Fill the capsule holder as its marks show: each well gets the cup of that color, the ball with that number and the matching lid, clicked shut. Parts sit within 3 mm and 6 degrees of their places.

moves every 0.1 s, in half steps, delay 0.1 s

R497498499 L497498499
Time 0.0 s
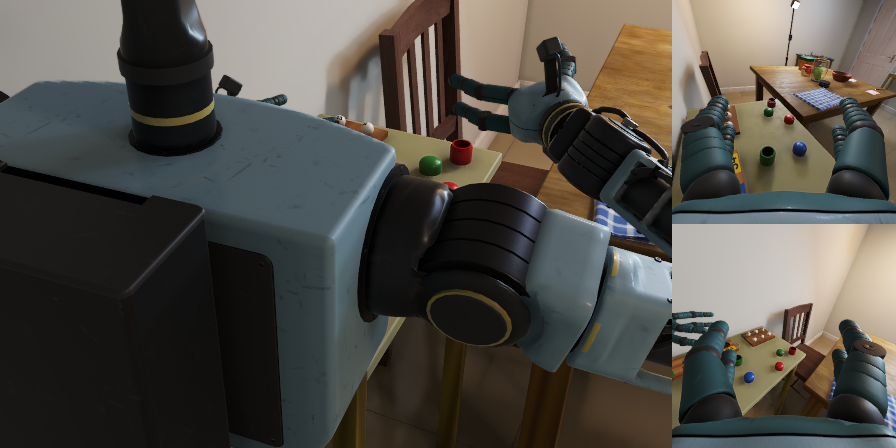C535 R551606480477507597595481524112t519434631i519566631m481566631r481434631e591606355 L487639516582507557558488419112t519566631i519434631m481434631r481566631e407659420

B500498502
B499492506
B499484513
B498476519
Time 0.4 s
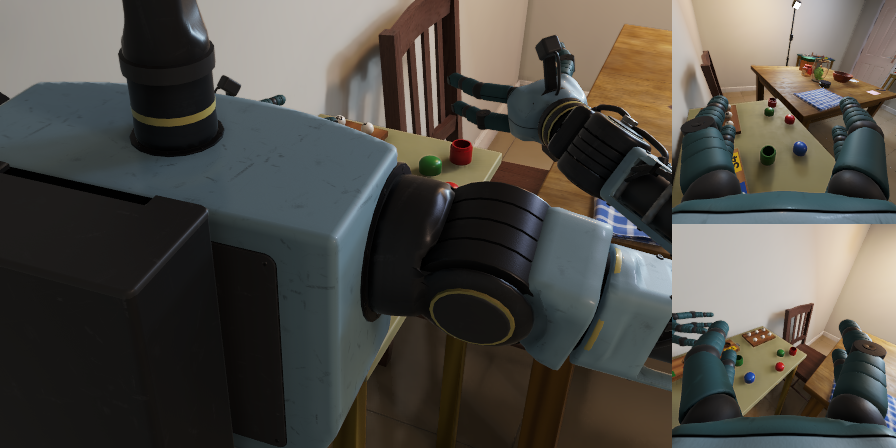C535 R551606480476507597595481525112t519434631i519566631m481566631r481434631e593606355 L486639515581507558559488420112t519566631i519434631m481434631r481566631e408659419

B498468525
B497461531
R503500495 B497455537
B497449541
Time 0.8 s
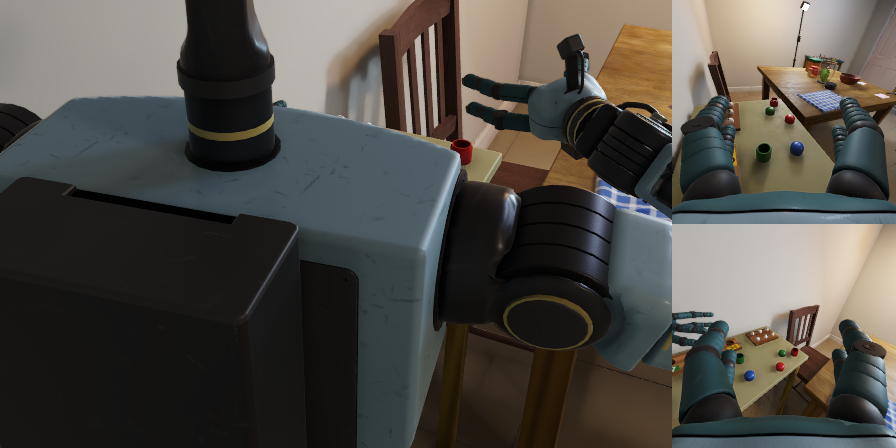C535 R556606481468507594593481533112t519434631i519566631m481566631r481434631e605606359 L488639510576507565565488425112t519566631i519434631m481434631r481566631e417659409

B497444545
B497439549
B497436552
B497433553
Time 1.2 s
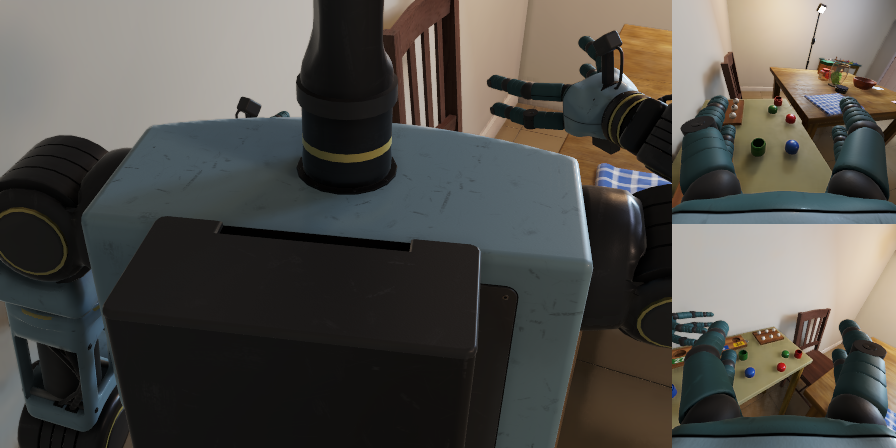C535 R563606482455507589587481545112t519434631i519566631m481566631r481434631e627606369 L492639503566507574575488434112t519566631i519434631m481434631r481566631e434659394

B497432554
B498431555
B498432555
B497433554
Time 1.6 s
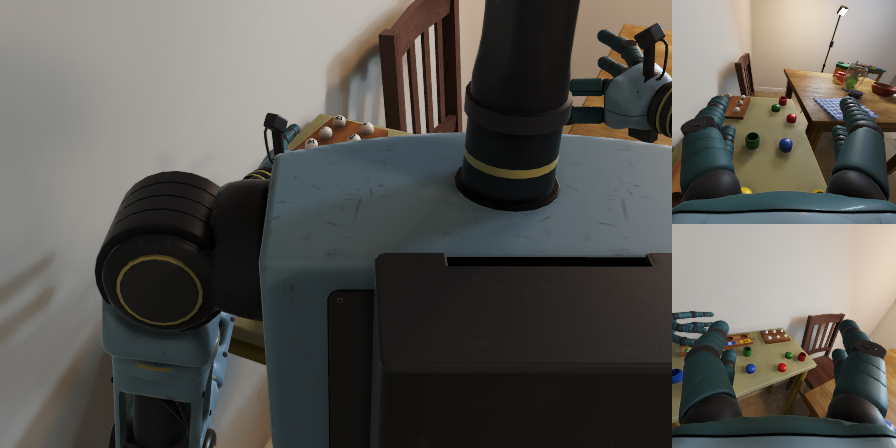C535 R572606486442507581579481559112t519434631i519566631m481566631r481434631e653606384 L498639495554507584584488447112t519566631i519434631m481434631r481566631e458659378

B497435552
B497438550
B497443547
B497448542
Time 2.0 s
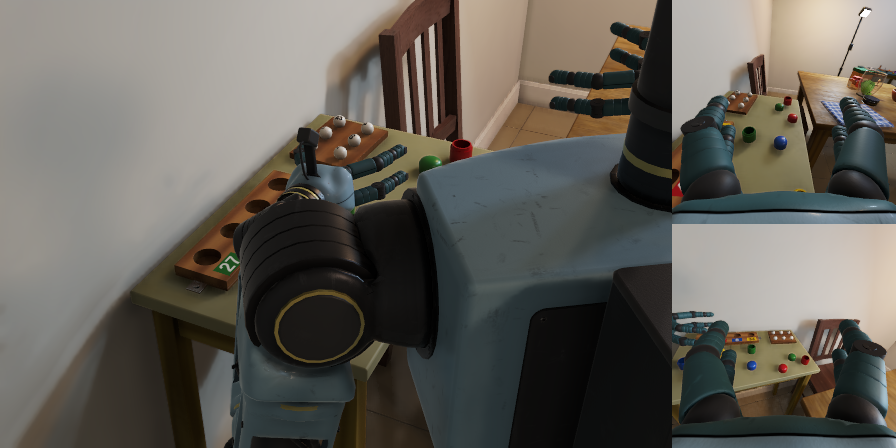C535 R579606491430507571569481570112t519434631i519566631m481566631r481434631e675606403 L505639488540507591591488461112t519566631i519434631m481434631r481566631e483659366

B497453537
B498460532
B498467527
B498474521
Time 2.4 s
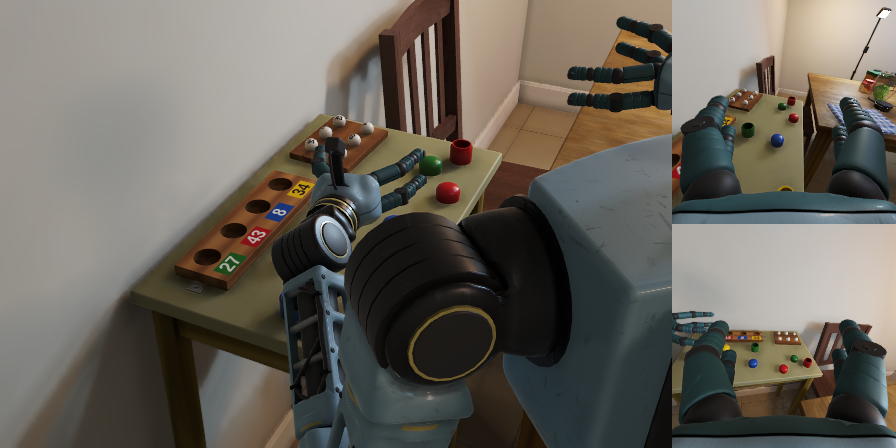C535 R583606495423507563561481577112t519434631i519566631m481566631r481434631e689606418 L510639484530507595595488471112t519566631i519434631m481434631r481566631e502659360

B498482515
B499490509
L497500497 B500496504
B501497507
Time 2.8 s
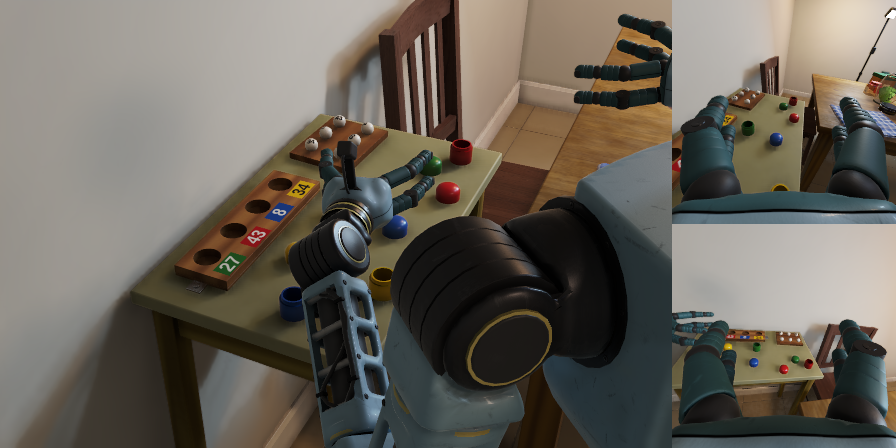C535 R584606496420507560558481579112t519434631i519566631m481566631r481434631e694606425 L511639483527507596596488474112t519566631i519434631m481434631r481566631e510659358

B502494514
B503490524
B505487532
B506484540
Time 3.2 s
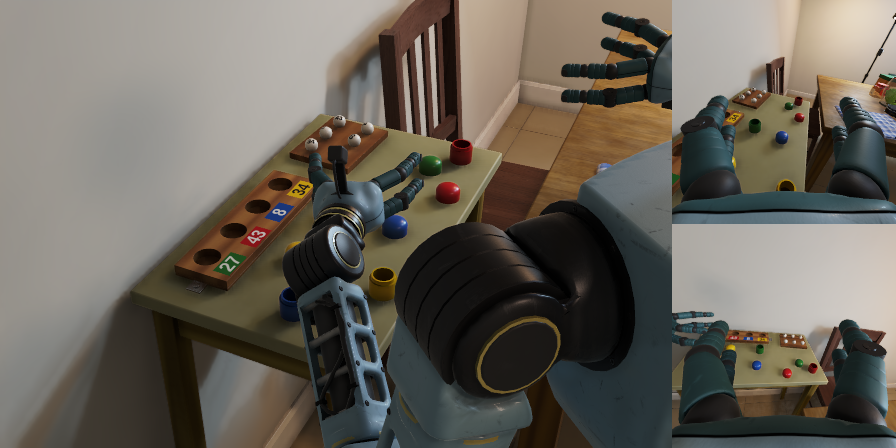C535 R579606498417507556554481582112t519434631i519566631m481566631r481434631e693606431 L507639481522507597597488479112t519566631i519434631m481434631r481566631e513659357

B507480547
B508478554
B509475561
B510473567
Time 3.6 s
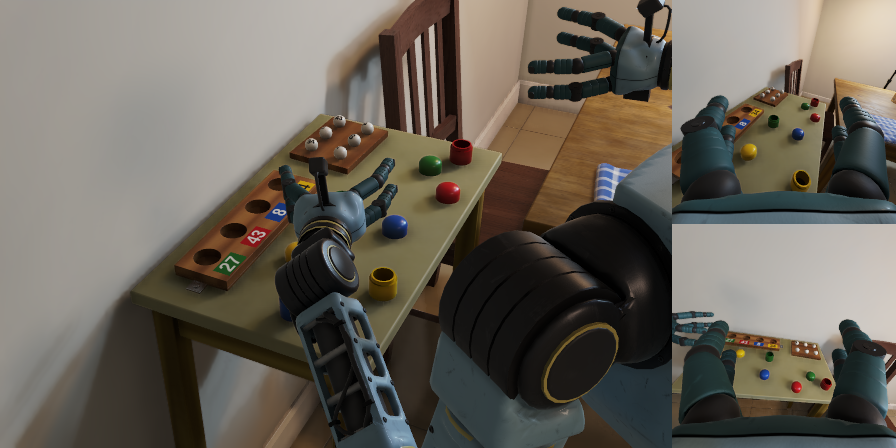C535 R567606502410507544542481589112t519434631i519566631m481566631r481434631e689606450 L498639474507507599599488493112t519566631i519434631m481434631r481566631e520659353

B511471572
B512470575
B512468579
B513467582
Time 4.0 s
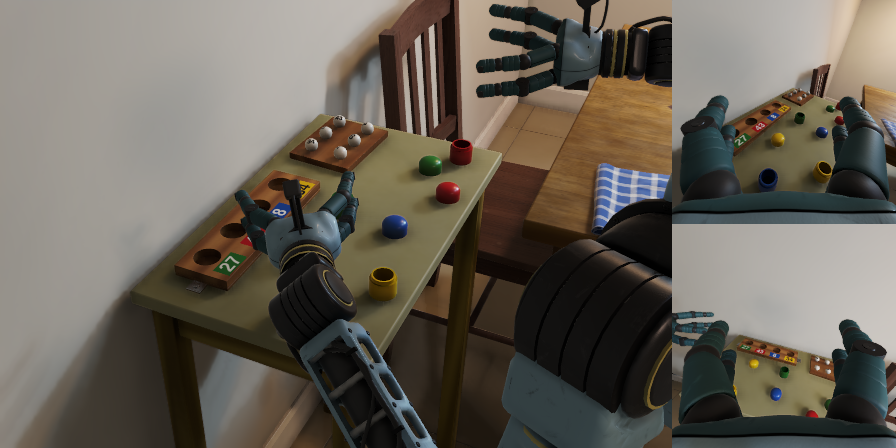C535 R547606503403507523522481596112t519434631i519566631m481566631r481434631e678606479 L485639462486507599598488515112t519566631i519434631m481434631r481566631e532659348

B513466584
B514466585
B514466585
B514466585
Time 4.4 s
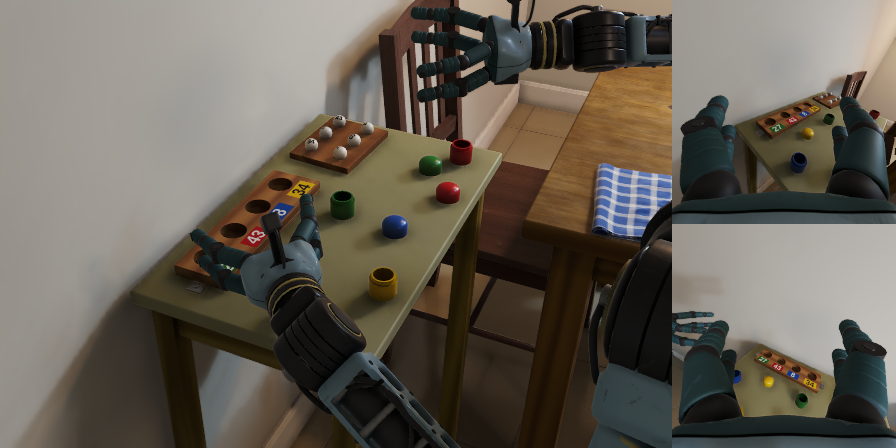C535 R524606500400507499497481598112t519434631i519566631m481566631r481434631e657606508 L475639445462507592592488538112t519566631i519434631m481434631r481566631e548659346

B513466583
B512468580
B512469577
B511471573
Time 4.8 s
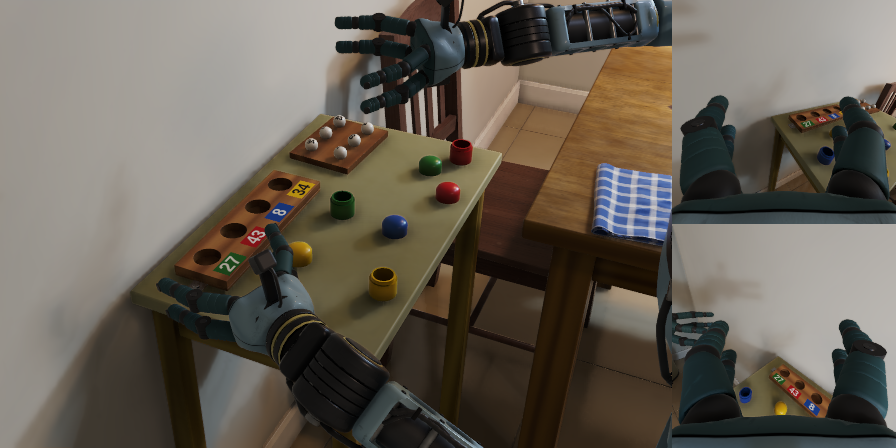C535 R503606492403507475474481595112t519434631i519566631m481566631r481434631e630606532 L468639427441507581580488559112t519566631i519434631m481434631r481566631e564659349

B510472568
B509475562
B509477556
B508480549
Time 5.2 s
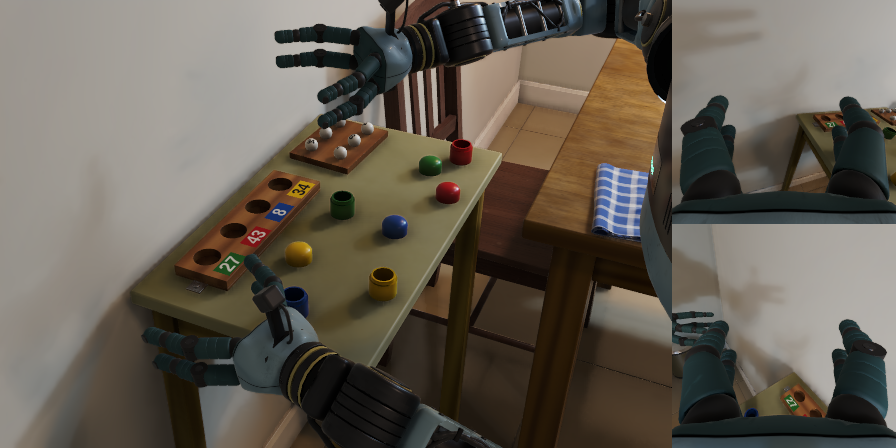C535 R488606482410507456456481588112t519434631i519566631m481566631r481434631e604606546 L467639411427507567567488574112t519566631i519434631m481434631r481566631e576659353

B506483542
B505486534
B503489526
B502493517
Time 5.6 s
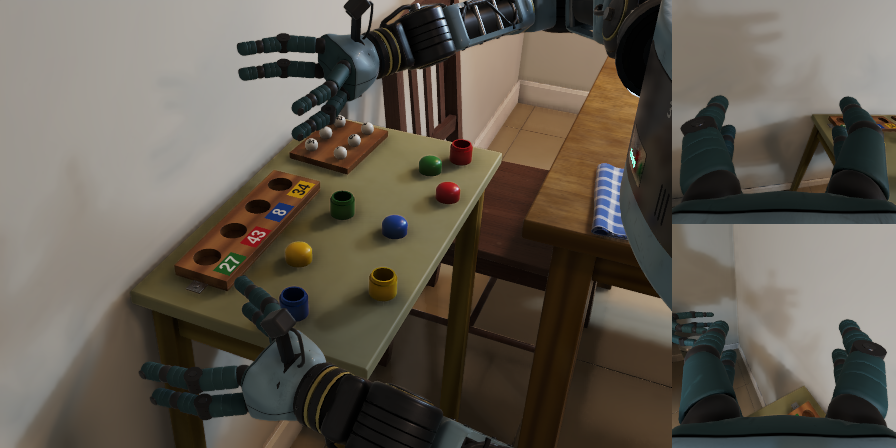C535 R480606474416507446446481582112t519434631i519566631m481566631r481434631e586606552 L467639401419507558557488581112t519566631i519434631m481434631r481566631e583659357

B501497509
hold
hold
hold
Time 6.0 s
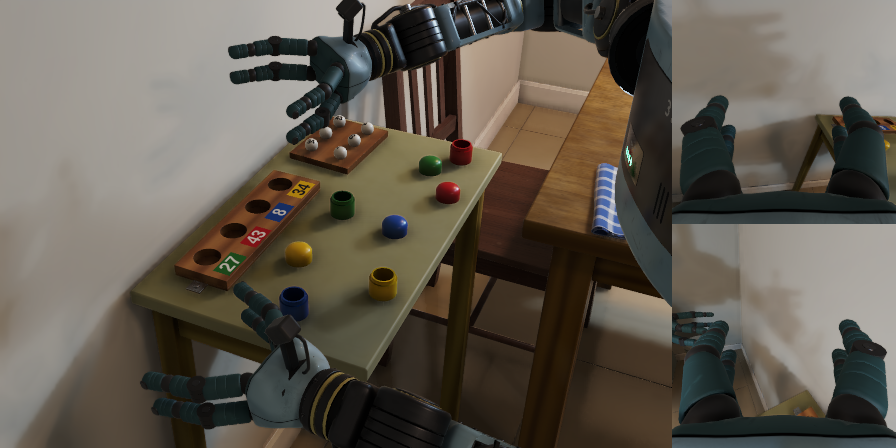C535 R478606472417507444444481581112t519434631i519566631m481566631r481434631e581606553 L467639399418507556555488582112t519566631i519434631m481434631r481566631e585659358

hold
hold
R499506504501502496500
R493520513502508487500
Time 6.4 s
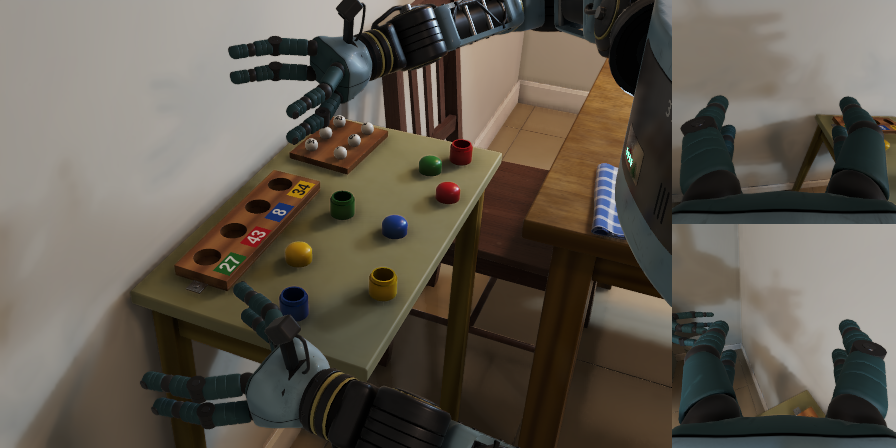C535 R478606472417507444444481581112t519434631i519566631m481566631r481434631e581606553 L467639399418507556555488582112t519566631i519434631m481434631r481566631e585659358

R487544531504518474500
R483570558508530458500e495464506
R485596593509542443500e503446510
R497614631511556429500e510436512
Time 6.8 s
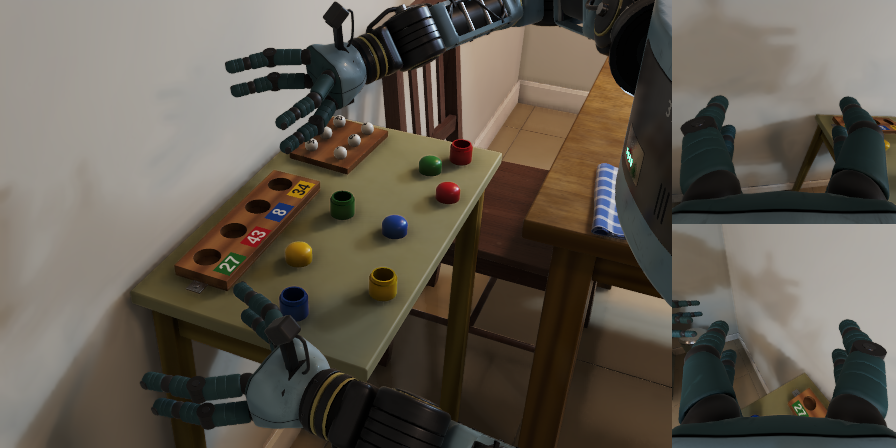C535 R476613478414521453450487586112t519434631i519566631m481566631r481434631e581604554 L467639399418507556555488582112t519566631i519434631m481434631r481566631e585659358

R520626665510566419500e524436509
R551628689510576413500e536440508
R584622696506578412500e544446507
R610606684503578415500e551464503 Le496504501
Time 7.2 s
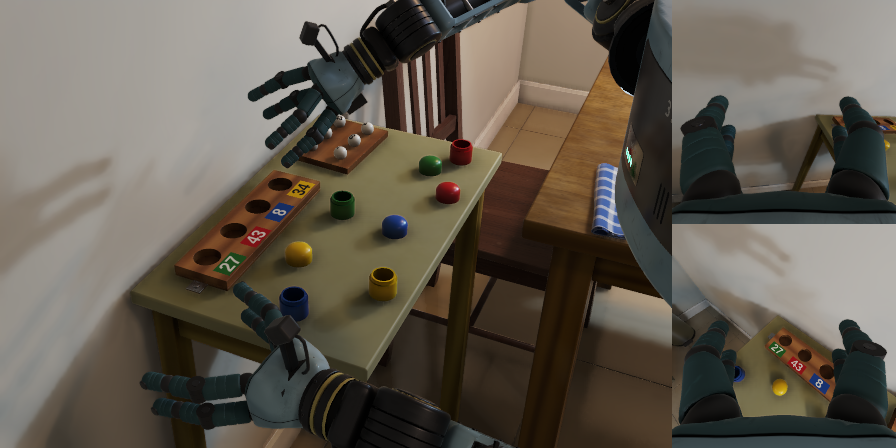C535 R478634504420558485479498598112t519434631i519566631m481566631r481434631e584593555 L467639399418507556556488582112t519566631i519434631m481434631r481566631e585659358

R624588656497570423500e551480503
R621568619494560433500e546494500
R600550580492546448500e536500501
R569532546493530464500e521506502
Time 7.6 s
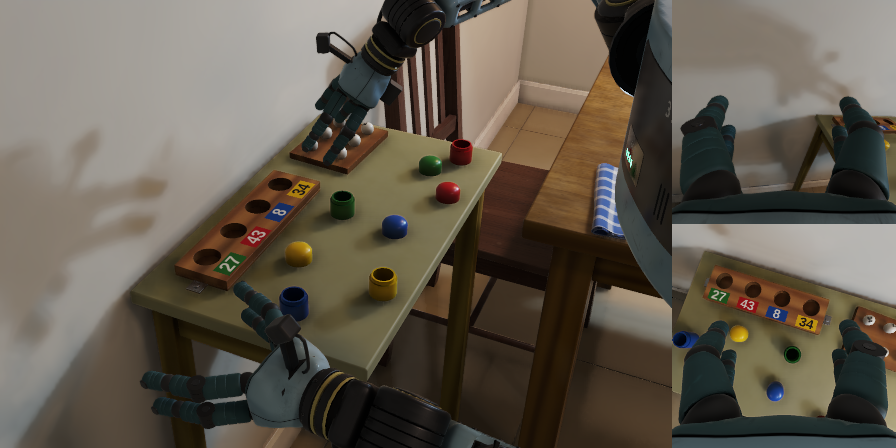C535 R497648529448585508516500599112t519434631i519566631m481566631r481434631e593588556 L468639399418507557556488582112t519566631i519434631m481434631r481566631e585659358

R538516520e508504500
hold
hold
hold
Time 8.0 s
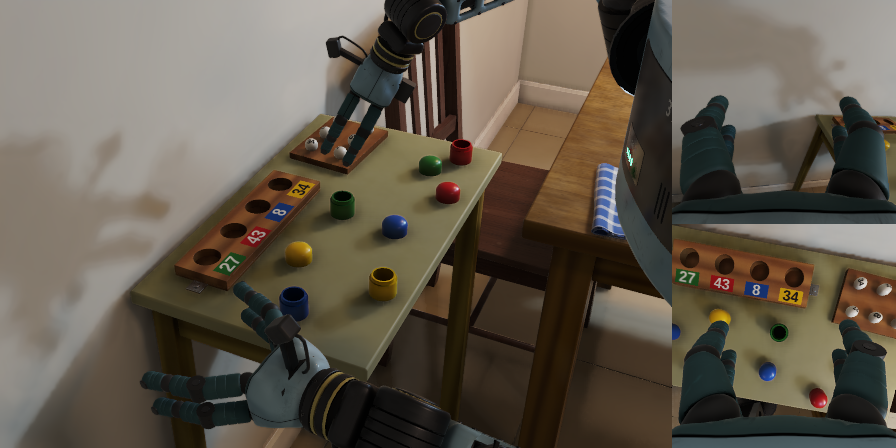C535 R503652533459591510525500597112t519434631i519566631m481566631r481434631e596588555 L467639399418507556555488582112t519566631i519434631m481434631r481566631e585659358

hold
hold
hold
R503496497
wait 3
R499508496t500502500i500498500m500498500r500502500
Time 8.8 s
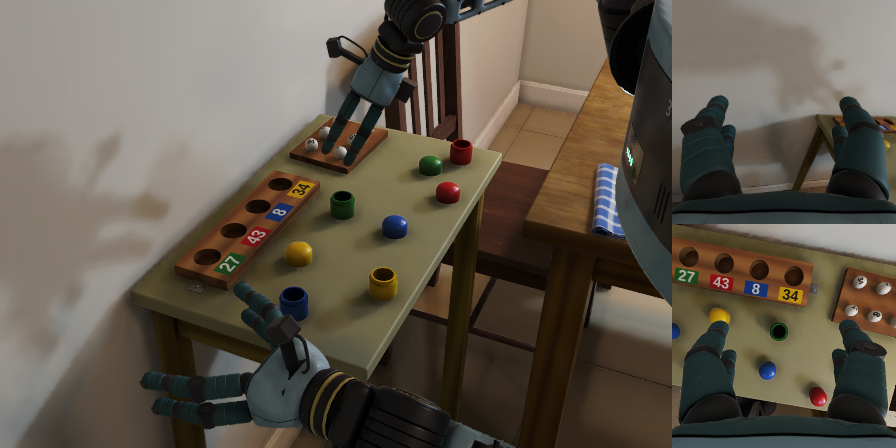C535 R503651533459591511525500597112t519434631i519566631m481566631r481434631e596588555 L468639399418507556555488582112t519566631i519434631m481434631r481566631e585659358

R494520495t500512500i500488500m500488500r500512500
R486544494500498500500
R477564493t500511500i500489500m500489500r500511500
R472576492501496502500t500511499i500490499m500490499r500510499
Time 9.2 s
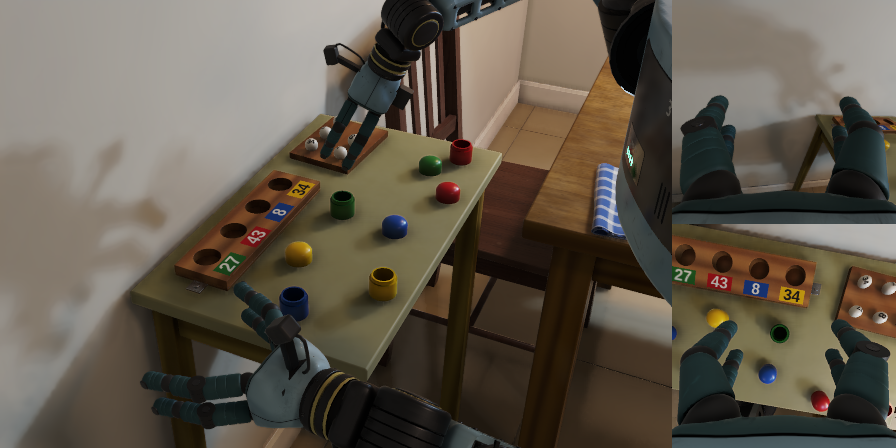C535 R502656533460591510525500597095t519445631i519556632m481556632r481444632e594589556 L468639399418507556555488582112t519566631i519434631m481434631r481566631e585659358

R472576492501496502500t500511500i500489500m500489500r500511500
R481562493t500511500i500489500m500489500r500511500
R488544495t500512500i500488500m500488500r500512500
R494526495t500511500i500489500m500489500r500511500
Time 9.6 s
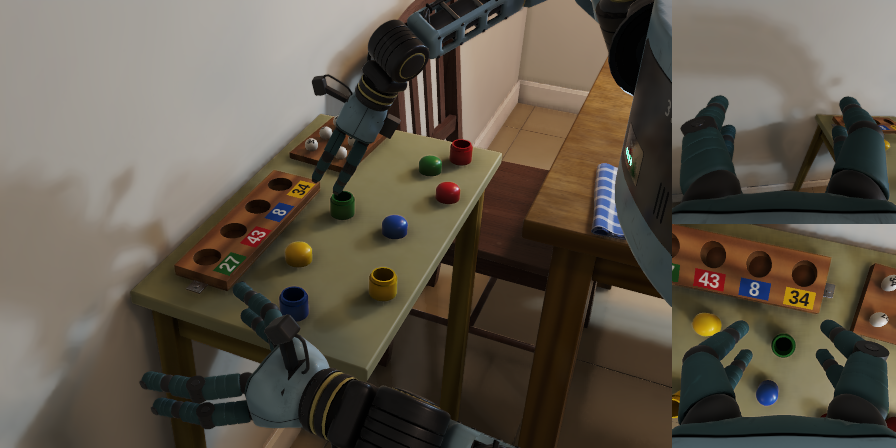C535 R498667532459591510523500597071t519457631i519545631m481545631r481455631e587592556 L467639399418507556555488582112t519566631i519434631m481434631r481566631e585659358

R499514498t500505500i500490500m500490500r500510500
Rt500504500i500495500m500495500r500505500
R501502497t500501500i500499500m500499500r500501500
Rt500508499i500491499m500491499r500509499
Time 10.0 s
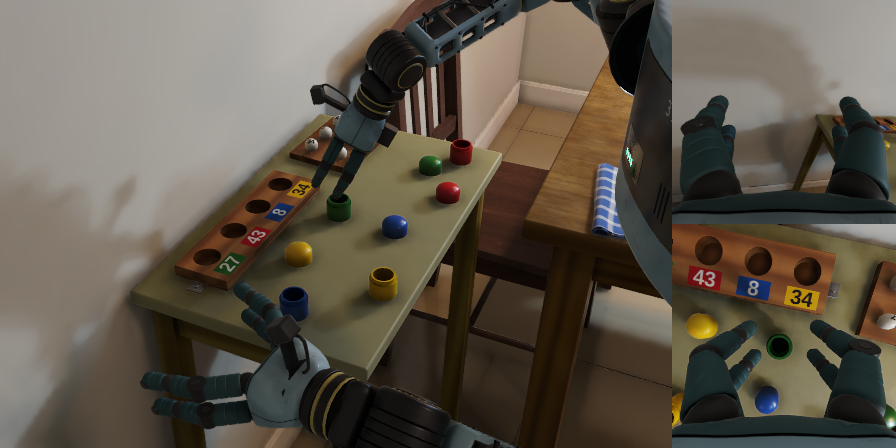C535 R497670532459591510523500597053t519465631i519535631m481535631r481465631e586593555 L468639399418507556555488582112t519566631i519434631m481434631r481566631e585659358

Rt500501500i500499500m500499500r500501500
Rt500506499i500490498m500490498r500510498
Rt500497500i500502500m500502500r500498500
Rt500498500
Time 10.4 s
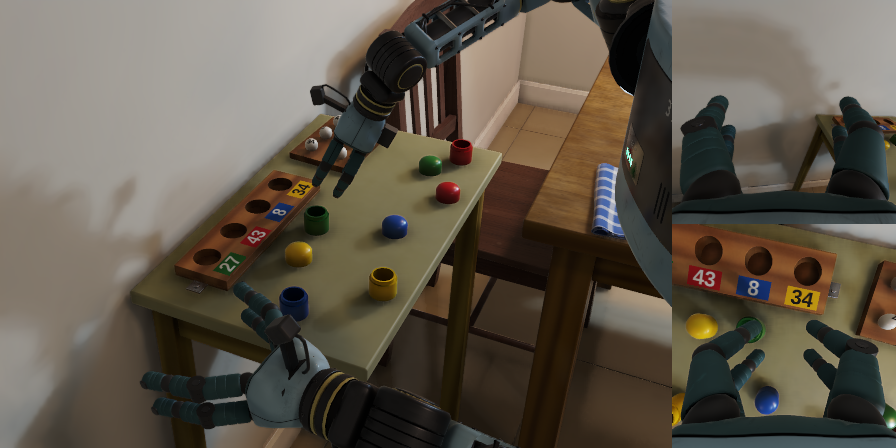C535 R497670532459591510523500597043t519470631i519530631m481530631r481470631e586593555 L467639399418507556555488582112t519566631i519434631m481434631r481566631e585659358

hold
R501498497
R496498493500496500500
R489496485500494500500
R475494472500490500500
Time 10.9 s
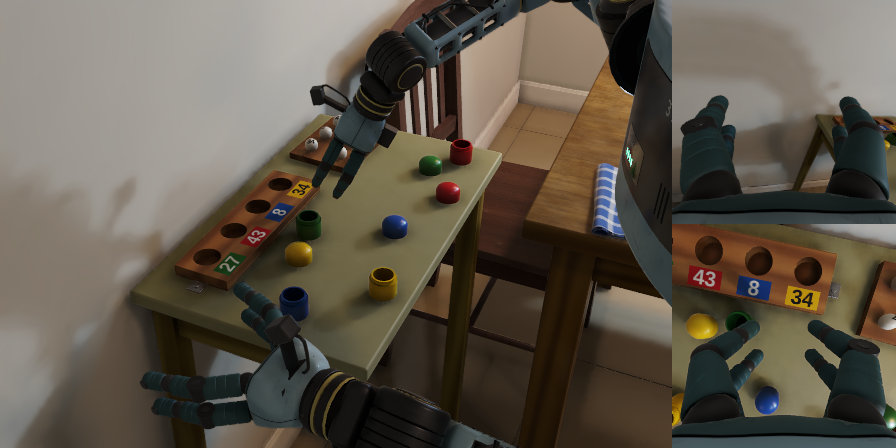C535 R497670532459591509523500597049t519467631i519533631m481533631r481467631e585594555 L468639399418507556555488582112t519566631i519434631m481434631r481566631e585659358

R464494459503486501500
R456494453501484502500
R457496451501484502500
R467498460500486500500
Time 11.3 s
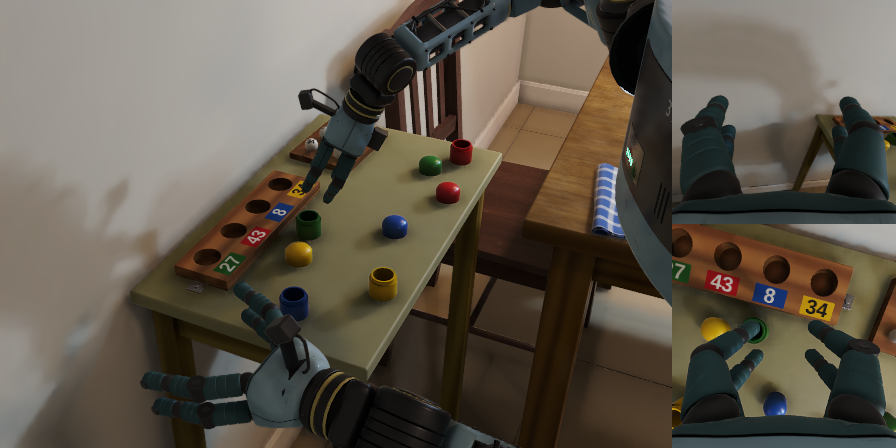C535 R492669527458591507516500599049t519467631i519533631m481533631r481467631e580596555 L467639399418507556555488582112t519566631i519434631m481434631r481566631e585659358

R476500472500490500500
R486502483
R495502491
hold
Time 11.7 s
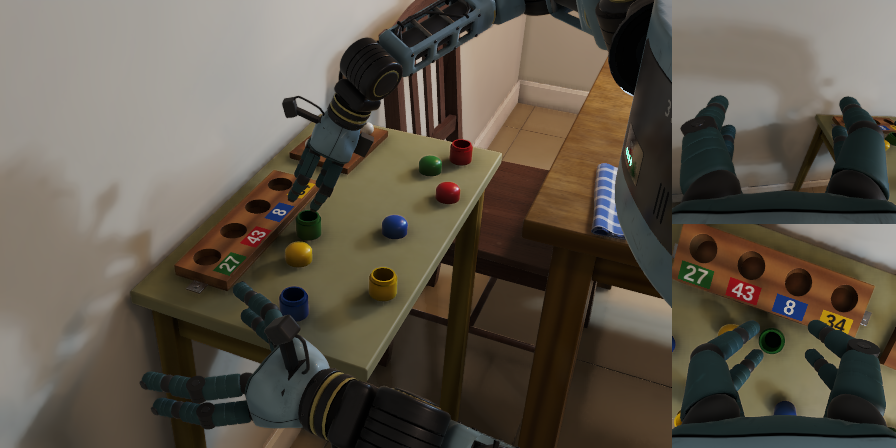C535 R487669521458591504510500599049t519467631i519533631m481533631r481467631e575598554 L467639399418507556555488582112t519566631i519434631m481434631r481566631e585659358

R501500497
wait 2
R498498494500498500500
R495496491
R489494485501494502500
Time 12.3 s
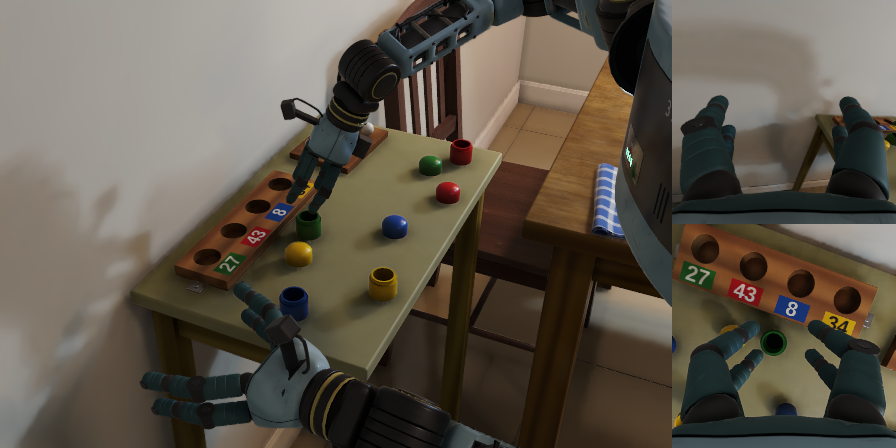C535 R487670521458591504510500600049t519467631i519533631m481533631r481467631e575598553 L467639399418507556555488582112t519566631i519434631m481434631r481566631e585659358

R485494479501494502500
R485496479501494502500
R488500483500496500500
R493502490
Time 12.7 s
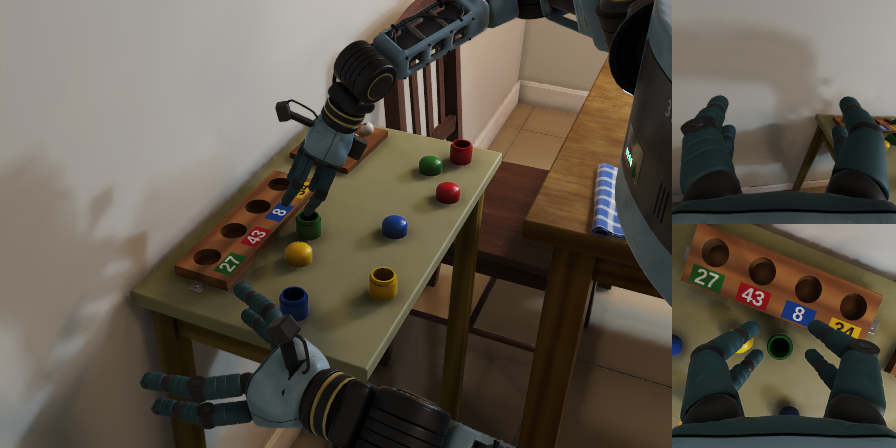C535 R484669518457590503507500600049t519467631i519533631m481533631r481467631e573599553 L467639399418507556555488582112t519566631i519434631m481434631r481566631e585659358

R498504494500498500500
hold
hold
hold
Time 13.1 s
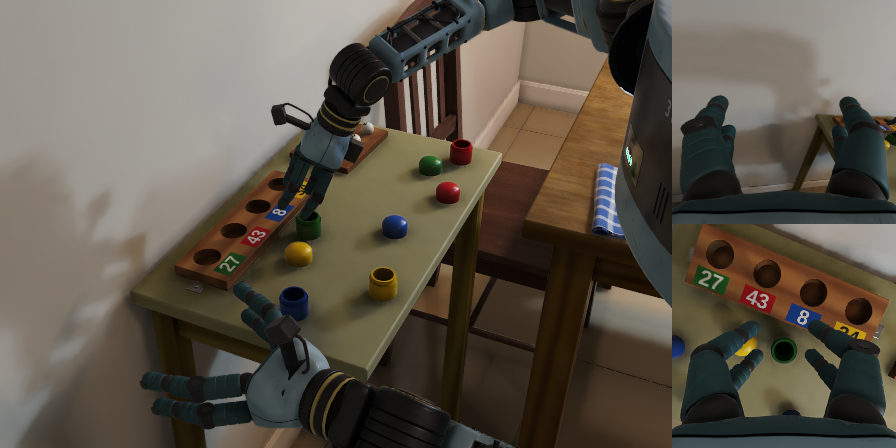C535 R483670517457590502505500600049t519467631i519533631m481533631r481467631e571600552 L467639399418507556555488582112t519566631i519434631m481434631r481566631e585659358

hold
R501512497
R502524499
R502536499
R502540499t500505500i500495500m500495500r500505500
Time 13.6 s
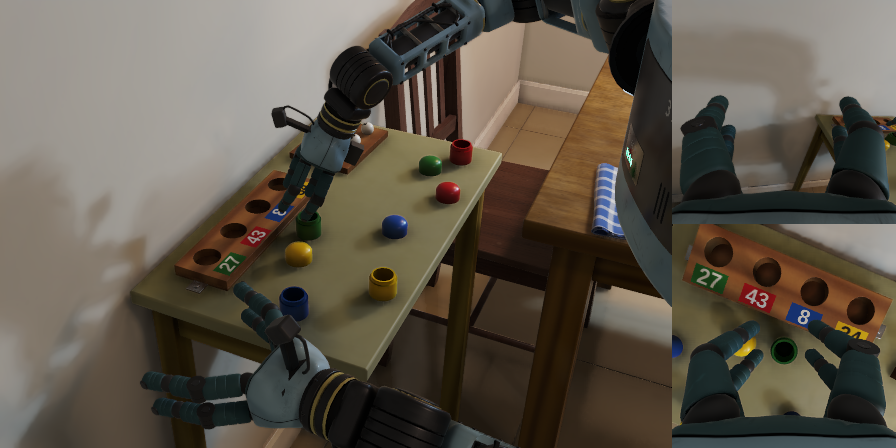C535 R483672517457590502505500600049t519467631i519533631m481533631r481467631e571600552 L468639399418507556555488582112t519566631i519434631m481434631r481566631e585659358

R502536499
R501528497t500505500i500495500m500495500r500505500
Rt500505500i500495500m500495500r500505500
Ri500493499m500493499r500507499
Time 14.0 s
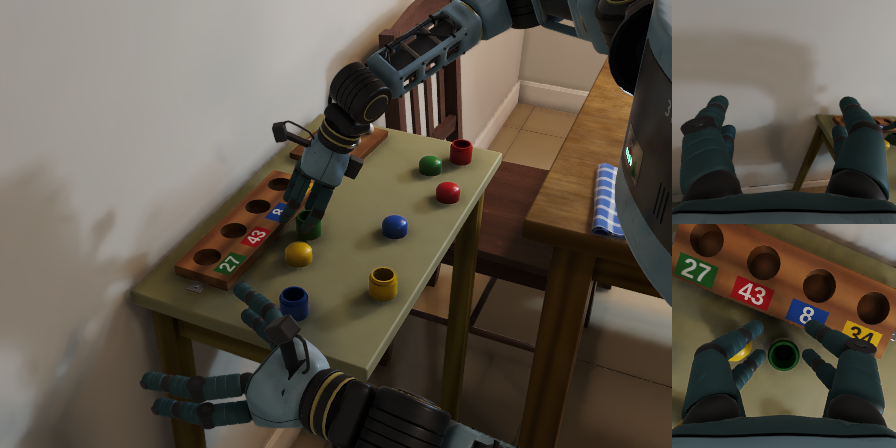C535 R483678517457590502505500600041t519472631i519529631m481529631r481471631e570602551 L467639399418507556555488582112t519566631i519434631m481434631r481566631e585659358

Rt500513497i500479494m500479494r500521494
Rt500504499i500493498m500493498r500507498
R501490497t500499501i500503501m500499500r500501500
R496482495t500494502
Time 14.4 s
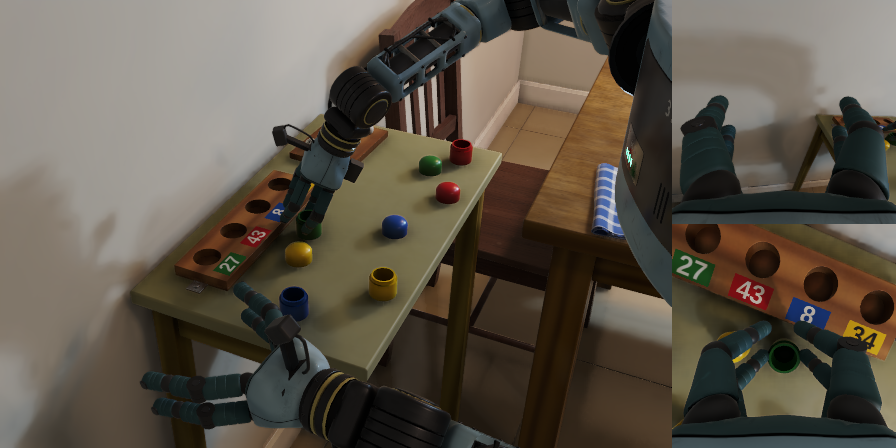C535 R483679517457590502505500600018t519481629i519515628m481525631r481475631e570603551 L467639399418507556555488582112t519566631i519434631m481434631r481566631e585659358

R483466486500498500500
R466458477498496501500m500498500
R438454463496494501500r500502500e447504479
R415458449494492500500e425504467
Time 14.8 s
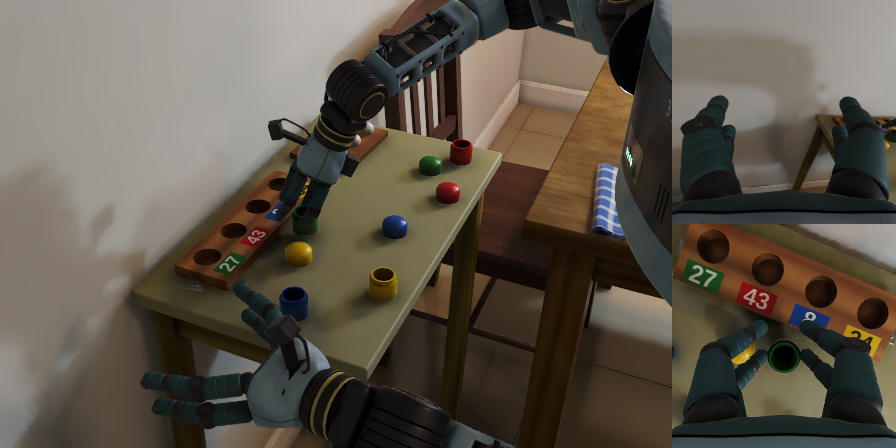C535 R481675516457590502505500600033t519475631i519524631m481526631r481474631e569602551 L468639399418507556555488582112t519566631i519434631m481434631r481566631e585659358

R397466438494490500500m500497500r500503500e410514453
R391476433494488500500e404518442
R391486432494488500500e408518434
R396490436492488502500m500496500r500504500
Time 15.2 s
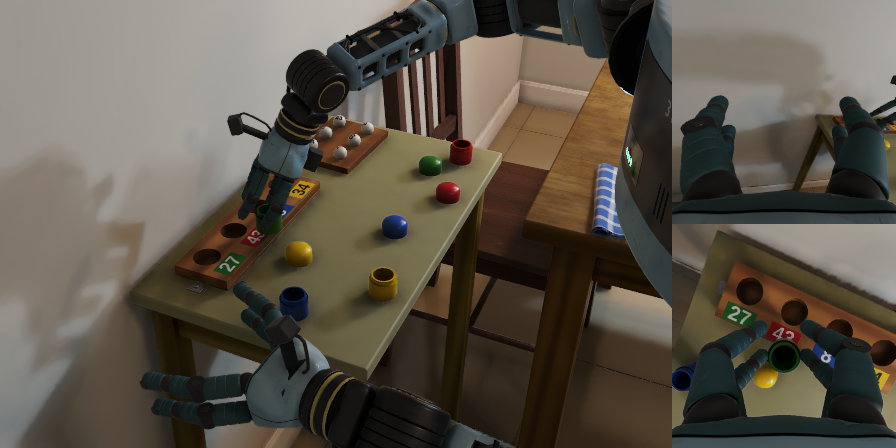C535 R467670508458591497500504600033t519475631i519525631m481526632r481474631e556604545 L467639399418507556555488582112t519566631i519434631m481434631r481566631e585659358

R409496445494490502500m500496499r500504499
R427498454494492502500
R447502464496494501500m500496499
R465504475r500504499
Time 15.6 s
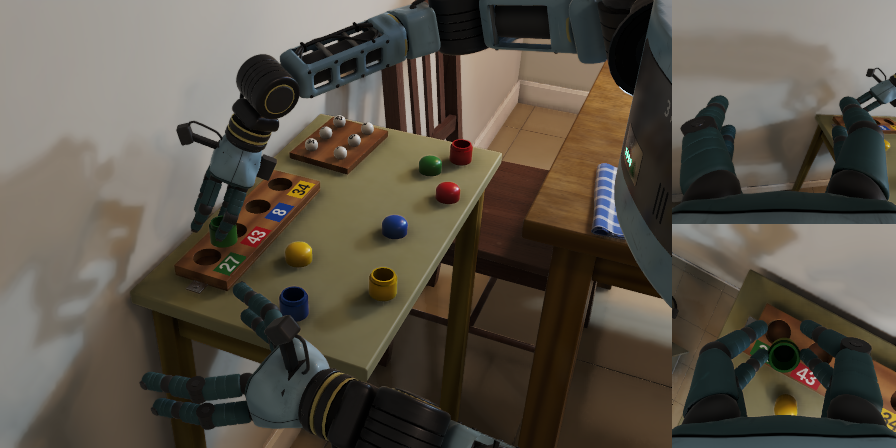C535 R451669498459591491494507600033t519475631i519525631m481526632r481474632e544606534 L467639399418507556555488582112t519566631i519434631m481434631r481566631e585659358

R481504487499498503500
R492504494m500495499r500505499
hold
R502502499
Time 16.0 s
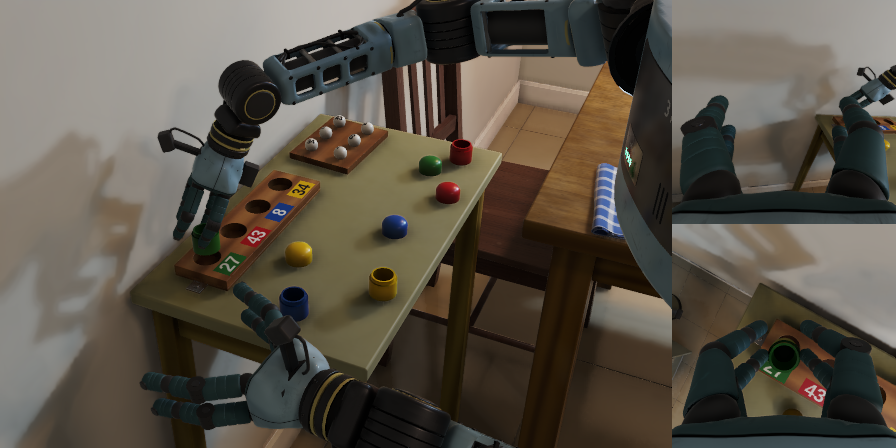C535 R447670495458590489492508599033t519475631i519525631m481526632r481474631e540608530 L467639399418507556555488582112t519566631i519434631m481434631r481566631e585659358

hold
Rm500495498
Rm500494498
Rr500506499
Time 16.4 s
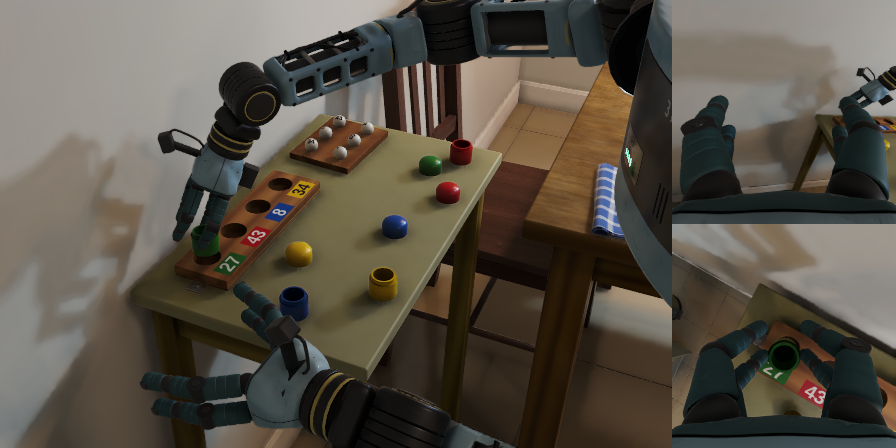C535 R447670495458590489492508599033t519475631i519525631m481526631r481474631e540608530 L467639399418507556555488582112t519566631i519434631m481434631r481566631e585659358

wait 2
Rr500506498
hold
Rm500494499r500507498
hold
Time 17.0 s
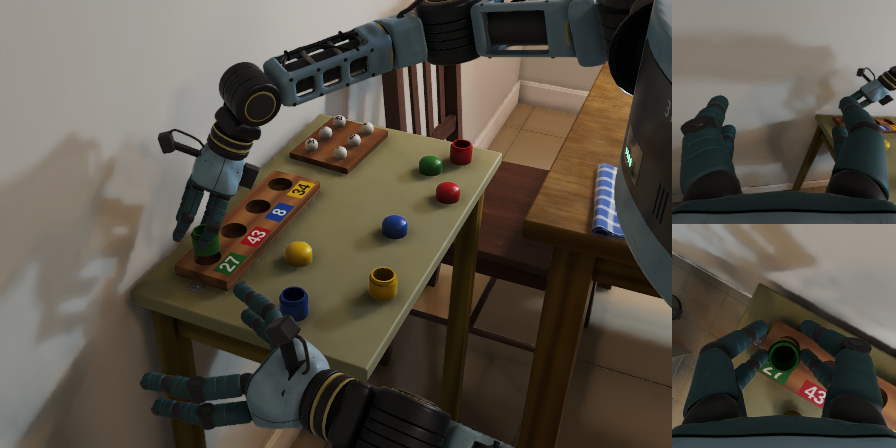C535 R447670495458590489492508599033t519475631i519525631m481525631r481474631e540608530 L467639399418507556555488582112t519566631i519434631m481434631r481566631e585659358

hold
R503508501498500501500
R501516502m500493499
R501522504
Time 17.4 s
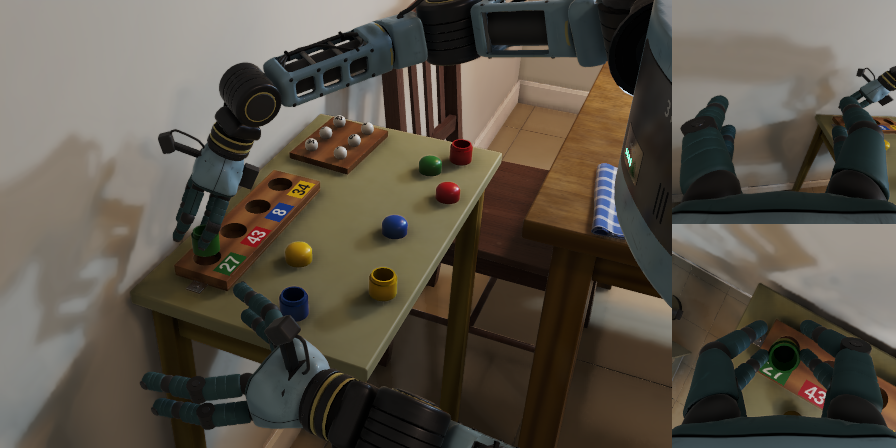C535 R447671496458590489492509599033t519475631i519525631m481526631r481475631e540608530 L467639399418507556555488582112t519566631i519434631m481434631r481566631e585659358

R501522502r500507499
R503518501504500501500
R502516499508500500500
R503516497513500500500
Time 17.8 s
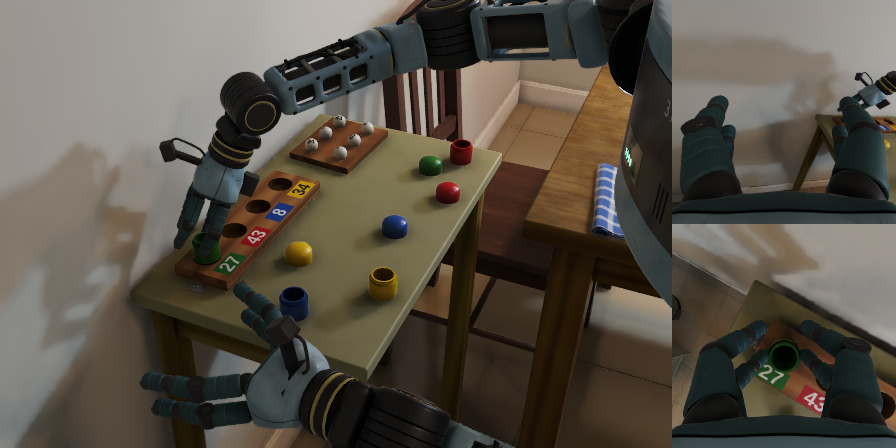C535 R446674496458590489492508599033t519475631i519525631m481526631r481475631e540609529 L467639399418507556555488582112t519566631i519434631m481434631r481566631e585659358

R503516495513500502500t500494500i500506500m500498499r500502499
R503514495511500501500t500489500i500511500m500505499r500494499
R503510495i500511500m500507499r500492499
Rm500509499r500491499
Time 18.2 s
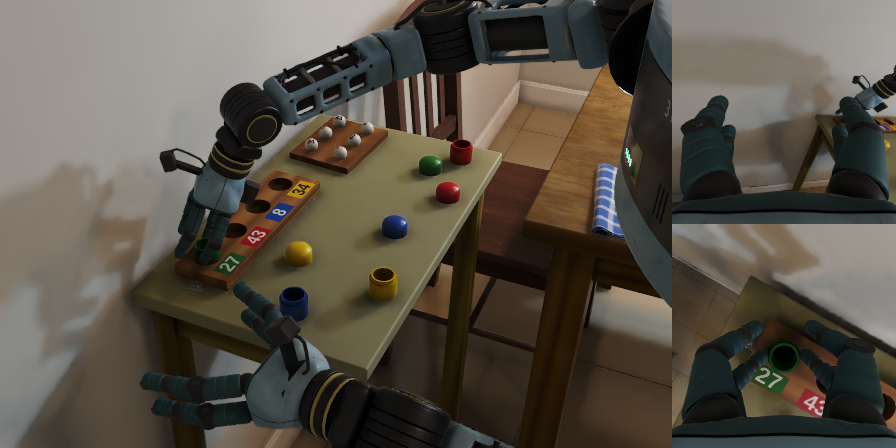C535 R446677496458590495492502600046t519468631i519531631m481527631r481472631e539610528 L467639399418507556555488582112t519566631i519434631m481434631r481566631e585659358

R502502499m500507500r500493500
Rt500499500
R503498501r500498501
R508492504
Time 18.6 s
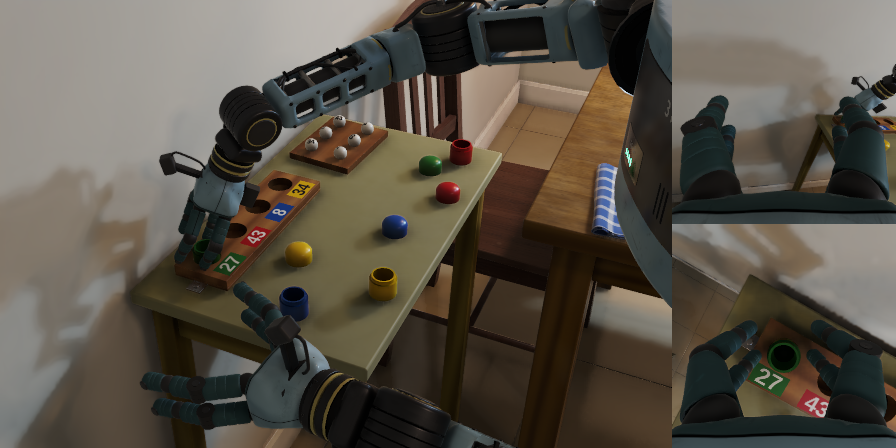C535 R446677496458590495492502600055t519465631i519536631m481535631r481465630e539610527 L467639399418507556555488582112t519566631i519434631m481434631r481566631e585659358

R518486509
R537482524500504500500
R557478541500508500500e542480554
R579480559500516500500
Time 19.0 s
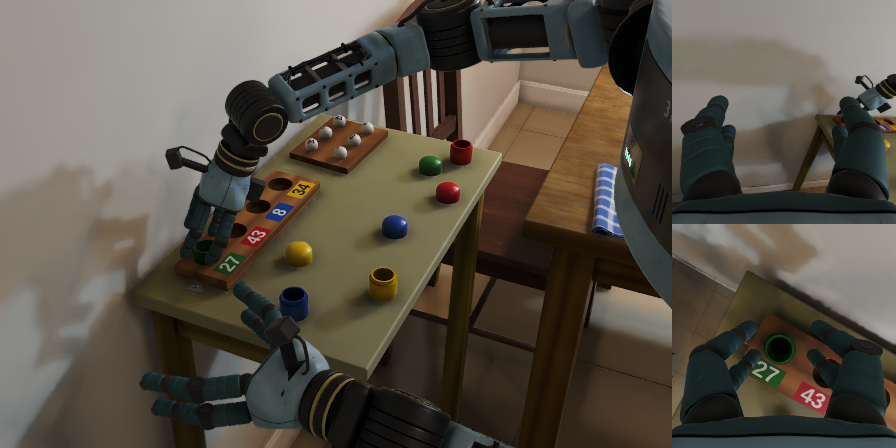C535 R449676498458590496493501600055t519464631i519536631m481535631r481464631e541610530 L467639399418507557556488582112t519566631i519434631m481434631r481566631e585659358

R598480572500520500500i500499500m500499500
R609484581500526500500t500506499i500491499m500491499r500509499
R617486587501528497500t500503500i500497500m500498501r500503500
R618486589501528497500t500509499i500488498m500488499r500513498
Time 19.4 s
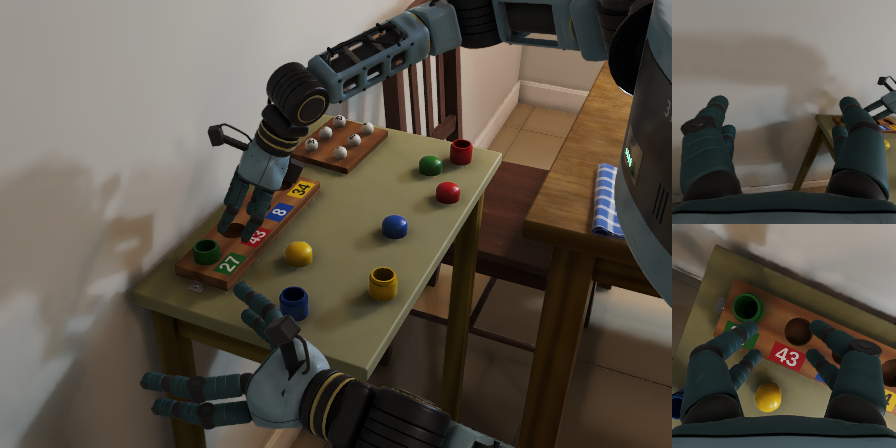C535 R464673509457590501504501600050t519467631i519533631m481532630r481467631e552606542 L468639399418507557556488582112t519566631i519434631m481434631r481566631e585659358

R620488588501528497500t500499500i500502500m500502500r500499500
R620490588499528498500m500503500
R620492588499528498500i500505501
R620492588499528498500
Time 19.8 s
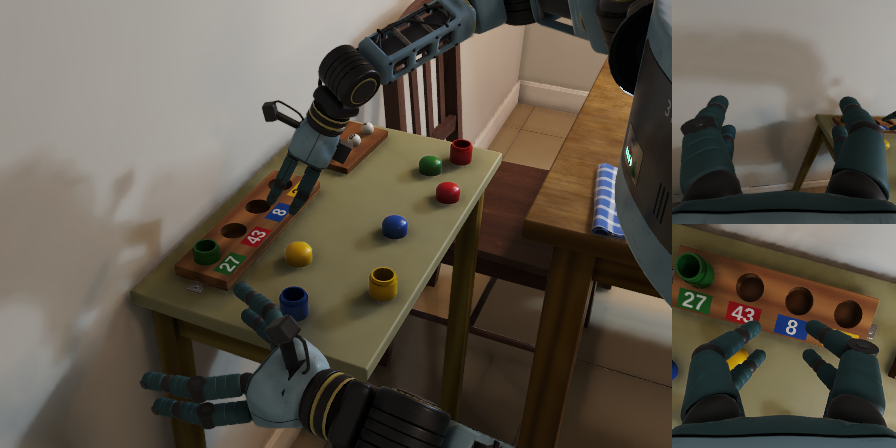C535 R482671523458590507519501598047t519468631i519531631m481531631r481469631e569601551 L467639399418507557556488582112t519566631i519434631m481434631r481566631e585659358

R620492588501528497500
R620492588501530497500r500499500
R620494588501530497500
R620494588499530498500e610448495
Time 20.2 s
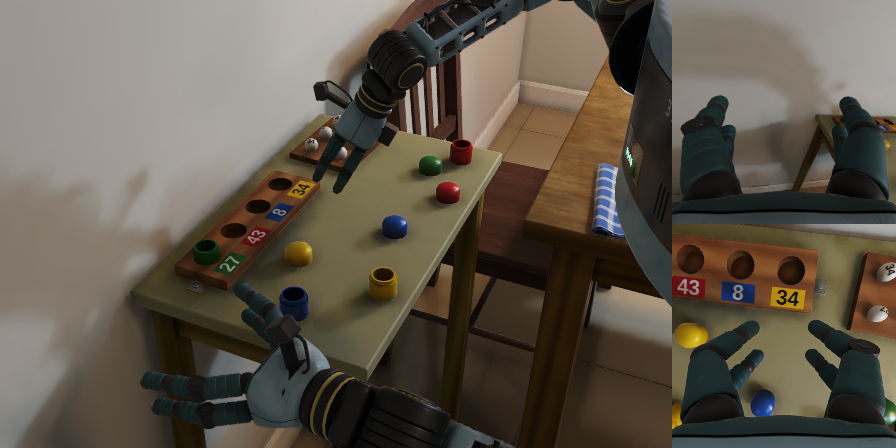C535 R500670538460590514534501594050t519467631i519533631m481533631r481468631e587593556 L468639399418507557556488582112t519566631i519434631m481434631r481566631e585659358

R622496588499528498500
R620494588499528498500
R619496586499528498500
R619496586501528497500
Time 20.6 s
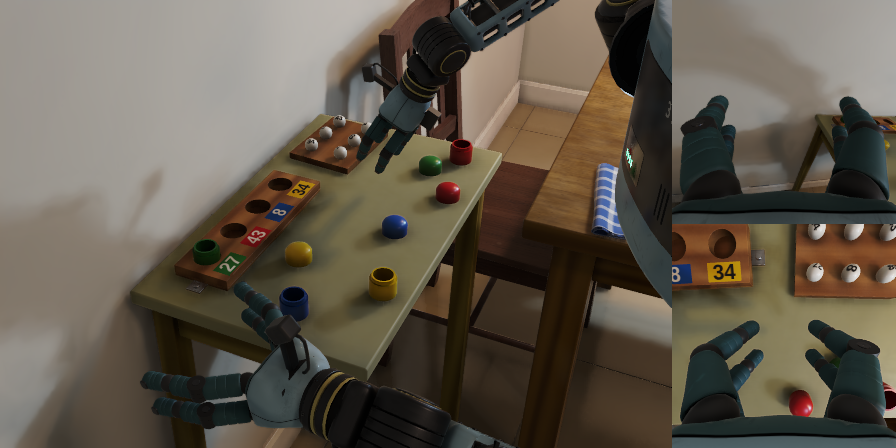C535 R519670552463591519548501588050t519467631i519533631m481533631r481467631e604584554 L468639399418507557556488582112t519566631i519434631m481434631r481566631e585659358

R619496586502528499500
R617498585502528499500
R611496580500528500500e564464463
R597498570499524498500e553474469
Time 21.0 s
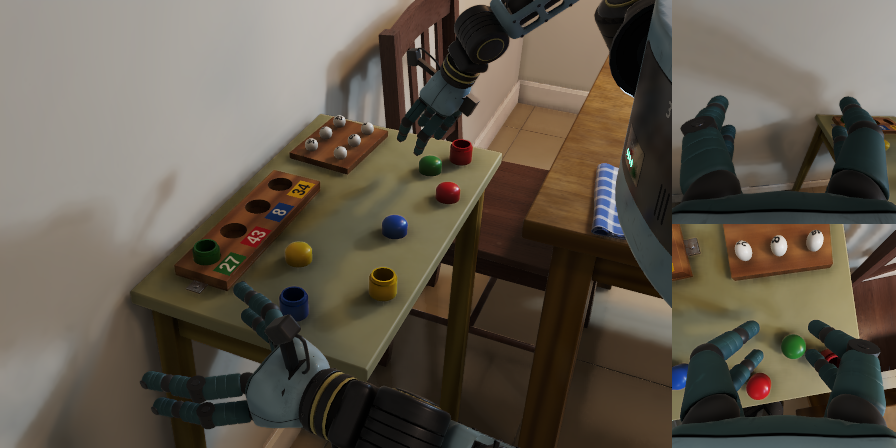C535 R537670566466591525560501580050t519467631i519533631m481533631r481467631e617576549 L467639399418507557556488582112t519566631i519434631m481434631r481566631e585659358

R583498558501520497500e538478473
R561500542501514497500e524486482
R542502529502510499500
R524502516
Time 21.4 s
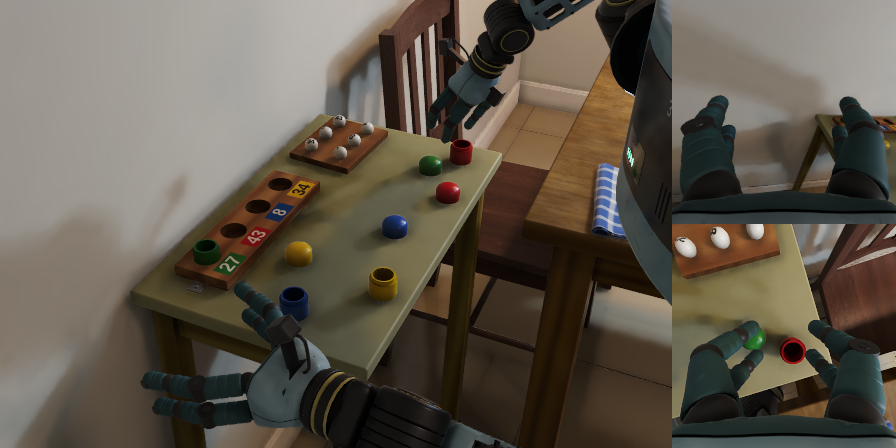C535 R549670575470591528568500573050t519467631i519533631m481533631r481467631e624572544 L468639399418507556556488582112t519566631i519434631m481434631r481566631e585659358

R511502507
R504502501
hold
hold
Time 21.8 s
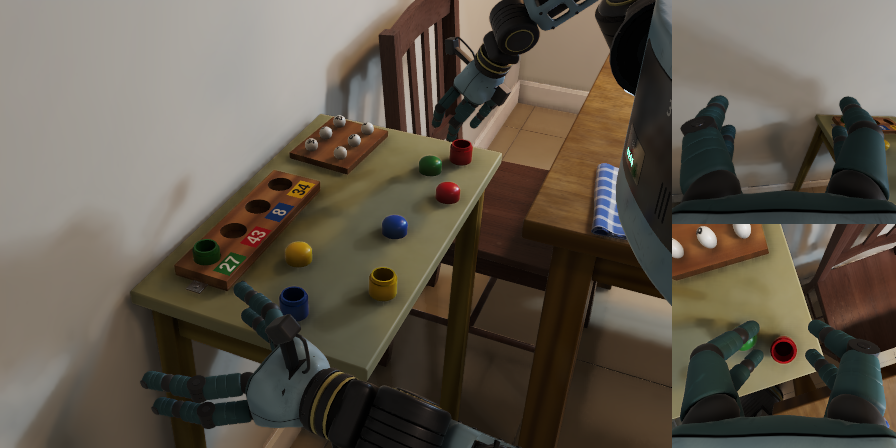C535 R551670577470591529569500572050t519467631i519533631m481533631r481467631e625572544 L468639399418507556555488582112t519566631i519434631m481434631r481566631e585659358

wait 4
R501498496
hold
hold
hold
R501510497
R501524497
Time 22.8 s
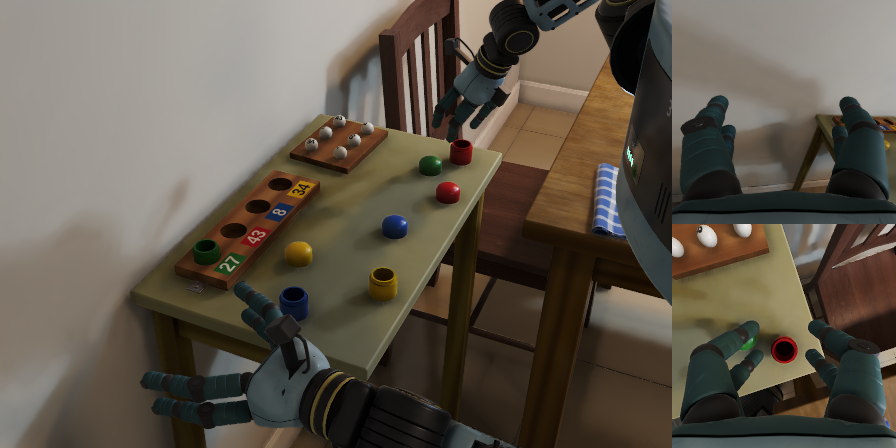C535 R551670577470591529569500572050t519467631i519533631m481533631r481467631e625572544 L468639399418507556555488582112t519566631i519434631m481434631r481566631e585659358

R501536497
R502538499t500505500i500495500m500495500r500505500
R502534499
R501526497i500495500
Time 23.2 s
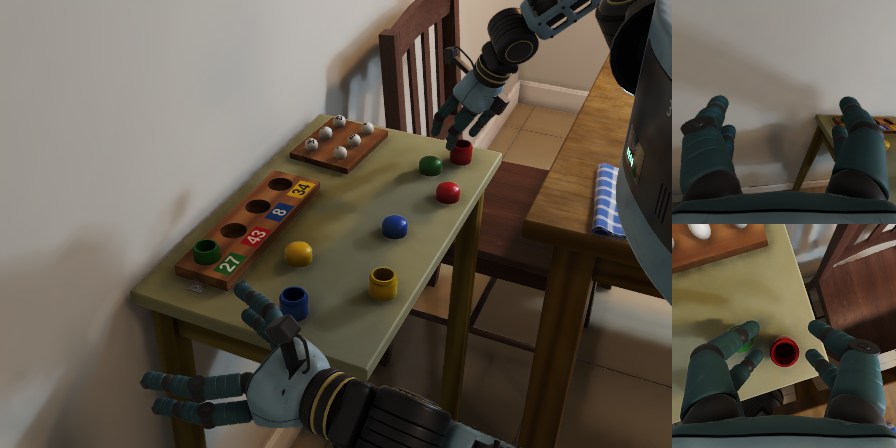C535 R551675577470591529569500572049t519468631i519533631m481533631r481468631e623575545 L468639399418507556555488582112t519566631i519434631m481434631r481566631e585659358

Rt500505500i500495500m500495500r500505500
R501506497t500501500i500499500m500499500r500501500
Rt500508498i500487497m500487497r500513497
Rt500502500i500498500m500497500r500502500
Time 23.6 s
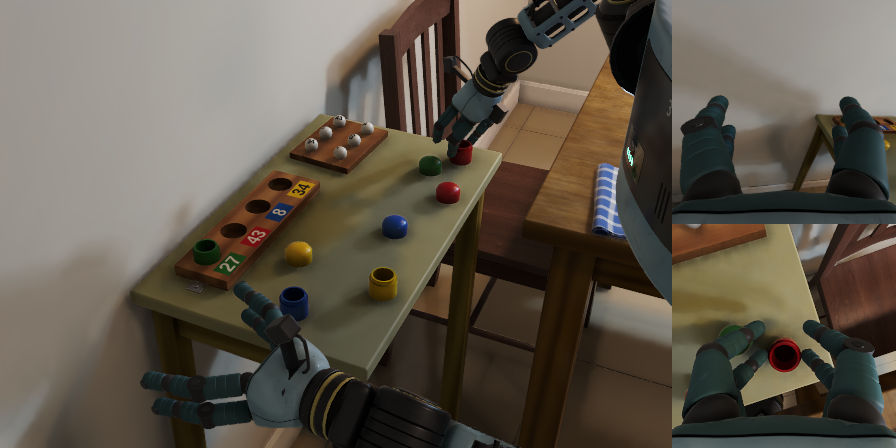C535 R551678577470591529569500572037t519473631i519527631m481528631r481473631e622576547 L468639399418507556555488582112t519566631i519434631m481434631r481566631e585659358

R499490498t500508498i500487496m500487497r500513497
R496478495t500513496i500480492m500476492r500524492
R481462485500496500500t500498501i500503501m500499500r500501500
R464450472498494501500i500509503
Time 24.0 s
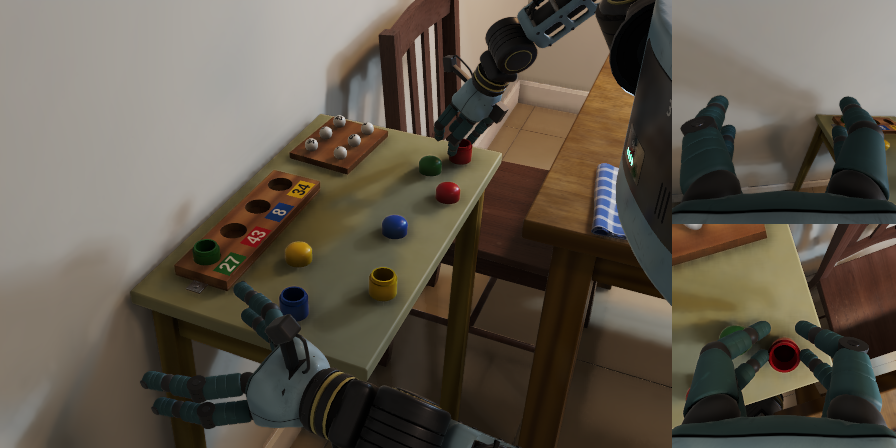C535 R551678577470591529569500572018t519481629i519516628m481525631r481475631e622576546 L468639399418507556555488582112t519566631i519434631m481434631r481566631e585659358

R436446455498486501500
R413450441498480501500m500498500r500501500
R394460430496476501500r500502500
R384470425496476501500m500497500
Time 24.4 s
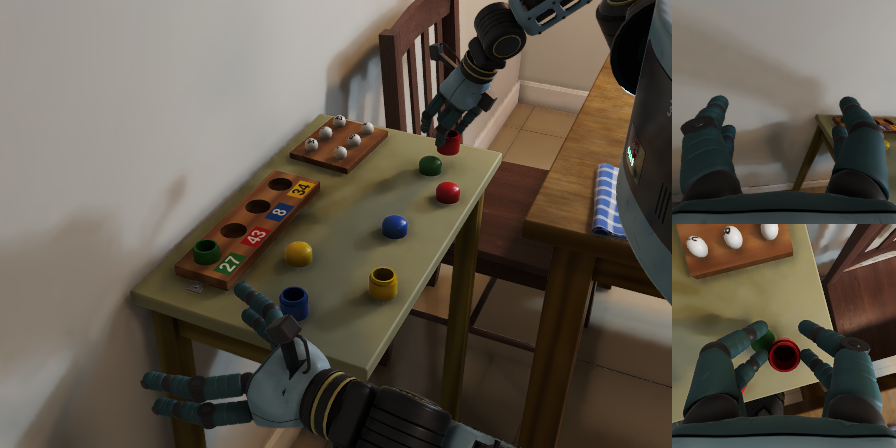C535 R543670571468591527565500576031t519476631i519523631m481527631r481474631e621575547 L468639399418507556555488582112t519566631i519434631m481434631r481566631e585659358

R381478420496474501500
R381484420497474503500m500497500r500503500
R380488418497474503500m500496500
R380490418497474503500r500504500
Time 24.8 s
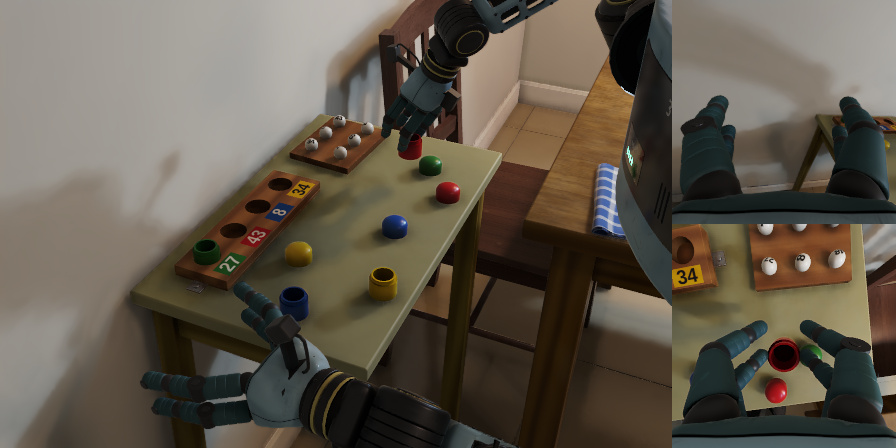C535 R524666559465591520554502584033t519475631i519524631m481526631r481474631e611580552 L467639399418507556555488582112t519566631i519434631m481434631r481566631e585659358

R380494418497474503500
R378496419497474503500
R378500419497474503500m500496499r500504499
R378502419499472503500r500505499
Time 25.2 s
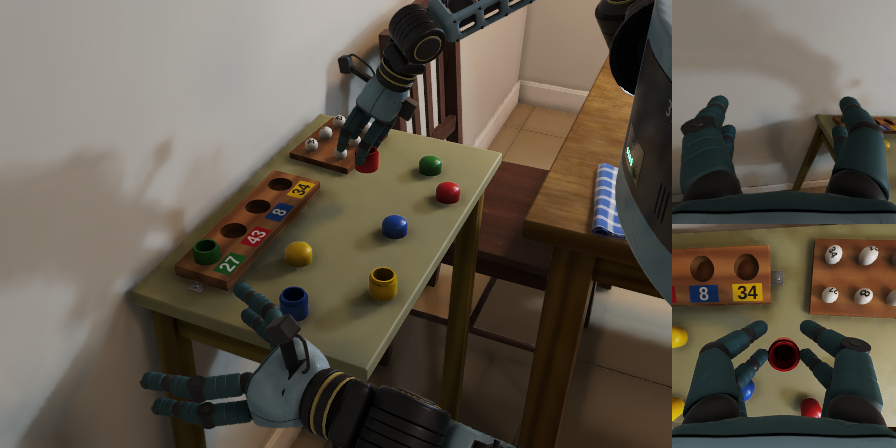C535 R505665547462591514542504591033t519475631i519524631m481526632r481474632e595588556 L467639399418507556555488582112t519566631i519434631m481434631r481566631e585659358

R380502418499472503500
R380504418497474503500
R380506418497474503500m500495498r500505498e385544469
R380508418497474503500
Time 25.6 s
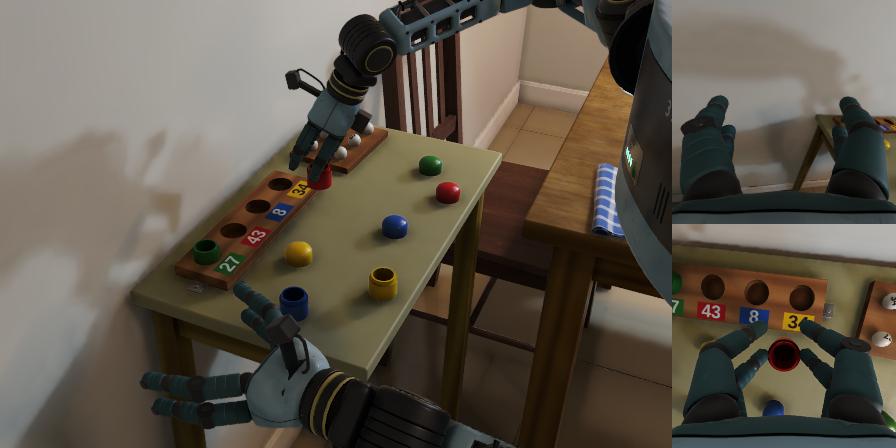C535 R485666534460591506528506596033t519475631i519524631m481526632r481474632e578597554 L467639399418507556555488582112t519566631i519434631m481434631r481566631e585659358

R383508421497474503500r500506498
R389510426499476504500
R404510434499478504500
R420508445499482504500
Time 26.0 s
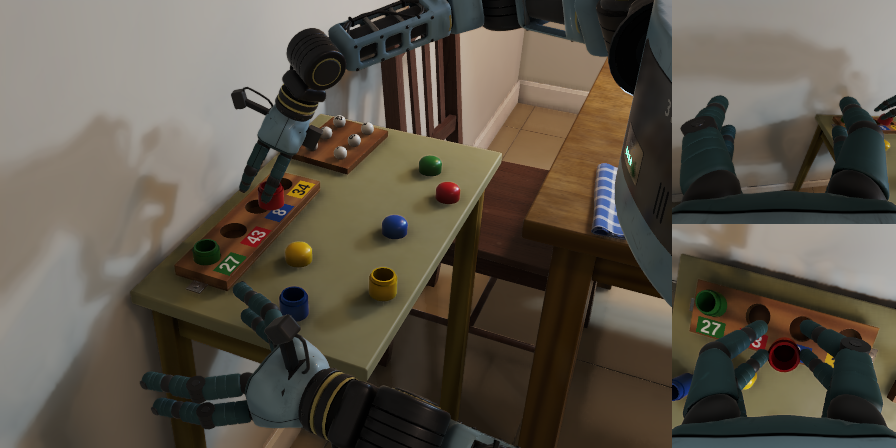C535 R467668521459591499515508599033t519475631i519524631m481526631r481474631e560603547 L467639399418507556555488582112t519566631i519434631m481434631r481566631e585659358

R443506459499488503500m500494499
R463506474499492503500r500506499
R479506486
hold
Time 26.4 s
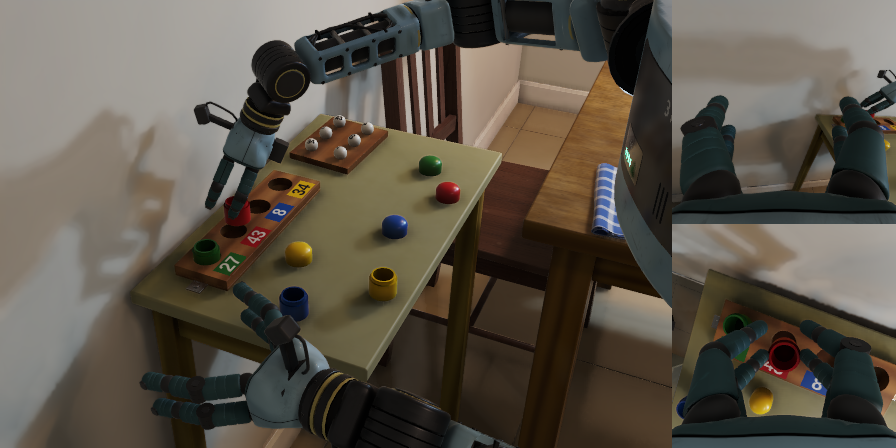C535 R456669514459591495506509599033t519475631i519524631m481526631r481474631e551606540 L467639399418507556555488582112t519566631i519434631m481434631r481566631e585659358

hold
R502500499m500493499r500507499
hold
hold
hold
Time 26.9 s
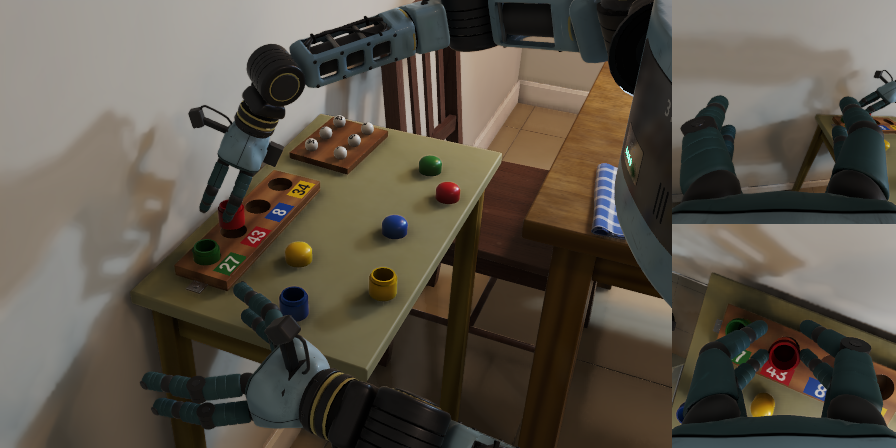C535 R454670513458591494506509599033t519475631i519524631m481526631r481474631e549607539 L467639399418507556555488582112t519566631i519434631m481434631r481566631e585659358

hold
Rr500507498
hold
Rm500492498r500508498
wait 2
R504506499
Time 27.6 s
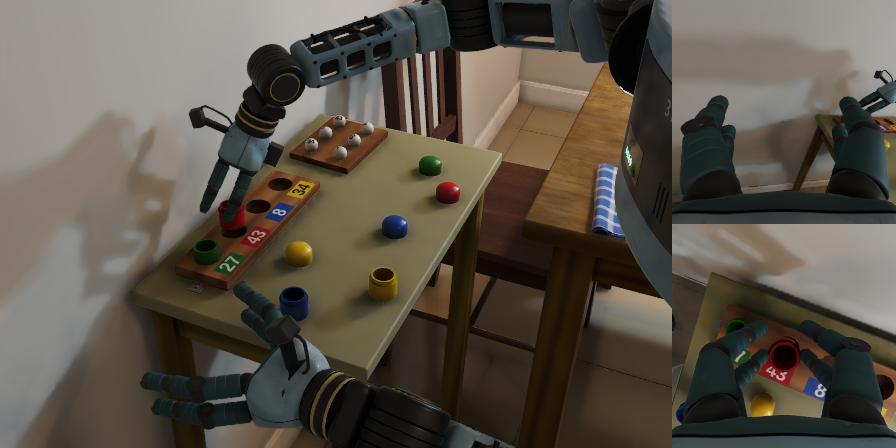C535 R454670513458591494506509599033t519475631i519524631m481526631r481475631e550607539 L467639399418507556555488582112t519566631i519434631m481434631r481566631e585659358

R506514498
R506520498
R504520499501500502500
R503518501504500501500
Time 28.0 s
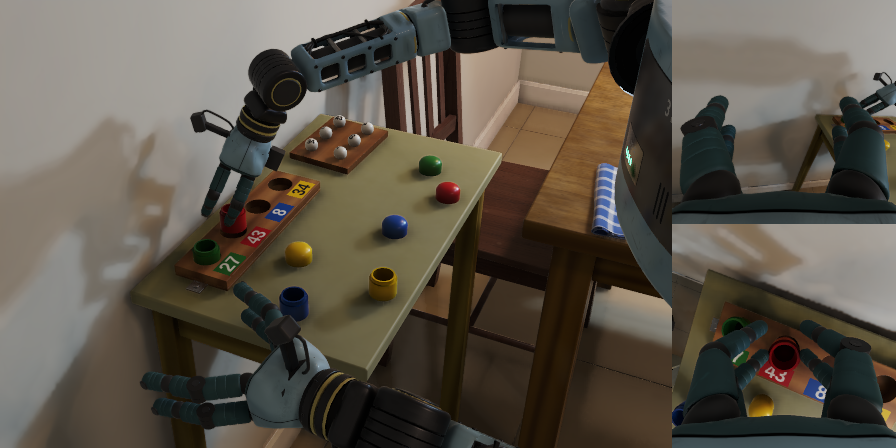C535 R455673513458591494506509599033t519475631i519524631m481526631r481475631e550607539 L467639399418507556555488582112t519566631i519434631m481434631r481566631e585659358

R503516501509500501500m500491498
R501516497513500500500r500508498
R502516493515500500500t500494500i500506500m500497499r500502499
R500514494t500488500i500512500m500505499r500495499
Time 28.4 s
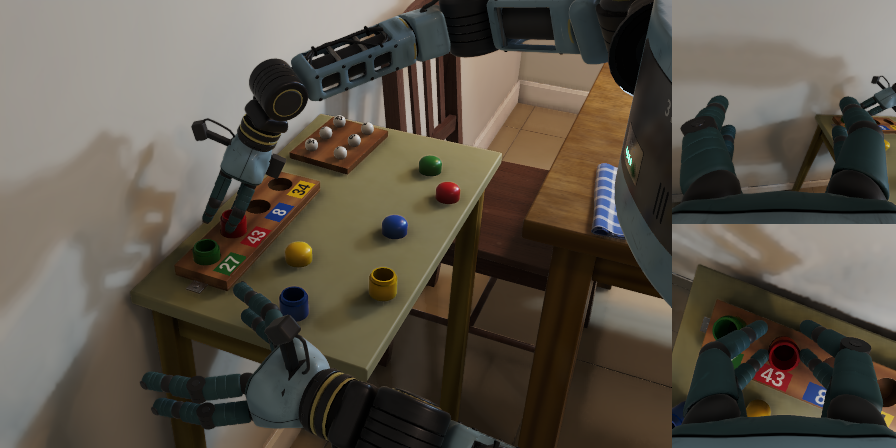C535 R455675513458591498505505600033t519475631i519524631m481525631r481475631e549608539 L467639399418507556555488582112t519566631i519434631m481434631r481566631e585659358

R501510497508500500500m500507499r500493499
Rt500493500m500508499r500492499
Rm500507500r500493500
Rm500505501
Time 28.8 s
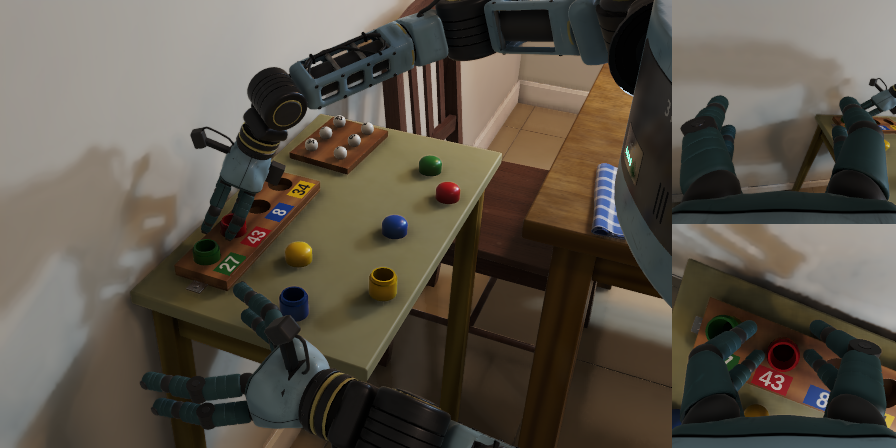C535 R455677513458591502506500600055t519464631i519535631m481532630r481468630e548609537 L467639399418507556555488582112t519566631i519434631m481434631r481566631e585659358

R503498497r500497501
R505488494
R507478489m500501500
R516464472500498500500e505484509
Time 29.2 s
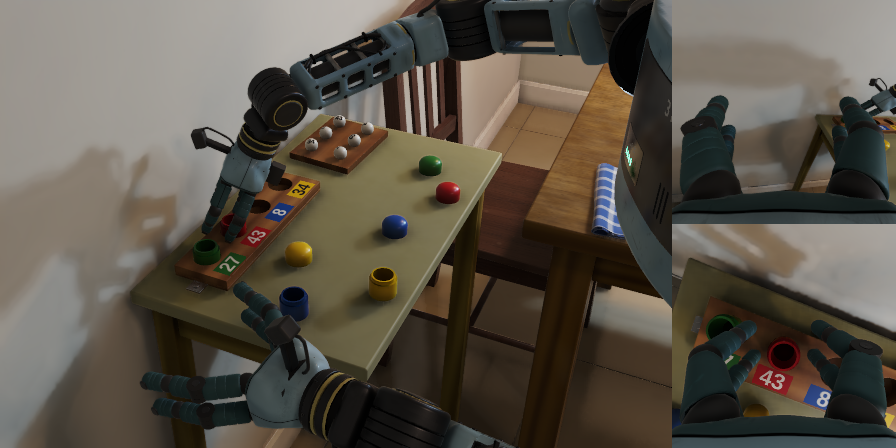C535 R455677513458591502506500600056t519464631i519536631m481536631r481464631e548609537 L467639399418507556555488582112t519566631i519434631m481434631r481566631e585659358

R530458449500494500500e505480511
R548458420500490500500
R561466395500488500500i500499500m500499500
R571476379500486500500t500507499i500490499m500489499r500510499
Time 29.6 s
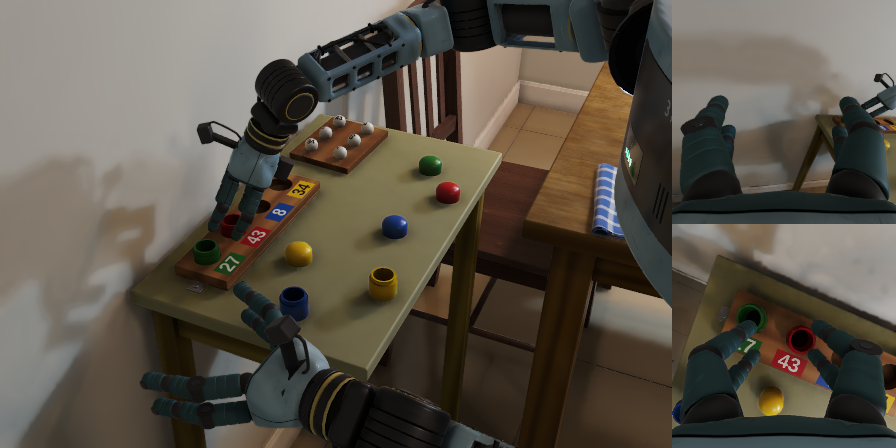C535 R460671505458591501502500600056t519464631i519536631m481536631r481464631e549607539 L467639399418507556555488582112t519566631i519434631m481434631r481566631e585659358

R575484372500484500500t500503500i500497500m500497500r500503500
R575492372500484500500t500510499i500485498m500486498r500515498
R574498374499484498500t500499500i500502500m500502500r500498500e479508481
R566502389499486498500
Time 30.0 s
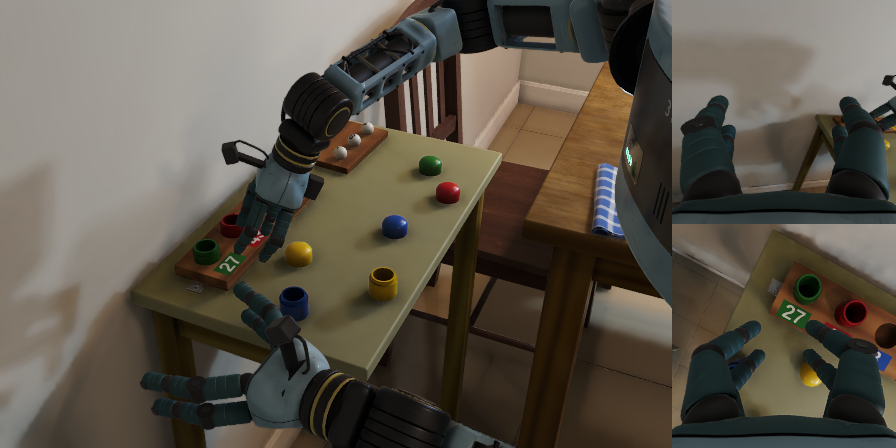C535 R471668485457590498494499600041t519470631i519528631m481528630r481472631e549607539 L467639399418507556555488582112t519566631i519434631m481434631r481566631e585659358

R554504405499488498500
R542506432500490500500
R529508453
R517506474
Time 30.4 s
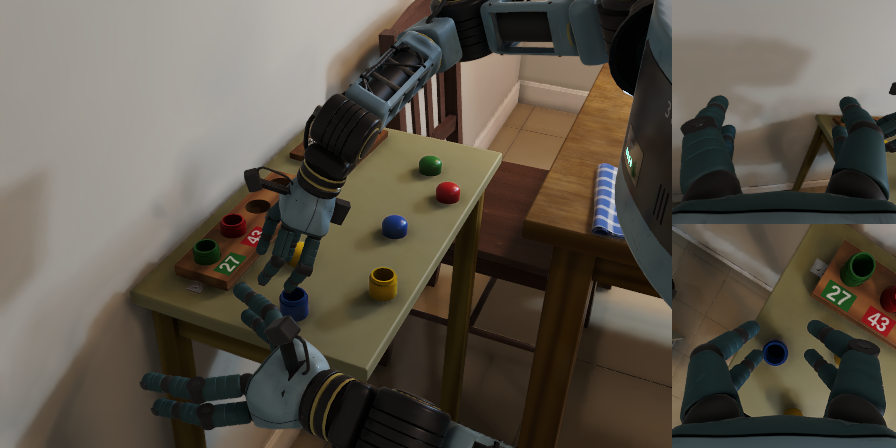C535 R479669471458591495488499599049t519467631i519532631m481532631r481467631e546609536 L467639399418507556555488582112t519566631i519434631m481434631r481566631e585659358

R508506487
hold
hold
hold
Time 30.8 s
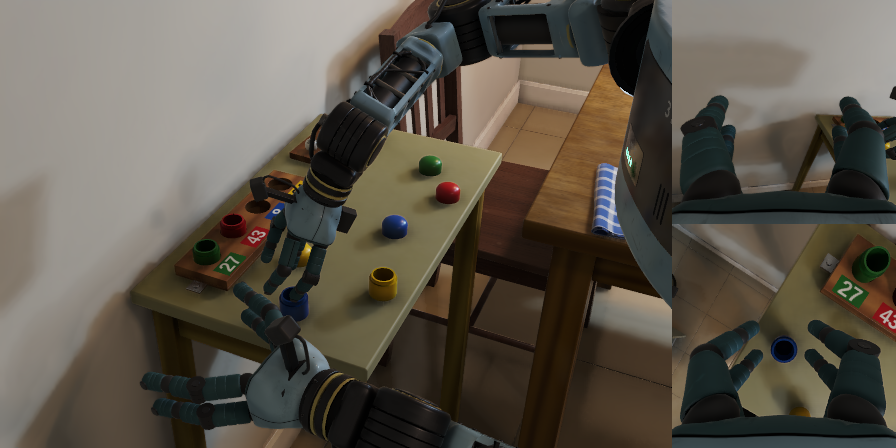C535 R480670469458591495487500599049t519467631i519533631m481532631r481467631e545610535 L467639399418507556555488582112t519566631i519434631m481434631r481566631e585659358

hold
R502512499
R500526500
R500538500
R500540500t500505500i500495500m500495500r500505500
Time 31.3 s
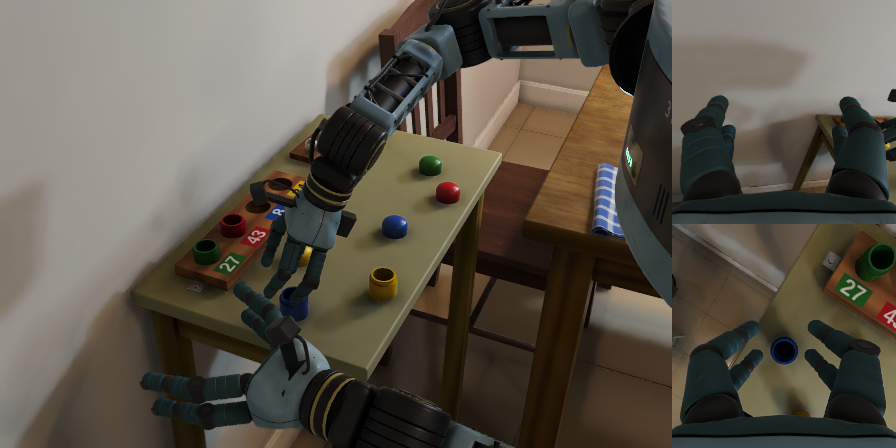C535 R480673469458591495487500599049t519467631i519533631m481532631r481467631e545610535 L468639399418507556555488582112t519566631i519434631m481434631r481566631e585659358

R502534499
R502526499
R502516499t500505500i500495500m500495500r500505500
R502508499t500501500i500499500m500499500r500501500
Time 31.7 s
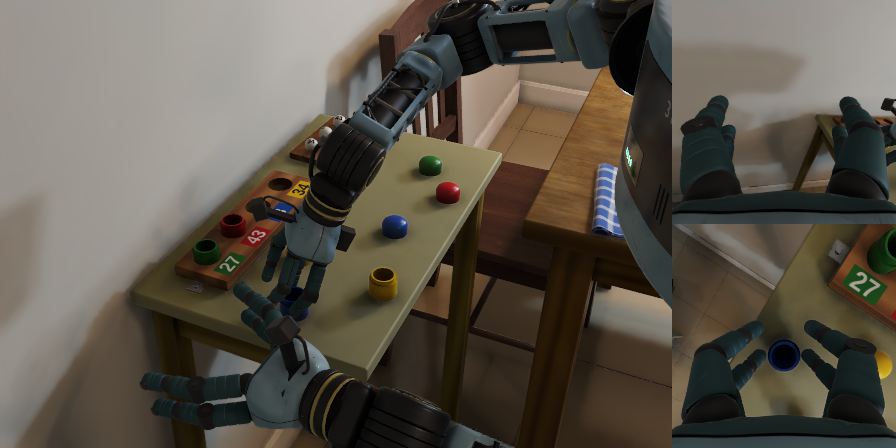C535 R480678469458591495487500599041t519472631i519528631m481528631r481471631e545613534 L467639399418507556555488582112t519566631i519434631m481434631r481566631e585659358

Rt500509498i500486497m500486497r500514497
Rt500517494i500473490m500473490r500527490
R501492502t500523491i500466484m500465484r500535484
R500482506t500495502i500507502m500500501r500501500
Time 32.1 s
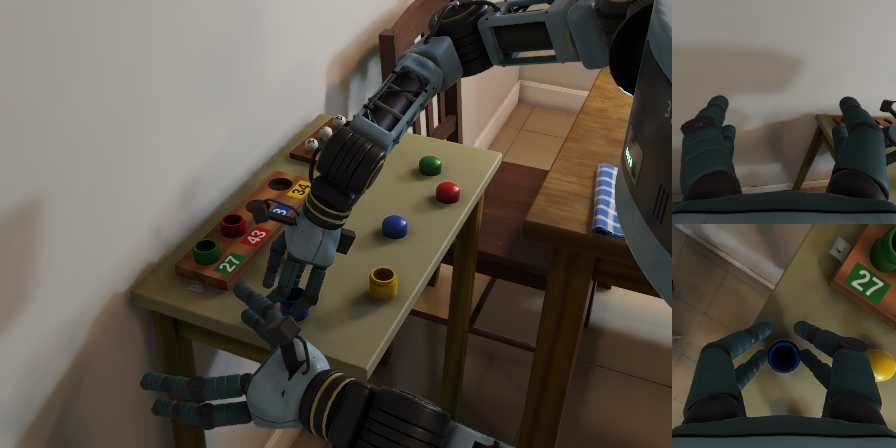C535 R480679469458591495487500599012t519484628i519512627m481525630r481475630e546613533 L467639399418507556555488582112t519566631i519434631m481434631r481566631e585659358

R495468525498502501500r500501501
R491460545498504501500e513472523
R481456573496510499500
R475458596496514499500
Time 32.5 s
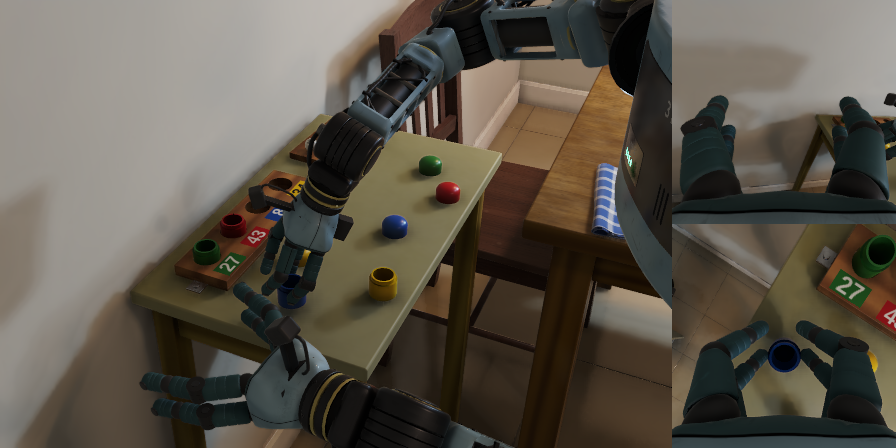C535 R479674473458590495488500599030t519476631i519522630m481527632r481473631e547611536 L467639399418507556556488582112t519566631i519434631m481434631r481566631e585659358

R469464615496518499500m500497500r500503500
R468472625496520499500m500496499
R467478630496520501500
R468482632496520501500m500496499r500504499
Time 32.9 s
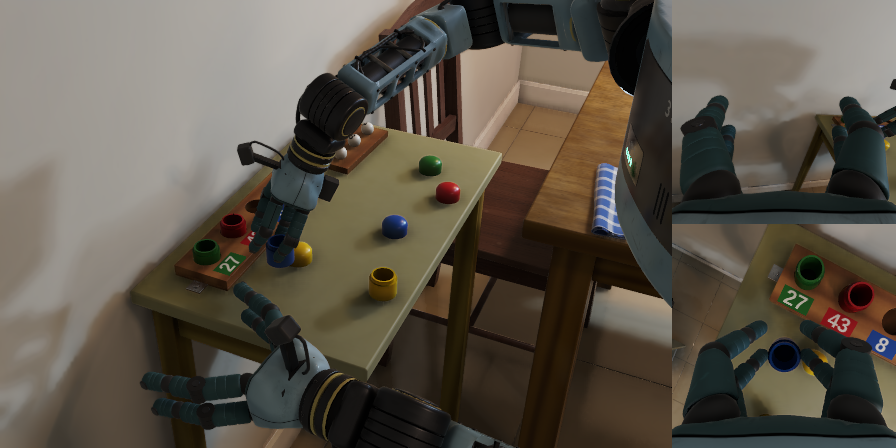C535 R474669490458591496497503600033t519475631i519524631m481527632r481474632e553607542 L467639399418507557556488582112t519566631i519434631m481434631r481566631e585659358

R466486632496520501500m500496499e532482523
R466492632496520501500m500496499e524482518
R466496626494520502500
R470500618496520501500r500505498
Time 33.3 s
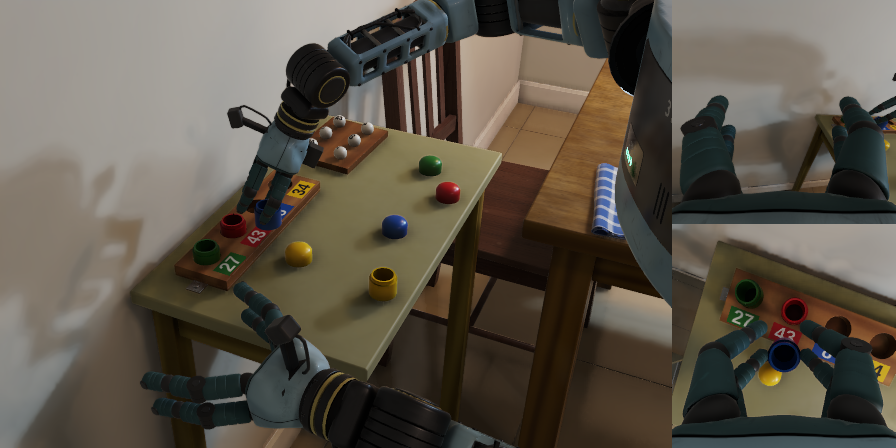C535 R468668511458591498508506599033t519475631i519524631m481526632r481474632e558604546 L468639399418507556556488582112t519566631i519434631m481434631r481566631e585659358

R475504602496516501500m500495498
R480506584498514501500
R487510559498510501500r500505499
R492512536m500494499
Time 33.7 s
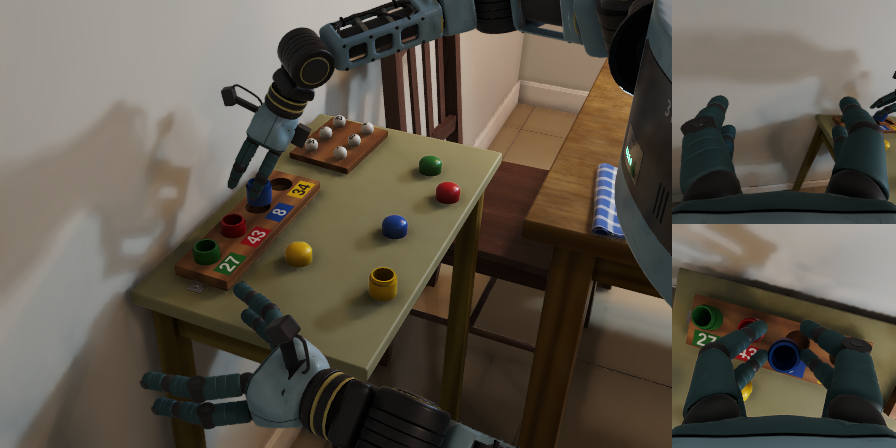C535 R464668527457590500517508598033t519475631i519524631m481526631r481474631e560603547 L467639399418507556555488582112t519566631i519434631m481434631r481566631e585659358

R497510518r500506499
R500508508
hold
Rm500494499r500507499
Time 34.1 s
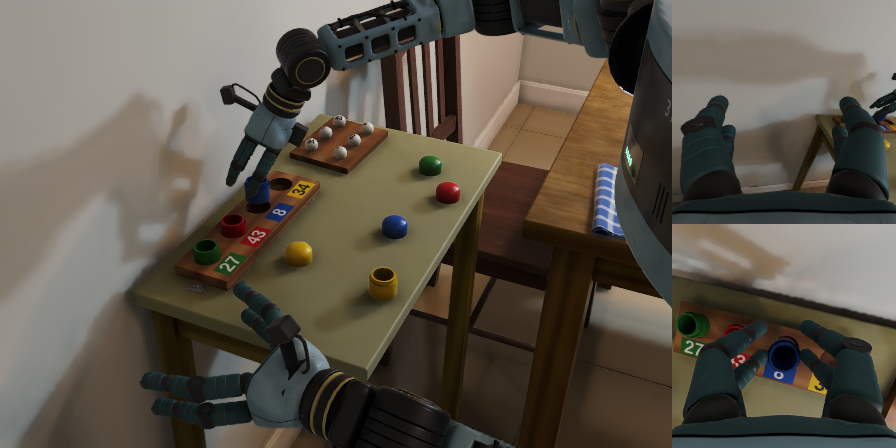C535 R463670531457590500519509598033t519475631i519524631m481526631r481474631e560604547 L467639399418507556555488582112t519566631i519434631m481434631r481566631e585659358

R501498497
Rm500493499
Rr500507499
hold
Rr500508499
Rm500492499
R501502497
R501510496r500508498
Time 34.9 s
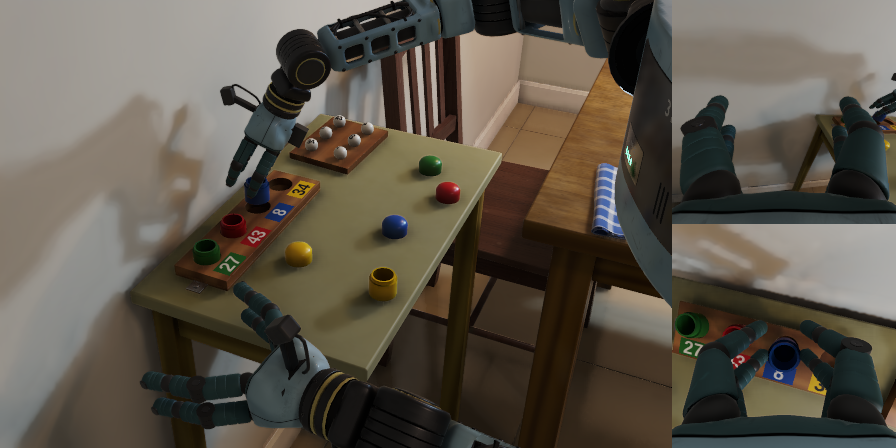C535 R463670531457590500519509598033t519475631i519524631m481526631r481474632e560604547 L467639399418507556555488582112t519566631i519434631m481434631r481566631e585659358

R501518496
R501520496m500492498
R501520497503500501500
R504518499506500500500
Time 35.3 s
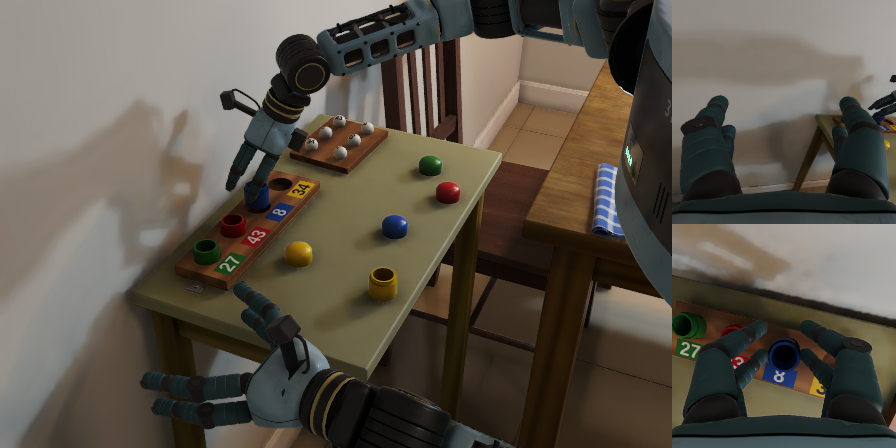C535 R462673531457590500519509598033t519475631i519524631m481526632r481474632e559605546 L467639399418507556555488582112t519566631i519434631m481434631r481566631e585659358

R504516499512500498500m500491497r500509497
R503516495514500498500
R500514494514500498500t500489500i500512500m500503498r500497498
R500512494m500505499r500495499
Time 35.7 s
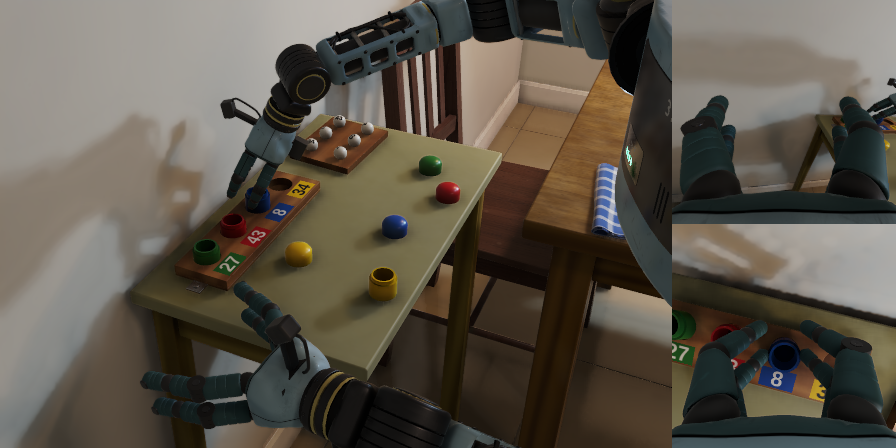C535 R463676531458590504519504598033t519475631i519524631m481526631r481474631e558606545 L468639399418507556555488582112t519566631i519434631m481434631r481566631e585659358

Rm500507499r500493499
Ri500505500m500507500r500493500
R502500499m500506501r500494501
Rr500495501
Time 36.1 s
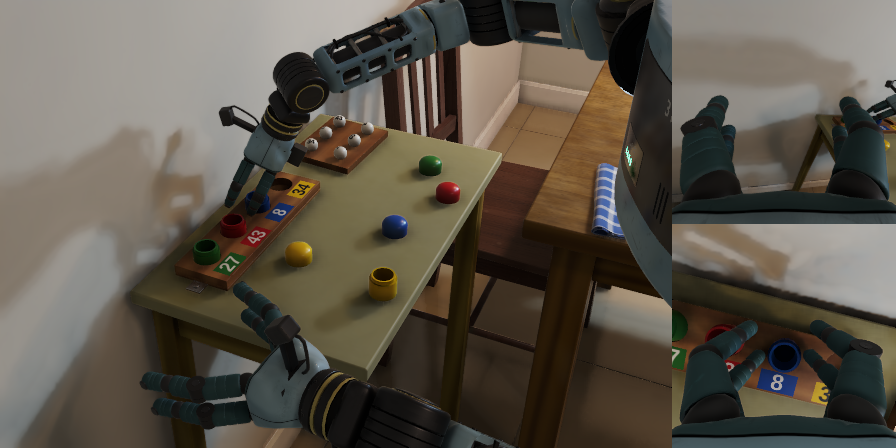C535 R463678530458591508519500598054t519465631i519535631m481532630r481469630e557606545 L467639399418507556555488582112t519566631i519434631m481434631r481566631e585659358

R503494497m500503501r500497501
R508488493
R519480481500498500500
R535474464500494500500
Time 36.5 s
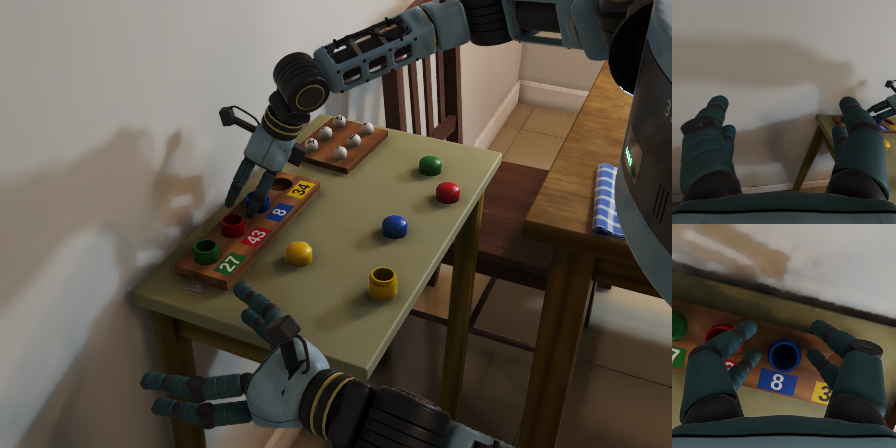C535 R463677530458591508519500598055t519464631i519536631m481536631r481464631e557606545 L467639399418507556555488582112t519566631i519434631m481434631r481566631e585659358

R554472443500486500500
R573474425500478500500
R586476408499470498500t500503500i500496500m500496500r500504500
R594480399499466498500t500510499i500485498m500485498r500515498e540480521
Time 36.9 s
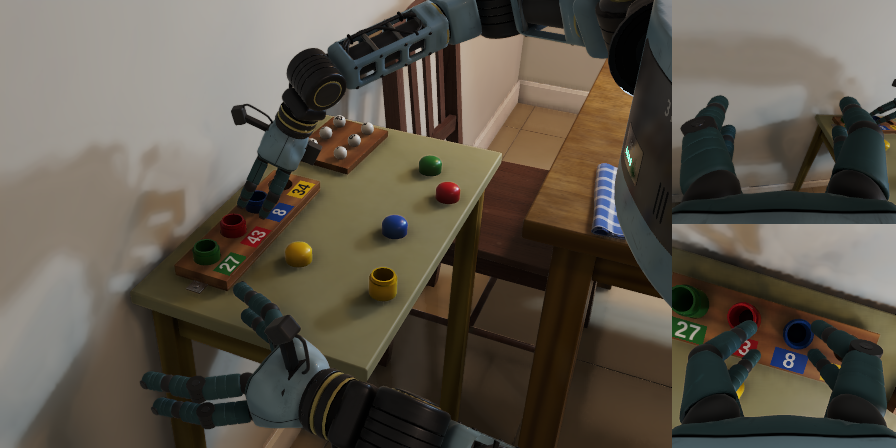C535 R469673523457590506513500599055t519464631i519536631m481536631r481464631e562604548 L467639399418507556556488582112t519566631i519434631m481434631r481566631e585659358

R599484396499464496500t500504499i500493499m500493499r500507499e535478518
R601486395499464496500t500499500i500501500m500501500r500499500e529482514
R601488393499462496500t500496501r500494501
R601490395499462498500m500505501
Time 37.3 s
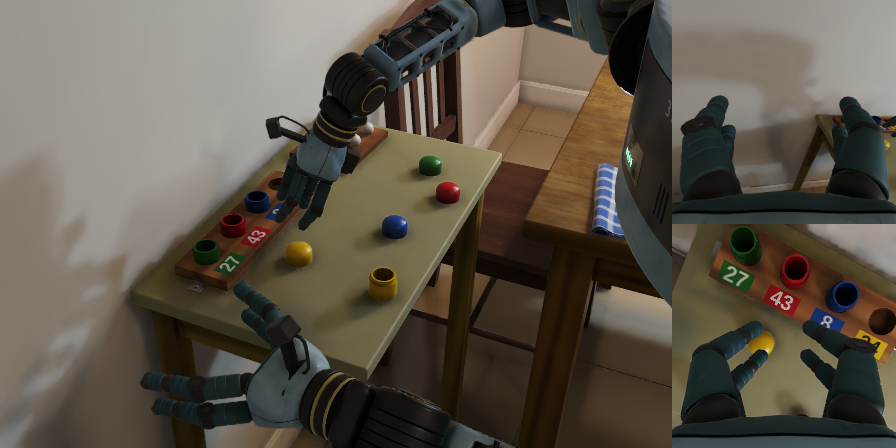C535 R484671507458591498495500600042t519470630i519528630m481528630r481472630e568601551 L468639399418507557556488582112t519566631i519434631m481434631r481566631e585659358

R601494395499462498500
R598496398499464498500m500501500r500499500
R588498407501468496500
R576498422499472496500
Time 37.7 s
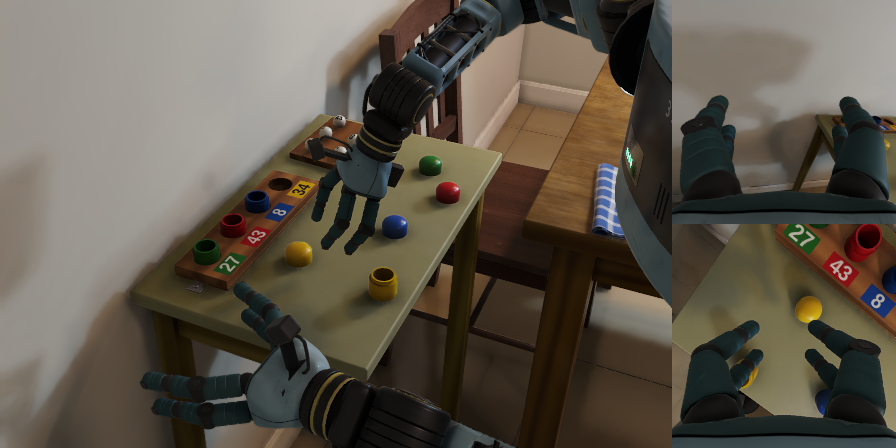C535 R499669491460591490475499597050t519467631i519533631m481533631r481467631e571601552 L468639399418507556556488582112t519566631i519434631m481434631r481566631e585659358

R561500439499478496500
R543502457499484498500
R529502472
R516504484
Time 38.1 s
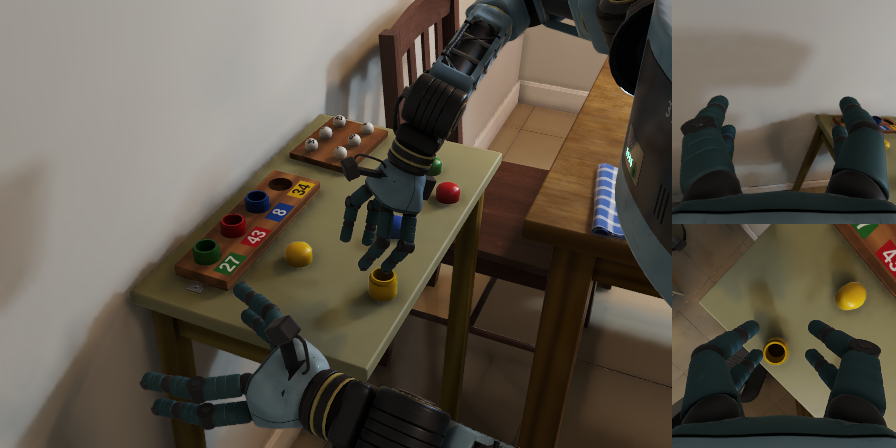C535 R510670481463592485463500593050t519467631i519533631m481533631r481467631e571602552 L467639399418507556555488582112t519566631i519434631m481434631r481566631e585659358

hold
R503502497
hold
hold
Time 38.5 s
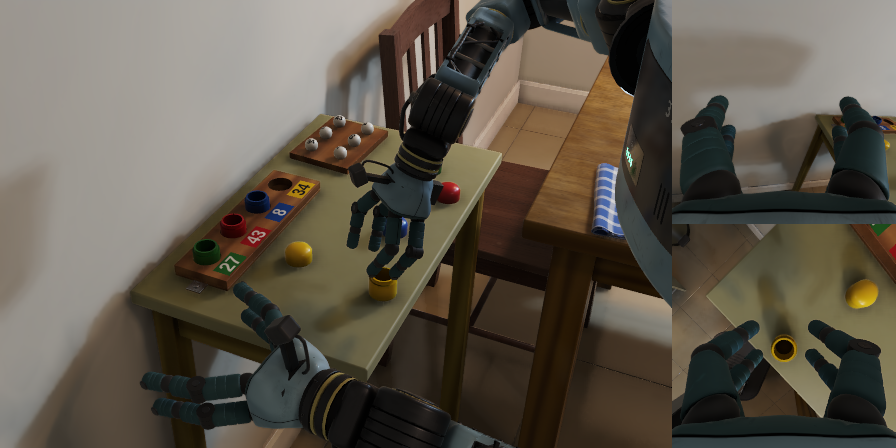C535 R512670479463592484461500592050t519467631i519533631m481533631r481467631e570603551 L467639399418507556555488582112t519566631i519434631m481434631r481566631e585659358

R501512497
R501526497
R501538497
R501542497t500505500i500495500m500495500r500505500
R501536497
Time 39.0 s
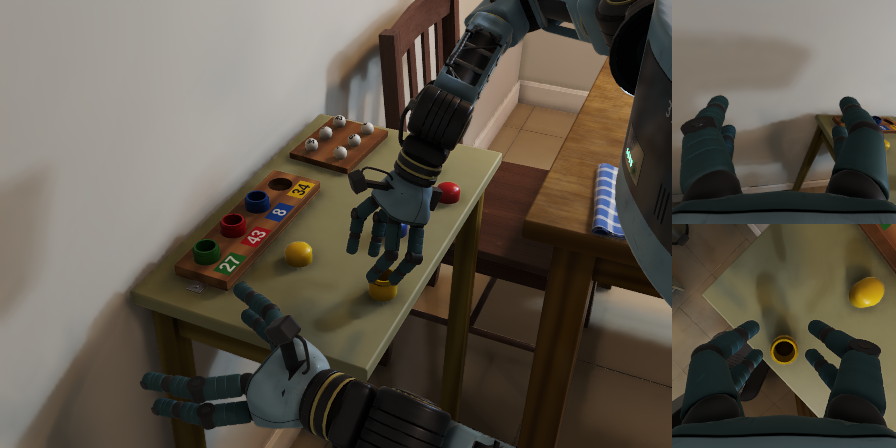C535 R511673479463592485461500592050t519467631i519533631m481533631r481467631e569604551 L468639399418507556555488582112t519566631i519434631m481434631r481566631e585659358

R502528499t500505500m500495500r500505500
R502516499t500505500i500495500m500495500r500505500
Rt500501500i500499500m500498500r500502500
Rt500509498i500488498m500487497r500513497
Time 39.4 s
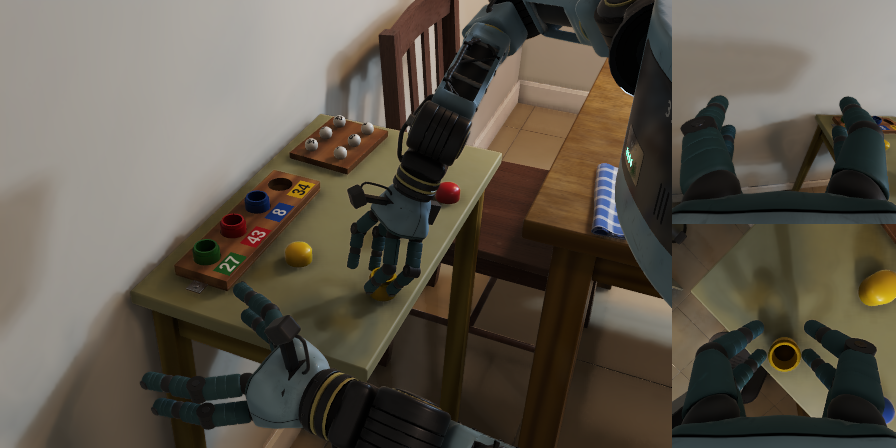C535 R511678479463592484461500592040t519472631i519528631m481528631r481472631e569606550 L467639399418507556555488582112t519566631i519434631m481434631r481566631e585659358

Rt500516495i500476493m500476492r500524492
R499492503t500519494i500472490m500471489r500529489
R493486511t500495501i500505501m500499500r500501500
R482478529500504500500i500515505
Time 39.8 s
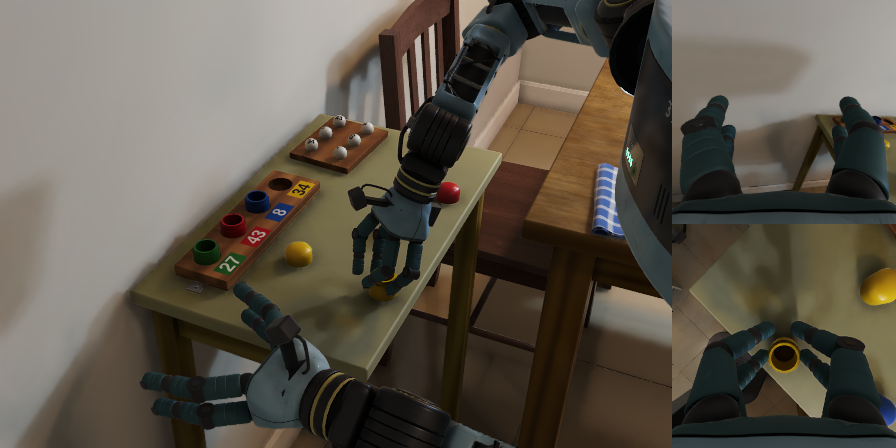C535 R511679479463592484461500592007t519487627i519510626m481525631r481475631e569606550 L467639399418507556555488582112t519566631i519434631m481434631r481566631e585659358

R472474551498510501500t500487504i500519506
R457474576498518501500m500498500r500501500
R446474595496528501500r500502500
R437476608496534501500m500497500
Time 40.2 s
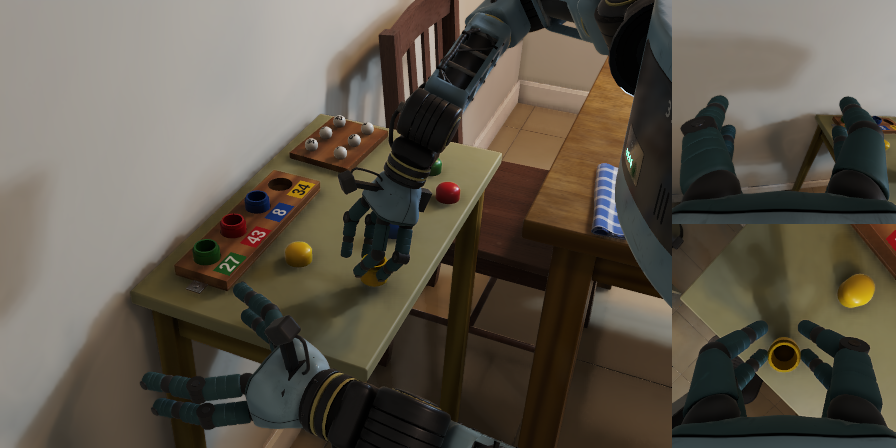C535 R507675485463592485465501594031t519476631i519523631m481527631r481474631e572603552 L467639399418507556555488582112t519566631i519434631m481434631r481566631e585659358

R433480615496538499500r500503500
R432482618496538499500
R431484620496538501500m500496499
R431486620496538501500r500504499
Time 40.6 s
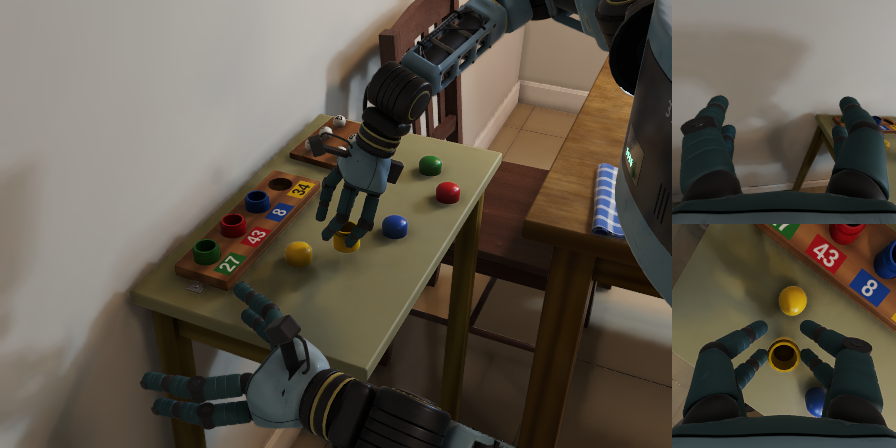C535 R497672503461591490483503598033t519476631i519525631m481526632r481473632e576599553 L468639399418507556555488582112t519566631i519434631m481434631r481566631e585659358

R431486620496540501500
R433488622496540501500
R433490620496540501500m500496499r500505499e477500495
R436492616498538501500e470500493
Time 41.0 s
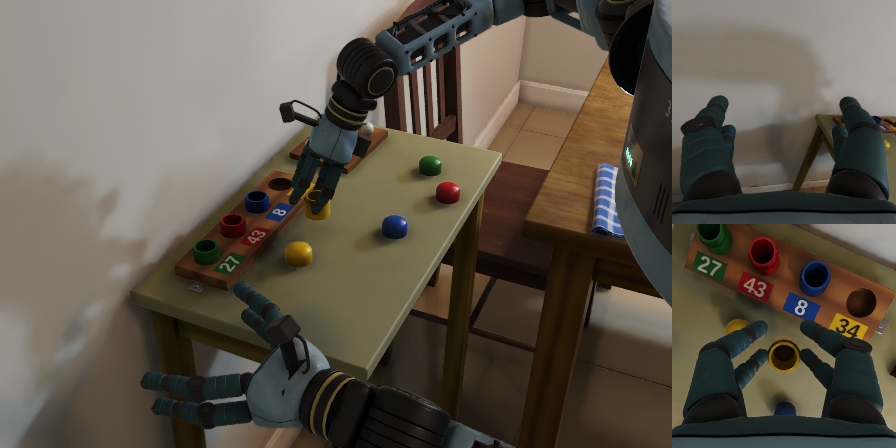C535 R485670522459591496504506600033t519476631i519525631m481526631r481474631e575599553 L467639399418507556555488582112t519566631i519434631m481434631r481566631e585659358

R440494609498536501500m500495499
R448494594498532501500
R456496579498526501500
R470498558500520500500r500506498
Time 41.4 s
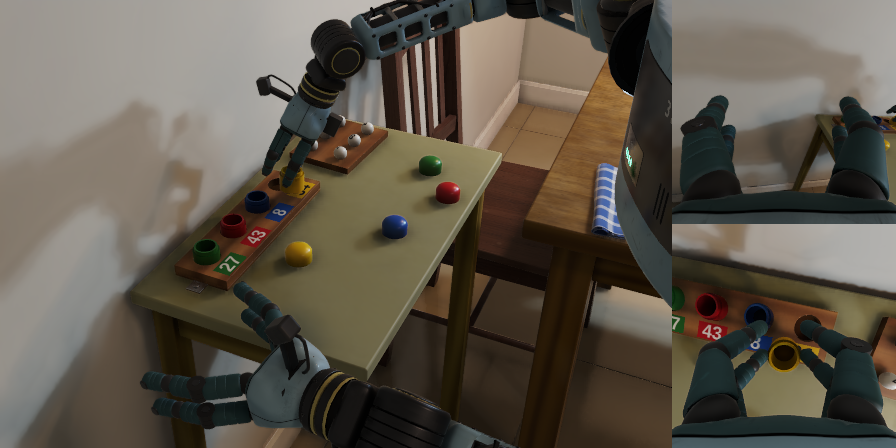C535 R475670540459591502523508597033t519476631i519525631m481526631r481474631e571599552 L467639399418507556555488582112t519566631i519434631m481434631r481566631e585659358

R480500538m500494499
R490502520501508502500
hold
Rr500506499
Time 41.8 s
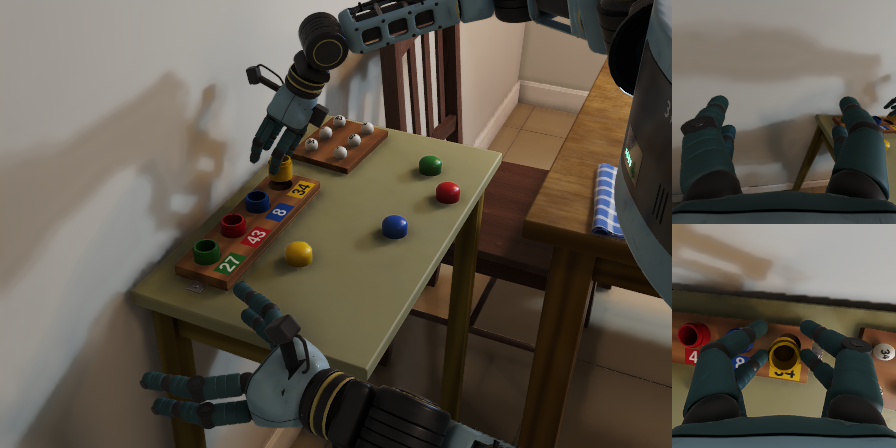C535 R471670548460591505532509594033t519476631i519525631m481526631r481474631e567600551 L467639399418507556555488582112t519566631i519434631m481434631r481566631e585659358

Rm500493499
hold
hold
R501508497502500499500r500507499
R501518497504500499500m500493498
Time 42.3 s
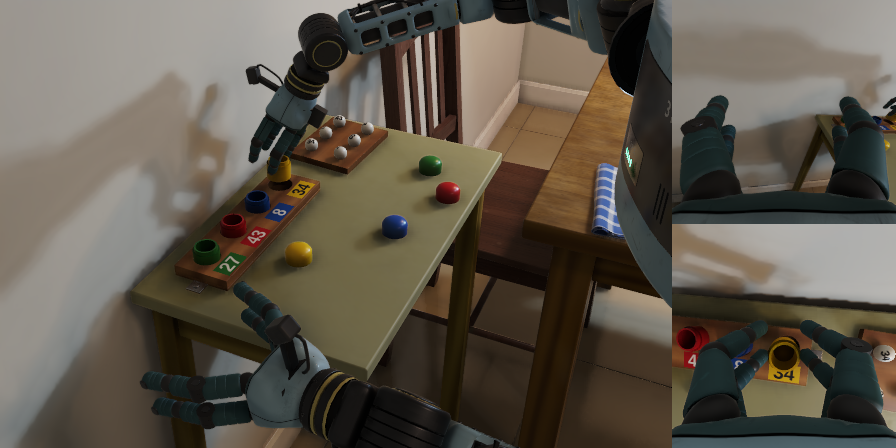C535 R471670548459591505532509594033t519476631i519525631m481526632r481474631e567600551 L467639399418507556555488582112t519566631i519434631m481434631r481566631e585659358

R502524499
R502522499m500492498
R503520501506500500500
R502516499510500497500r500508498
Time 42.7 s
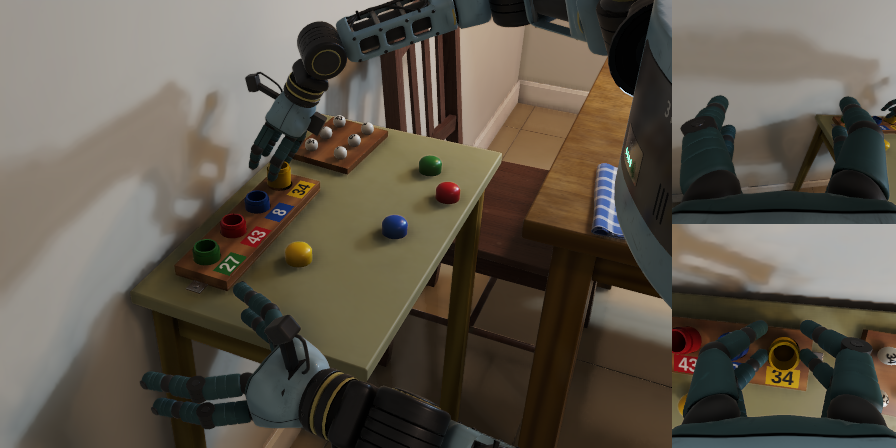C535 R471674548460591507533508594033t519476631i519525631m481525631r481474631e566601550 L467639399418507556555488582112t519566631i519434631m481434631r481566631e585659358

R501516497513500496500
R500514494513500496500t500493500i500506500m500499499r500502499
R500512494511500496500t500488500i500512500m500506499r500495499
R503510495i500511500m500507499r500493499
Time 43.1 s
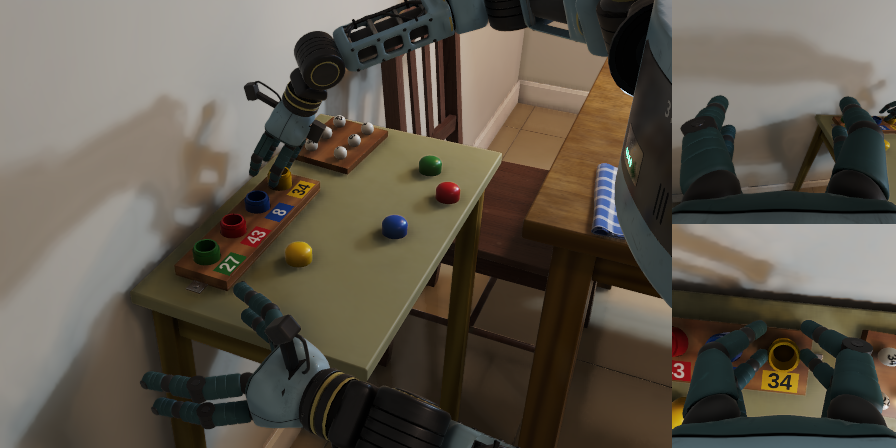C535 R471677548462591512533501595038t519473631i519527631m481526631r481474631e565602549 L467639399418507556555488582112t519566631i519434631m481434631r481566631e585659358

Rm500508499r500492499
Rt500498500m500507500r500493500
hold
R501496497m500503501r500497501
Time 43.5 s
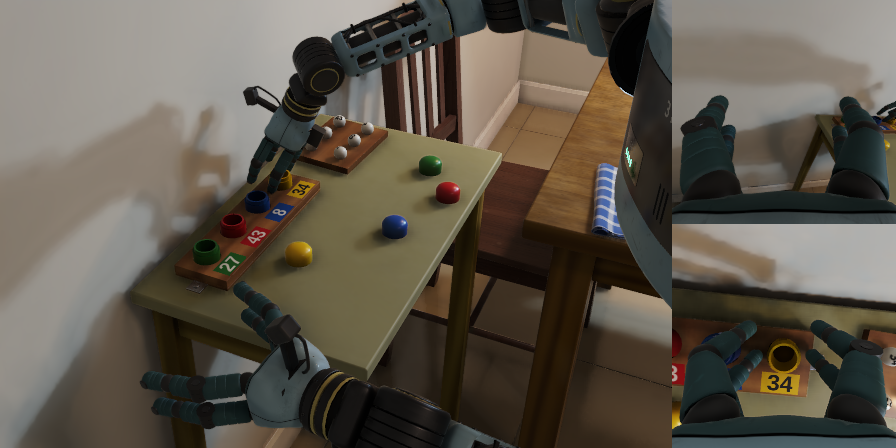C535 R471678548462591514533499595055t519464631i519536631m481534630r481466630e564603549 L468639399418507556555488582112t519566631i519434631m481434631r481566631e585659358

R502488499
R507476502
R522462518501508502500
R540454536501516502500
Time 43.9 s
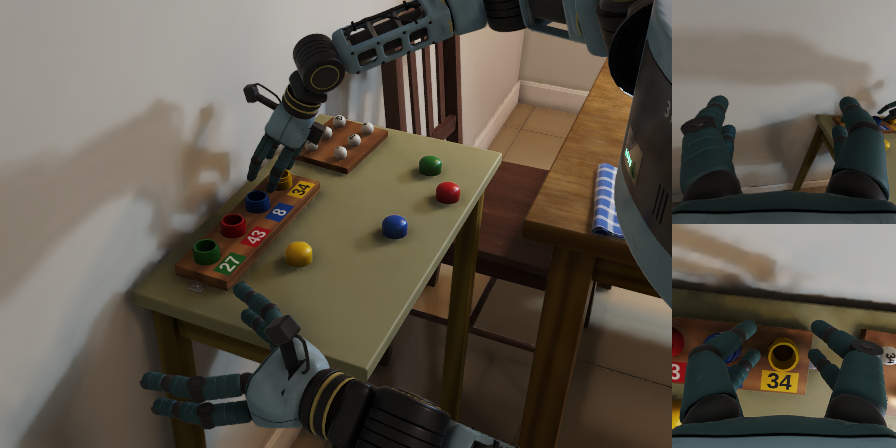C535 R471676548462591514533499595056t519464631i519536631m481536631r481464631e564603549 L467639399418507556555488582112t519566631i519434631m481434631r481566631e585659358

R563456560501530502500
R581464577501540502500t500506500i500495500m500494500r500506500
R593476588501546502500t500510500m500490500r500510500
R595486590501548502500t500505500m500495500r500506500
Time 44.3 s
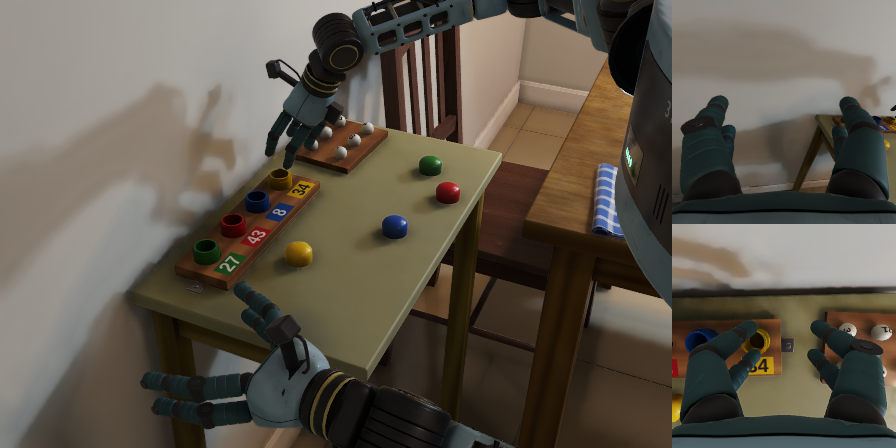C535 R480670558464591521547499588052t519466631i519534631m481534631r481465631e572599553 L468639399418507557556488582112t519566631i519434631m481434631r481566631e585659358

R586494582501544502500t500505500i500495500m500495500r500505500
R574502569501536502500t500503500i500495500m500496500r500504500
R555504550501526502500
R537506532500518500500t500503500i500496500m500495499r500505499
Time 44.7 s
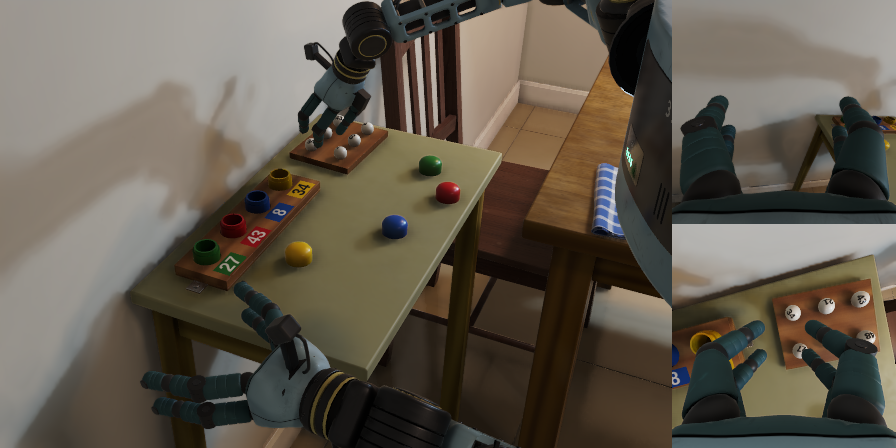C535 R493669571468590528566500575040t519473631i519529631m481528631r481472631e583595555 L468639399418507557556488582112t519566631i519434631m481434631r481566631e585659358

R522506518t500508498i500488498m500488497r500512497
R513504507500506500500t500499500i500498500m500499500r500501500
Rt500498500m500502500r500498500
R504500499i500504501
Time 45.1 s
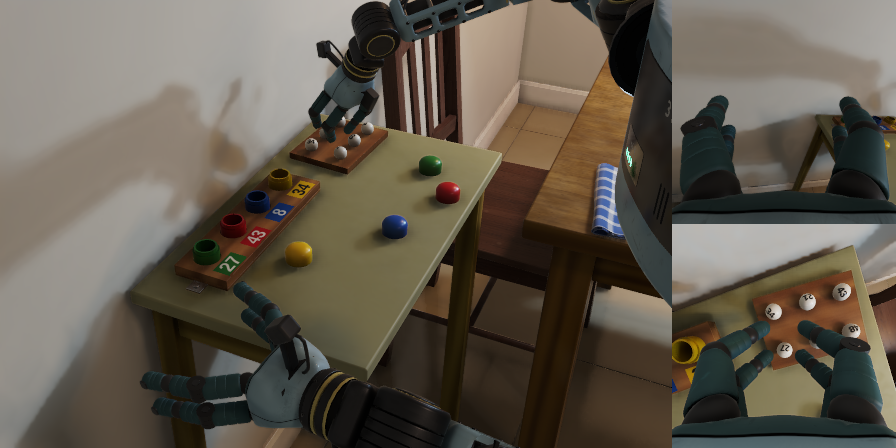C535 R497670574470590530570500571029t519477630i519522630m481521630r481479630e585594555 L467639399418507556555488582112t519566631i519434631m481434631r481566631e585659358

hold
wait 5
R499498496
hold
hold
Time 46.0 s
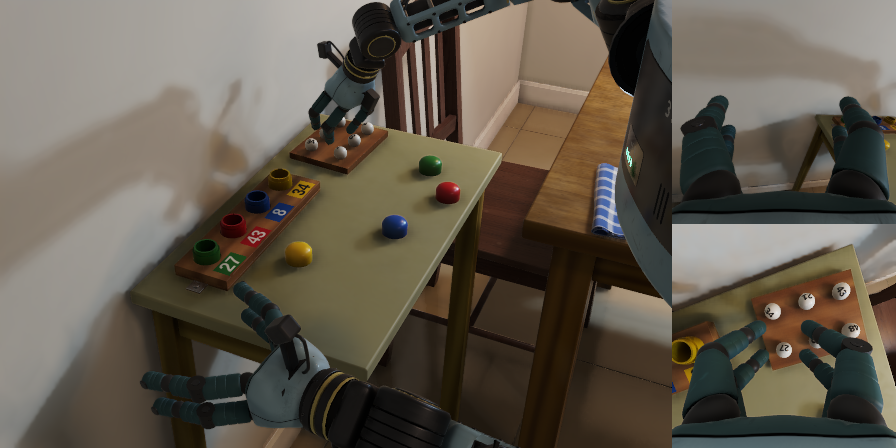C535 R497671574470590530571500571035t519474631i519526631m481526631r481474631e586594555 L467639399418507556555488582112t519566631i519434631m481434631r481566631e585659358

hold
hold
R504510499
R504522499
R504532499
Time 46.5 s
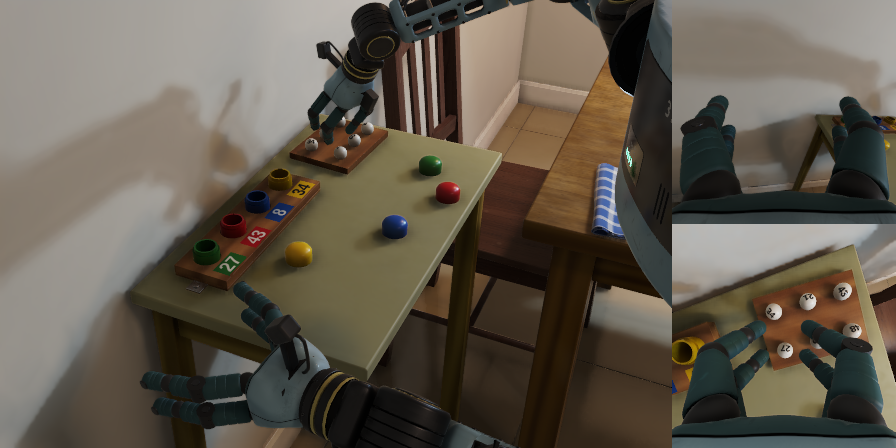C535 R497671574470590530571500571035t519474631i519526631m481526631r481474631e585594555 L468639399418507556555488582112t519566631i519434631m481434631r481566631e585659358

R504536499t500504500i500495500m500495500r500505500
R502532499m500491500r500509500
R502524499t500504500i500495500m500496500r500504500
Rt500504500i500495500m500496500r500504500
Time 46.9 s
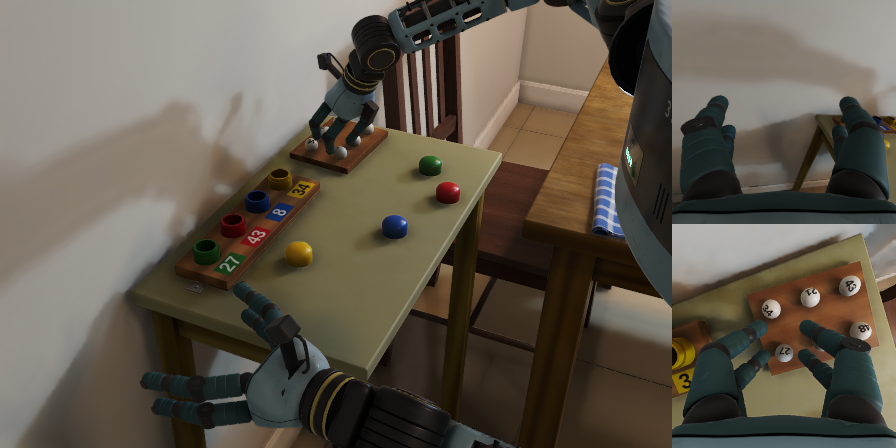C535 R497676574470590530571500571030t519477631i519523631m481523631r481478631e584595555 L467639399418507556555488582112t519566631i519434631m481434631r481566631e585659358

Rt500504500i500495500m500497500r500503500
Rt500504500
R501498497i500495498m500496499r500504499
R500490494t500510496i500484493m500484494r500516494
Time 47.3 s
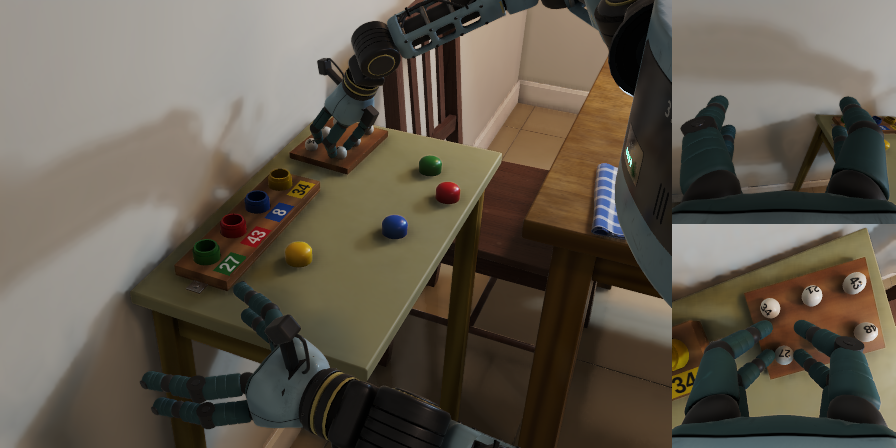C535 R497678574470590530571500571020t519481631i519518631m481518631r481482631e583596555 L467639399418507556555488582112t519566631i519434631m481434631r481566631e585659358

R496482489t500517493i500474487m500473487r500527487
R485470471500496500500t500516493i500476488m500473487r500527487
R470462453500488500500t500507497i500488494m500477489r500523489
R452460427500480500500t500492504i500514506m500501501r500499501
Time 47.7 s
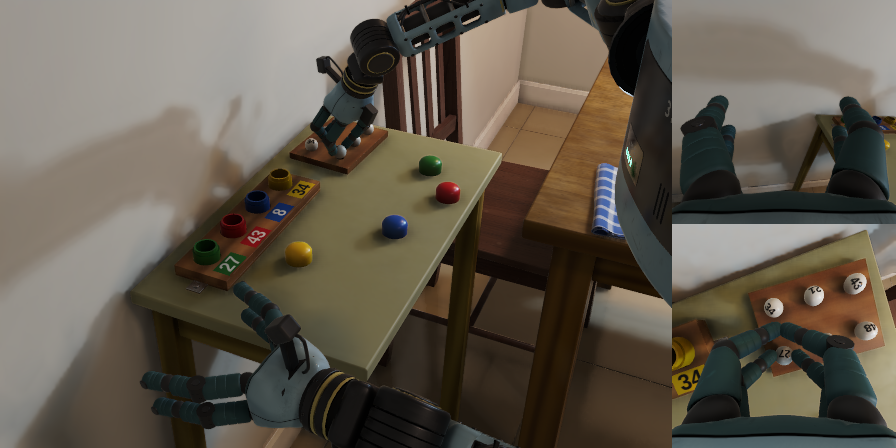C535 R496676573470590530570500571000t519492627i519502625m481516630r481484630e583595555 L467639399418507556555488582112t519566631i519434631m481434631r481566631e585659358

R439462406501470502500t500491504i500515506
R430468390501466502500m500501501r500499501
R426472383501462502500m500500501r500500501e444512488
R424478379501462502500
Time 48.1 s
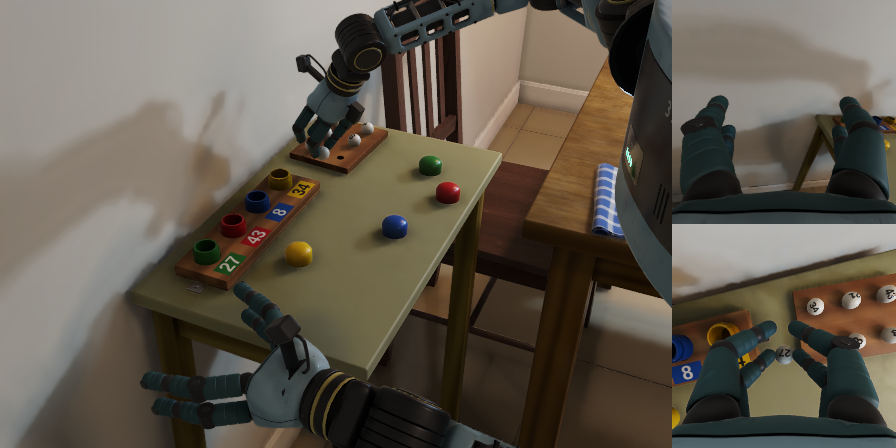C535 R488671560466590526560500580014t519484631i519514630m481518631r481482631e579597554 L467639399418507556555488582112t519566631i519434631m481434631r481566631e585659358

R424480379501460502500t500501500m500499500
R424484379501460502500t500501500
R424484379501460502500r500501499
R424488377501460502500
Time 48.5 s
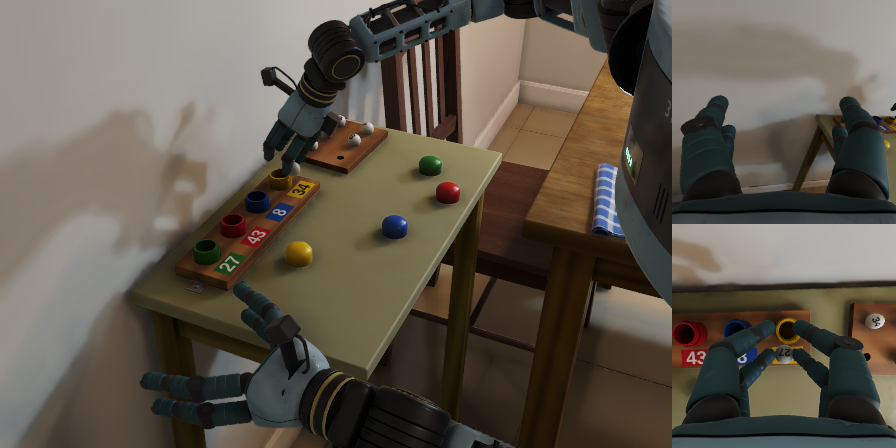C535 R475668541460590519542500591017t519483631i519517631m481518632r481482632e569599551 L467639399418507556555488582112t519566631i519434631m481434631r481566631e585659358

R424488377501460502500m500499499
R424490377501460502500r500502499
R424492377499460503500m500498499
R427494380499462503500
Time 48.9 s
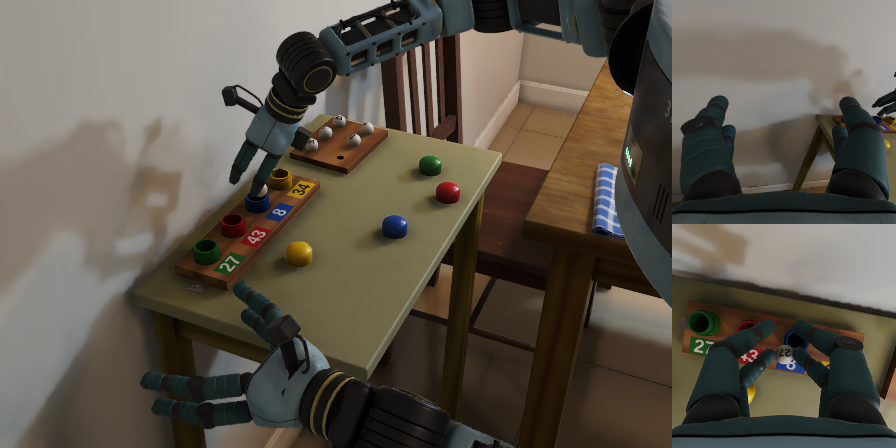C535 R463666522457590510522500598017t519484631i519517631m481518631r481482631e557603545 L467639399418507556555488582112t519566631i519434631m481434631r481566631e585659358

R431496386501464502500e426510437
R439496400501468502500
R451498417501474502500
R464498440501480502500m500497499r500502499
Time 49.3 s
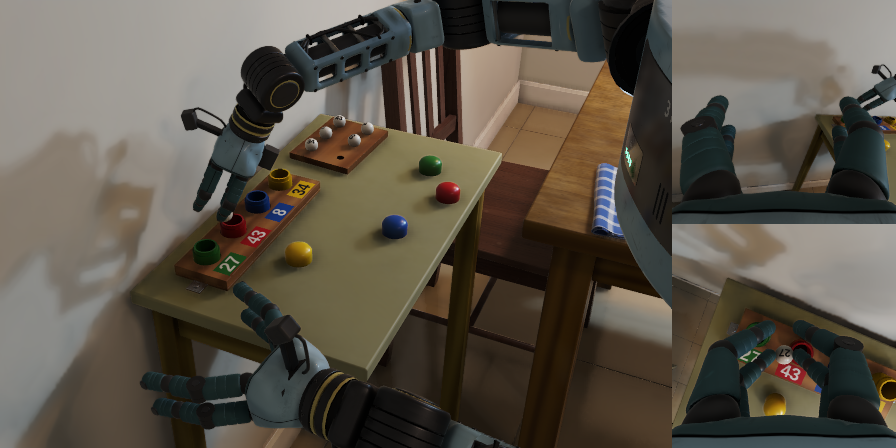C535 R452666504456590501502500600017t519484631i519517631m481518631r481483631e545605536 L467639399418507556555488582112t519566631i519434631m481434631r481566631e585659358

R477500459
R488502476499492503500
hold
R501502496r500503500
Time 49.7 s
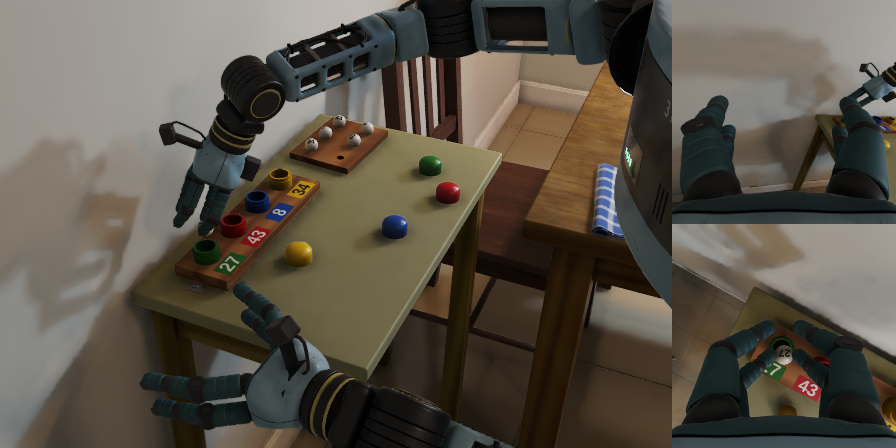C535 R447666496455589497493500600017t519484631i519517631m481517631r481483631e540606530 L467639399418507556555488582112t519566631i519434631m481434631r481566631e585659358

R502500499500500500500
R502500499
hold
hold
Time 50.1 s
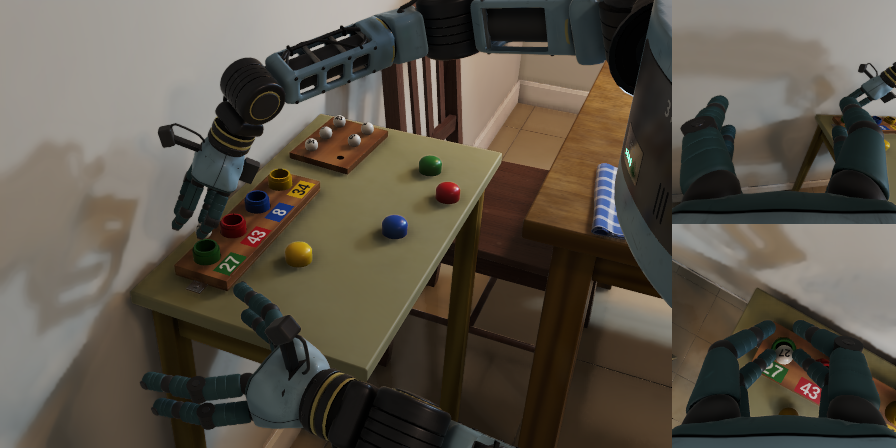C535 R446667496455589497492500600017t519484631i519517631m481517631r481483631e540606530 L468639399418507556555488582112t519566631i519434631m481434631r481566631e585659358

R504508499
R504518499m500497499r500503499
R504526499
R504528499m500496500
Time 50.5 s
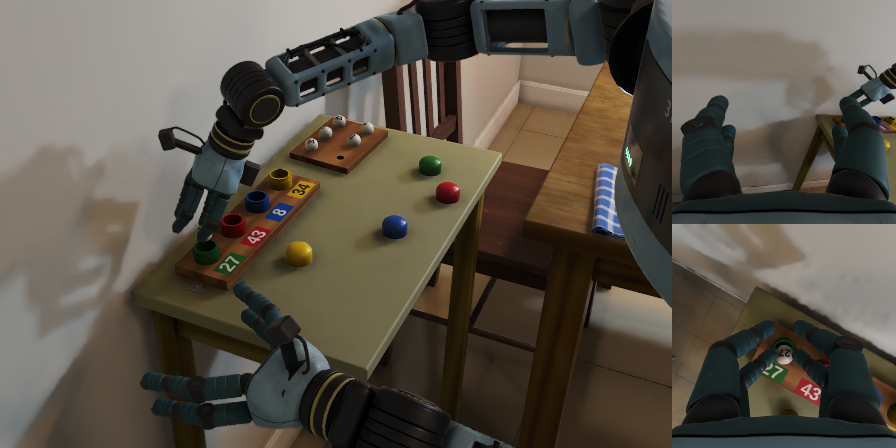C535 R446668496455589497492500600017t519484631i519517631m481517631r481483631e540606530 L467639399418507556555488582112t519566631i519434631m481434631r481566631e585659358

R502524499
R502518499t500493500i500506500m500503500r500497499
Rt500490500i500509500m500508499r500492499
Rm500509499r500491499
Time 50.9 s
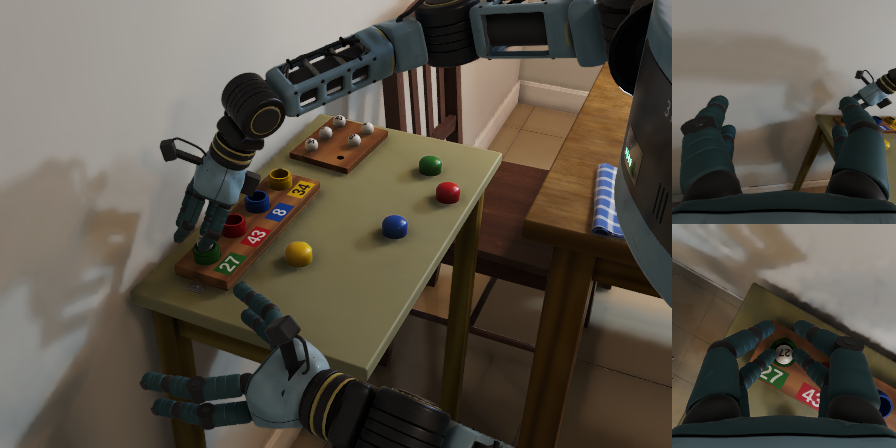C535 R446672496455589497492500600022t519481631i519519631m481518631r481482631e540608529 L467639399418507556555488582112t519566631i519434631m481434631r481566631e585659358

hold
Rm500504500r500496500
hold
hold
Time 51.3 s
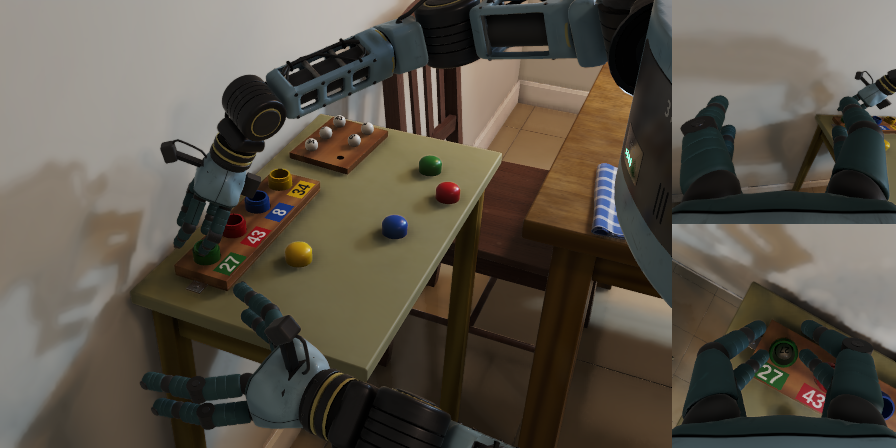C535 R447673496455589497492500600036t519474631i519526631m481526631r481474631e540608529 L467639399418507556555488582112t519566631i519434631m481434631r481566631e585659358

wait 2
R506494505
R509488514
R520482536
R529480558500504500500
R541482586500506500500e548480554
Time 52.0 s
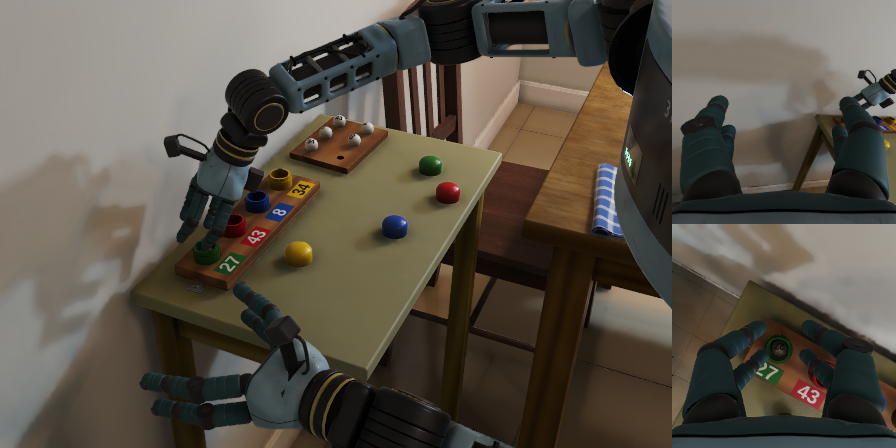C535 R448671499455589497493500600036t519474631i519526631m481526631r481474631e541608531 L467639399418507556556488582112t519566631i519434631m481434631r481566631e585659358

R552484605500508500500
R559486620500510500500
R563488627500512500500
R563492629500512500500
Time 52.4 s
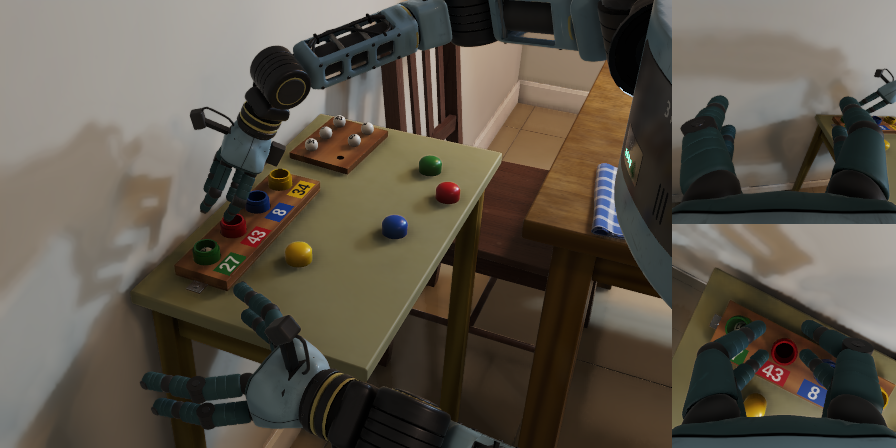C535 R455669515455589499497500600036t519474631i519526631m481526631r481474631e550605540 L468639399418507557556488582112t519566631i519434631m481434631r481566631e585659358

R563494629500512500500
R563494629500512500500
R563496629500512500500
R562496630502512499500
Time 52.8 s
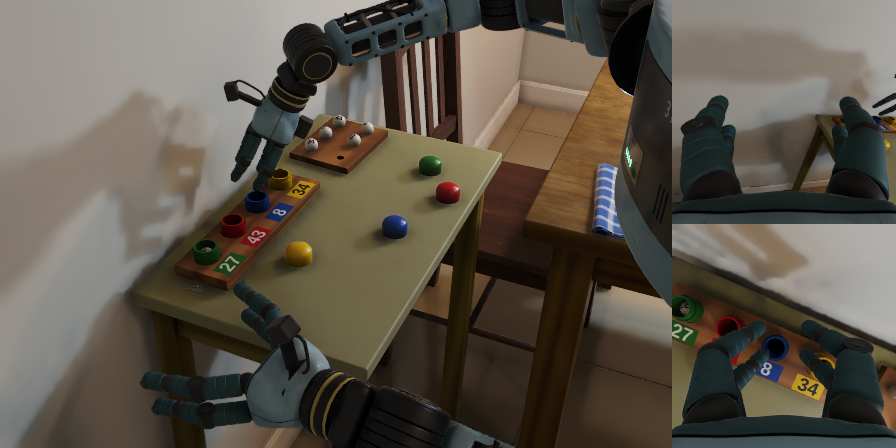C535 R465668536455589501503500600036t519474631i519526631m481526631r481474631e562602548 L468639399418507557556488582112t519566631i519434631m481434631r481566631e585659358

R563498629502510499500
R563498629502510499500
R563498629500512500500
R563498629500512500500
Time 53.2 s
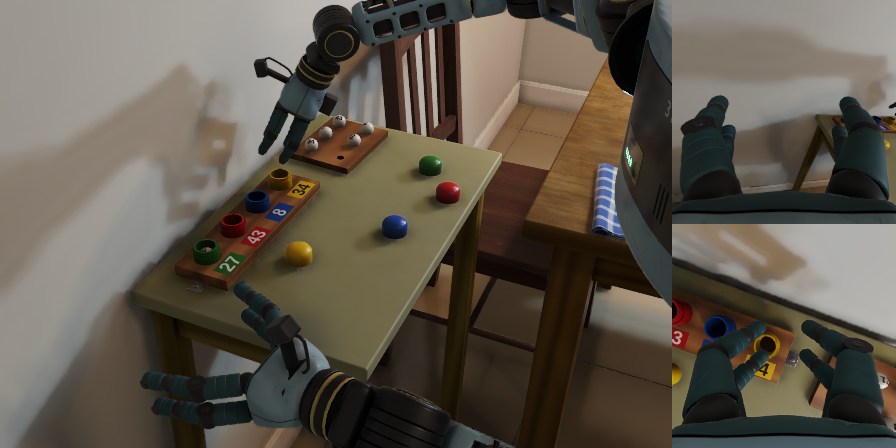C535 R474668556455589504509500600036t519474631i519526631m481526631r481474631e572599553 L467639399418507557556488582112t519566631i519434631m481434631r481566631e585659358

R563498629500512500500
R563500629502512499500
R563500629502512499500
R560500626503512501500
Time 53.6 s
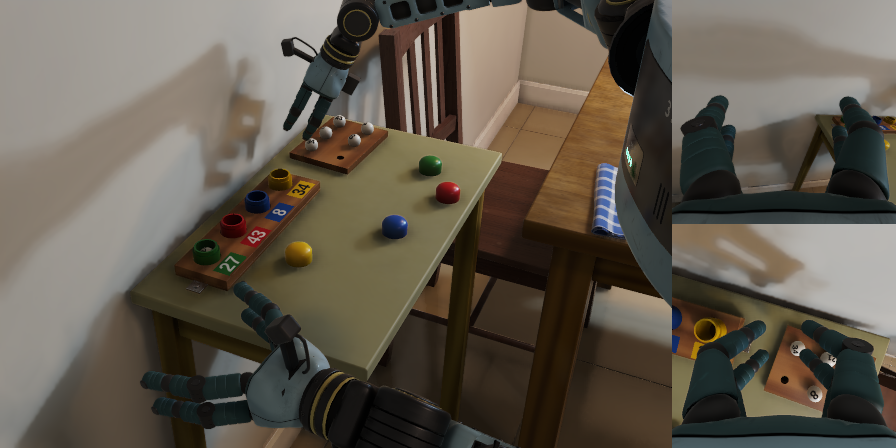C535 R484668577455589507516500599036t519474631i519526631m481526631r481474631e579597554 L468639399418507557556488582112t519566631i519434631m481434631r481566631e585659358

R558500618501510502500
R551500603501510502500
R543502585
R532502561502506499500
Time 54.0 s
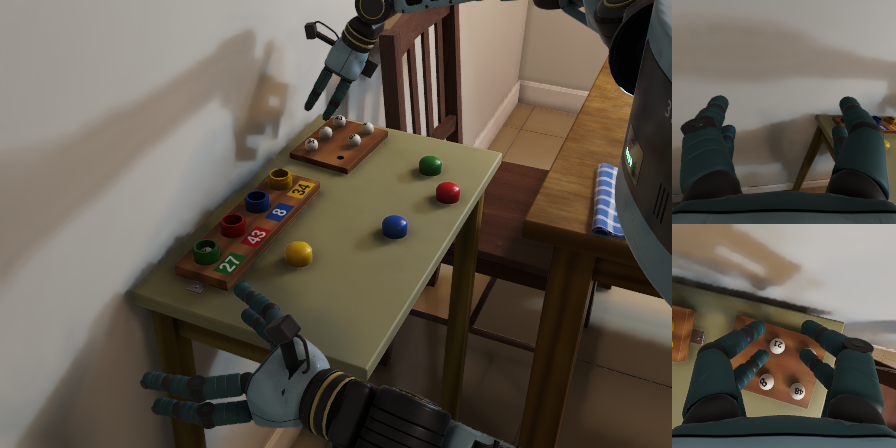C535 R492669595455589509521501598036t519474631i519526631m481526631r481474631e581596555 L468639399418507556556488582112t519566631i519434631m481434631r481566631e585659358

R523502541
R513502521
R507504508
hold
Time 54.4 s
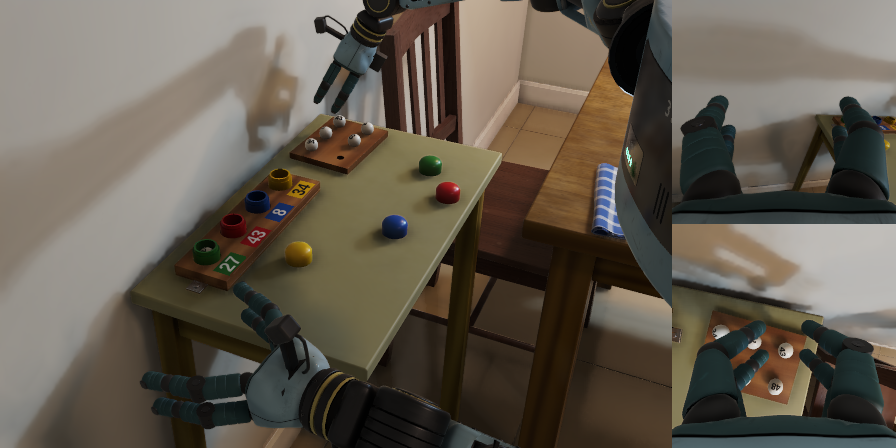C535 R496669602456589510523500597036t519474631i519526631m481526631r481474631e580597555 L467639399418507556555488582112t519566631i519434631m481434631r481566631e585659358

hold
hold
hold
R502510499
R502522499
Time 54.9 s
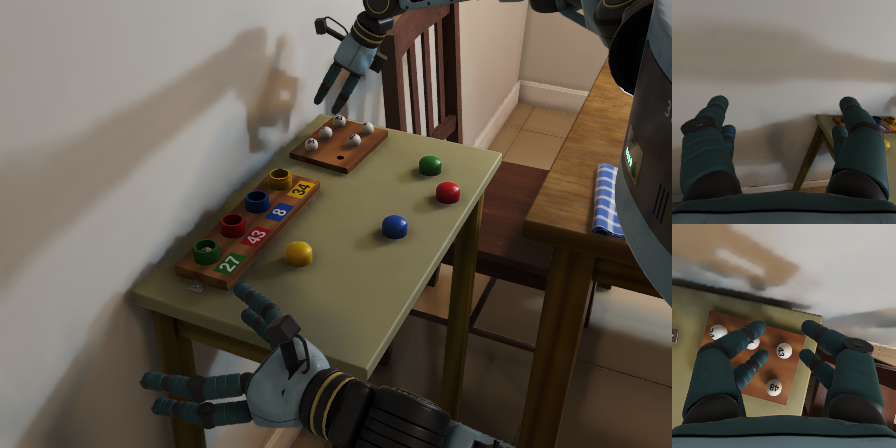C535 R496670603456589511523500597036t519474631i519526631m481526631r481474631e580597555 L467639399418507556555488582112t519566631i519434631m481434631r481566631e585659358

R502534499
R504538501500502500500t500505500i500496500m500496500r500505500
R504534499r500509500
R504526499i500496500m500496500r500506500
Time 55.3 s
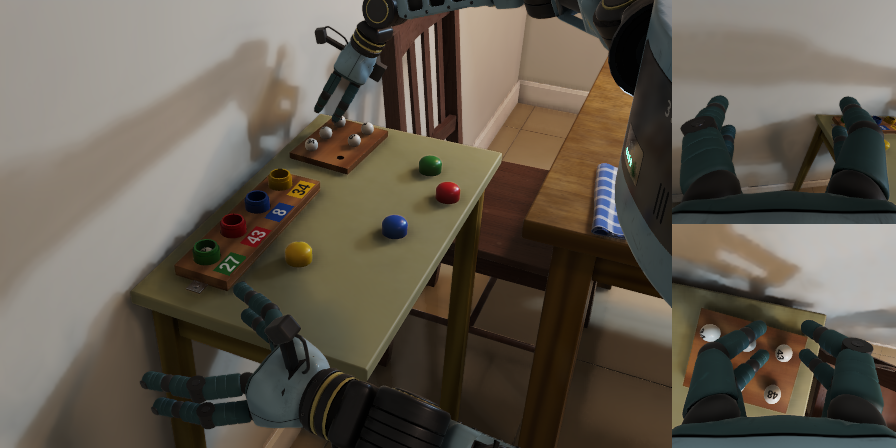C535 R496675603456589511523500597033t519476631i519525631m481525631r481476631e578599554 L467639399418507556555488582112t519566631i519434631m481434631r481566631e585659358

Rt500505500i500496500m500496500
R501506497t500505500i500496500m500496500r500503500
Ri500496500m500496500
Rt500501500i500499500m500499500r500500501
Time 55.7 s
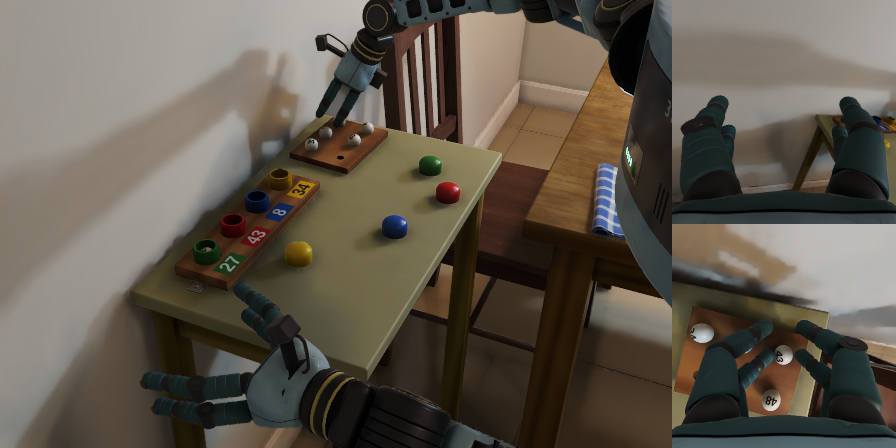C535 R496678603456589511524500597022t519482631i519520631m481520631r481481631e577601554 L468639399418507556555488582112t519566631i519434631m481434631r481566631e585659358

R501488496t500505498i500492497m500492497r500508497
R499478490t500511495i500483493m500483493r500518493
R489462472500498500500t500515494i500477490m500477490r500524489
R477452446t500510495i500483492m500479491r500521490
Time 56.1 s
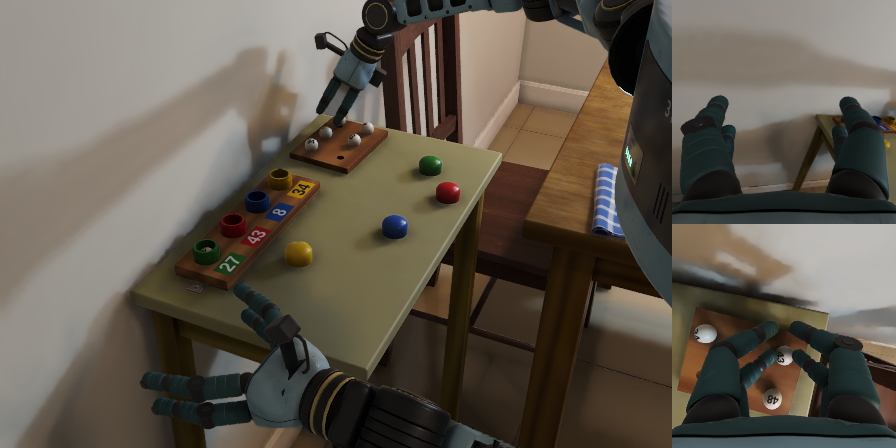C535 R495677602456589511524500597004t519489628i519510627m481517630r481484630e578600554 L467639399418507556555488582112t519566631i519434631m481434631r481566631e585659358

R464448417500496500500t500503498i500494497m500482492r500518492
R451452392500494500500t500491505i500512506m500501502r500498502
R444460375500492500500t500491505
R441468365500490500500t500492504
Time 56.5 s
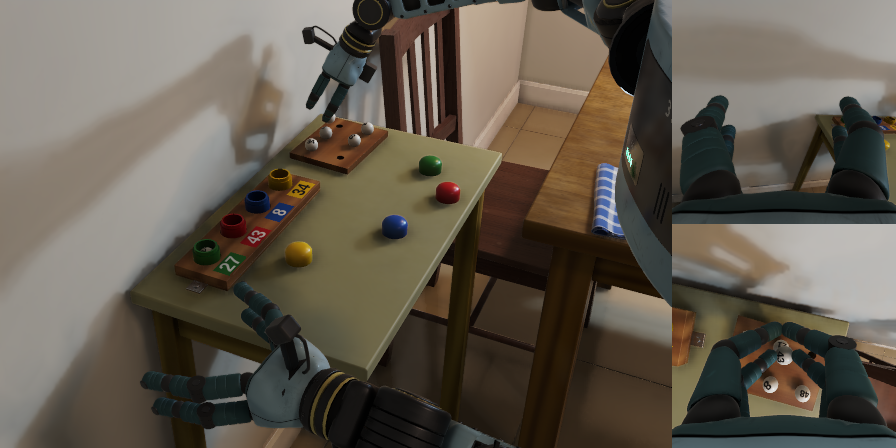C535 R490669590456589510521500598003t519489629i519508627m481517630r481483631e581597555 L468639399418507556555488582112t519566631i519434631m481434631r481566631e585659358

R440474362500490500500e479500498
R437480360500492500500e467502494
R437484360500492500500
R437488360500492500500r500501499
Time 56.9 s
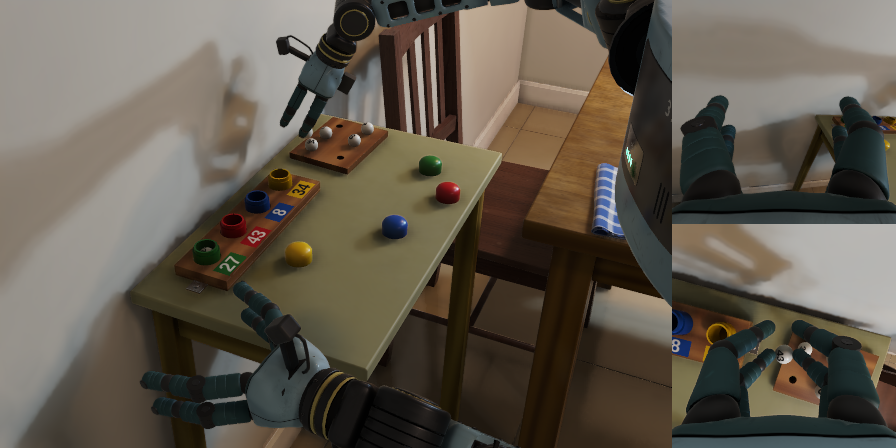C535 R480666568456589508517499599016t519483631i519516631m481518632r481482632e579596554 L467639399418507556555488582112t519566631i519434631m481434631r481566631e585659358

R437490358498492501500
R437492358498492501500
R437494360498492501500m500499499
R437498360500490500500r500501500e425518467
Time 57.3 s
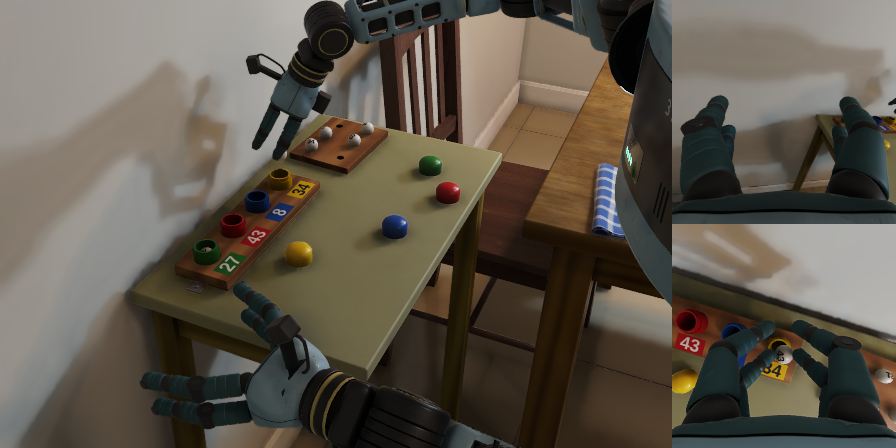C535 R470665547456589506513500599017t519483631i519516631m481518632r481482631e570599552 L467639399418507556555488582112t519566631i519434631m481434631r481566631e585658358

R440498364500492500500r500502500
R442500367500492500500m500498499
R449500384500492500500
R459504402
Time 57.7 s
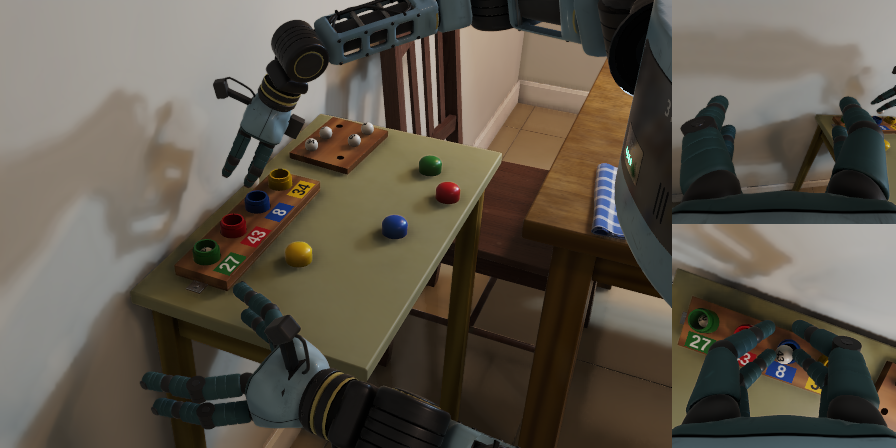C535 R460665526456590504508500600017t519483631i519516631m481517631r481483631e558602546 L467639399418507556555488582112t519566631i519434631m481434631r481566631e585659358

R471502427
R480502450500498500500r500502499
R489502472m500498500
R495504485
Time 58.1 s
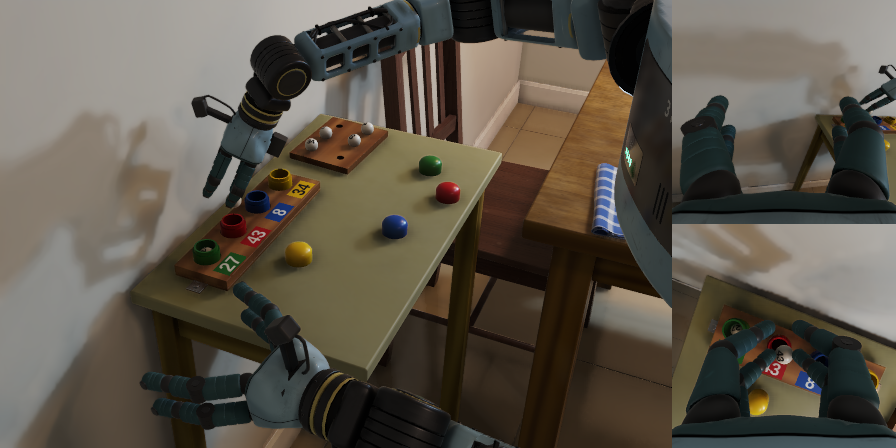C535 R455666514456590503506500600017t519483631i519516631m481517631r481483631e550604541 L467639399418507556555488582112t519566631i519434631m481434631r481566631e585659358

Rr500502499
hold
hold
Rr500502499
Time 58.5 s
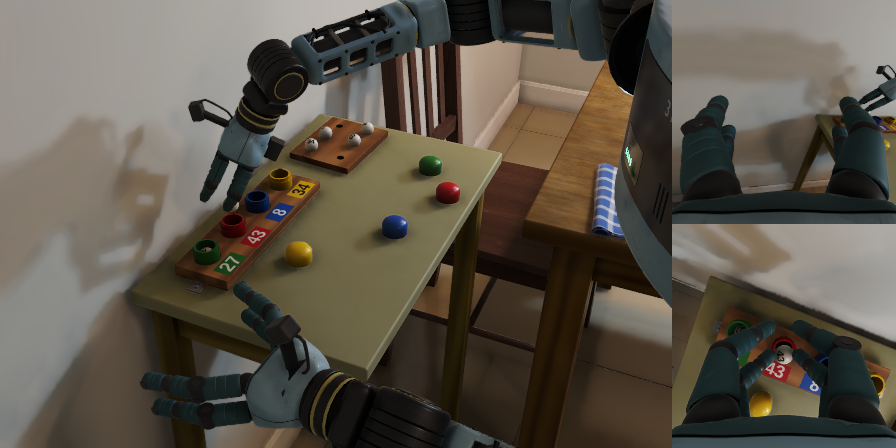C535 R454666513456590503506500600017t519483631i519516631m481517631r481483631e549605540 L467639399418507556555488582112t519566631i519434631m481434631r481566631e585659358

hold
Rm500497499r500503500
hold
hold
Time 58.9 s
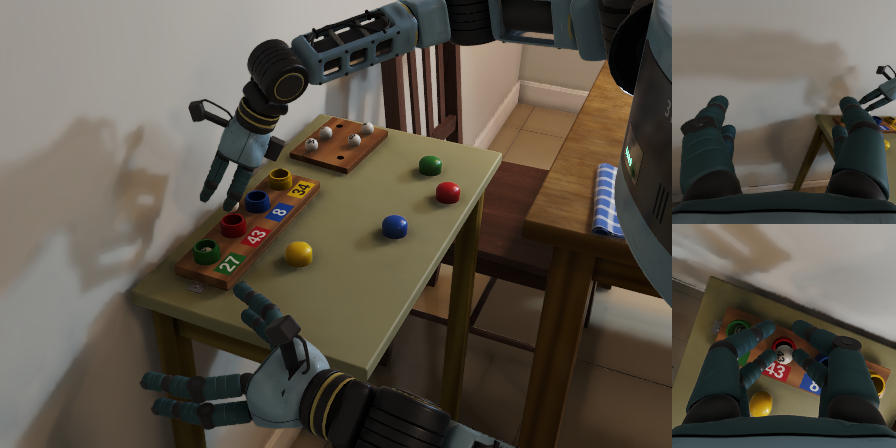C535 R454666513456590503506500600017t519483631i519516631m481517631r481483631e549605540 L467639399418507556555488582112t519566631i519434631m481434631r481566631e585659358

hold
hold
R504510499
R504520499
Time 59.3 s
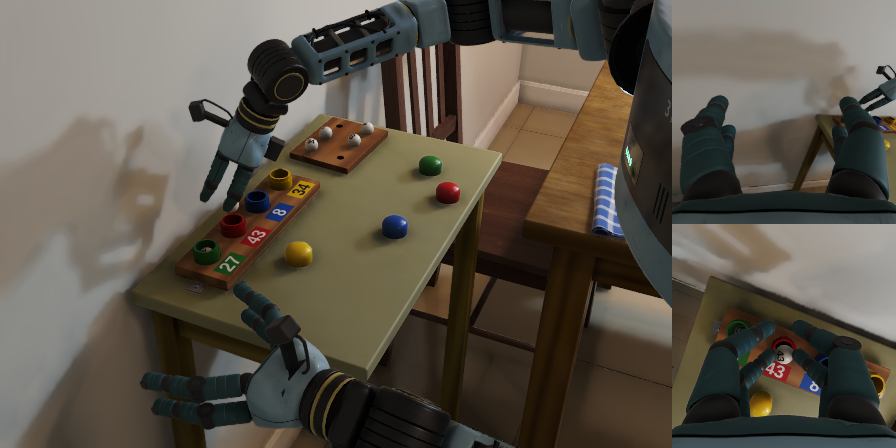C535 R454666513456590503506500600017t519483631i519516631m481517631r481483632e549605540 L467639399418507556555488582112t519566631i519434631m481434631r481566631e585659358

R504528499m500497499r500503499
R504530499
R503524497
R501518497t500495500i500506500m500502499r500497499
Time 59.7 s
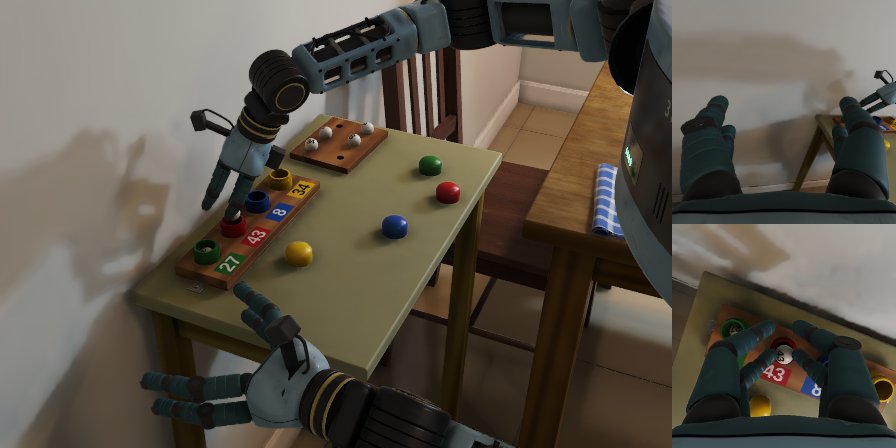C535 R455671513456590503506500600017t519483631i519516631m481517631r481483631e549606539 L467639399418507556555488582112t519566631i519434631m481434631r481566631e585659358

R501510497t500491500i500510500m500508500r500491499
Rm500510499r500490498
Rm500508500r500492500
Rm500504500r500496500
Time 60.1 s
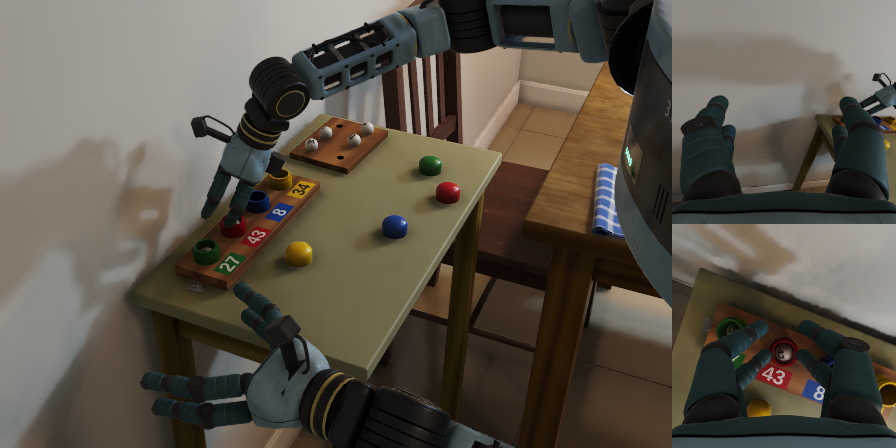C535 R455673513456590503506500600033t519475631i519524631m481524631r481476630e549607539 L467639399418507556555488582112t519566631i519434631m481434631r481566631e585659358

Rt500499500r500499501
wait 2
R504498499
R508492504
R512486513
R525480534500504500500
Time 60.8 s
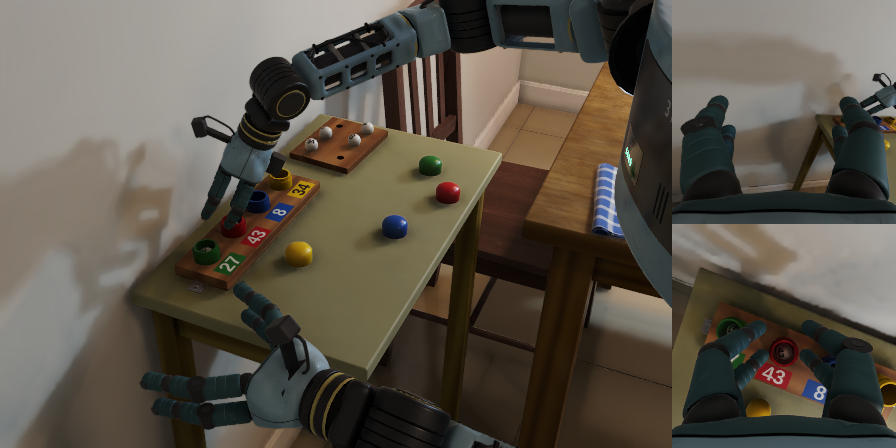C535 R455673513456590503506500600036t519474631i519526631m481526631r481474631e549607539 L467639399418507556555488582112t519566631i519434631m481434631r481566631e585659358

R541478556500510500500e540478534
R557480581500520500500
R569482600500528500500
R580486613500534500500
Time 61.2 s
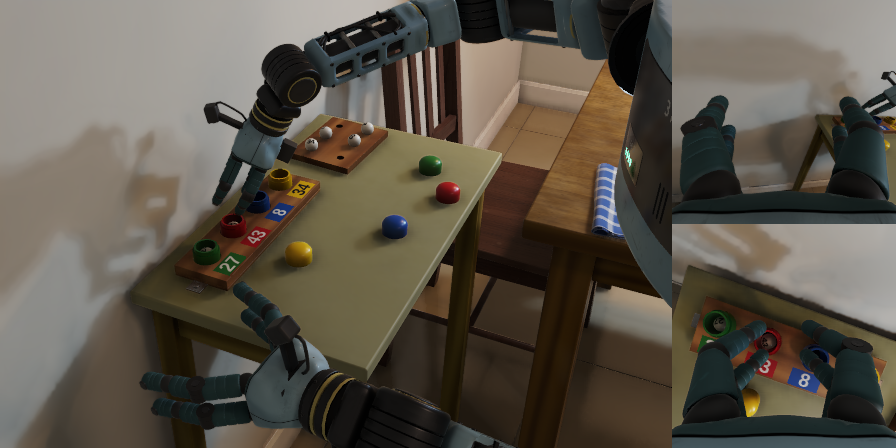C535 R460670520456590505510500599036t519474631i519526631m481526631r481474631e555604544 L467639399418507557556488582112t519566631i519434631m481434631r481566631e585658358

R583490619500538500500
R584494622499538498500
R584496622499538498500
R586496622499538498500
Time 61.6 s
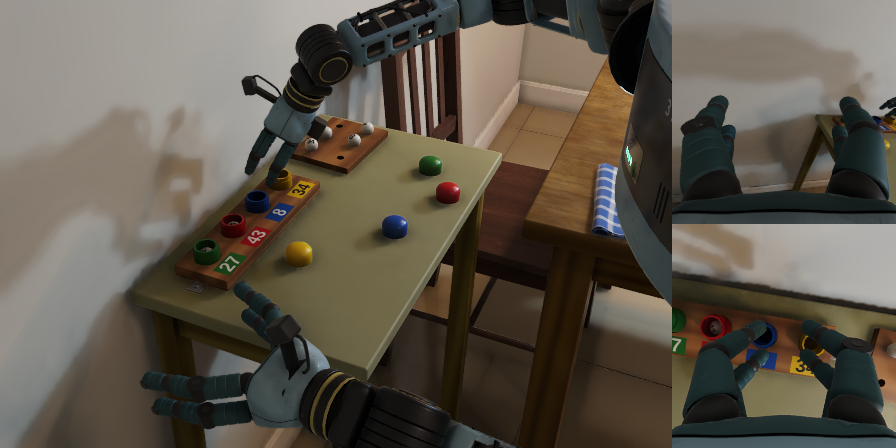C535 R472668539457590513529500596036t519474631i519526631m481526631r481474631e567600551 L468639399418507557556488582112t519566631i519434631m481434631r481566631e585658358

R586496620500538500500
R586498620500540500500
R586500620500540500500
R583502619501538497500
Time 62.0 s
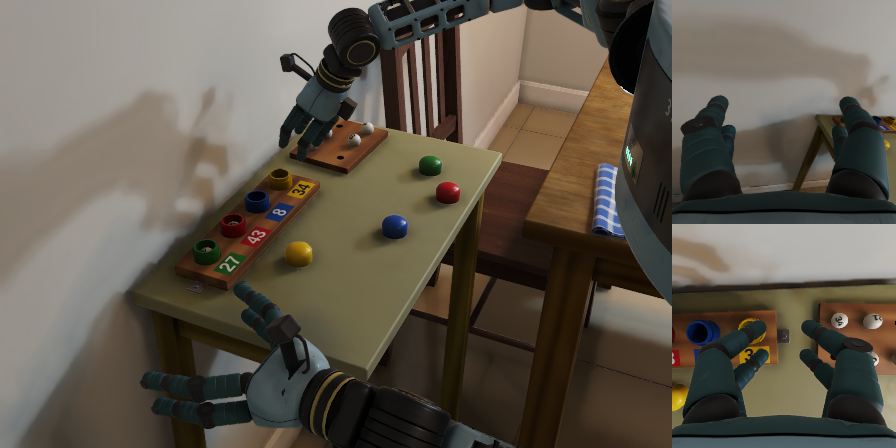C535 R485668559461590520548501588036t519474631i519526631m481526631r481474631e579596555 L468639399418507557556488582112t519566631i519434631m481434631r481566631e585658358

R580502613501536497500
R570504597501532497500
R559504582500526500500
R546504559500520500500
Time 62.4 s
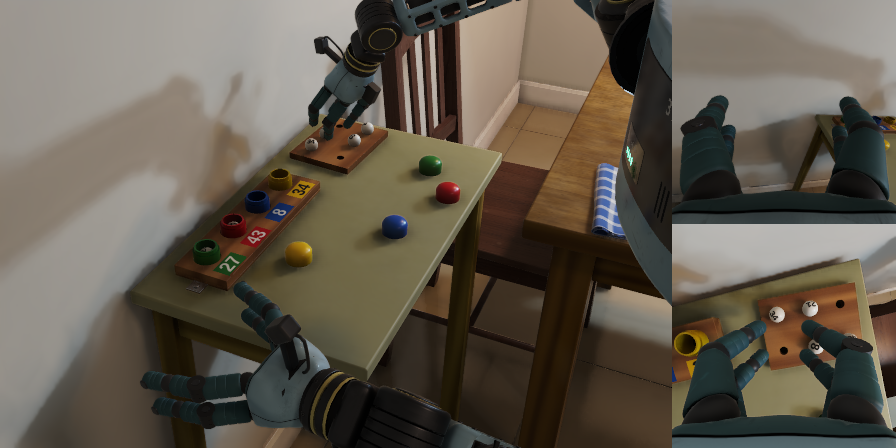C535 R497669577467590528564500576036t519474631i519526631m481526631r481474631e587592556 L468639399418507557556488582112t519566631i519434631m481434631r481566631e585658358

R532502540
R519502521502508499500
R509502510
R505502503
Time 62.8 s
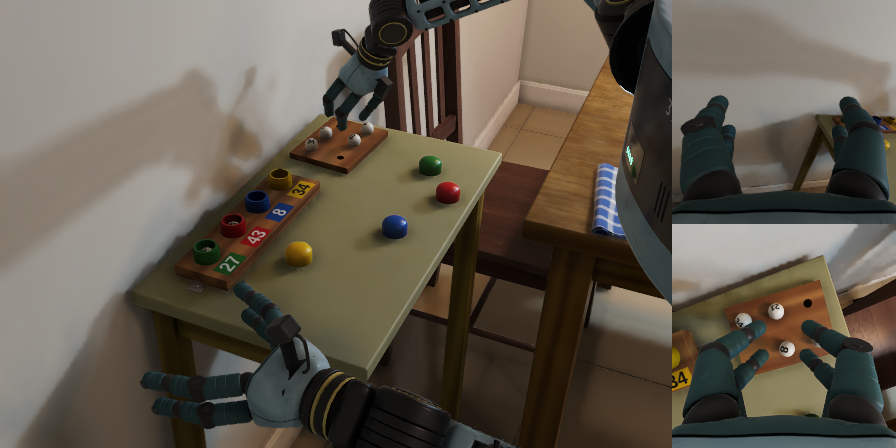C535 R503670585469590530571500571036t519474631i519526631m481526631r481474631e590591556 L468639399418507556555488582112t519566631i519434631m481434631r481566631e585658358

hold
hold
hold
R501512497
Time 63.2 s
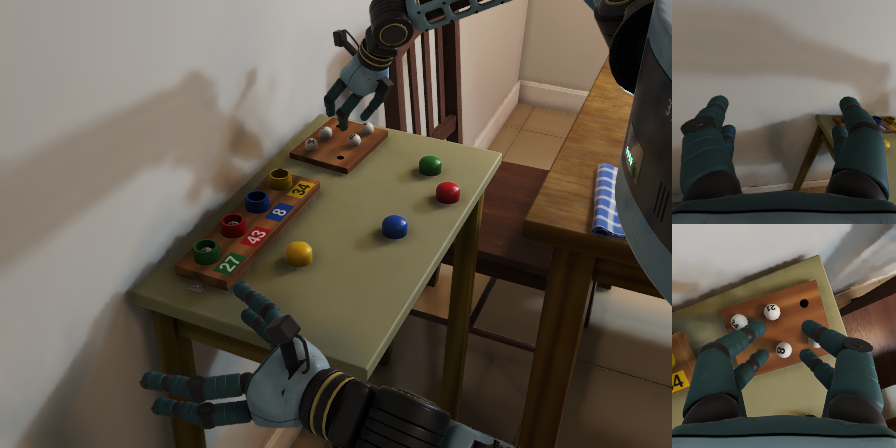C535 R503670586470590531572500570036t519474631i519526631m481526631r481474631e590591556 L467639399418507556555488582112t519566631i519434631m481434631r481566631e585658358

R501524497
R502536499
R502538499t500506500i500495500m500495500r500505500
R504534499m500490500
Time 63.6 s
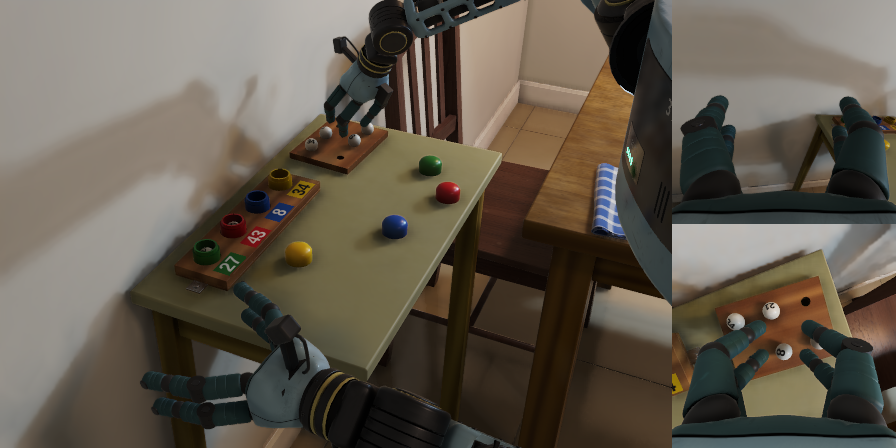C535 R503674586470590531572500570036t519474631i519526631m481526631r481474631e589592556 L467639399418507556555488582112t519566631i519434631m481434631r481566631e585658358

R501524497i500495500m500496500r500505500
R503514497t500505500i500495500m500496500r500505500
Ri500495500m500497500r500505500
Rt500504499i500495499m500495499r500505499
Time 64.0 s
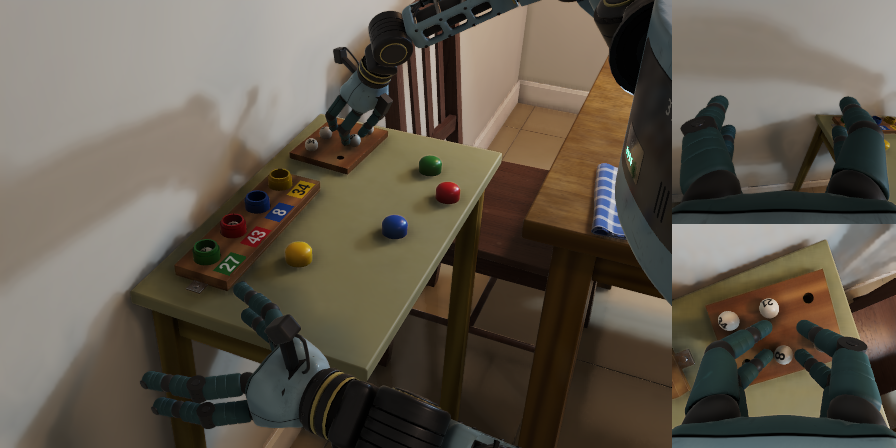C535 R504678586470590531572500570023t519481631i519520631m481520631r481480631e587593556 L467639399418507556555488582112t519566631i519434631m481434631r481566631e585658358

R501498497t500511496i500484494m500483494r500516494
R498492494t500517493i500476489m500475489r500525489
R494484487t500513494i500481491m500478490r500522490
R481474472500496500500t500492503i500509504m500501501r500500501
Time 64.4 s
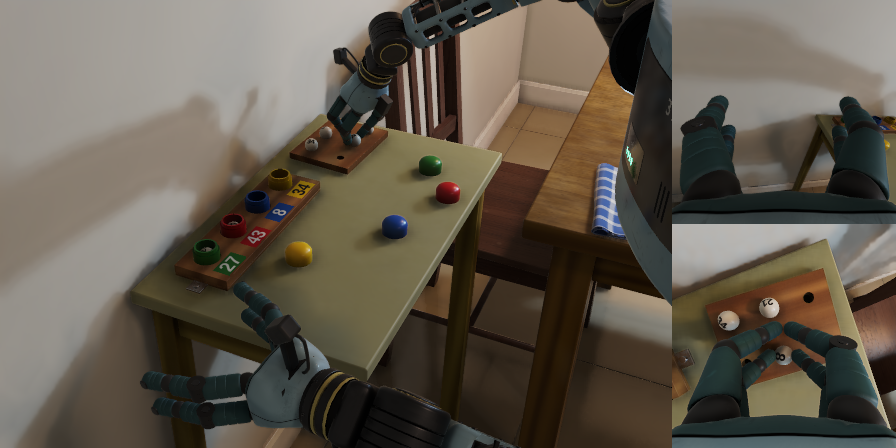C535 R503678586470590531572500570000t519493627i519505626m481516630r481483630e587593556 L467639399418507556555488582112t519566631i519434631m481434631r481566631e585658358

R467468454500490500500t500490504r500500501
R449466430500480500500
R436466411500472500500
R426468397501466502500r500502500
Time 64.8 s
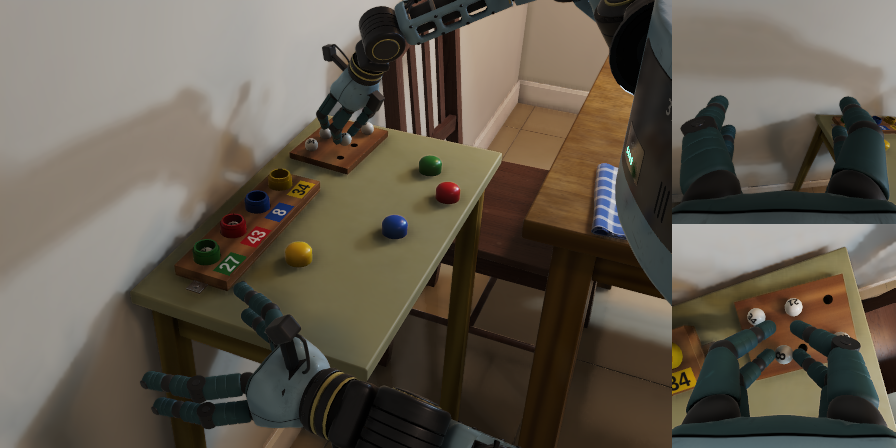C535 R498674578468590529567500574015t519484631i519515631m481518631r481482632e586593555 L468639399418507556555488582112t519566631i519434631m481434631r481566631e585658358

R422472390501464502500m500499500
R419474389501464502500r500503499
R419476387498464501500e438518488
R419478387500462500500m500498500
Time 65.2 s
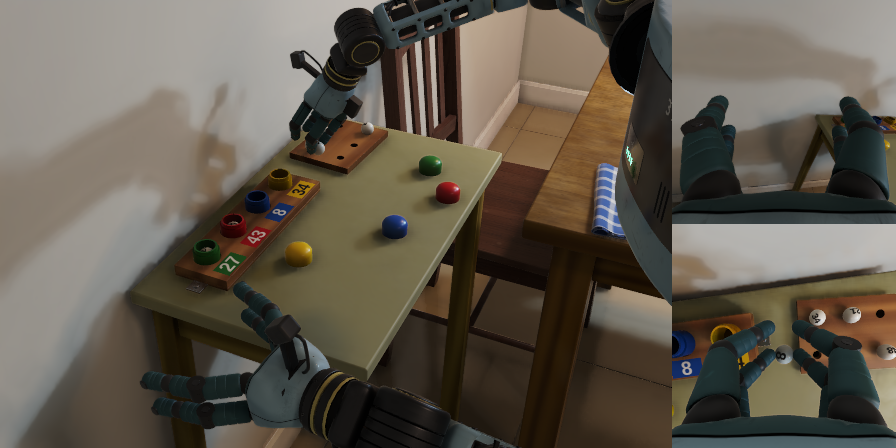C535 R485670562463590523552500585017t519483631i519516631m481518632r481482632e580596555 L467639399418507556555488582112t519566631i519434631m481434631r481566631e585658358

R419480387500462500500
R422482390501464502500m500497499
R427484395501466502500
R436488409501470502500r500503499
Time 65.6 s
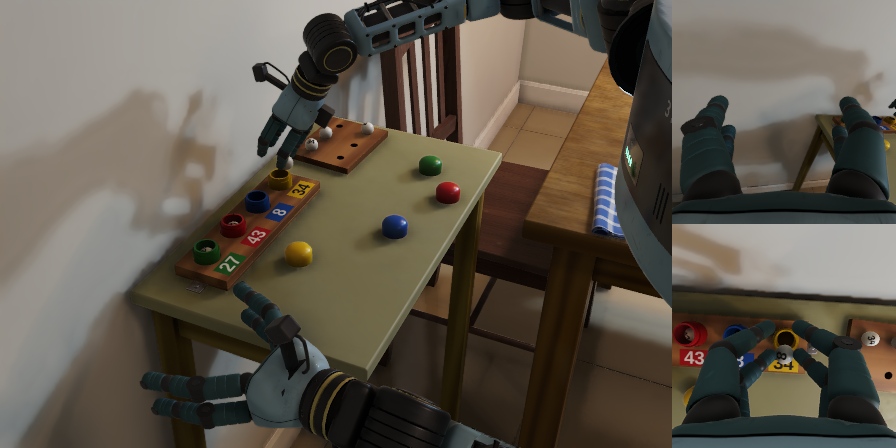C535 R472667544459590515534500594017t519483631i519516631m481518632r481483631e569599552 L467639399418507556555488582112t519566631i519434631m481434631r481566631e585659358

R446490422498474501500m500497499
R462494445498482501500m500496499
R475496462500488500500
R487500479
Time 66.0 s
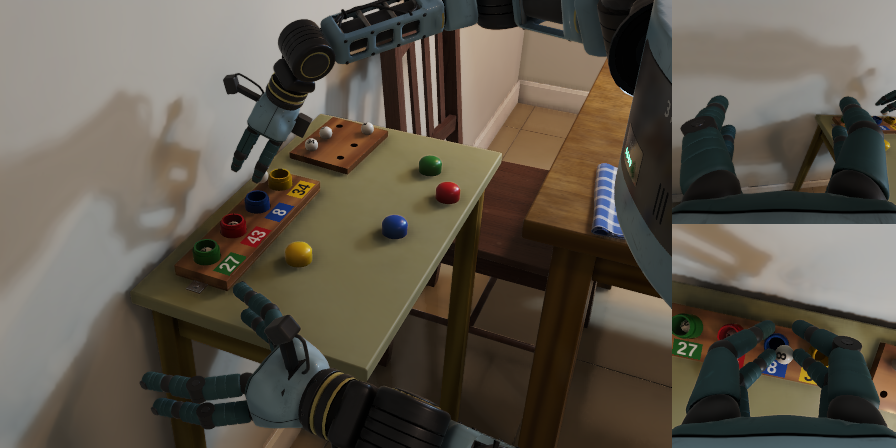C535 R464666532458590509521500598017t519483631i519516631m481518632r481483631e561602548 L467639399418507556555488582112t519566631i519434631m481434631r481566631e585659358

R496502487501496502500
Rm500496498
hold
hold
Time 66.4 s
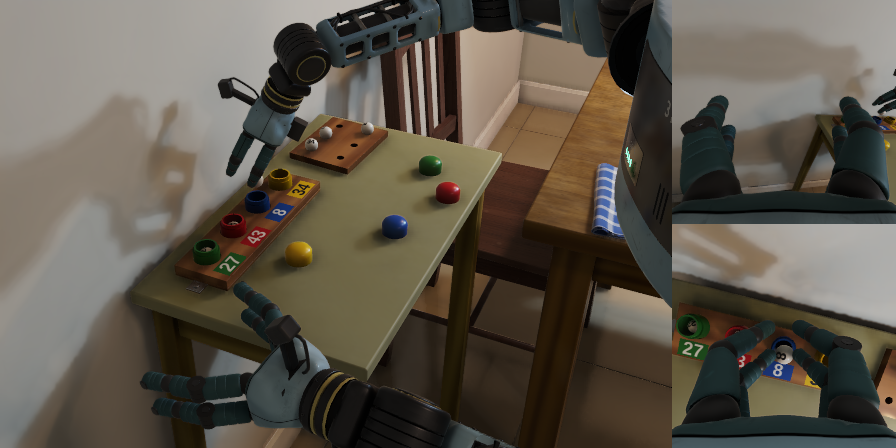C535 R463666530457590508519500598017t519483631i519516631m481517631r481483631e559602547 L467639399418507556555488582112t519566631i519434631m481434631r481566631e585659358

R502498499m500496499
Rr500504499
hold
R502500499m500495499
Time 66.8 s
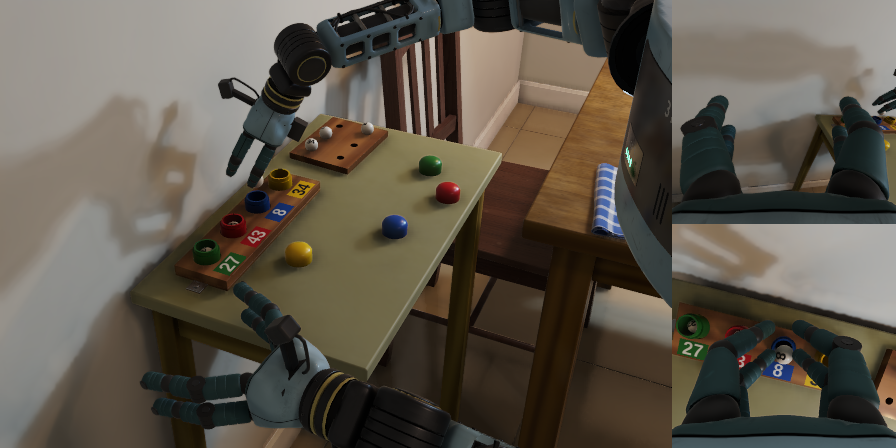C535 R463666530457590508519500598017t519483631i519516631m481517631r481483631e559602547 L467639399418507556555488582112t519566631i519434631m481434631r481566631e585659358

R501510497
R501522497
R503530497
R503530497r500505498
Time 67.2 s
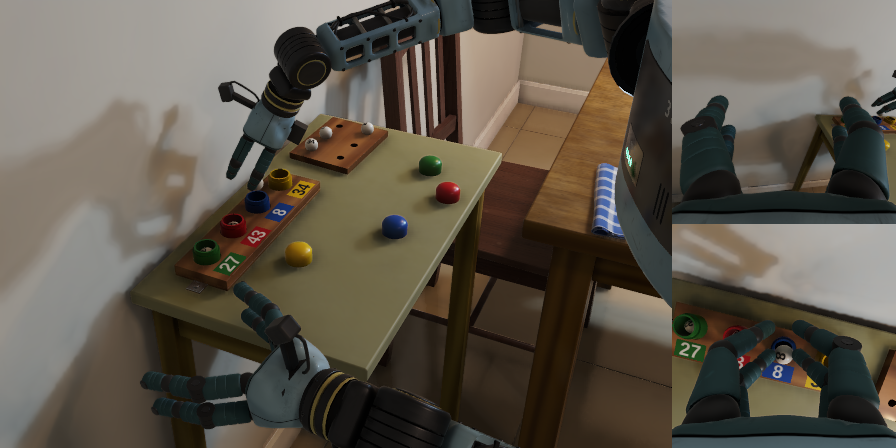C535 R463668530457590508519500598017t519483631i519516631m481517631r481482631e559603546 L468639399418507556555488582112t519566631i519434631m481434631r481566631e585659358

R503524497
R501516497t500494500i500506500m500501499r500499499
R501510497t500491500i500510500m500507499r500494499
Rm500508499r500492499
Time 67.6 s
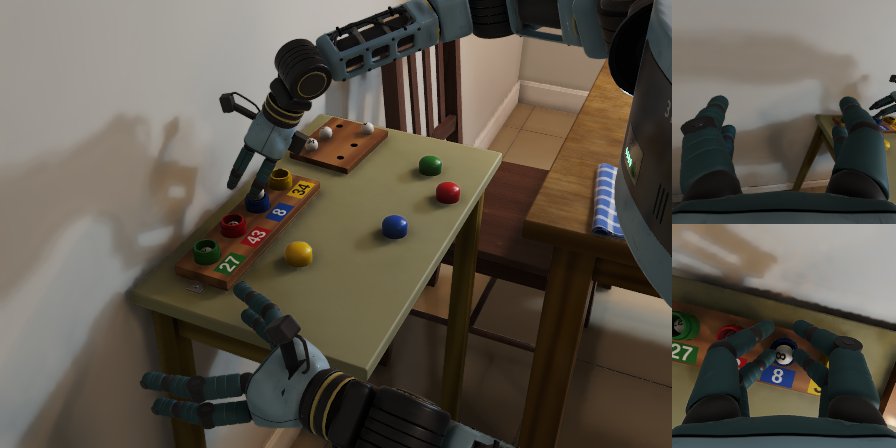C535 R463672530457590508519500598022t519481631i519518631m481518631r481482631e558604546 L467639399418507556555488582112t519566631i519434631m481434631r481566631e585659358

Rt500495500m500508500r500492500
Rr500495500
R502498499r500498501
hold
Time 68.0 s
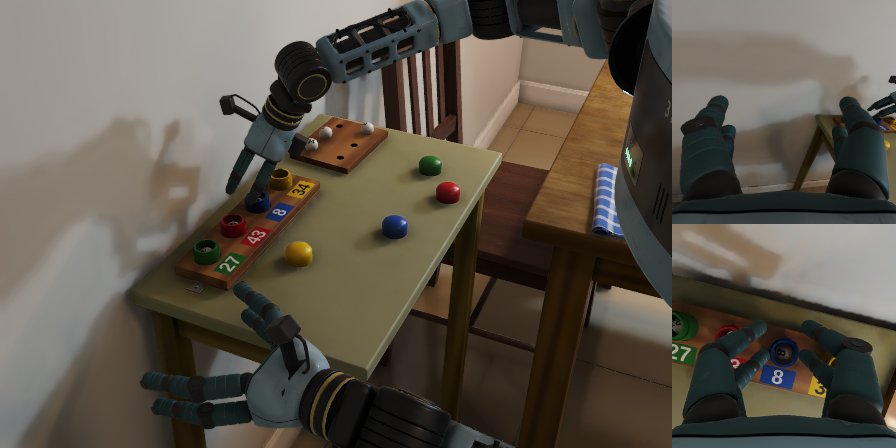C535 R463673530457590508519500598036t519474631i519526631m481525631r481474630e558604546 L467639399418507556555488582112t519566631i519434631m481434631r481566631e585659358

hold
R502496499
R505490503
R507484510500502500500
R515478529500506500500
R524476551500512500500
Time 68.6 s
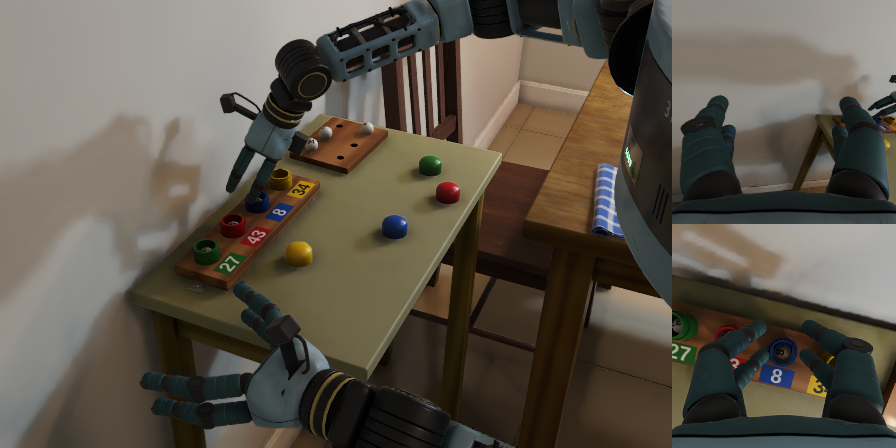C535 R463672531457590508519500598036t519474631i519526631m481526631r481474631e559604546 L467639399418507556555488582112t519566631i519434631m481434631r481566631e585659358

R535478577500524500500
R543482598500534500500
R549488610500542500500
R552492618500546500500e537480518
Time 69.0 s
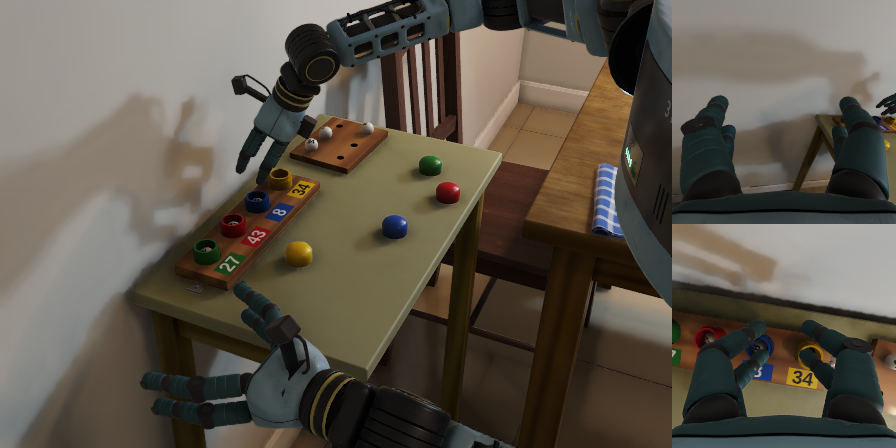C535 R467669541458590513529500596036t519474631i519526631m481526631r481474631e564602549 L468639399418507557556488582112t519566631i519434631m481434631r481566631e585659358

R552494620503548501500
R552496620503550501500
R553500615503548501500
R551502610500546500500
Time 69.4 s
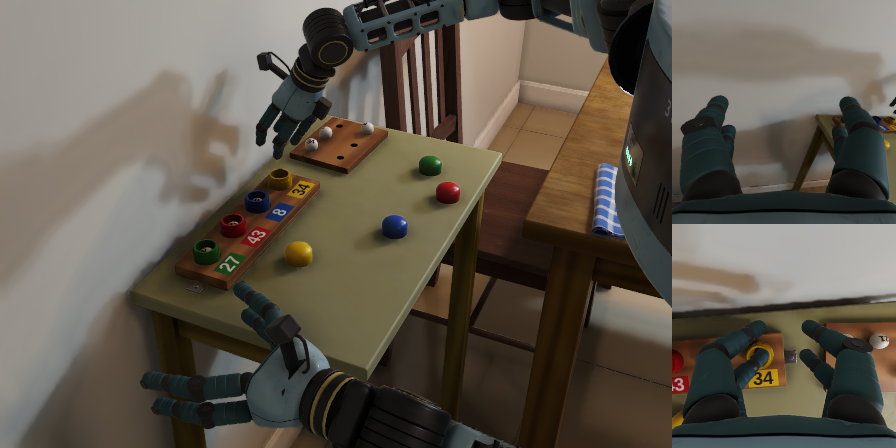C535 R475668560462590523552500585036t519474631i519526631m481526631r481474631e570599552 L467639399418507556556488582112t519566631i519434631m481434631r481566631e585659358

R544504595500538500500
R537504577502532499500
R528504556502524499500
R520504536502516499500
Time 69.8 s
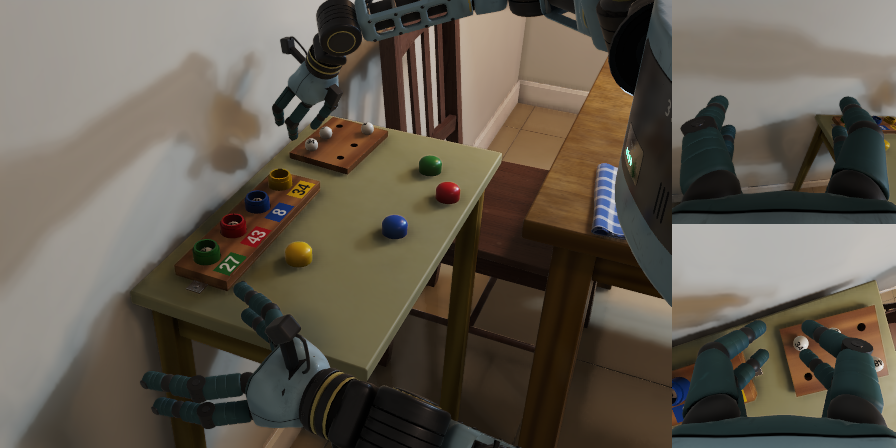C535 R482669577468590530570501572036t519474631i519526631m481526631r481474631e573598553 L468639399418507556556488582112t519566631i519434631m481434631r481566631e585659358

R512504519
hold
hold
R502500499
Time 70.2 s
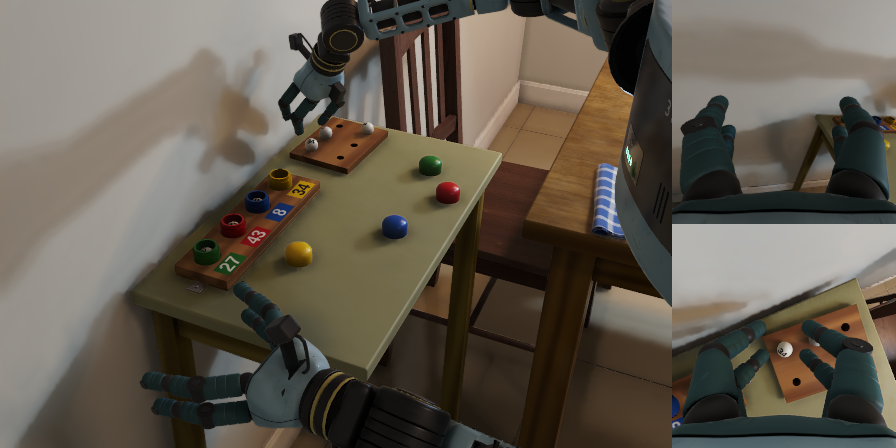C535 R484670582470590533574500567036t519474631i519526631m481526631r481474631e573598553 L467639399418507556555488582112t519566631i519434631m481434631r481566631e585659358

hold
hold
hold
R501510497
R501522497501502502500
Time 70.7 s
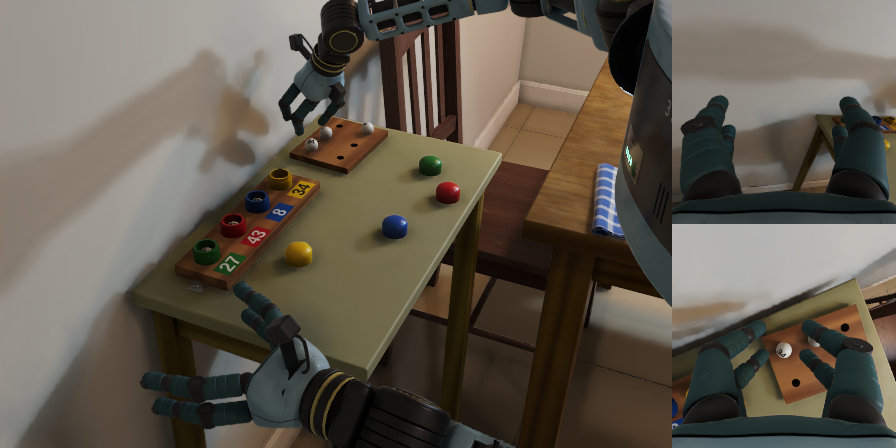C535 R484670582471590533575500567036t519474631i519526631m481526631r481474631e573599553 L467639399418507556555488582112t519566631i519434631m481434631r481566631e585659358

R502534499
R502538499t500505500i500495500m500495500r500505500
R502534499500500500500m500491500
R501524497t500505500i500495500m500496500r500505500
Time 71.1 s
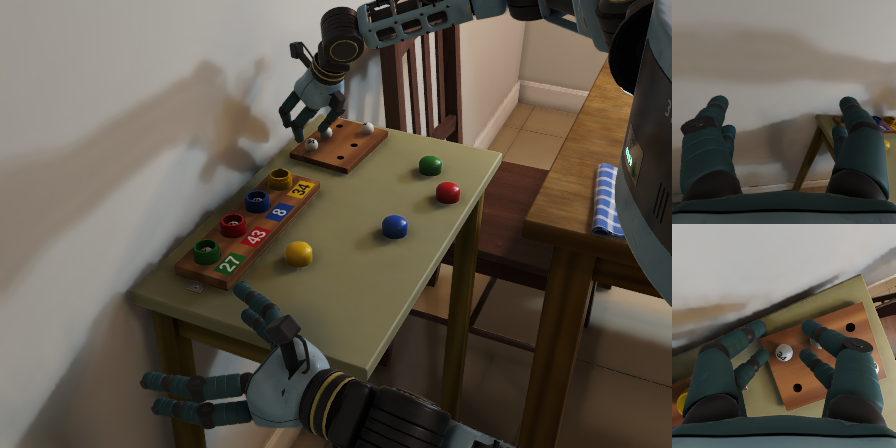C535 R484675582470589534575500566035t519475631i519526631m481526631r481475631e572600552 L467639399418507556555488582112t519566631i519434631m481434631r481566631e585659358

R501514497t500505500i500495500m500496500r500505500
Rt500505500i500495500m500496500r500505500
Rt500504498i500494498m500493498r500507498
R503496497t500512496i500481493m500480493r500519493
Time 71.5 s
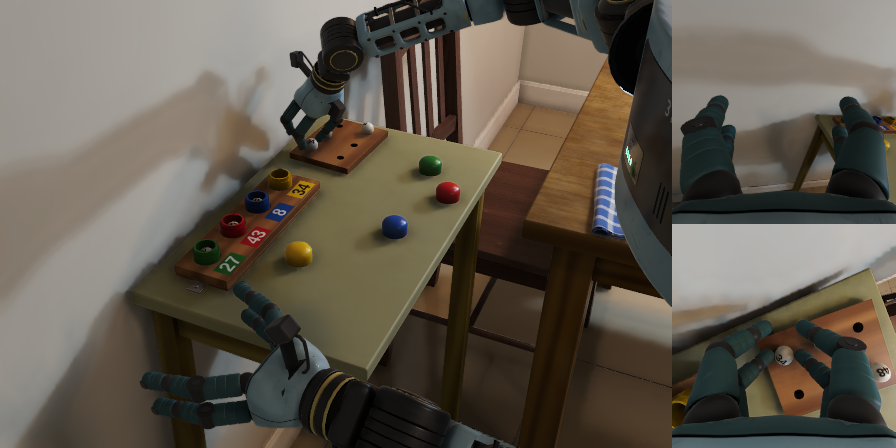C535 R484678582470589533575500566022t519481631i519520631m481519631r481481631e571601552 L467639399418507556555488582112t519566631i519434631m481434631r481566631e585659358

R501490496t500518492i500472486m500471486r500529486
R499480490t500515494i500477489m500474488r500526487
R492470475500494500500t500492504i500511505m500501501r500500501
R487462458500488500500t500491504
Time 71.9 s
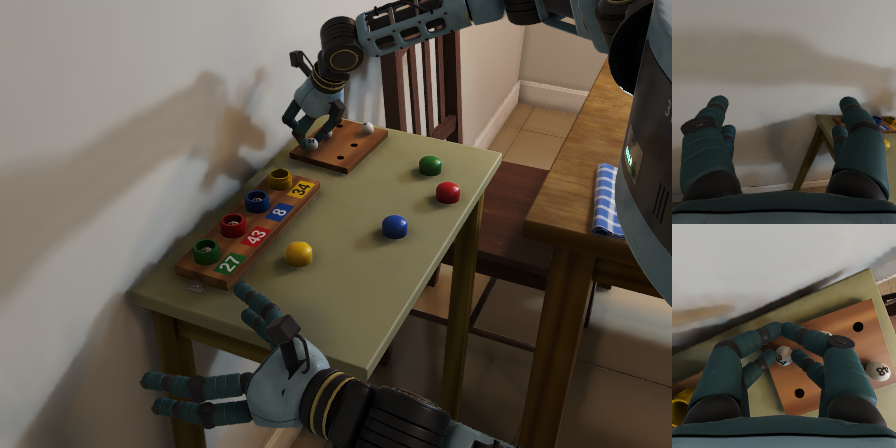C535 R484677581470589533575500566000t519492627i519503625m481516630r481484631e571601552 L467639399418507556555488582112t519566631i519434631m481434631r481566631e585659358

R478460438500476500500m500501501
R471460421500466500500
R465462408500458500500
R463466403499454498500r500502499
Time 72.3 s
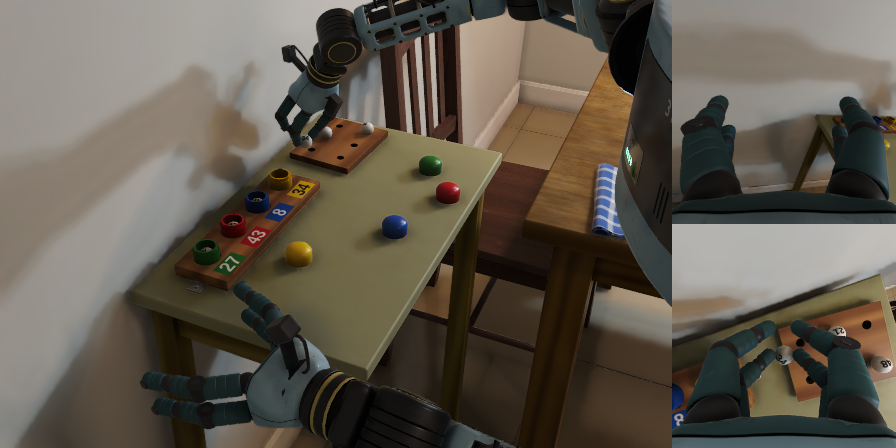C535 R481672573467589530568500574015t519484631i519515631m481518632r481482632e572600553 L468639399418507556555488582112t519566631i519434631m481434631r481566631e585659358

R463472403499454498500m500498500
R466476406499456498500e479498494
R470480417498462501500r500502499e479498494
R476486430498468501500m500497499e484498495
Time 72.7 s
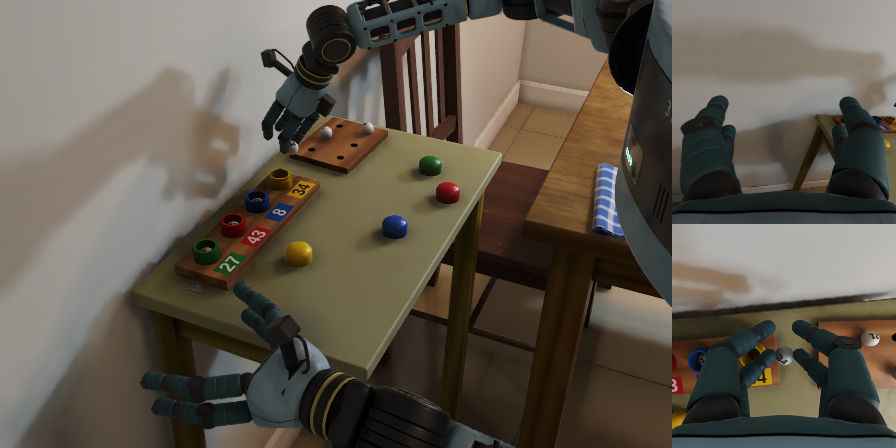C535 R475667558462590522548499588016t519484631i519516631m481518632r481483631e570599552 L467639399418507556555488582112t519566631i519434631m481434631r481566631e585659358

R482492449498478501500e484500495
R489496466500484500500r500502499
R496498480
R499502490m500497499r500503499
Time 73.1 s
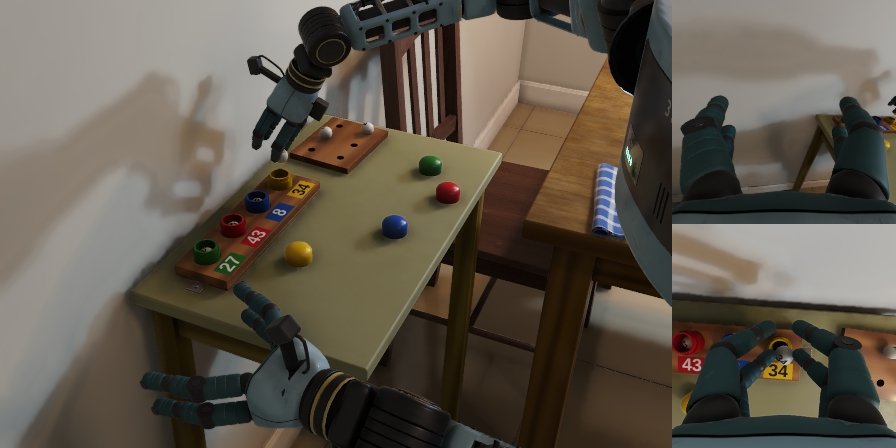C535 R471666549459590515535500594016t519484631i519516631m481518632r481482631e568599551 L467639399418507556555488582112t519566631i519434631m481434631r481566631e585659358

hold
Rm500497498
hold
Rm500497498
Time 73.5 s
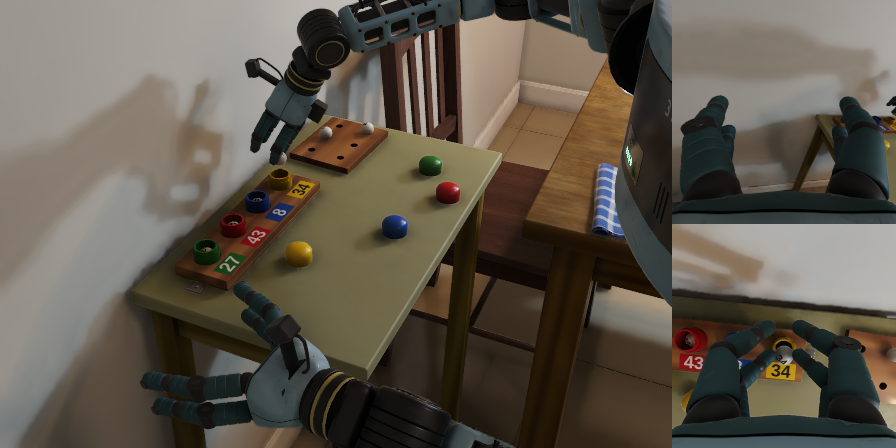C535 R471666548459590515533500594016t519484631i519516631m481517631r481482631e568599551 L467639399418507556555488582112t519566631i519434631m481434631r481566631e585659358

hold
Rm500496499r500504499
R501500497
R501510497
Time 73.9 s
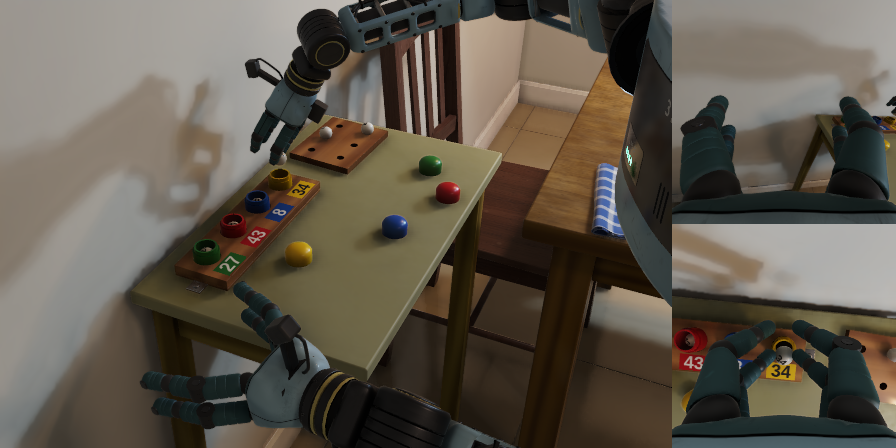C535 R471666548459590515533500594016t519484631i519516631m481517630r481482631e568599551 L467639399418507556555488582112t519566631i519434631m481434631r481566631e585659358

R501520496
R501528496
R501528497m500496500
R504524499r500505499
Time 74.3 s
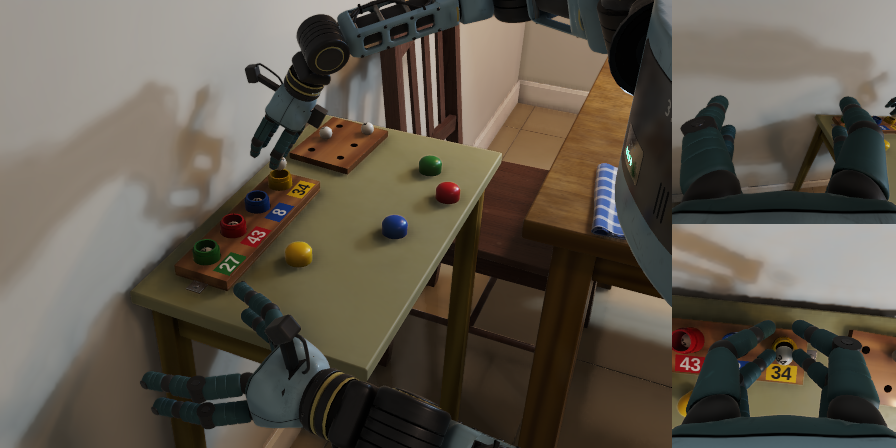C535 R471669548459590515533500594016t519484631i519516631m481517631r481483631e567600551 L467639399418507556555488582112t519566631i519434631m481434631r481566631e585659358

R504518499t500494500i500506500m500502500r500498500
Rt500490500i500510500m500507500r500493500
Rm500508499r500492499
R501500497m500508500r500493500
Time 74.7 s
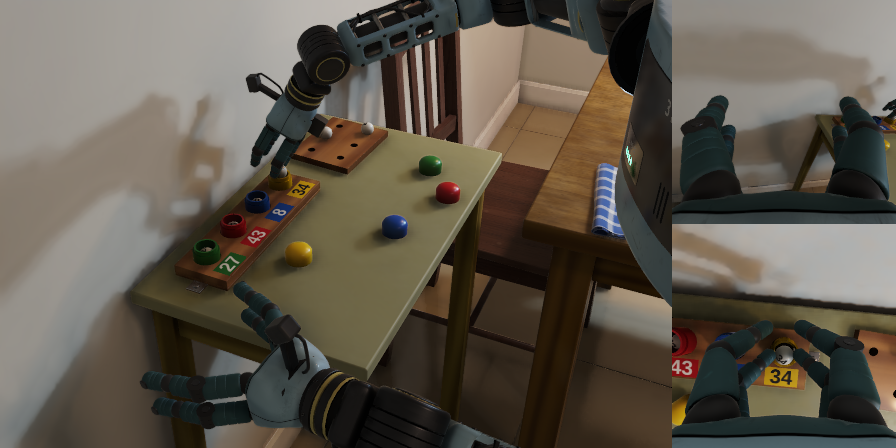C535 R471673548459590515533500594025t519479631i519520631m481519631r481481631e566601550 L467639399418507556555488582112t519566631i519434631m481434631r481566631e585659358

Rm500504500
hold
hold
hold
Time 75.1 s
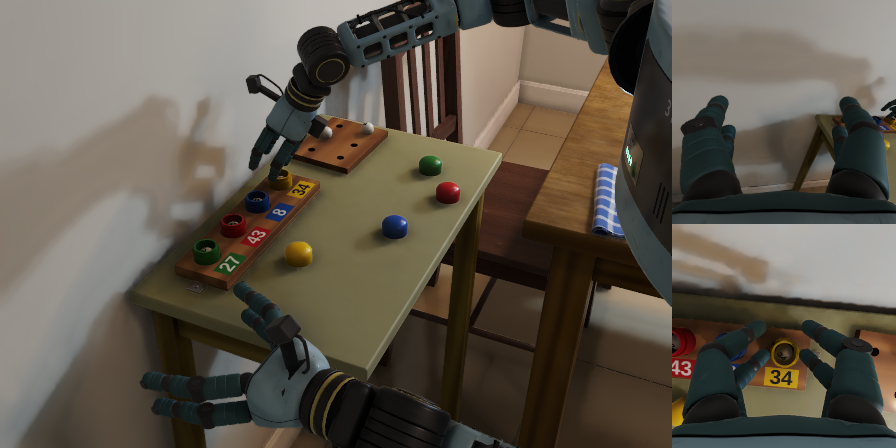C535 R471673548459590515533500594036t519474631i519526631m481526631r481474631e566601550 L467639399418507556555488582112t519566631i519434631m481434631r481566631e585659358

R502496499
R506490500
R515484502
R536480508500502500500
R559480515500504500500t500494500i500506500m500506500r500494500
R587482523500508500500t500493500i500507500m500508500r500492500
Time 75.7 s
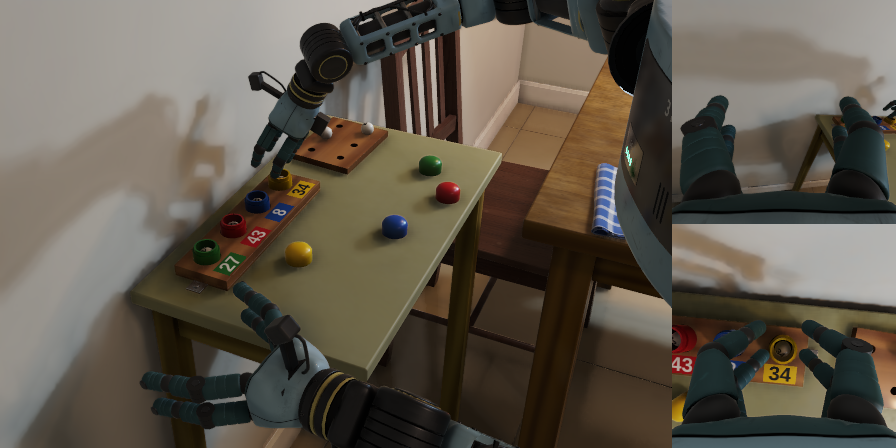C535 R472671548459590515533500594036t519474631i519526631m481526631r481474631e568600551 L467639399418507556555488582112t519566631i519434631m481434631r481566631e585659358

R608486529497512499500i500507500
R623490533497514499500
R630496535499514498500
R635500535499516498500
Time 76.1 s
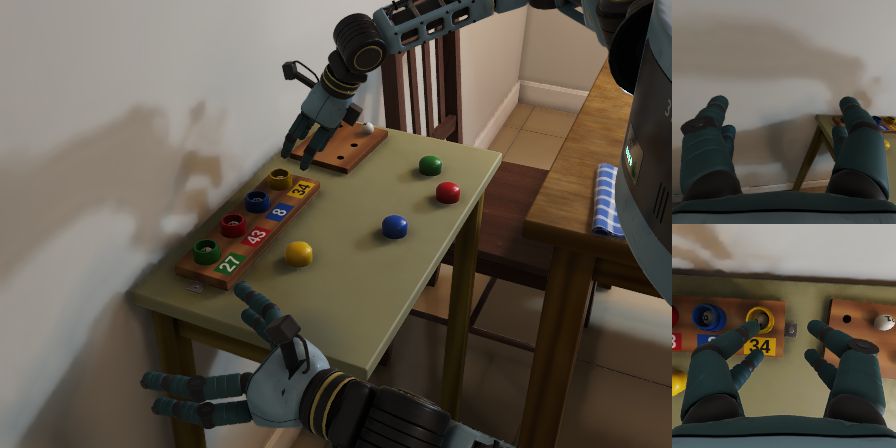C535 R487669553459590516538500593049t519467631i519533631m481533631r481467631e581595555 L468639399418507557556488582112t519566631i519434631m481434631r481566631e585659358

R637502537499516498500
R637504537499516496500e606452490
R637506537499516496500
R632508534497516497500
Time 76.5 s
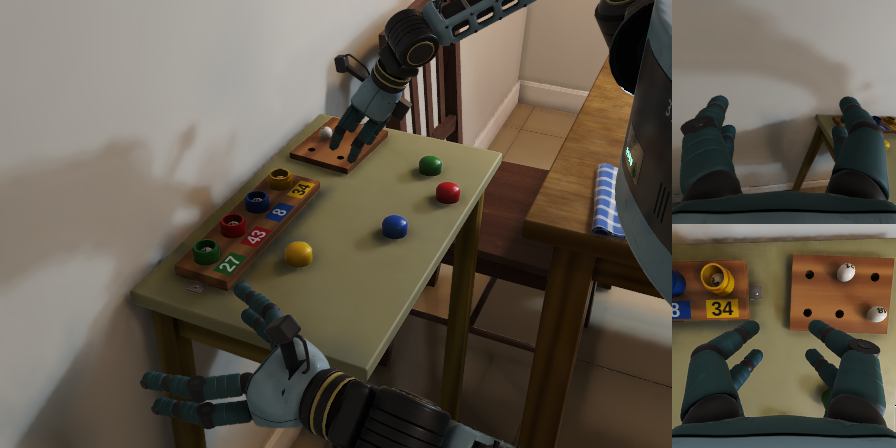C535 R508669559461590520545500589050t519467631i519533631m481533631r481467631e598587555 L468639399418507557556488582112t519566631i519434631m481434631r481566631e585659358

R625510532497514499500
R608508529499512498500
R589508522499510498500
R564506516499508498500
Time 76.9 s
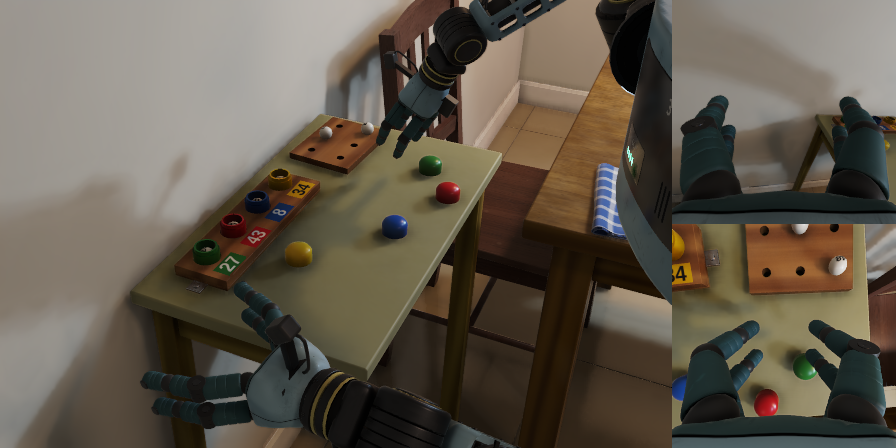C535 R527671565464590522552500585050t519467631i519533631m481533631r481467631e612580551 L468639399418507557556488582112t519566631i519434631m481434631r481566631e585658358

R545506509
R525504505
R513504502500502500500
hold
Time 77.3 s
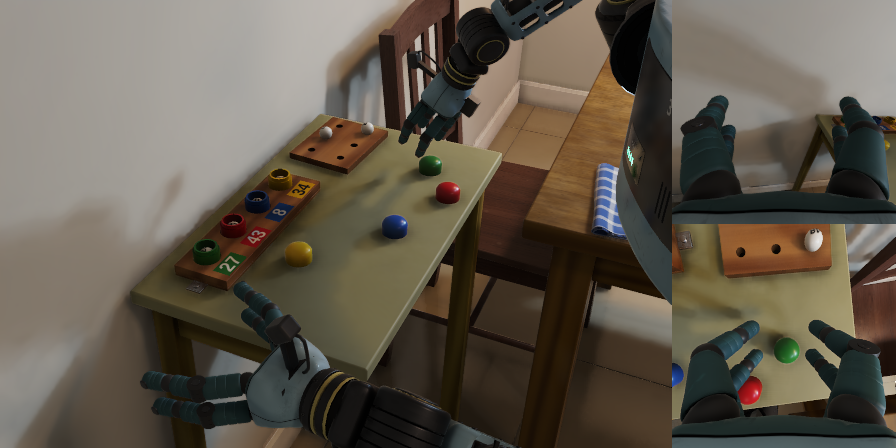C535 R536672567465591523555500583050t519467631i519533631m481533631r481467631e617577549 L467639399418507556555488582112t519566631i519434631m481434631r481566631e585658358

hold
hold
R504514499
R504530501
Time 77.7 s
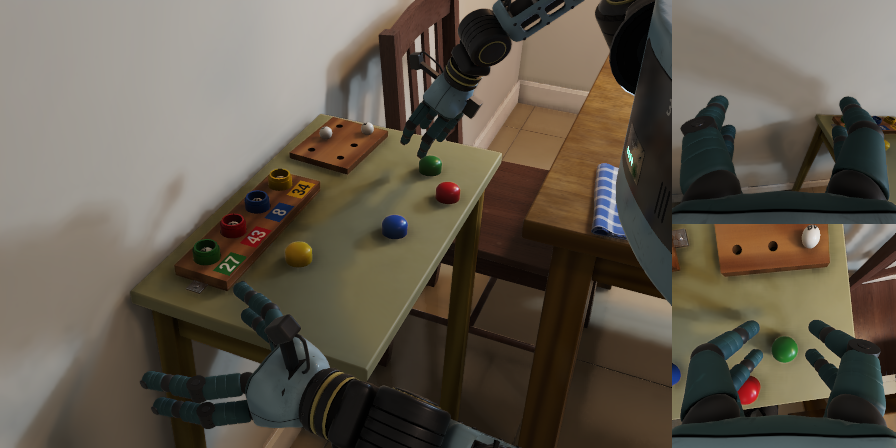C535 R536672568465591523556500583050t519467631i519533631m481533631r481467631e617577549 L467639399418507556555488582112t519566631i519434631m481434631r481566631e585658358

R504542501
R504546501t500505500i500495500m500495500r500505500
R502540499
R502530499t500505500i500495500m500495500r500505500
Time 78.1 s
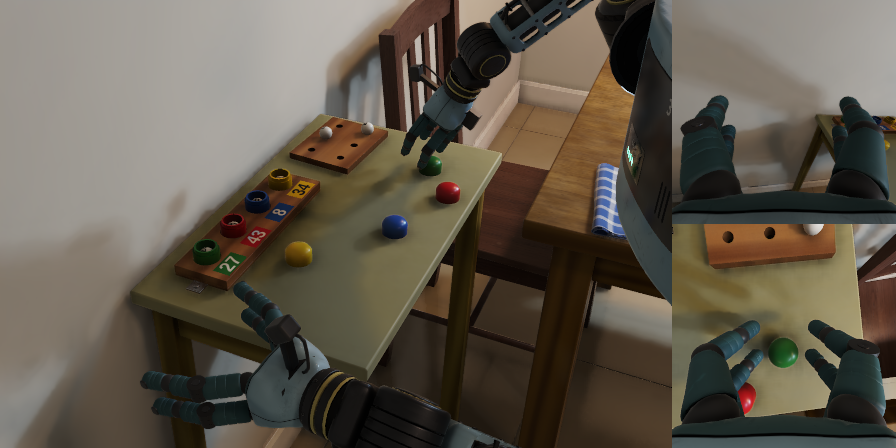C535 R537679568465591523556500583047t519469631i519532631m481532631r481468631e614579550 L467639399418507556555488582112t519566631i519434631m481434631r481566631e585658358

R501518497t500505500i500495500m500495500r500505500
Rt500504499i500494499m500494499r500506499
Rt500513496i500480494m500480494r500520494
R501498497t500504499i500493498m500493498r500507498
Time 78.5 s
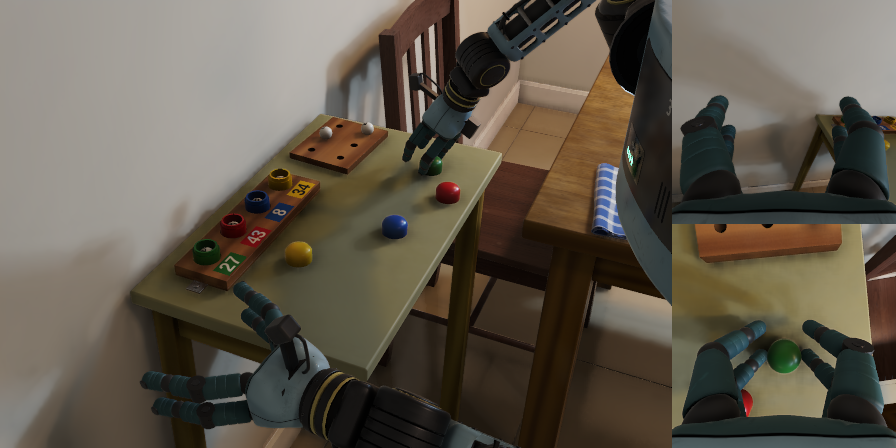C535 R537682568465591523555500583035t519475631i519526631m481527631r481473631e613581551 L468639399418507556555488582112t519566631i519434631m481434631r481566631e585658358

R498492494t500509498i500486496m500483495r500517495
R489484487t500494503i500508503m500499501r500501501
R470478472500496500500t500494502
R448472455498492501500
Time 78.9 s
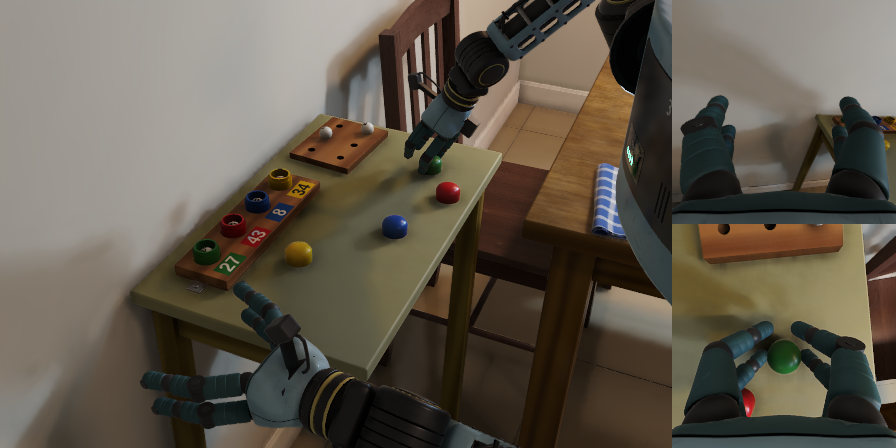C535 R536681567465591523556500583021t519480630i519517629m481527631r481473631e613581551 L467639399418507556555488582112t519566631i519434631m481434631r481566631e585658358

R423470436498484501500
R407470424496480501500m500497499
R395472413494476502500r500503499
R389474407494474502500i500501500m500496499r500504499
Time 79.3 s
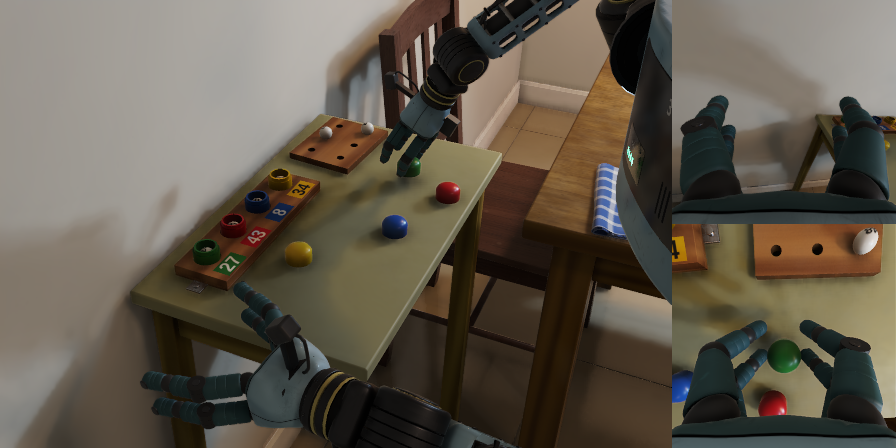C535 R524677558463591519549501587033t519475631i519524631m481527632r481473632e608583553 L467639399418507556555488582112t519566631i519434631m481434631r481566631e585658358

R387476406494474502500
R386476404494474502500r500504499
R387478406494472502500m500496499r500505499
R388478403495472504500
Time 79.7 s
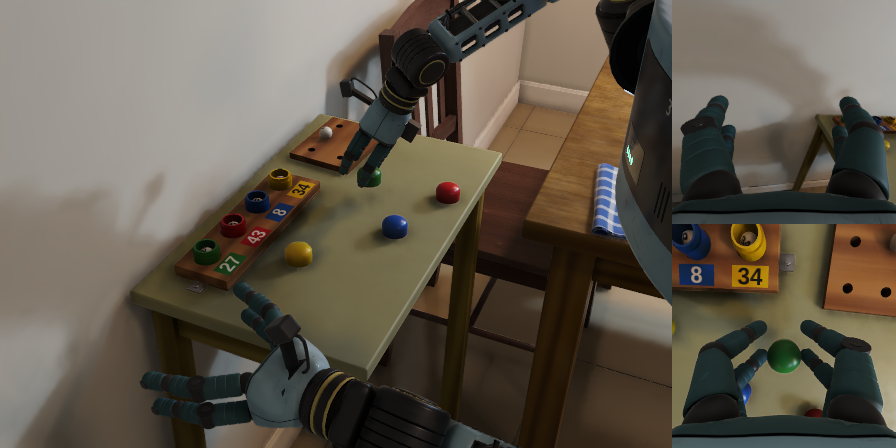C535 R506674543461591511536504593034t519475631i519525631m481527631r481473631e596589556 L467639399418507556555488582112t519566631i519434631m481434631r481566631e585658358

R389480405495472504500m500495499
R386480404495474504500r500505499
R386482404495474504500
R386484404494474502500m500494499r500506499e387532466
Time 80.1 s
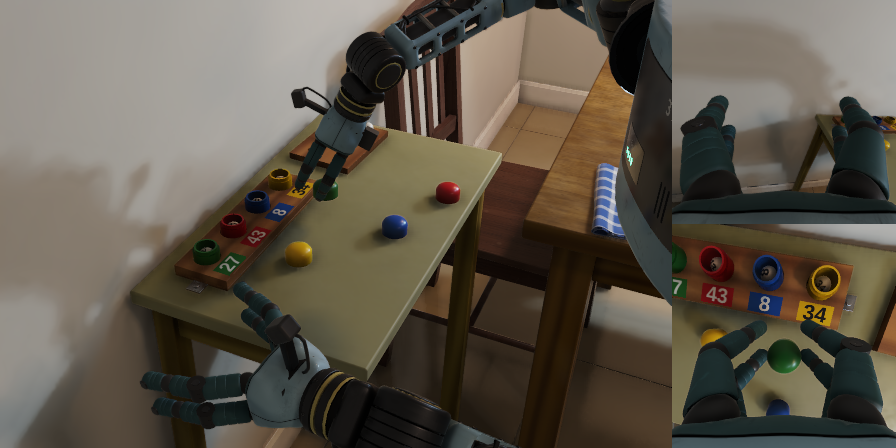C535 R488671528459591502522507597034t519475631i519525631m481527631r481473631e580596555 L467639399418507556555488582112t519566631i519434631m481434631r481566631e585658358

R386484404494474502500
R387484406495472504500
R389484407495474504500r500506498
R395486411495474504500m500494499r500507498
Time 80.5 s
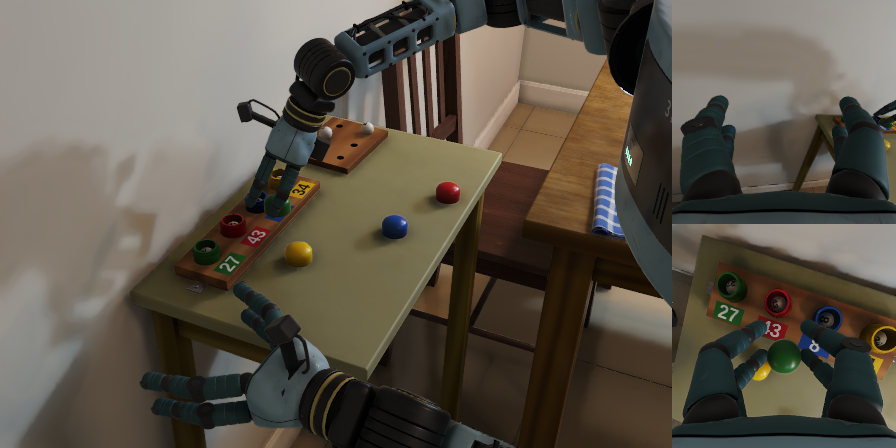C535 R469669513459591493507511599034t519475631i519525631m481526631r481474631e562601549 L467639399418507556555488582112t519566631i519434631m481434631r481566631e585659358

R408488420495478504500m500493499
R422492432497482503500
R443494451497486503500m500493498
R463498468m500492498
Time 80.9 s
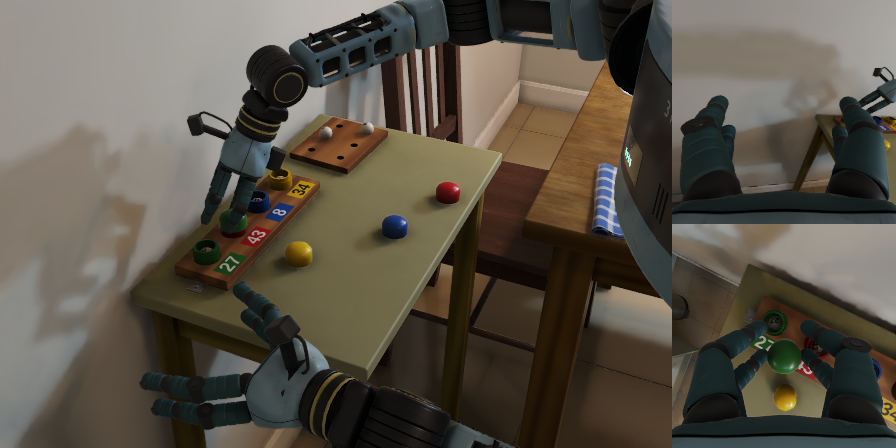C535 R455667500460590486495513599034t519475631i519525631m481527632r481474631e548604539 L467639399418507556555488582112t519566631i519434631m481434631r481566631e585659358

R480500483
R491502492
Rr500508499
Rm500492498
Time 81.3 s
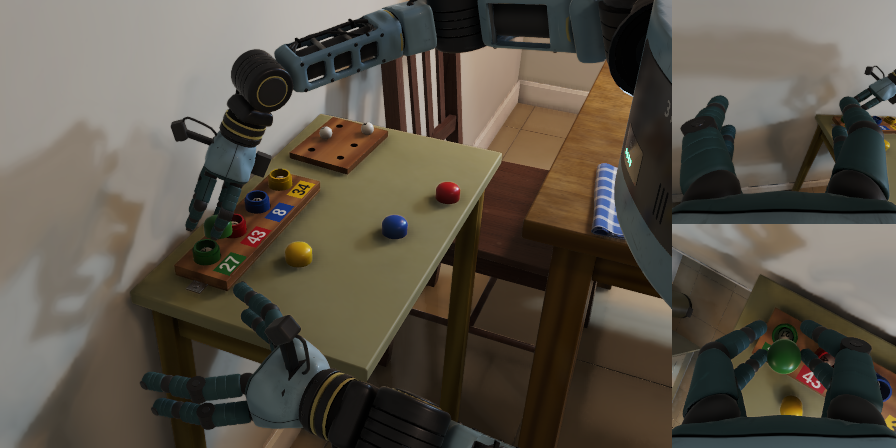C535 R451667497460590484493514599034t519475631i519525631m481526631r481474631e544605535 L468639399418507556555488582112t519566631i519434631m481434631r481566631e585659358

Rr500508498
hold
Rm500492498r500509498
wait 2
Rm500491498
R499500498
R489506497
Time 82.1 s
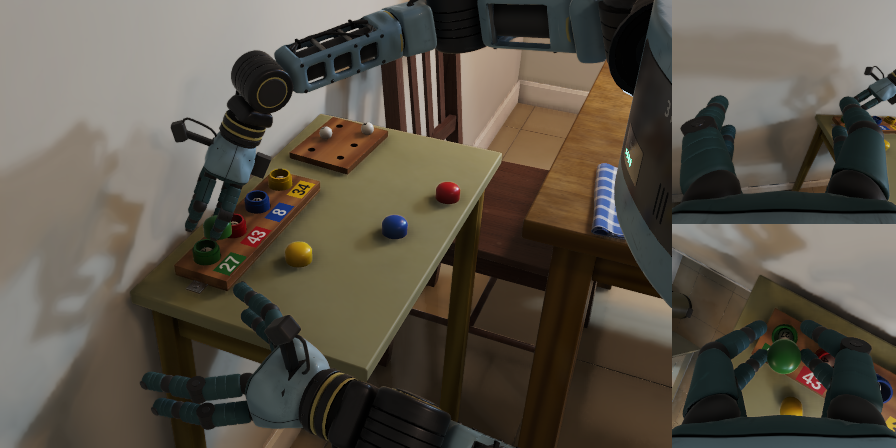C535 R451668498459590484493514599034t519475631i519525631m481526631r481474631e544605535 L467639399418507556555488582112t519566631i519434631m481434631r481566631e585659358

R477514495500498500500r500510498
R474518496
R476518497
R485516498
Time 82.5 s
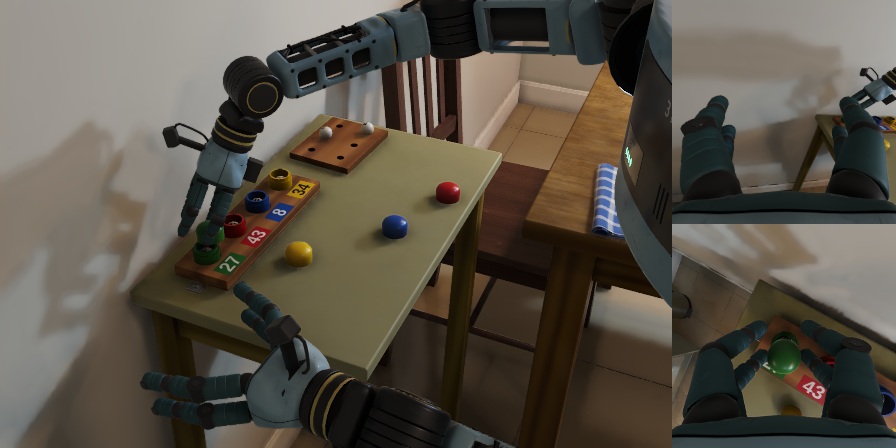C535 R448670497460590484492514599034t519475631i519525631m481526631r481474631e541606532 L467639399418507556555488582112t519566631i519434631m481434631r481566631e585659358

R493512498m500490498
R500510494504500501500r500510498
R503506489509500501500
R503506484515500502500r500511498e488494487
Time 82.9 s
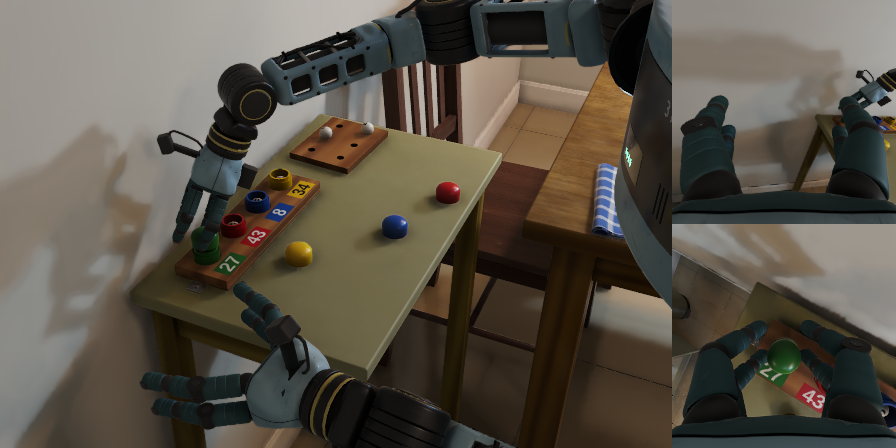C535 R446672497460590485492513599034t519475631i519525631m481526631r481474631e540608530 L468639399418507556555488582112t519566631i519434631m481434631r481566631e585659358

R502506487522500504500e483490485
R502508493521500502500r500511497
R504508499517500501500
Rr500511497
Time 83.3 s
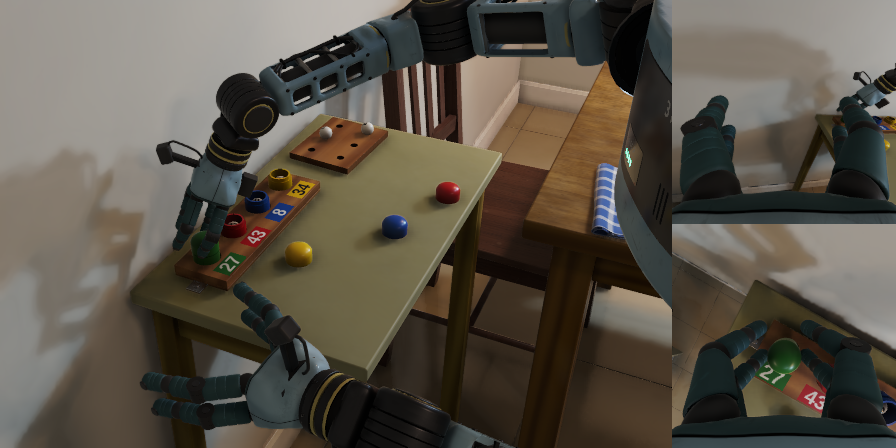C535 R446674495459591494492503600034t519475631i519525631m481526631r481474631e538607528 L467639399418507556555488582112t519566631i519434631m481434631r481566631e585659358

R504504501
Rm500489497
hold
Rr500511497
hold
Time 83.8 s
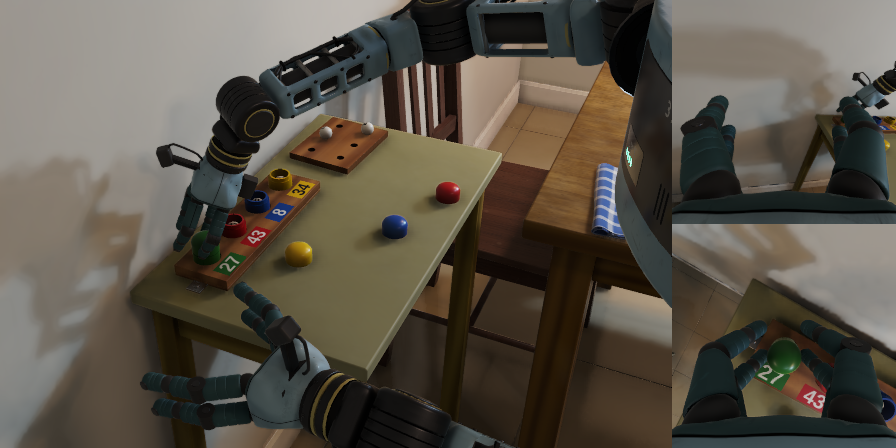C535 R446674495459591496492500600034t519475631i519525631m481526631r481474631e538606527 L468639399418507556555488582112t519566631i519434631m481434631r481566631e585659358

Rt500494500i500506500m500495498r500505498
R502500499t500489500i500511500m500502499r500499499
R502498499m500504499r500497499
Rm500505500r500496500
Rm500506500r500495500
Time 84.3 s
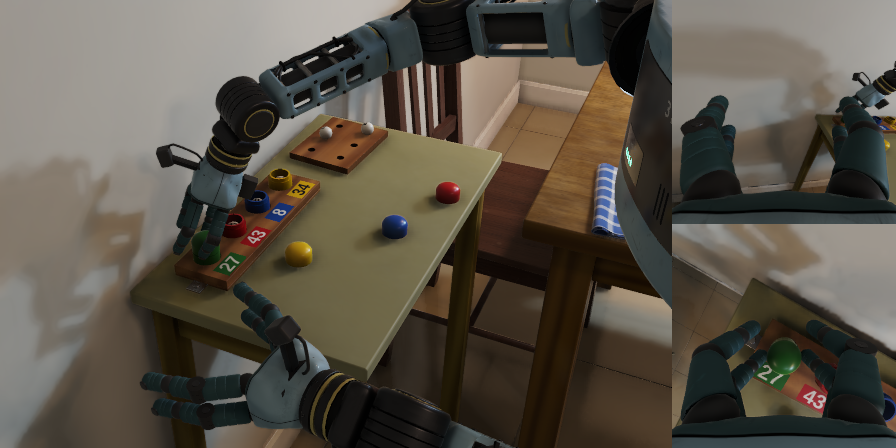C535 R446674495459591496492500600050t519466631i519533631m481528630r481473630e538606527 L467639399418507556555488582112t519566631i519434631m481434631r481566631e585659358

Rm500506501r500493501
R504496499m500506501r500494501
R507490502
R514482506
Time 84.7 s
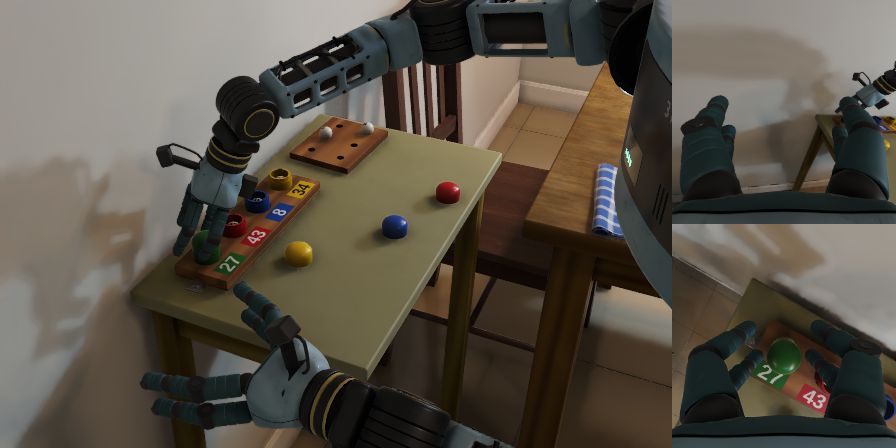C535 R446674495459591496492500600055t519464631i519536631m481534631r481467631e538606527 L467639399418507556555488582112t519566631i519434631m481434631r481566631e585659358

R532474515500504500500
R556470526500506500500r500499500
R584472541500510500500
R607476553500514500500t500501500i500499500m500499500r500501500
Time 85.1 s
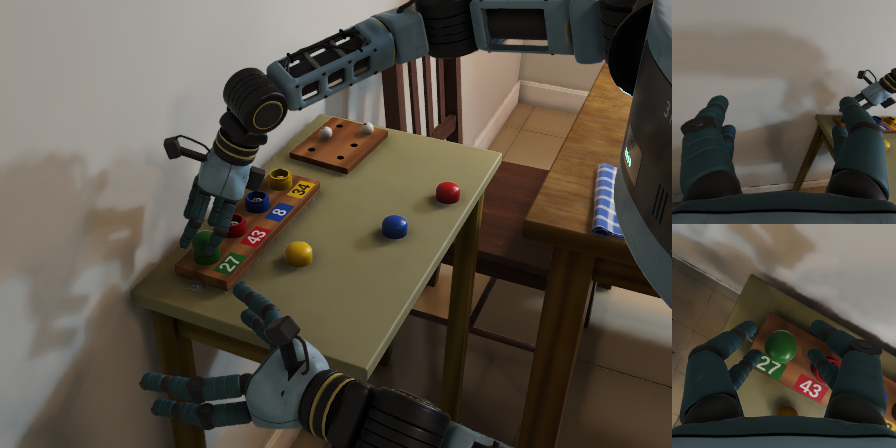C535 R450671497458591497493500600056t519464631i519536631m481536631r481465631e541605532 L467639399418507557556488582112t519566631i519434631m481434631r481566631e585659358

R622482560500518500500t500506499i500491499m500491499r500509499
R629488564499520498500t500501500i500499500m500499500r500501500
R634494565499520498500t500508499i500488498m500488498r500512498
R634496565499520498500t500499500i500502500m500502500r500498500
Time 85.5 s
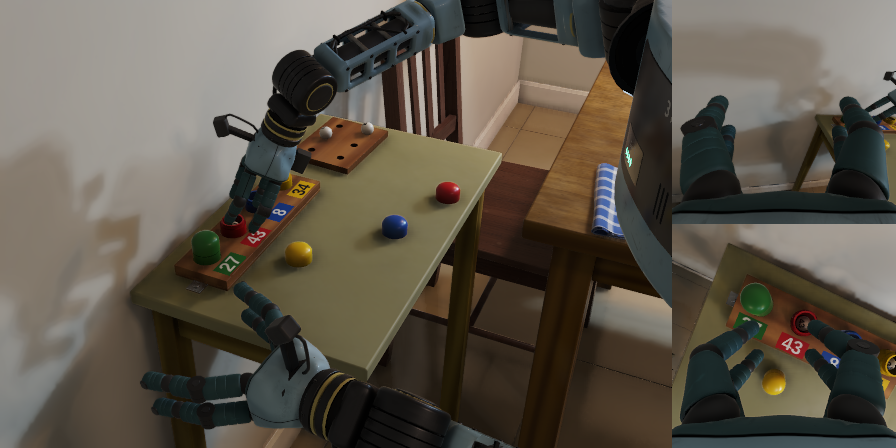C535 R467668506458591501502500600048t519467631i519531631m481532631r481469631e555602544 L468639399418507557556488582112t519566631i519434631m481434631r481566631e585659358

R635500564499520498500
R634502565499520498500
R635504564499518496500
R634506565501518496500r500498500
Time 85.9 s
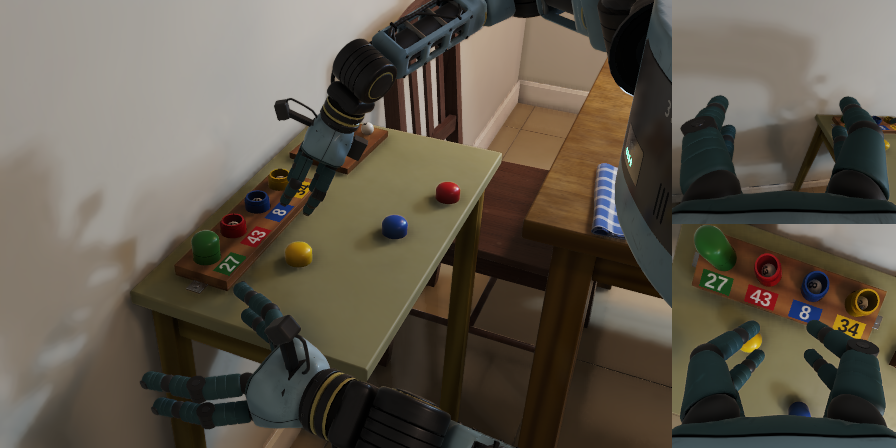C535 R487667517458591505512500599049t519467631i519532631m481532631r481468631e574598553 L468639399418507557556488582112t519566631i519434631m481434631r481566631e585659358

R635506564501520496500
R635508564501520497500e628454500
R634508565499520498500e631450488
R633510563499520498500e625450478
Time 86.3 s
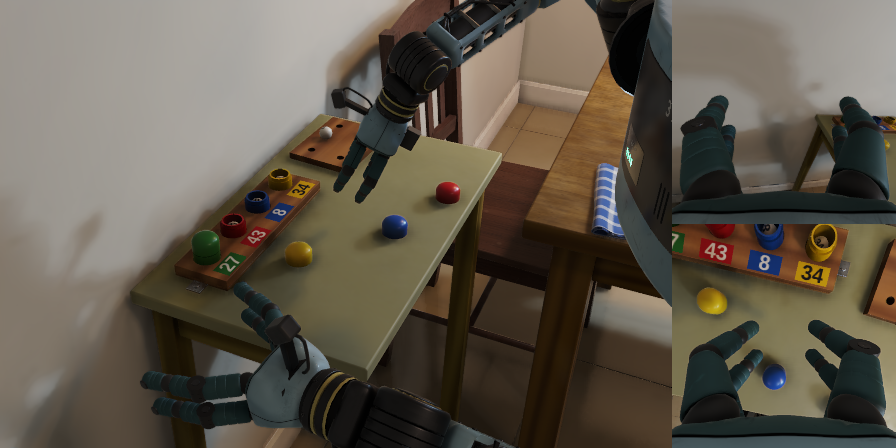C535 R508668528460591509522500598050t519467631i519533631m481533631r481467631e593590556 L467639399418507557556488582112t519566631i519434631m481434631r481566631e585659358

R630510562499520498500e618450467
R623512558499518498500e610452462
R608510550499516498500
R590510541499514498500
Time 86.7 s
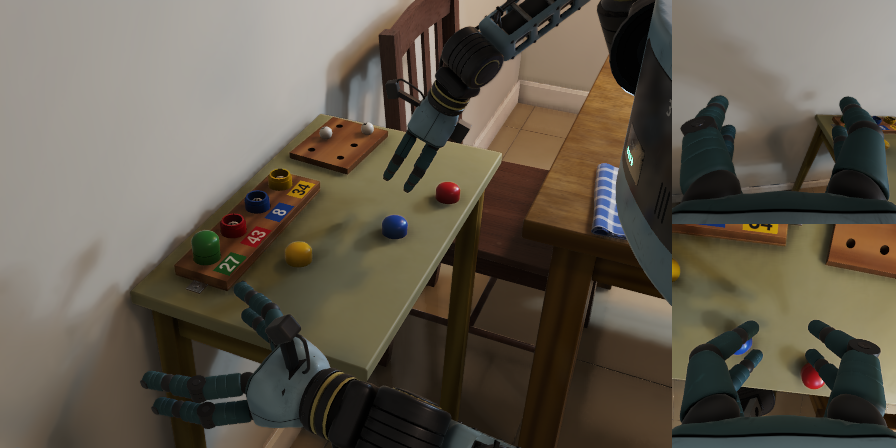C535 R528670538461591513532500595050t519467631i519533631m481533631r481467631e613582552 L468639399418507557556488582112t519566631i519434631m481434631r481566631e585659358

R566508530
R546506519502506499500
R526506511502504499500
hold
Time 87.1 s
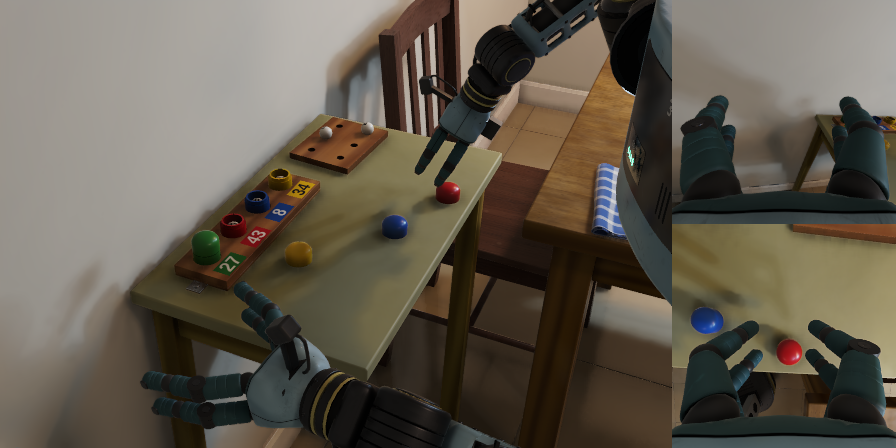C535 R540672544462591515538500593050t519467631i519533631m481533631r481467631e622578547 L468639399418507556556488582112t519566631i519434631m481434631r481566631e585659358

hold
R502502499
hold
hold
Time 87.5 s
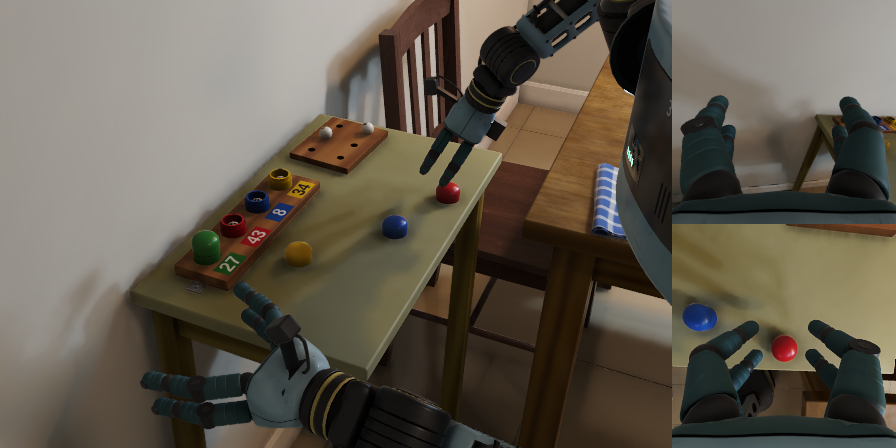C535 R541673545463591516539500592050t519467631i519533631m481533631r481467631e623577546 L468639399418507556555488582112t519566631i519434631m481434631r481566631e585659358

hold
R500512500
R501526502
R501540502
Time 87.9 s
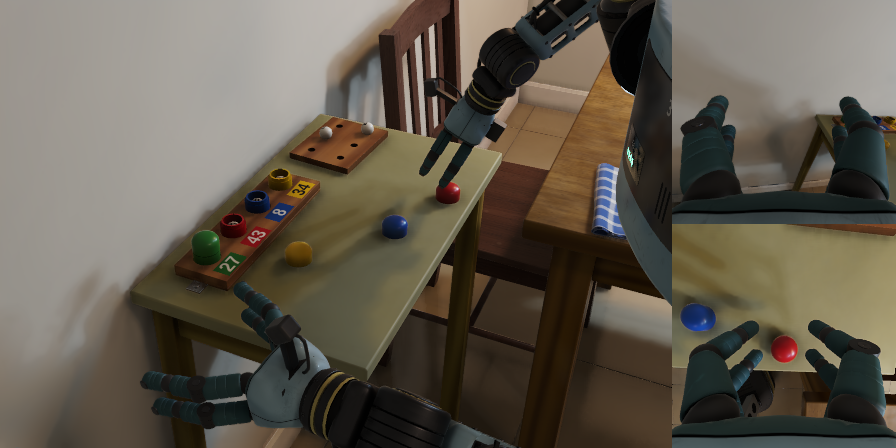C535 R541674545463591516539500592050t519467631i519533631m481533631r481467631e623578547 L468639399418507556555488582112t519566631i519434631m481434631r481566631e585659358

R502546499t500505500i500495500m500495500r500505500
R501540497
R501530497
Rt500504500i500495500m500495500r500505500
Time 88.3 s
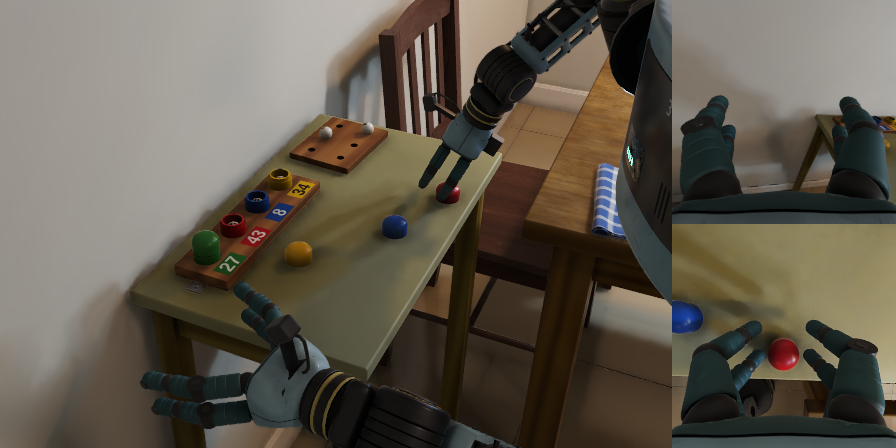C535 R541680545463591516539500592043t519470631i519530631m481530631r481470631e619581549 L467639399418507556555488582112t519566631i519434631m481434631r481566631e585659358

Rt500500501i500499500m500499500r500501500
Rt500509498i500486497m500486497r500514497
Rt500519494i500471489m500471489r500529489
R497492497t500525490i500463483m500462483r500537483
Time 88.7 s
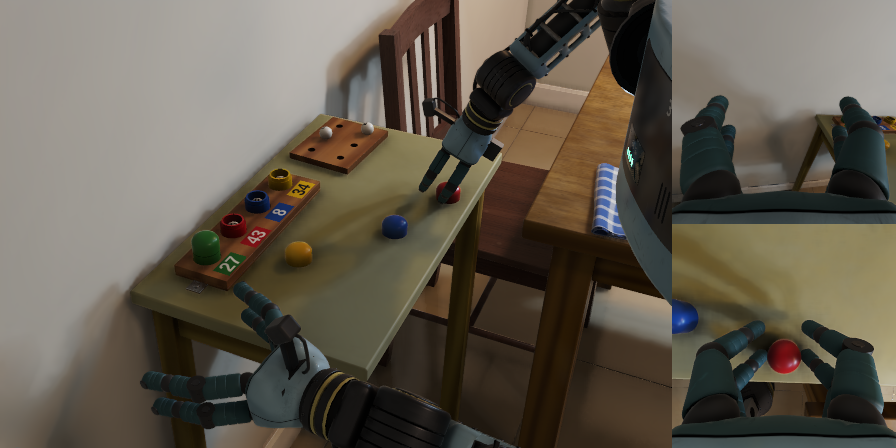C535 R541682545463591516539500592031t519476630i519523630m481526631r481474631e618582549 L468639399418507556555488582112t519566631i519434631m481434631r481566631e585659358

R487484493t500495502i500507502m500500501r500500501
R464476484498498501500i500520507r500500501
R438470475496496501500
R409468464496492501500
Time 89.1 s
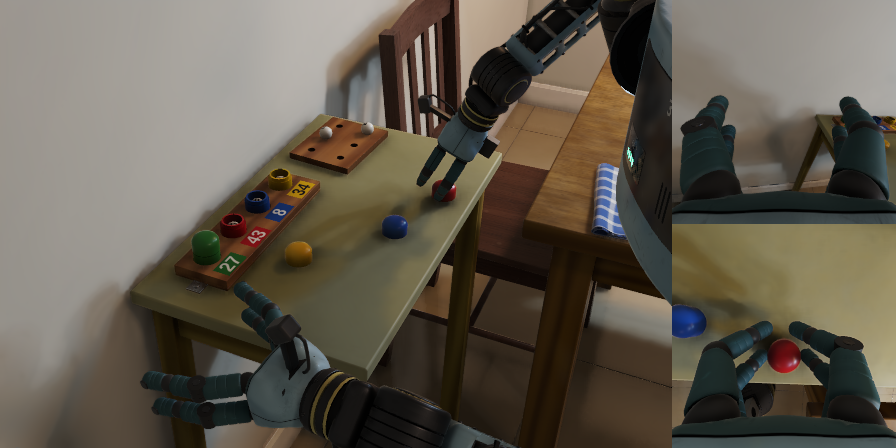C535 R538680544463591515538500592023t519478630i519517629m481527632r481473631e618582550 L468639399418507556555488582112t519566631i519434631m481434631r481566631e585659358

R386466458494490502500r500503500
R372468452494488502500m500497499
R364470448492488502500
R364472446492486502500m500496499
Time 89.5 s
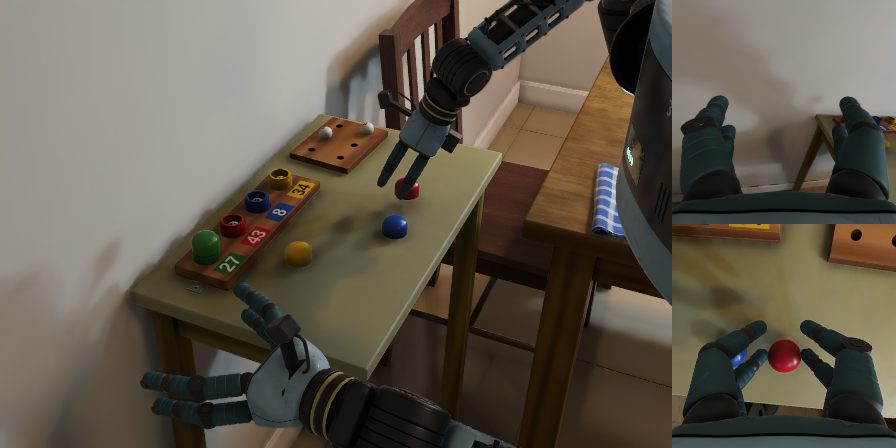C535 R521675538462592511534503594034t519475631i519525631m481527632r481473632e607586554 L467639399418507556555488582112t519566631i519434631m481434631r481566631e585659358

R363472444493486504500r500504499
R364474446493486504500
R361476445493486504500m500496499
R361478445493488504500r500504499
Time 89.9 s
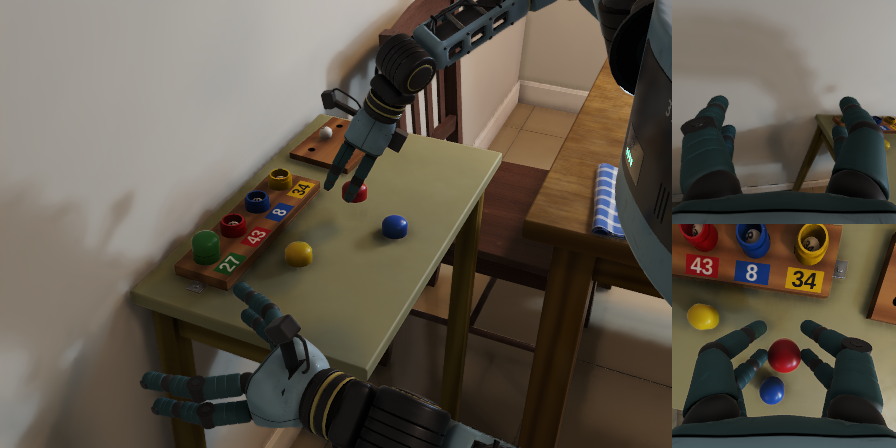C535 R499671529460592504527507596034t519475631i519525631m481527631r481474632e589593556 L467639399418507556555488582112t519566631i519434631m481434631r481566631e585659358

R362480447495488504500m500495499e376524472
R364482448495488504500r500505499
R371482450495488504500
R386486456495488504500m500495499
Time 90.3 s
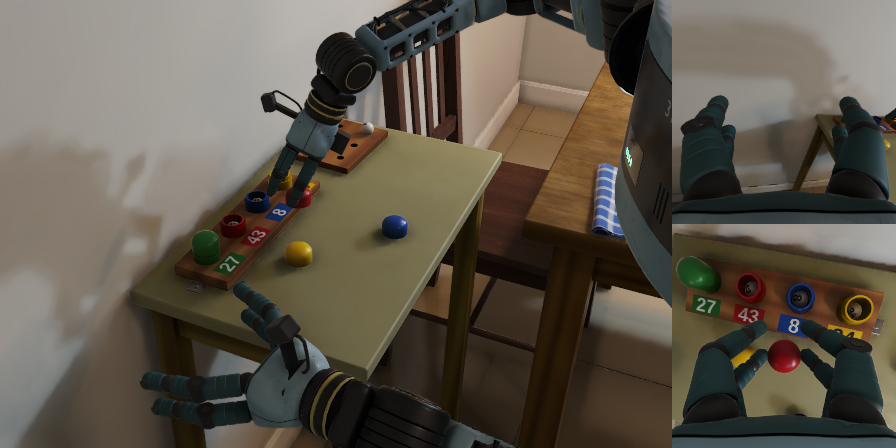C535 R477669521460591498520511597034t519475631i519525631m481526631r481474632e569597552 L467639399418507556555488582112t519566631i519434631m481434631r481566631e585659358

R405488463495490504500
R431492473m500494499r500506498
R455496483499496503500
R474500491
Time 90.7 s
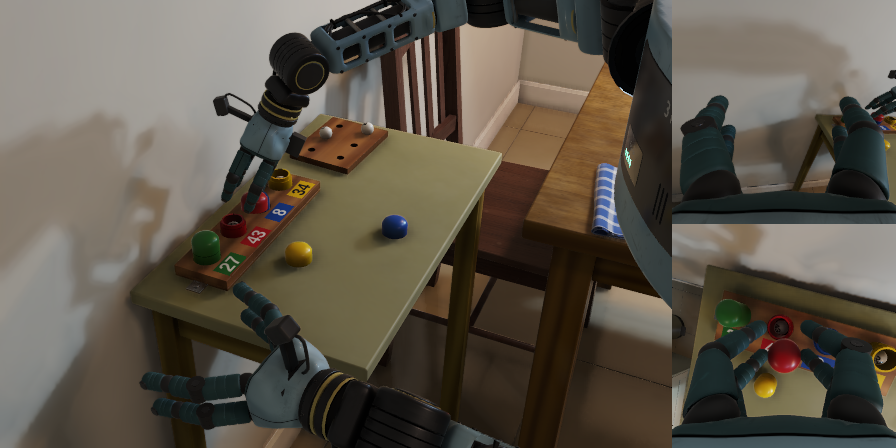C535 R462667515459591493515514598034t519475631i519525631m481526631r481474631e556599545 L467639399418507556555488582112t519566631i519434631m481434631r481566631e585659358

R488502495
R497502497m500493498
Rr500506499
hold
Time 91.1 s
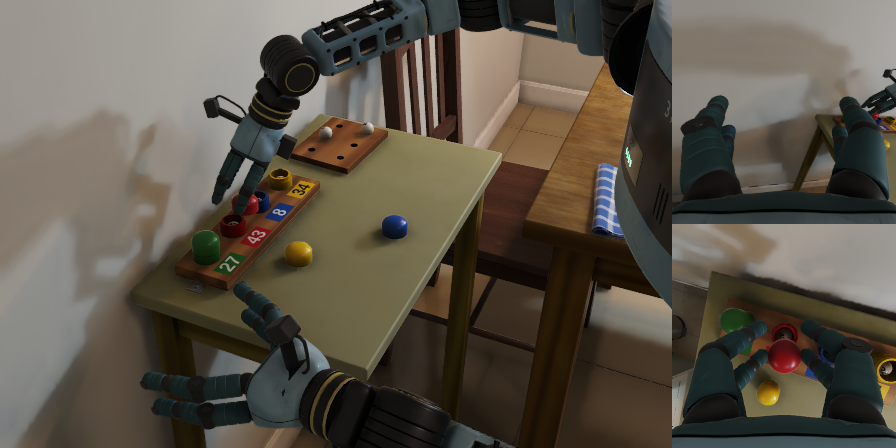C535 R459668514459591493514514598034t519475631i519525631m481526631r481474631e553600543 L467639399418507556555488582112t519566631i519434631m481434631r481566631e585659358

hold
Rm500493499r500507499
hold
R503500501
Rr500508498
hold
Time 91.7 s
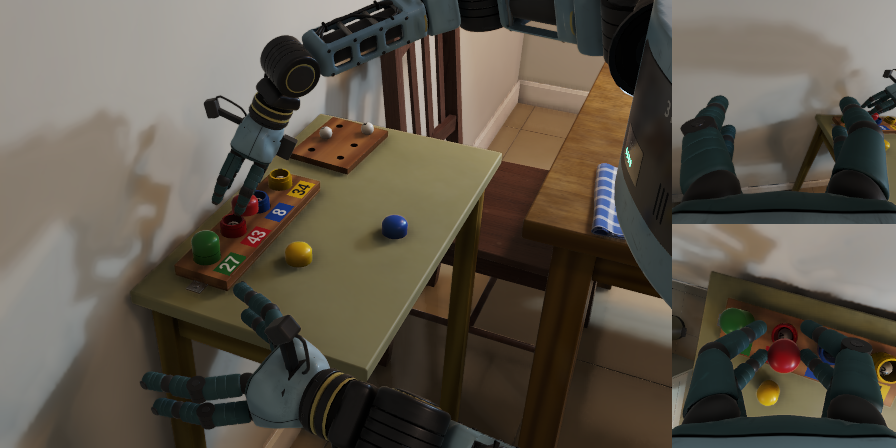C535 R459668514458591493514514598034t519475631i519525631m481526631r481474631e553600543 L467639399418507556555488582112t519566631i519434631m481434631r481566631e585659358

Rm500492498
hold
hold
R489502499501500502500r500508498
R477508499
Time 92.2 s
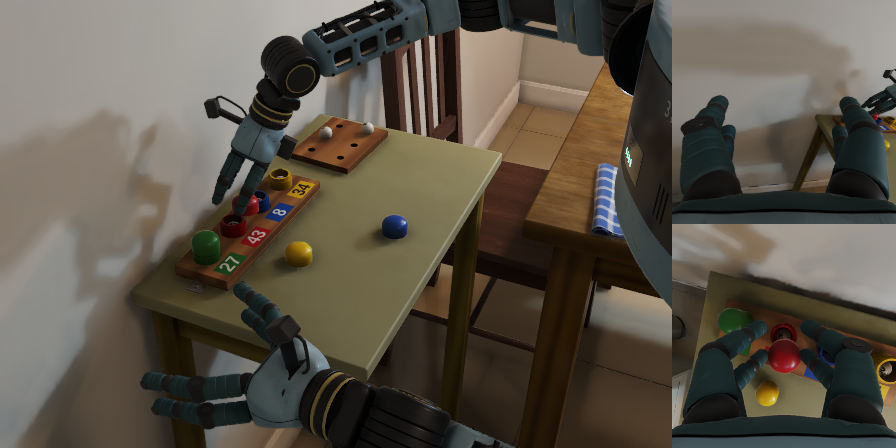C535 R460668515458591493514514598034t519475631i519525631m481526631r481474631e553600543 L467639399418507556555488582112t519566631i519434631m481434631r481566631e585659358

R471514501499500504500
R475516500m500491498r500509498
R485516500501500502500
R495512497
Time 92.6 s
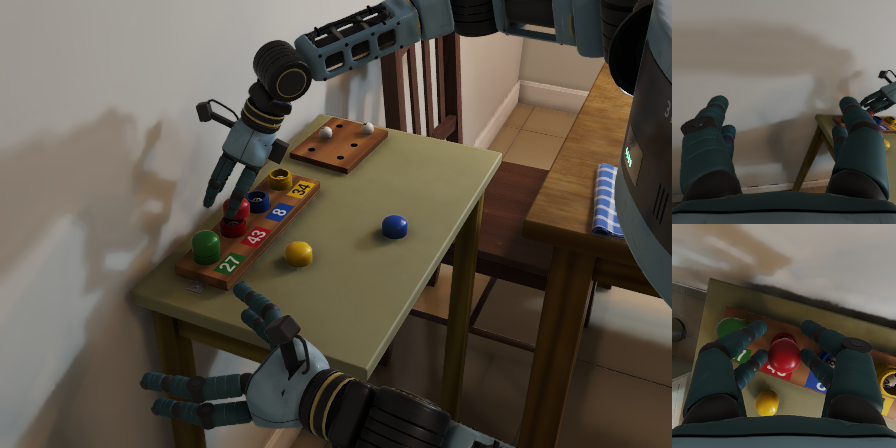C535 R456670515457590493514514598034t519475631i519525631m481526631r481474631e550602541 L467639399418507556555488582112t519566631i519434631m481434631r481566631e585659358

R498508494504500499500
R501506489508500500500
R500506485516500499500
R500506487522500497500
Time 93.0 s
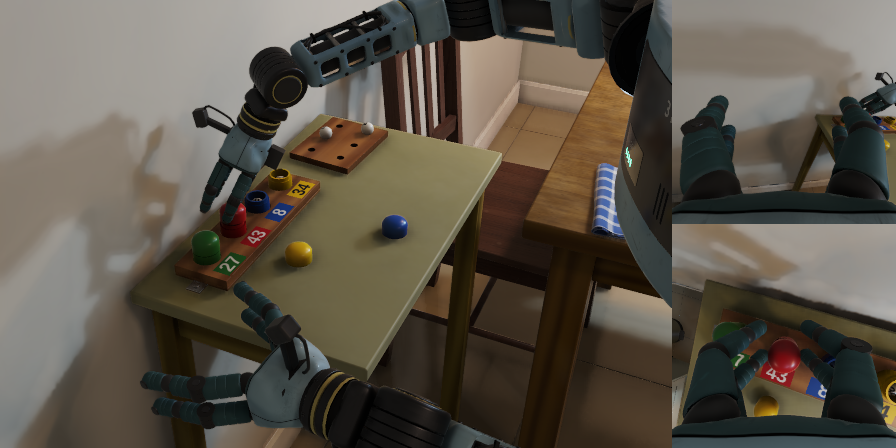C535 R455672514458590494514513598034t519475631i519525631m481526631r481474631e549603540 L468639399418507556555488582112t519566631i519434631m481434631r481566631e585659358

R501508491522500497500m500490498r500510499
R503508497
Rr500510498
R504504501504500499500
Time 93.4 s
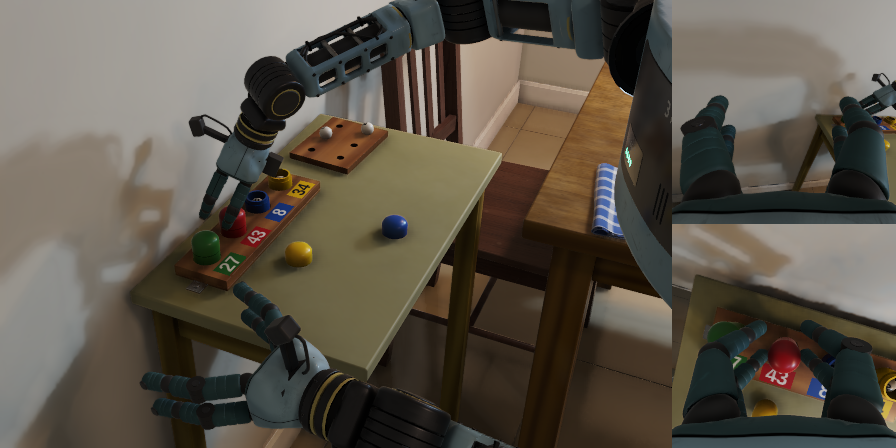C535 R454673513459591504514502599034t519475631i519525631m481526631r481474632e546603538 L467639399418507556555488582112t519566631i519434631m481434631r481566631e585659358

hold
hold
hold
R502500499t500489500i500511500m500502499r500499499
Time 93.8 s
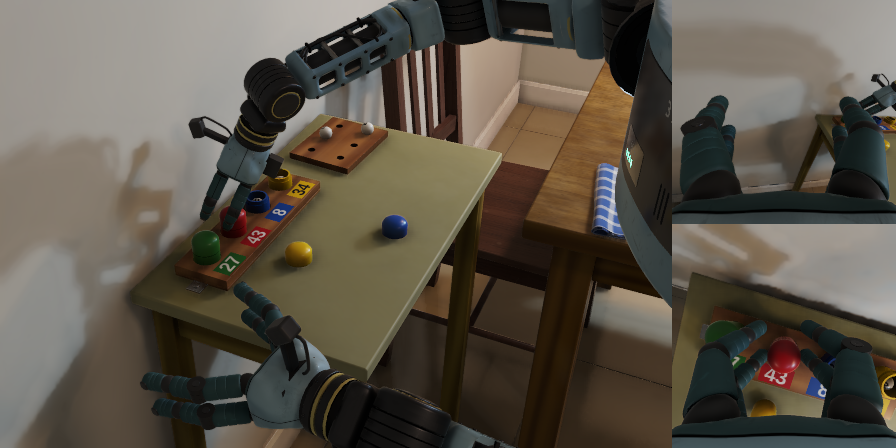C535 R455673513459591505514500599034t519475631i519525631m481526631r481474631e546603538 L468639399418507556555488582112t519566631i519434631m481434631r481566631e585659358

R502498499m500504499r500497499
Rt500491500m500506499r500495499
Rm500506499r500495499
Rm500507500r500494500
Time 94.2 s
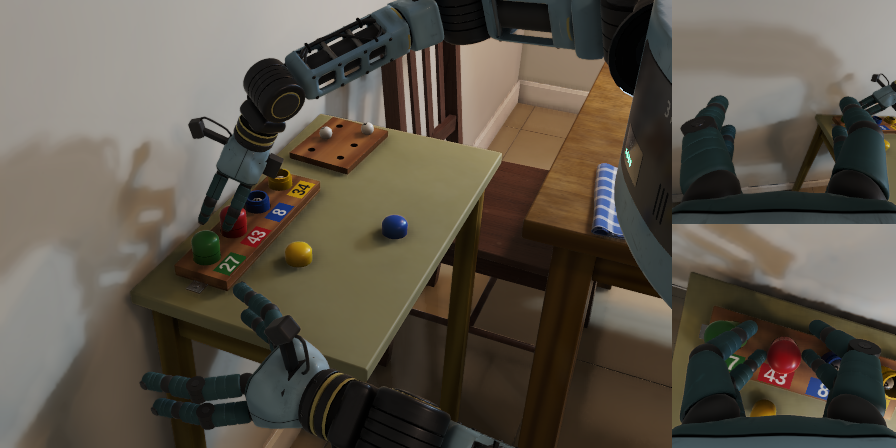C535 R455673513459591505514500599054t519464631i519535631m481530630r481471631e546603538 L467639399418507556555488582112t519566631i519434631m481434631r481566631e585659358

R504496499m500505501r500494501
R508490500m500504501r500496501
R517484501
R541478504e527482525
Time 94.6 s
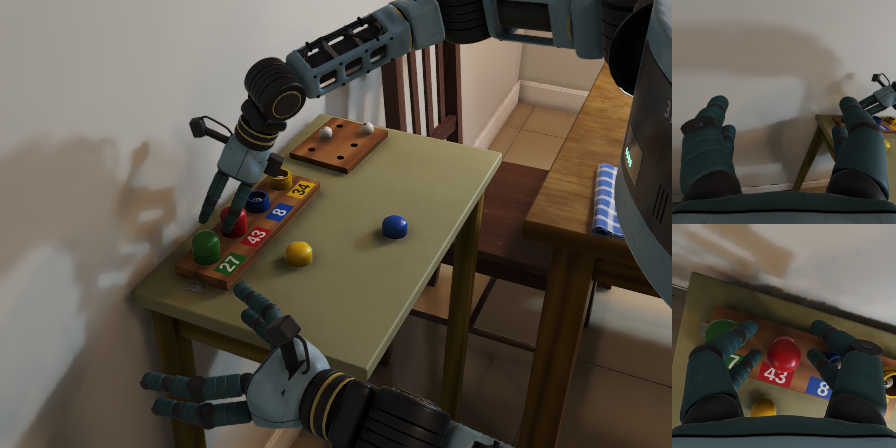C535 R455673513459591505514500599055t519464631i519536631m481536631r481465631e546602538 L467639399418507556555488582112t519566631i519434631m481434631r481566631e585659358

R569478506r500499500
R600482506
R626488509500498500500t500501500i500499500m500499500r500501500
R642494510499498498500t500506499i500492499m500492499r500509499
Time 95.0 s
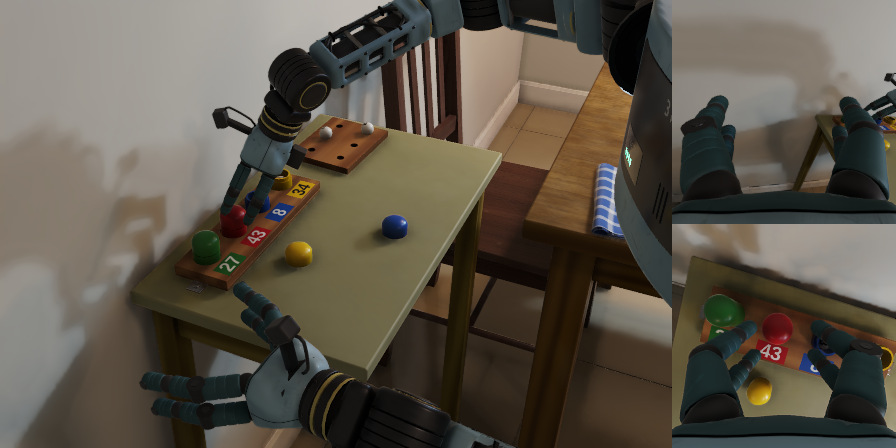C535 R465670514459591506514500599055t519464631i519536631m481536631r481464631e553600543 L467639399418507557556488582112t519566631i519434631m481434631r481566631e585658358

R648498510t500501500i500499500m500499500r500501500
R650500510499498498500t500507499i500489498m500489498r500511498
R652504509501496497500t500499500i500502500m500502500r500498500
R647506508
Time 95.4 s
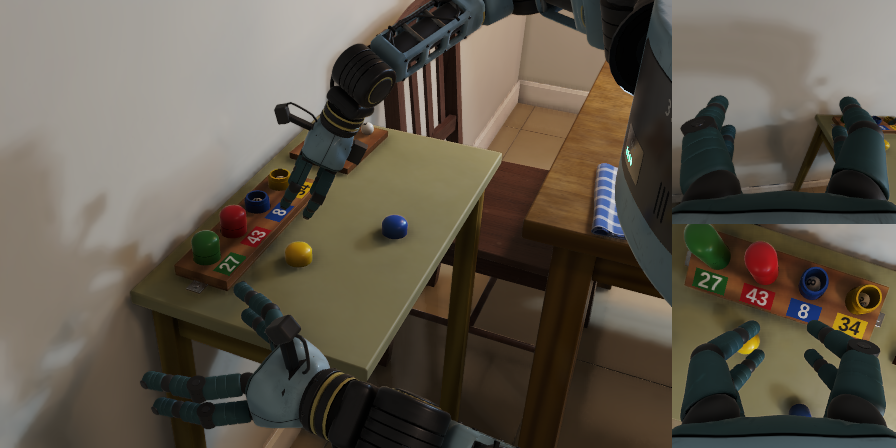C535 R488669517458591505513500599045t519469631i519530630m481530630r481471631e570597552 L468639399418507557556488582112t519566631i519434631m481434631r481566631e585658358

R643508508i500505501
R626508507499498496500
R604510505
R577510505e563484499
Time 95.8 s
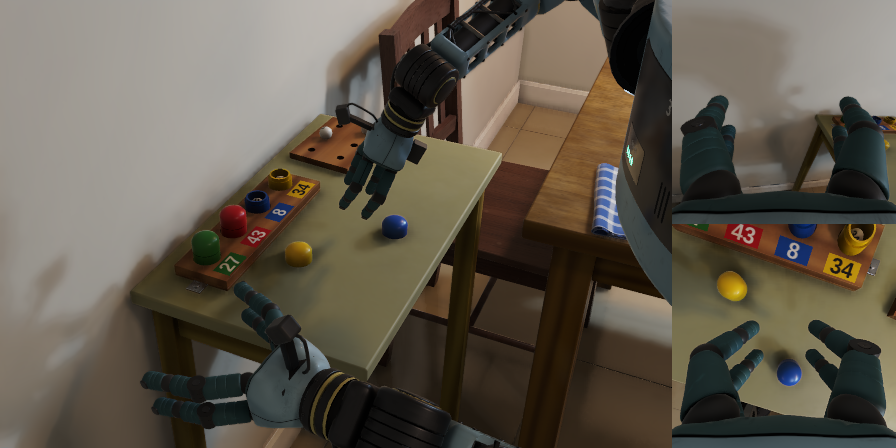C535 R509671518459591505511500599050t519467631i519533631m481533631r481467631e588593556 L468639399418507557556488582112t519566631i519434631m481434631r481566631e585658358

R553508502e544492499
R532506501e525496499
R516506499e510498499
Re500500500
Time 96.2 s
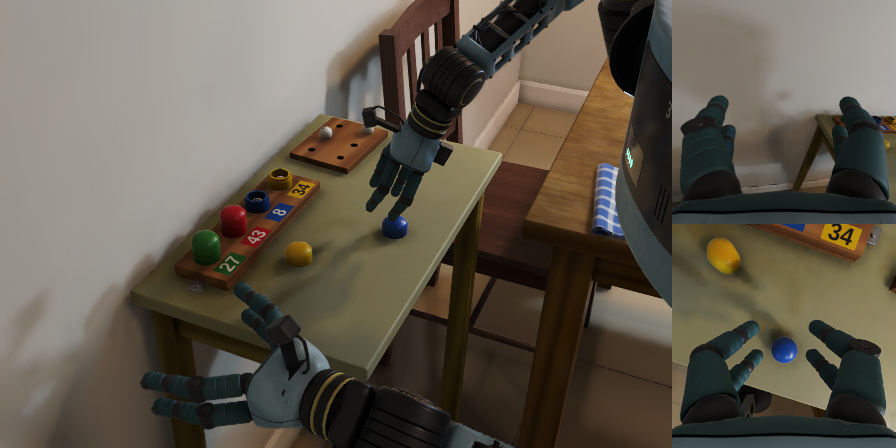C535 R517672519460591504511500599051t519467631i519534631m481534631r481467631e597591555 L468639399418507557556488582112t519566631i519434631m481434631r481566631e585659358

hold
hold
hold
R502512499
R500528500
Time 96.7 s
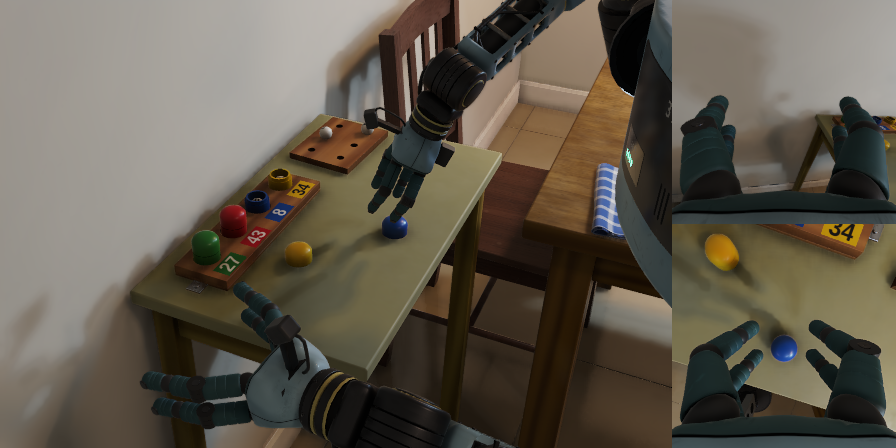C535 R518673519460592504511500599051t519467631i519534631m481534631r481467631e597590555 L467639399418507556555488582112t519566631i519434631m481434631r481566631e585659358

R500542500
R500546500t500505500i500495500m500495500r500505500
R502540499
R502528499i500495500
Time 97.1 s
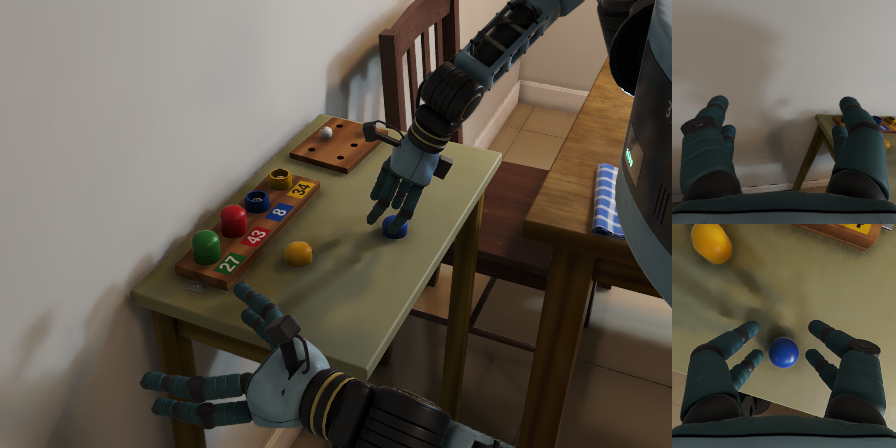C535 R517679519460592504511500599047t519469631i519532631m481532631r481469631e595592556 L467639399418507556555488582112t519566631i519434631m481434631r481566631e585659358

R503516497t500505500i500495500m500495500r500505500
R503508497i500495500m500495500
Rt500507499i500488498m500488498r500512498
R500498500t500516495i500474491m500474492r500526491
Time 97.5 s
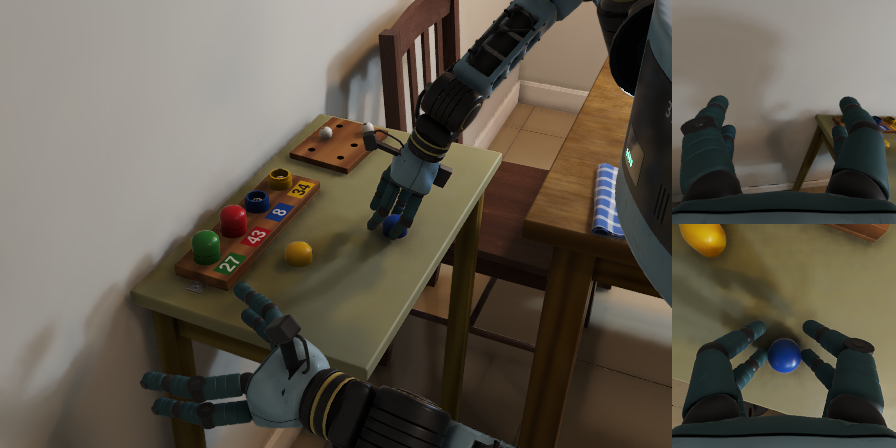C535 R517682519460592504511500599036t519474631i519527631m481527631r481473631e593593556 L468639399418507556555488582112t519566631i519434631m481434631r481566631e585659358

R496490501t500520493i500469487m500468487r500533486
R488482502t500496501i500507501m500499500r500501500
R466470506498500501500t500488504
R442462514496502501500r500500501
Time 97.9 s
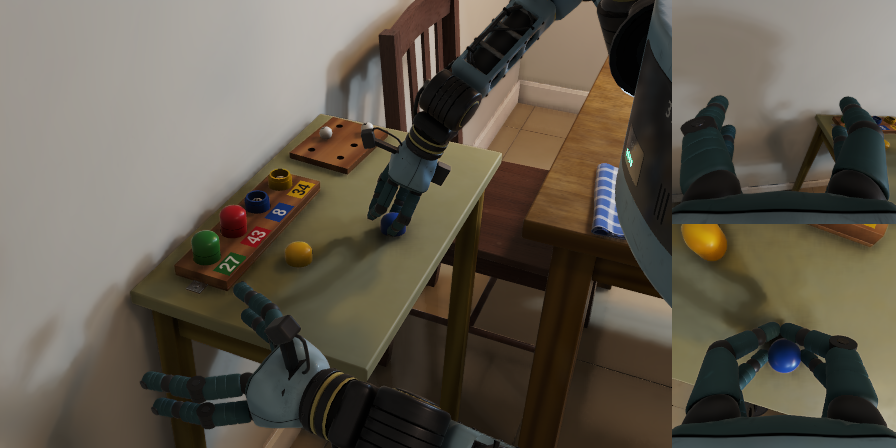C535 R516681519460592504511500599007t519485628i519509626m481526631r481474631e593593556 L467639399418507556555488582112t519566631i519434631m481434631r481566631e585659358

R409456522494504502500i500511503m500498500r500501500
R385454528492506502500
R370456532490506501500m500497500
R362458533488506502500r500503499
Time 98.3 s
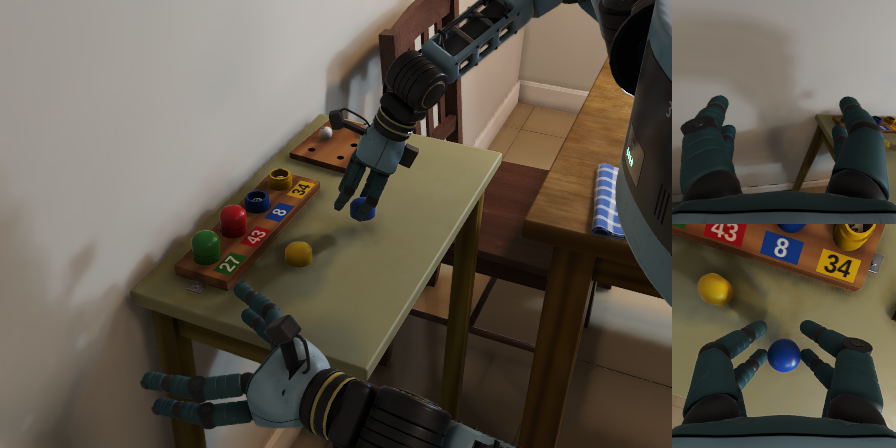C535 R502674523460592502513503599033t519475631i519525631m481527631r481473632e588594556 L468639399418507556555488582112t519566631i519434631m481434631r481566631e585659358

R362464533489506504500e409510484
R367468531489508504500m500496500
R381474529491506505500r500504499
R400480523493506504500
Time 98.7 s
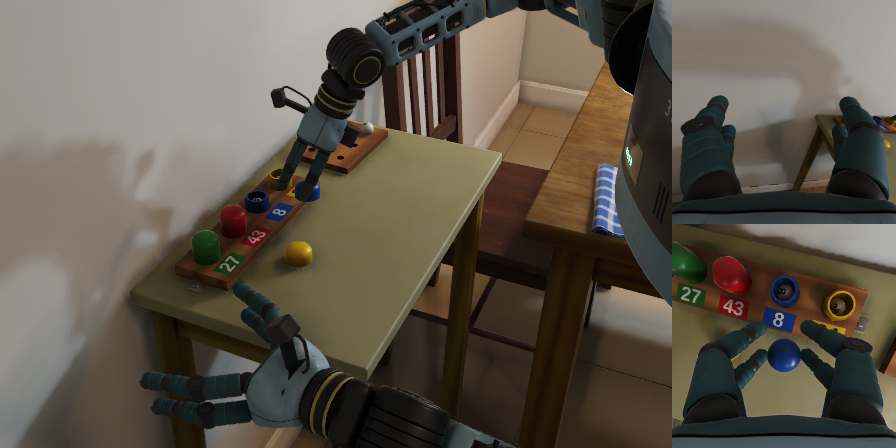C535 R480669528460591497517510598034t519475631i519525631m481527632r481473631e574596553 L467639399418507556555488582112t519566631i519434631m481434631r481566631e585659358

R426486517495504504500m500496499
R451492511
R475498506m500495498r500504499
R489502504r500505499
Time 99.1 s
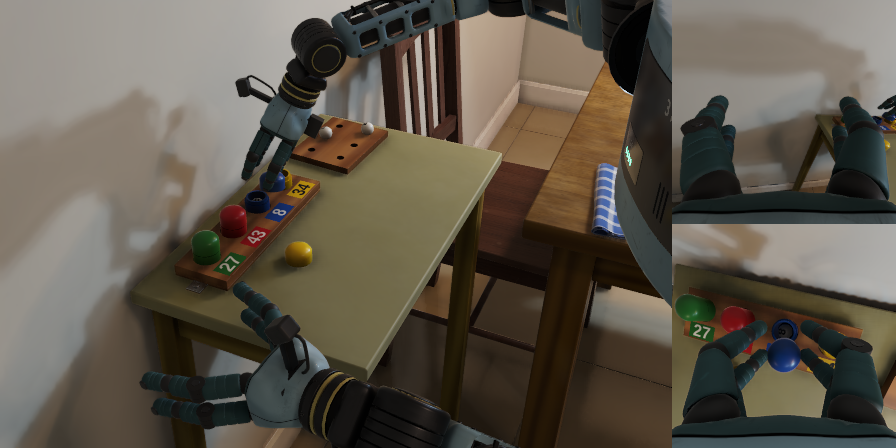C535 R468667531458591495518514597034t519475631i519525631m481526632r481474631e564597550 L467639399418507556555488582112t519566631i519434631m481434631r481566631e585658358

hold
Rm500495499
Rr500506499
hold
hold
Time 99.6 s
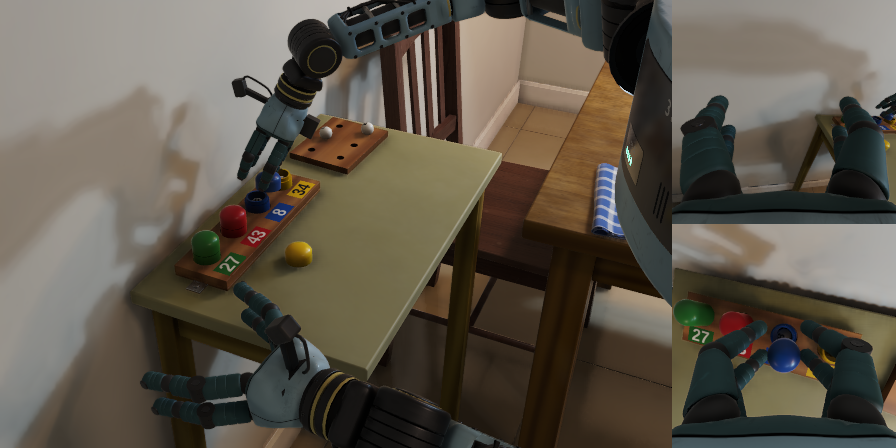C535 R467668531458591495518514597034t519475631i519525631m481526631r481474631e563598549 L467639399418507556555488582112t519566631i519434631m481434631r481566631e585658358

R489504499m500494499r500506499
R477510499499502503500
R473514500
R475516501r500507499
R486514502501500502500m500493499
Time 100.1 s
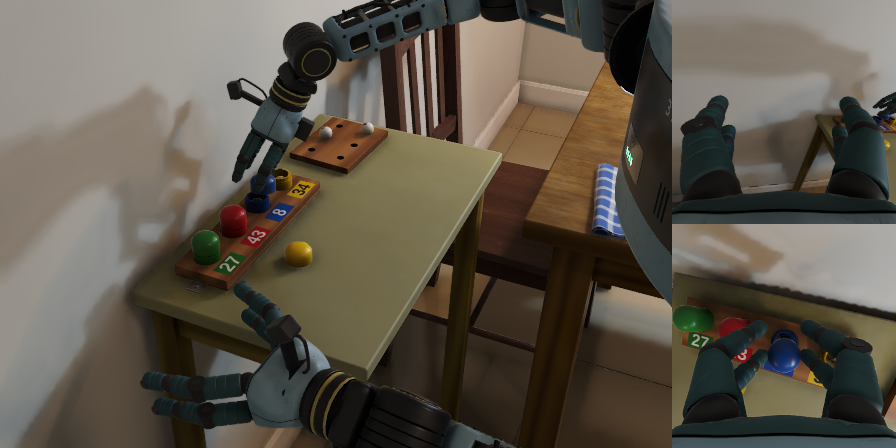C535 R465669531457590495519514597034t519475631i519525631m481526631r481474631e561599548 L468639399418507556555488582112t519566631i519434631m481434631r481566631e585658358

R494512500
R498508494504500501500
R500506487508500500500
R500506485516500497500
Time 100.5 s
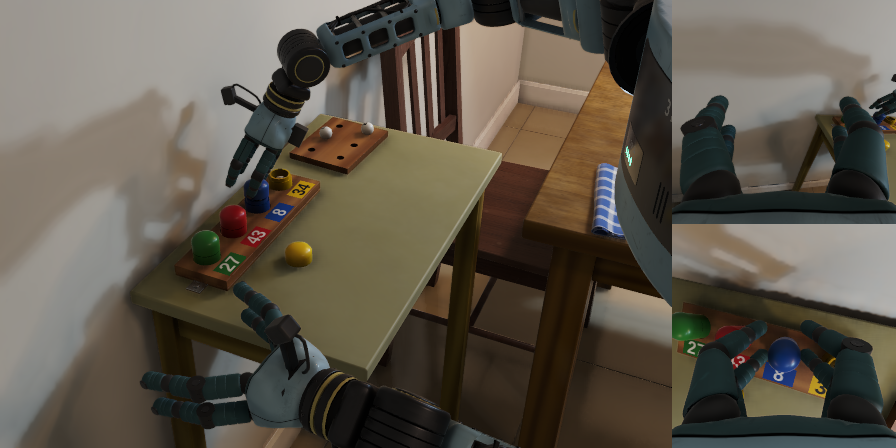C535 R462672532457590495519514597034t519475631i519525631m481526631r481474631e559600547 L468639399418507556555488582112t519566631i519434631m481434631r481566631e585658358

R500506485524500495500r500508498
R501508491522500495500m500492498
R503508495516500497500e482496491
hold
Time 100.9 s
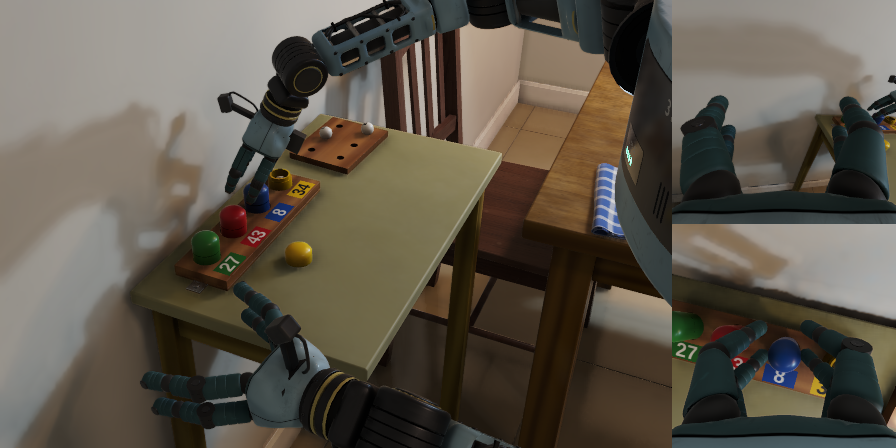C535 R462673530459591504519504598034t519475631i519525631m481526631r481474631e556600545 L467639399418507556555488582112t519566631i519434631m481434631r481566631e585658358

hold
R502504499502500499500
Rm500491498
hold
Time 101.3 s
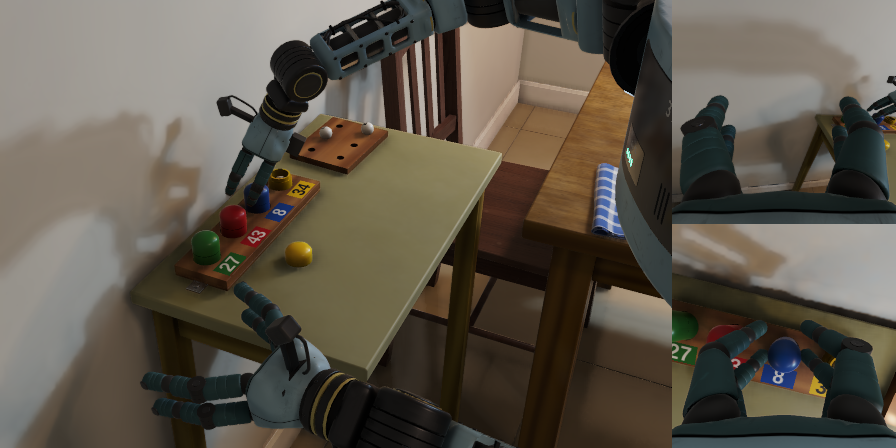C535 R462673530459591507519500598034t519475631i519525631m481526631r481474631e555599545 L468639399418507556555488582112t519566631i519434631m481434631r481566631e585659358

hold
R503500501t500489500i500511500m500503499r500496499
R503498501m500505499r500494499
Rm500507500r500493500
R502496499m500507500r500493500
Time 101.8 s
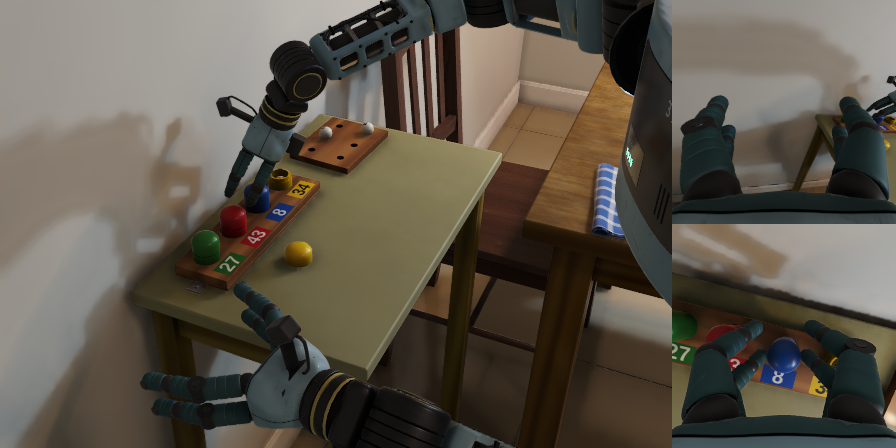C535 R462673530460591508519500598047t519468631i519531631m481528630r481472631e555599545 L467639399418507556555488582112t519566631i519434631m481434631r481566631e585659358

Rm500506501
R503494497r500496500
R503488497
R506478492
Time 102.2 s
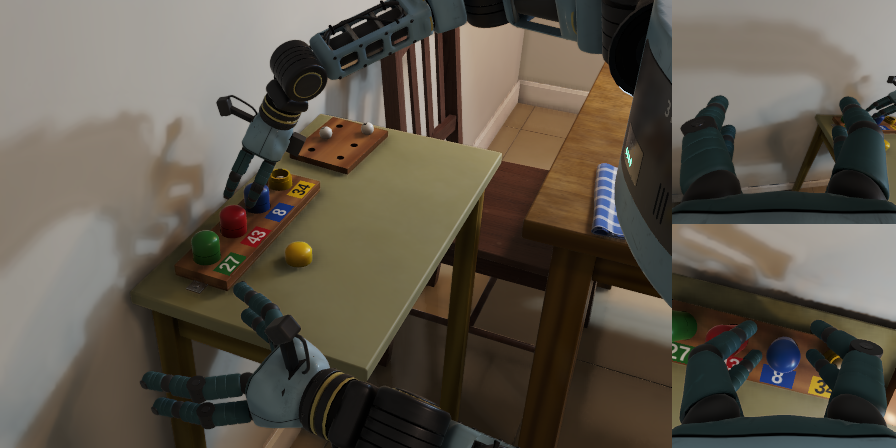C535 R463673530460591508519500598055t519464631i519535631m481535631r481465631e555599545 L468639399418507556555488582112t519566631i519434631m481434631r481566631e585659358

R516466476500498500500m500501500
R527458454500496500500
R546464427501492502500
R558474404501490502500t500501500i500499500m500499500r500501500
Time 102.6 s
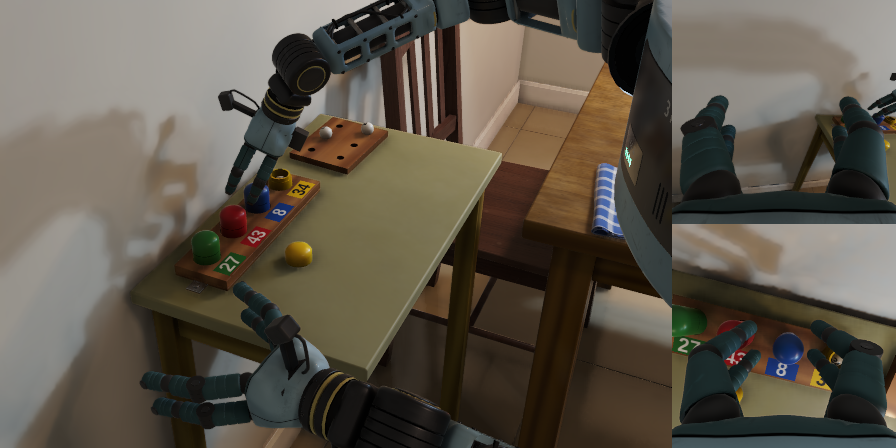C535 R464669527459591507518500598055t519464631i519536631m481536631r481464631e557598546 L467639399418507556555488582112t519566631i519434631m481434631r481566631e585659358

R566492389501488502500t500506500i500492500m500491499r500508500
R568508389500488500500t500501500i500499500m500499500r500501500
R561520399500488500500t500508499i500489499m500489498r500511499
R551526417500490500500t500499500i500502500m500502500r500498500e492504496
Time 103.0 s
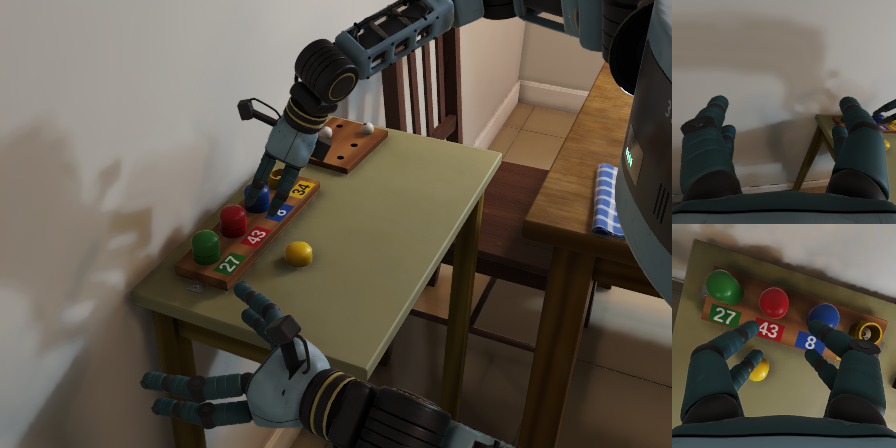C535 R473667512458591506512500599048t519468631i519532631m481531631r481468631e560597548 L468639399418507556556488582112t519566631i519434631m481434631r481566631e585659358

R536526442498492501500
R522522464
R513516481499496498500
R507512489499498498500
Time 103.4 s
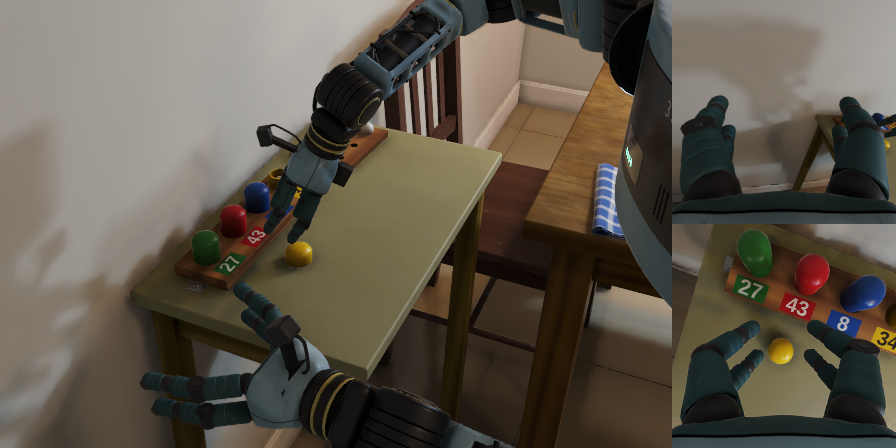C535 R480671502457590504508500600049t519467631i519532631m481532631r481467631e559598547 L467639399418507556555488582112t519566631i519434631m481434631r481566631e585659358

hold
hold
hold
hold
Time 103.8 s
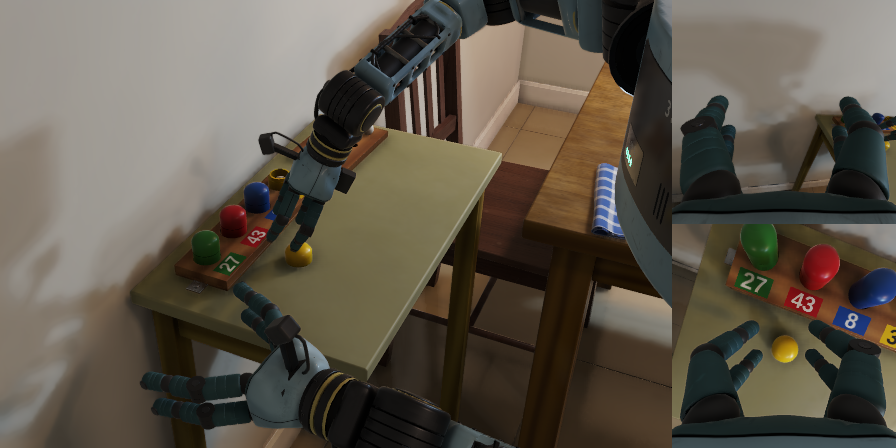C535 R480673500458591503507500600051t519467631i519533631m481533631r481466631e558599547 L467639399418507556555488582112t519566631i519434631m481434631r481566631e585659358

R503514501
R501528502
R501542502
R500544500t500505500i500495500m500495500r500505500
R502540499
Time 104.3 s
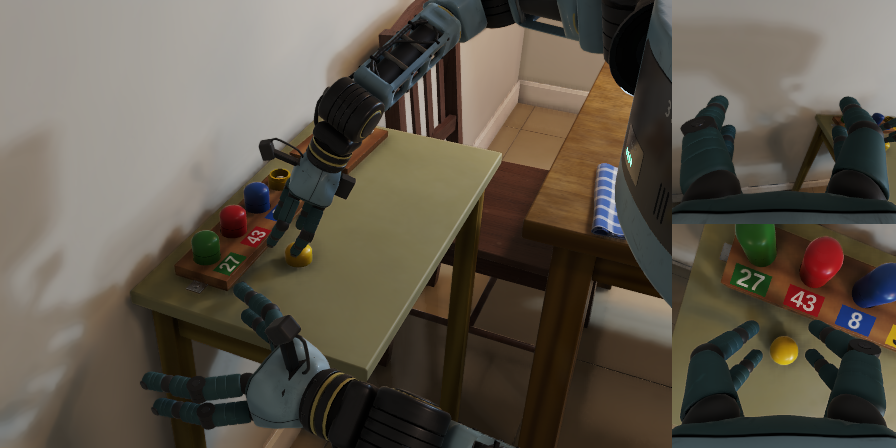C535 R480676501458591503507500600051t519467631i519533631m481533631r481466631e558600546 L468639399418507556555488582112t519566631i519434631m481434631r481566631e585659358

R502530499t500505500
Rt500505500i500495500m500495500r500505500
Ri500496500r500505500
Rt500508498i500488498m500488498r500511498
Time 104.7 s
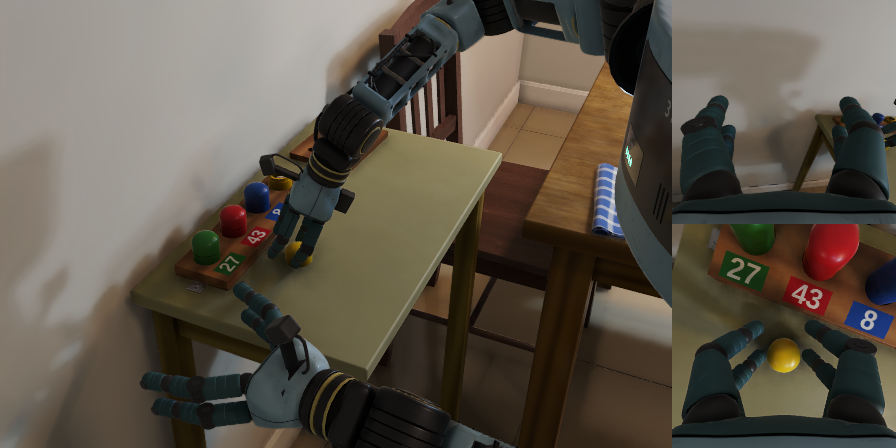C535 R480682501458591503507500600040t519472631i519529631m481528631r481471631e557602545 L467639399418507556555488582112t519566631i519434631m481434631r481566631e585659358

Rt500515495i500476492m500476492r500524492
R503490501t500518493i500472489m500470488r500529489
R502480506t500495502i500506502m500500501r500501501
R500464525498502501500
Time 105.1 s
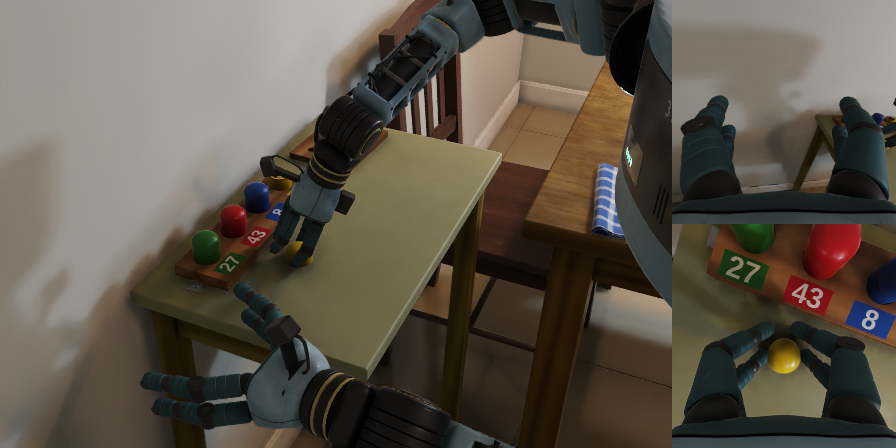C535 R480682501458591503507500600007t519486627i519509626m481525631r481474630e557602546 L467639399418507556555488582112t519566631i519434631m481434631r481566631e585659358

R497452549496506501500m500500501
R493446580494512502500r500502500
R492446607490518503500m500497499r500503499
R489454627490522503500
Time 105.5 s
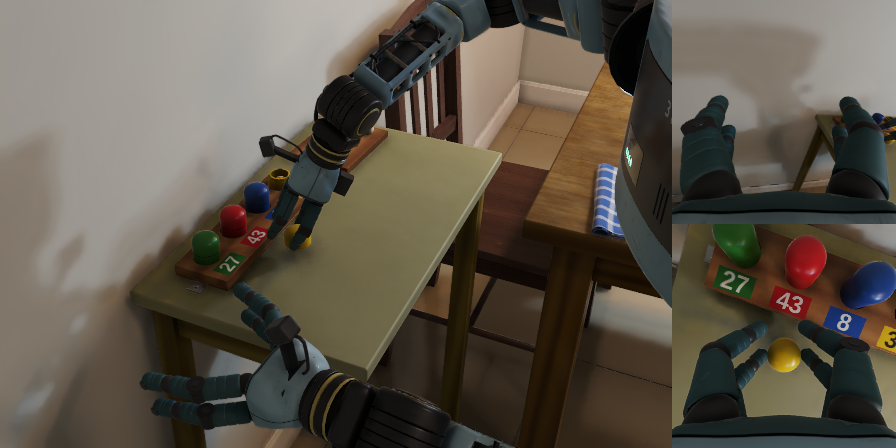C535 R480675507458591502510502600032t519475631i519523631m481527632r481473632e561600548 L467639399418507556556488582112t519566631i519434631m481434631r481566631e585659358

R489460638489524504500i500501500
R489470640489524504500m500497499r500504500
R492476635489522504500m500496499
R493482618490520503500
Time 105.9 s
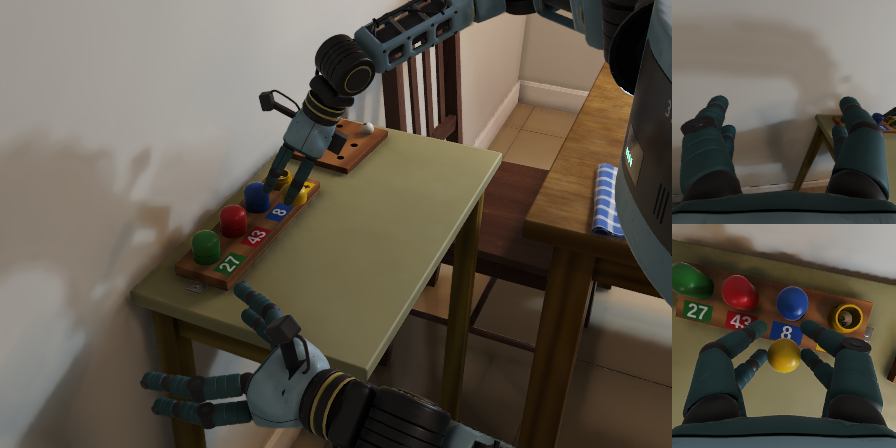C535 R478669528457590502521508597034t519475631i519525631m481527631r481473631e570597552 L468639399418507557556488582112t519566631i519434631m481434631r481566631e585659358

R493488599492516502500r500504499
R496494573496512501500m500495499r500505499
R498498549496508501500
R500500525
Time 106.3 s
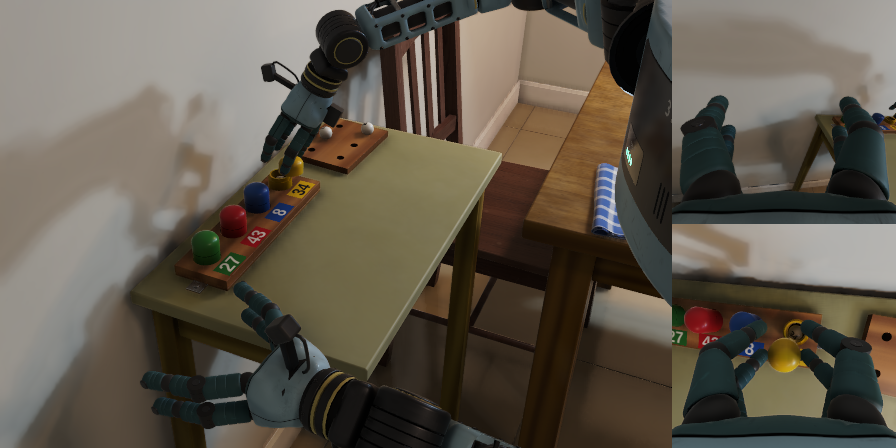C535 R476667545456590501530513594034t519475631i519525631m481527631r481474632e573596553 L468639399418507556556488582112t519566631i519434631m481434631r481566631e585659358

R502502512r500505499
Rm500494499r500505498
hold
Rr500506498
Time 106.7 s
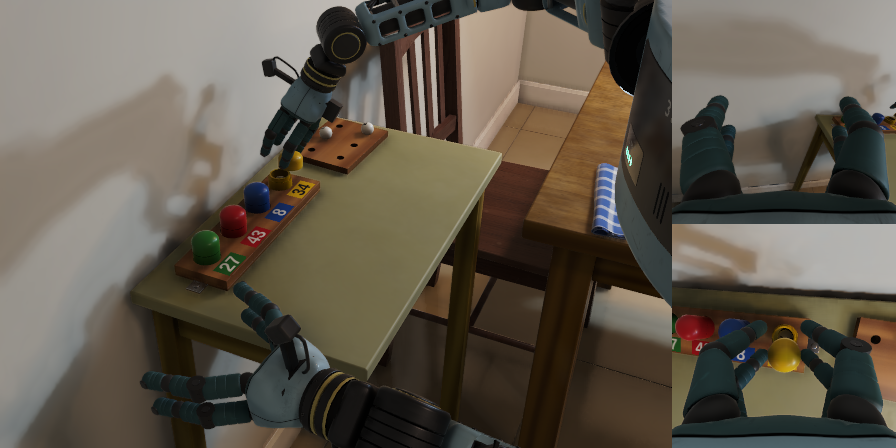C535 R476668548456590501532515594034t519475631i519525631m481527631r481474632e573596553 L467639399418507556555488582112t519566631i519434631m481434631r481566631e585659358

Rm500494498
hold
R501498497m500493499
Rm500493499
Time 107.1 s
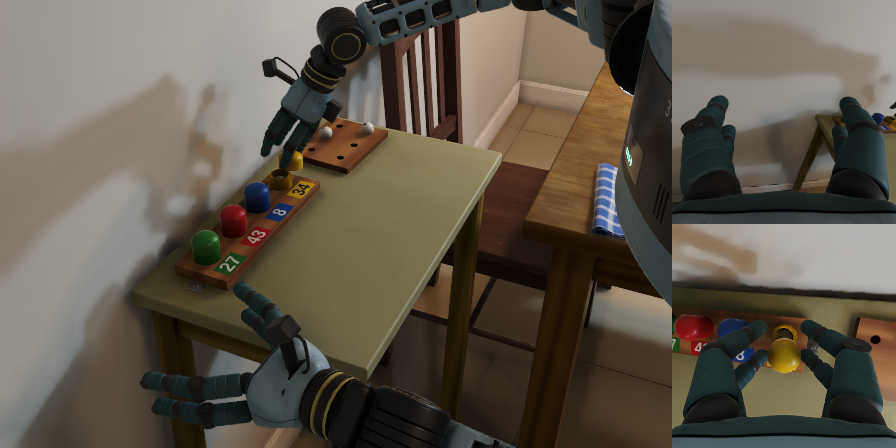C535 R476668548456590501532514594034t519475631i519525631m481526631r481474631e573596553 L467639399418507556555488582112t519566631i519434631m481434631r481566631e585659358

hold
Rr500507499
R499498498
R490504501m500492498e484496497
R478510503r500507498
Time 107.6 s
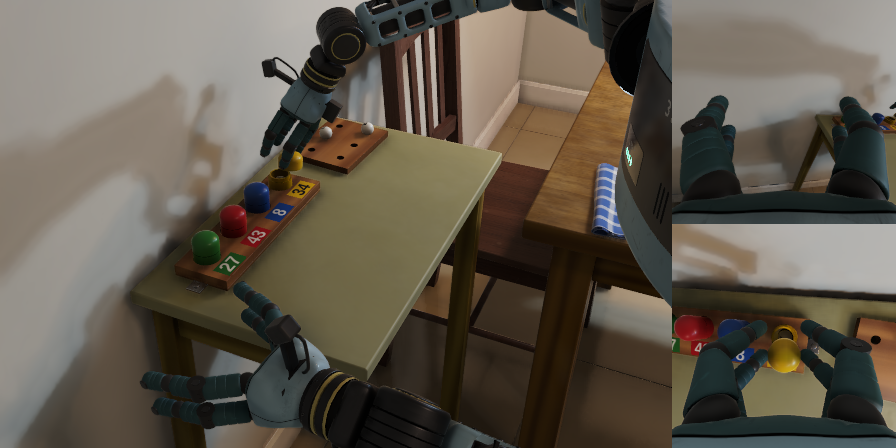C535 R476668548456590501532514594034t519475631i519525631m481526631r481474631e573596553 L467639399418507556555488582112t519566631i519434631m481434631r481566631e585659358

R475514506
R478516505r500508498
R486514502m500492498
R494512500
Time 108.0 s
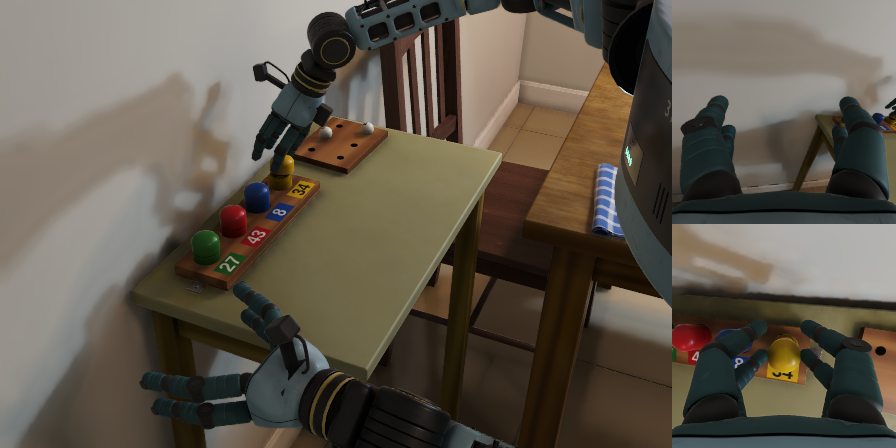C535 R472670549456590501532514594034t519475631i519525631m481526631r481474631e569596552 L467639399418507556555488582112t519566631i519434631m481434631r481566631e585659358

R498508494504500501500
R499506490508502500500
R498506486515500495500m500491498r500509498
R498508486521500493500
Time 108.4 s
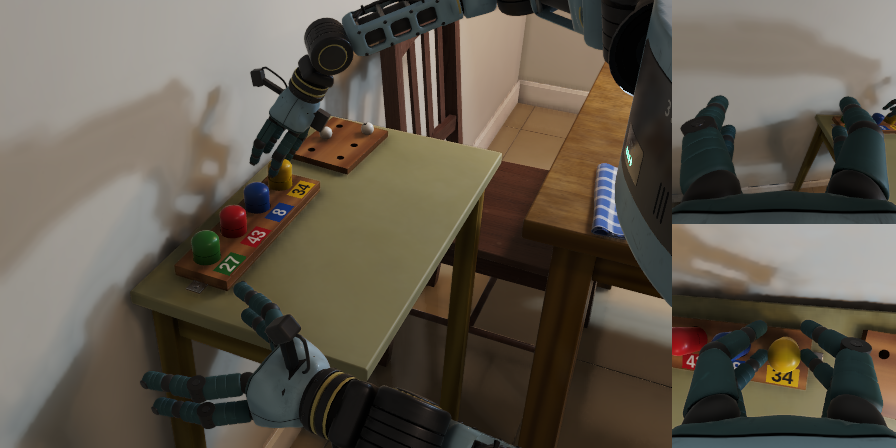C535 R471672549456590504532512594034t519475631i519525631m481526631r481474631e568597551 L468639399418507556555488582112t519566631i519434631m481434631r481566631e585659358

R500508492521500493500
R501508496515500495500
R504506499
R504504499504500499500r500510498
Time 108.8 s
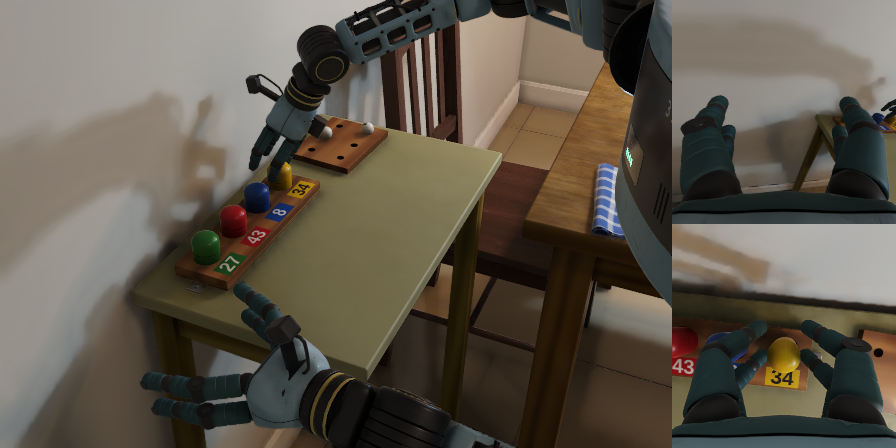C535 R471673548459590512532502595034t519475631i519525631m481526631r481474631e565597550 L468639399418507556555488582112t519566631i519434631m481434631r481566631e585659358

R503504501
Rm500491498
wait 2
R503502501t500493500i500507500m500498499r500503499
R503500501m500499499r500502499
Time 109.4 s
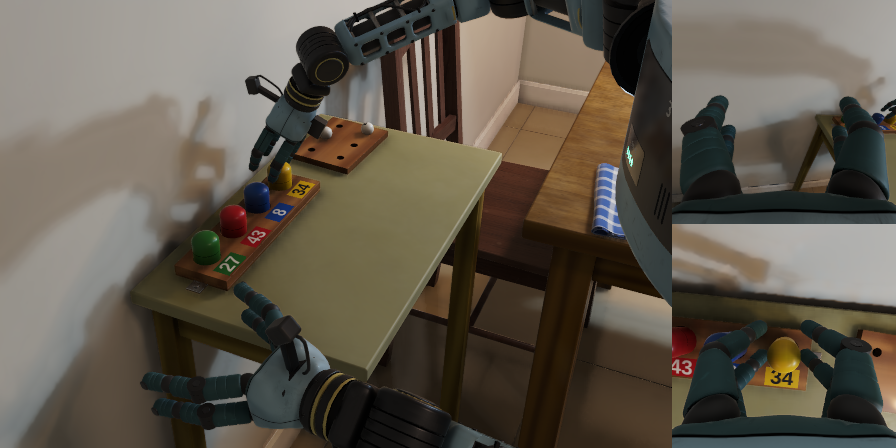C535 R471673548459590513532501595034t519475631i519525631m481526631r481474631e564597550 L468639399418507556555488582112t519566631i519434631m481434631r481566631e585659358

Rm500501499r500501499
Rm500501500r500500499
R504498499m500502500r500499500
Rm500502500r500499500
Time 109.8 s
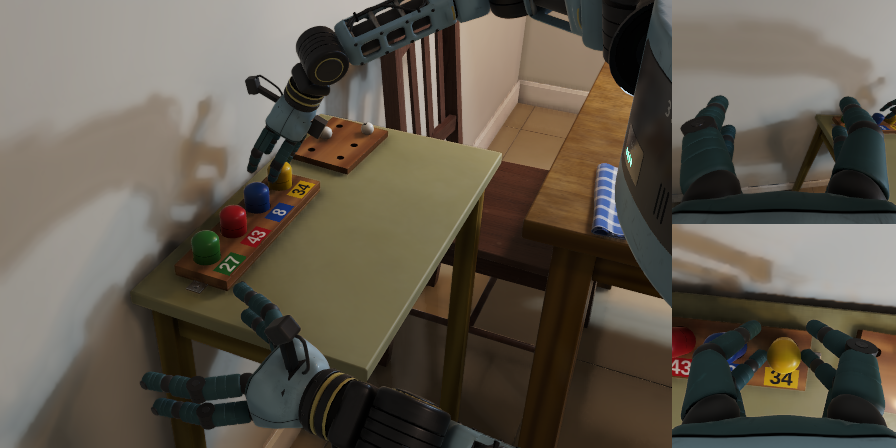C535 R471673548460590513532501595047t519468631i519531631m481527630r481473630e565597550 L467639399418507556555488582112t519566631i519434631m481434631r481566631e585659358

R501492497m500503501r500498501
R501486497t500501500i500499500m500500501r500501501
R501476497t500505499i500493499m500493499r500506499
R501470497t500511497i500483496m500483496r500516496
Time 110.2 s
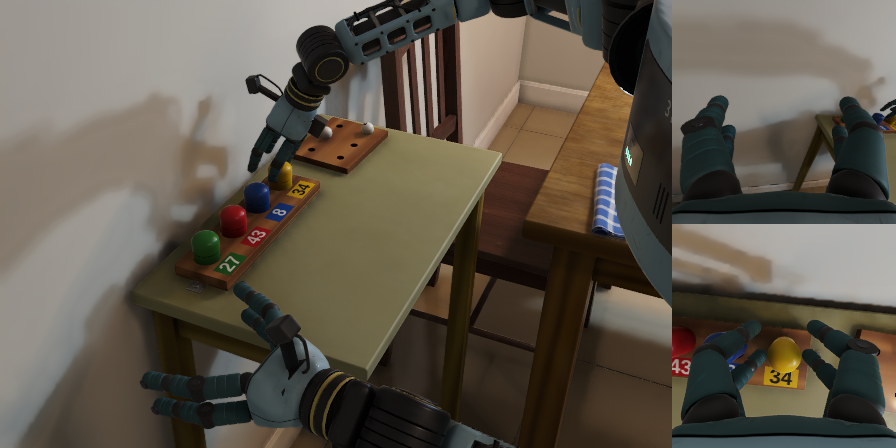C535 R471673548460590513532501595047t519468631i519532631m481530631r481471631e565597550 L467639399418507556555488582112t519566631i519434631m481434631r481566631e585659358

R501466497t500505500i500495500m500495500r500505500
R502468499t500504501i500496501m500500501r500499501
R500474500t500502501i500498501m500503501r500497501
R500478500t500504501i500497501
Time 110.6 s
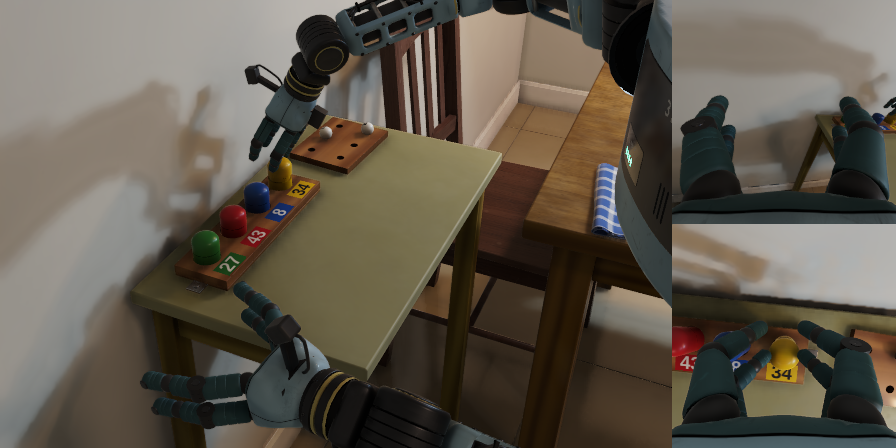C535 R471668548459590513532501595031t519475631i519523630m481524631r481476631e566596551 L467639399418507556555488582112t519566631i519434631m481434631r481566631e585659358

R497482499t500505500i500495500
R497484499t500505500i500496500
R497488499t500505500i500495500
R498490501t500505500i500495500
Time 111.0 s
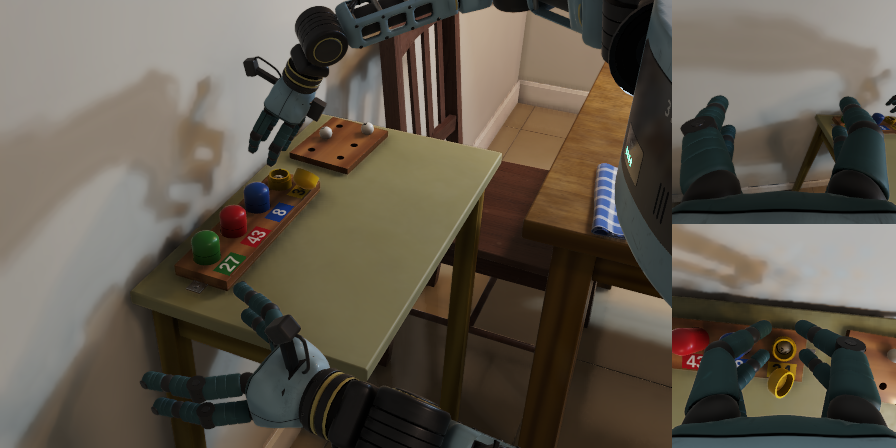C535 R470666548460590513532501595022t519480631i519519631m481525631r481475631e566596551 L467639399418507556555488582112t519566631i519434631m481434631r481566631e585659358

R498494501t500505500i500495500
R498496501t500505500i500495500
R497498499t500505500i500495500
R497500499t500505500i500495500
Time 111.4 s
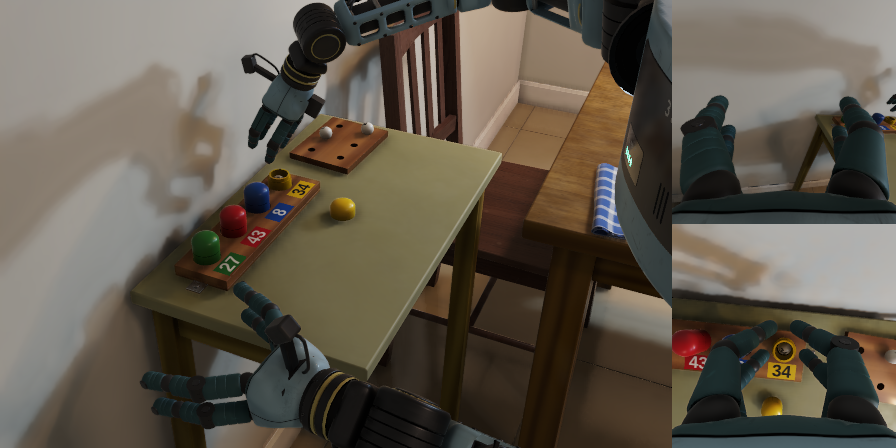C535 R470665548460590513532501595011t519486631i519513631m481526631r481475631e566596551 L467639399418507556555488582112t519566631i519434631m481434631r481566631e585659358

R497502499t500505500i500495500
R500504500t500505500i500495500
R500506500t500505500i500495500
R502508499t500507497i500490496m500489498r500511498
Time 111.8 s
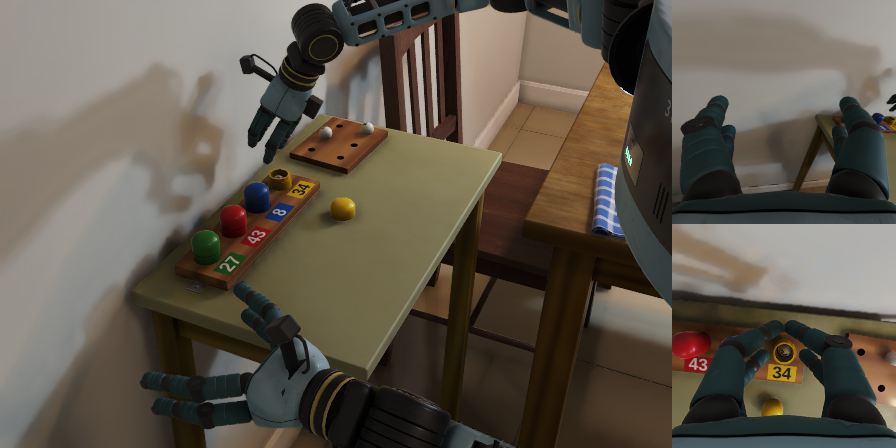C535 R469665548460590513532501595000t519492631i519508631m481526631r481475631e565596550 L467639399418507556555488582112t519566631i519434631m481434631r481566631e585659358

R501508497t500518489i500473483m500469488r500530488
R501510497t500502499i500497499m500495500r500504500
R501512497t500500501i500499500m500499502r500501502
R501516497t500500501m500505505r500495505
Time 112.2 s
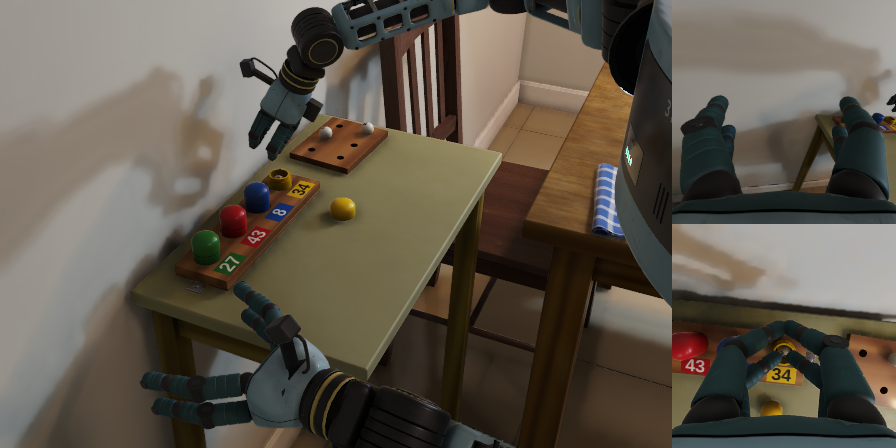C535 R469667549460590513532501595000t519495630i519506631m481507626r481492626e565596550 L467639399418507556555488582112t519566631i519434631m481434631r481566631e585659358

R501520497
R501522497m500497501r500503501
R501522497m500495500r500504500
R502520499m500495500r500504500
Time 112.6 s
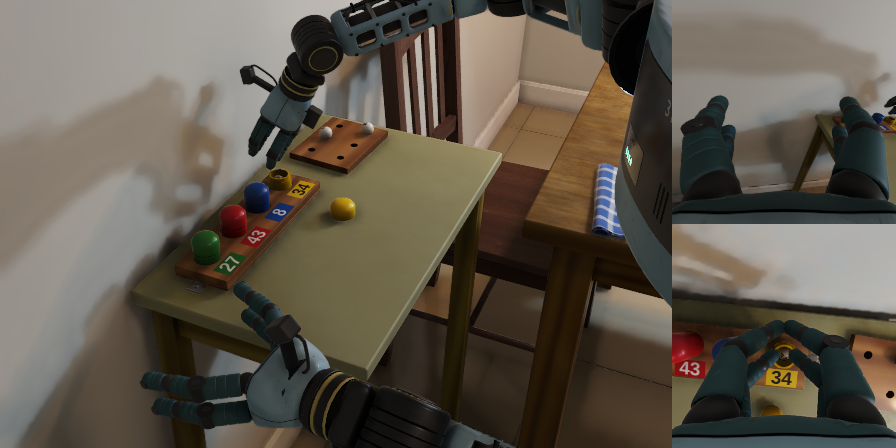C535 R469670548460590513532501595000t519494632i519507632m481513631r481487631e564597550 L467639399418507556555488582112t519566631i519434631m481434631r481566631e585659358

R502516499m500495500r500505500
R500510500m500495500r500504500
R501506497t500502499i500497499m500495500r500504500
R501502497m500499500r500501500
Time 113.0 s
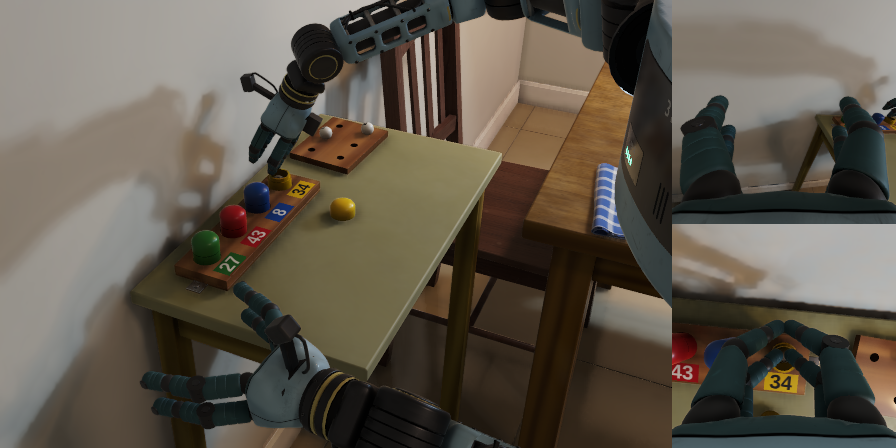C535 R469673549460590513533501595000t519494632i519507632m481507631r481492631e563598549 L467639399418507556555488582112t519566631i519434631m481434631r481566631e585659358

Rt500505498i500493497m500495498r500505498
hold
hold
Rm500496498r500504498
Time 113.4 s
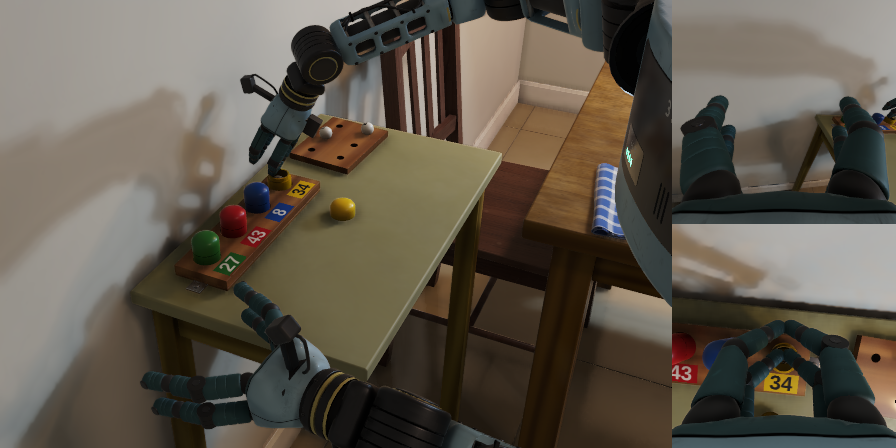C535 R469673549460590513532501595000t519494631i519507632m481506631r481493631e563598549 L468639399418507556555488582112t519566631i519434631m481434631r481566631e585659358

Ri500494497
Rt500503498
R501502497
R501518497
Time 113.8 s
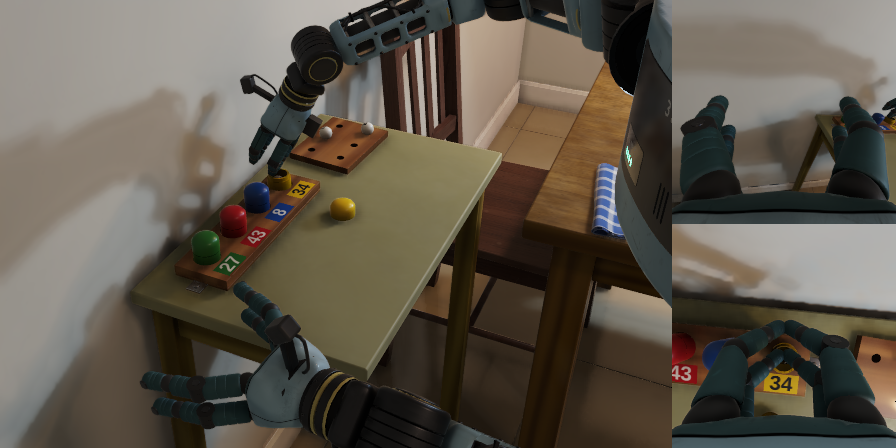C535 R469673549460590513532501595000t519495631i519507631m481506631r481493631e563598549 L467639399418507556555488582112t519566631i519434631m481434631r481566631e585659358

R501532497
R502536499i500495498r500503499
Rt500503499m500497499
Rm500497499
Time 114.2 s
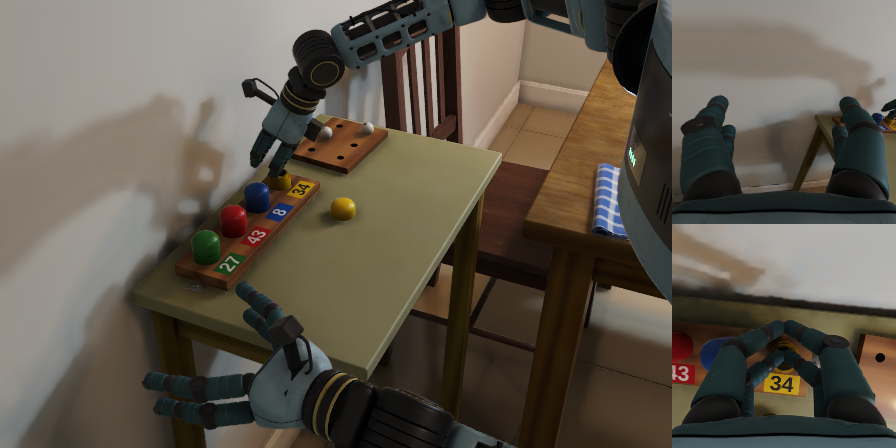C535 R469675548459590513533501595000t519494631i519506631m481506630r481494629e562599549 L468638399418507556556488582112t519566631i519434631m481434631r481566631e585659358

Rm500497499r500501500
Ri500496498m500497499
hold
R495520506t500503499m500498500r500500501
R495496504t500502499
R495470504e506484505
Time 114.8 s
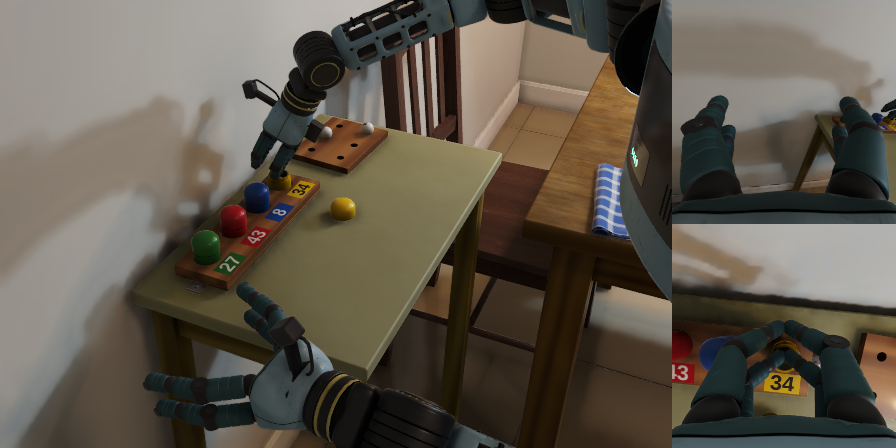C535 R469675548460591513532501595000t519494631i519507631m481506630r481494629e562599549 L468639398418507556556488582112t519566631i519434631m481434631r481566631e585659358

R495456504
R499448503m500499499
R505454496m500498499r500501499
R503462491i500496498
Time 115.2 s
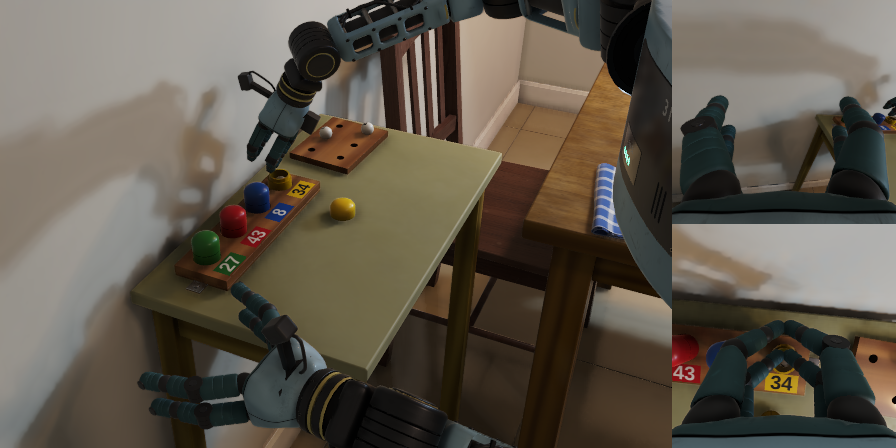C535 R468671549460591513532501595000t519494631i519507631m481507630r481493630e563597550 L467639399418507556555488582112t519566631i519434631m481434631r481566631e585659358

R493468477500498500500r500502499
R481474460500494500500
R473484439503488501500m500497499
R468492424503484501500
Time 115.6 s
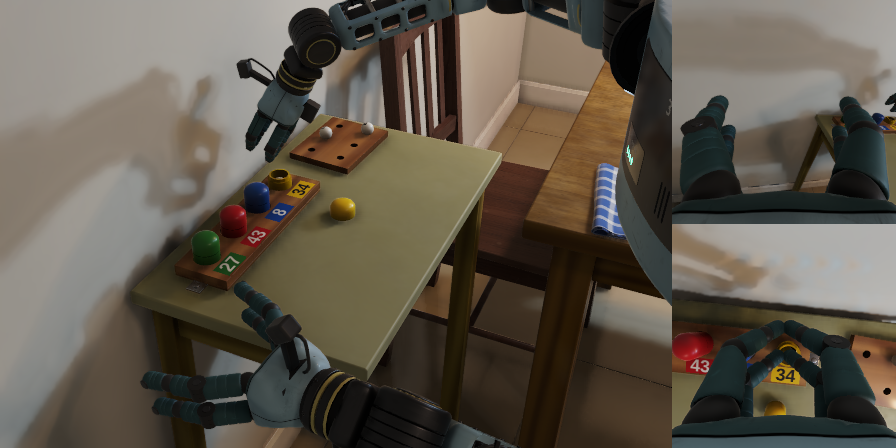C535 R468666546460591513532501595000t519494631i519507631m481507630r481493630e563596550 L468639399418507556555488582112t519566631i519434631m481434631r481566631e585658358

R470502424501482502500
R473508433501484502500
R481512452501486502500
R487512466r500503499
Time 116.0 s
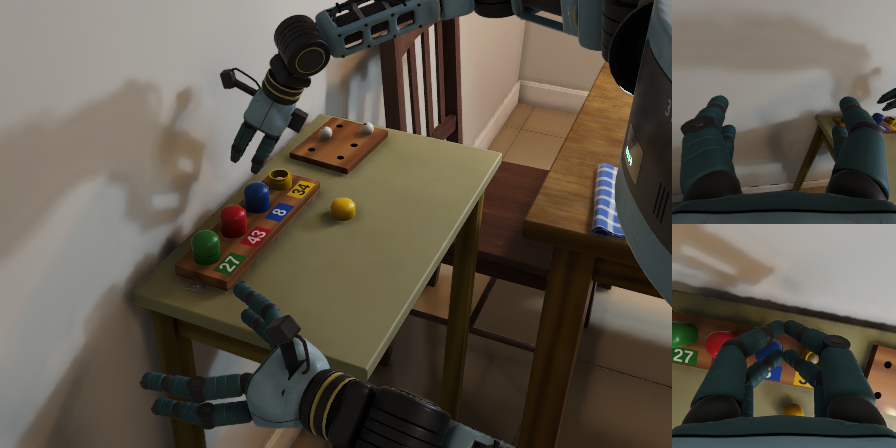C535 R462665535458590510523500597000t519494631i519507631m481506630r481493630e558597547 L467639399418507556555488582112t519566631i519434631m481434631r481566631e585658358

R494514481t500502499m500497499
R499516490i500497498
R501522496
R501526497
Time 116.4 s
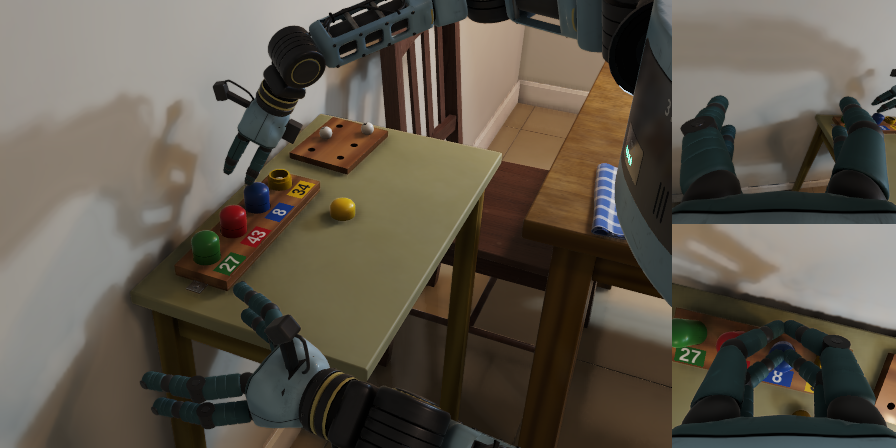C535 R461668531457590509520500598000t519494631i519507631m481506630r481493630e556598546 L467639399418507556555488582112t519566631i519434631m481434631r481566631e585658358

R502530499e492502494
R502536499
R502540499m500496499
R504540501
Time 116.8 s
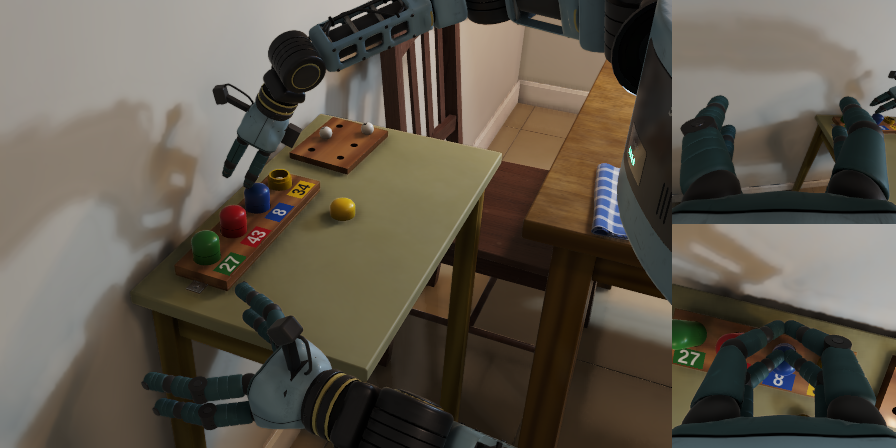C535 R460669531456589509519500598000t519494631i519507630m481507630r481493629e555598545 L468639399418507556555488582112t519566631i519434631m481434631r481566631e585658358

hold
R505540503499500498500
Rr500503500
hold
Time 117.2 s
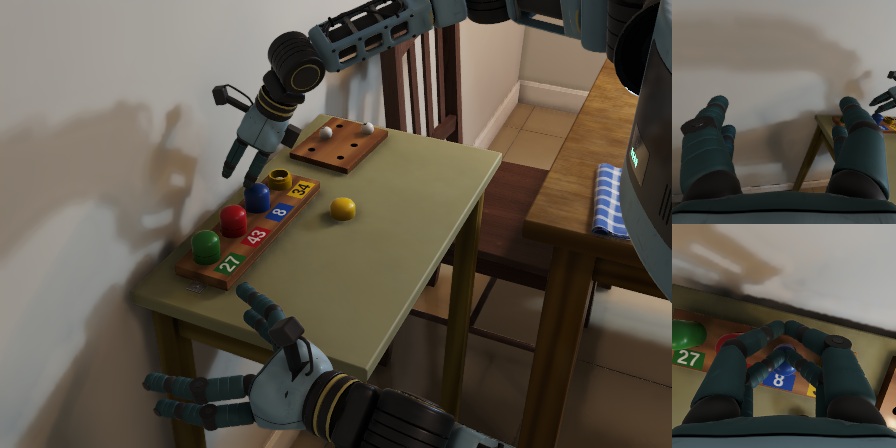C535 R460669531456589509519500598000t519494631i519507630m481508629r481494629e554598545 L468639399418507556556488582112t519566631i519434631m481434631r481566631e585659358

Rm500494500
hold
hold
R505530503
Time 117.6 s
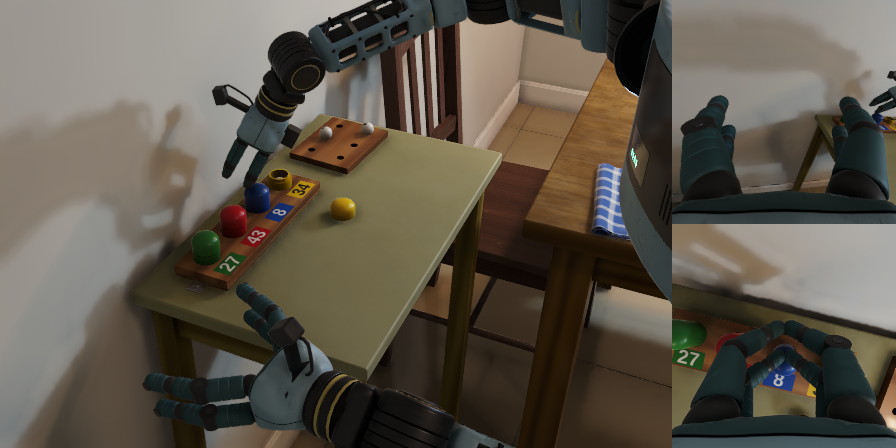C535 R460669530456589509519500598000t519494631i519507630m481508629r481494629e554598545 L468639398418507556556488582112t519566631i519434631m481434631r481566631e585659358

R504518501
R504506501
R504496501
R504488499m500495499
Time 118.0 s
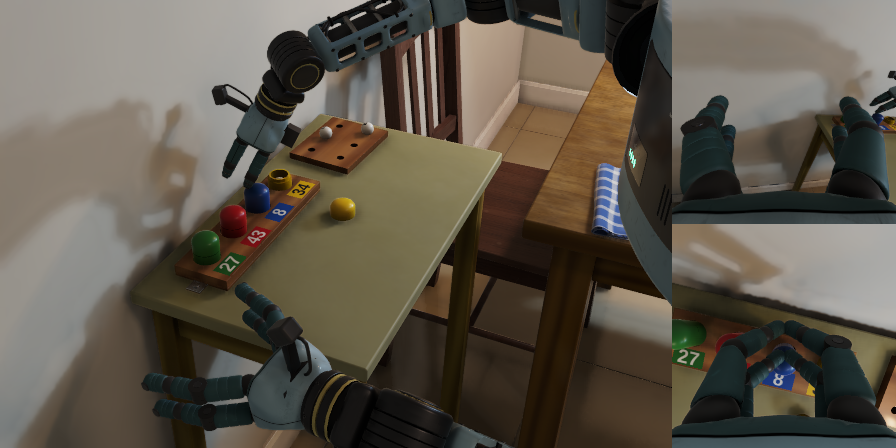C535 R460669531457590509519499598000t519494631i519507630m481507630r481493629e554598545 L468639399418507556555488582112t519566631i519434631m481434631r481566631e585659358

R501480496
R493474479501498502500
R486472461501494502500
R476480438501488502500
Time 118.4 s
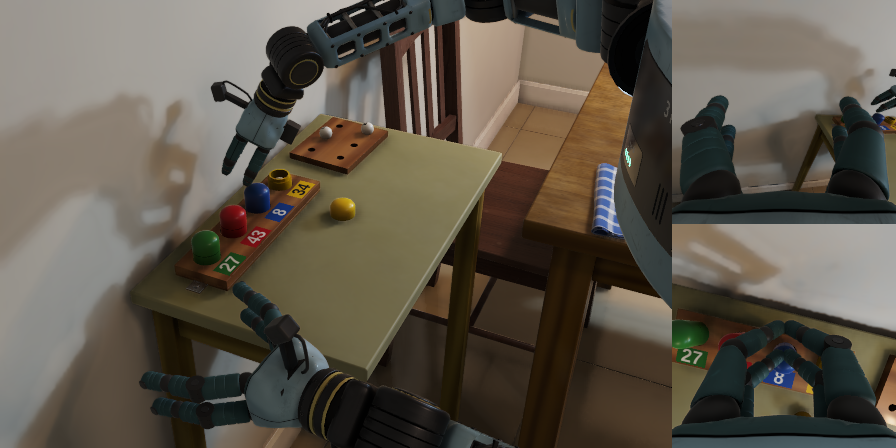C535 R460667530457590509519500598000t519494631i519507630m481506631r481493630e555597545 L467639399418507556555488582112t519566631i519434631m481434631r481566631e585659358

R470492425500484500500
R470502425500482500500
R473508433500484500500
R481510452499488503500
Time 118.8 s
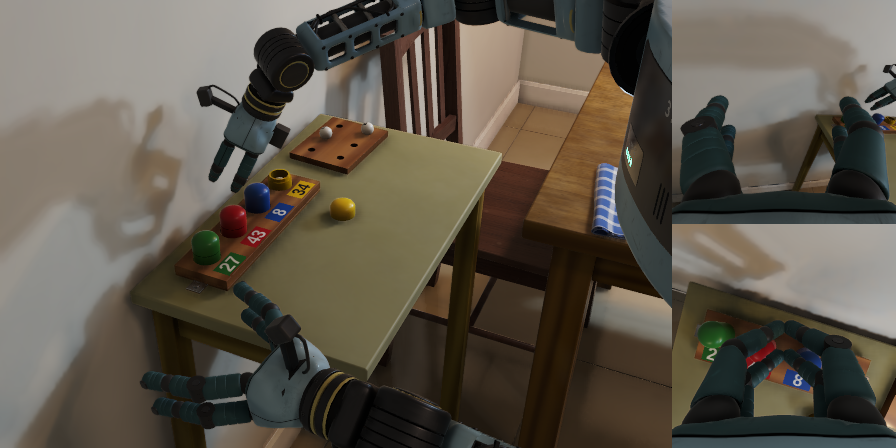C535 R456665520456590506512500599000t519494631i519507630m481506631r481493630e550597542 L467639399418507556555488582112t519566631i519434631m481434631r481566631e585659358

R489510466499492503500
R496514480
R499518490500498500500
R501524496500498500500
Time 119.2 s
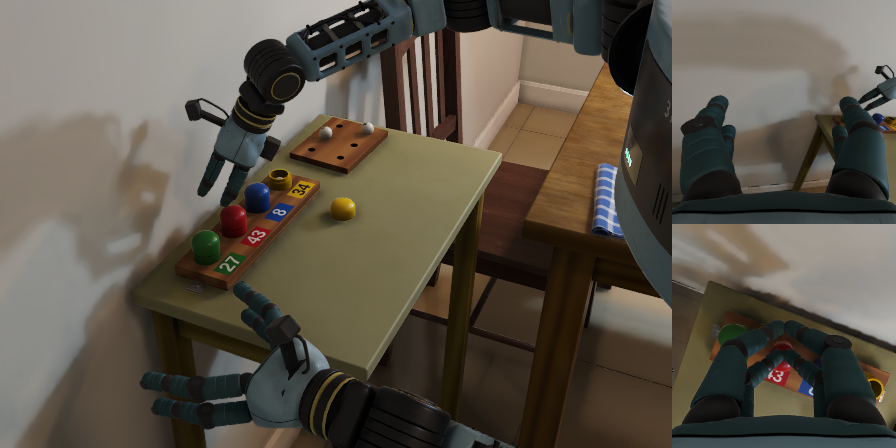C535 R453667514455589503506500600000t519494631i519507630m481506631r481493630e547599539 L467639399418507556555488582112t519566631i519434631m481434631r481566631e585659358

R501526497e491504492
R502528499
R502534499
R503538501
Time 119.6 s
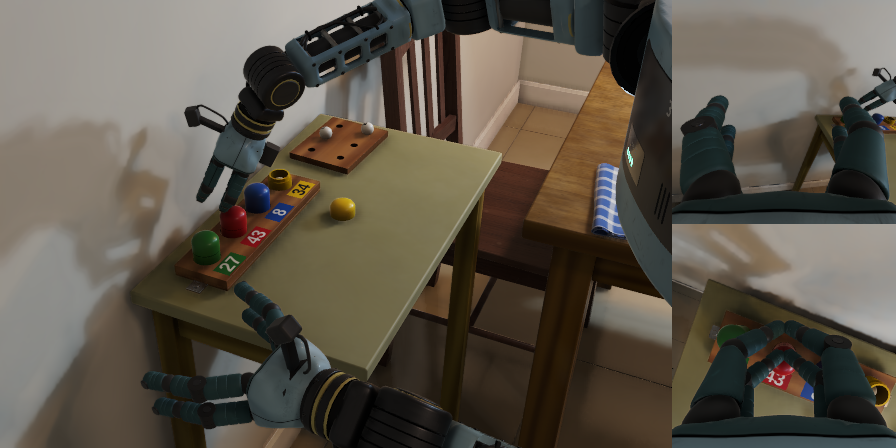C535 R452668513455589502505500600000t519494631i519507630m481506630r481493630e546599538 L468639399418507556555488582112t519566631i519434631m481434631r481566631e585659358

R504538501
hold
R504538501
R497504503500500500500
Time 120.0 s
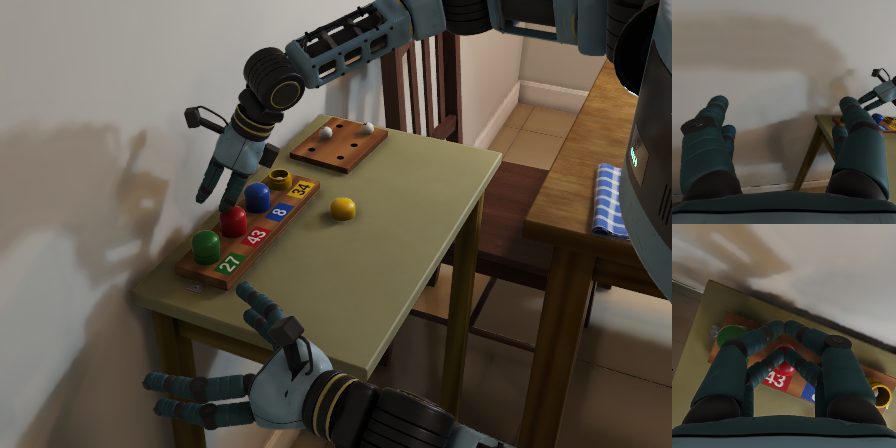C535 R452669513455589503505500600000t519494631i519507630m481507630r481494629e545599538 L468638399418507556556488582112t519566631i519434631m481434631r481566631e585659358

Rt500500499i500498499m500496500r500502500
Rt500497500i500501500m500499501r500500501
Rt500495500i500504500m500502501r500499501
Rt500496501i500504501r500499501
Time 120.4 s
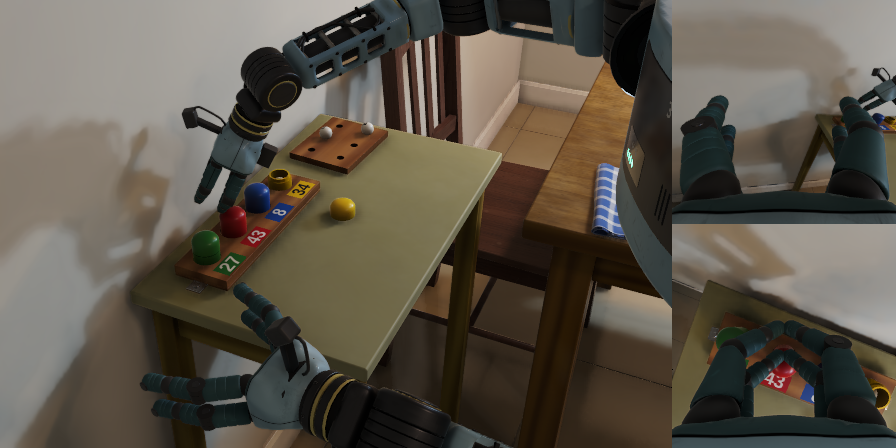C535 R451669513455589503505500600000t519493630i519507630m481506630r481493630e545599538 L467639399418507556555488582112t519566631i519434631m481434631r481566631e585659358

Ri500503501
Ri500500501r500498501
Rt500501500
R508498500
R513492500499502498500i500499500r500498502
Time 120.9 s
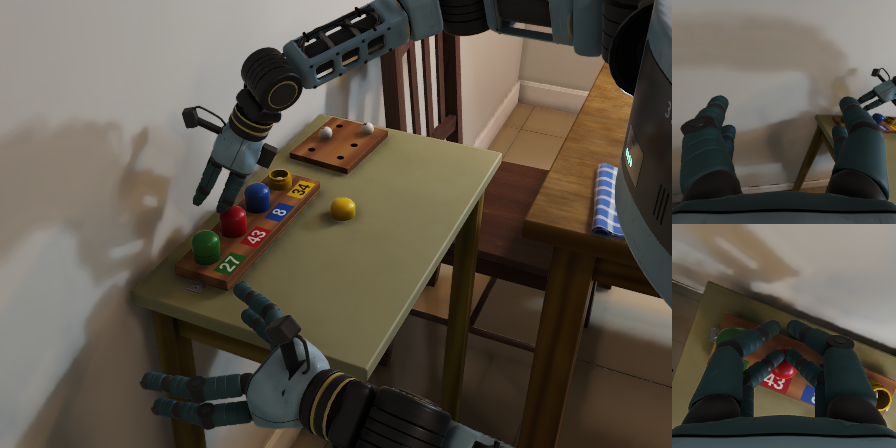C535 R451669513455589502505500600005t519489631i519510631m481508631r481493630e546599538 L468639399418507556555488582112t519566631i519434631m481434631r481566631e585659358

R513486500t500501500
R508482498
R496476480500498500500t500501500i500499499
R486474461500494500500t500501500i500499500r500501499
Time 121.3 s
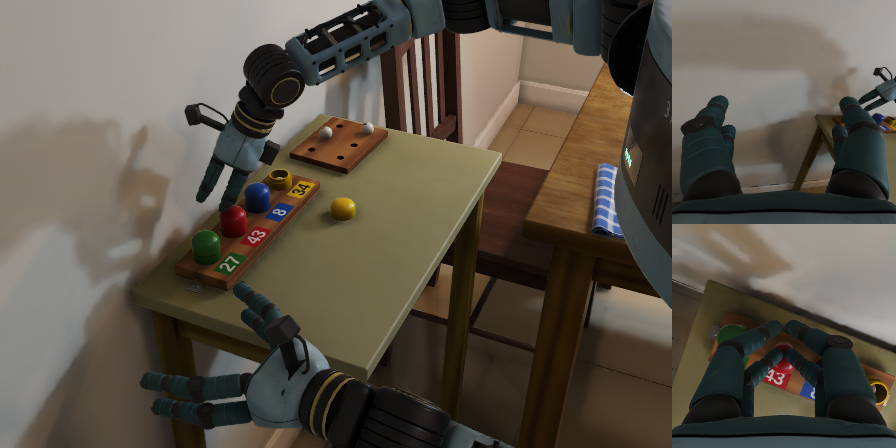C535 R453668513455589502506500600003t519491631i519510631m481508631r481491632e546599539 L467639399418507556555488582112t519566631i519434631m481434631r481566631e585659358

R475482441500488500500
R468492426501484502500
R468504426501484502500
R472510431501484502500e464504459
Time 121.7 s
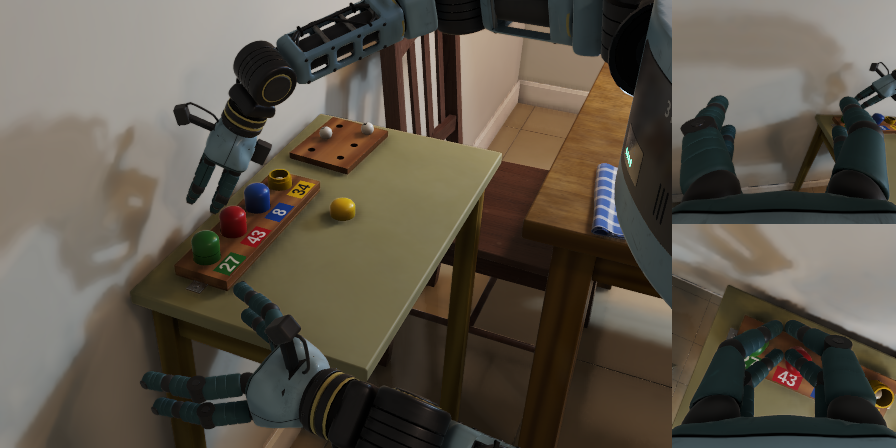C535 R449665506455589500501500600001t519491631i519509631m481508631r481492631e543598535 L467639399418507556555488582112t519566631i519434631m481434631r481566631e585659358

R480512450501488502500
R489512466501490502500
R496514480
R500518492
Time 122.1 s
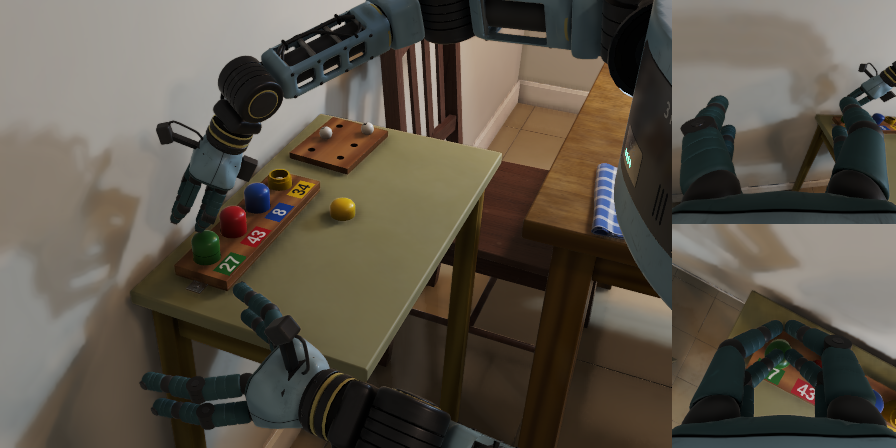C535 R445667497455589497494500600001t519492631i519509631m481508631r481492631e538599530 L467639399418507556555488582112t519566631i519434631m481434631r481566631e585659358

R501522496
R501528497
R500534500
R501540504r500496502
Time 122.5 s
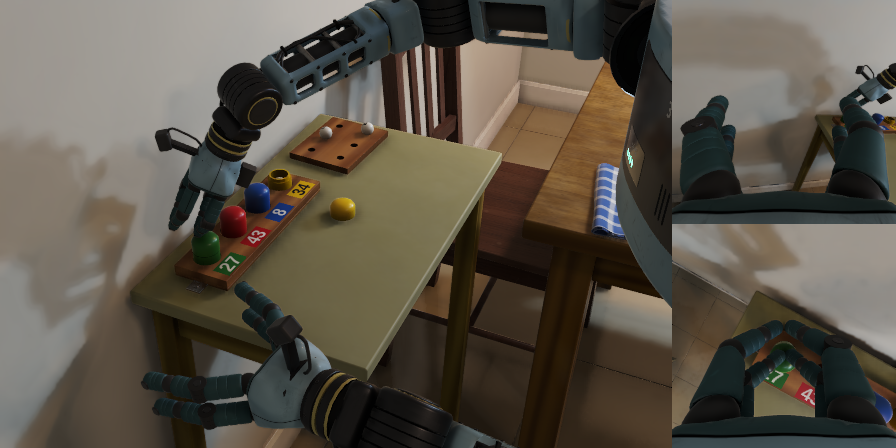C535 R445668495454589496492500600001t519492631i519509631m481509631r481494629e537600529 L468639399418507556555488582112t519566631i519434631m481434631r481566631e585659358

R501542504
R499544504r500495504
Rm500498501r500494504
Rr500493505
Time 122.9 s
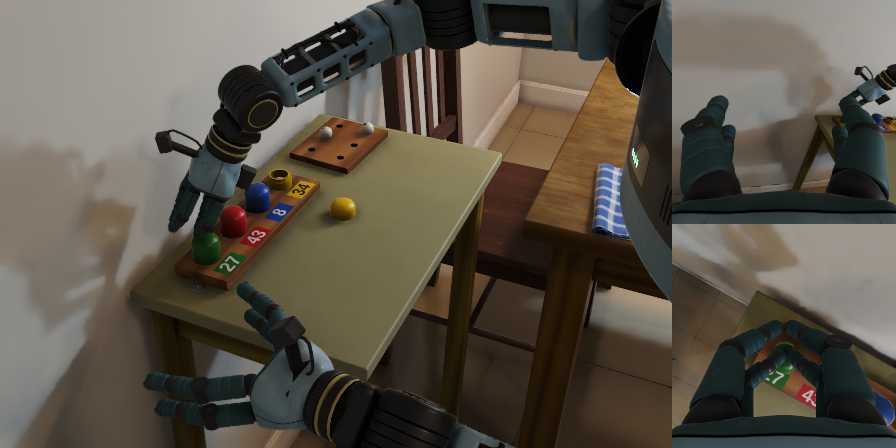C535 R445669495454589497492500600001t519492631i519509631m481510630r481495628e537601528 L468638398418507556556488582112t519566631i519434631m481434631r481566631e585659358

hold
R493506504t500499500i500501500m500498501r500491506 L493504504
Rr500490506
Rm500498501r500489506
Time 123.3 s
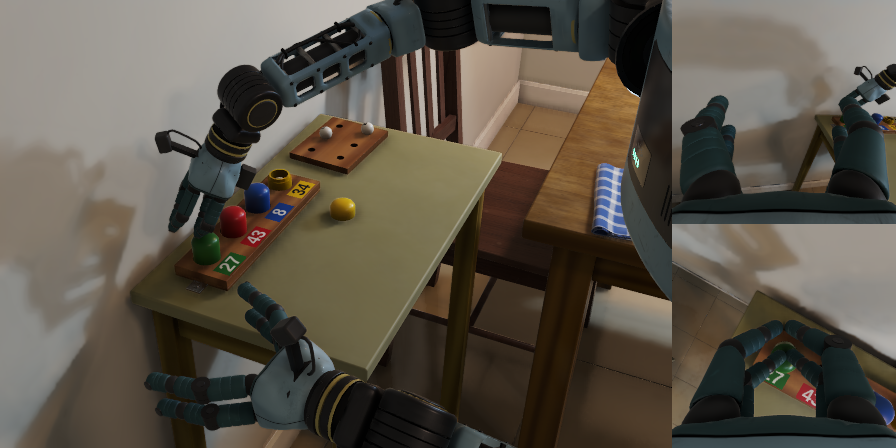C535 R445668495454589497492500600001t519491631i519509631m481510631r481495629e536601528 L469638398418507556556488582112t519566631i519434631m481434631r481566631e585659358

Rr500488506
Rm500500499r500488505
hold
R503508501r500489504
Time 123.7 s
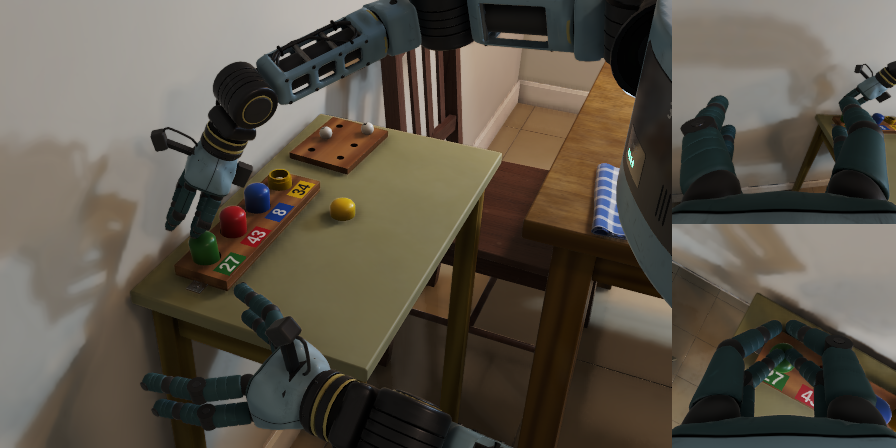C535 R444668495455589496492500600003t519491631i519510631m481508632r481492631e536601528 L468639399418507556556488582112t519566631i519434631m481434631r481566631e585659358

Rm500501500
R503506501r500488503
R503504501
R502502499r500490503
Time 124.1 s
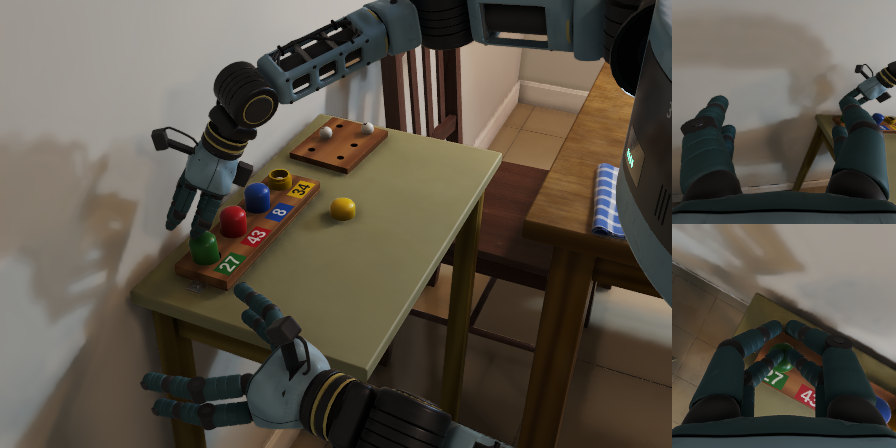C535 R444668495455589496492500600003t519491631i519510631m481509631r481491632e537601528 L468639399418507556555488582112t519566631i519434631m481434631r481566631e585659358

R502494499r500504498
Rr500508497
Rt500505500i500494500m500495500r500513497
R504498501r500510498
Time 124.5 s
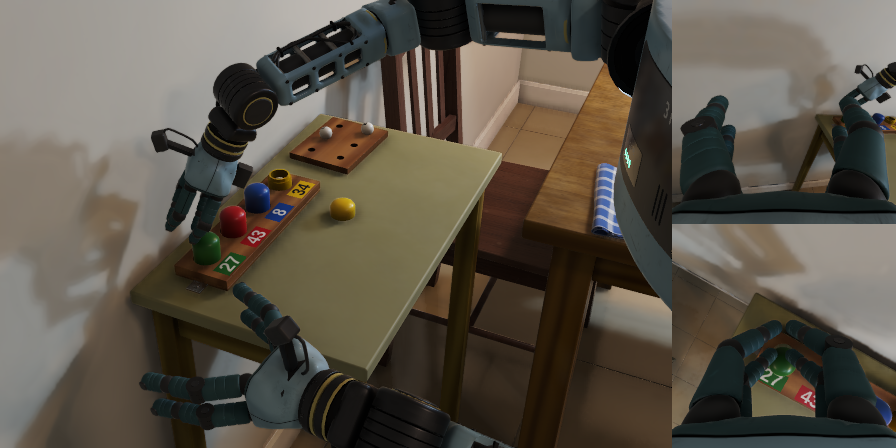C535 R444668496455589497492500600003t519491631i519510631m481509631r481486633e537601528 L467639399418507556555488582112t519566631i519434631m481434631r481566631e585659358

R506490498t500502499i500497499m500498499r500505498
R515470493t500508496i500487494m500488494r500513494
R531446484501496502500t500504498i500492496m500493497r500508497
R557430469499492503500t500483505i500514504m500514505r500486505
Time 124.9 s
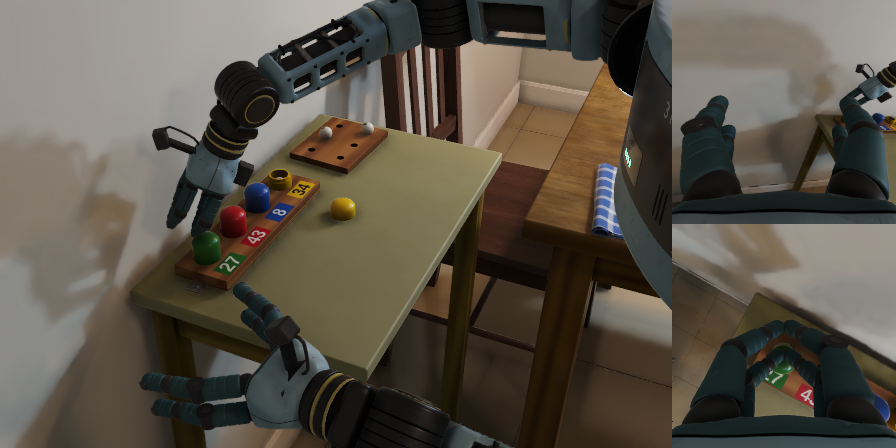C535 R444667495454589497492500600000t519494631i519506631m481506631r481493631e537600529 L467639399418507556555488582112t519566631i519434631m481434631r481566631e585659358

R581422456499488503500t500455505i500545505m500545505r500455505e537464545
R602424445499484503500t500446501i500559500m500559500r500442500e545464549
R614428437499484503500t500455496r500451496
R623438432499482503500i500529494
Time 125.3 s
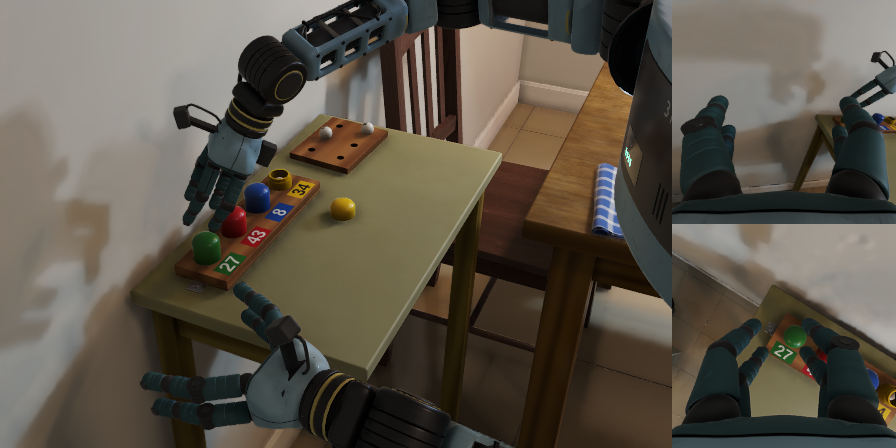C535 R455656490453588494487500599063t519458637i519537637m481537637r481463637e543595536 L467639399418507557556488582112t519566631i519434631m481434631r481566631e585659358

R627444431499482503500m500512496
R627450431501482502500
R620456435501484502500
R605464442501486502500e524486516
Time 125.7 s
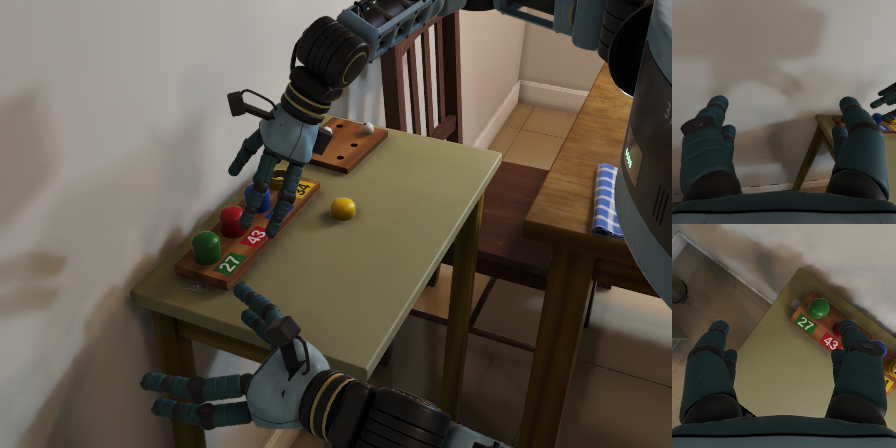C535 R474646479452587489478500598112t519434632i519565632m481565632r481435632e551592543 L468639399418507557556488582112t519566631i519434631m481434631r481566631e585659358

R586472452499488503500
R565482465498490501500
R543488476
hold
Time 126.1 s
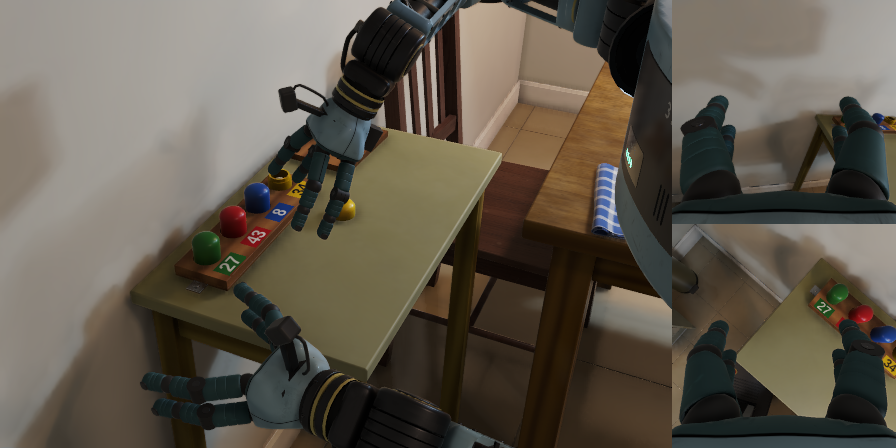C535 R488641471451586486472499596112t519434632i519566632m481566631r481434631e554590545 L468639399418507557556488582112t519566631i519434631m481434631r481566631e585659358

hold
R505498496
hold
hold
hold
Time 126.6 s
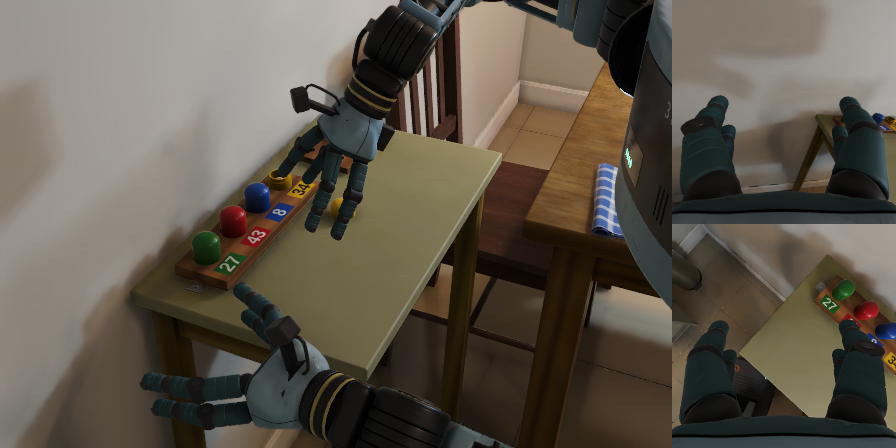C535 R491641470452586485470500595112t519434632i519566632m481566631r481434631e554590545 L467639399418507556555488582112t519566631i519434631m481434631r481566631e585659358

R504504507500502500500t500509500i500491500m500490500r500509500
R503508518500504500500t500512500i500488500m500488500r500512500
R506518538501510497500m500489500
R508528558501516497500t500509499i500490499m500490499r500510499
R511540581501524496500t500510499i500490499m500489499r500510499
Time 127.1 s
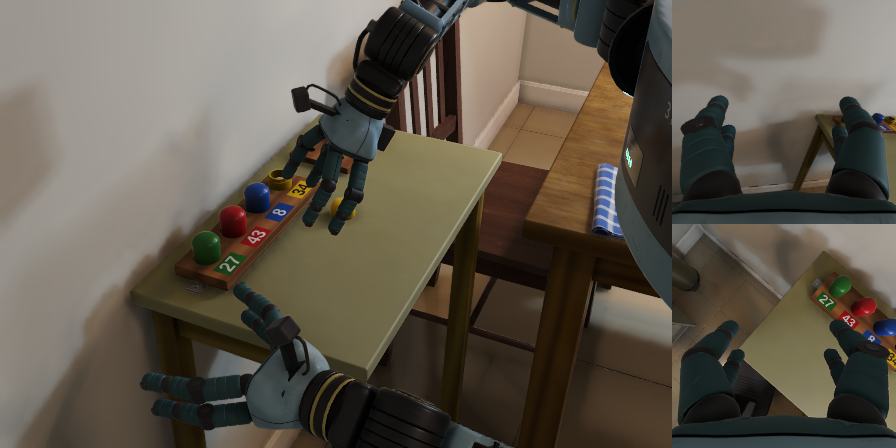C535 R491642473452587486473500596093t519445632i519555632m481555631r481445632e556591546 L467639399418507556555488582112t519566631i519434631m481434631r481566631e585659358

R512548599501530496500t500510500i500490500m500489500r500511500
R514554613501534496500t500511500i500489500m500488500r500512500
R514558619501534496500t500512500i500488500m500487500r500512500
R517560622500534494500t500511500i500489500m500489500r500511500
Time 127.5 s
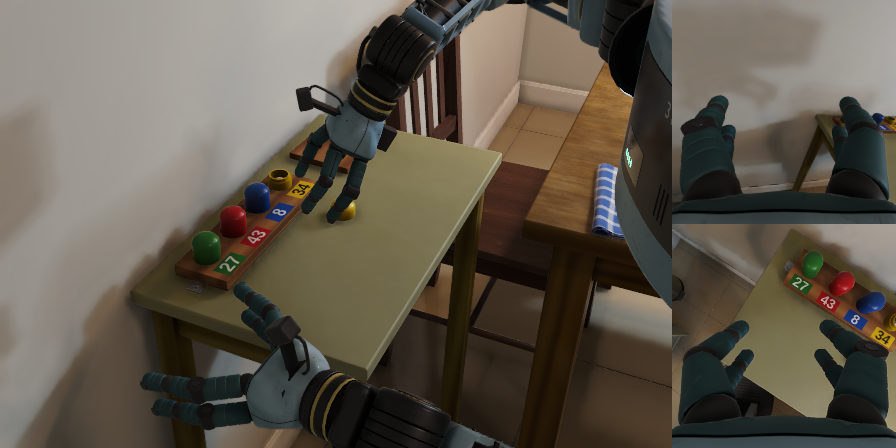C535 R492650489452588494488501599070t519458631i519544631m481543631r481457631e565593551 L468639399418507557556488582112t519566631i519434631m481434631r481566631e585659358

R515560623500536494500t500504500i500493500
R515560623500536494500t500516497i500475495m500475495r500525495
R515560623503536495500t500505499i500493499m500493499r500507499
R516558619503534495500t500499500i500501500m500502500r500498500
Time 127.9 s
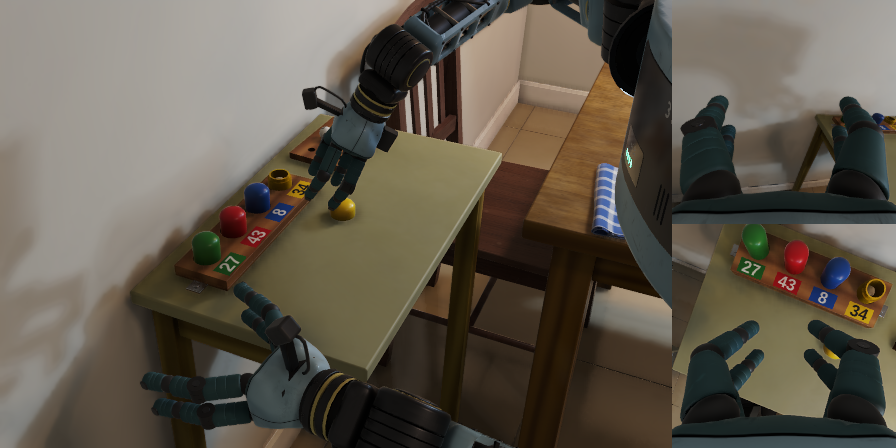C535 R494660508455589502507501600041t519471630i519527630m481526630r481473630e576594554 L468639399418507557556488582112t519566631i519434631m481434631r481566631e585659358

R516556610503534495500
R513548596501528496500t500495501
R512540578501524496500
R507528556501518497500
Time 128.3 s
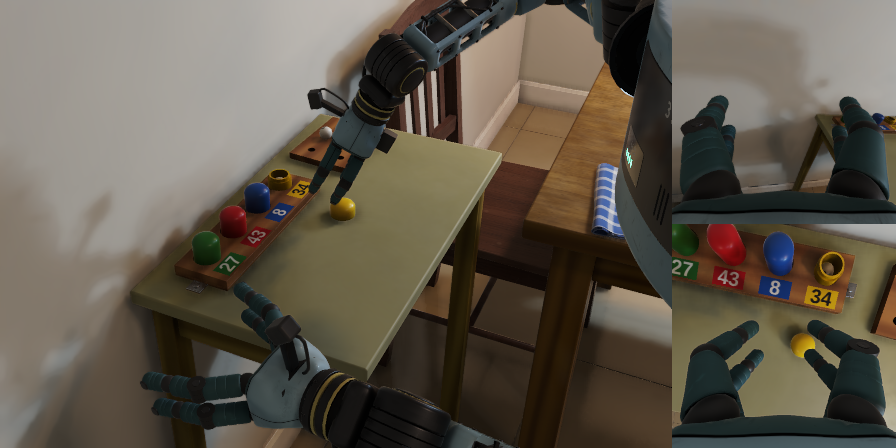C535 R496668526458590510524501597050t519466631i519533631m481532631r481467631e582594555 L468639399418507556556488582112t519566631i519434631m481434631r481566631e585659358

R508520537
R504512520
R502508508500504500500
hold
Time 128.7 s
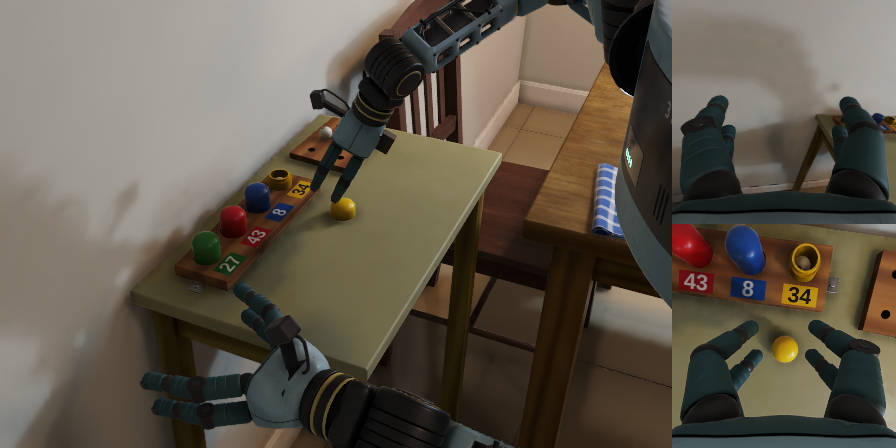C535 R497672532460591513530500595051t519466631i519533631m481533631r481467631e584594555 L467639399418507556555488582112t519566631i519434631m481434631r481566631e585659358

R502502499
hold
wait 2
R501512497
R503528497
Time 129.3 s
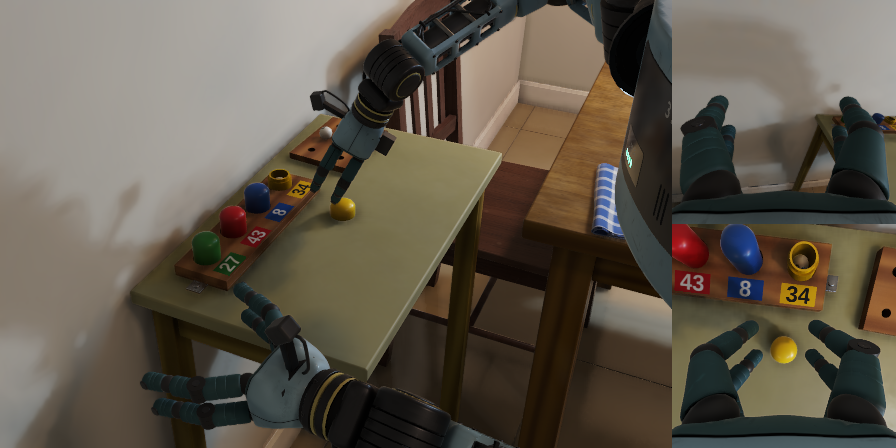C535 R497673532460591513531500595051t519466631i519533631m481533631r481467631e584595555 L467639399418507556555488582112t519566631i519434631m481434631r481566631e585659358

R503540497
R502544499t500505500i500495500m500495500r500505500
R502538499
R502530499t500505500i500495500
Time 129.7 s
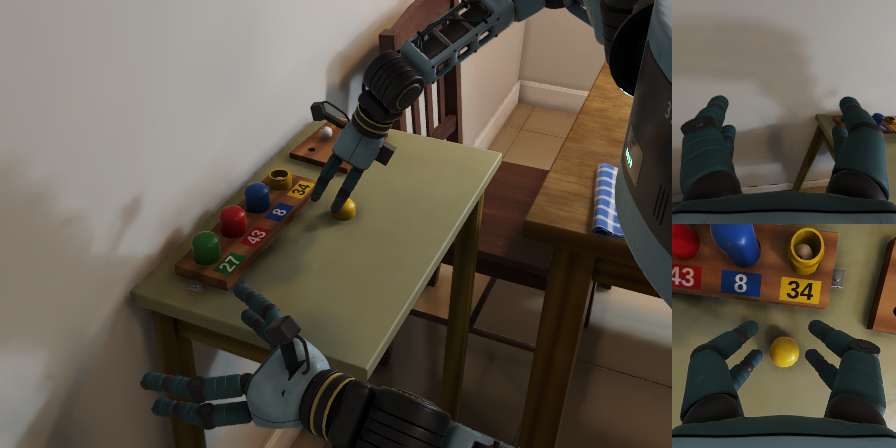C535 R497678532460591513531500595050t519467631i519533631m481533631r481467631e582596555 L467639399418507556555488582112t519566631i519434631m481434631r481566631e585659358

Rt500505500i500495500m500495500r500505500
Rt500503499i500495499m500495499r500505499
Rt500513496i500480494m500480494r500520494
Rt500505499i500492499m500493499r500507499
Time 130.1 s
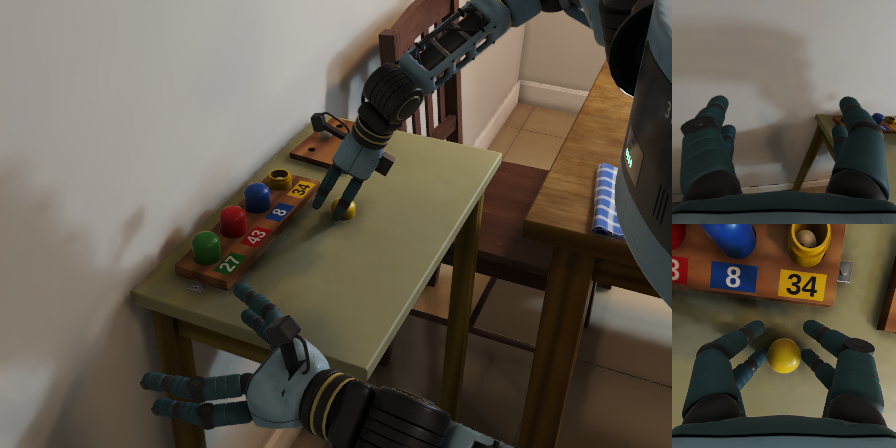C535 R497682532460591513531500595038t519473631i519527631m481527631r481472631e581597555 L467639399418507556555488582112t519566631i519434631m481434631r481566631e585659358

R498490501t500512497i500483494m500481494r500520494
R493478504t500495502i500508503m500500501r500501501
R476460518498500501500
R458446532494500502500m500499501
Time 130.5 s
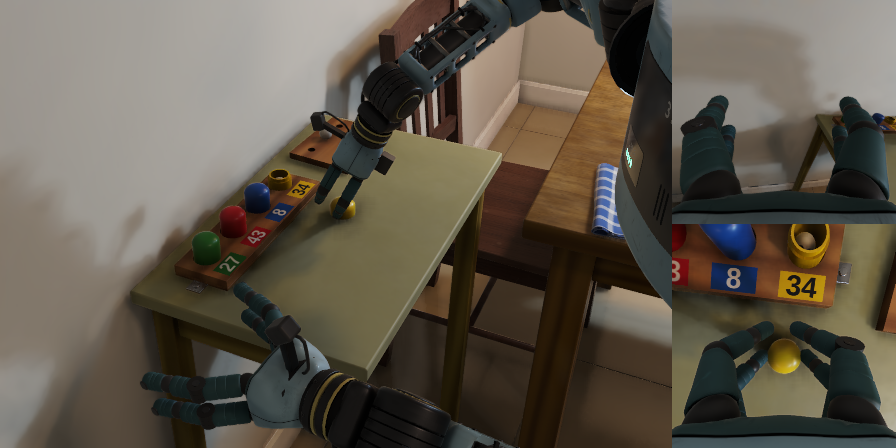C535 R497681533460591513531500595014t519483629i519513628m481526631r481474631e581596555 L467639399418507556555488582112t519566631i519434631m481434631r481566631e585659358

R434440550489502504500
R417438562485502505500i500503500m500497500r500503500e472490498
R415446562483502507500e463490495
R422456558485502507500
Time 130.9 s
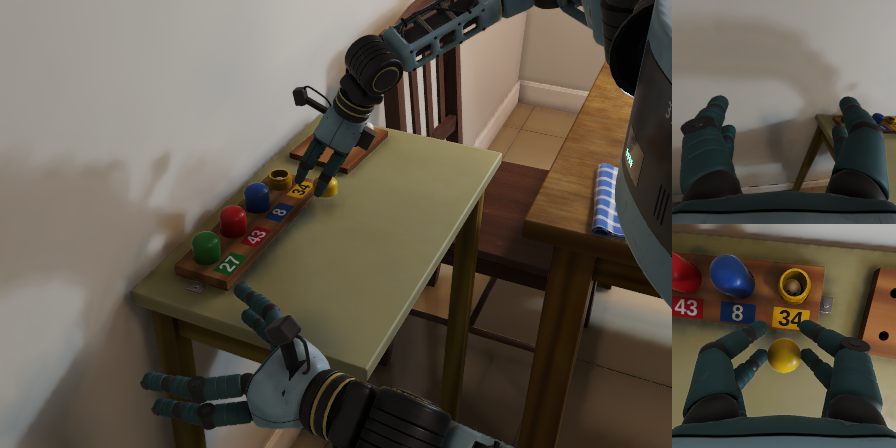C535 R488673539460591509532505595033t519475631i519524631m481527632r481473632e579595555 L468639399418507556555488582112t519566631i519434631m481434631r481566631e585659358

R442470543489502505500m500496499
R459482530493502504500r500504499
R478492515
R490498507m500496499
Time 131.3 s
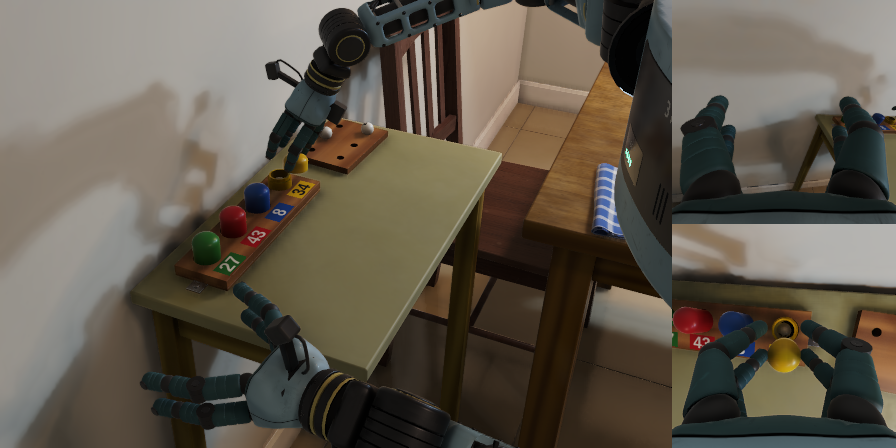C535 R477668547457590502532513594034t519475631i519525631m481527632r481473632e573594553 L467639399418507556555488582112t519566631i519434631m481434631r481566631e585659358

Rr500504499
Rm500495499
Rr500505499
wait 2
R490506501501500502500m500494498r500505498
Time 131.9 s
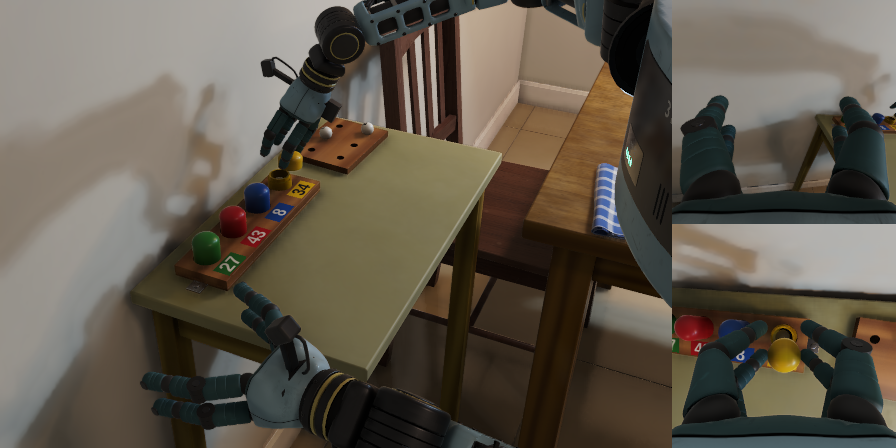C535 R476668548457590502532514594034t519475631i519525631m481526631r481474632e572595553 L467639399418507556555488582112t519566631i519434631m481434631r481566631e585659358

R478512503r500506498
R474516504
R478516505
R487516504
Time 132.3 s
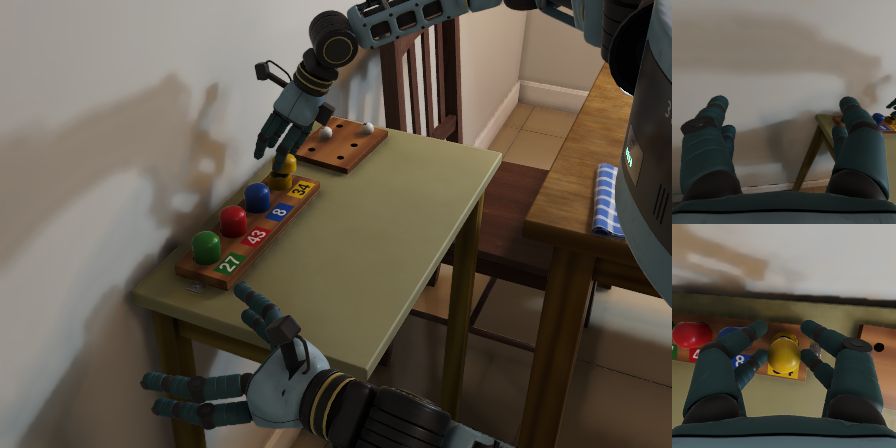C535 R472670549456590502532514594034t519475631i519525631m481526631r481474631e570595552 L467639399418507556555488582112t519566631i519434631m481434631r481566631e585659358

R494512500m500494499r500506499
R498508494503500501500r500507499
R499506490506500498500m500493499
R498506486515500495500
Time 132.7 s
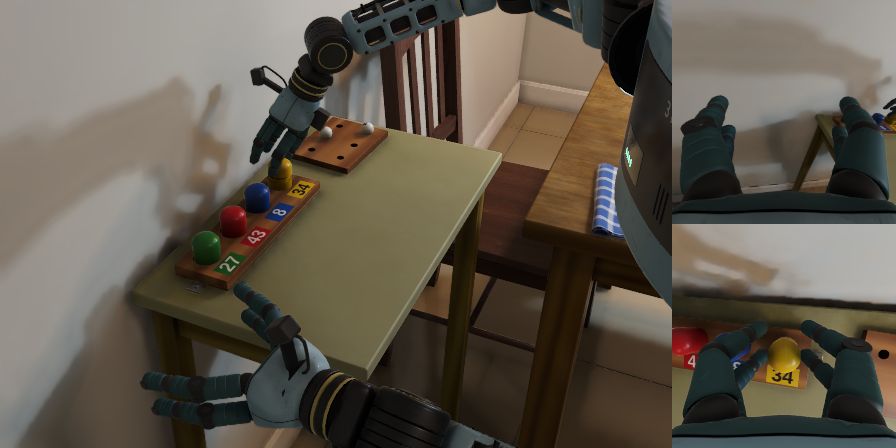C535 R471672549456590502532513594034t519475631i519525631m481526631r481474631e567596551 L468639399418507556555488582112t519566631i519434631m481434631r481566631e585659358

R498506486523500493500
R499506490521500493500
R503508495515500495500
hold
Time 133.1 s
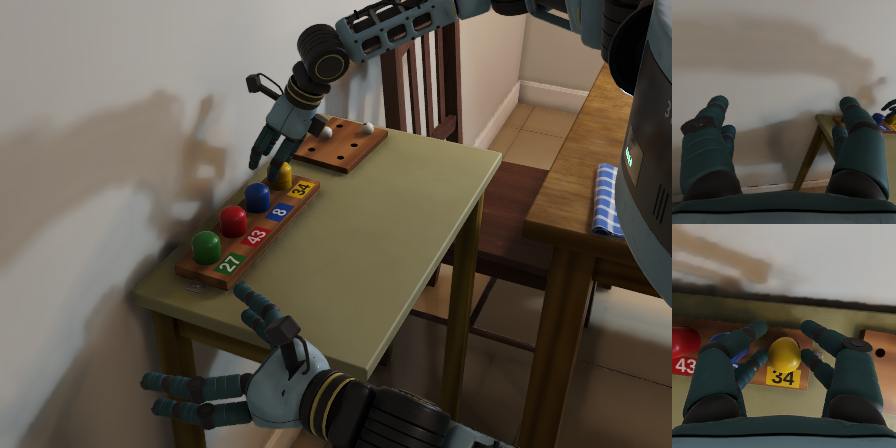C535 R471673548459591511533503595034t519475631i519525631m481526631r481474631e565596550 L467639399418507556555488582112t519566631i519434631m481434631r481566631e585659358

Rm500492498r500507498
hold
Rr500508498
Rm500492499r500508499
hold
R503502501t500493500i500507500m500498499r500502499
R503500501t500490500i500509500m500503499r500497499
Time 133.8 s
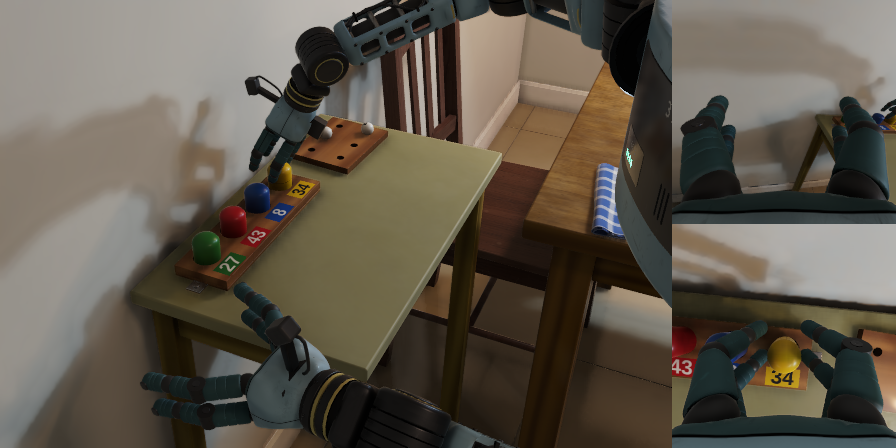C535 R471673547460591513532500595034t519475631i519525631m481526631r481474631e564597550 L468639399418507556555488582112t519566631i519434631m481434631r481566631e585659358

R503498501m500504499r500495499
Rm500505500r500495500
Rm500506500r500495500
Rm500505501r500495501
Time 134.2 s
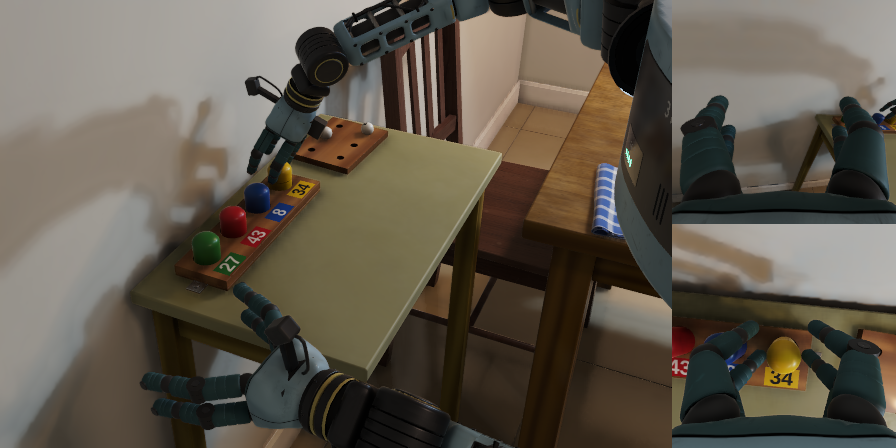C535 R471674548460591513533500595051t519466631i519533631m481529630r481470630e564597550 L467639399418507556555488582112t519566631i519434631m481434631r481566631e585659358

R501496497i500501500
R501490497
R501484497
R501474497
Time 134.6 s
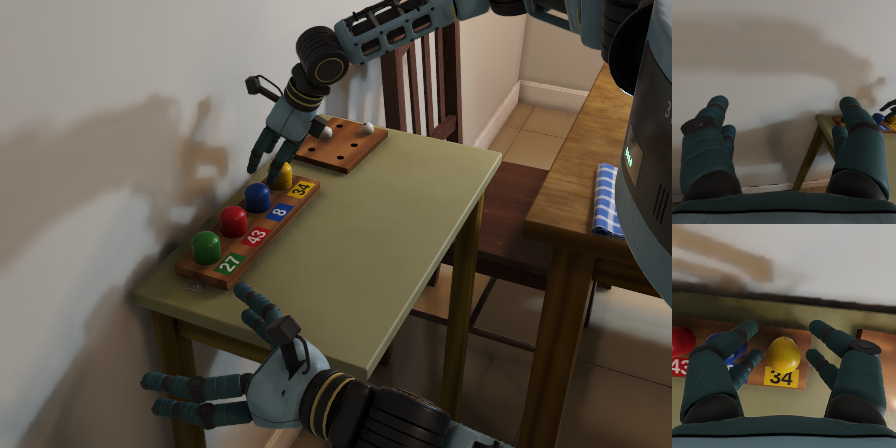C535 R471673548460591513533501595052t519466631i519534631m481534631r481466631e564596550 L468639399418507556555488582112t519566631i519434631m481434631r481566631e585659358

R501468497t500501500i500499500m500499500r500501500
R501466497t500506500i500491499m500491499r500509499
R501466497t500505500i500495500m500495500r500505500
R502472499t500505500i500495500m500495500r500505500
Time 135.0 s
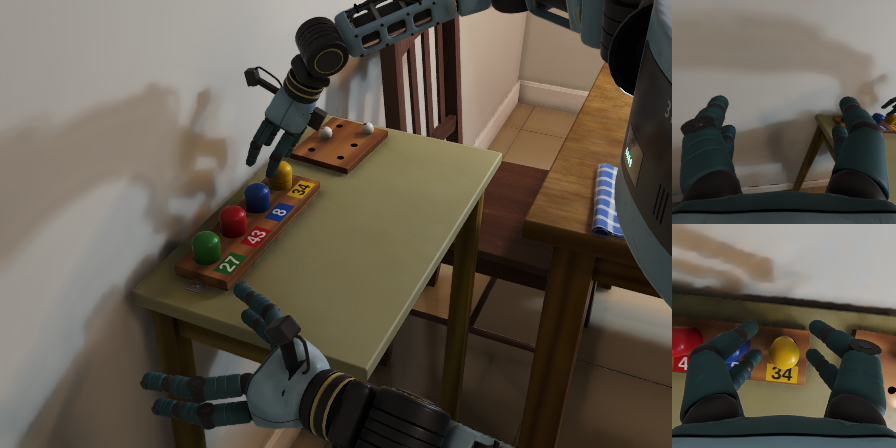C535 R471669548460591513532501595050t519467631i519533631m481533631r481467631e565596551 L468639399418507556555488582112t519566631i519434631m481434631r481566631e585659358

R500476500t500505500i500496500m500495500r500505500
R500482500i500496500r500505500
R498486501t500505500i500496500m500495500r500505500
R498492501503500501500t500505500i500496500m500495500r500505500
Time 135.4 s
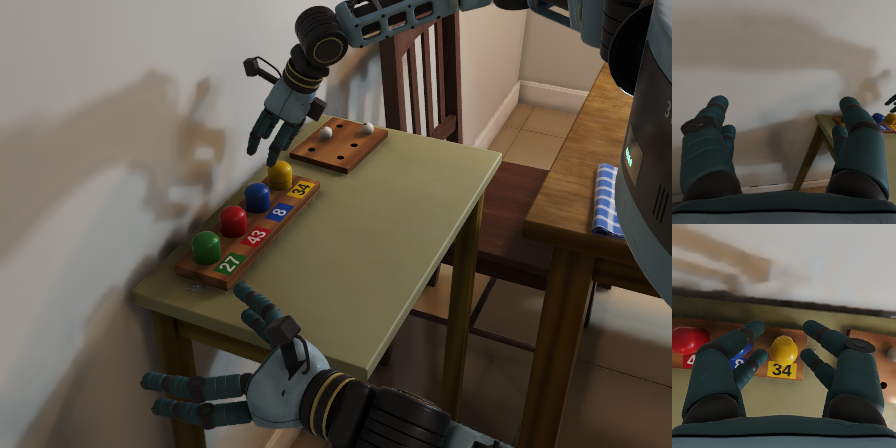C535 R471665548460591513533501595037t519473631i519527631m481526631r481474631e566595551 L467639399418507556555488582112t519566631i519434631m481434631r481566631e585659358

R497494499t500505500i500496500m500495500r500505500
R497498499t500505500i500496500m500495500r500505500
R497500499501500502500t500505500i500496500m500495500r500505500
R498502501t500504500i500496500m500495500r500505500
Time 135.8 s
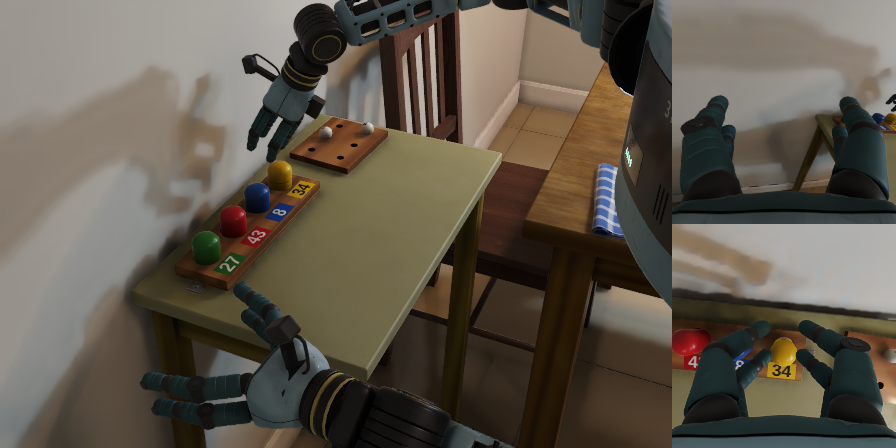C535 R470665548459590514532500595027t519479631i519522631m481521631r481479631e566595551 L467639399418507556555488582112t519566631i519434631m481434631r481566631e585659358

R498504501t500505500i500496500m500495500r500505500
R498506501t500504500i500501500m500495500r500505500
R500508500t500504500m500495500r500505500
R500508500t500505500m500495500r500505500
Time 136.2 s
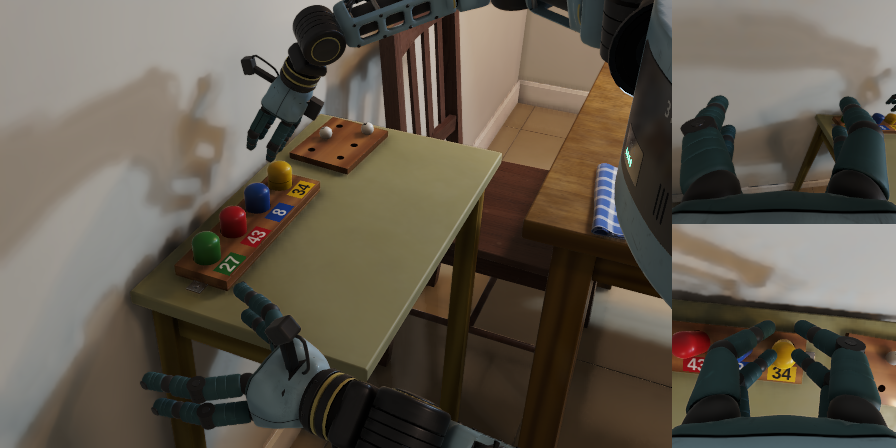C535 R469665548459590514533500595018t519484631i519519631m481516631r481484631e565595551 L467639399418507556555488582112t519566631i519434631m481434631r481566631e585659358

R501506497m500495500r500505500
R501504497t500505500m500495500r500505500
Rt500505500m500495500r500505500
Rt500505500m500495500r500505500
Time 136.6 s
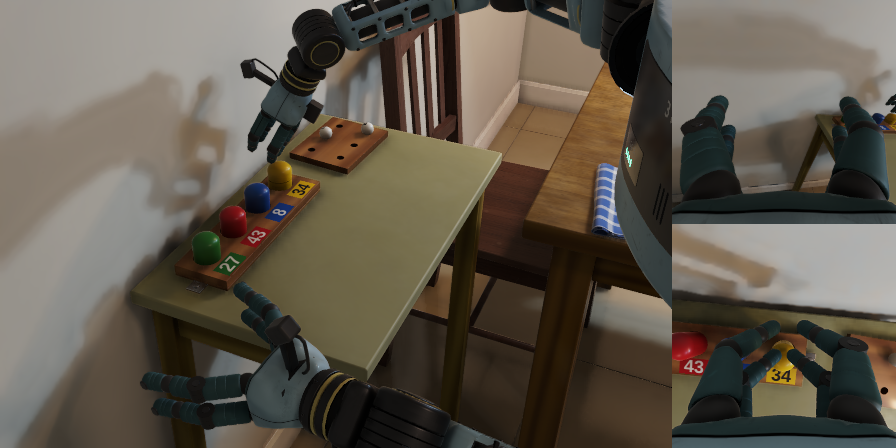C535 R469667549459590514533500595016t519489631i519521631m481510631r481490631e565595550 L467639399418507556555488582112t519566631i519434631m481434631r481566631e585659358

Rt500505500m500495500r500505500
Rt500506498i500490498m500491496r500509496
Rt500516491i500472488m500474484r500526484
Rt500525482i500458474m500461468r500539468
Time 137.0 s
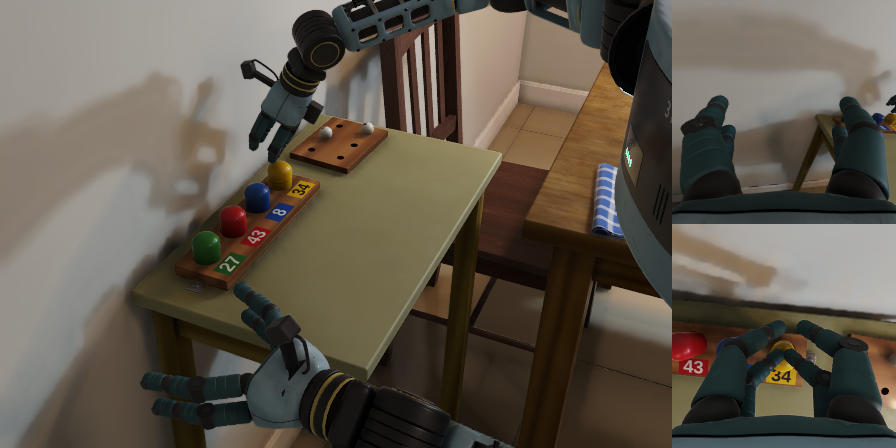C535 R469667549459590514533500595008t519496631i519520631m481506631r481493631e565595550 L467639399418507556555488582112t519566631i519434631m481434631r481566631e585659358

R501504497t500525480i500460470m500458461r500542461
R501512497t500519486i500469479m500464470r500536470
R501520497t500513491i500477486m500471478r500529478
R502524499t500506496i500486493m500479486r500521486
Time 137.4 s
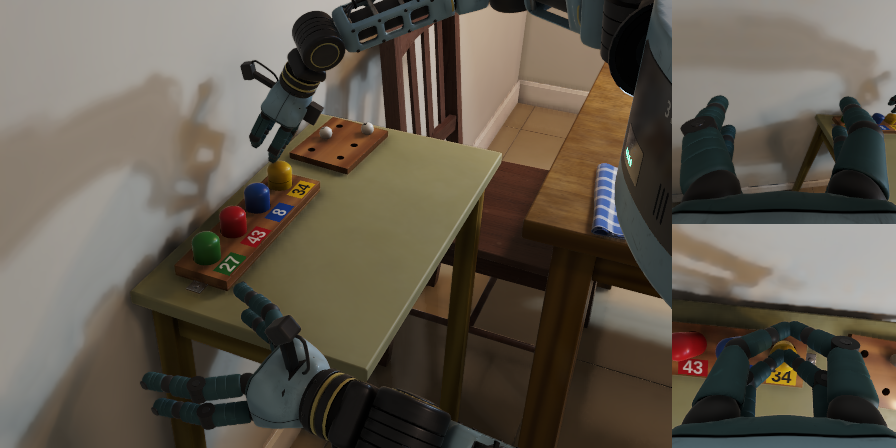C535 R469668548459590514533500595000t519501627i519510628m481505630r481495630e564596550 L468639399418507556555488582112t519566631i519434631m481434631r481566631e585659358

R502530499t500500499i500495497m500488492r500511493
R503534501t500494502i500505501m500498498r500501499
R501536502i500507502m500499499r500499500
R503536503t500496502i500506502m500499500
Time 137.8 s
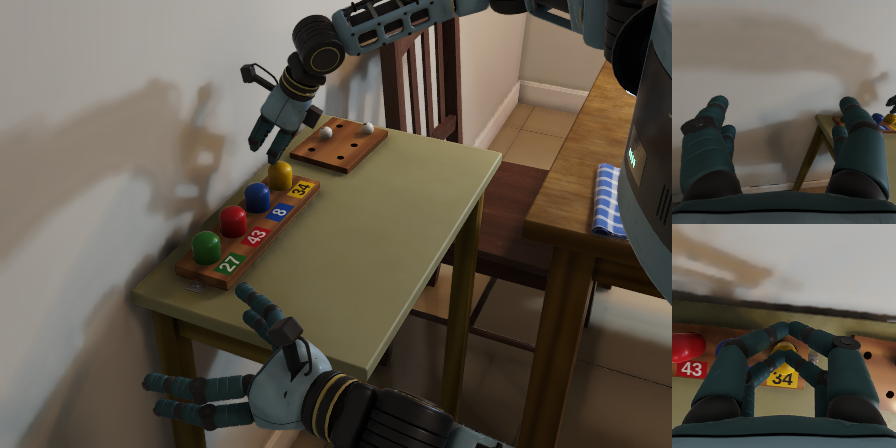C535 R469669548458590514532500595000t519498628i519511628m481506629r481495629e563596550 L468639399418507556555488582112t519566631i519434631m481434631r481566631e585659358

Rt500509495i500486493m500483490r500514491
Rt500522486i500468479m500470476r500528477
Rt500526480i500461470m500464466r500534467
Rt500520485i500469477m500466470r500532471
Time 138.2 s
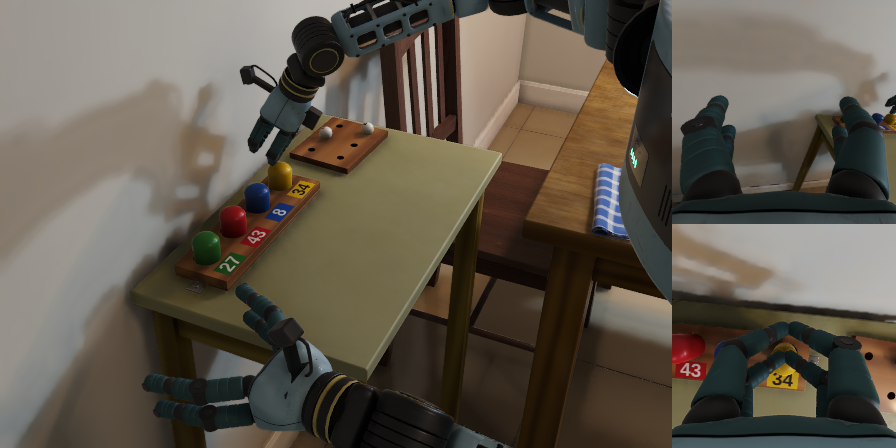C535 R468669548458590514532500595000t519499627i519510627m481506627r481495627e563596550 L468639398418507556556488582112t519566631i519434631m481434631r481566631e585659358

Rt500514490i500477485m500473480r500525481
Rt500508495i500485491m500481488r500517489
Rt500491505i500508505m500513506r500486506
Rt500490505i500509505m500514506r500485506
Ri500509504m500514506
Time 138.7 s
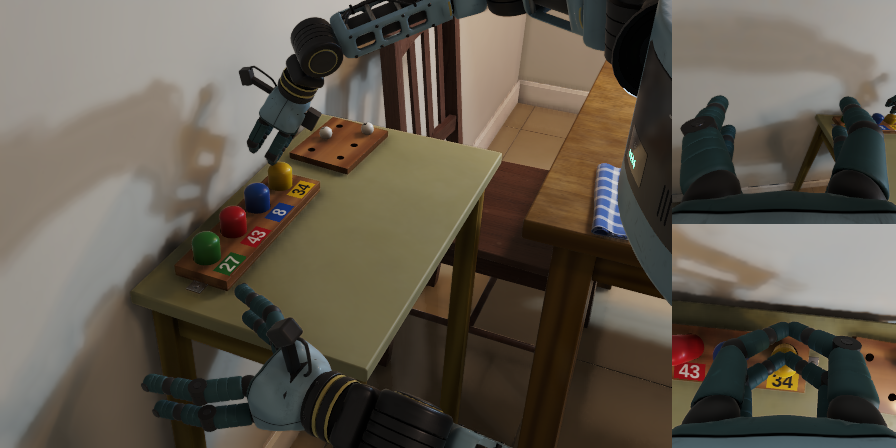C535 R468670548458590514532500595000t519499627i519510627m481506625r481496625e563597549 L468639399418507556555488582112t519566631i519434631m481434631r481566631e585659358

R507532502t500497502i500503502m500514506r500487505
R507536502m500513506r500491504
R507536502t500502500i500498500m500512506r500495502
R506536500500500500500t500498500i500497500m500517507r500495501
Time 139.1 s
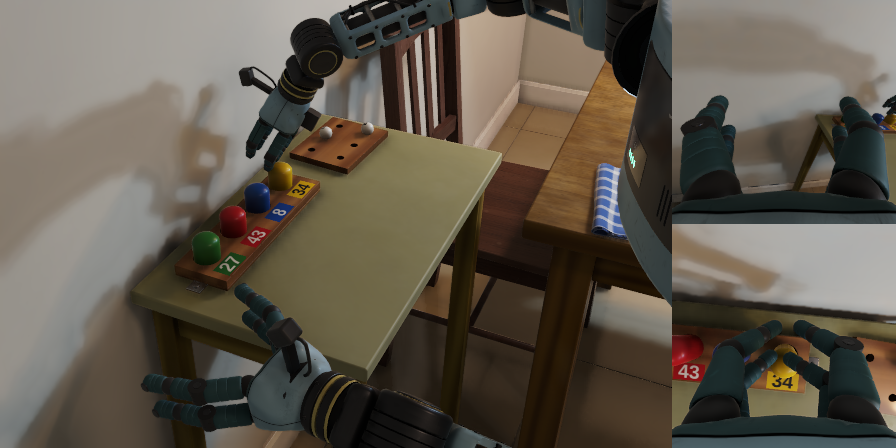C535 R468670548458590514532500595010t519491631i519517631m481506624r481483630e563597549 L468639399418507556555488582112t519566631i519434631m481434631r481566631e585659358

Rt500498500i500497500
Ri500496500m500516508r500498500
Rt500505498i500495498m500509507r500506498
Rt500518491i500477487m500491499r500526488
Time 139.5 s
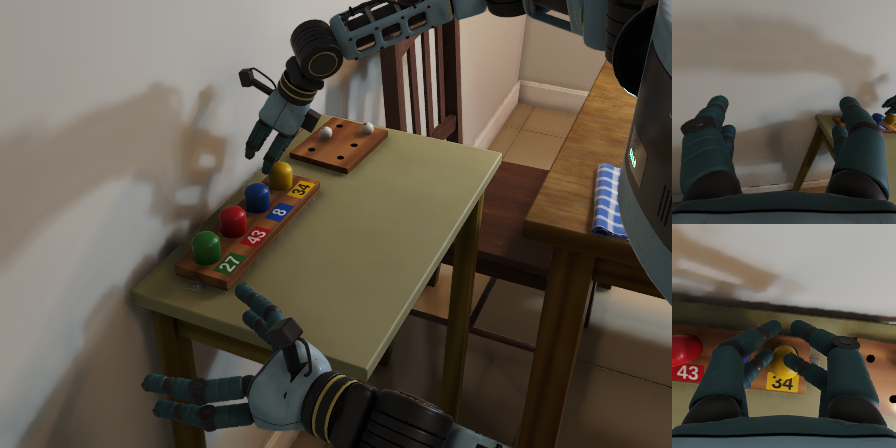C535 R468670548458590515532500595008t519490631i519514631m481507623r481479631e562597549 L468639398418507556555488582112t519566631i519434631m481434631r481566631e585659358

Rt500527482i500463473m500477488r500541474
R508532500t500526481i500463469m500473483r500540470
Rt500519486i500470478m500479489r500533478
R514528504t500513492i500478486m500492499r500520489
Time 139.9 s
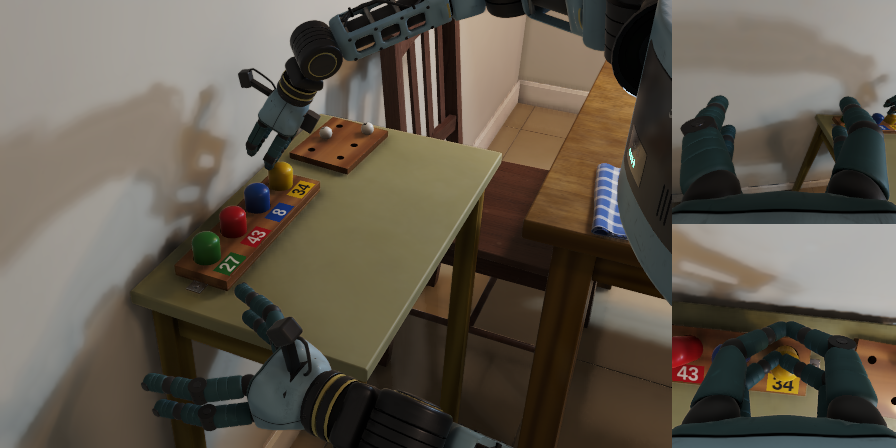C535 R467671548458590514532501595000t519498627i519507628m481500620r481492626e562597549 L468639399418507556555488582112t519566631i519434631m481434631r481566631e585659358

R514528504t500507496i500487492m500501503r500511495
R514530504t500501499i500496497m500509507r500502500
Rt500494502i500506502m500519510r500492504
Rt500494502i500507502m500520510r500491504
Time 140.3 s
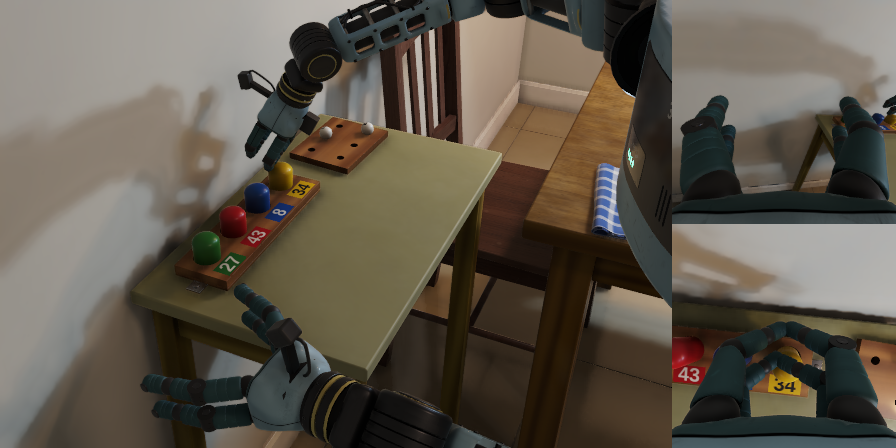C535 R467671548457589514532501595000t519497628i519508628m481499619r481491627e562597549 L468639398418507556555488582112t519566631i519434631m481434631r481566631e585659358

hold
Rt500505498i500493497m500511508r500506498
Rt500518490i500474485m500496501r500527485
R514528504t500528480i500461469m500484491r500540469
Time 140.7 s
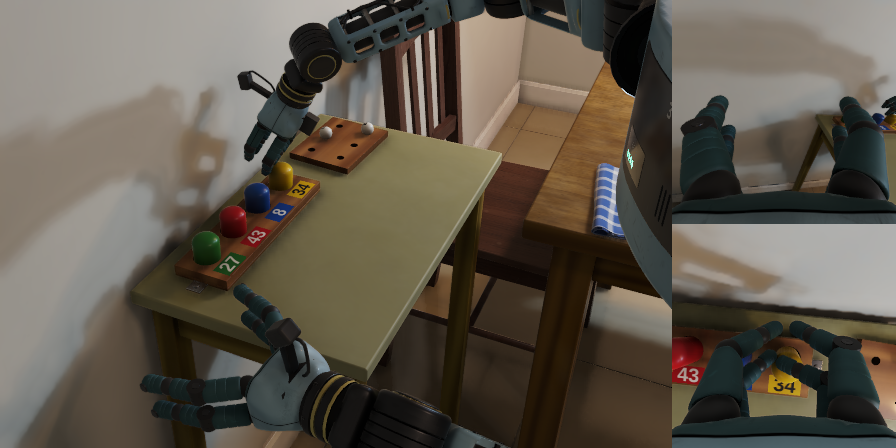C535 R467672548458590514532501595005t519492629i519513629m481498618r481484630e562597549 L468639399418507556555488582112t519566631i519434631m481434631r481566631e585659358

Rt500523483i500467473m500485492r500537471
Rt500516489i500475481m500493499r500530480
Rt500510494i500482489m500501505r500522488
Rt500504498i500491495m500508509r500514494
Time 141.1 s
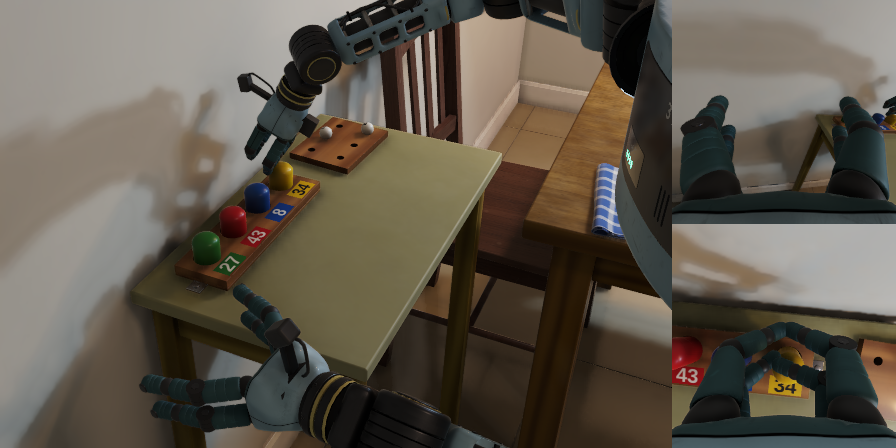C535 R467672548458590514533501595000t519497626i519507626m481494616r481488628e562597549 L467639398418507556555488582112t519566631i519434631m481434631r481566631e585659358

Rt500498501i500501500m500516512r500505499
Rt500493503i500509503m500523514r500496502
Ri500509503
Rr500498501
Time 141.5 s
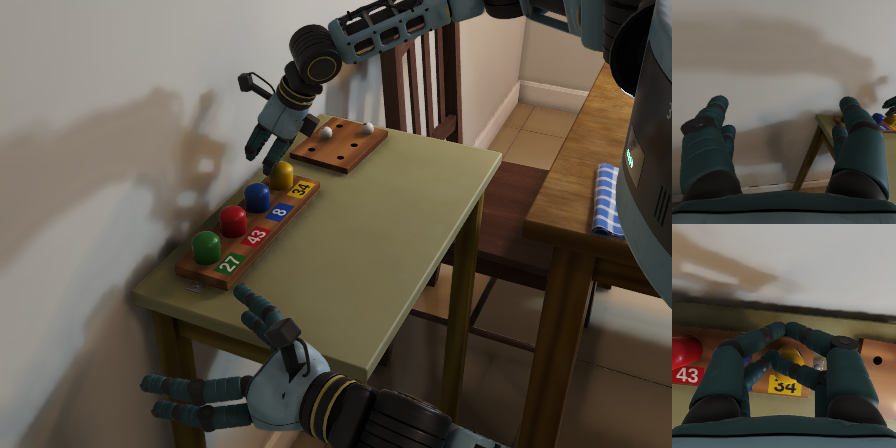C535 R467672548458590514533501595000t519494628i519509627m481495616r481487629e562597549 L468639398418507556555488582112t519566631i519434631m481434631r481566631e585659358

Rt500510495i500486493m500508508r500517492
Rt500523486i500467479m500494500r500533479
Rt500528481i500461469m500486493r500540469
Rt500520486i500471477m500489496r500536473
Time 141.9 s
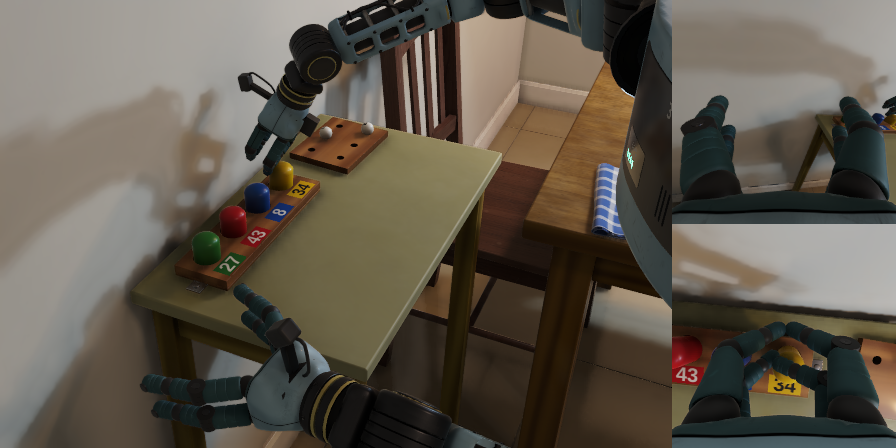C535 R467672548458590514533501595000t519496627i519507626m481494616r481487629e562597549 L468639399418507556555488582112t519566631i519434631m481434631r481566631e585659358

Rt500514491i500478485m500497502r500529481
Rt500508495i500486492m500504506r500522488
Rt500502499i500495497m500512510r500513494
Rt500496502i500505502m500519513r500504499
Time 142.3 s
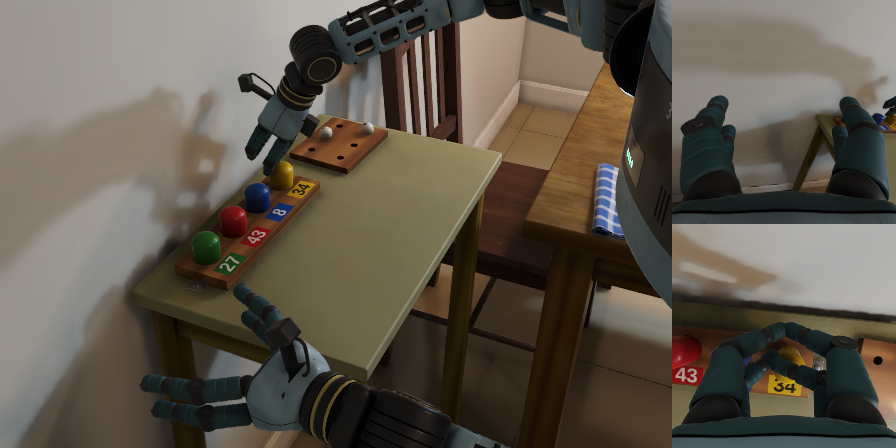C535 R467672548458590514533501595000t519496626i519506626m481493616r481487629e562597549 L468639399418507556555488582112t519566631i519434631m481434631r481566631e585659358

Rt500492504i500510504m500524514r500498501
Rt500493503
Rt500502499i500498499m500517512r500507497
Rt500517490i500476486m500502505r500526485
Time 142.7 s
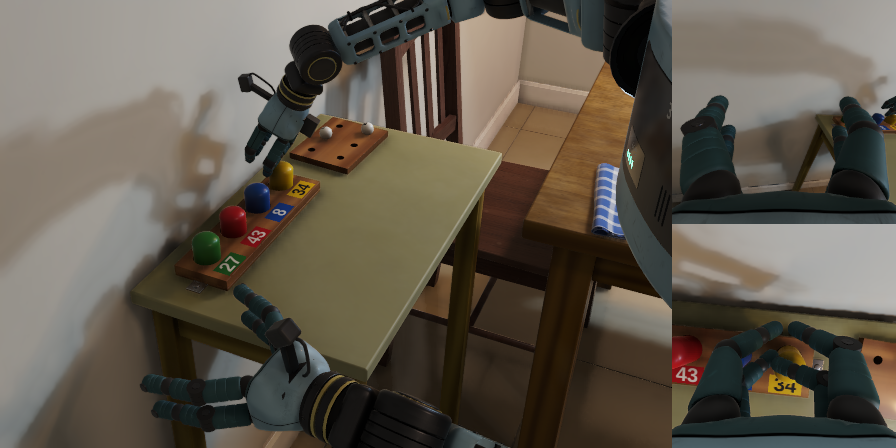C535 R467672548458590514533501595008t519490629i519514628m481494616r481485630e562597549 L468639398418507556555488582112t519566631i519434631m481434631r481566631e585659358

Rt500528481i500462471m500489496r500539471
Rt500524483i500466473m500488494r500539469
Rt500517490i500475482m500494500r500534477
Rt500511494i500483489m500501505r500526484
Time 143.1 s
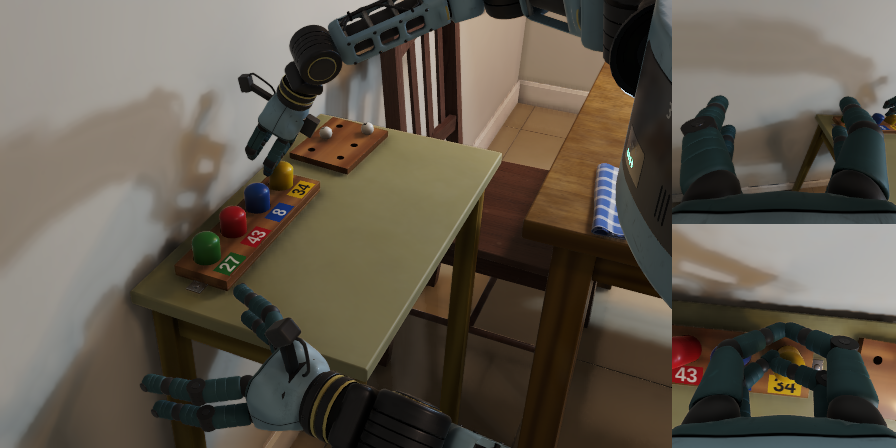C535 R467672548458590514533501595000t519497625i519506625m481492615r481487629e562597549 L468639399418507556555488582112t519566631i519434631m481434631r481566631e585659358

Rt500505498i500491495m500509509r500518491
Rt500499501i500500501m500516512r500509496
Rt500493503i500509504m500524514r500499500
Rt500492503i500510504r500499500
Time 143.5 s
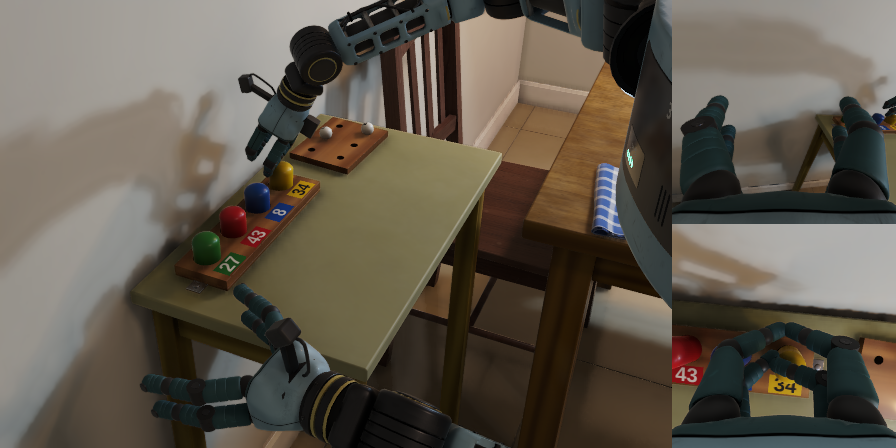C535 R467673547458590514533501595000t519496627i519507625m481492615r481486630e562597549 L468639398418507556555488582112t519566631i519434631m481434631r481566631e585659358

R511518507t500497502i500504502m500521514r500503499
R508514506t500513493i500482489m500506507r500523488
R508510504t500526484i500464474m500493499r500538474
R505504503t500526482i500464471m500489495r500540469e496494499
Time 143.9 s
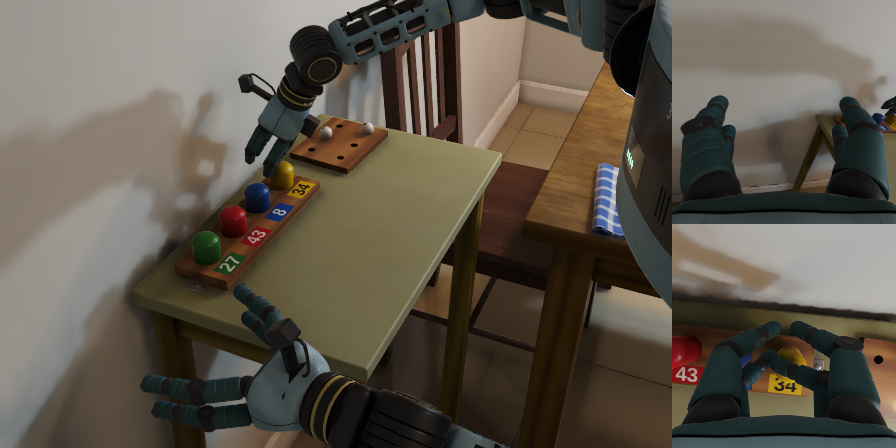C535 R468672547458590514533501595003t519492628i519511628m481493616r481486630e562597549 L468639398418507556555488582112t519566631i519434631m481434631r481566631e585659358

R503502501t500518488i500474481m500493499r500535475
R503500501t500512493i500482489m500499504r500528483
Rt500506497i500490495m500506508r500520490
Rt500500501i500499499m500513510r500511495
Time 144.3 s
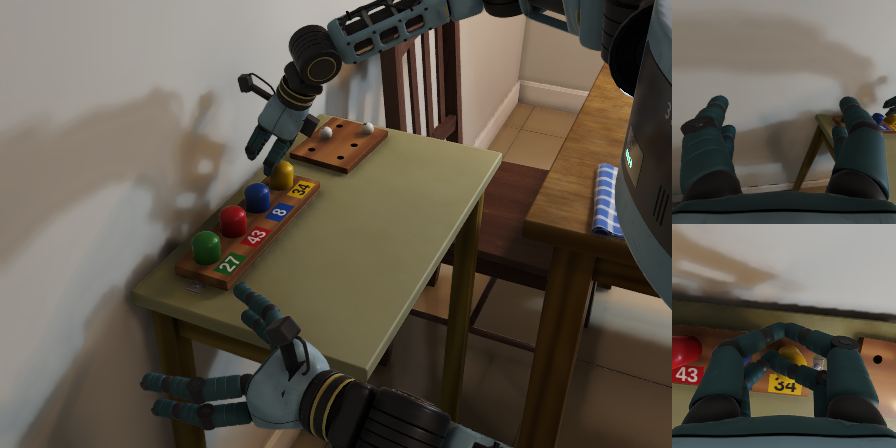C535 R467672547459590514533500595000t519496626i519506625m481493616r481487629e562597549 L468639399418507557556488582112t519566631i519434631m481434631r481566631e585659358

Rt500494503i500508503m500521512r500501499
Rt500492503i500510504m500523512r500498500
hold
Rt500508496i500490495m500506505r500514493
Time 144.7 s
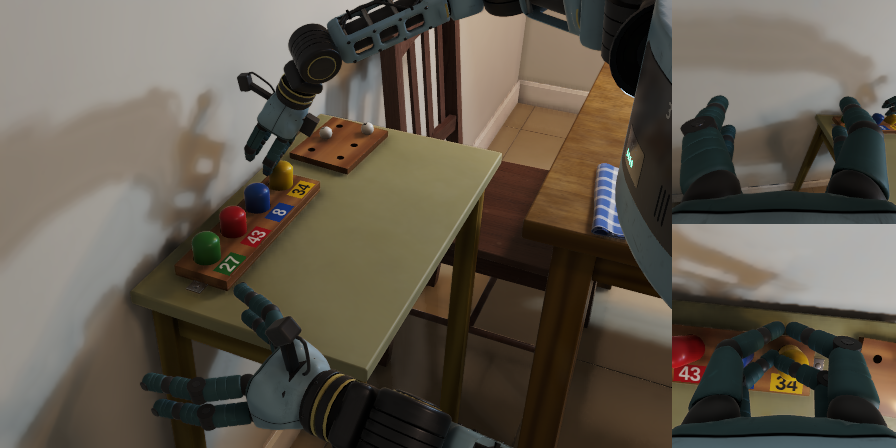C535 R467671547458590514532500595004t519492629i519511627m481497620r481486630e562596549 L468639399418507556555488582112t519566631i519434631m481434631r481566631e585659358

Rt500522487i500470481m500490495r500531480
Rt500529481i500461470m500481487r500539470
Rt500520486i500470477m500484488r500535473
Rt500514491i500478485m500491494r500528481
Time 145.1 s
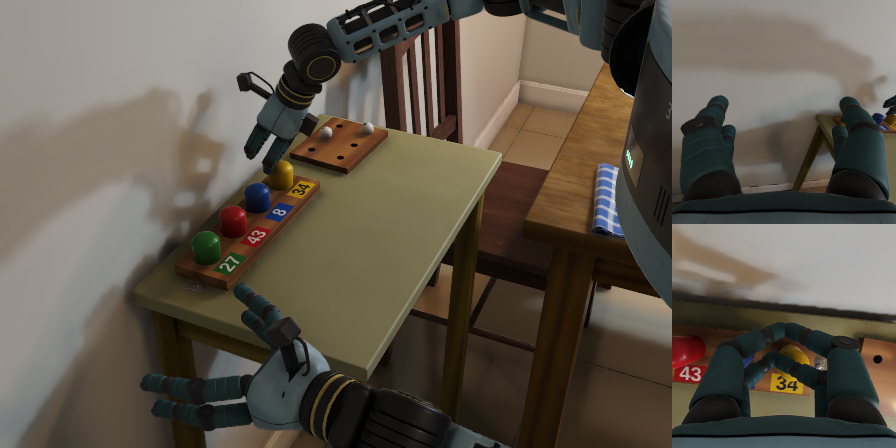C535 R467671547458590514533500595000t519497626i519506624m481497620r481489628e562596549 L468639399418507556555488582112t519566631i519434631m481434631r481566631e585659358

Rt500509495i500486491m500498499r500520488
Rt500503499i500494497m500506504r500512494
Rt500497502i500504502m500514508r500502500
R506508506t500492504i500511505m500521510r500494502
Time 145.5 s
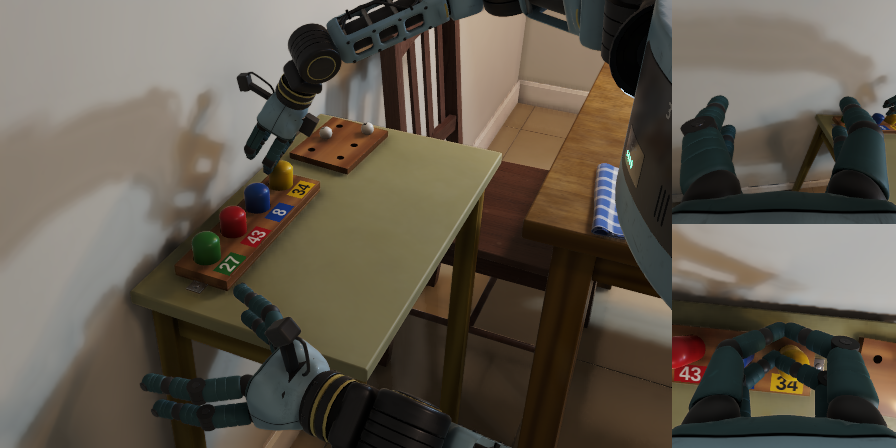C535 R467671547458590514533500595000t519496626i519507625m481497619r481489628e562596549 L468639399418507556555488582112t519566631i519434631m481434631r481566631e585659358

hold
Rt500500501i500501501m500515508r500502499
Rt500516492i500478488m500499501r500522488
Rt500527482i500462472m500485490r500537473
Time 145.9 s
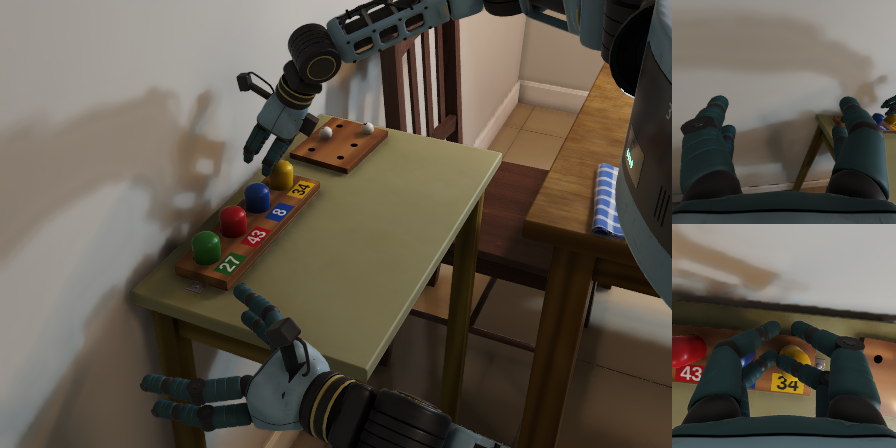C535 R467671546458590514533500595010t519489630i519515629m481498620r481485630e562596549 L468639399418507556555488582112t519566631i519434631m481434631r481566631e585659358

Rt500525482i500464472m500483488r500536472
Rt500518488i500474481m500488493r500530479
Rt500512493i500482489m500496499r500522487
Rt500506497i500490495m500503503r500514493
Rt500499500i500499499m500511506r500505498
Rt500493503i500508503m500520509r500495502
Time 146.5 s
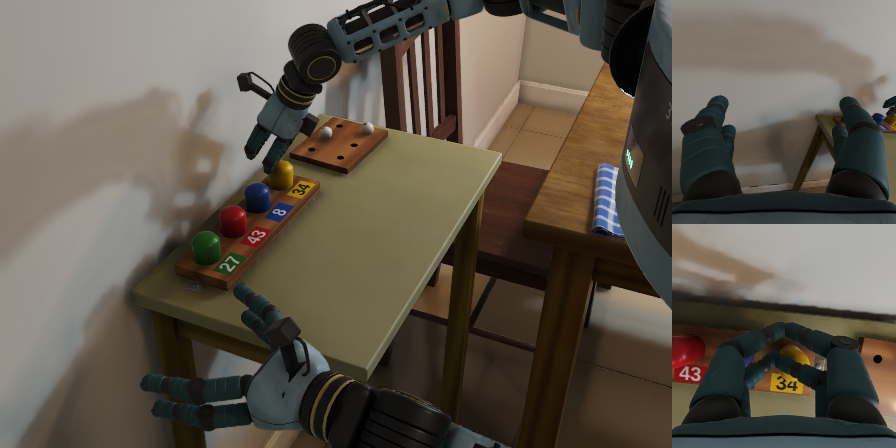C535 R467671547458590514533500595000t519496627i519507625m481497619r481489628e562596549 L468639399418507556555488582112t519566631i519434631m481434631r481566631e585659358

Rt500493503i500510504m500521510r500493503
Rm500521510
Rt500508496i500489495m500507505r500513494
Rt500522487i500469481m500491496r500532480
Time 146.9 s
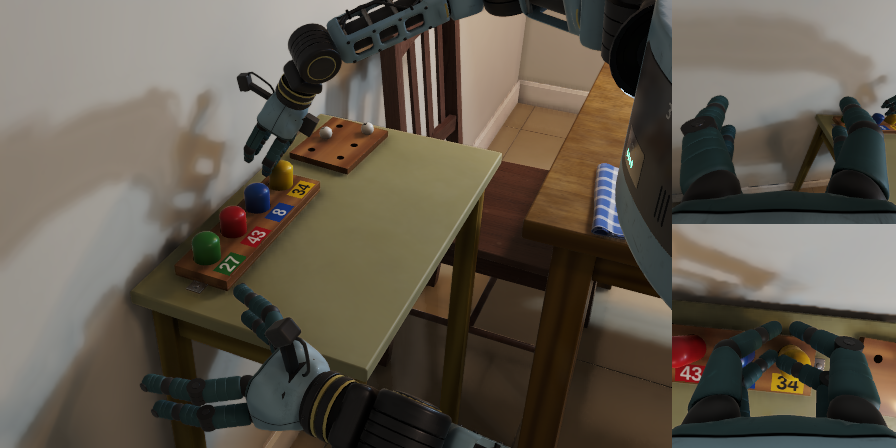C535 R467671546458590514533500595009t519490629i519515628m481499619r481484630e562596549 L468639399418507556555488582112t519566631i519434631m481434631r481566631e585659358

Rt500528480i500460469m500482488r500540469
Rt500520486i500471477m500485491r500533475
Rt500514491i500478485m500492496r500526483
Rt500508496i500486492m500500502r500518490
Rt500502499i500495497m500507505r500510495
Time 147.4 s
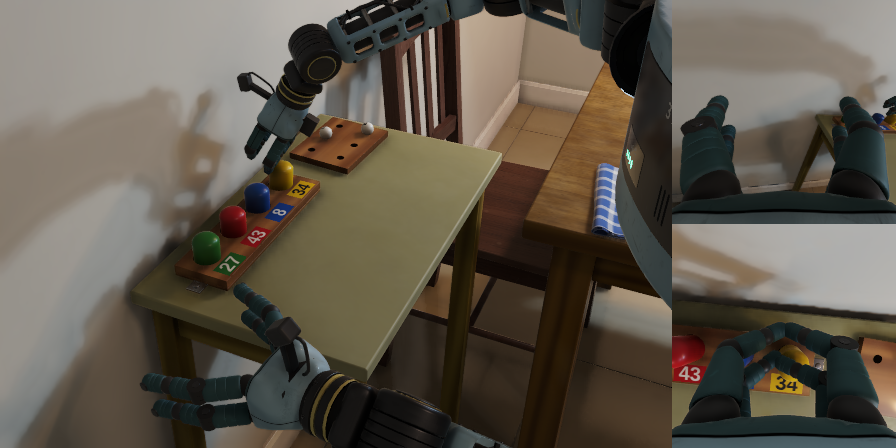C535 R467672547458590514533500595000t519496626i519506625m481497619r481490628e562596549 L468639399418507556555488582112t519566631i519434631m481434631r481566631e585659358

Rt500496502i500504502m500516509r500501500
Rt500492503i500511504m500521510r500493502
Rt500493503r500494502
R503504503t500505498i500494497m500509506r500509496
R503502501t500520489i500472483m500493498r500528483
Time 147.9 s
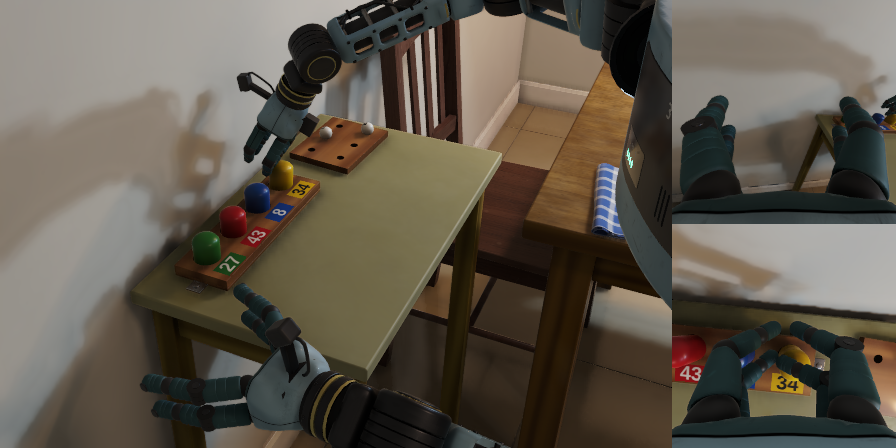C535 R467671546458590514533500595010t519489629i519515628m481499619r481485630e562596549 L468639399418507556555488582112t519566631i519434631m481434631r481566631e585659358

R501496497t500529481i500461470m500482488r500539470
R500492494t500521485i500470476m500484489r500533474
R499486490t500515491i500478485m500490494r500525483
R498480486t500509495i500486492m500497499r500517490
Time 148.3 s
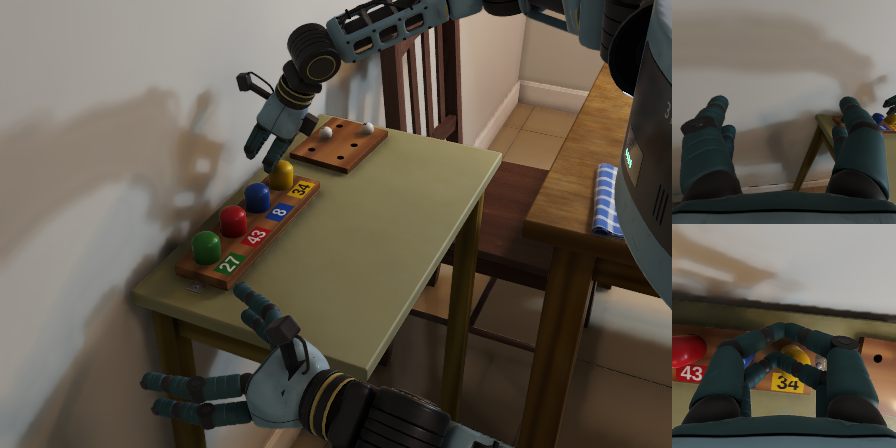C535 R467671546459590514533500595000t519497626i519506625m481499620r481491627e562596549 L467639399418507557556488582112t519566631i519434631m481434631r481566631e585659358

R498474486t500503499i500494497m500505503r500508496
R498472486t500497502i500503502m500513507r500498501
R503462491t500492504i500511505m500520509r500490504
R511452495i500511504m500516506
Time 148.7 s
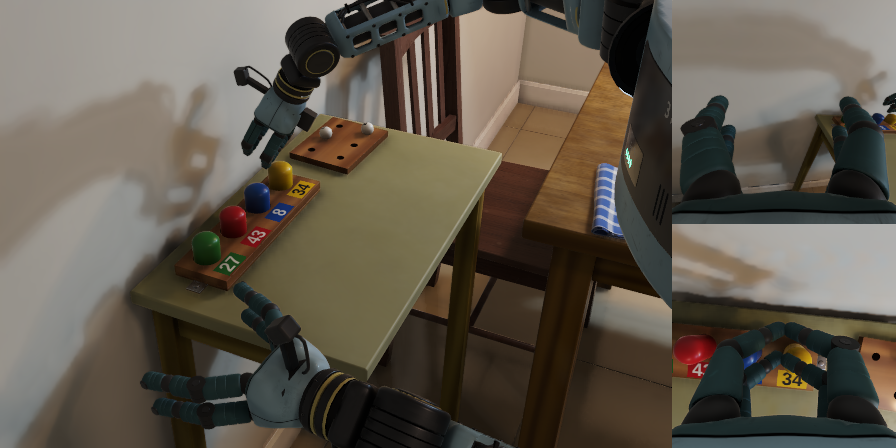C535 R467667544458590514532500595000t519494628i519508626m481506624r481491628e562595549 L467639399418507556556488582112t519566631i519434631m481434631r481566631e585659358

R530436497501502502500t500486506i500516506m500518506r500484506
R554424498501506502500t500466507i500534507m500533507r500467506
R579420498501508504500t500449503i500548503m500542504r500453502
R596422497501510504500t500454498i500545499m500542500r500457498
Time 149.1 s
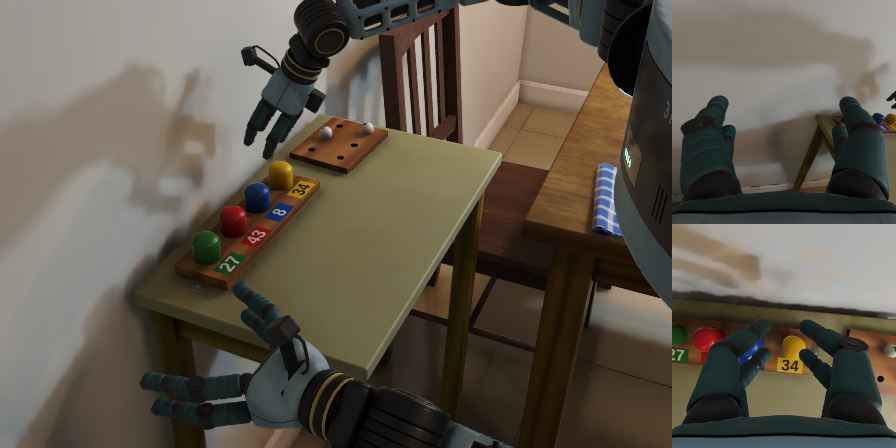C535 R471658544458589515534500594044t519470636i519531634m481532633r481469635e567593551 L467639399418507557556488582112t519566631i519434631m481434631r481566631e585659358

R608428498504512505500t500471494i500529495m500528496r500472495
R616434497504512505500i500513496
R617442499503512503500t500497498i500504498
R613448498501510504500m500502499r500499499
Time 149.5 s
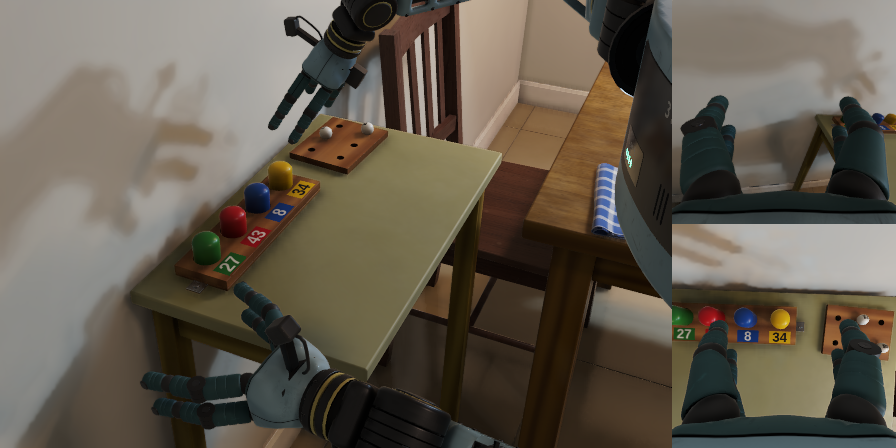C535 R488647544456588519539500592112t519433632i519567632m481566631r481434632e583592555 L468639399418507557556488582112t519566631i519434631m481434631r481566631e585659358

R598458499501508502500
R583468497501508502500i500499500
R562478497e560508492
R544484499t500501500m500499501
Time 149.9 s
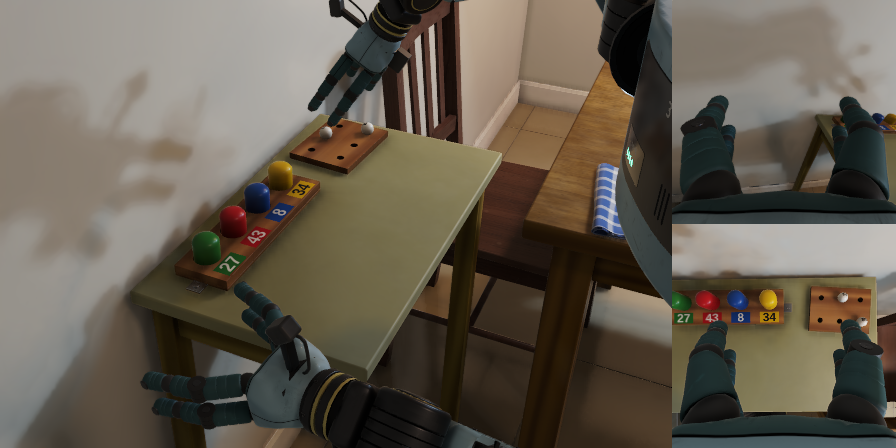C535 R502640544455587522544500590112t519433631i519567631m481567631r481433632e599592555 L468639399418507557556488582112t519566631i519434631m481434631r481566631e585659358

R527490498500502500500
hold
R508498498
hold
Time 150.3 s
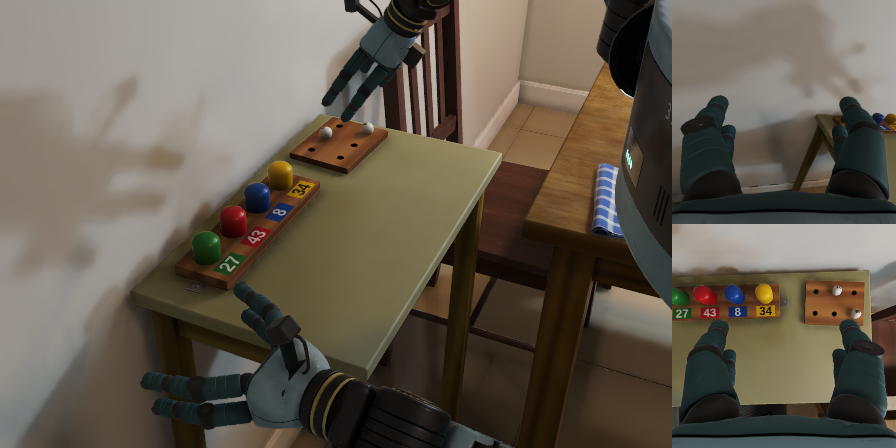C535 R507639544455586522545500589112t519434632i519566631m481566631r481433632e604593554 L467639399418507556556488582112t519566631i519434631m481434631r481566631e585659358

hold
R499500498t500503500i500496500m500496500r500504500
R496500499t500505500i500495500m500495500r500505500
R489504499
R485506498t500503499i500496499m500497499r500503499
R479508500500498500500t500503499i500496499m500497499r500503499
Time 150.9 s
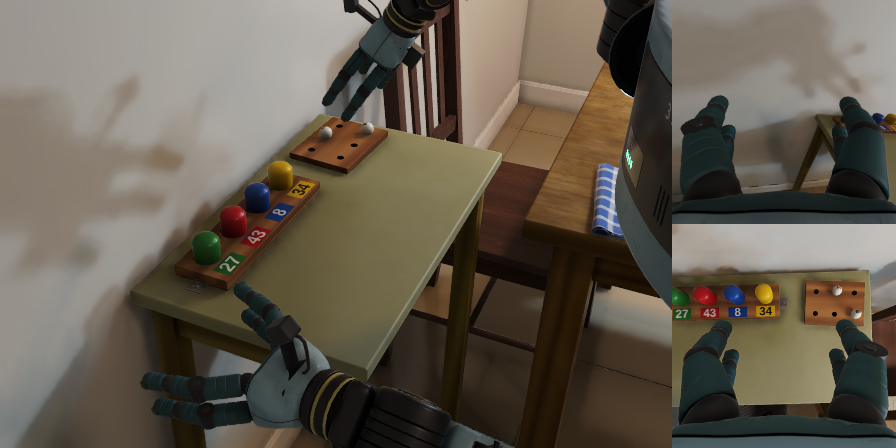C535 R506639545455587522545500589108t519438632i519562632m481562632r481438632e604593554 L468639399418507556555488582112t519566631i519434631m481434631r481566631e585659358

R475510501t500504500i500496500m500496500r500504500
R470514503499496498500t500505500i500495500m500495500r500504500
R465516503t500505500i500495500m500495500r500505500
R461518502499496498500t500505500i500495500m500495500
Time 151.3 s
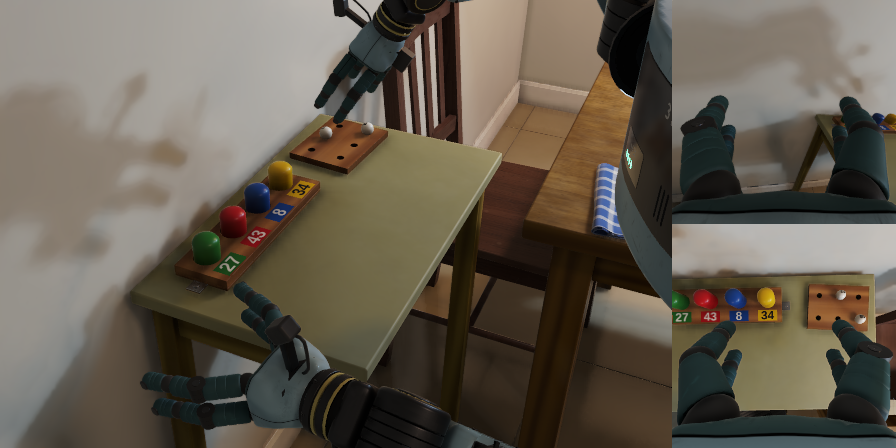C535 R502641545455587522544500590099t519443631i519558631m481558631r481442631e600593555 L468639399418507556555488582112t519566631i519434631m481434631r481566631e585659358

R459518502499496498500t500505500i500495500m500496500r500504500
R457520503t500505500i500495500m500495500r500504500
R457520503500496500500t500505500i500495500r500504500
R457522503500496500500t500505500i500495500m500495500r500504500
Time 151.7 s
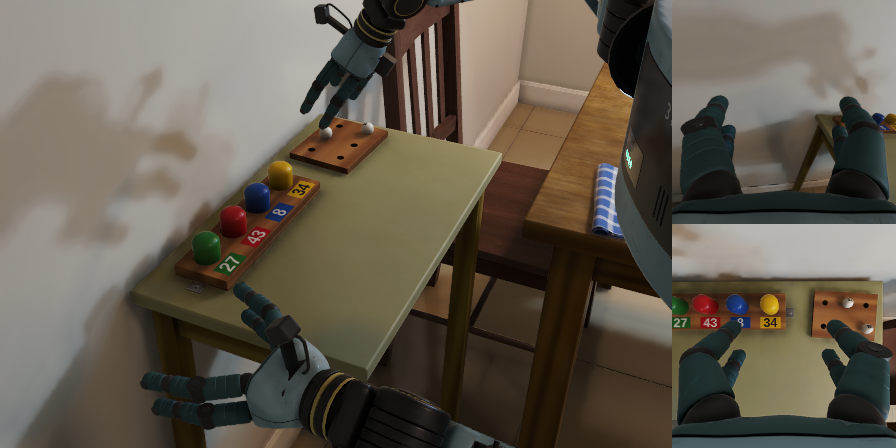C535 R495644546456588520542500591087t519449631i519552631m481553631r481446631e593592556 L467639399418507556555488582112t519566631i519434631m481434631r481566631e585659358

R455522504499496498500t500505500i500495500m500495500r500504500
R455524504499496498500t500505500i500495500m500495500r500504500
R455524504499496498500t500505500i500495500m500495500r500505500
R457526503500496500500t500505500i500495500m500495500r500505500
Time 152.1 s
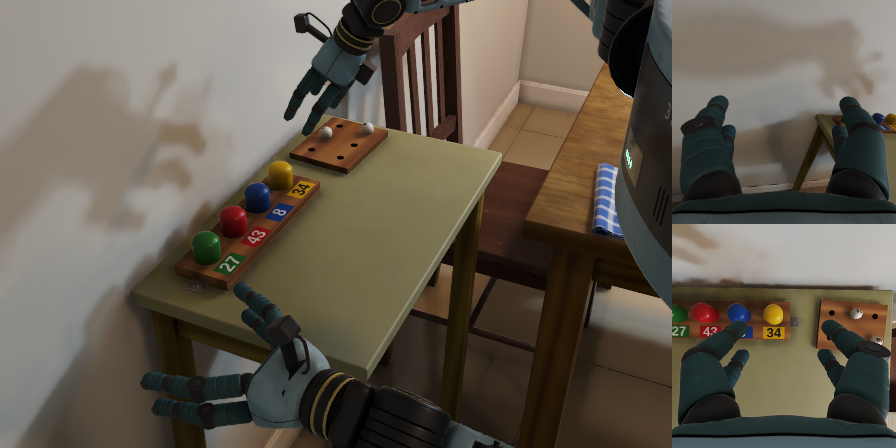C535 R488648546457588519540500592076t519455631i519547631m481547631r481451631e586592555 L468639399418507556555488582112t519566631i519434631m481434631r481566631e585659358

R457526503500494500500t500505500i500495500m500495500r500505500e455498495
R459526504t500505500i500495500m500495500r500505500e456498495
R461526504500496500500t500505500i500495500m500495500r500505500e453498492
R465526503499496498500t500505500i500495500m500495500r500505500e460500492
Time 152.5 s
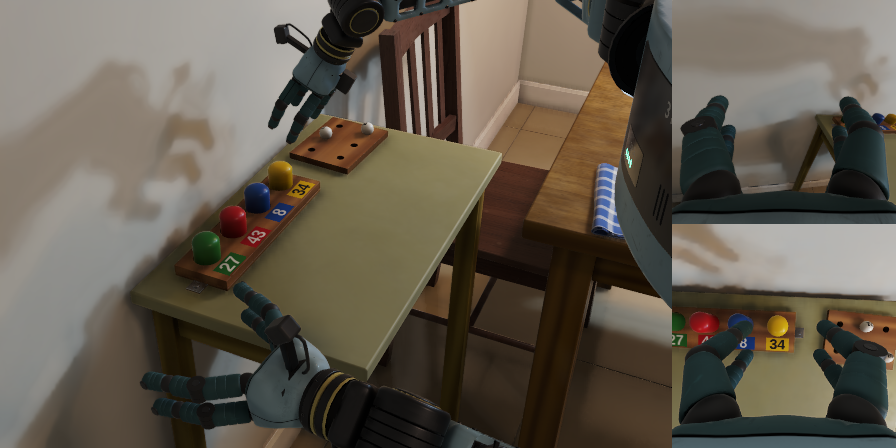C535 R481653547457589517538500593065t519460631i519541631m481542631r481456631e578592555 L467639399418507556555488582112t519566631i519434631m481434631r481566631e585659358

R467524502t500505500i500495500m500495500r500505500
R471524501500496500500t500505500i500495500m500495500r500505500
R473524502500496500500t500505500i500495500m500495500r500505500
R477524501t500505500i500495500m500495500r500505500
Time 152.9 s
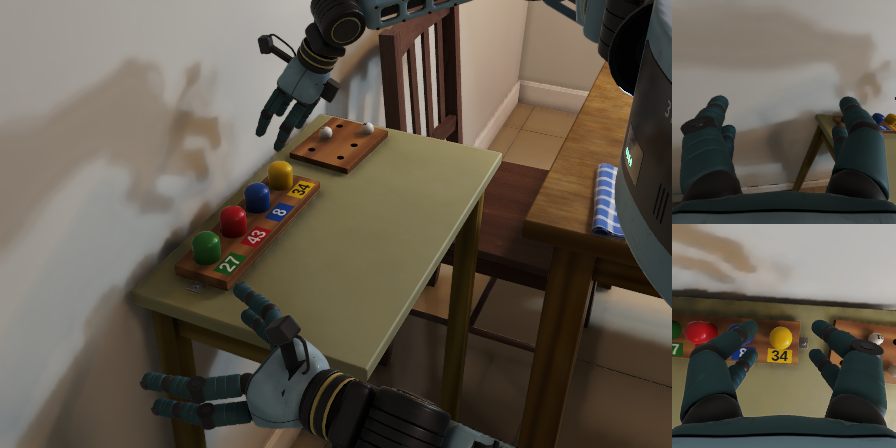C535 R475657548458589516536500593054t519466631i519536631m481537631r481461631e572592553 L467639399418507556555488582112t519566631i519434631m481434631r481566631e585659358

R479524500500498500500t500505500i500495500m500495500r500505500
R483522499t500505500i500495500m500495500r500505500
R485522500500498500500t500505500i500495500m500495500r500505500
R487520500t500505500i500495500m500495500r500505500
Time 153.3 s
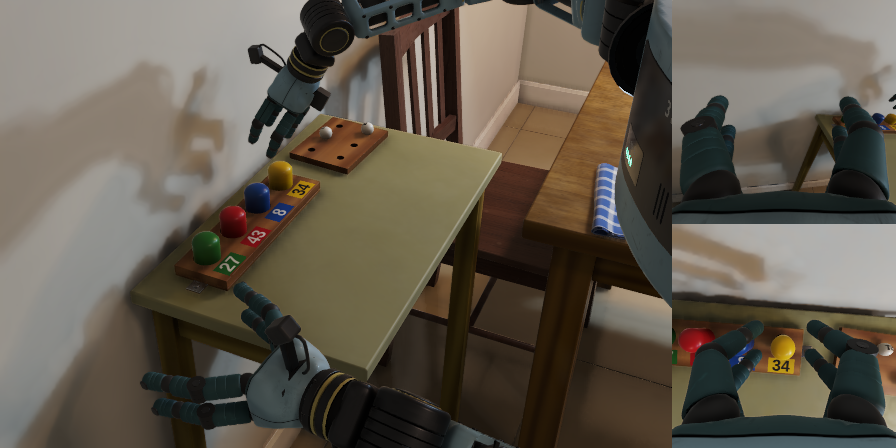C535 R471661548458589515535500594043t519472631i519531631m481532631r481466631e568593552 L467639399418507556555488582112t519566631i519434631m481434631r481566631e585659358

R492518500499498498500t500505500i500495500m500495500r500505500
R494516500t500505500i500495500m500495500r500505500
R496514499t500505500i500495500m500495500r500505500
R497510499500498500500t500505500i500495500m500494500r500506500
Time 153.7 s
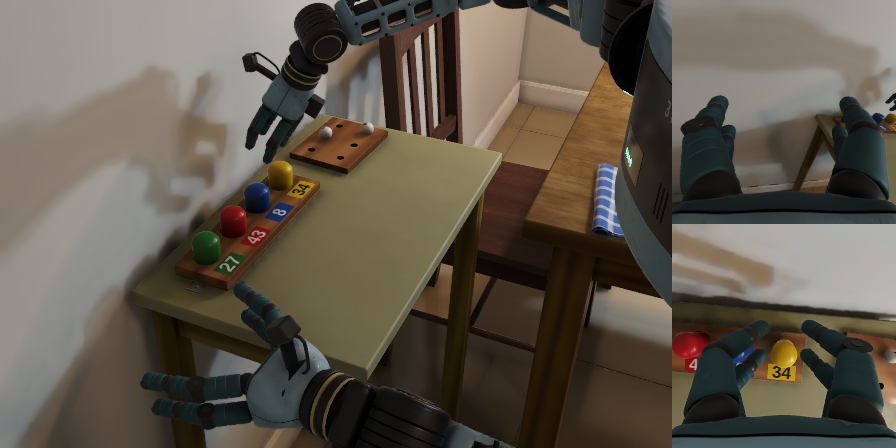C535 R469664549458590515534500594031t519478631i519526631m481526631r481472631e566594551 L467639399418507556555488582112t519566631i519434631m481434631r481566631e585659358

R499508498t500505500i500495500m500495500r500506500
R501506497t500505500i500495500m500495500r500506500
R501504497t500505500i500495500m500494500r500506500
R501502497t500505500i500495500m500495500r500506500
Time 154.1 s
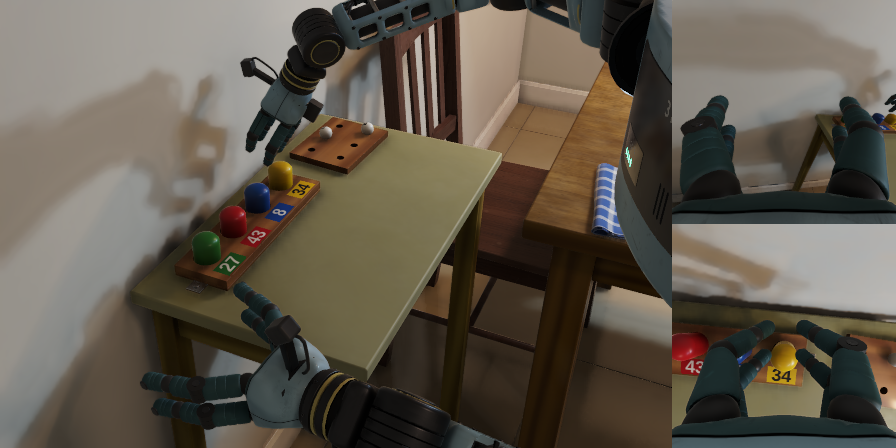C535 R469666549458590514533500594020t519484631i519520631m481521631r481478631e565595550 L467639399418507556555488582112t519566631i519434631m481434631r481566631e585659358

Rt500505500i500495500m500495500r500506500
Rt500505500i500495500m500495500r500506500
Rt500505500i500495500m500495500r500506500
Rt500505500i500495500m500495500r500506500
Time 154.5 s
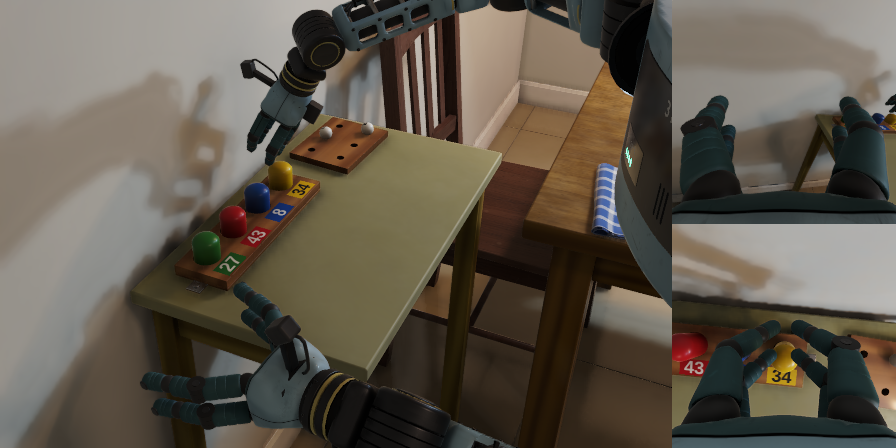C535 R469667549458590514533500594009t519490631i519515631m481515631r481484631e565595550 L467639399418507556555488582112t519566631i519434631m481434631r481566631e585659358

Rt500505500i500495500m500495500r500506500
Ri500495500m500495500r500506500
Ri500495500m500495500r500506500
Ri500494500m500495500r500505500
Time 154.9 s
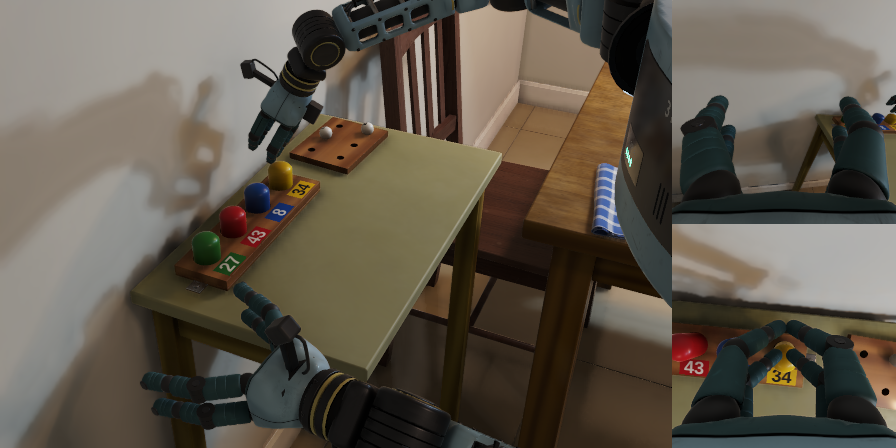C535 R469667549458590514533500594000t519495631i519510631m481510631r481491631e565595550 L467639399418507556555488582112t519566631i519434631m481434631r481566631e585659358

Rt500509496i500487494m500488494r500512494
Rt500504498i500494497m500495497r500505497
R504506499t500503498i500496498m500497498r500503498
R504514499t500504498i500495497m500496498r500504498
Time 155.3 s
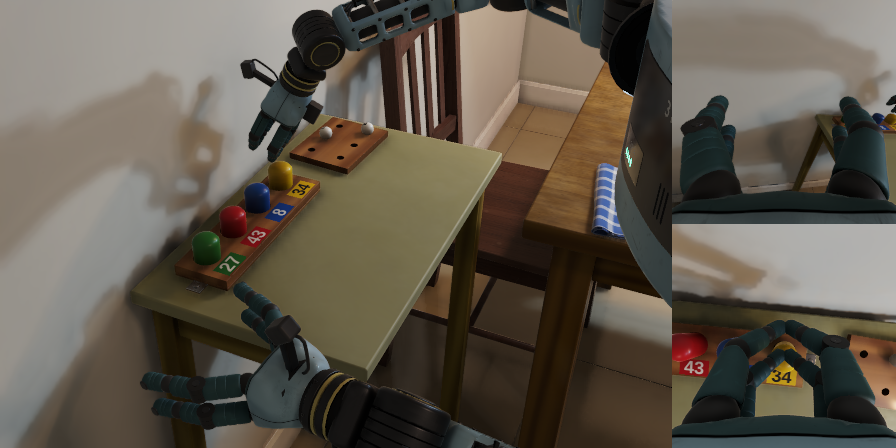C535 R469667549458590514533500594000t519496631i519508632m481507631r481494631e565595550 L467639399418507556555488582112t519566631i519434631m481434631r481566631e585659358

R502522499i500494497m500495498r500505498
R501524497t500503498
R502526499r500504498
R502532499i500495498
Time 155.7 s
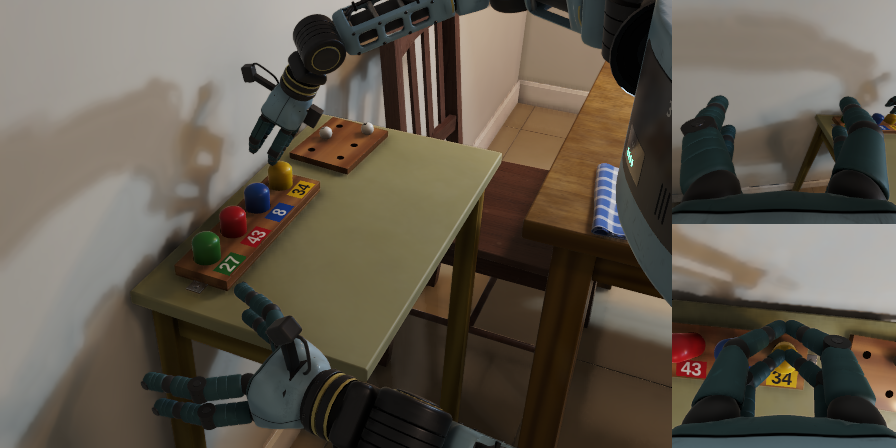C535 R469668548458590514533500594000t519495631i519508631m481507631r481495630e564595550 L468639399418507556555488582112t519566631i519434631m481434631r481566631e585659358

R500536500t500503499
R501536502m500495499
R501536502
hold
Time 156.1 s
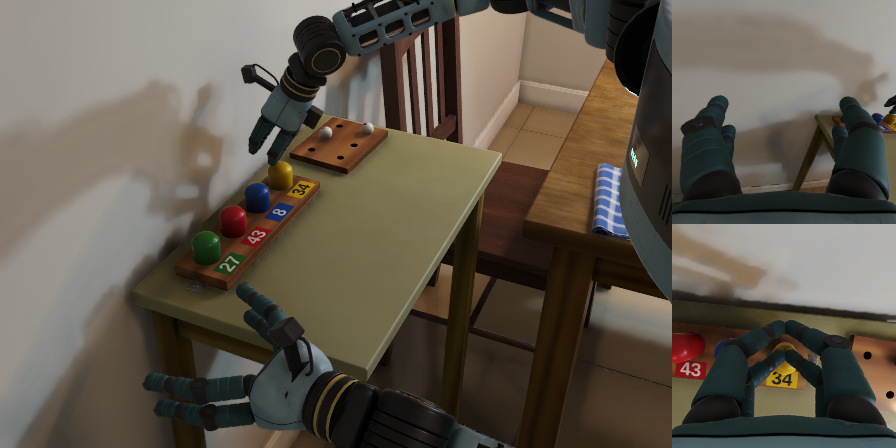C535 R469669548458589514533500595000t519495631i519508631m481508630r481495629e563596550 L468639399418507556556488582112t519566631i519434631m481434631r481566631e585659358

R503536501499500498500
Rt500503499i500496498
hold
Rt500502499
Rr500503500
R501528502m500495499
R503518501
R501508502
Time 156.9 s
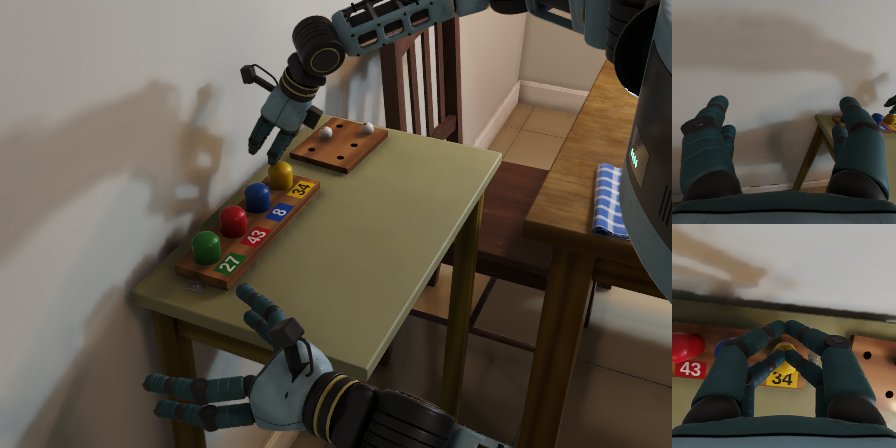C535 R469669548458590515532500595000t519495631i519508631m481508630r481495629e563596550 L468639398418507556556488582112t519566631i519434631m481434631r481566631e585659358

R503494503
R507476502
R513454502t500501499i500497498m500496499r500502499
R531428499501504504500t500487504i500511504m500511504r500488504
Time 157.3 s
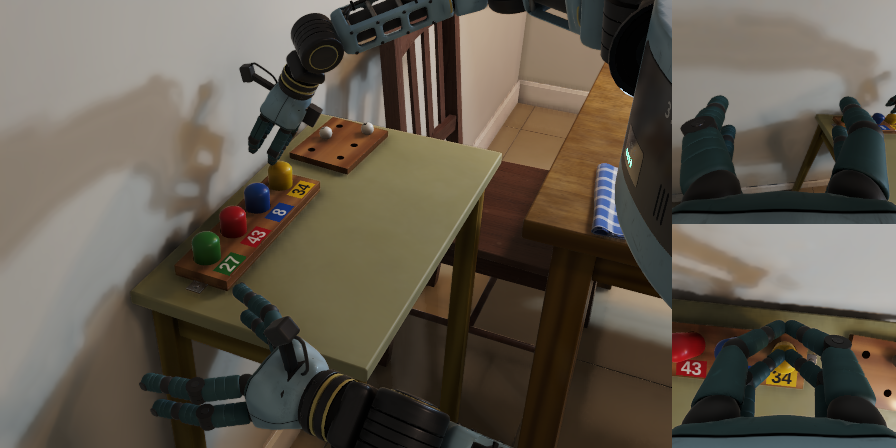C535 R469668549459590514532500595000t519495631i519508631m481507630r481494631e564596550 L467639399418507556555488582112t519566631i519434631m481434631r481566631e585659358

R551410495502506506500t500460506i500539506m500539506r500460506
R572406494504510505500t500446502i500557501m500557501r500442501
R586408494504510507500t500450496i500551497m500551497r500449497
R595420495504510505500i500532494m500532494
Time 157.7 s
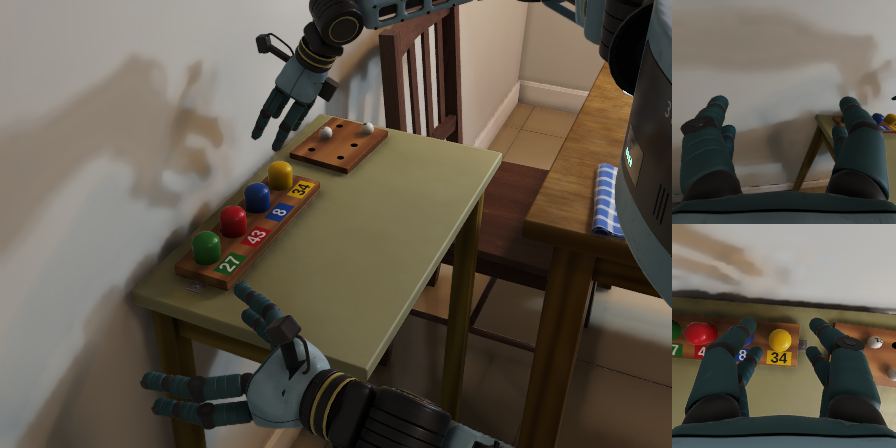C535 R476654548457589516536500593076t519453637i519545637m481545637r481456637e573593553 L468639399418507557556488582112t519566631i519434631m481434631r481566631e585659358

R595430495502510506500t500487496
R589444495501510504500i500504498
R574454496501508504500i500501499
R555468495t500501500
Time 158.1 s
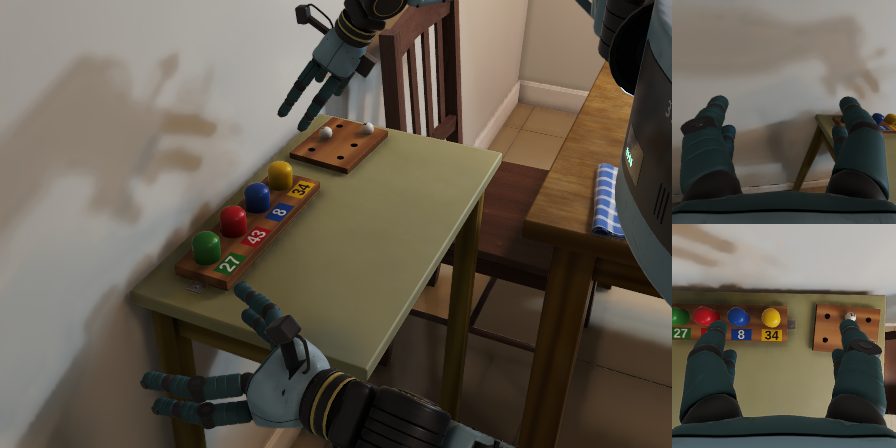C535 R490644548455587520541500591112t519433631i519566632m481566631r481434631e588591556 L468639399418507557556488582112t519566631i519434631m481434631r481566631e585659358

R539480496501504502500e535508499 Le499500503
R524490497
hold
hold
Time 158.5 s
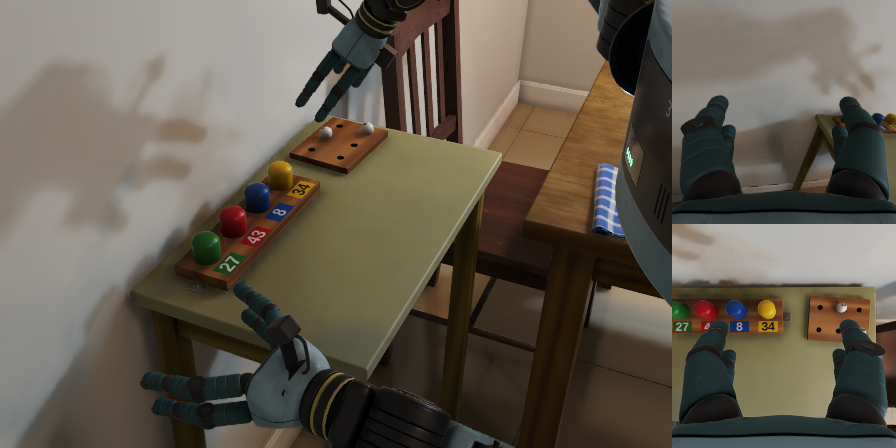C535 R496641548454586521542500591112t519434631i519566631m481566631r481434631e595592556 L467639399418507557556488582112t519566631i519434631m481434631r481566631e585659358

hold
hold
hold
hold
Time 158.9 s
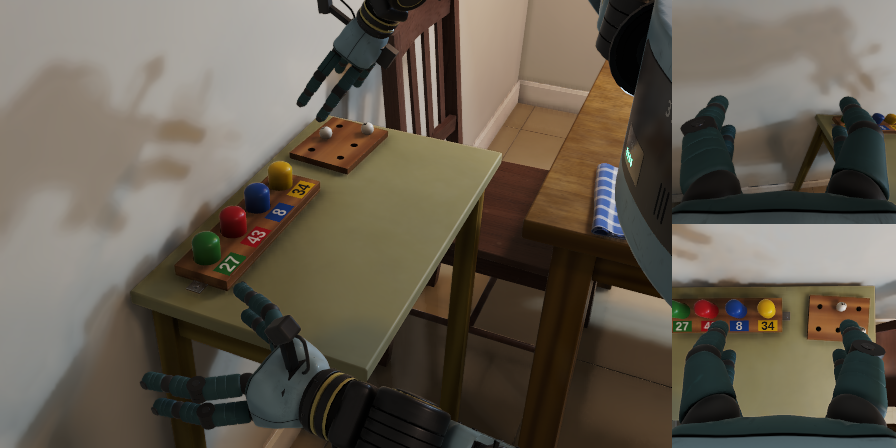C535 R497641548455586521543500590112t519434631i519566631m481566631r481434631e596592556 L467639399418507556555488582112t519566631i519434631m481434631r481566631e585659358

hold
hold
hold
hold
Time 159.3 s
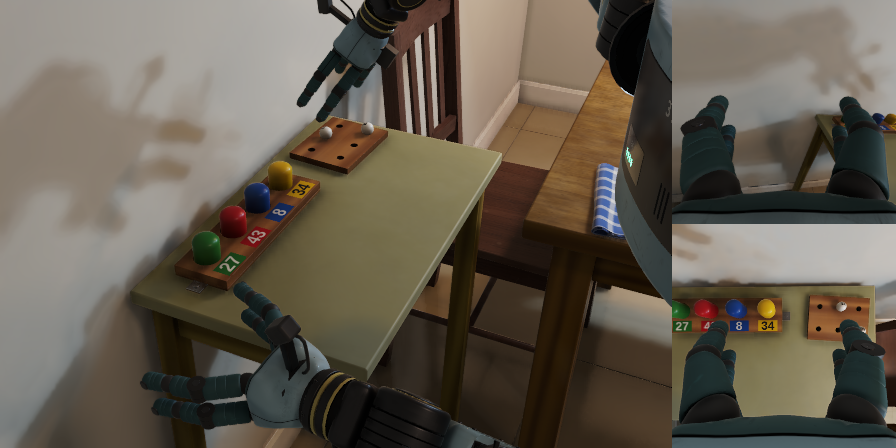C535 R497641548455586521543500590112t519434631i519566631m481566631r481434631e596592556 L467639399418507556555488582112t519566631i519434631m481434631r481566631e585659358

done
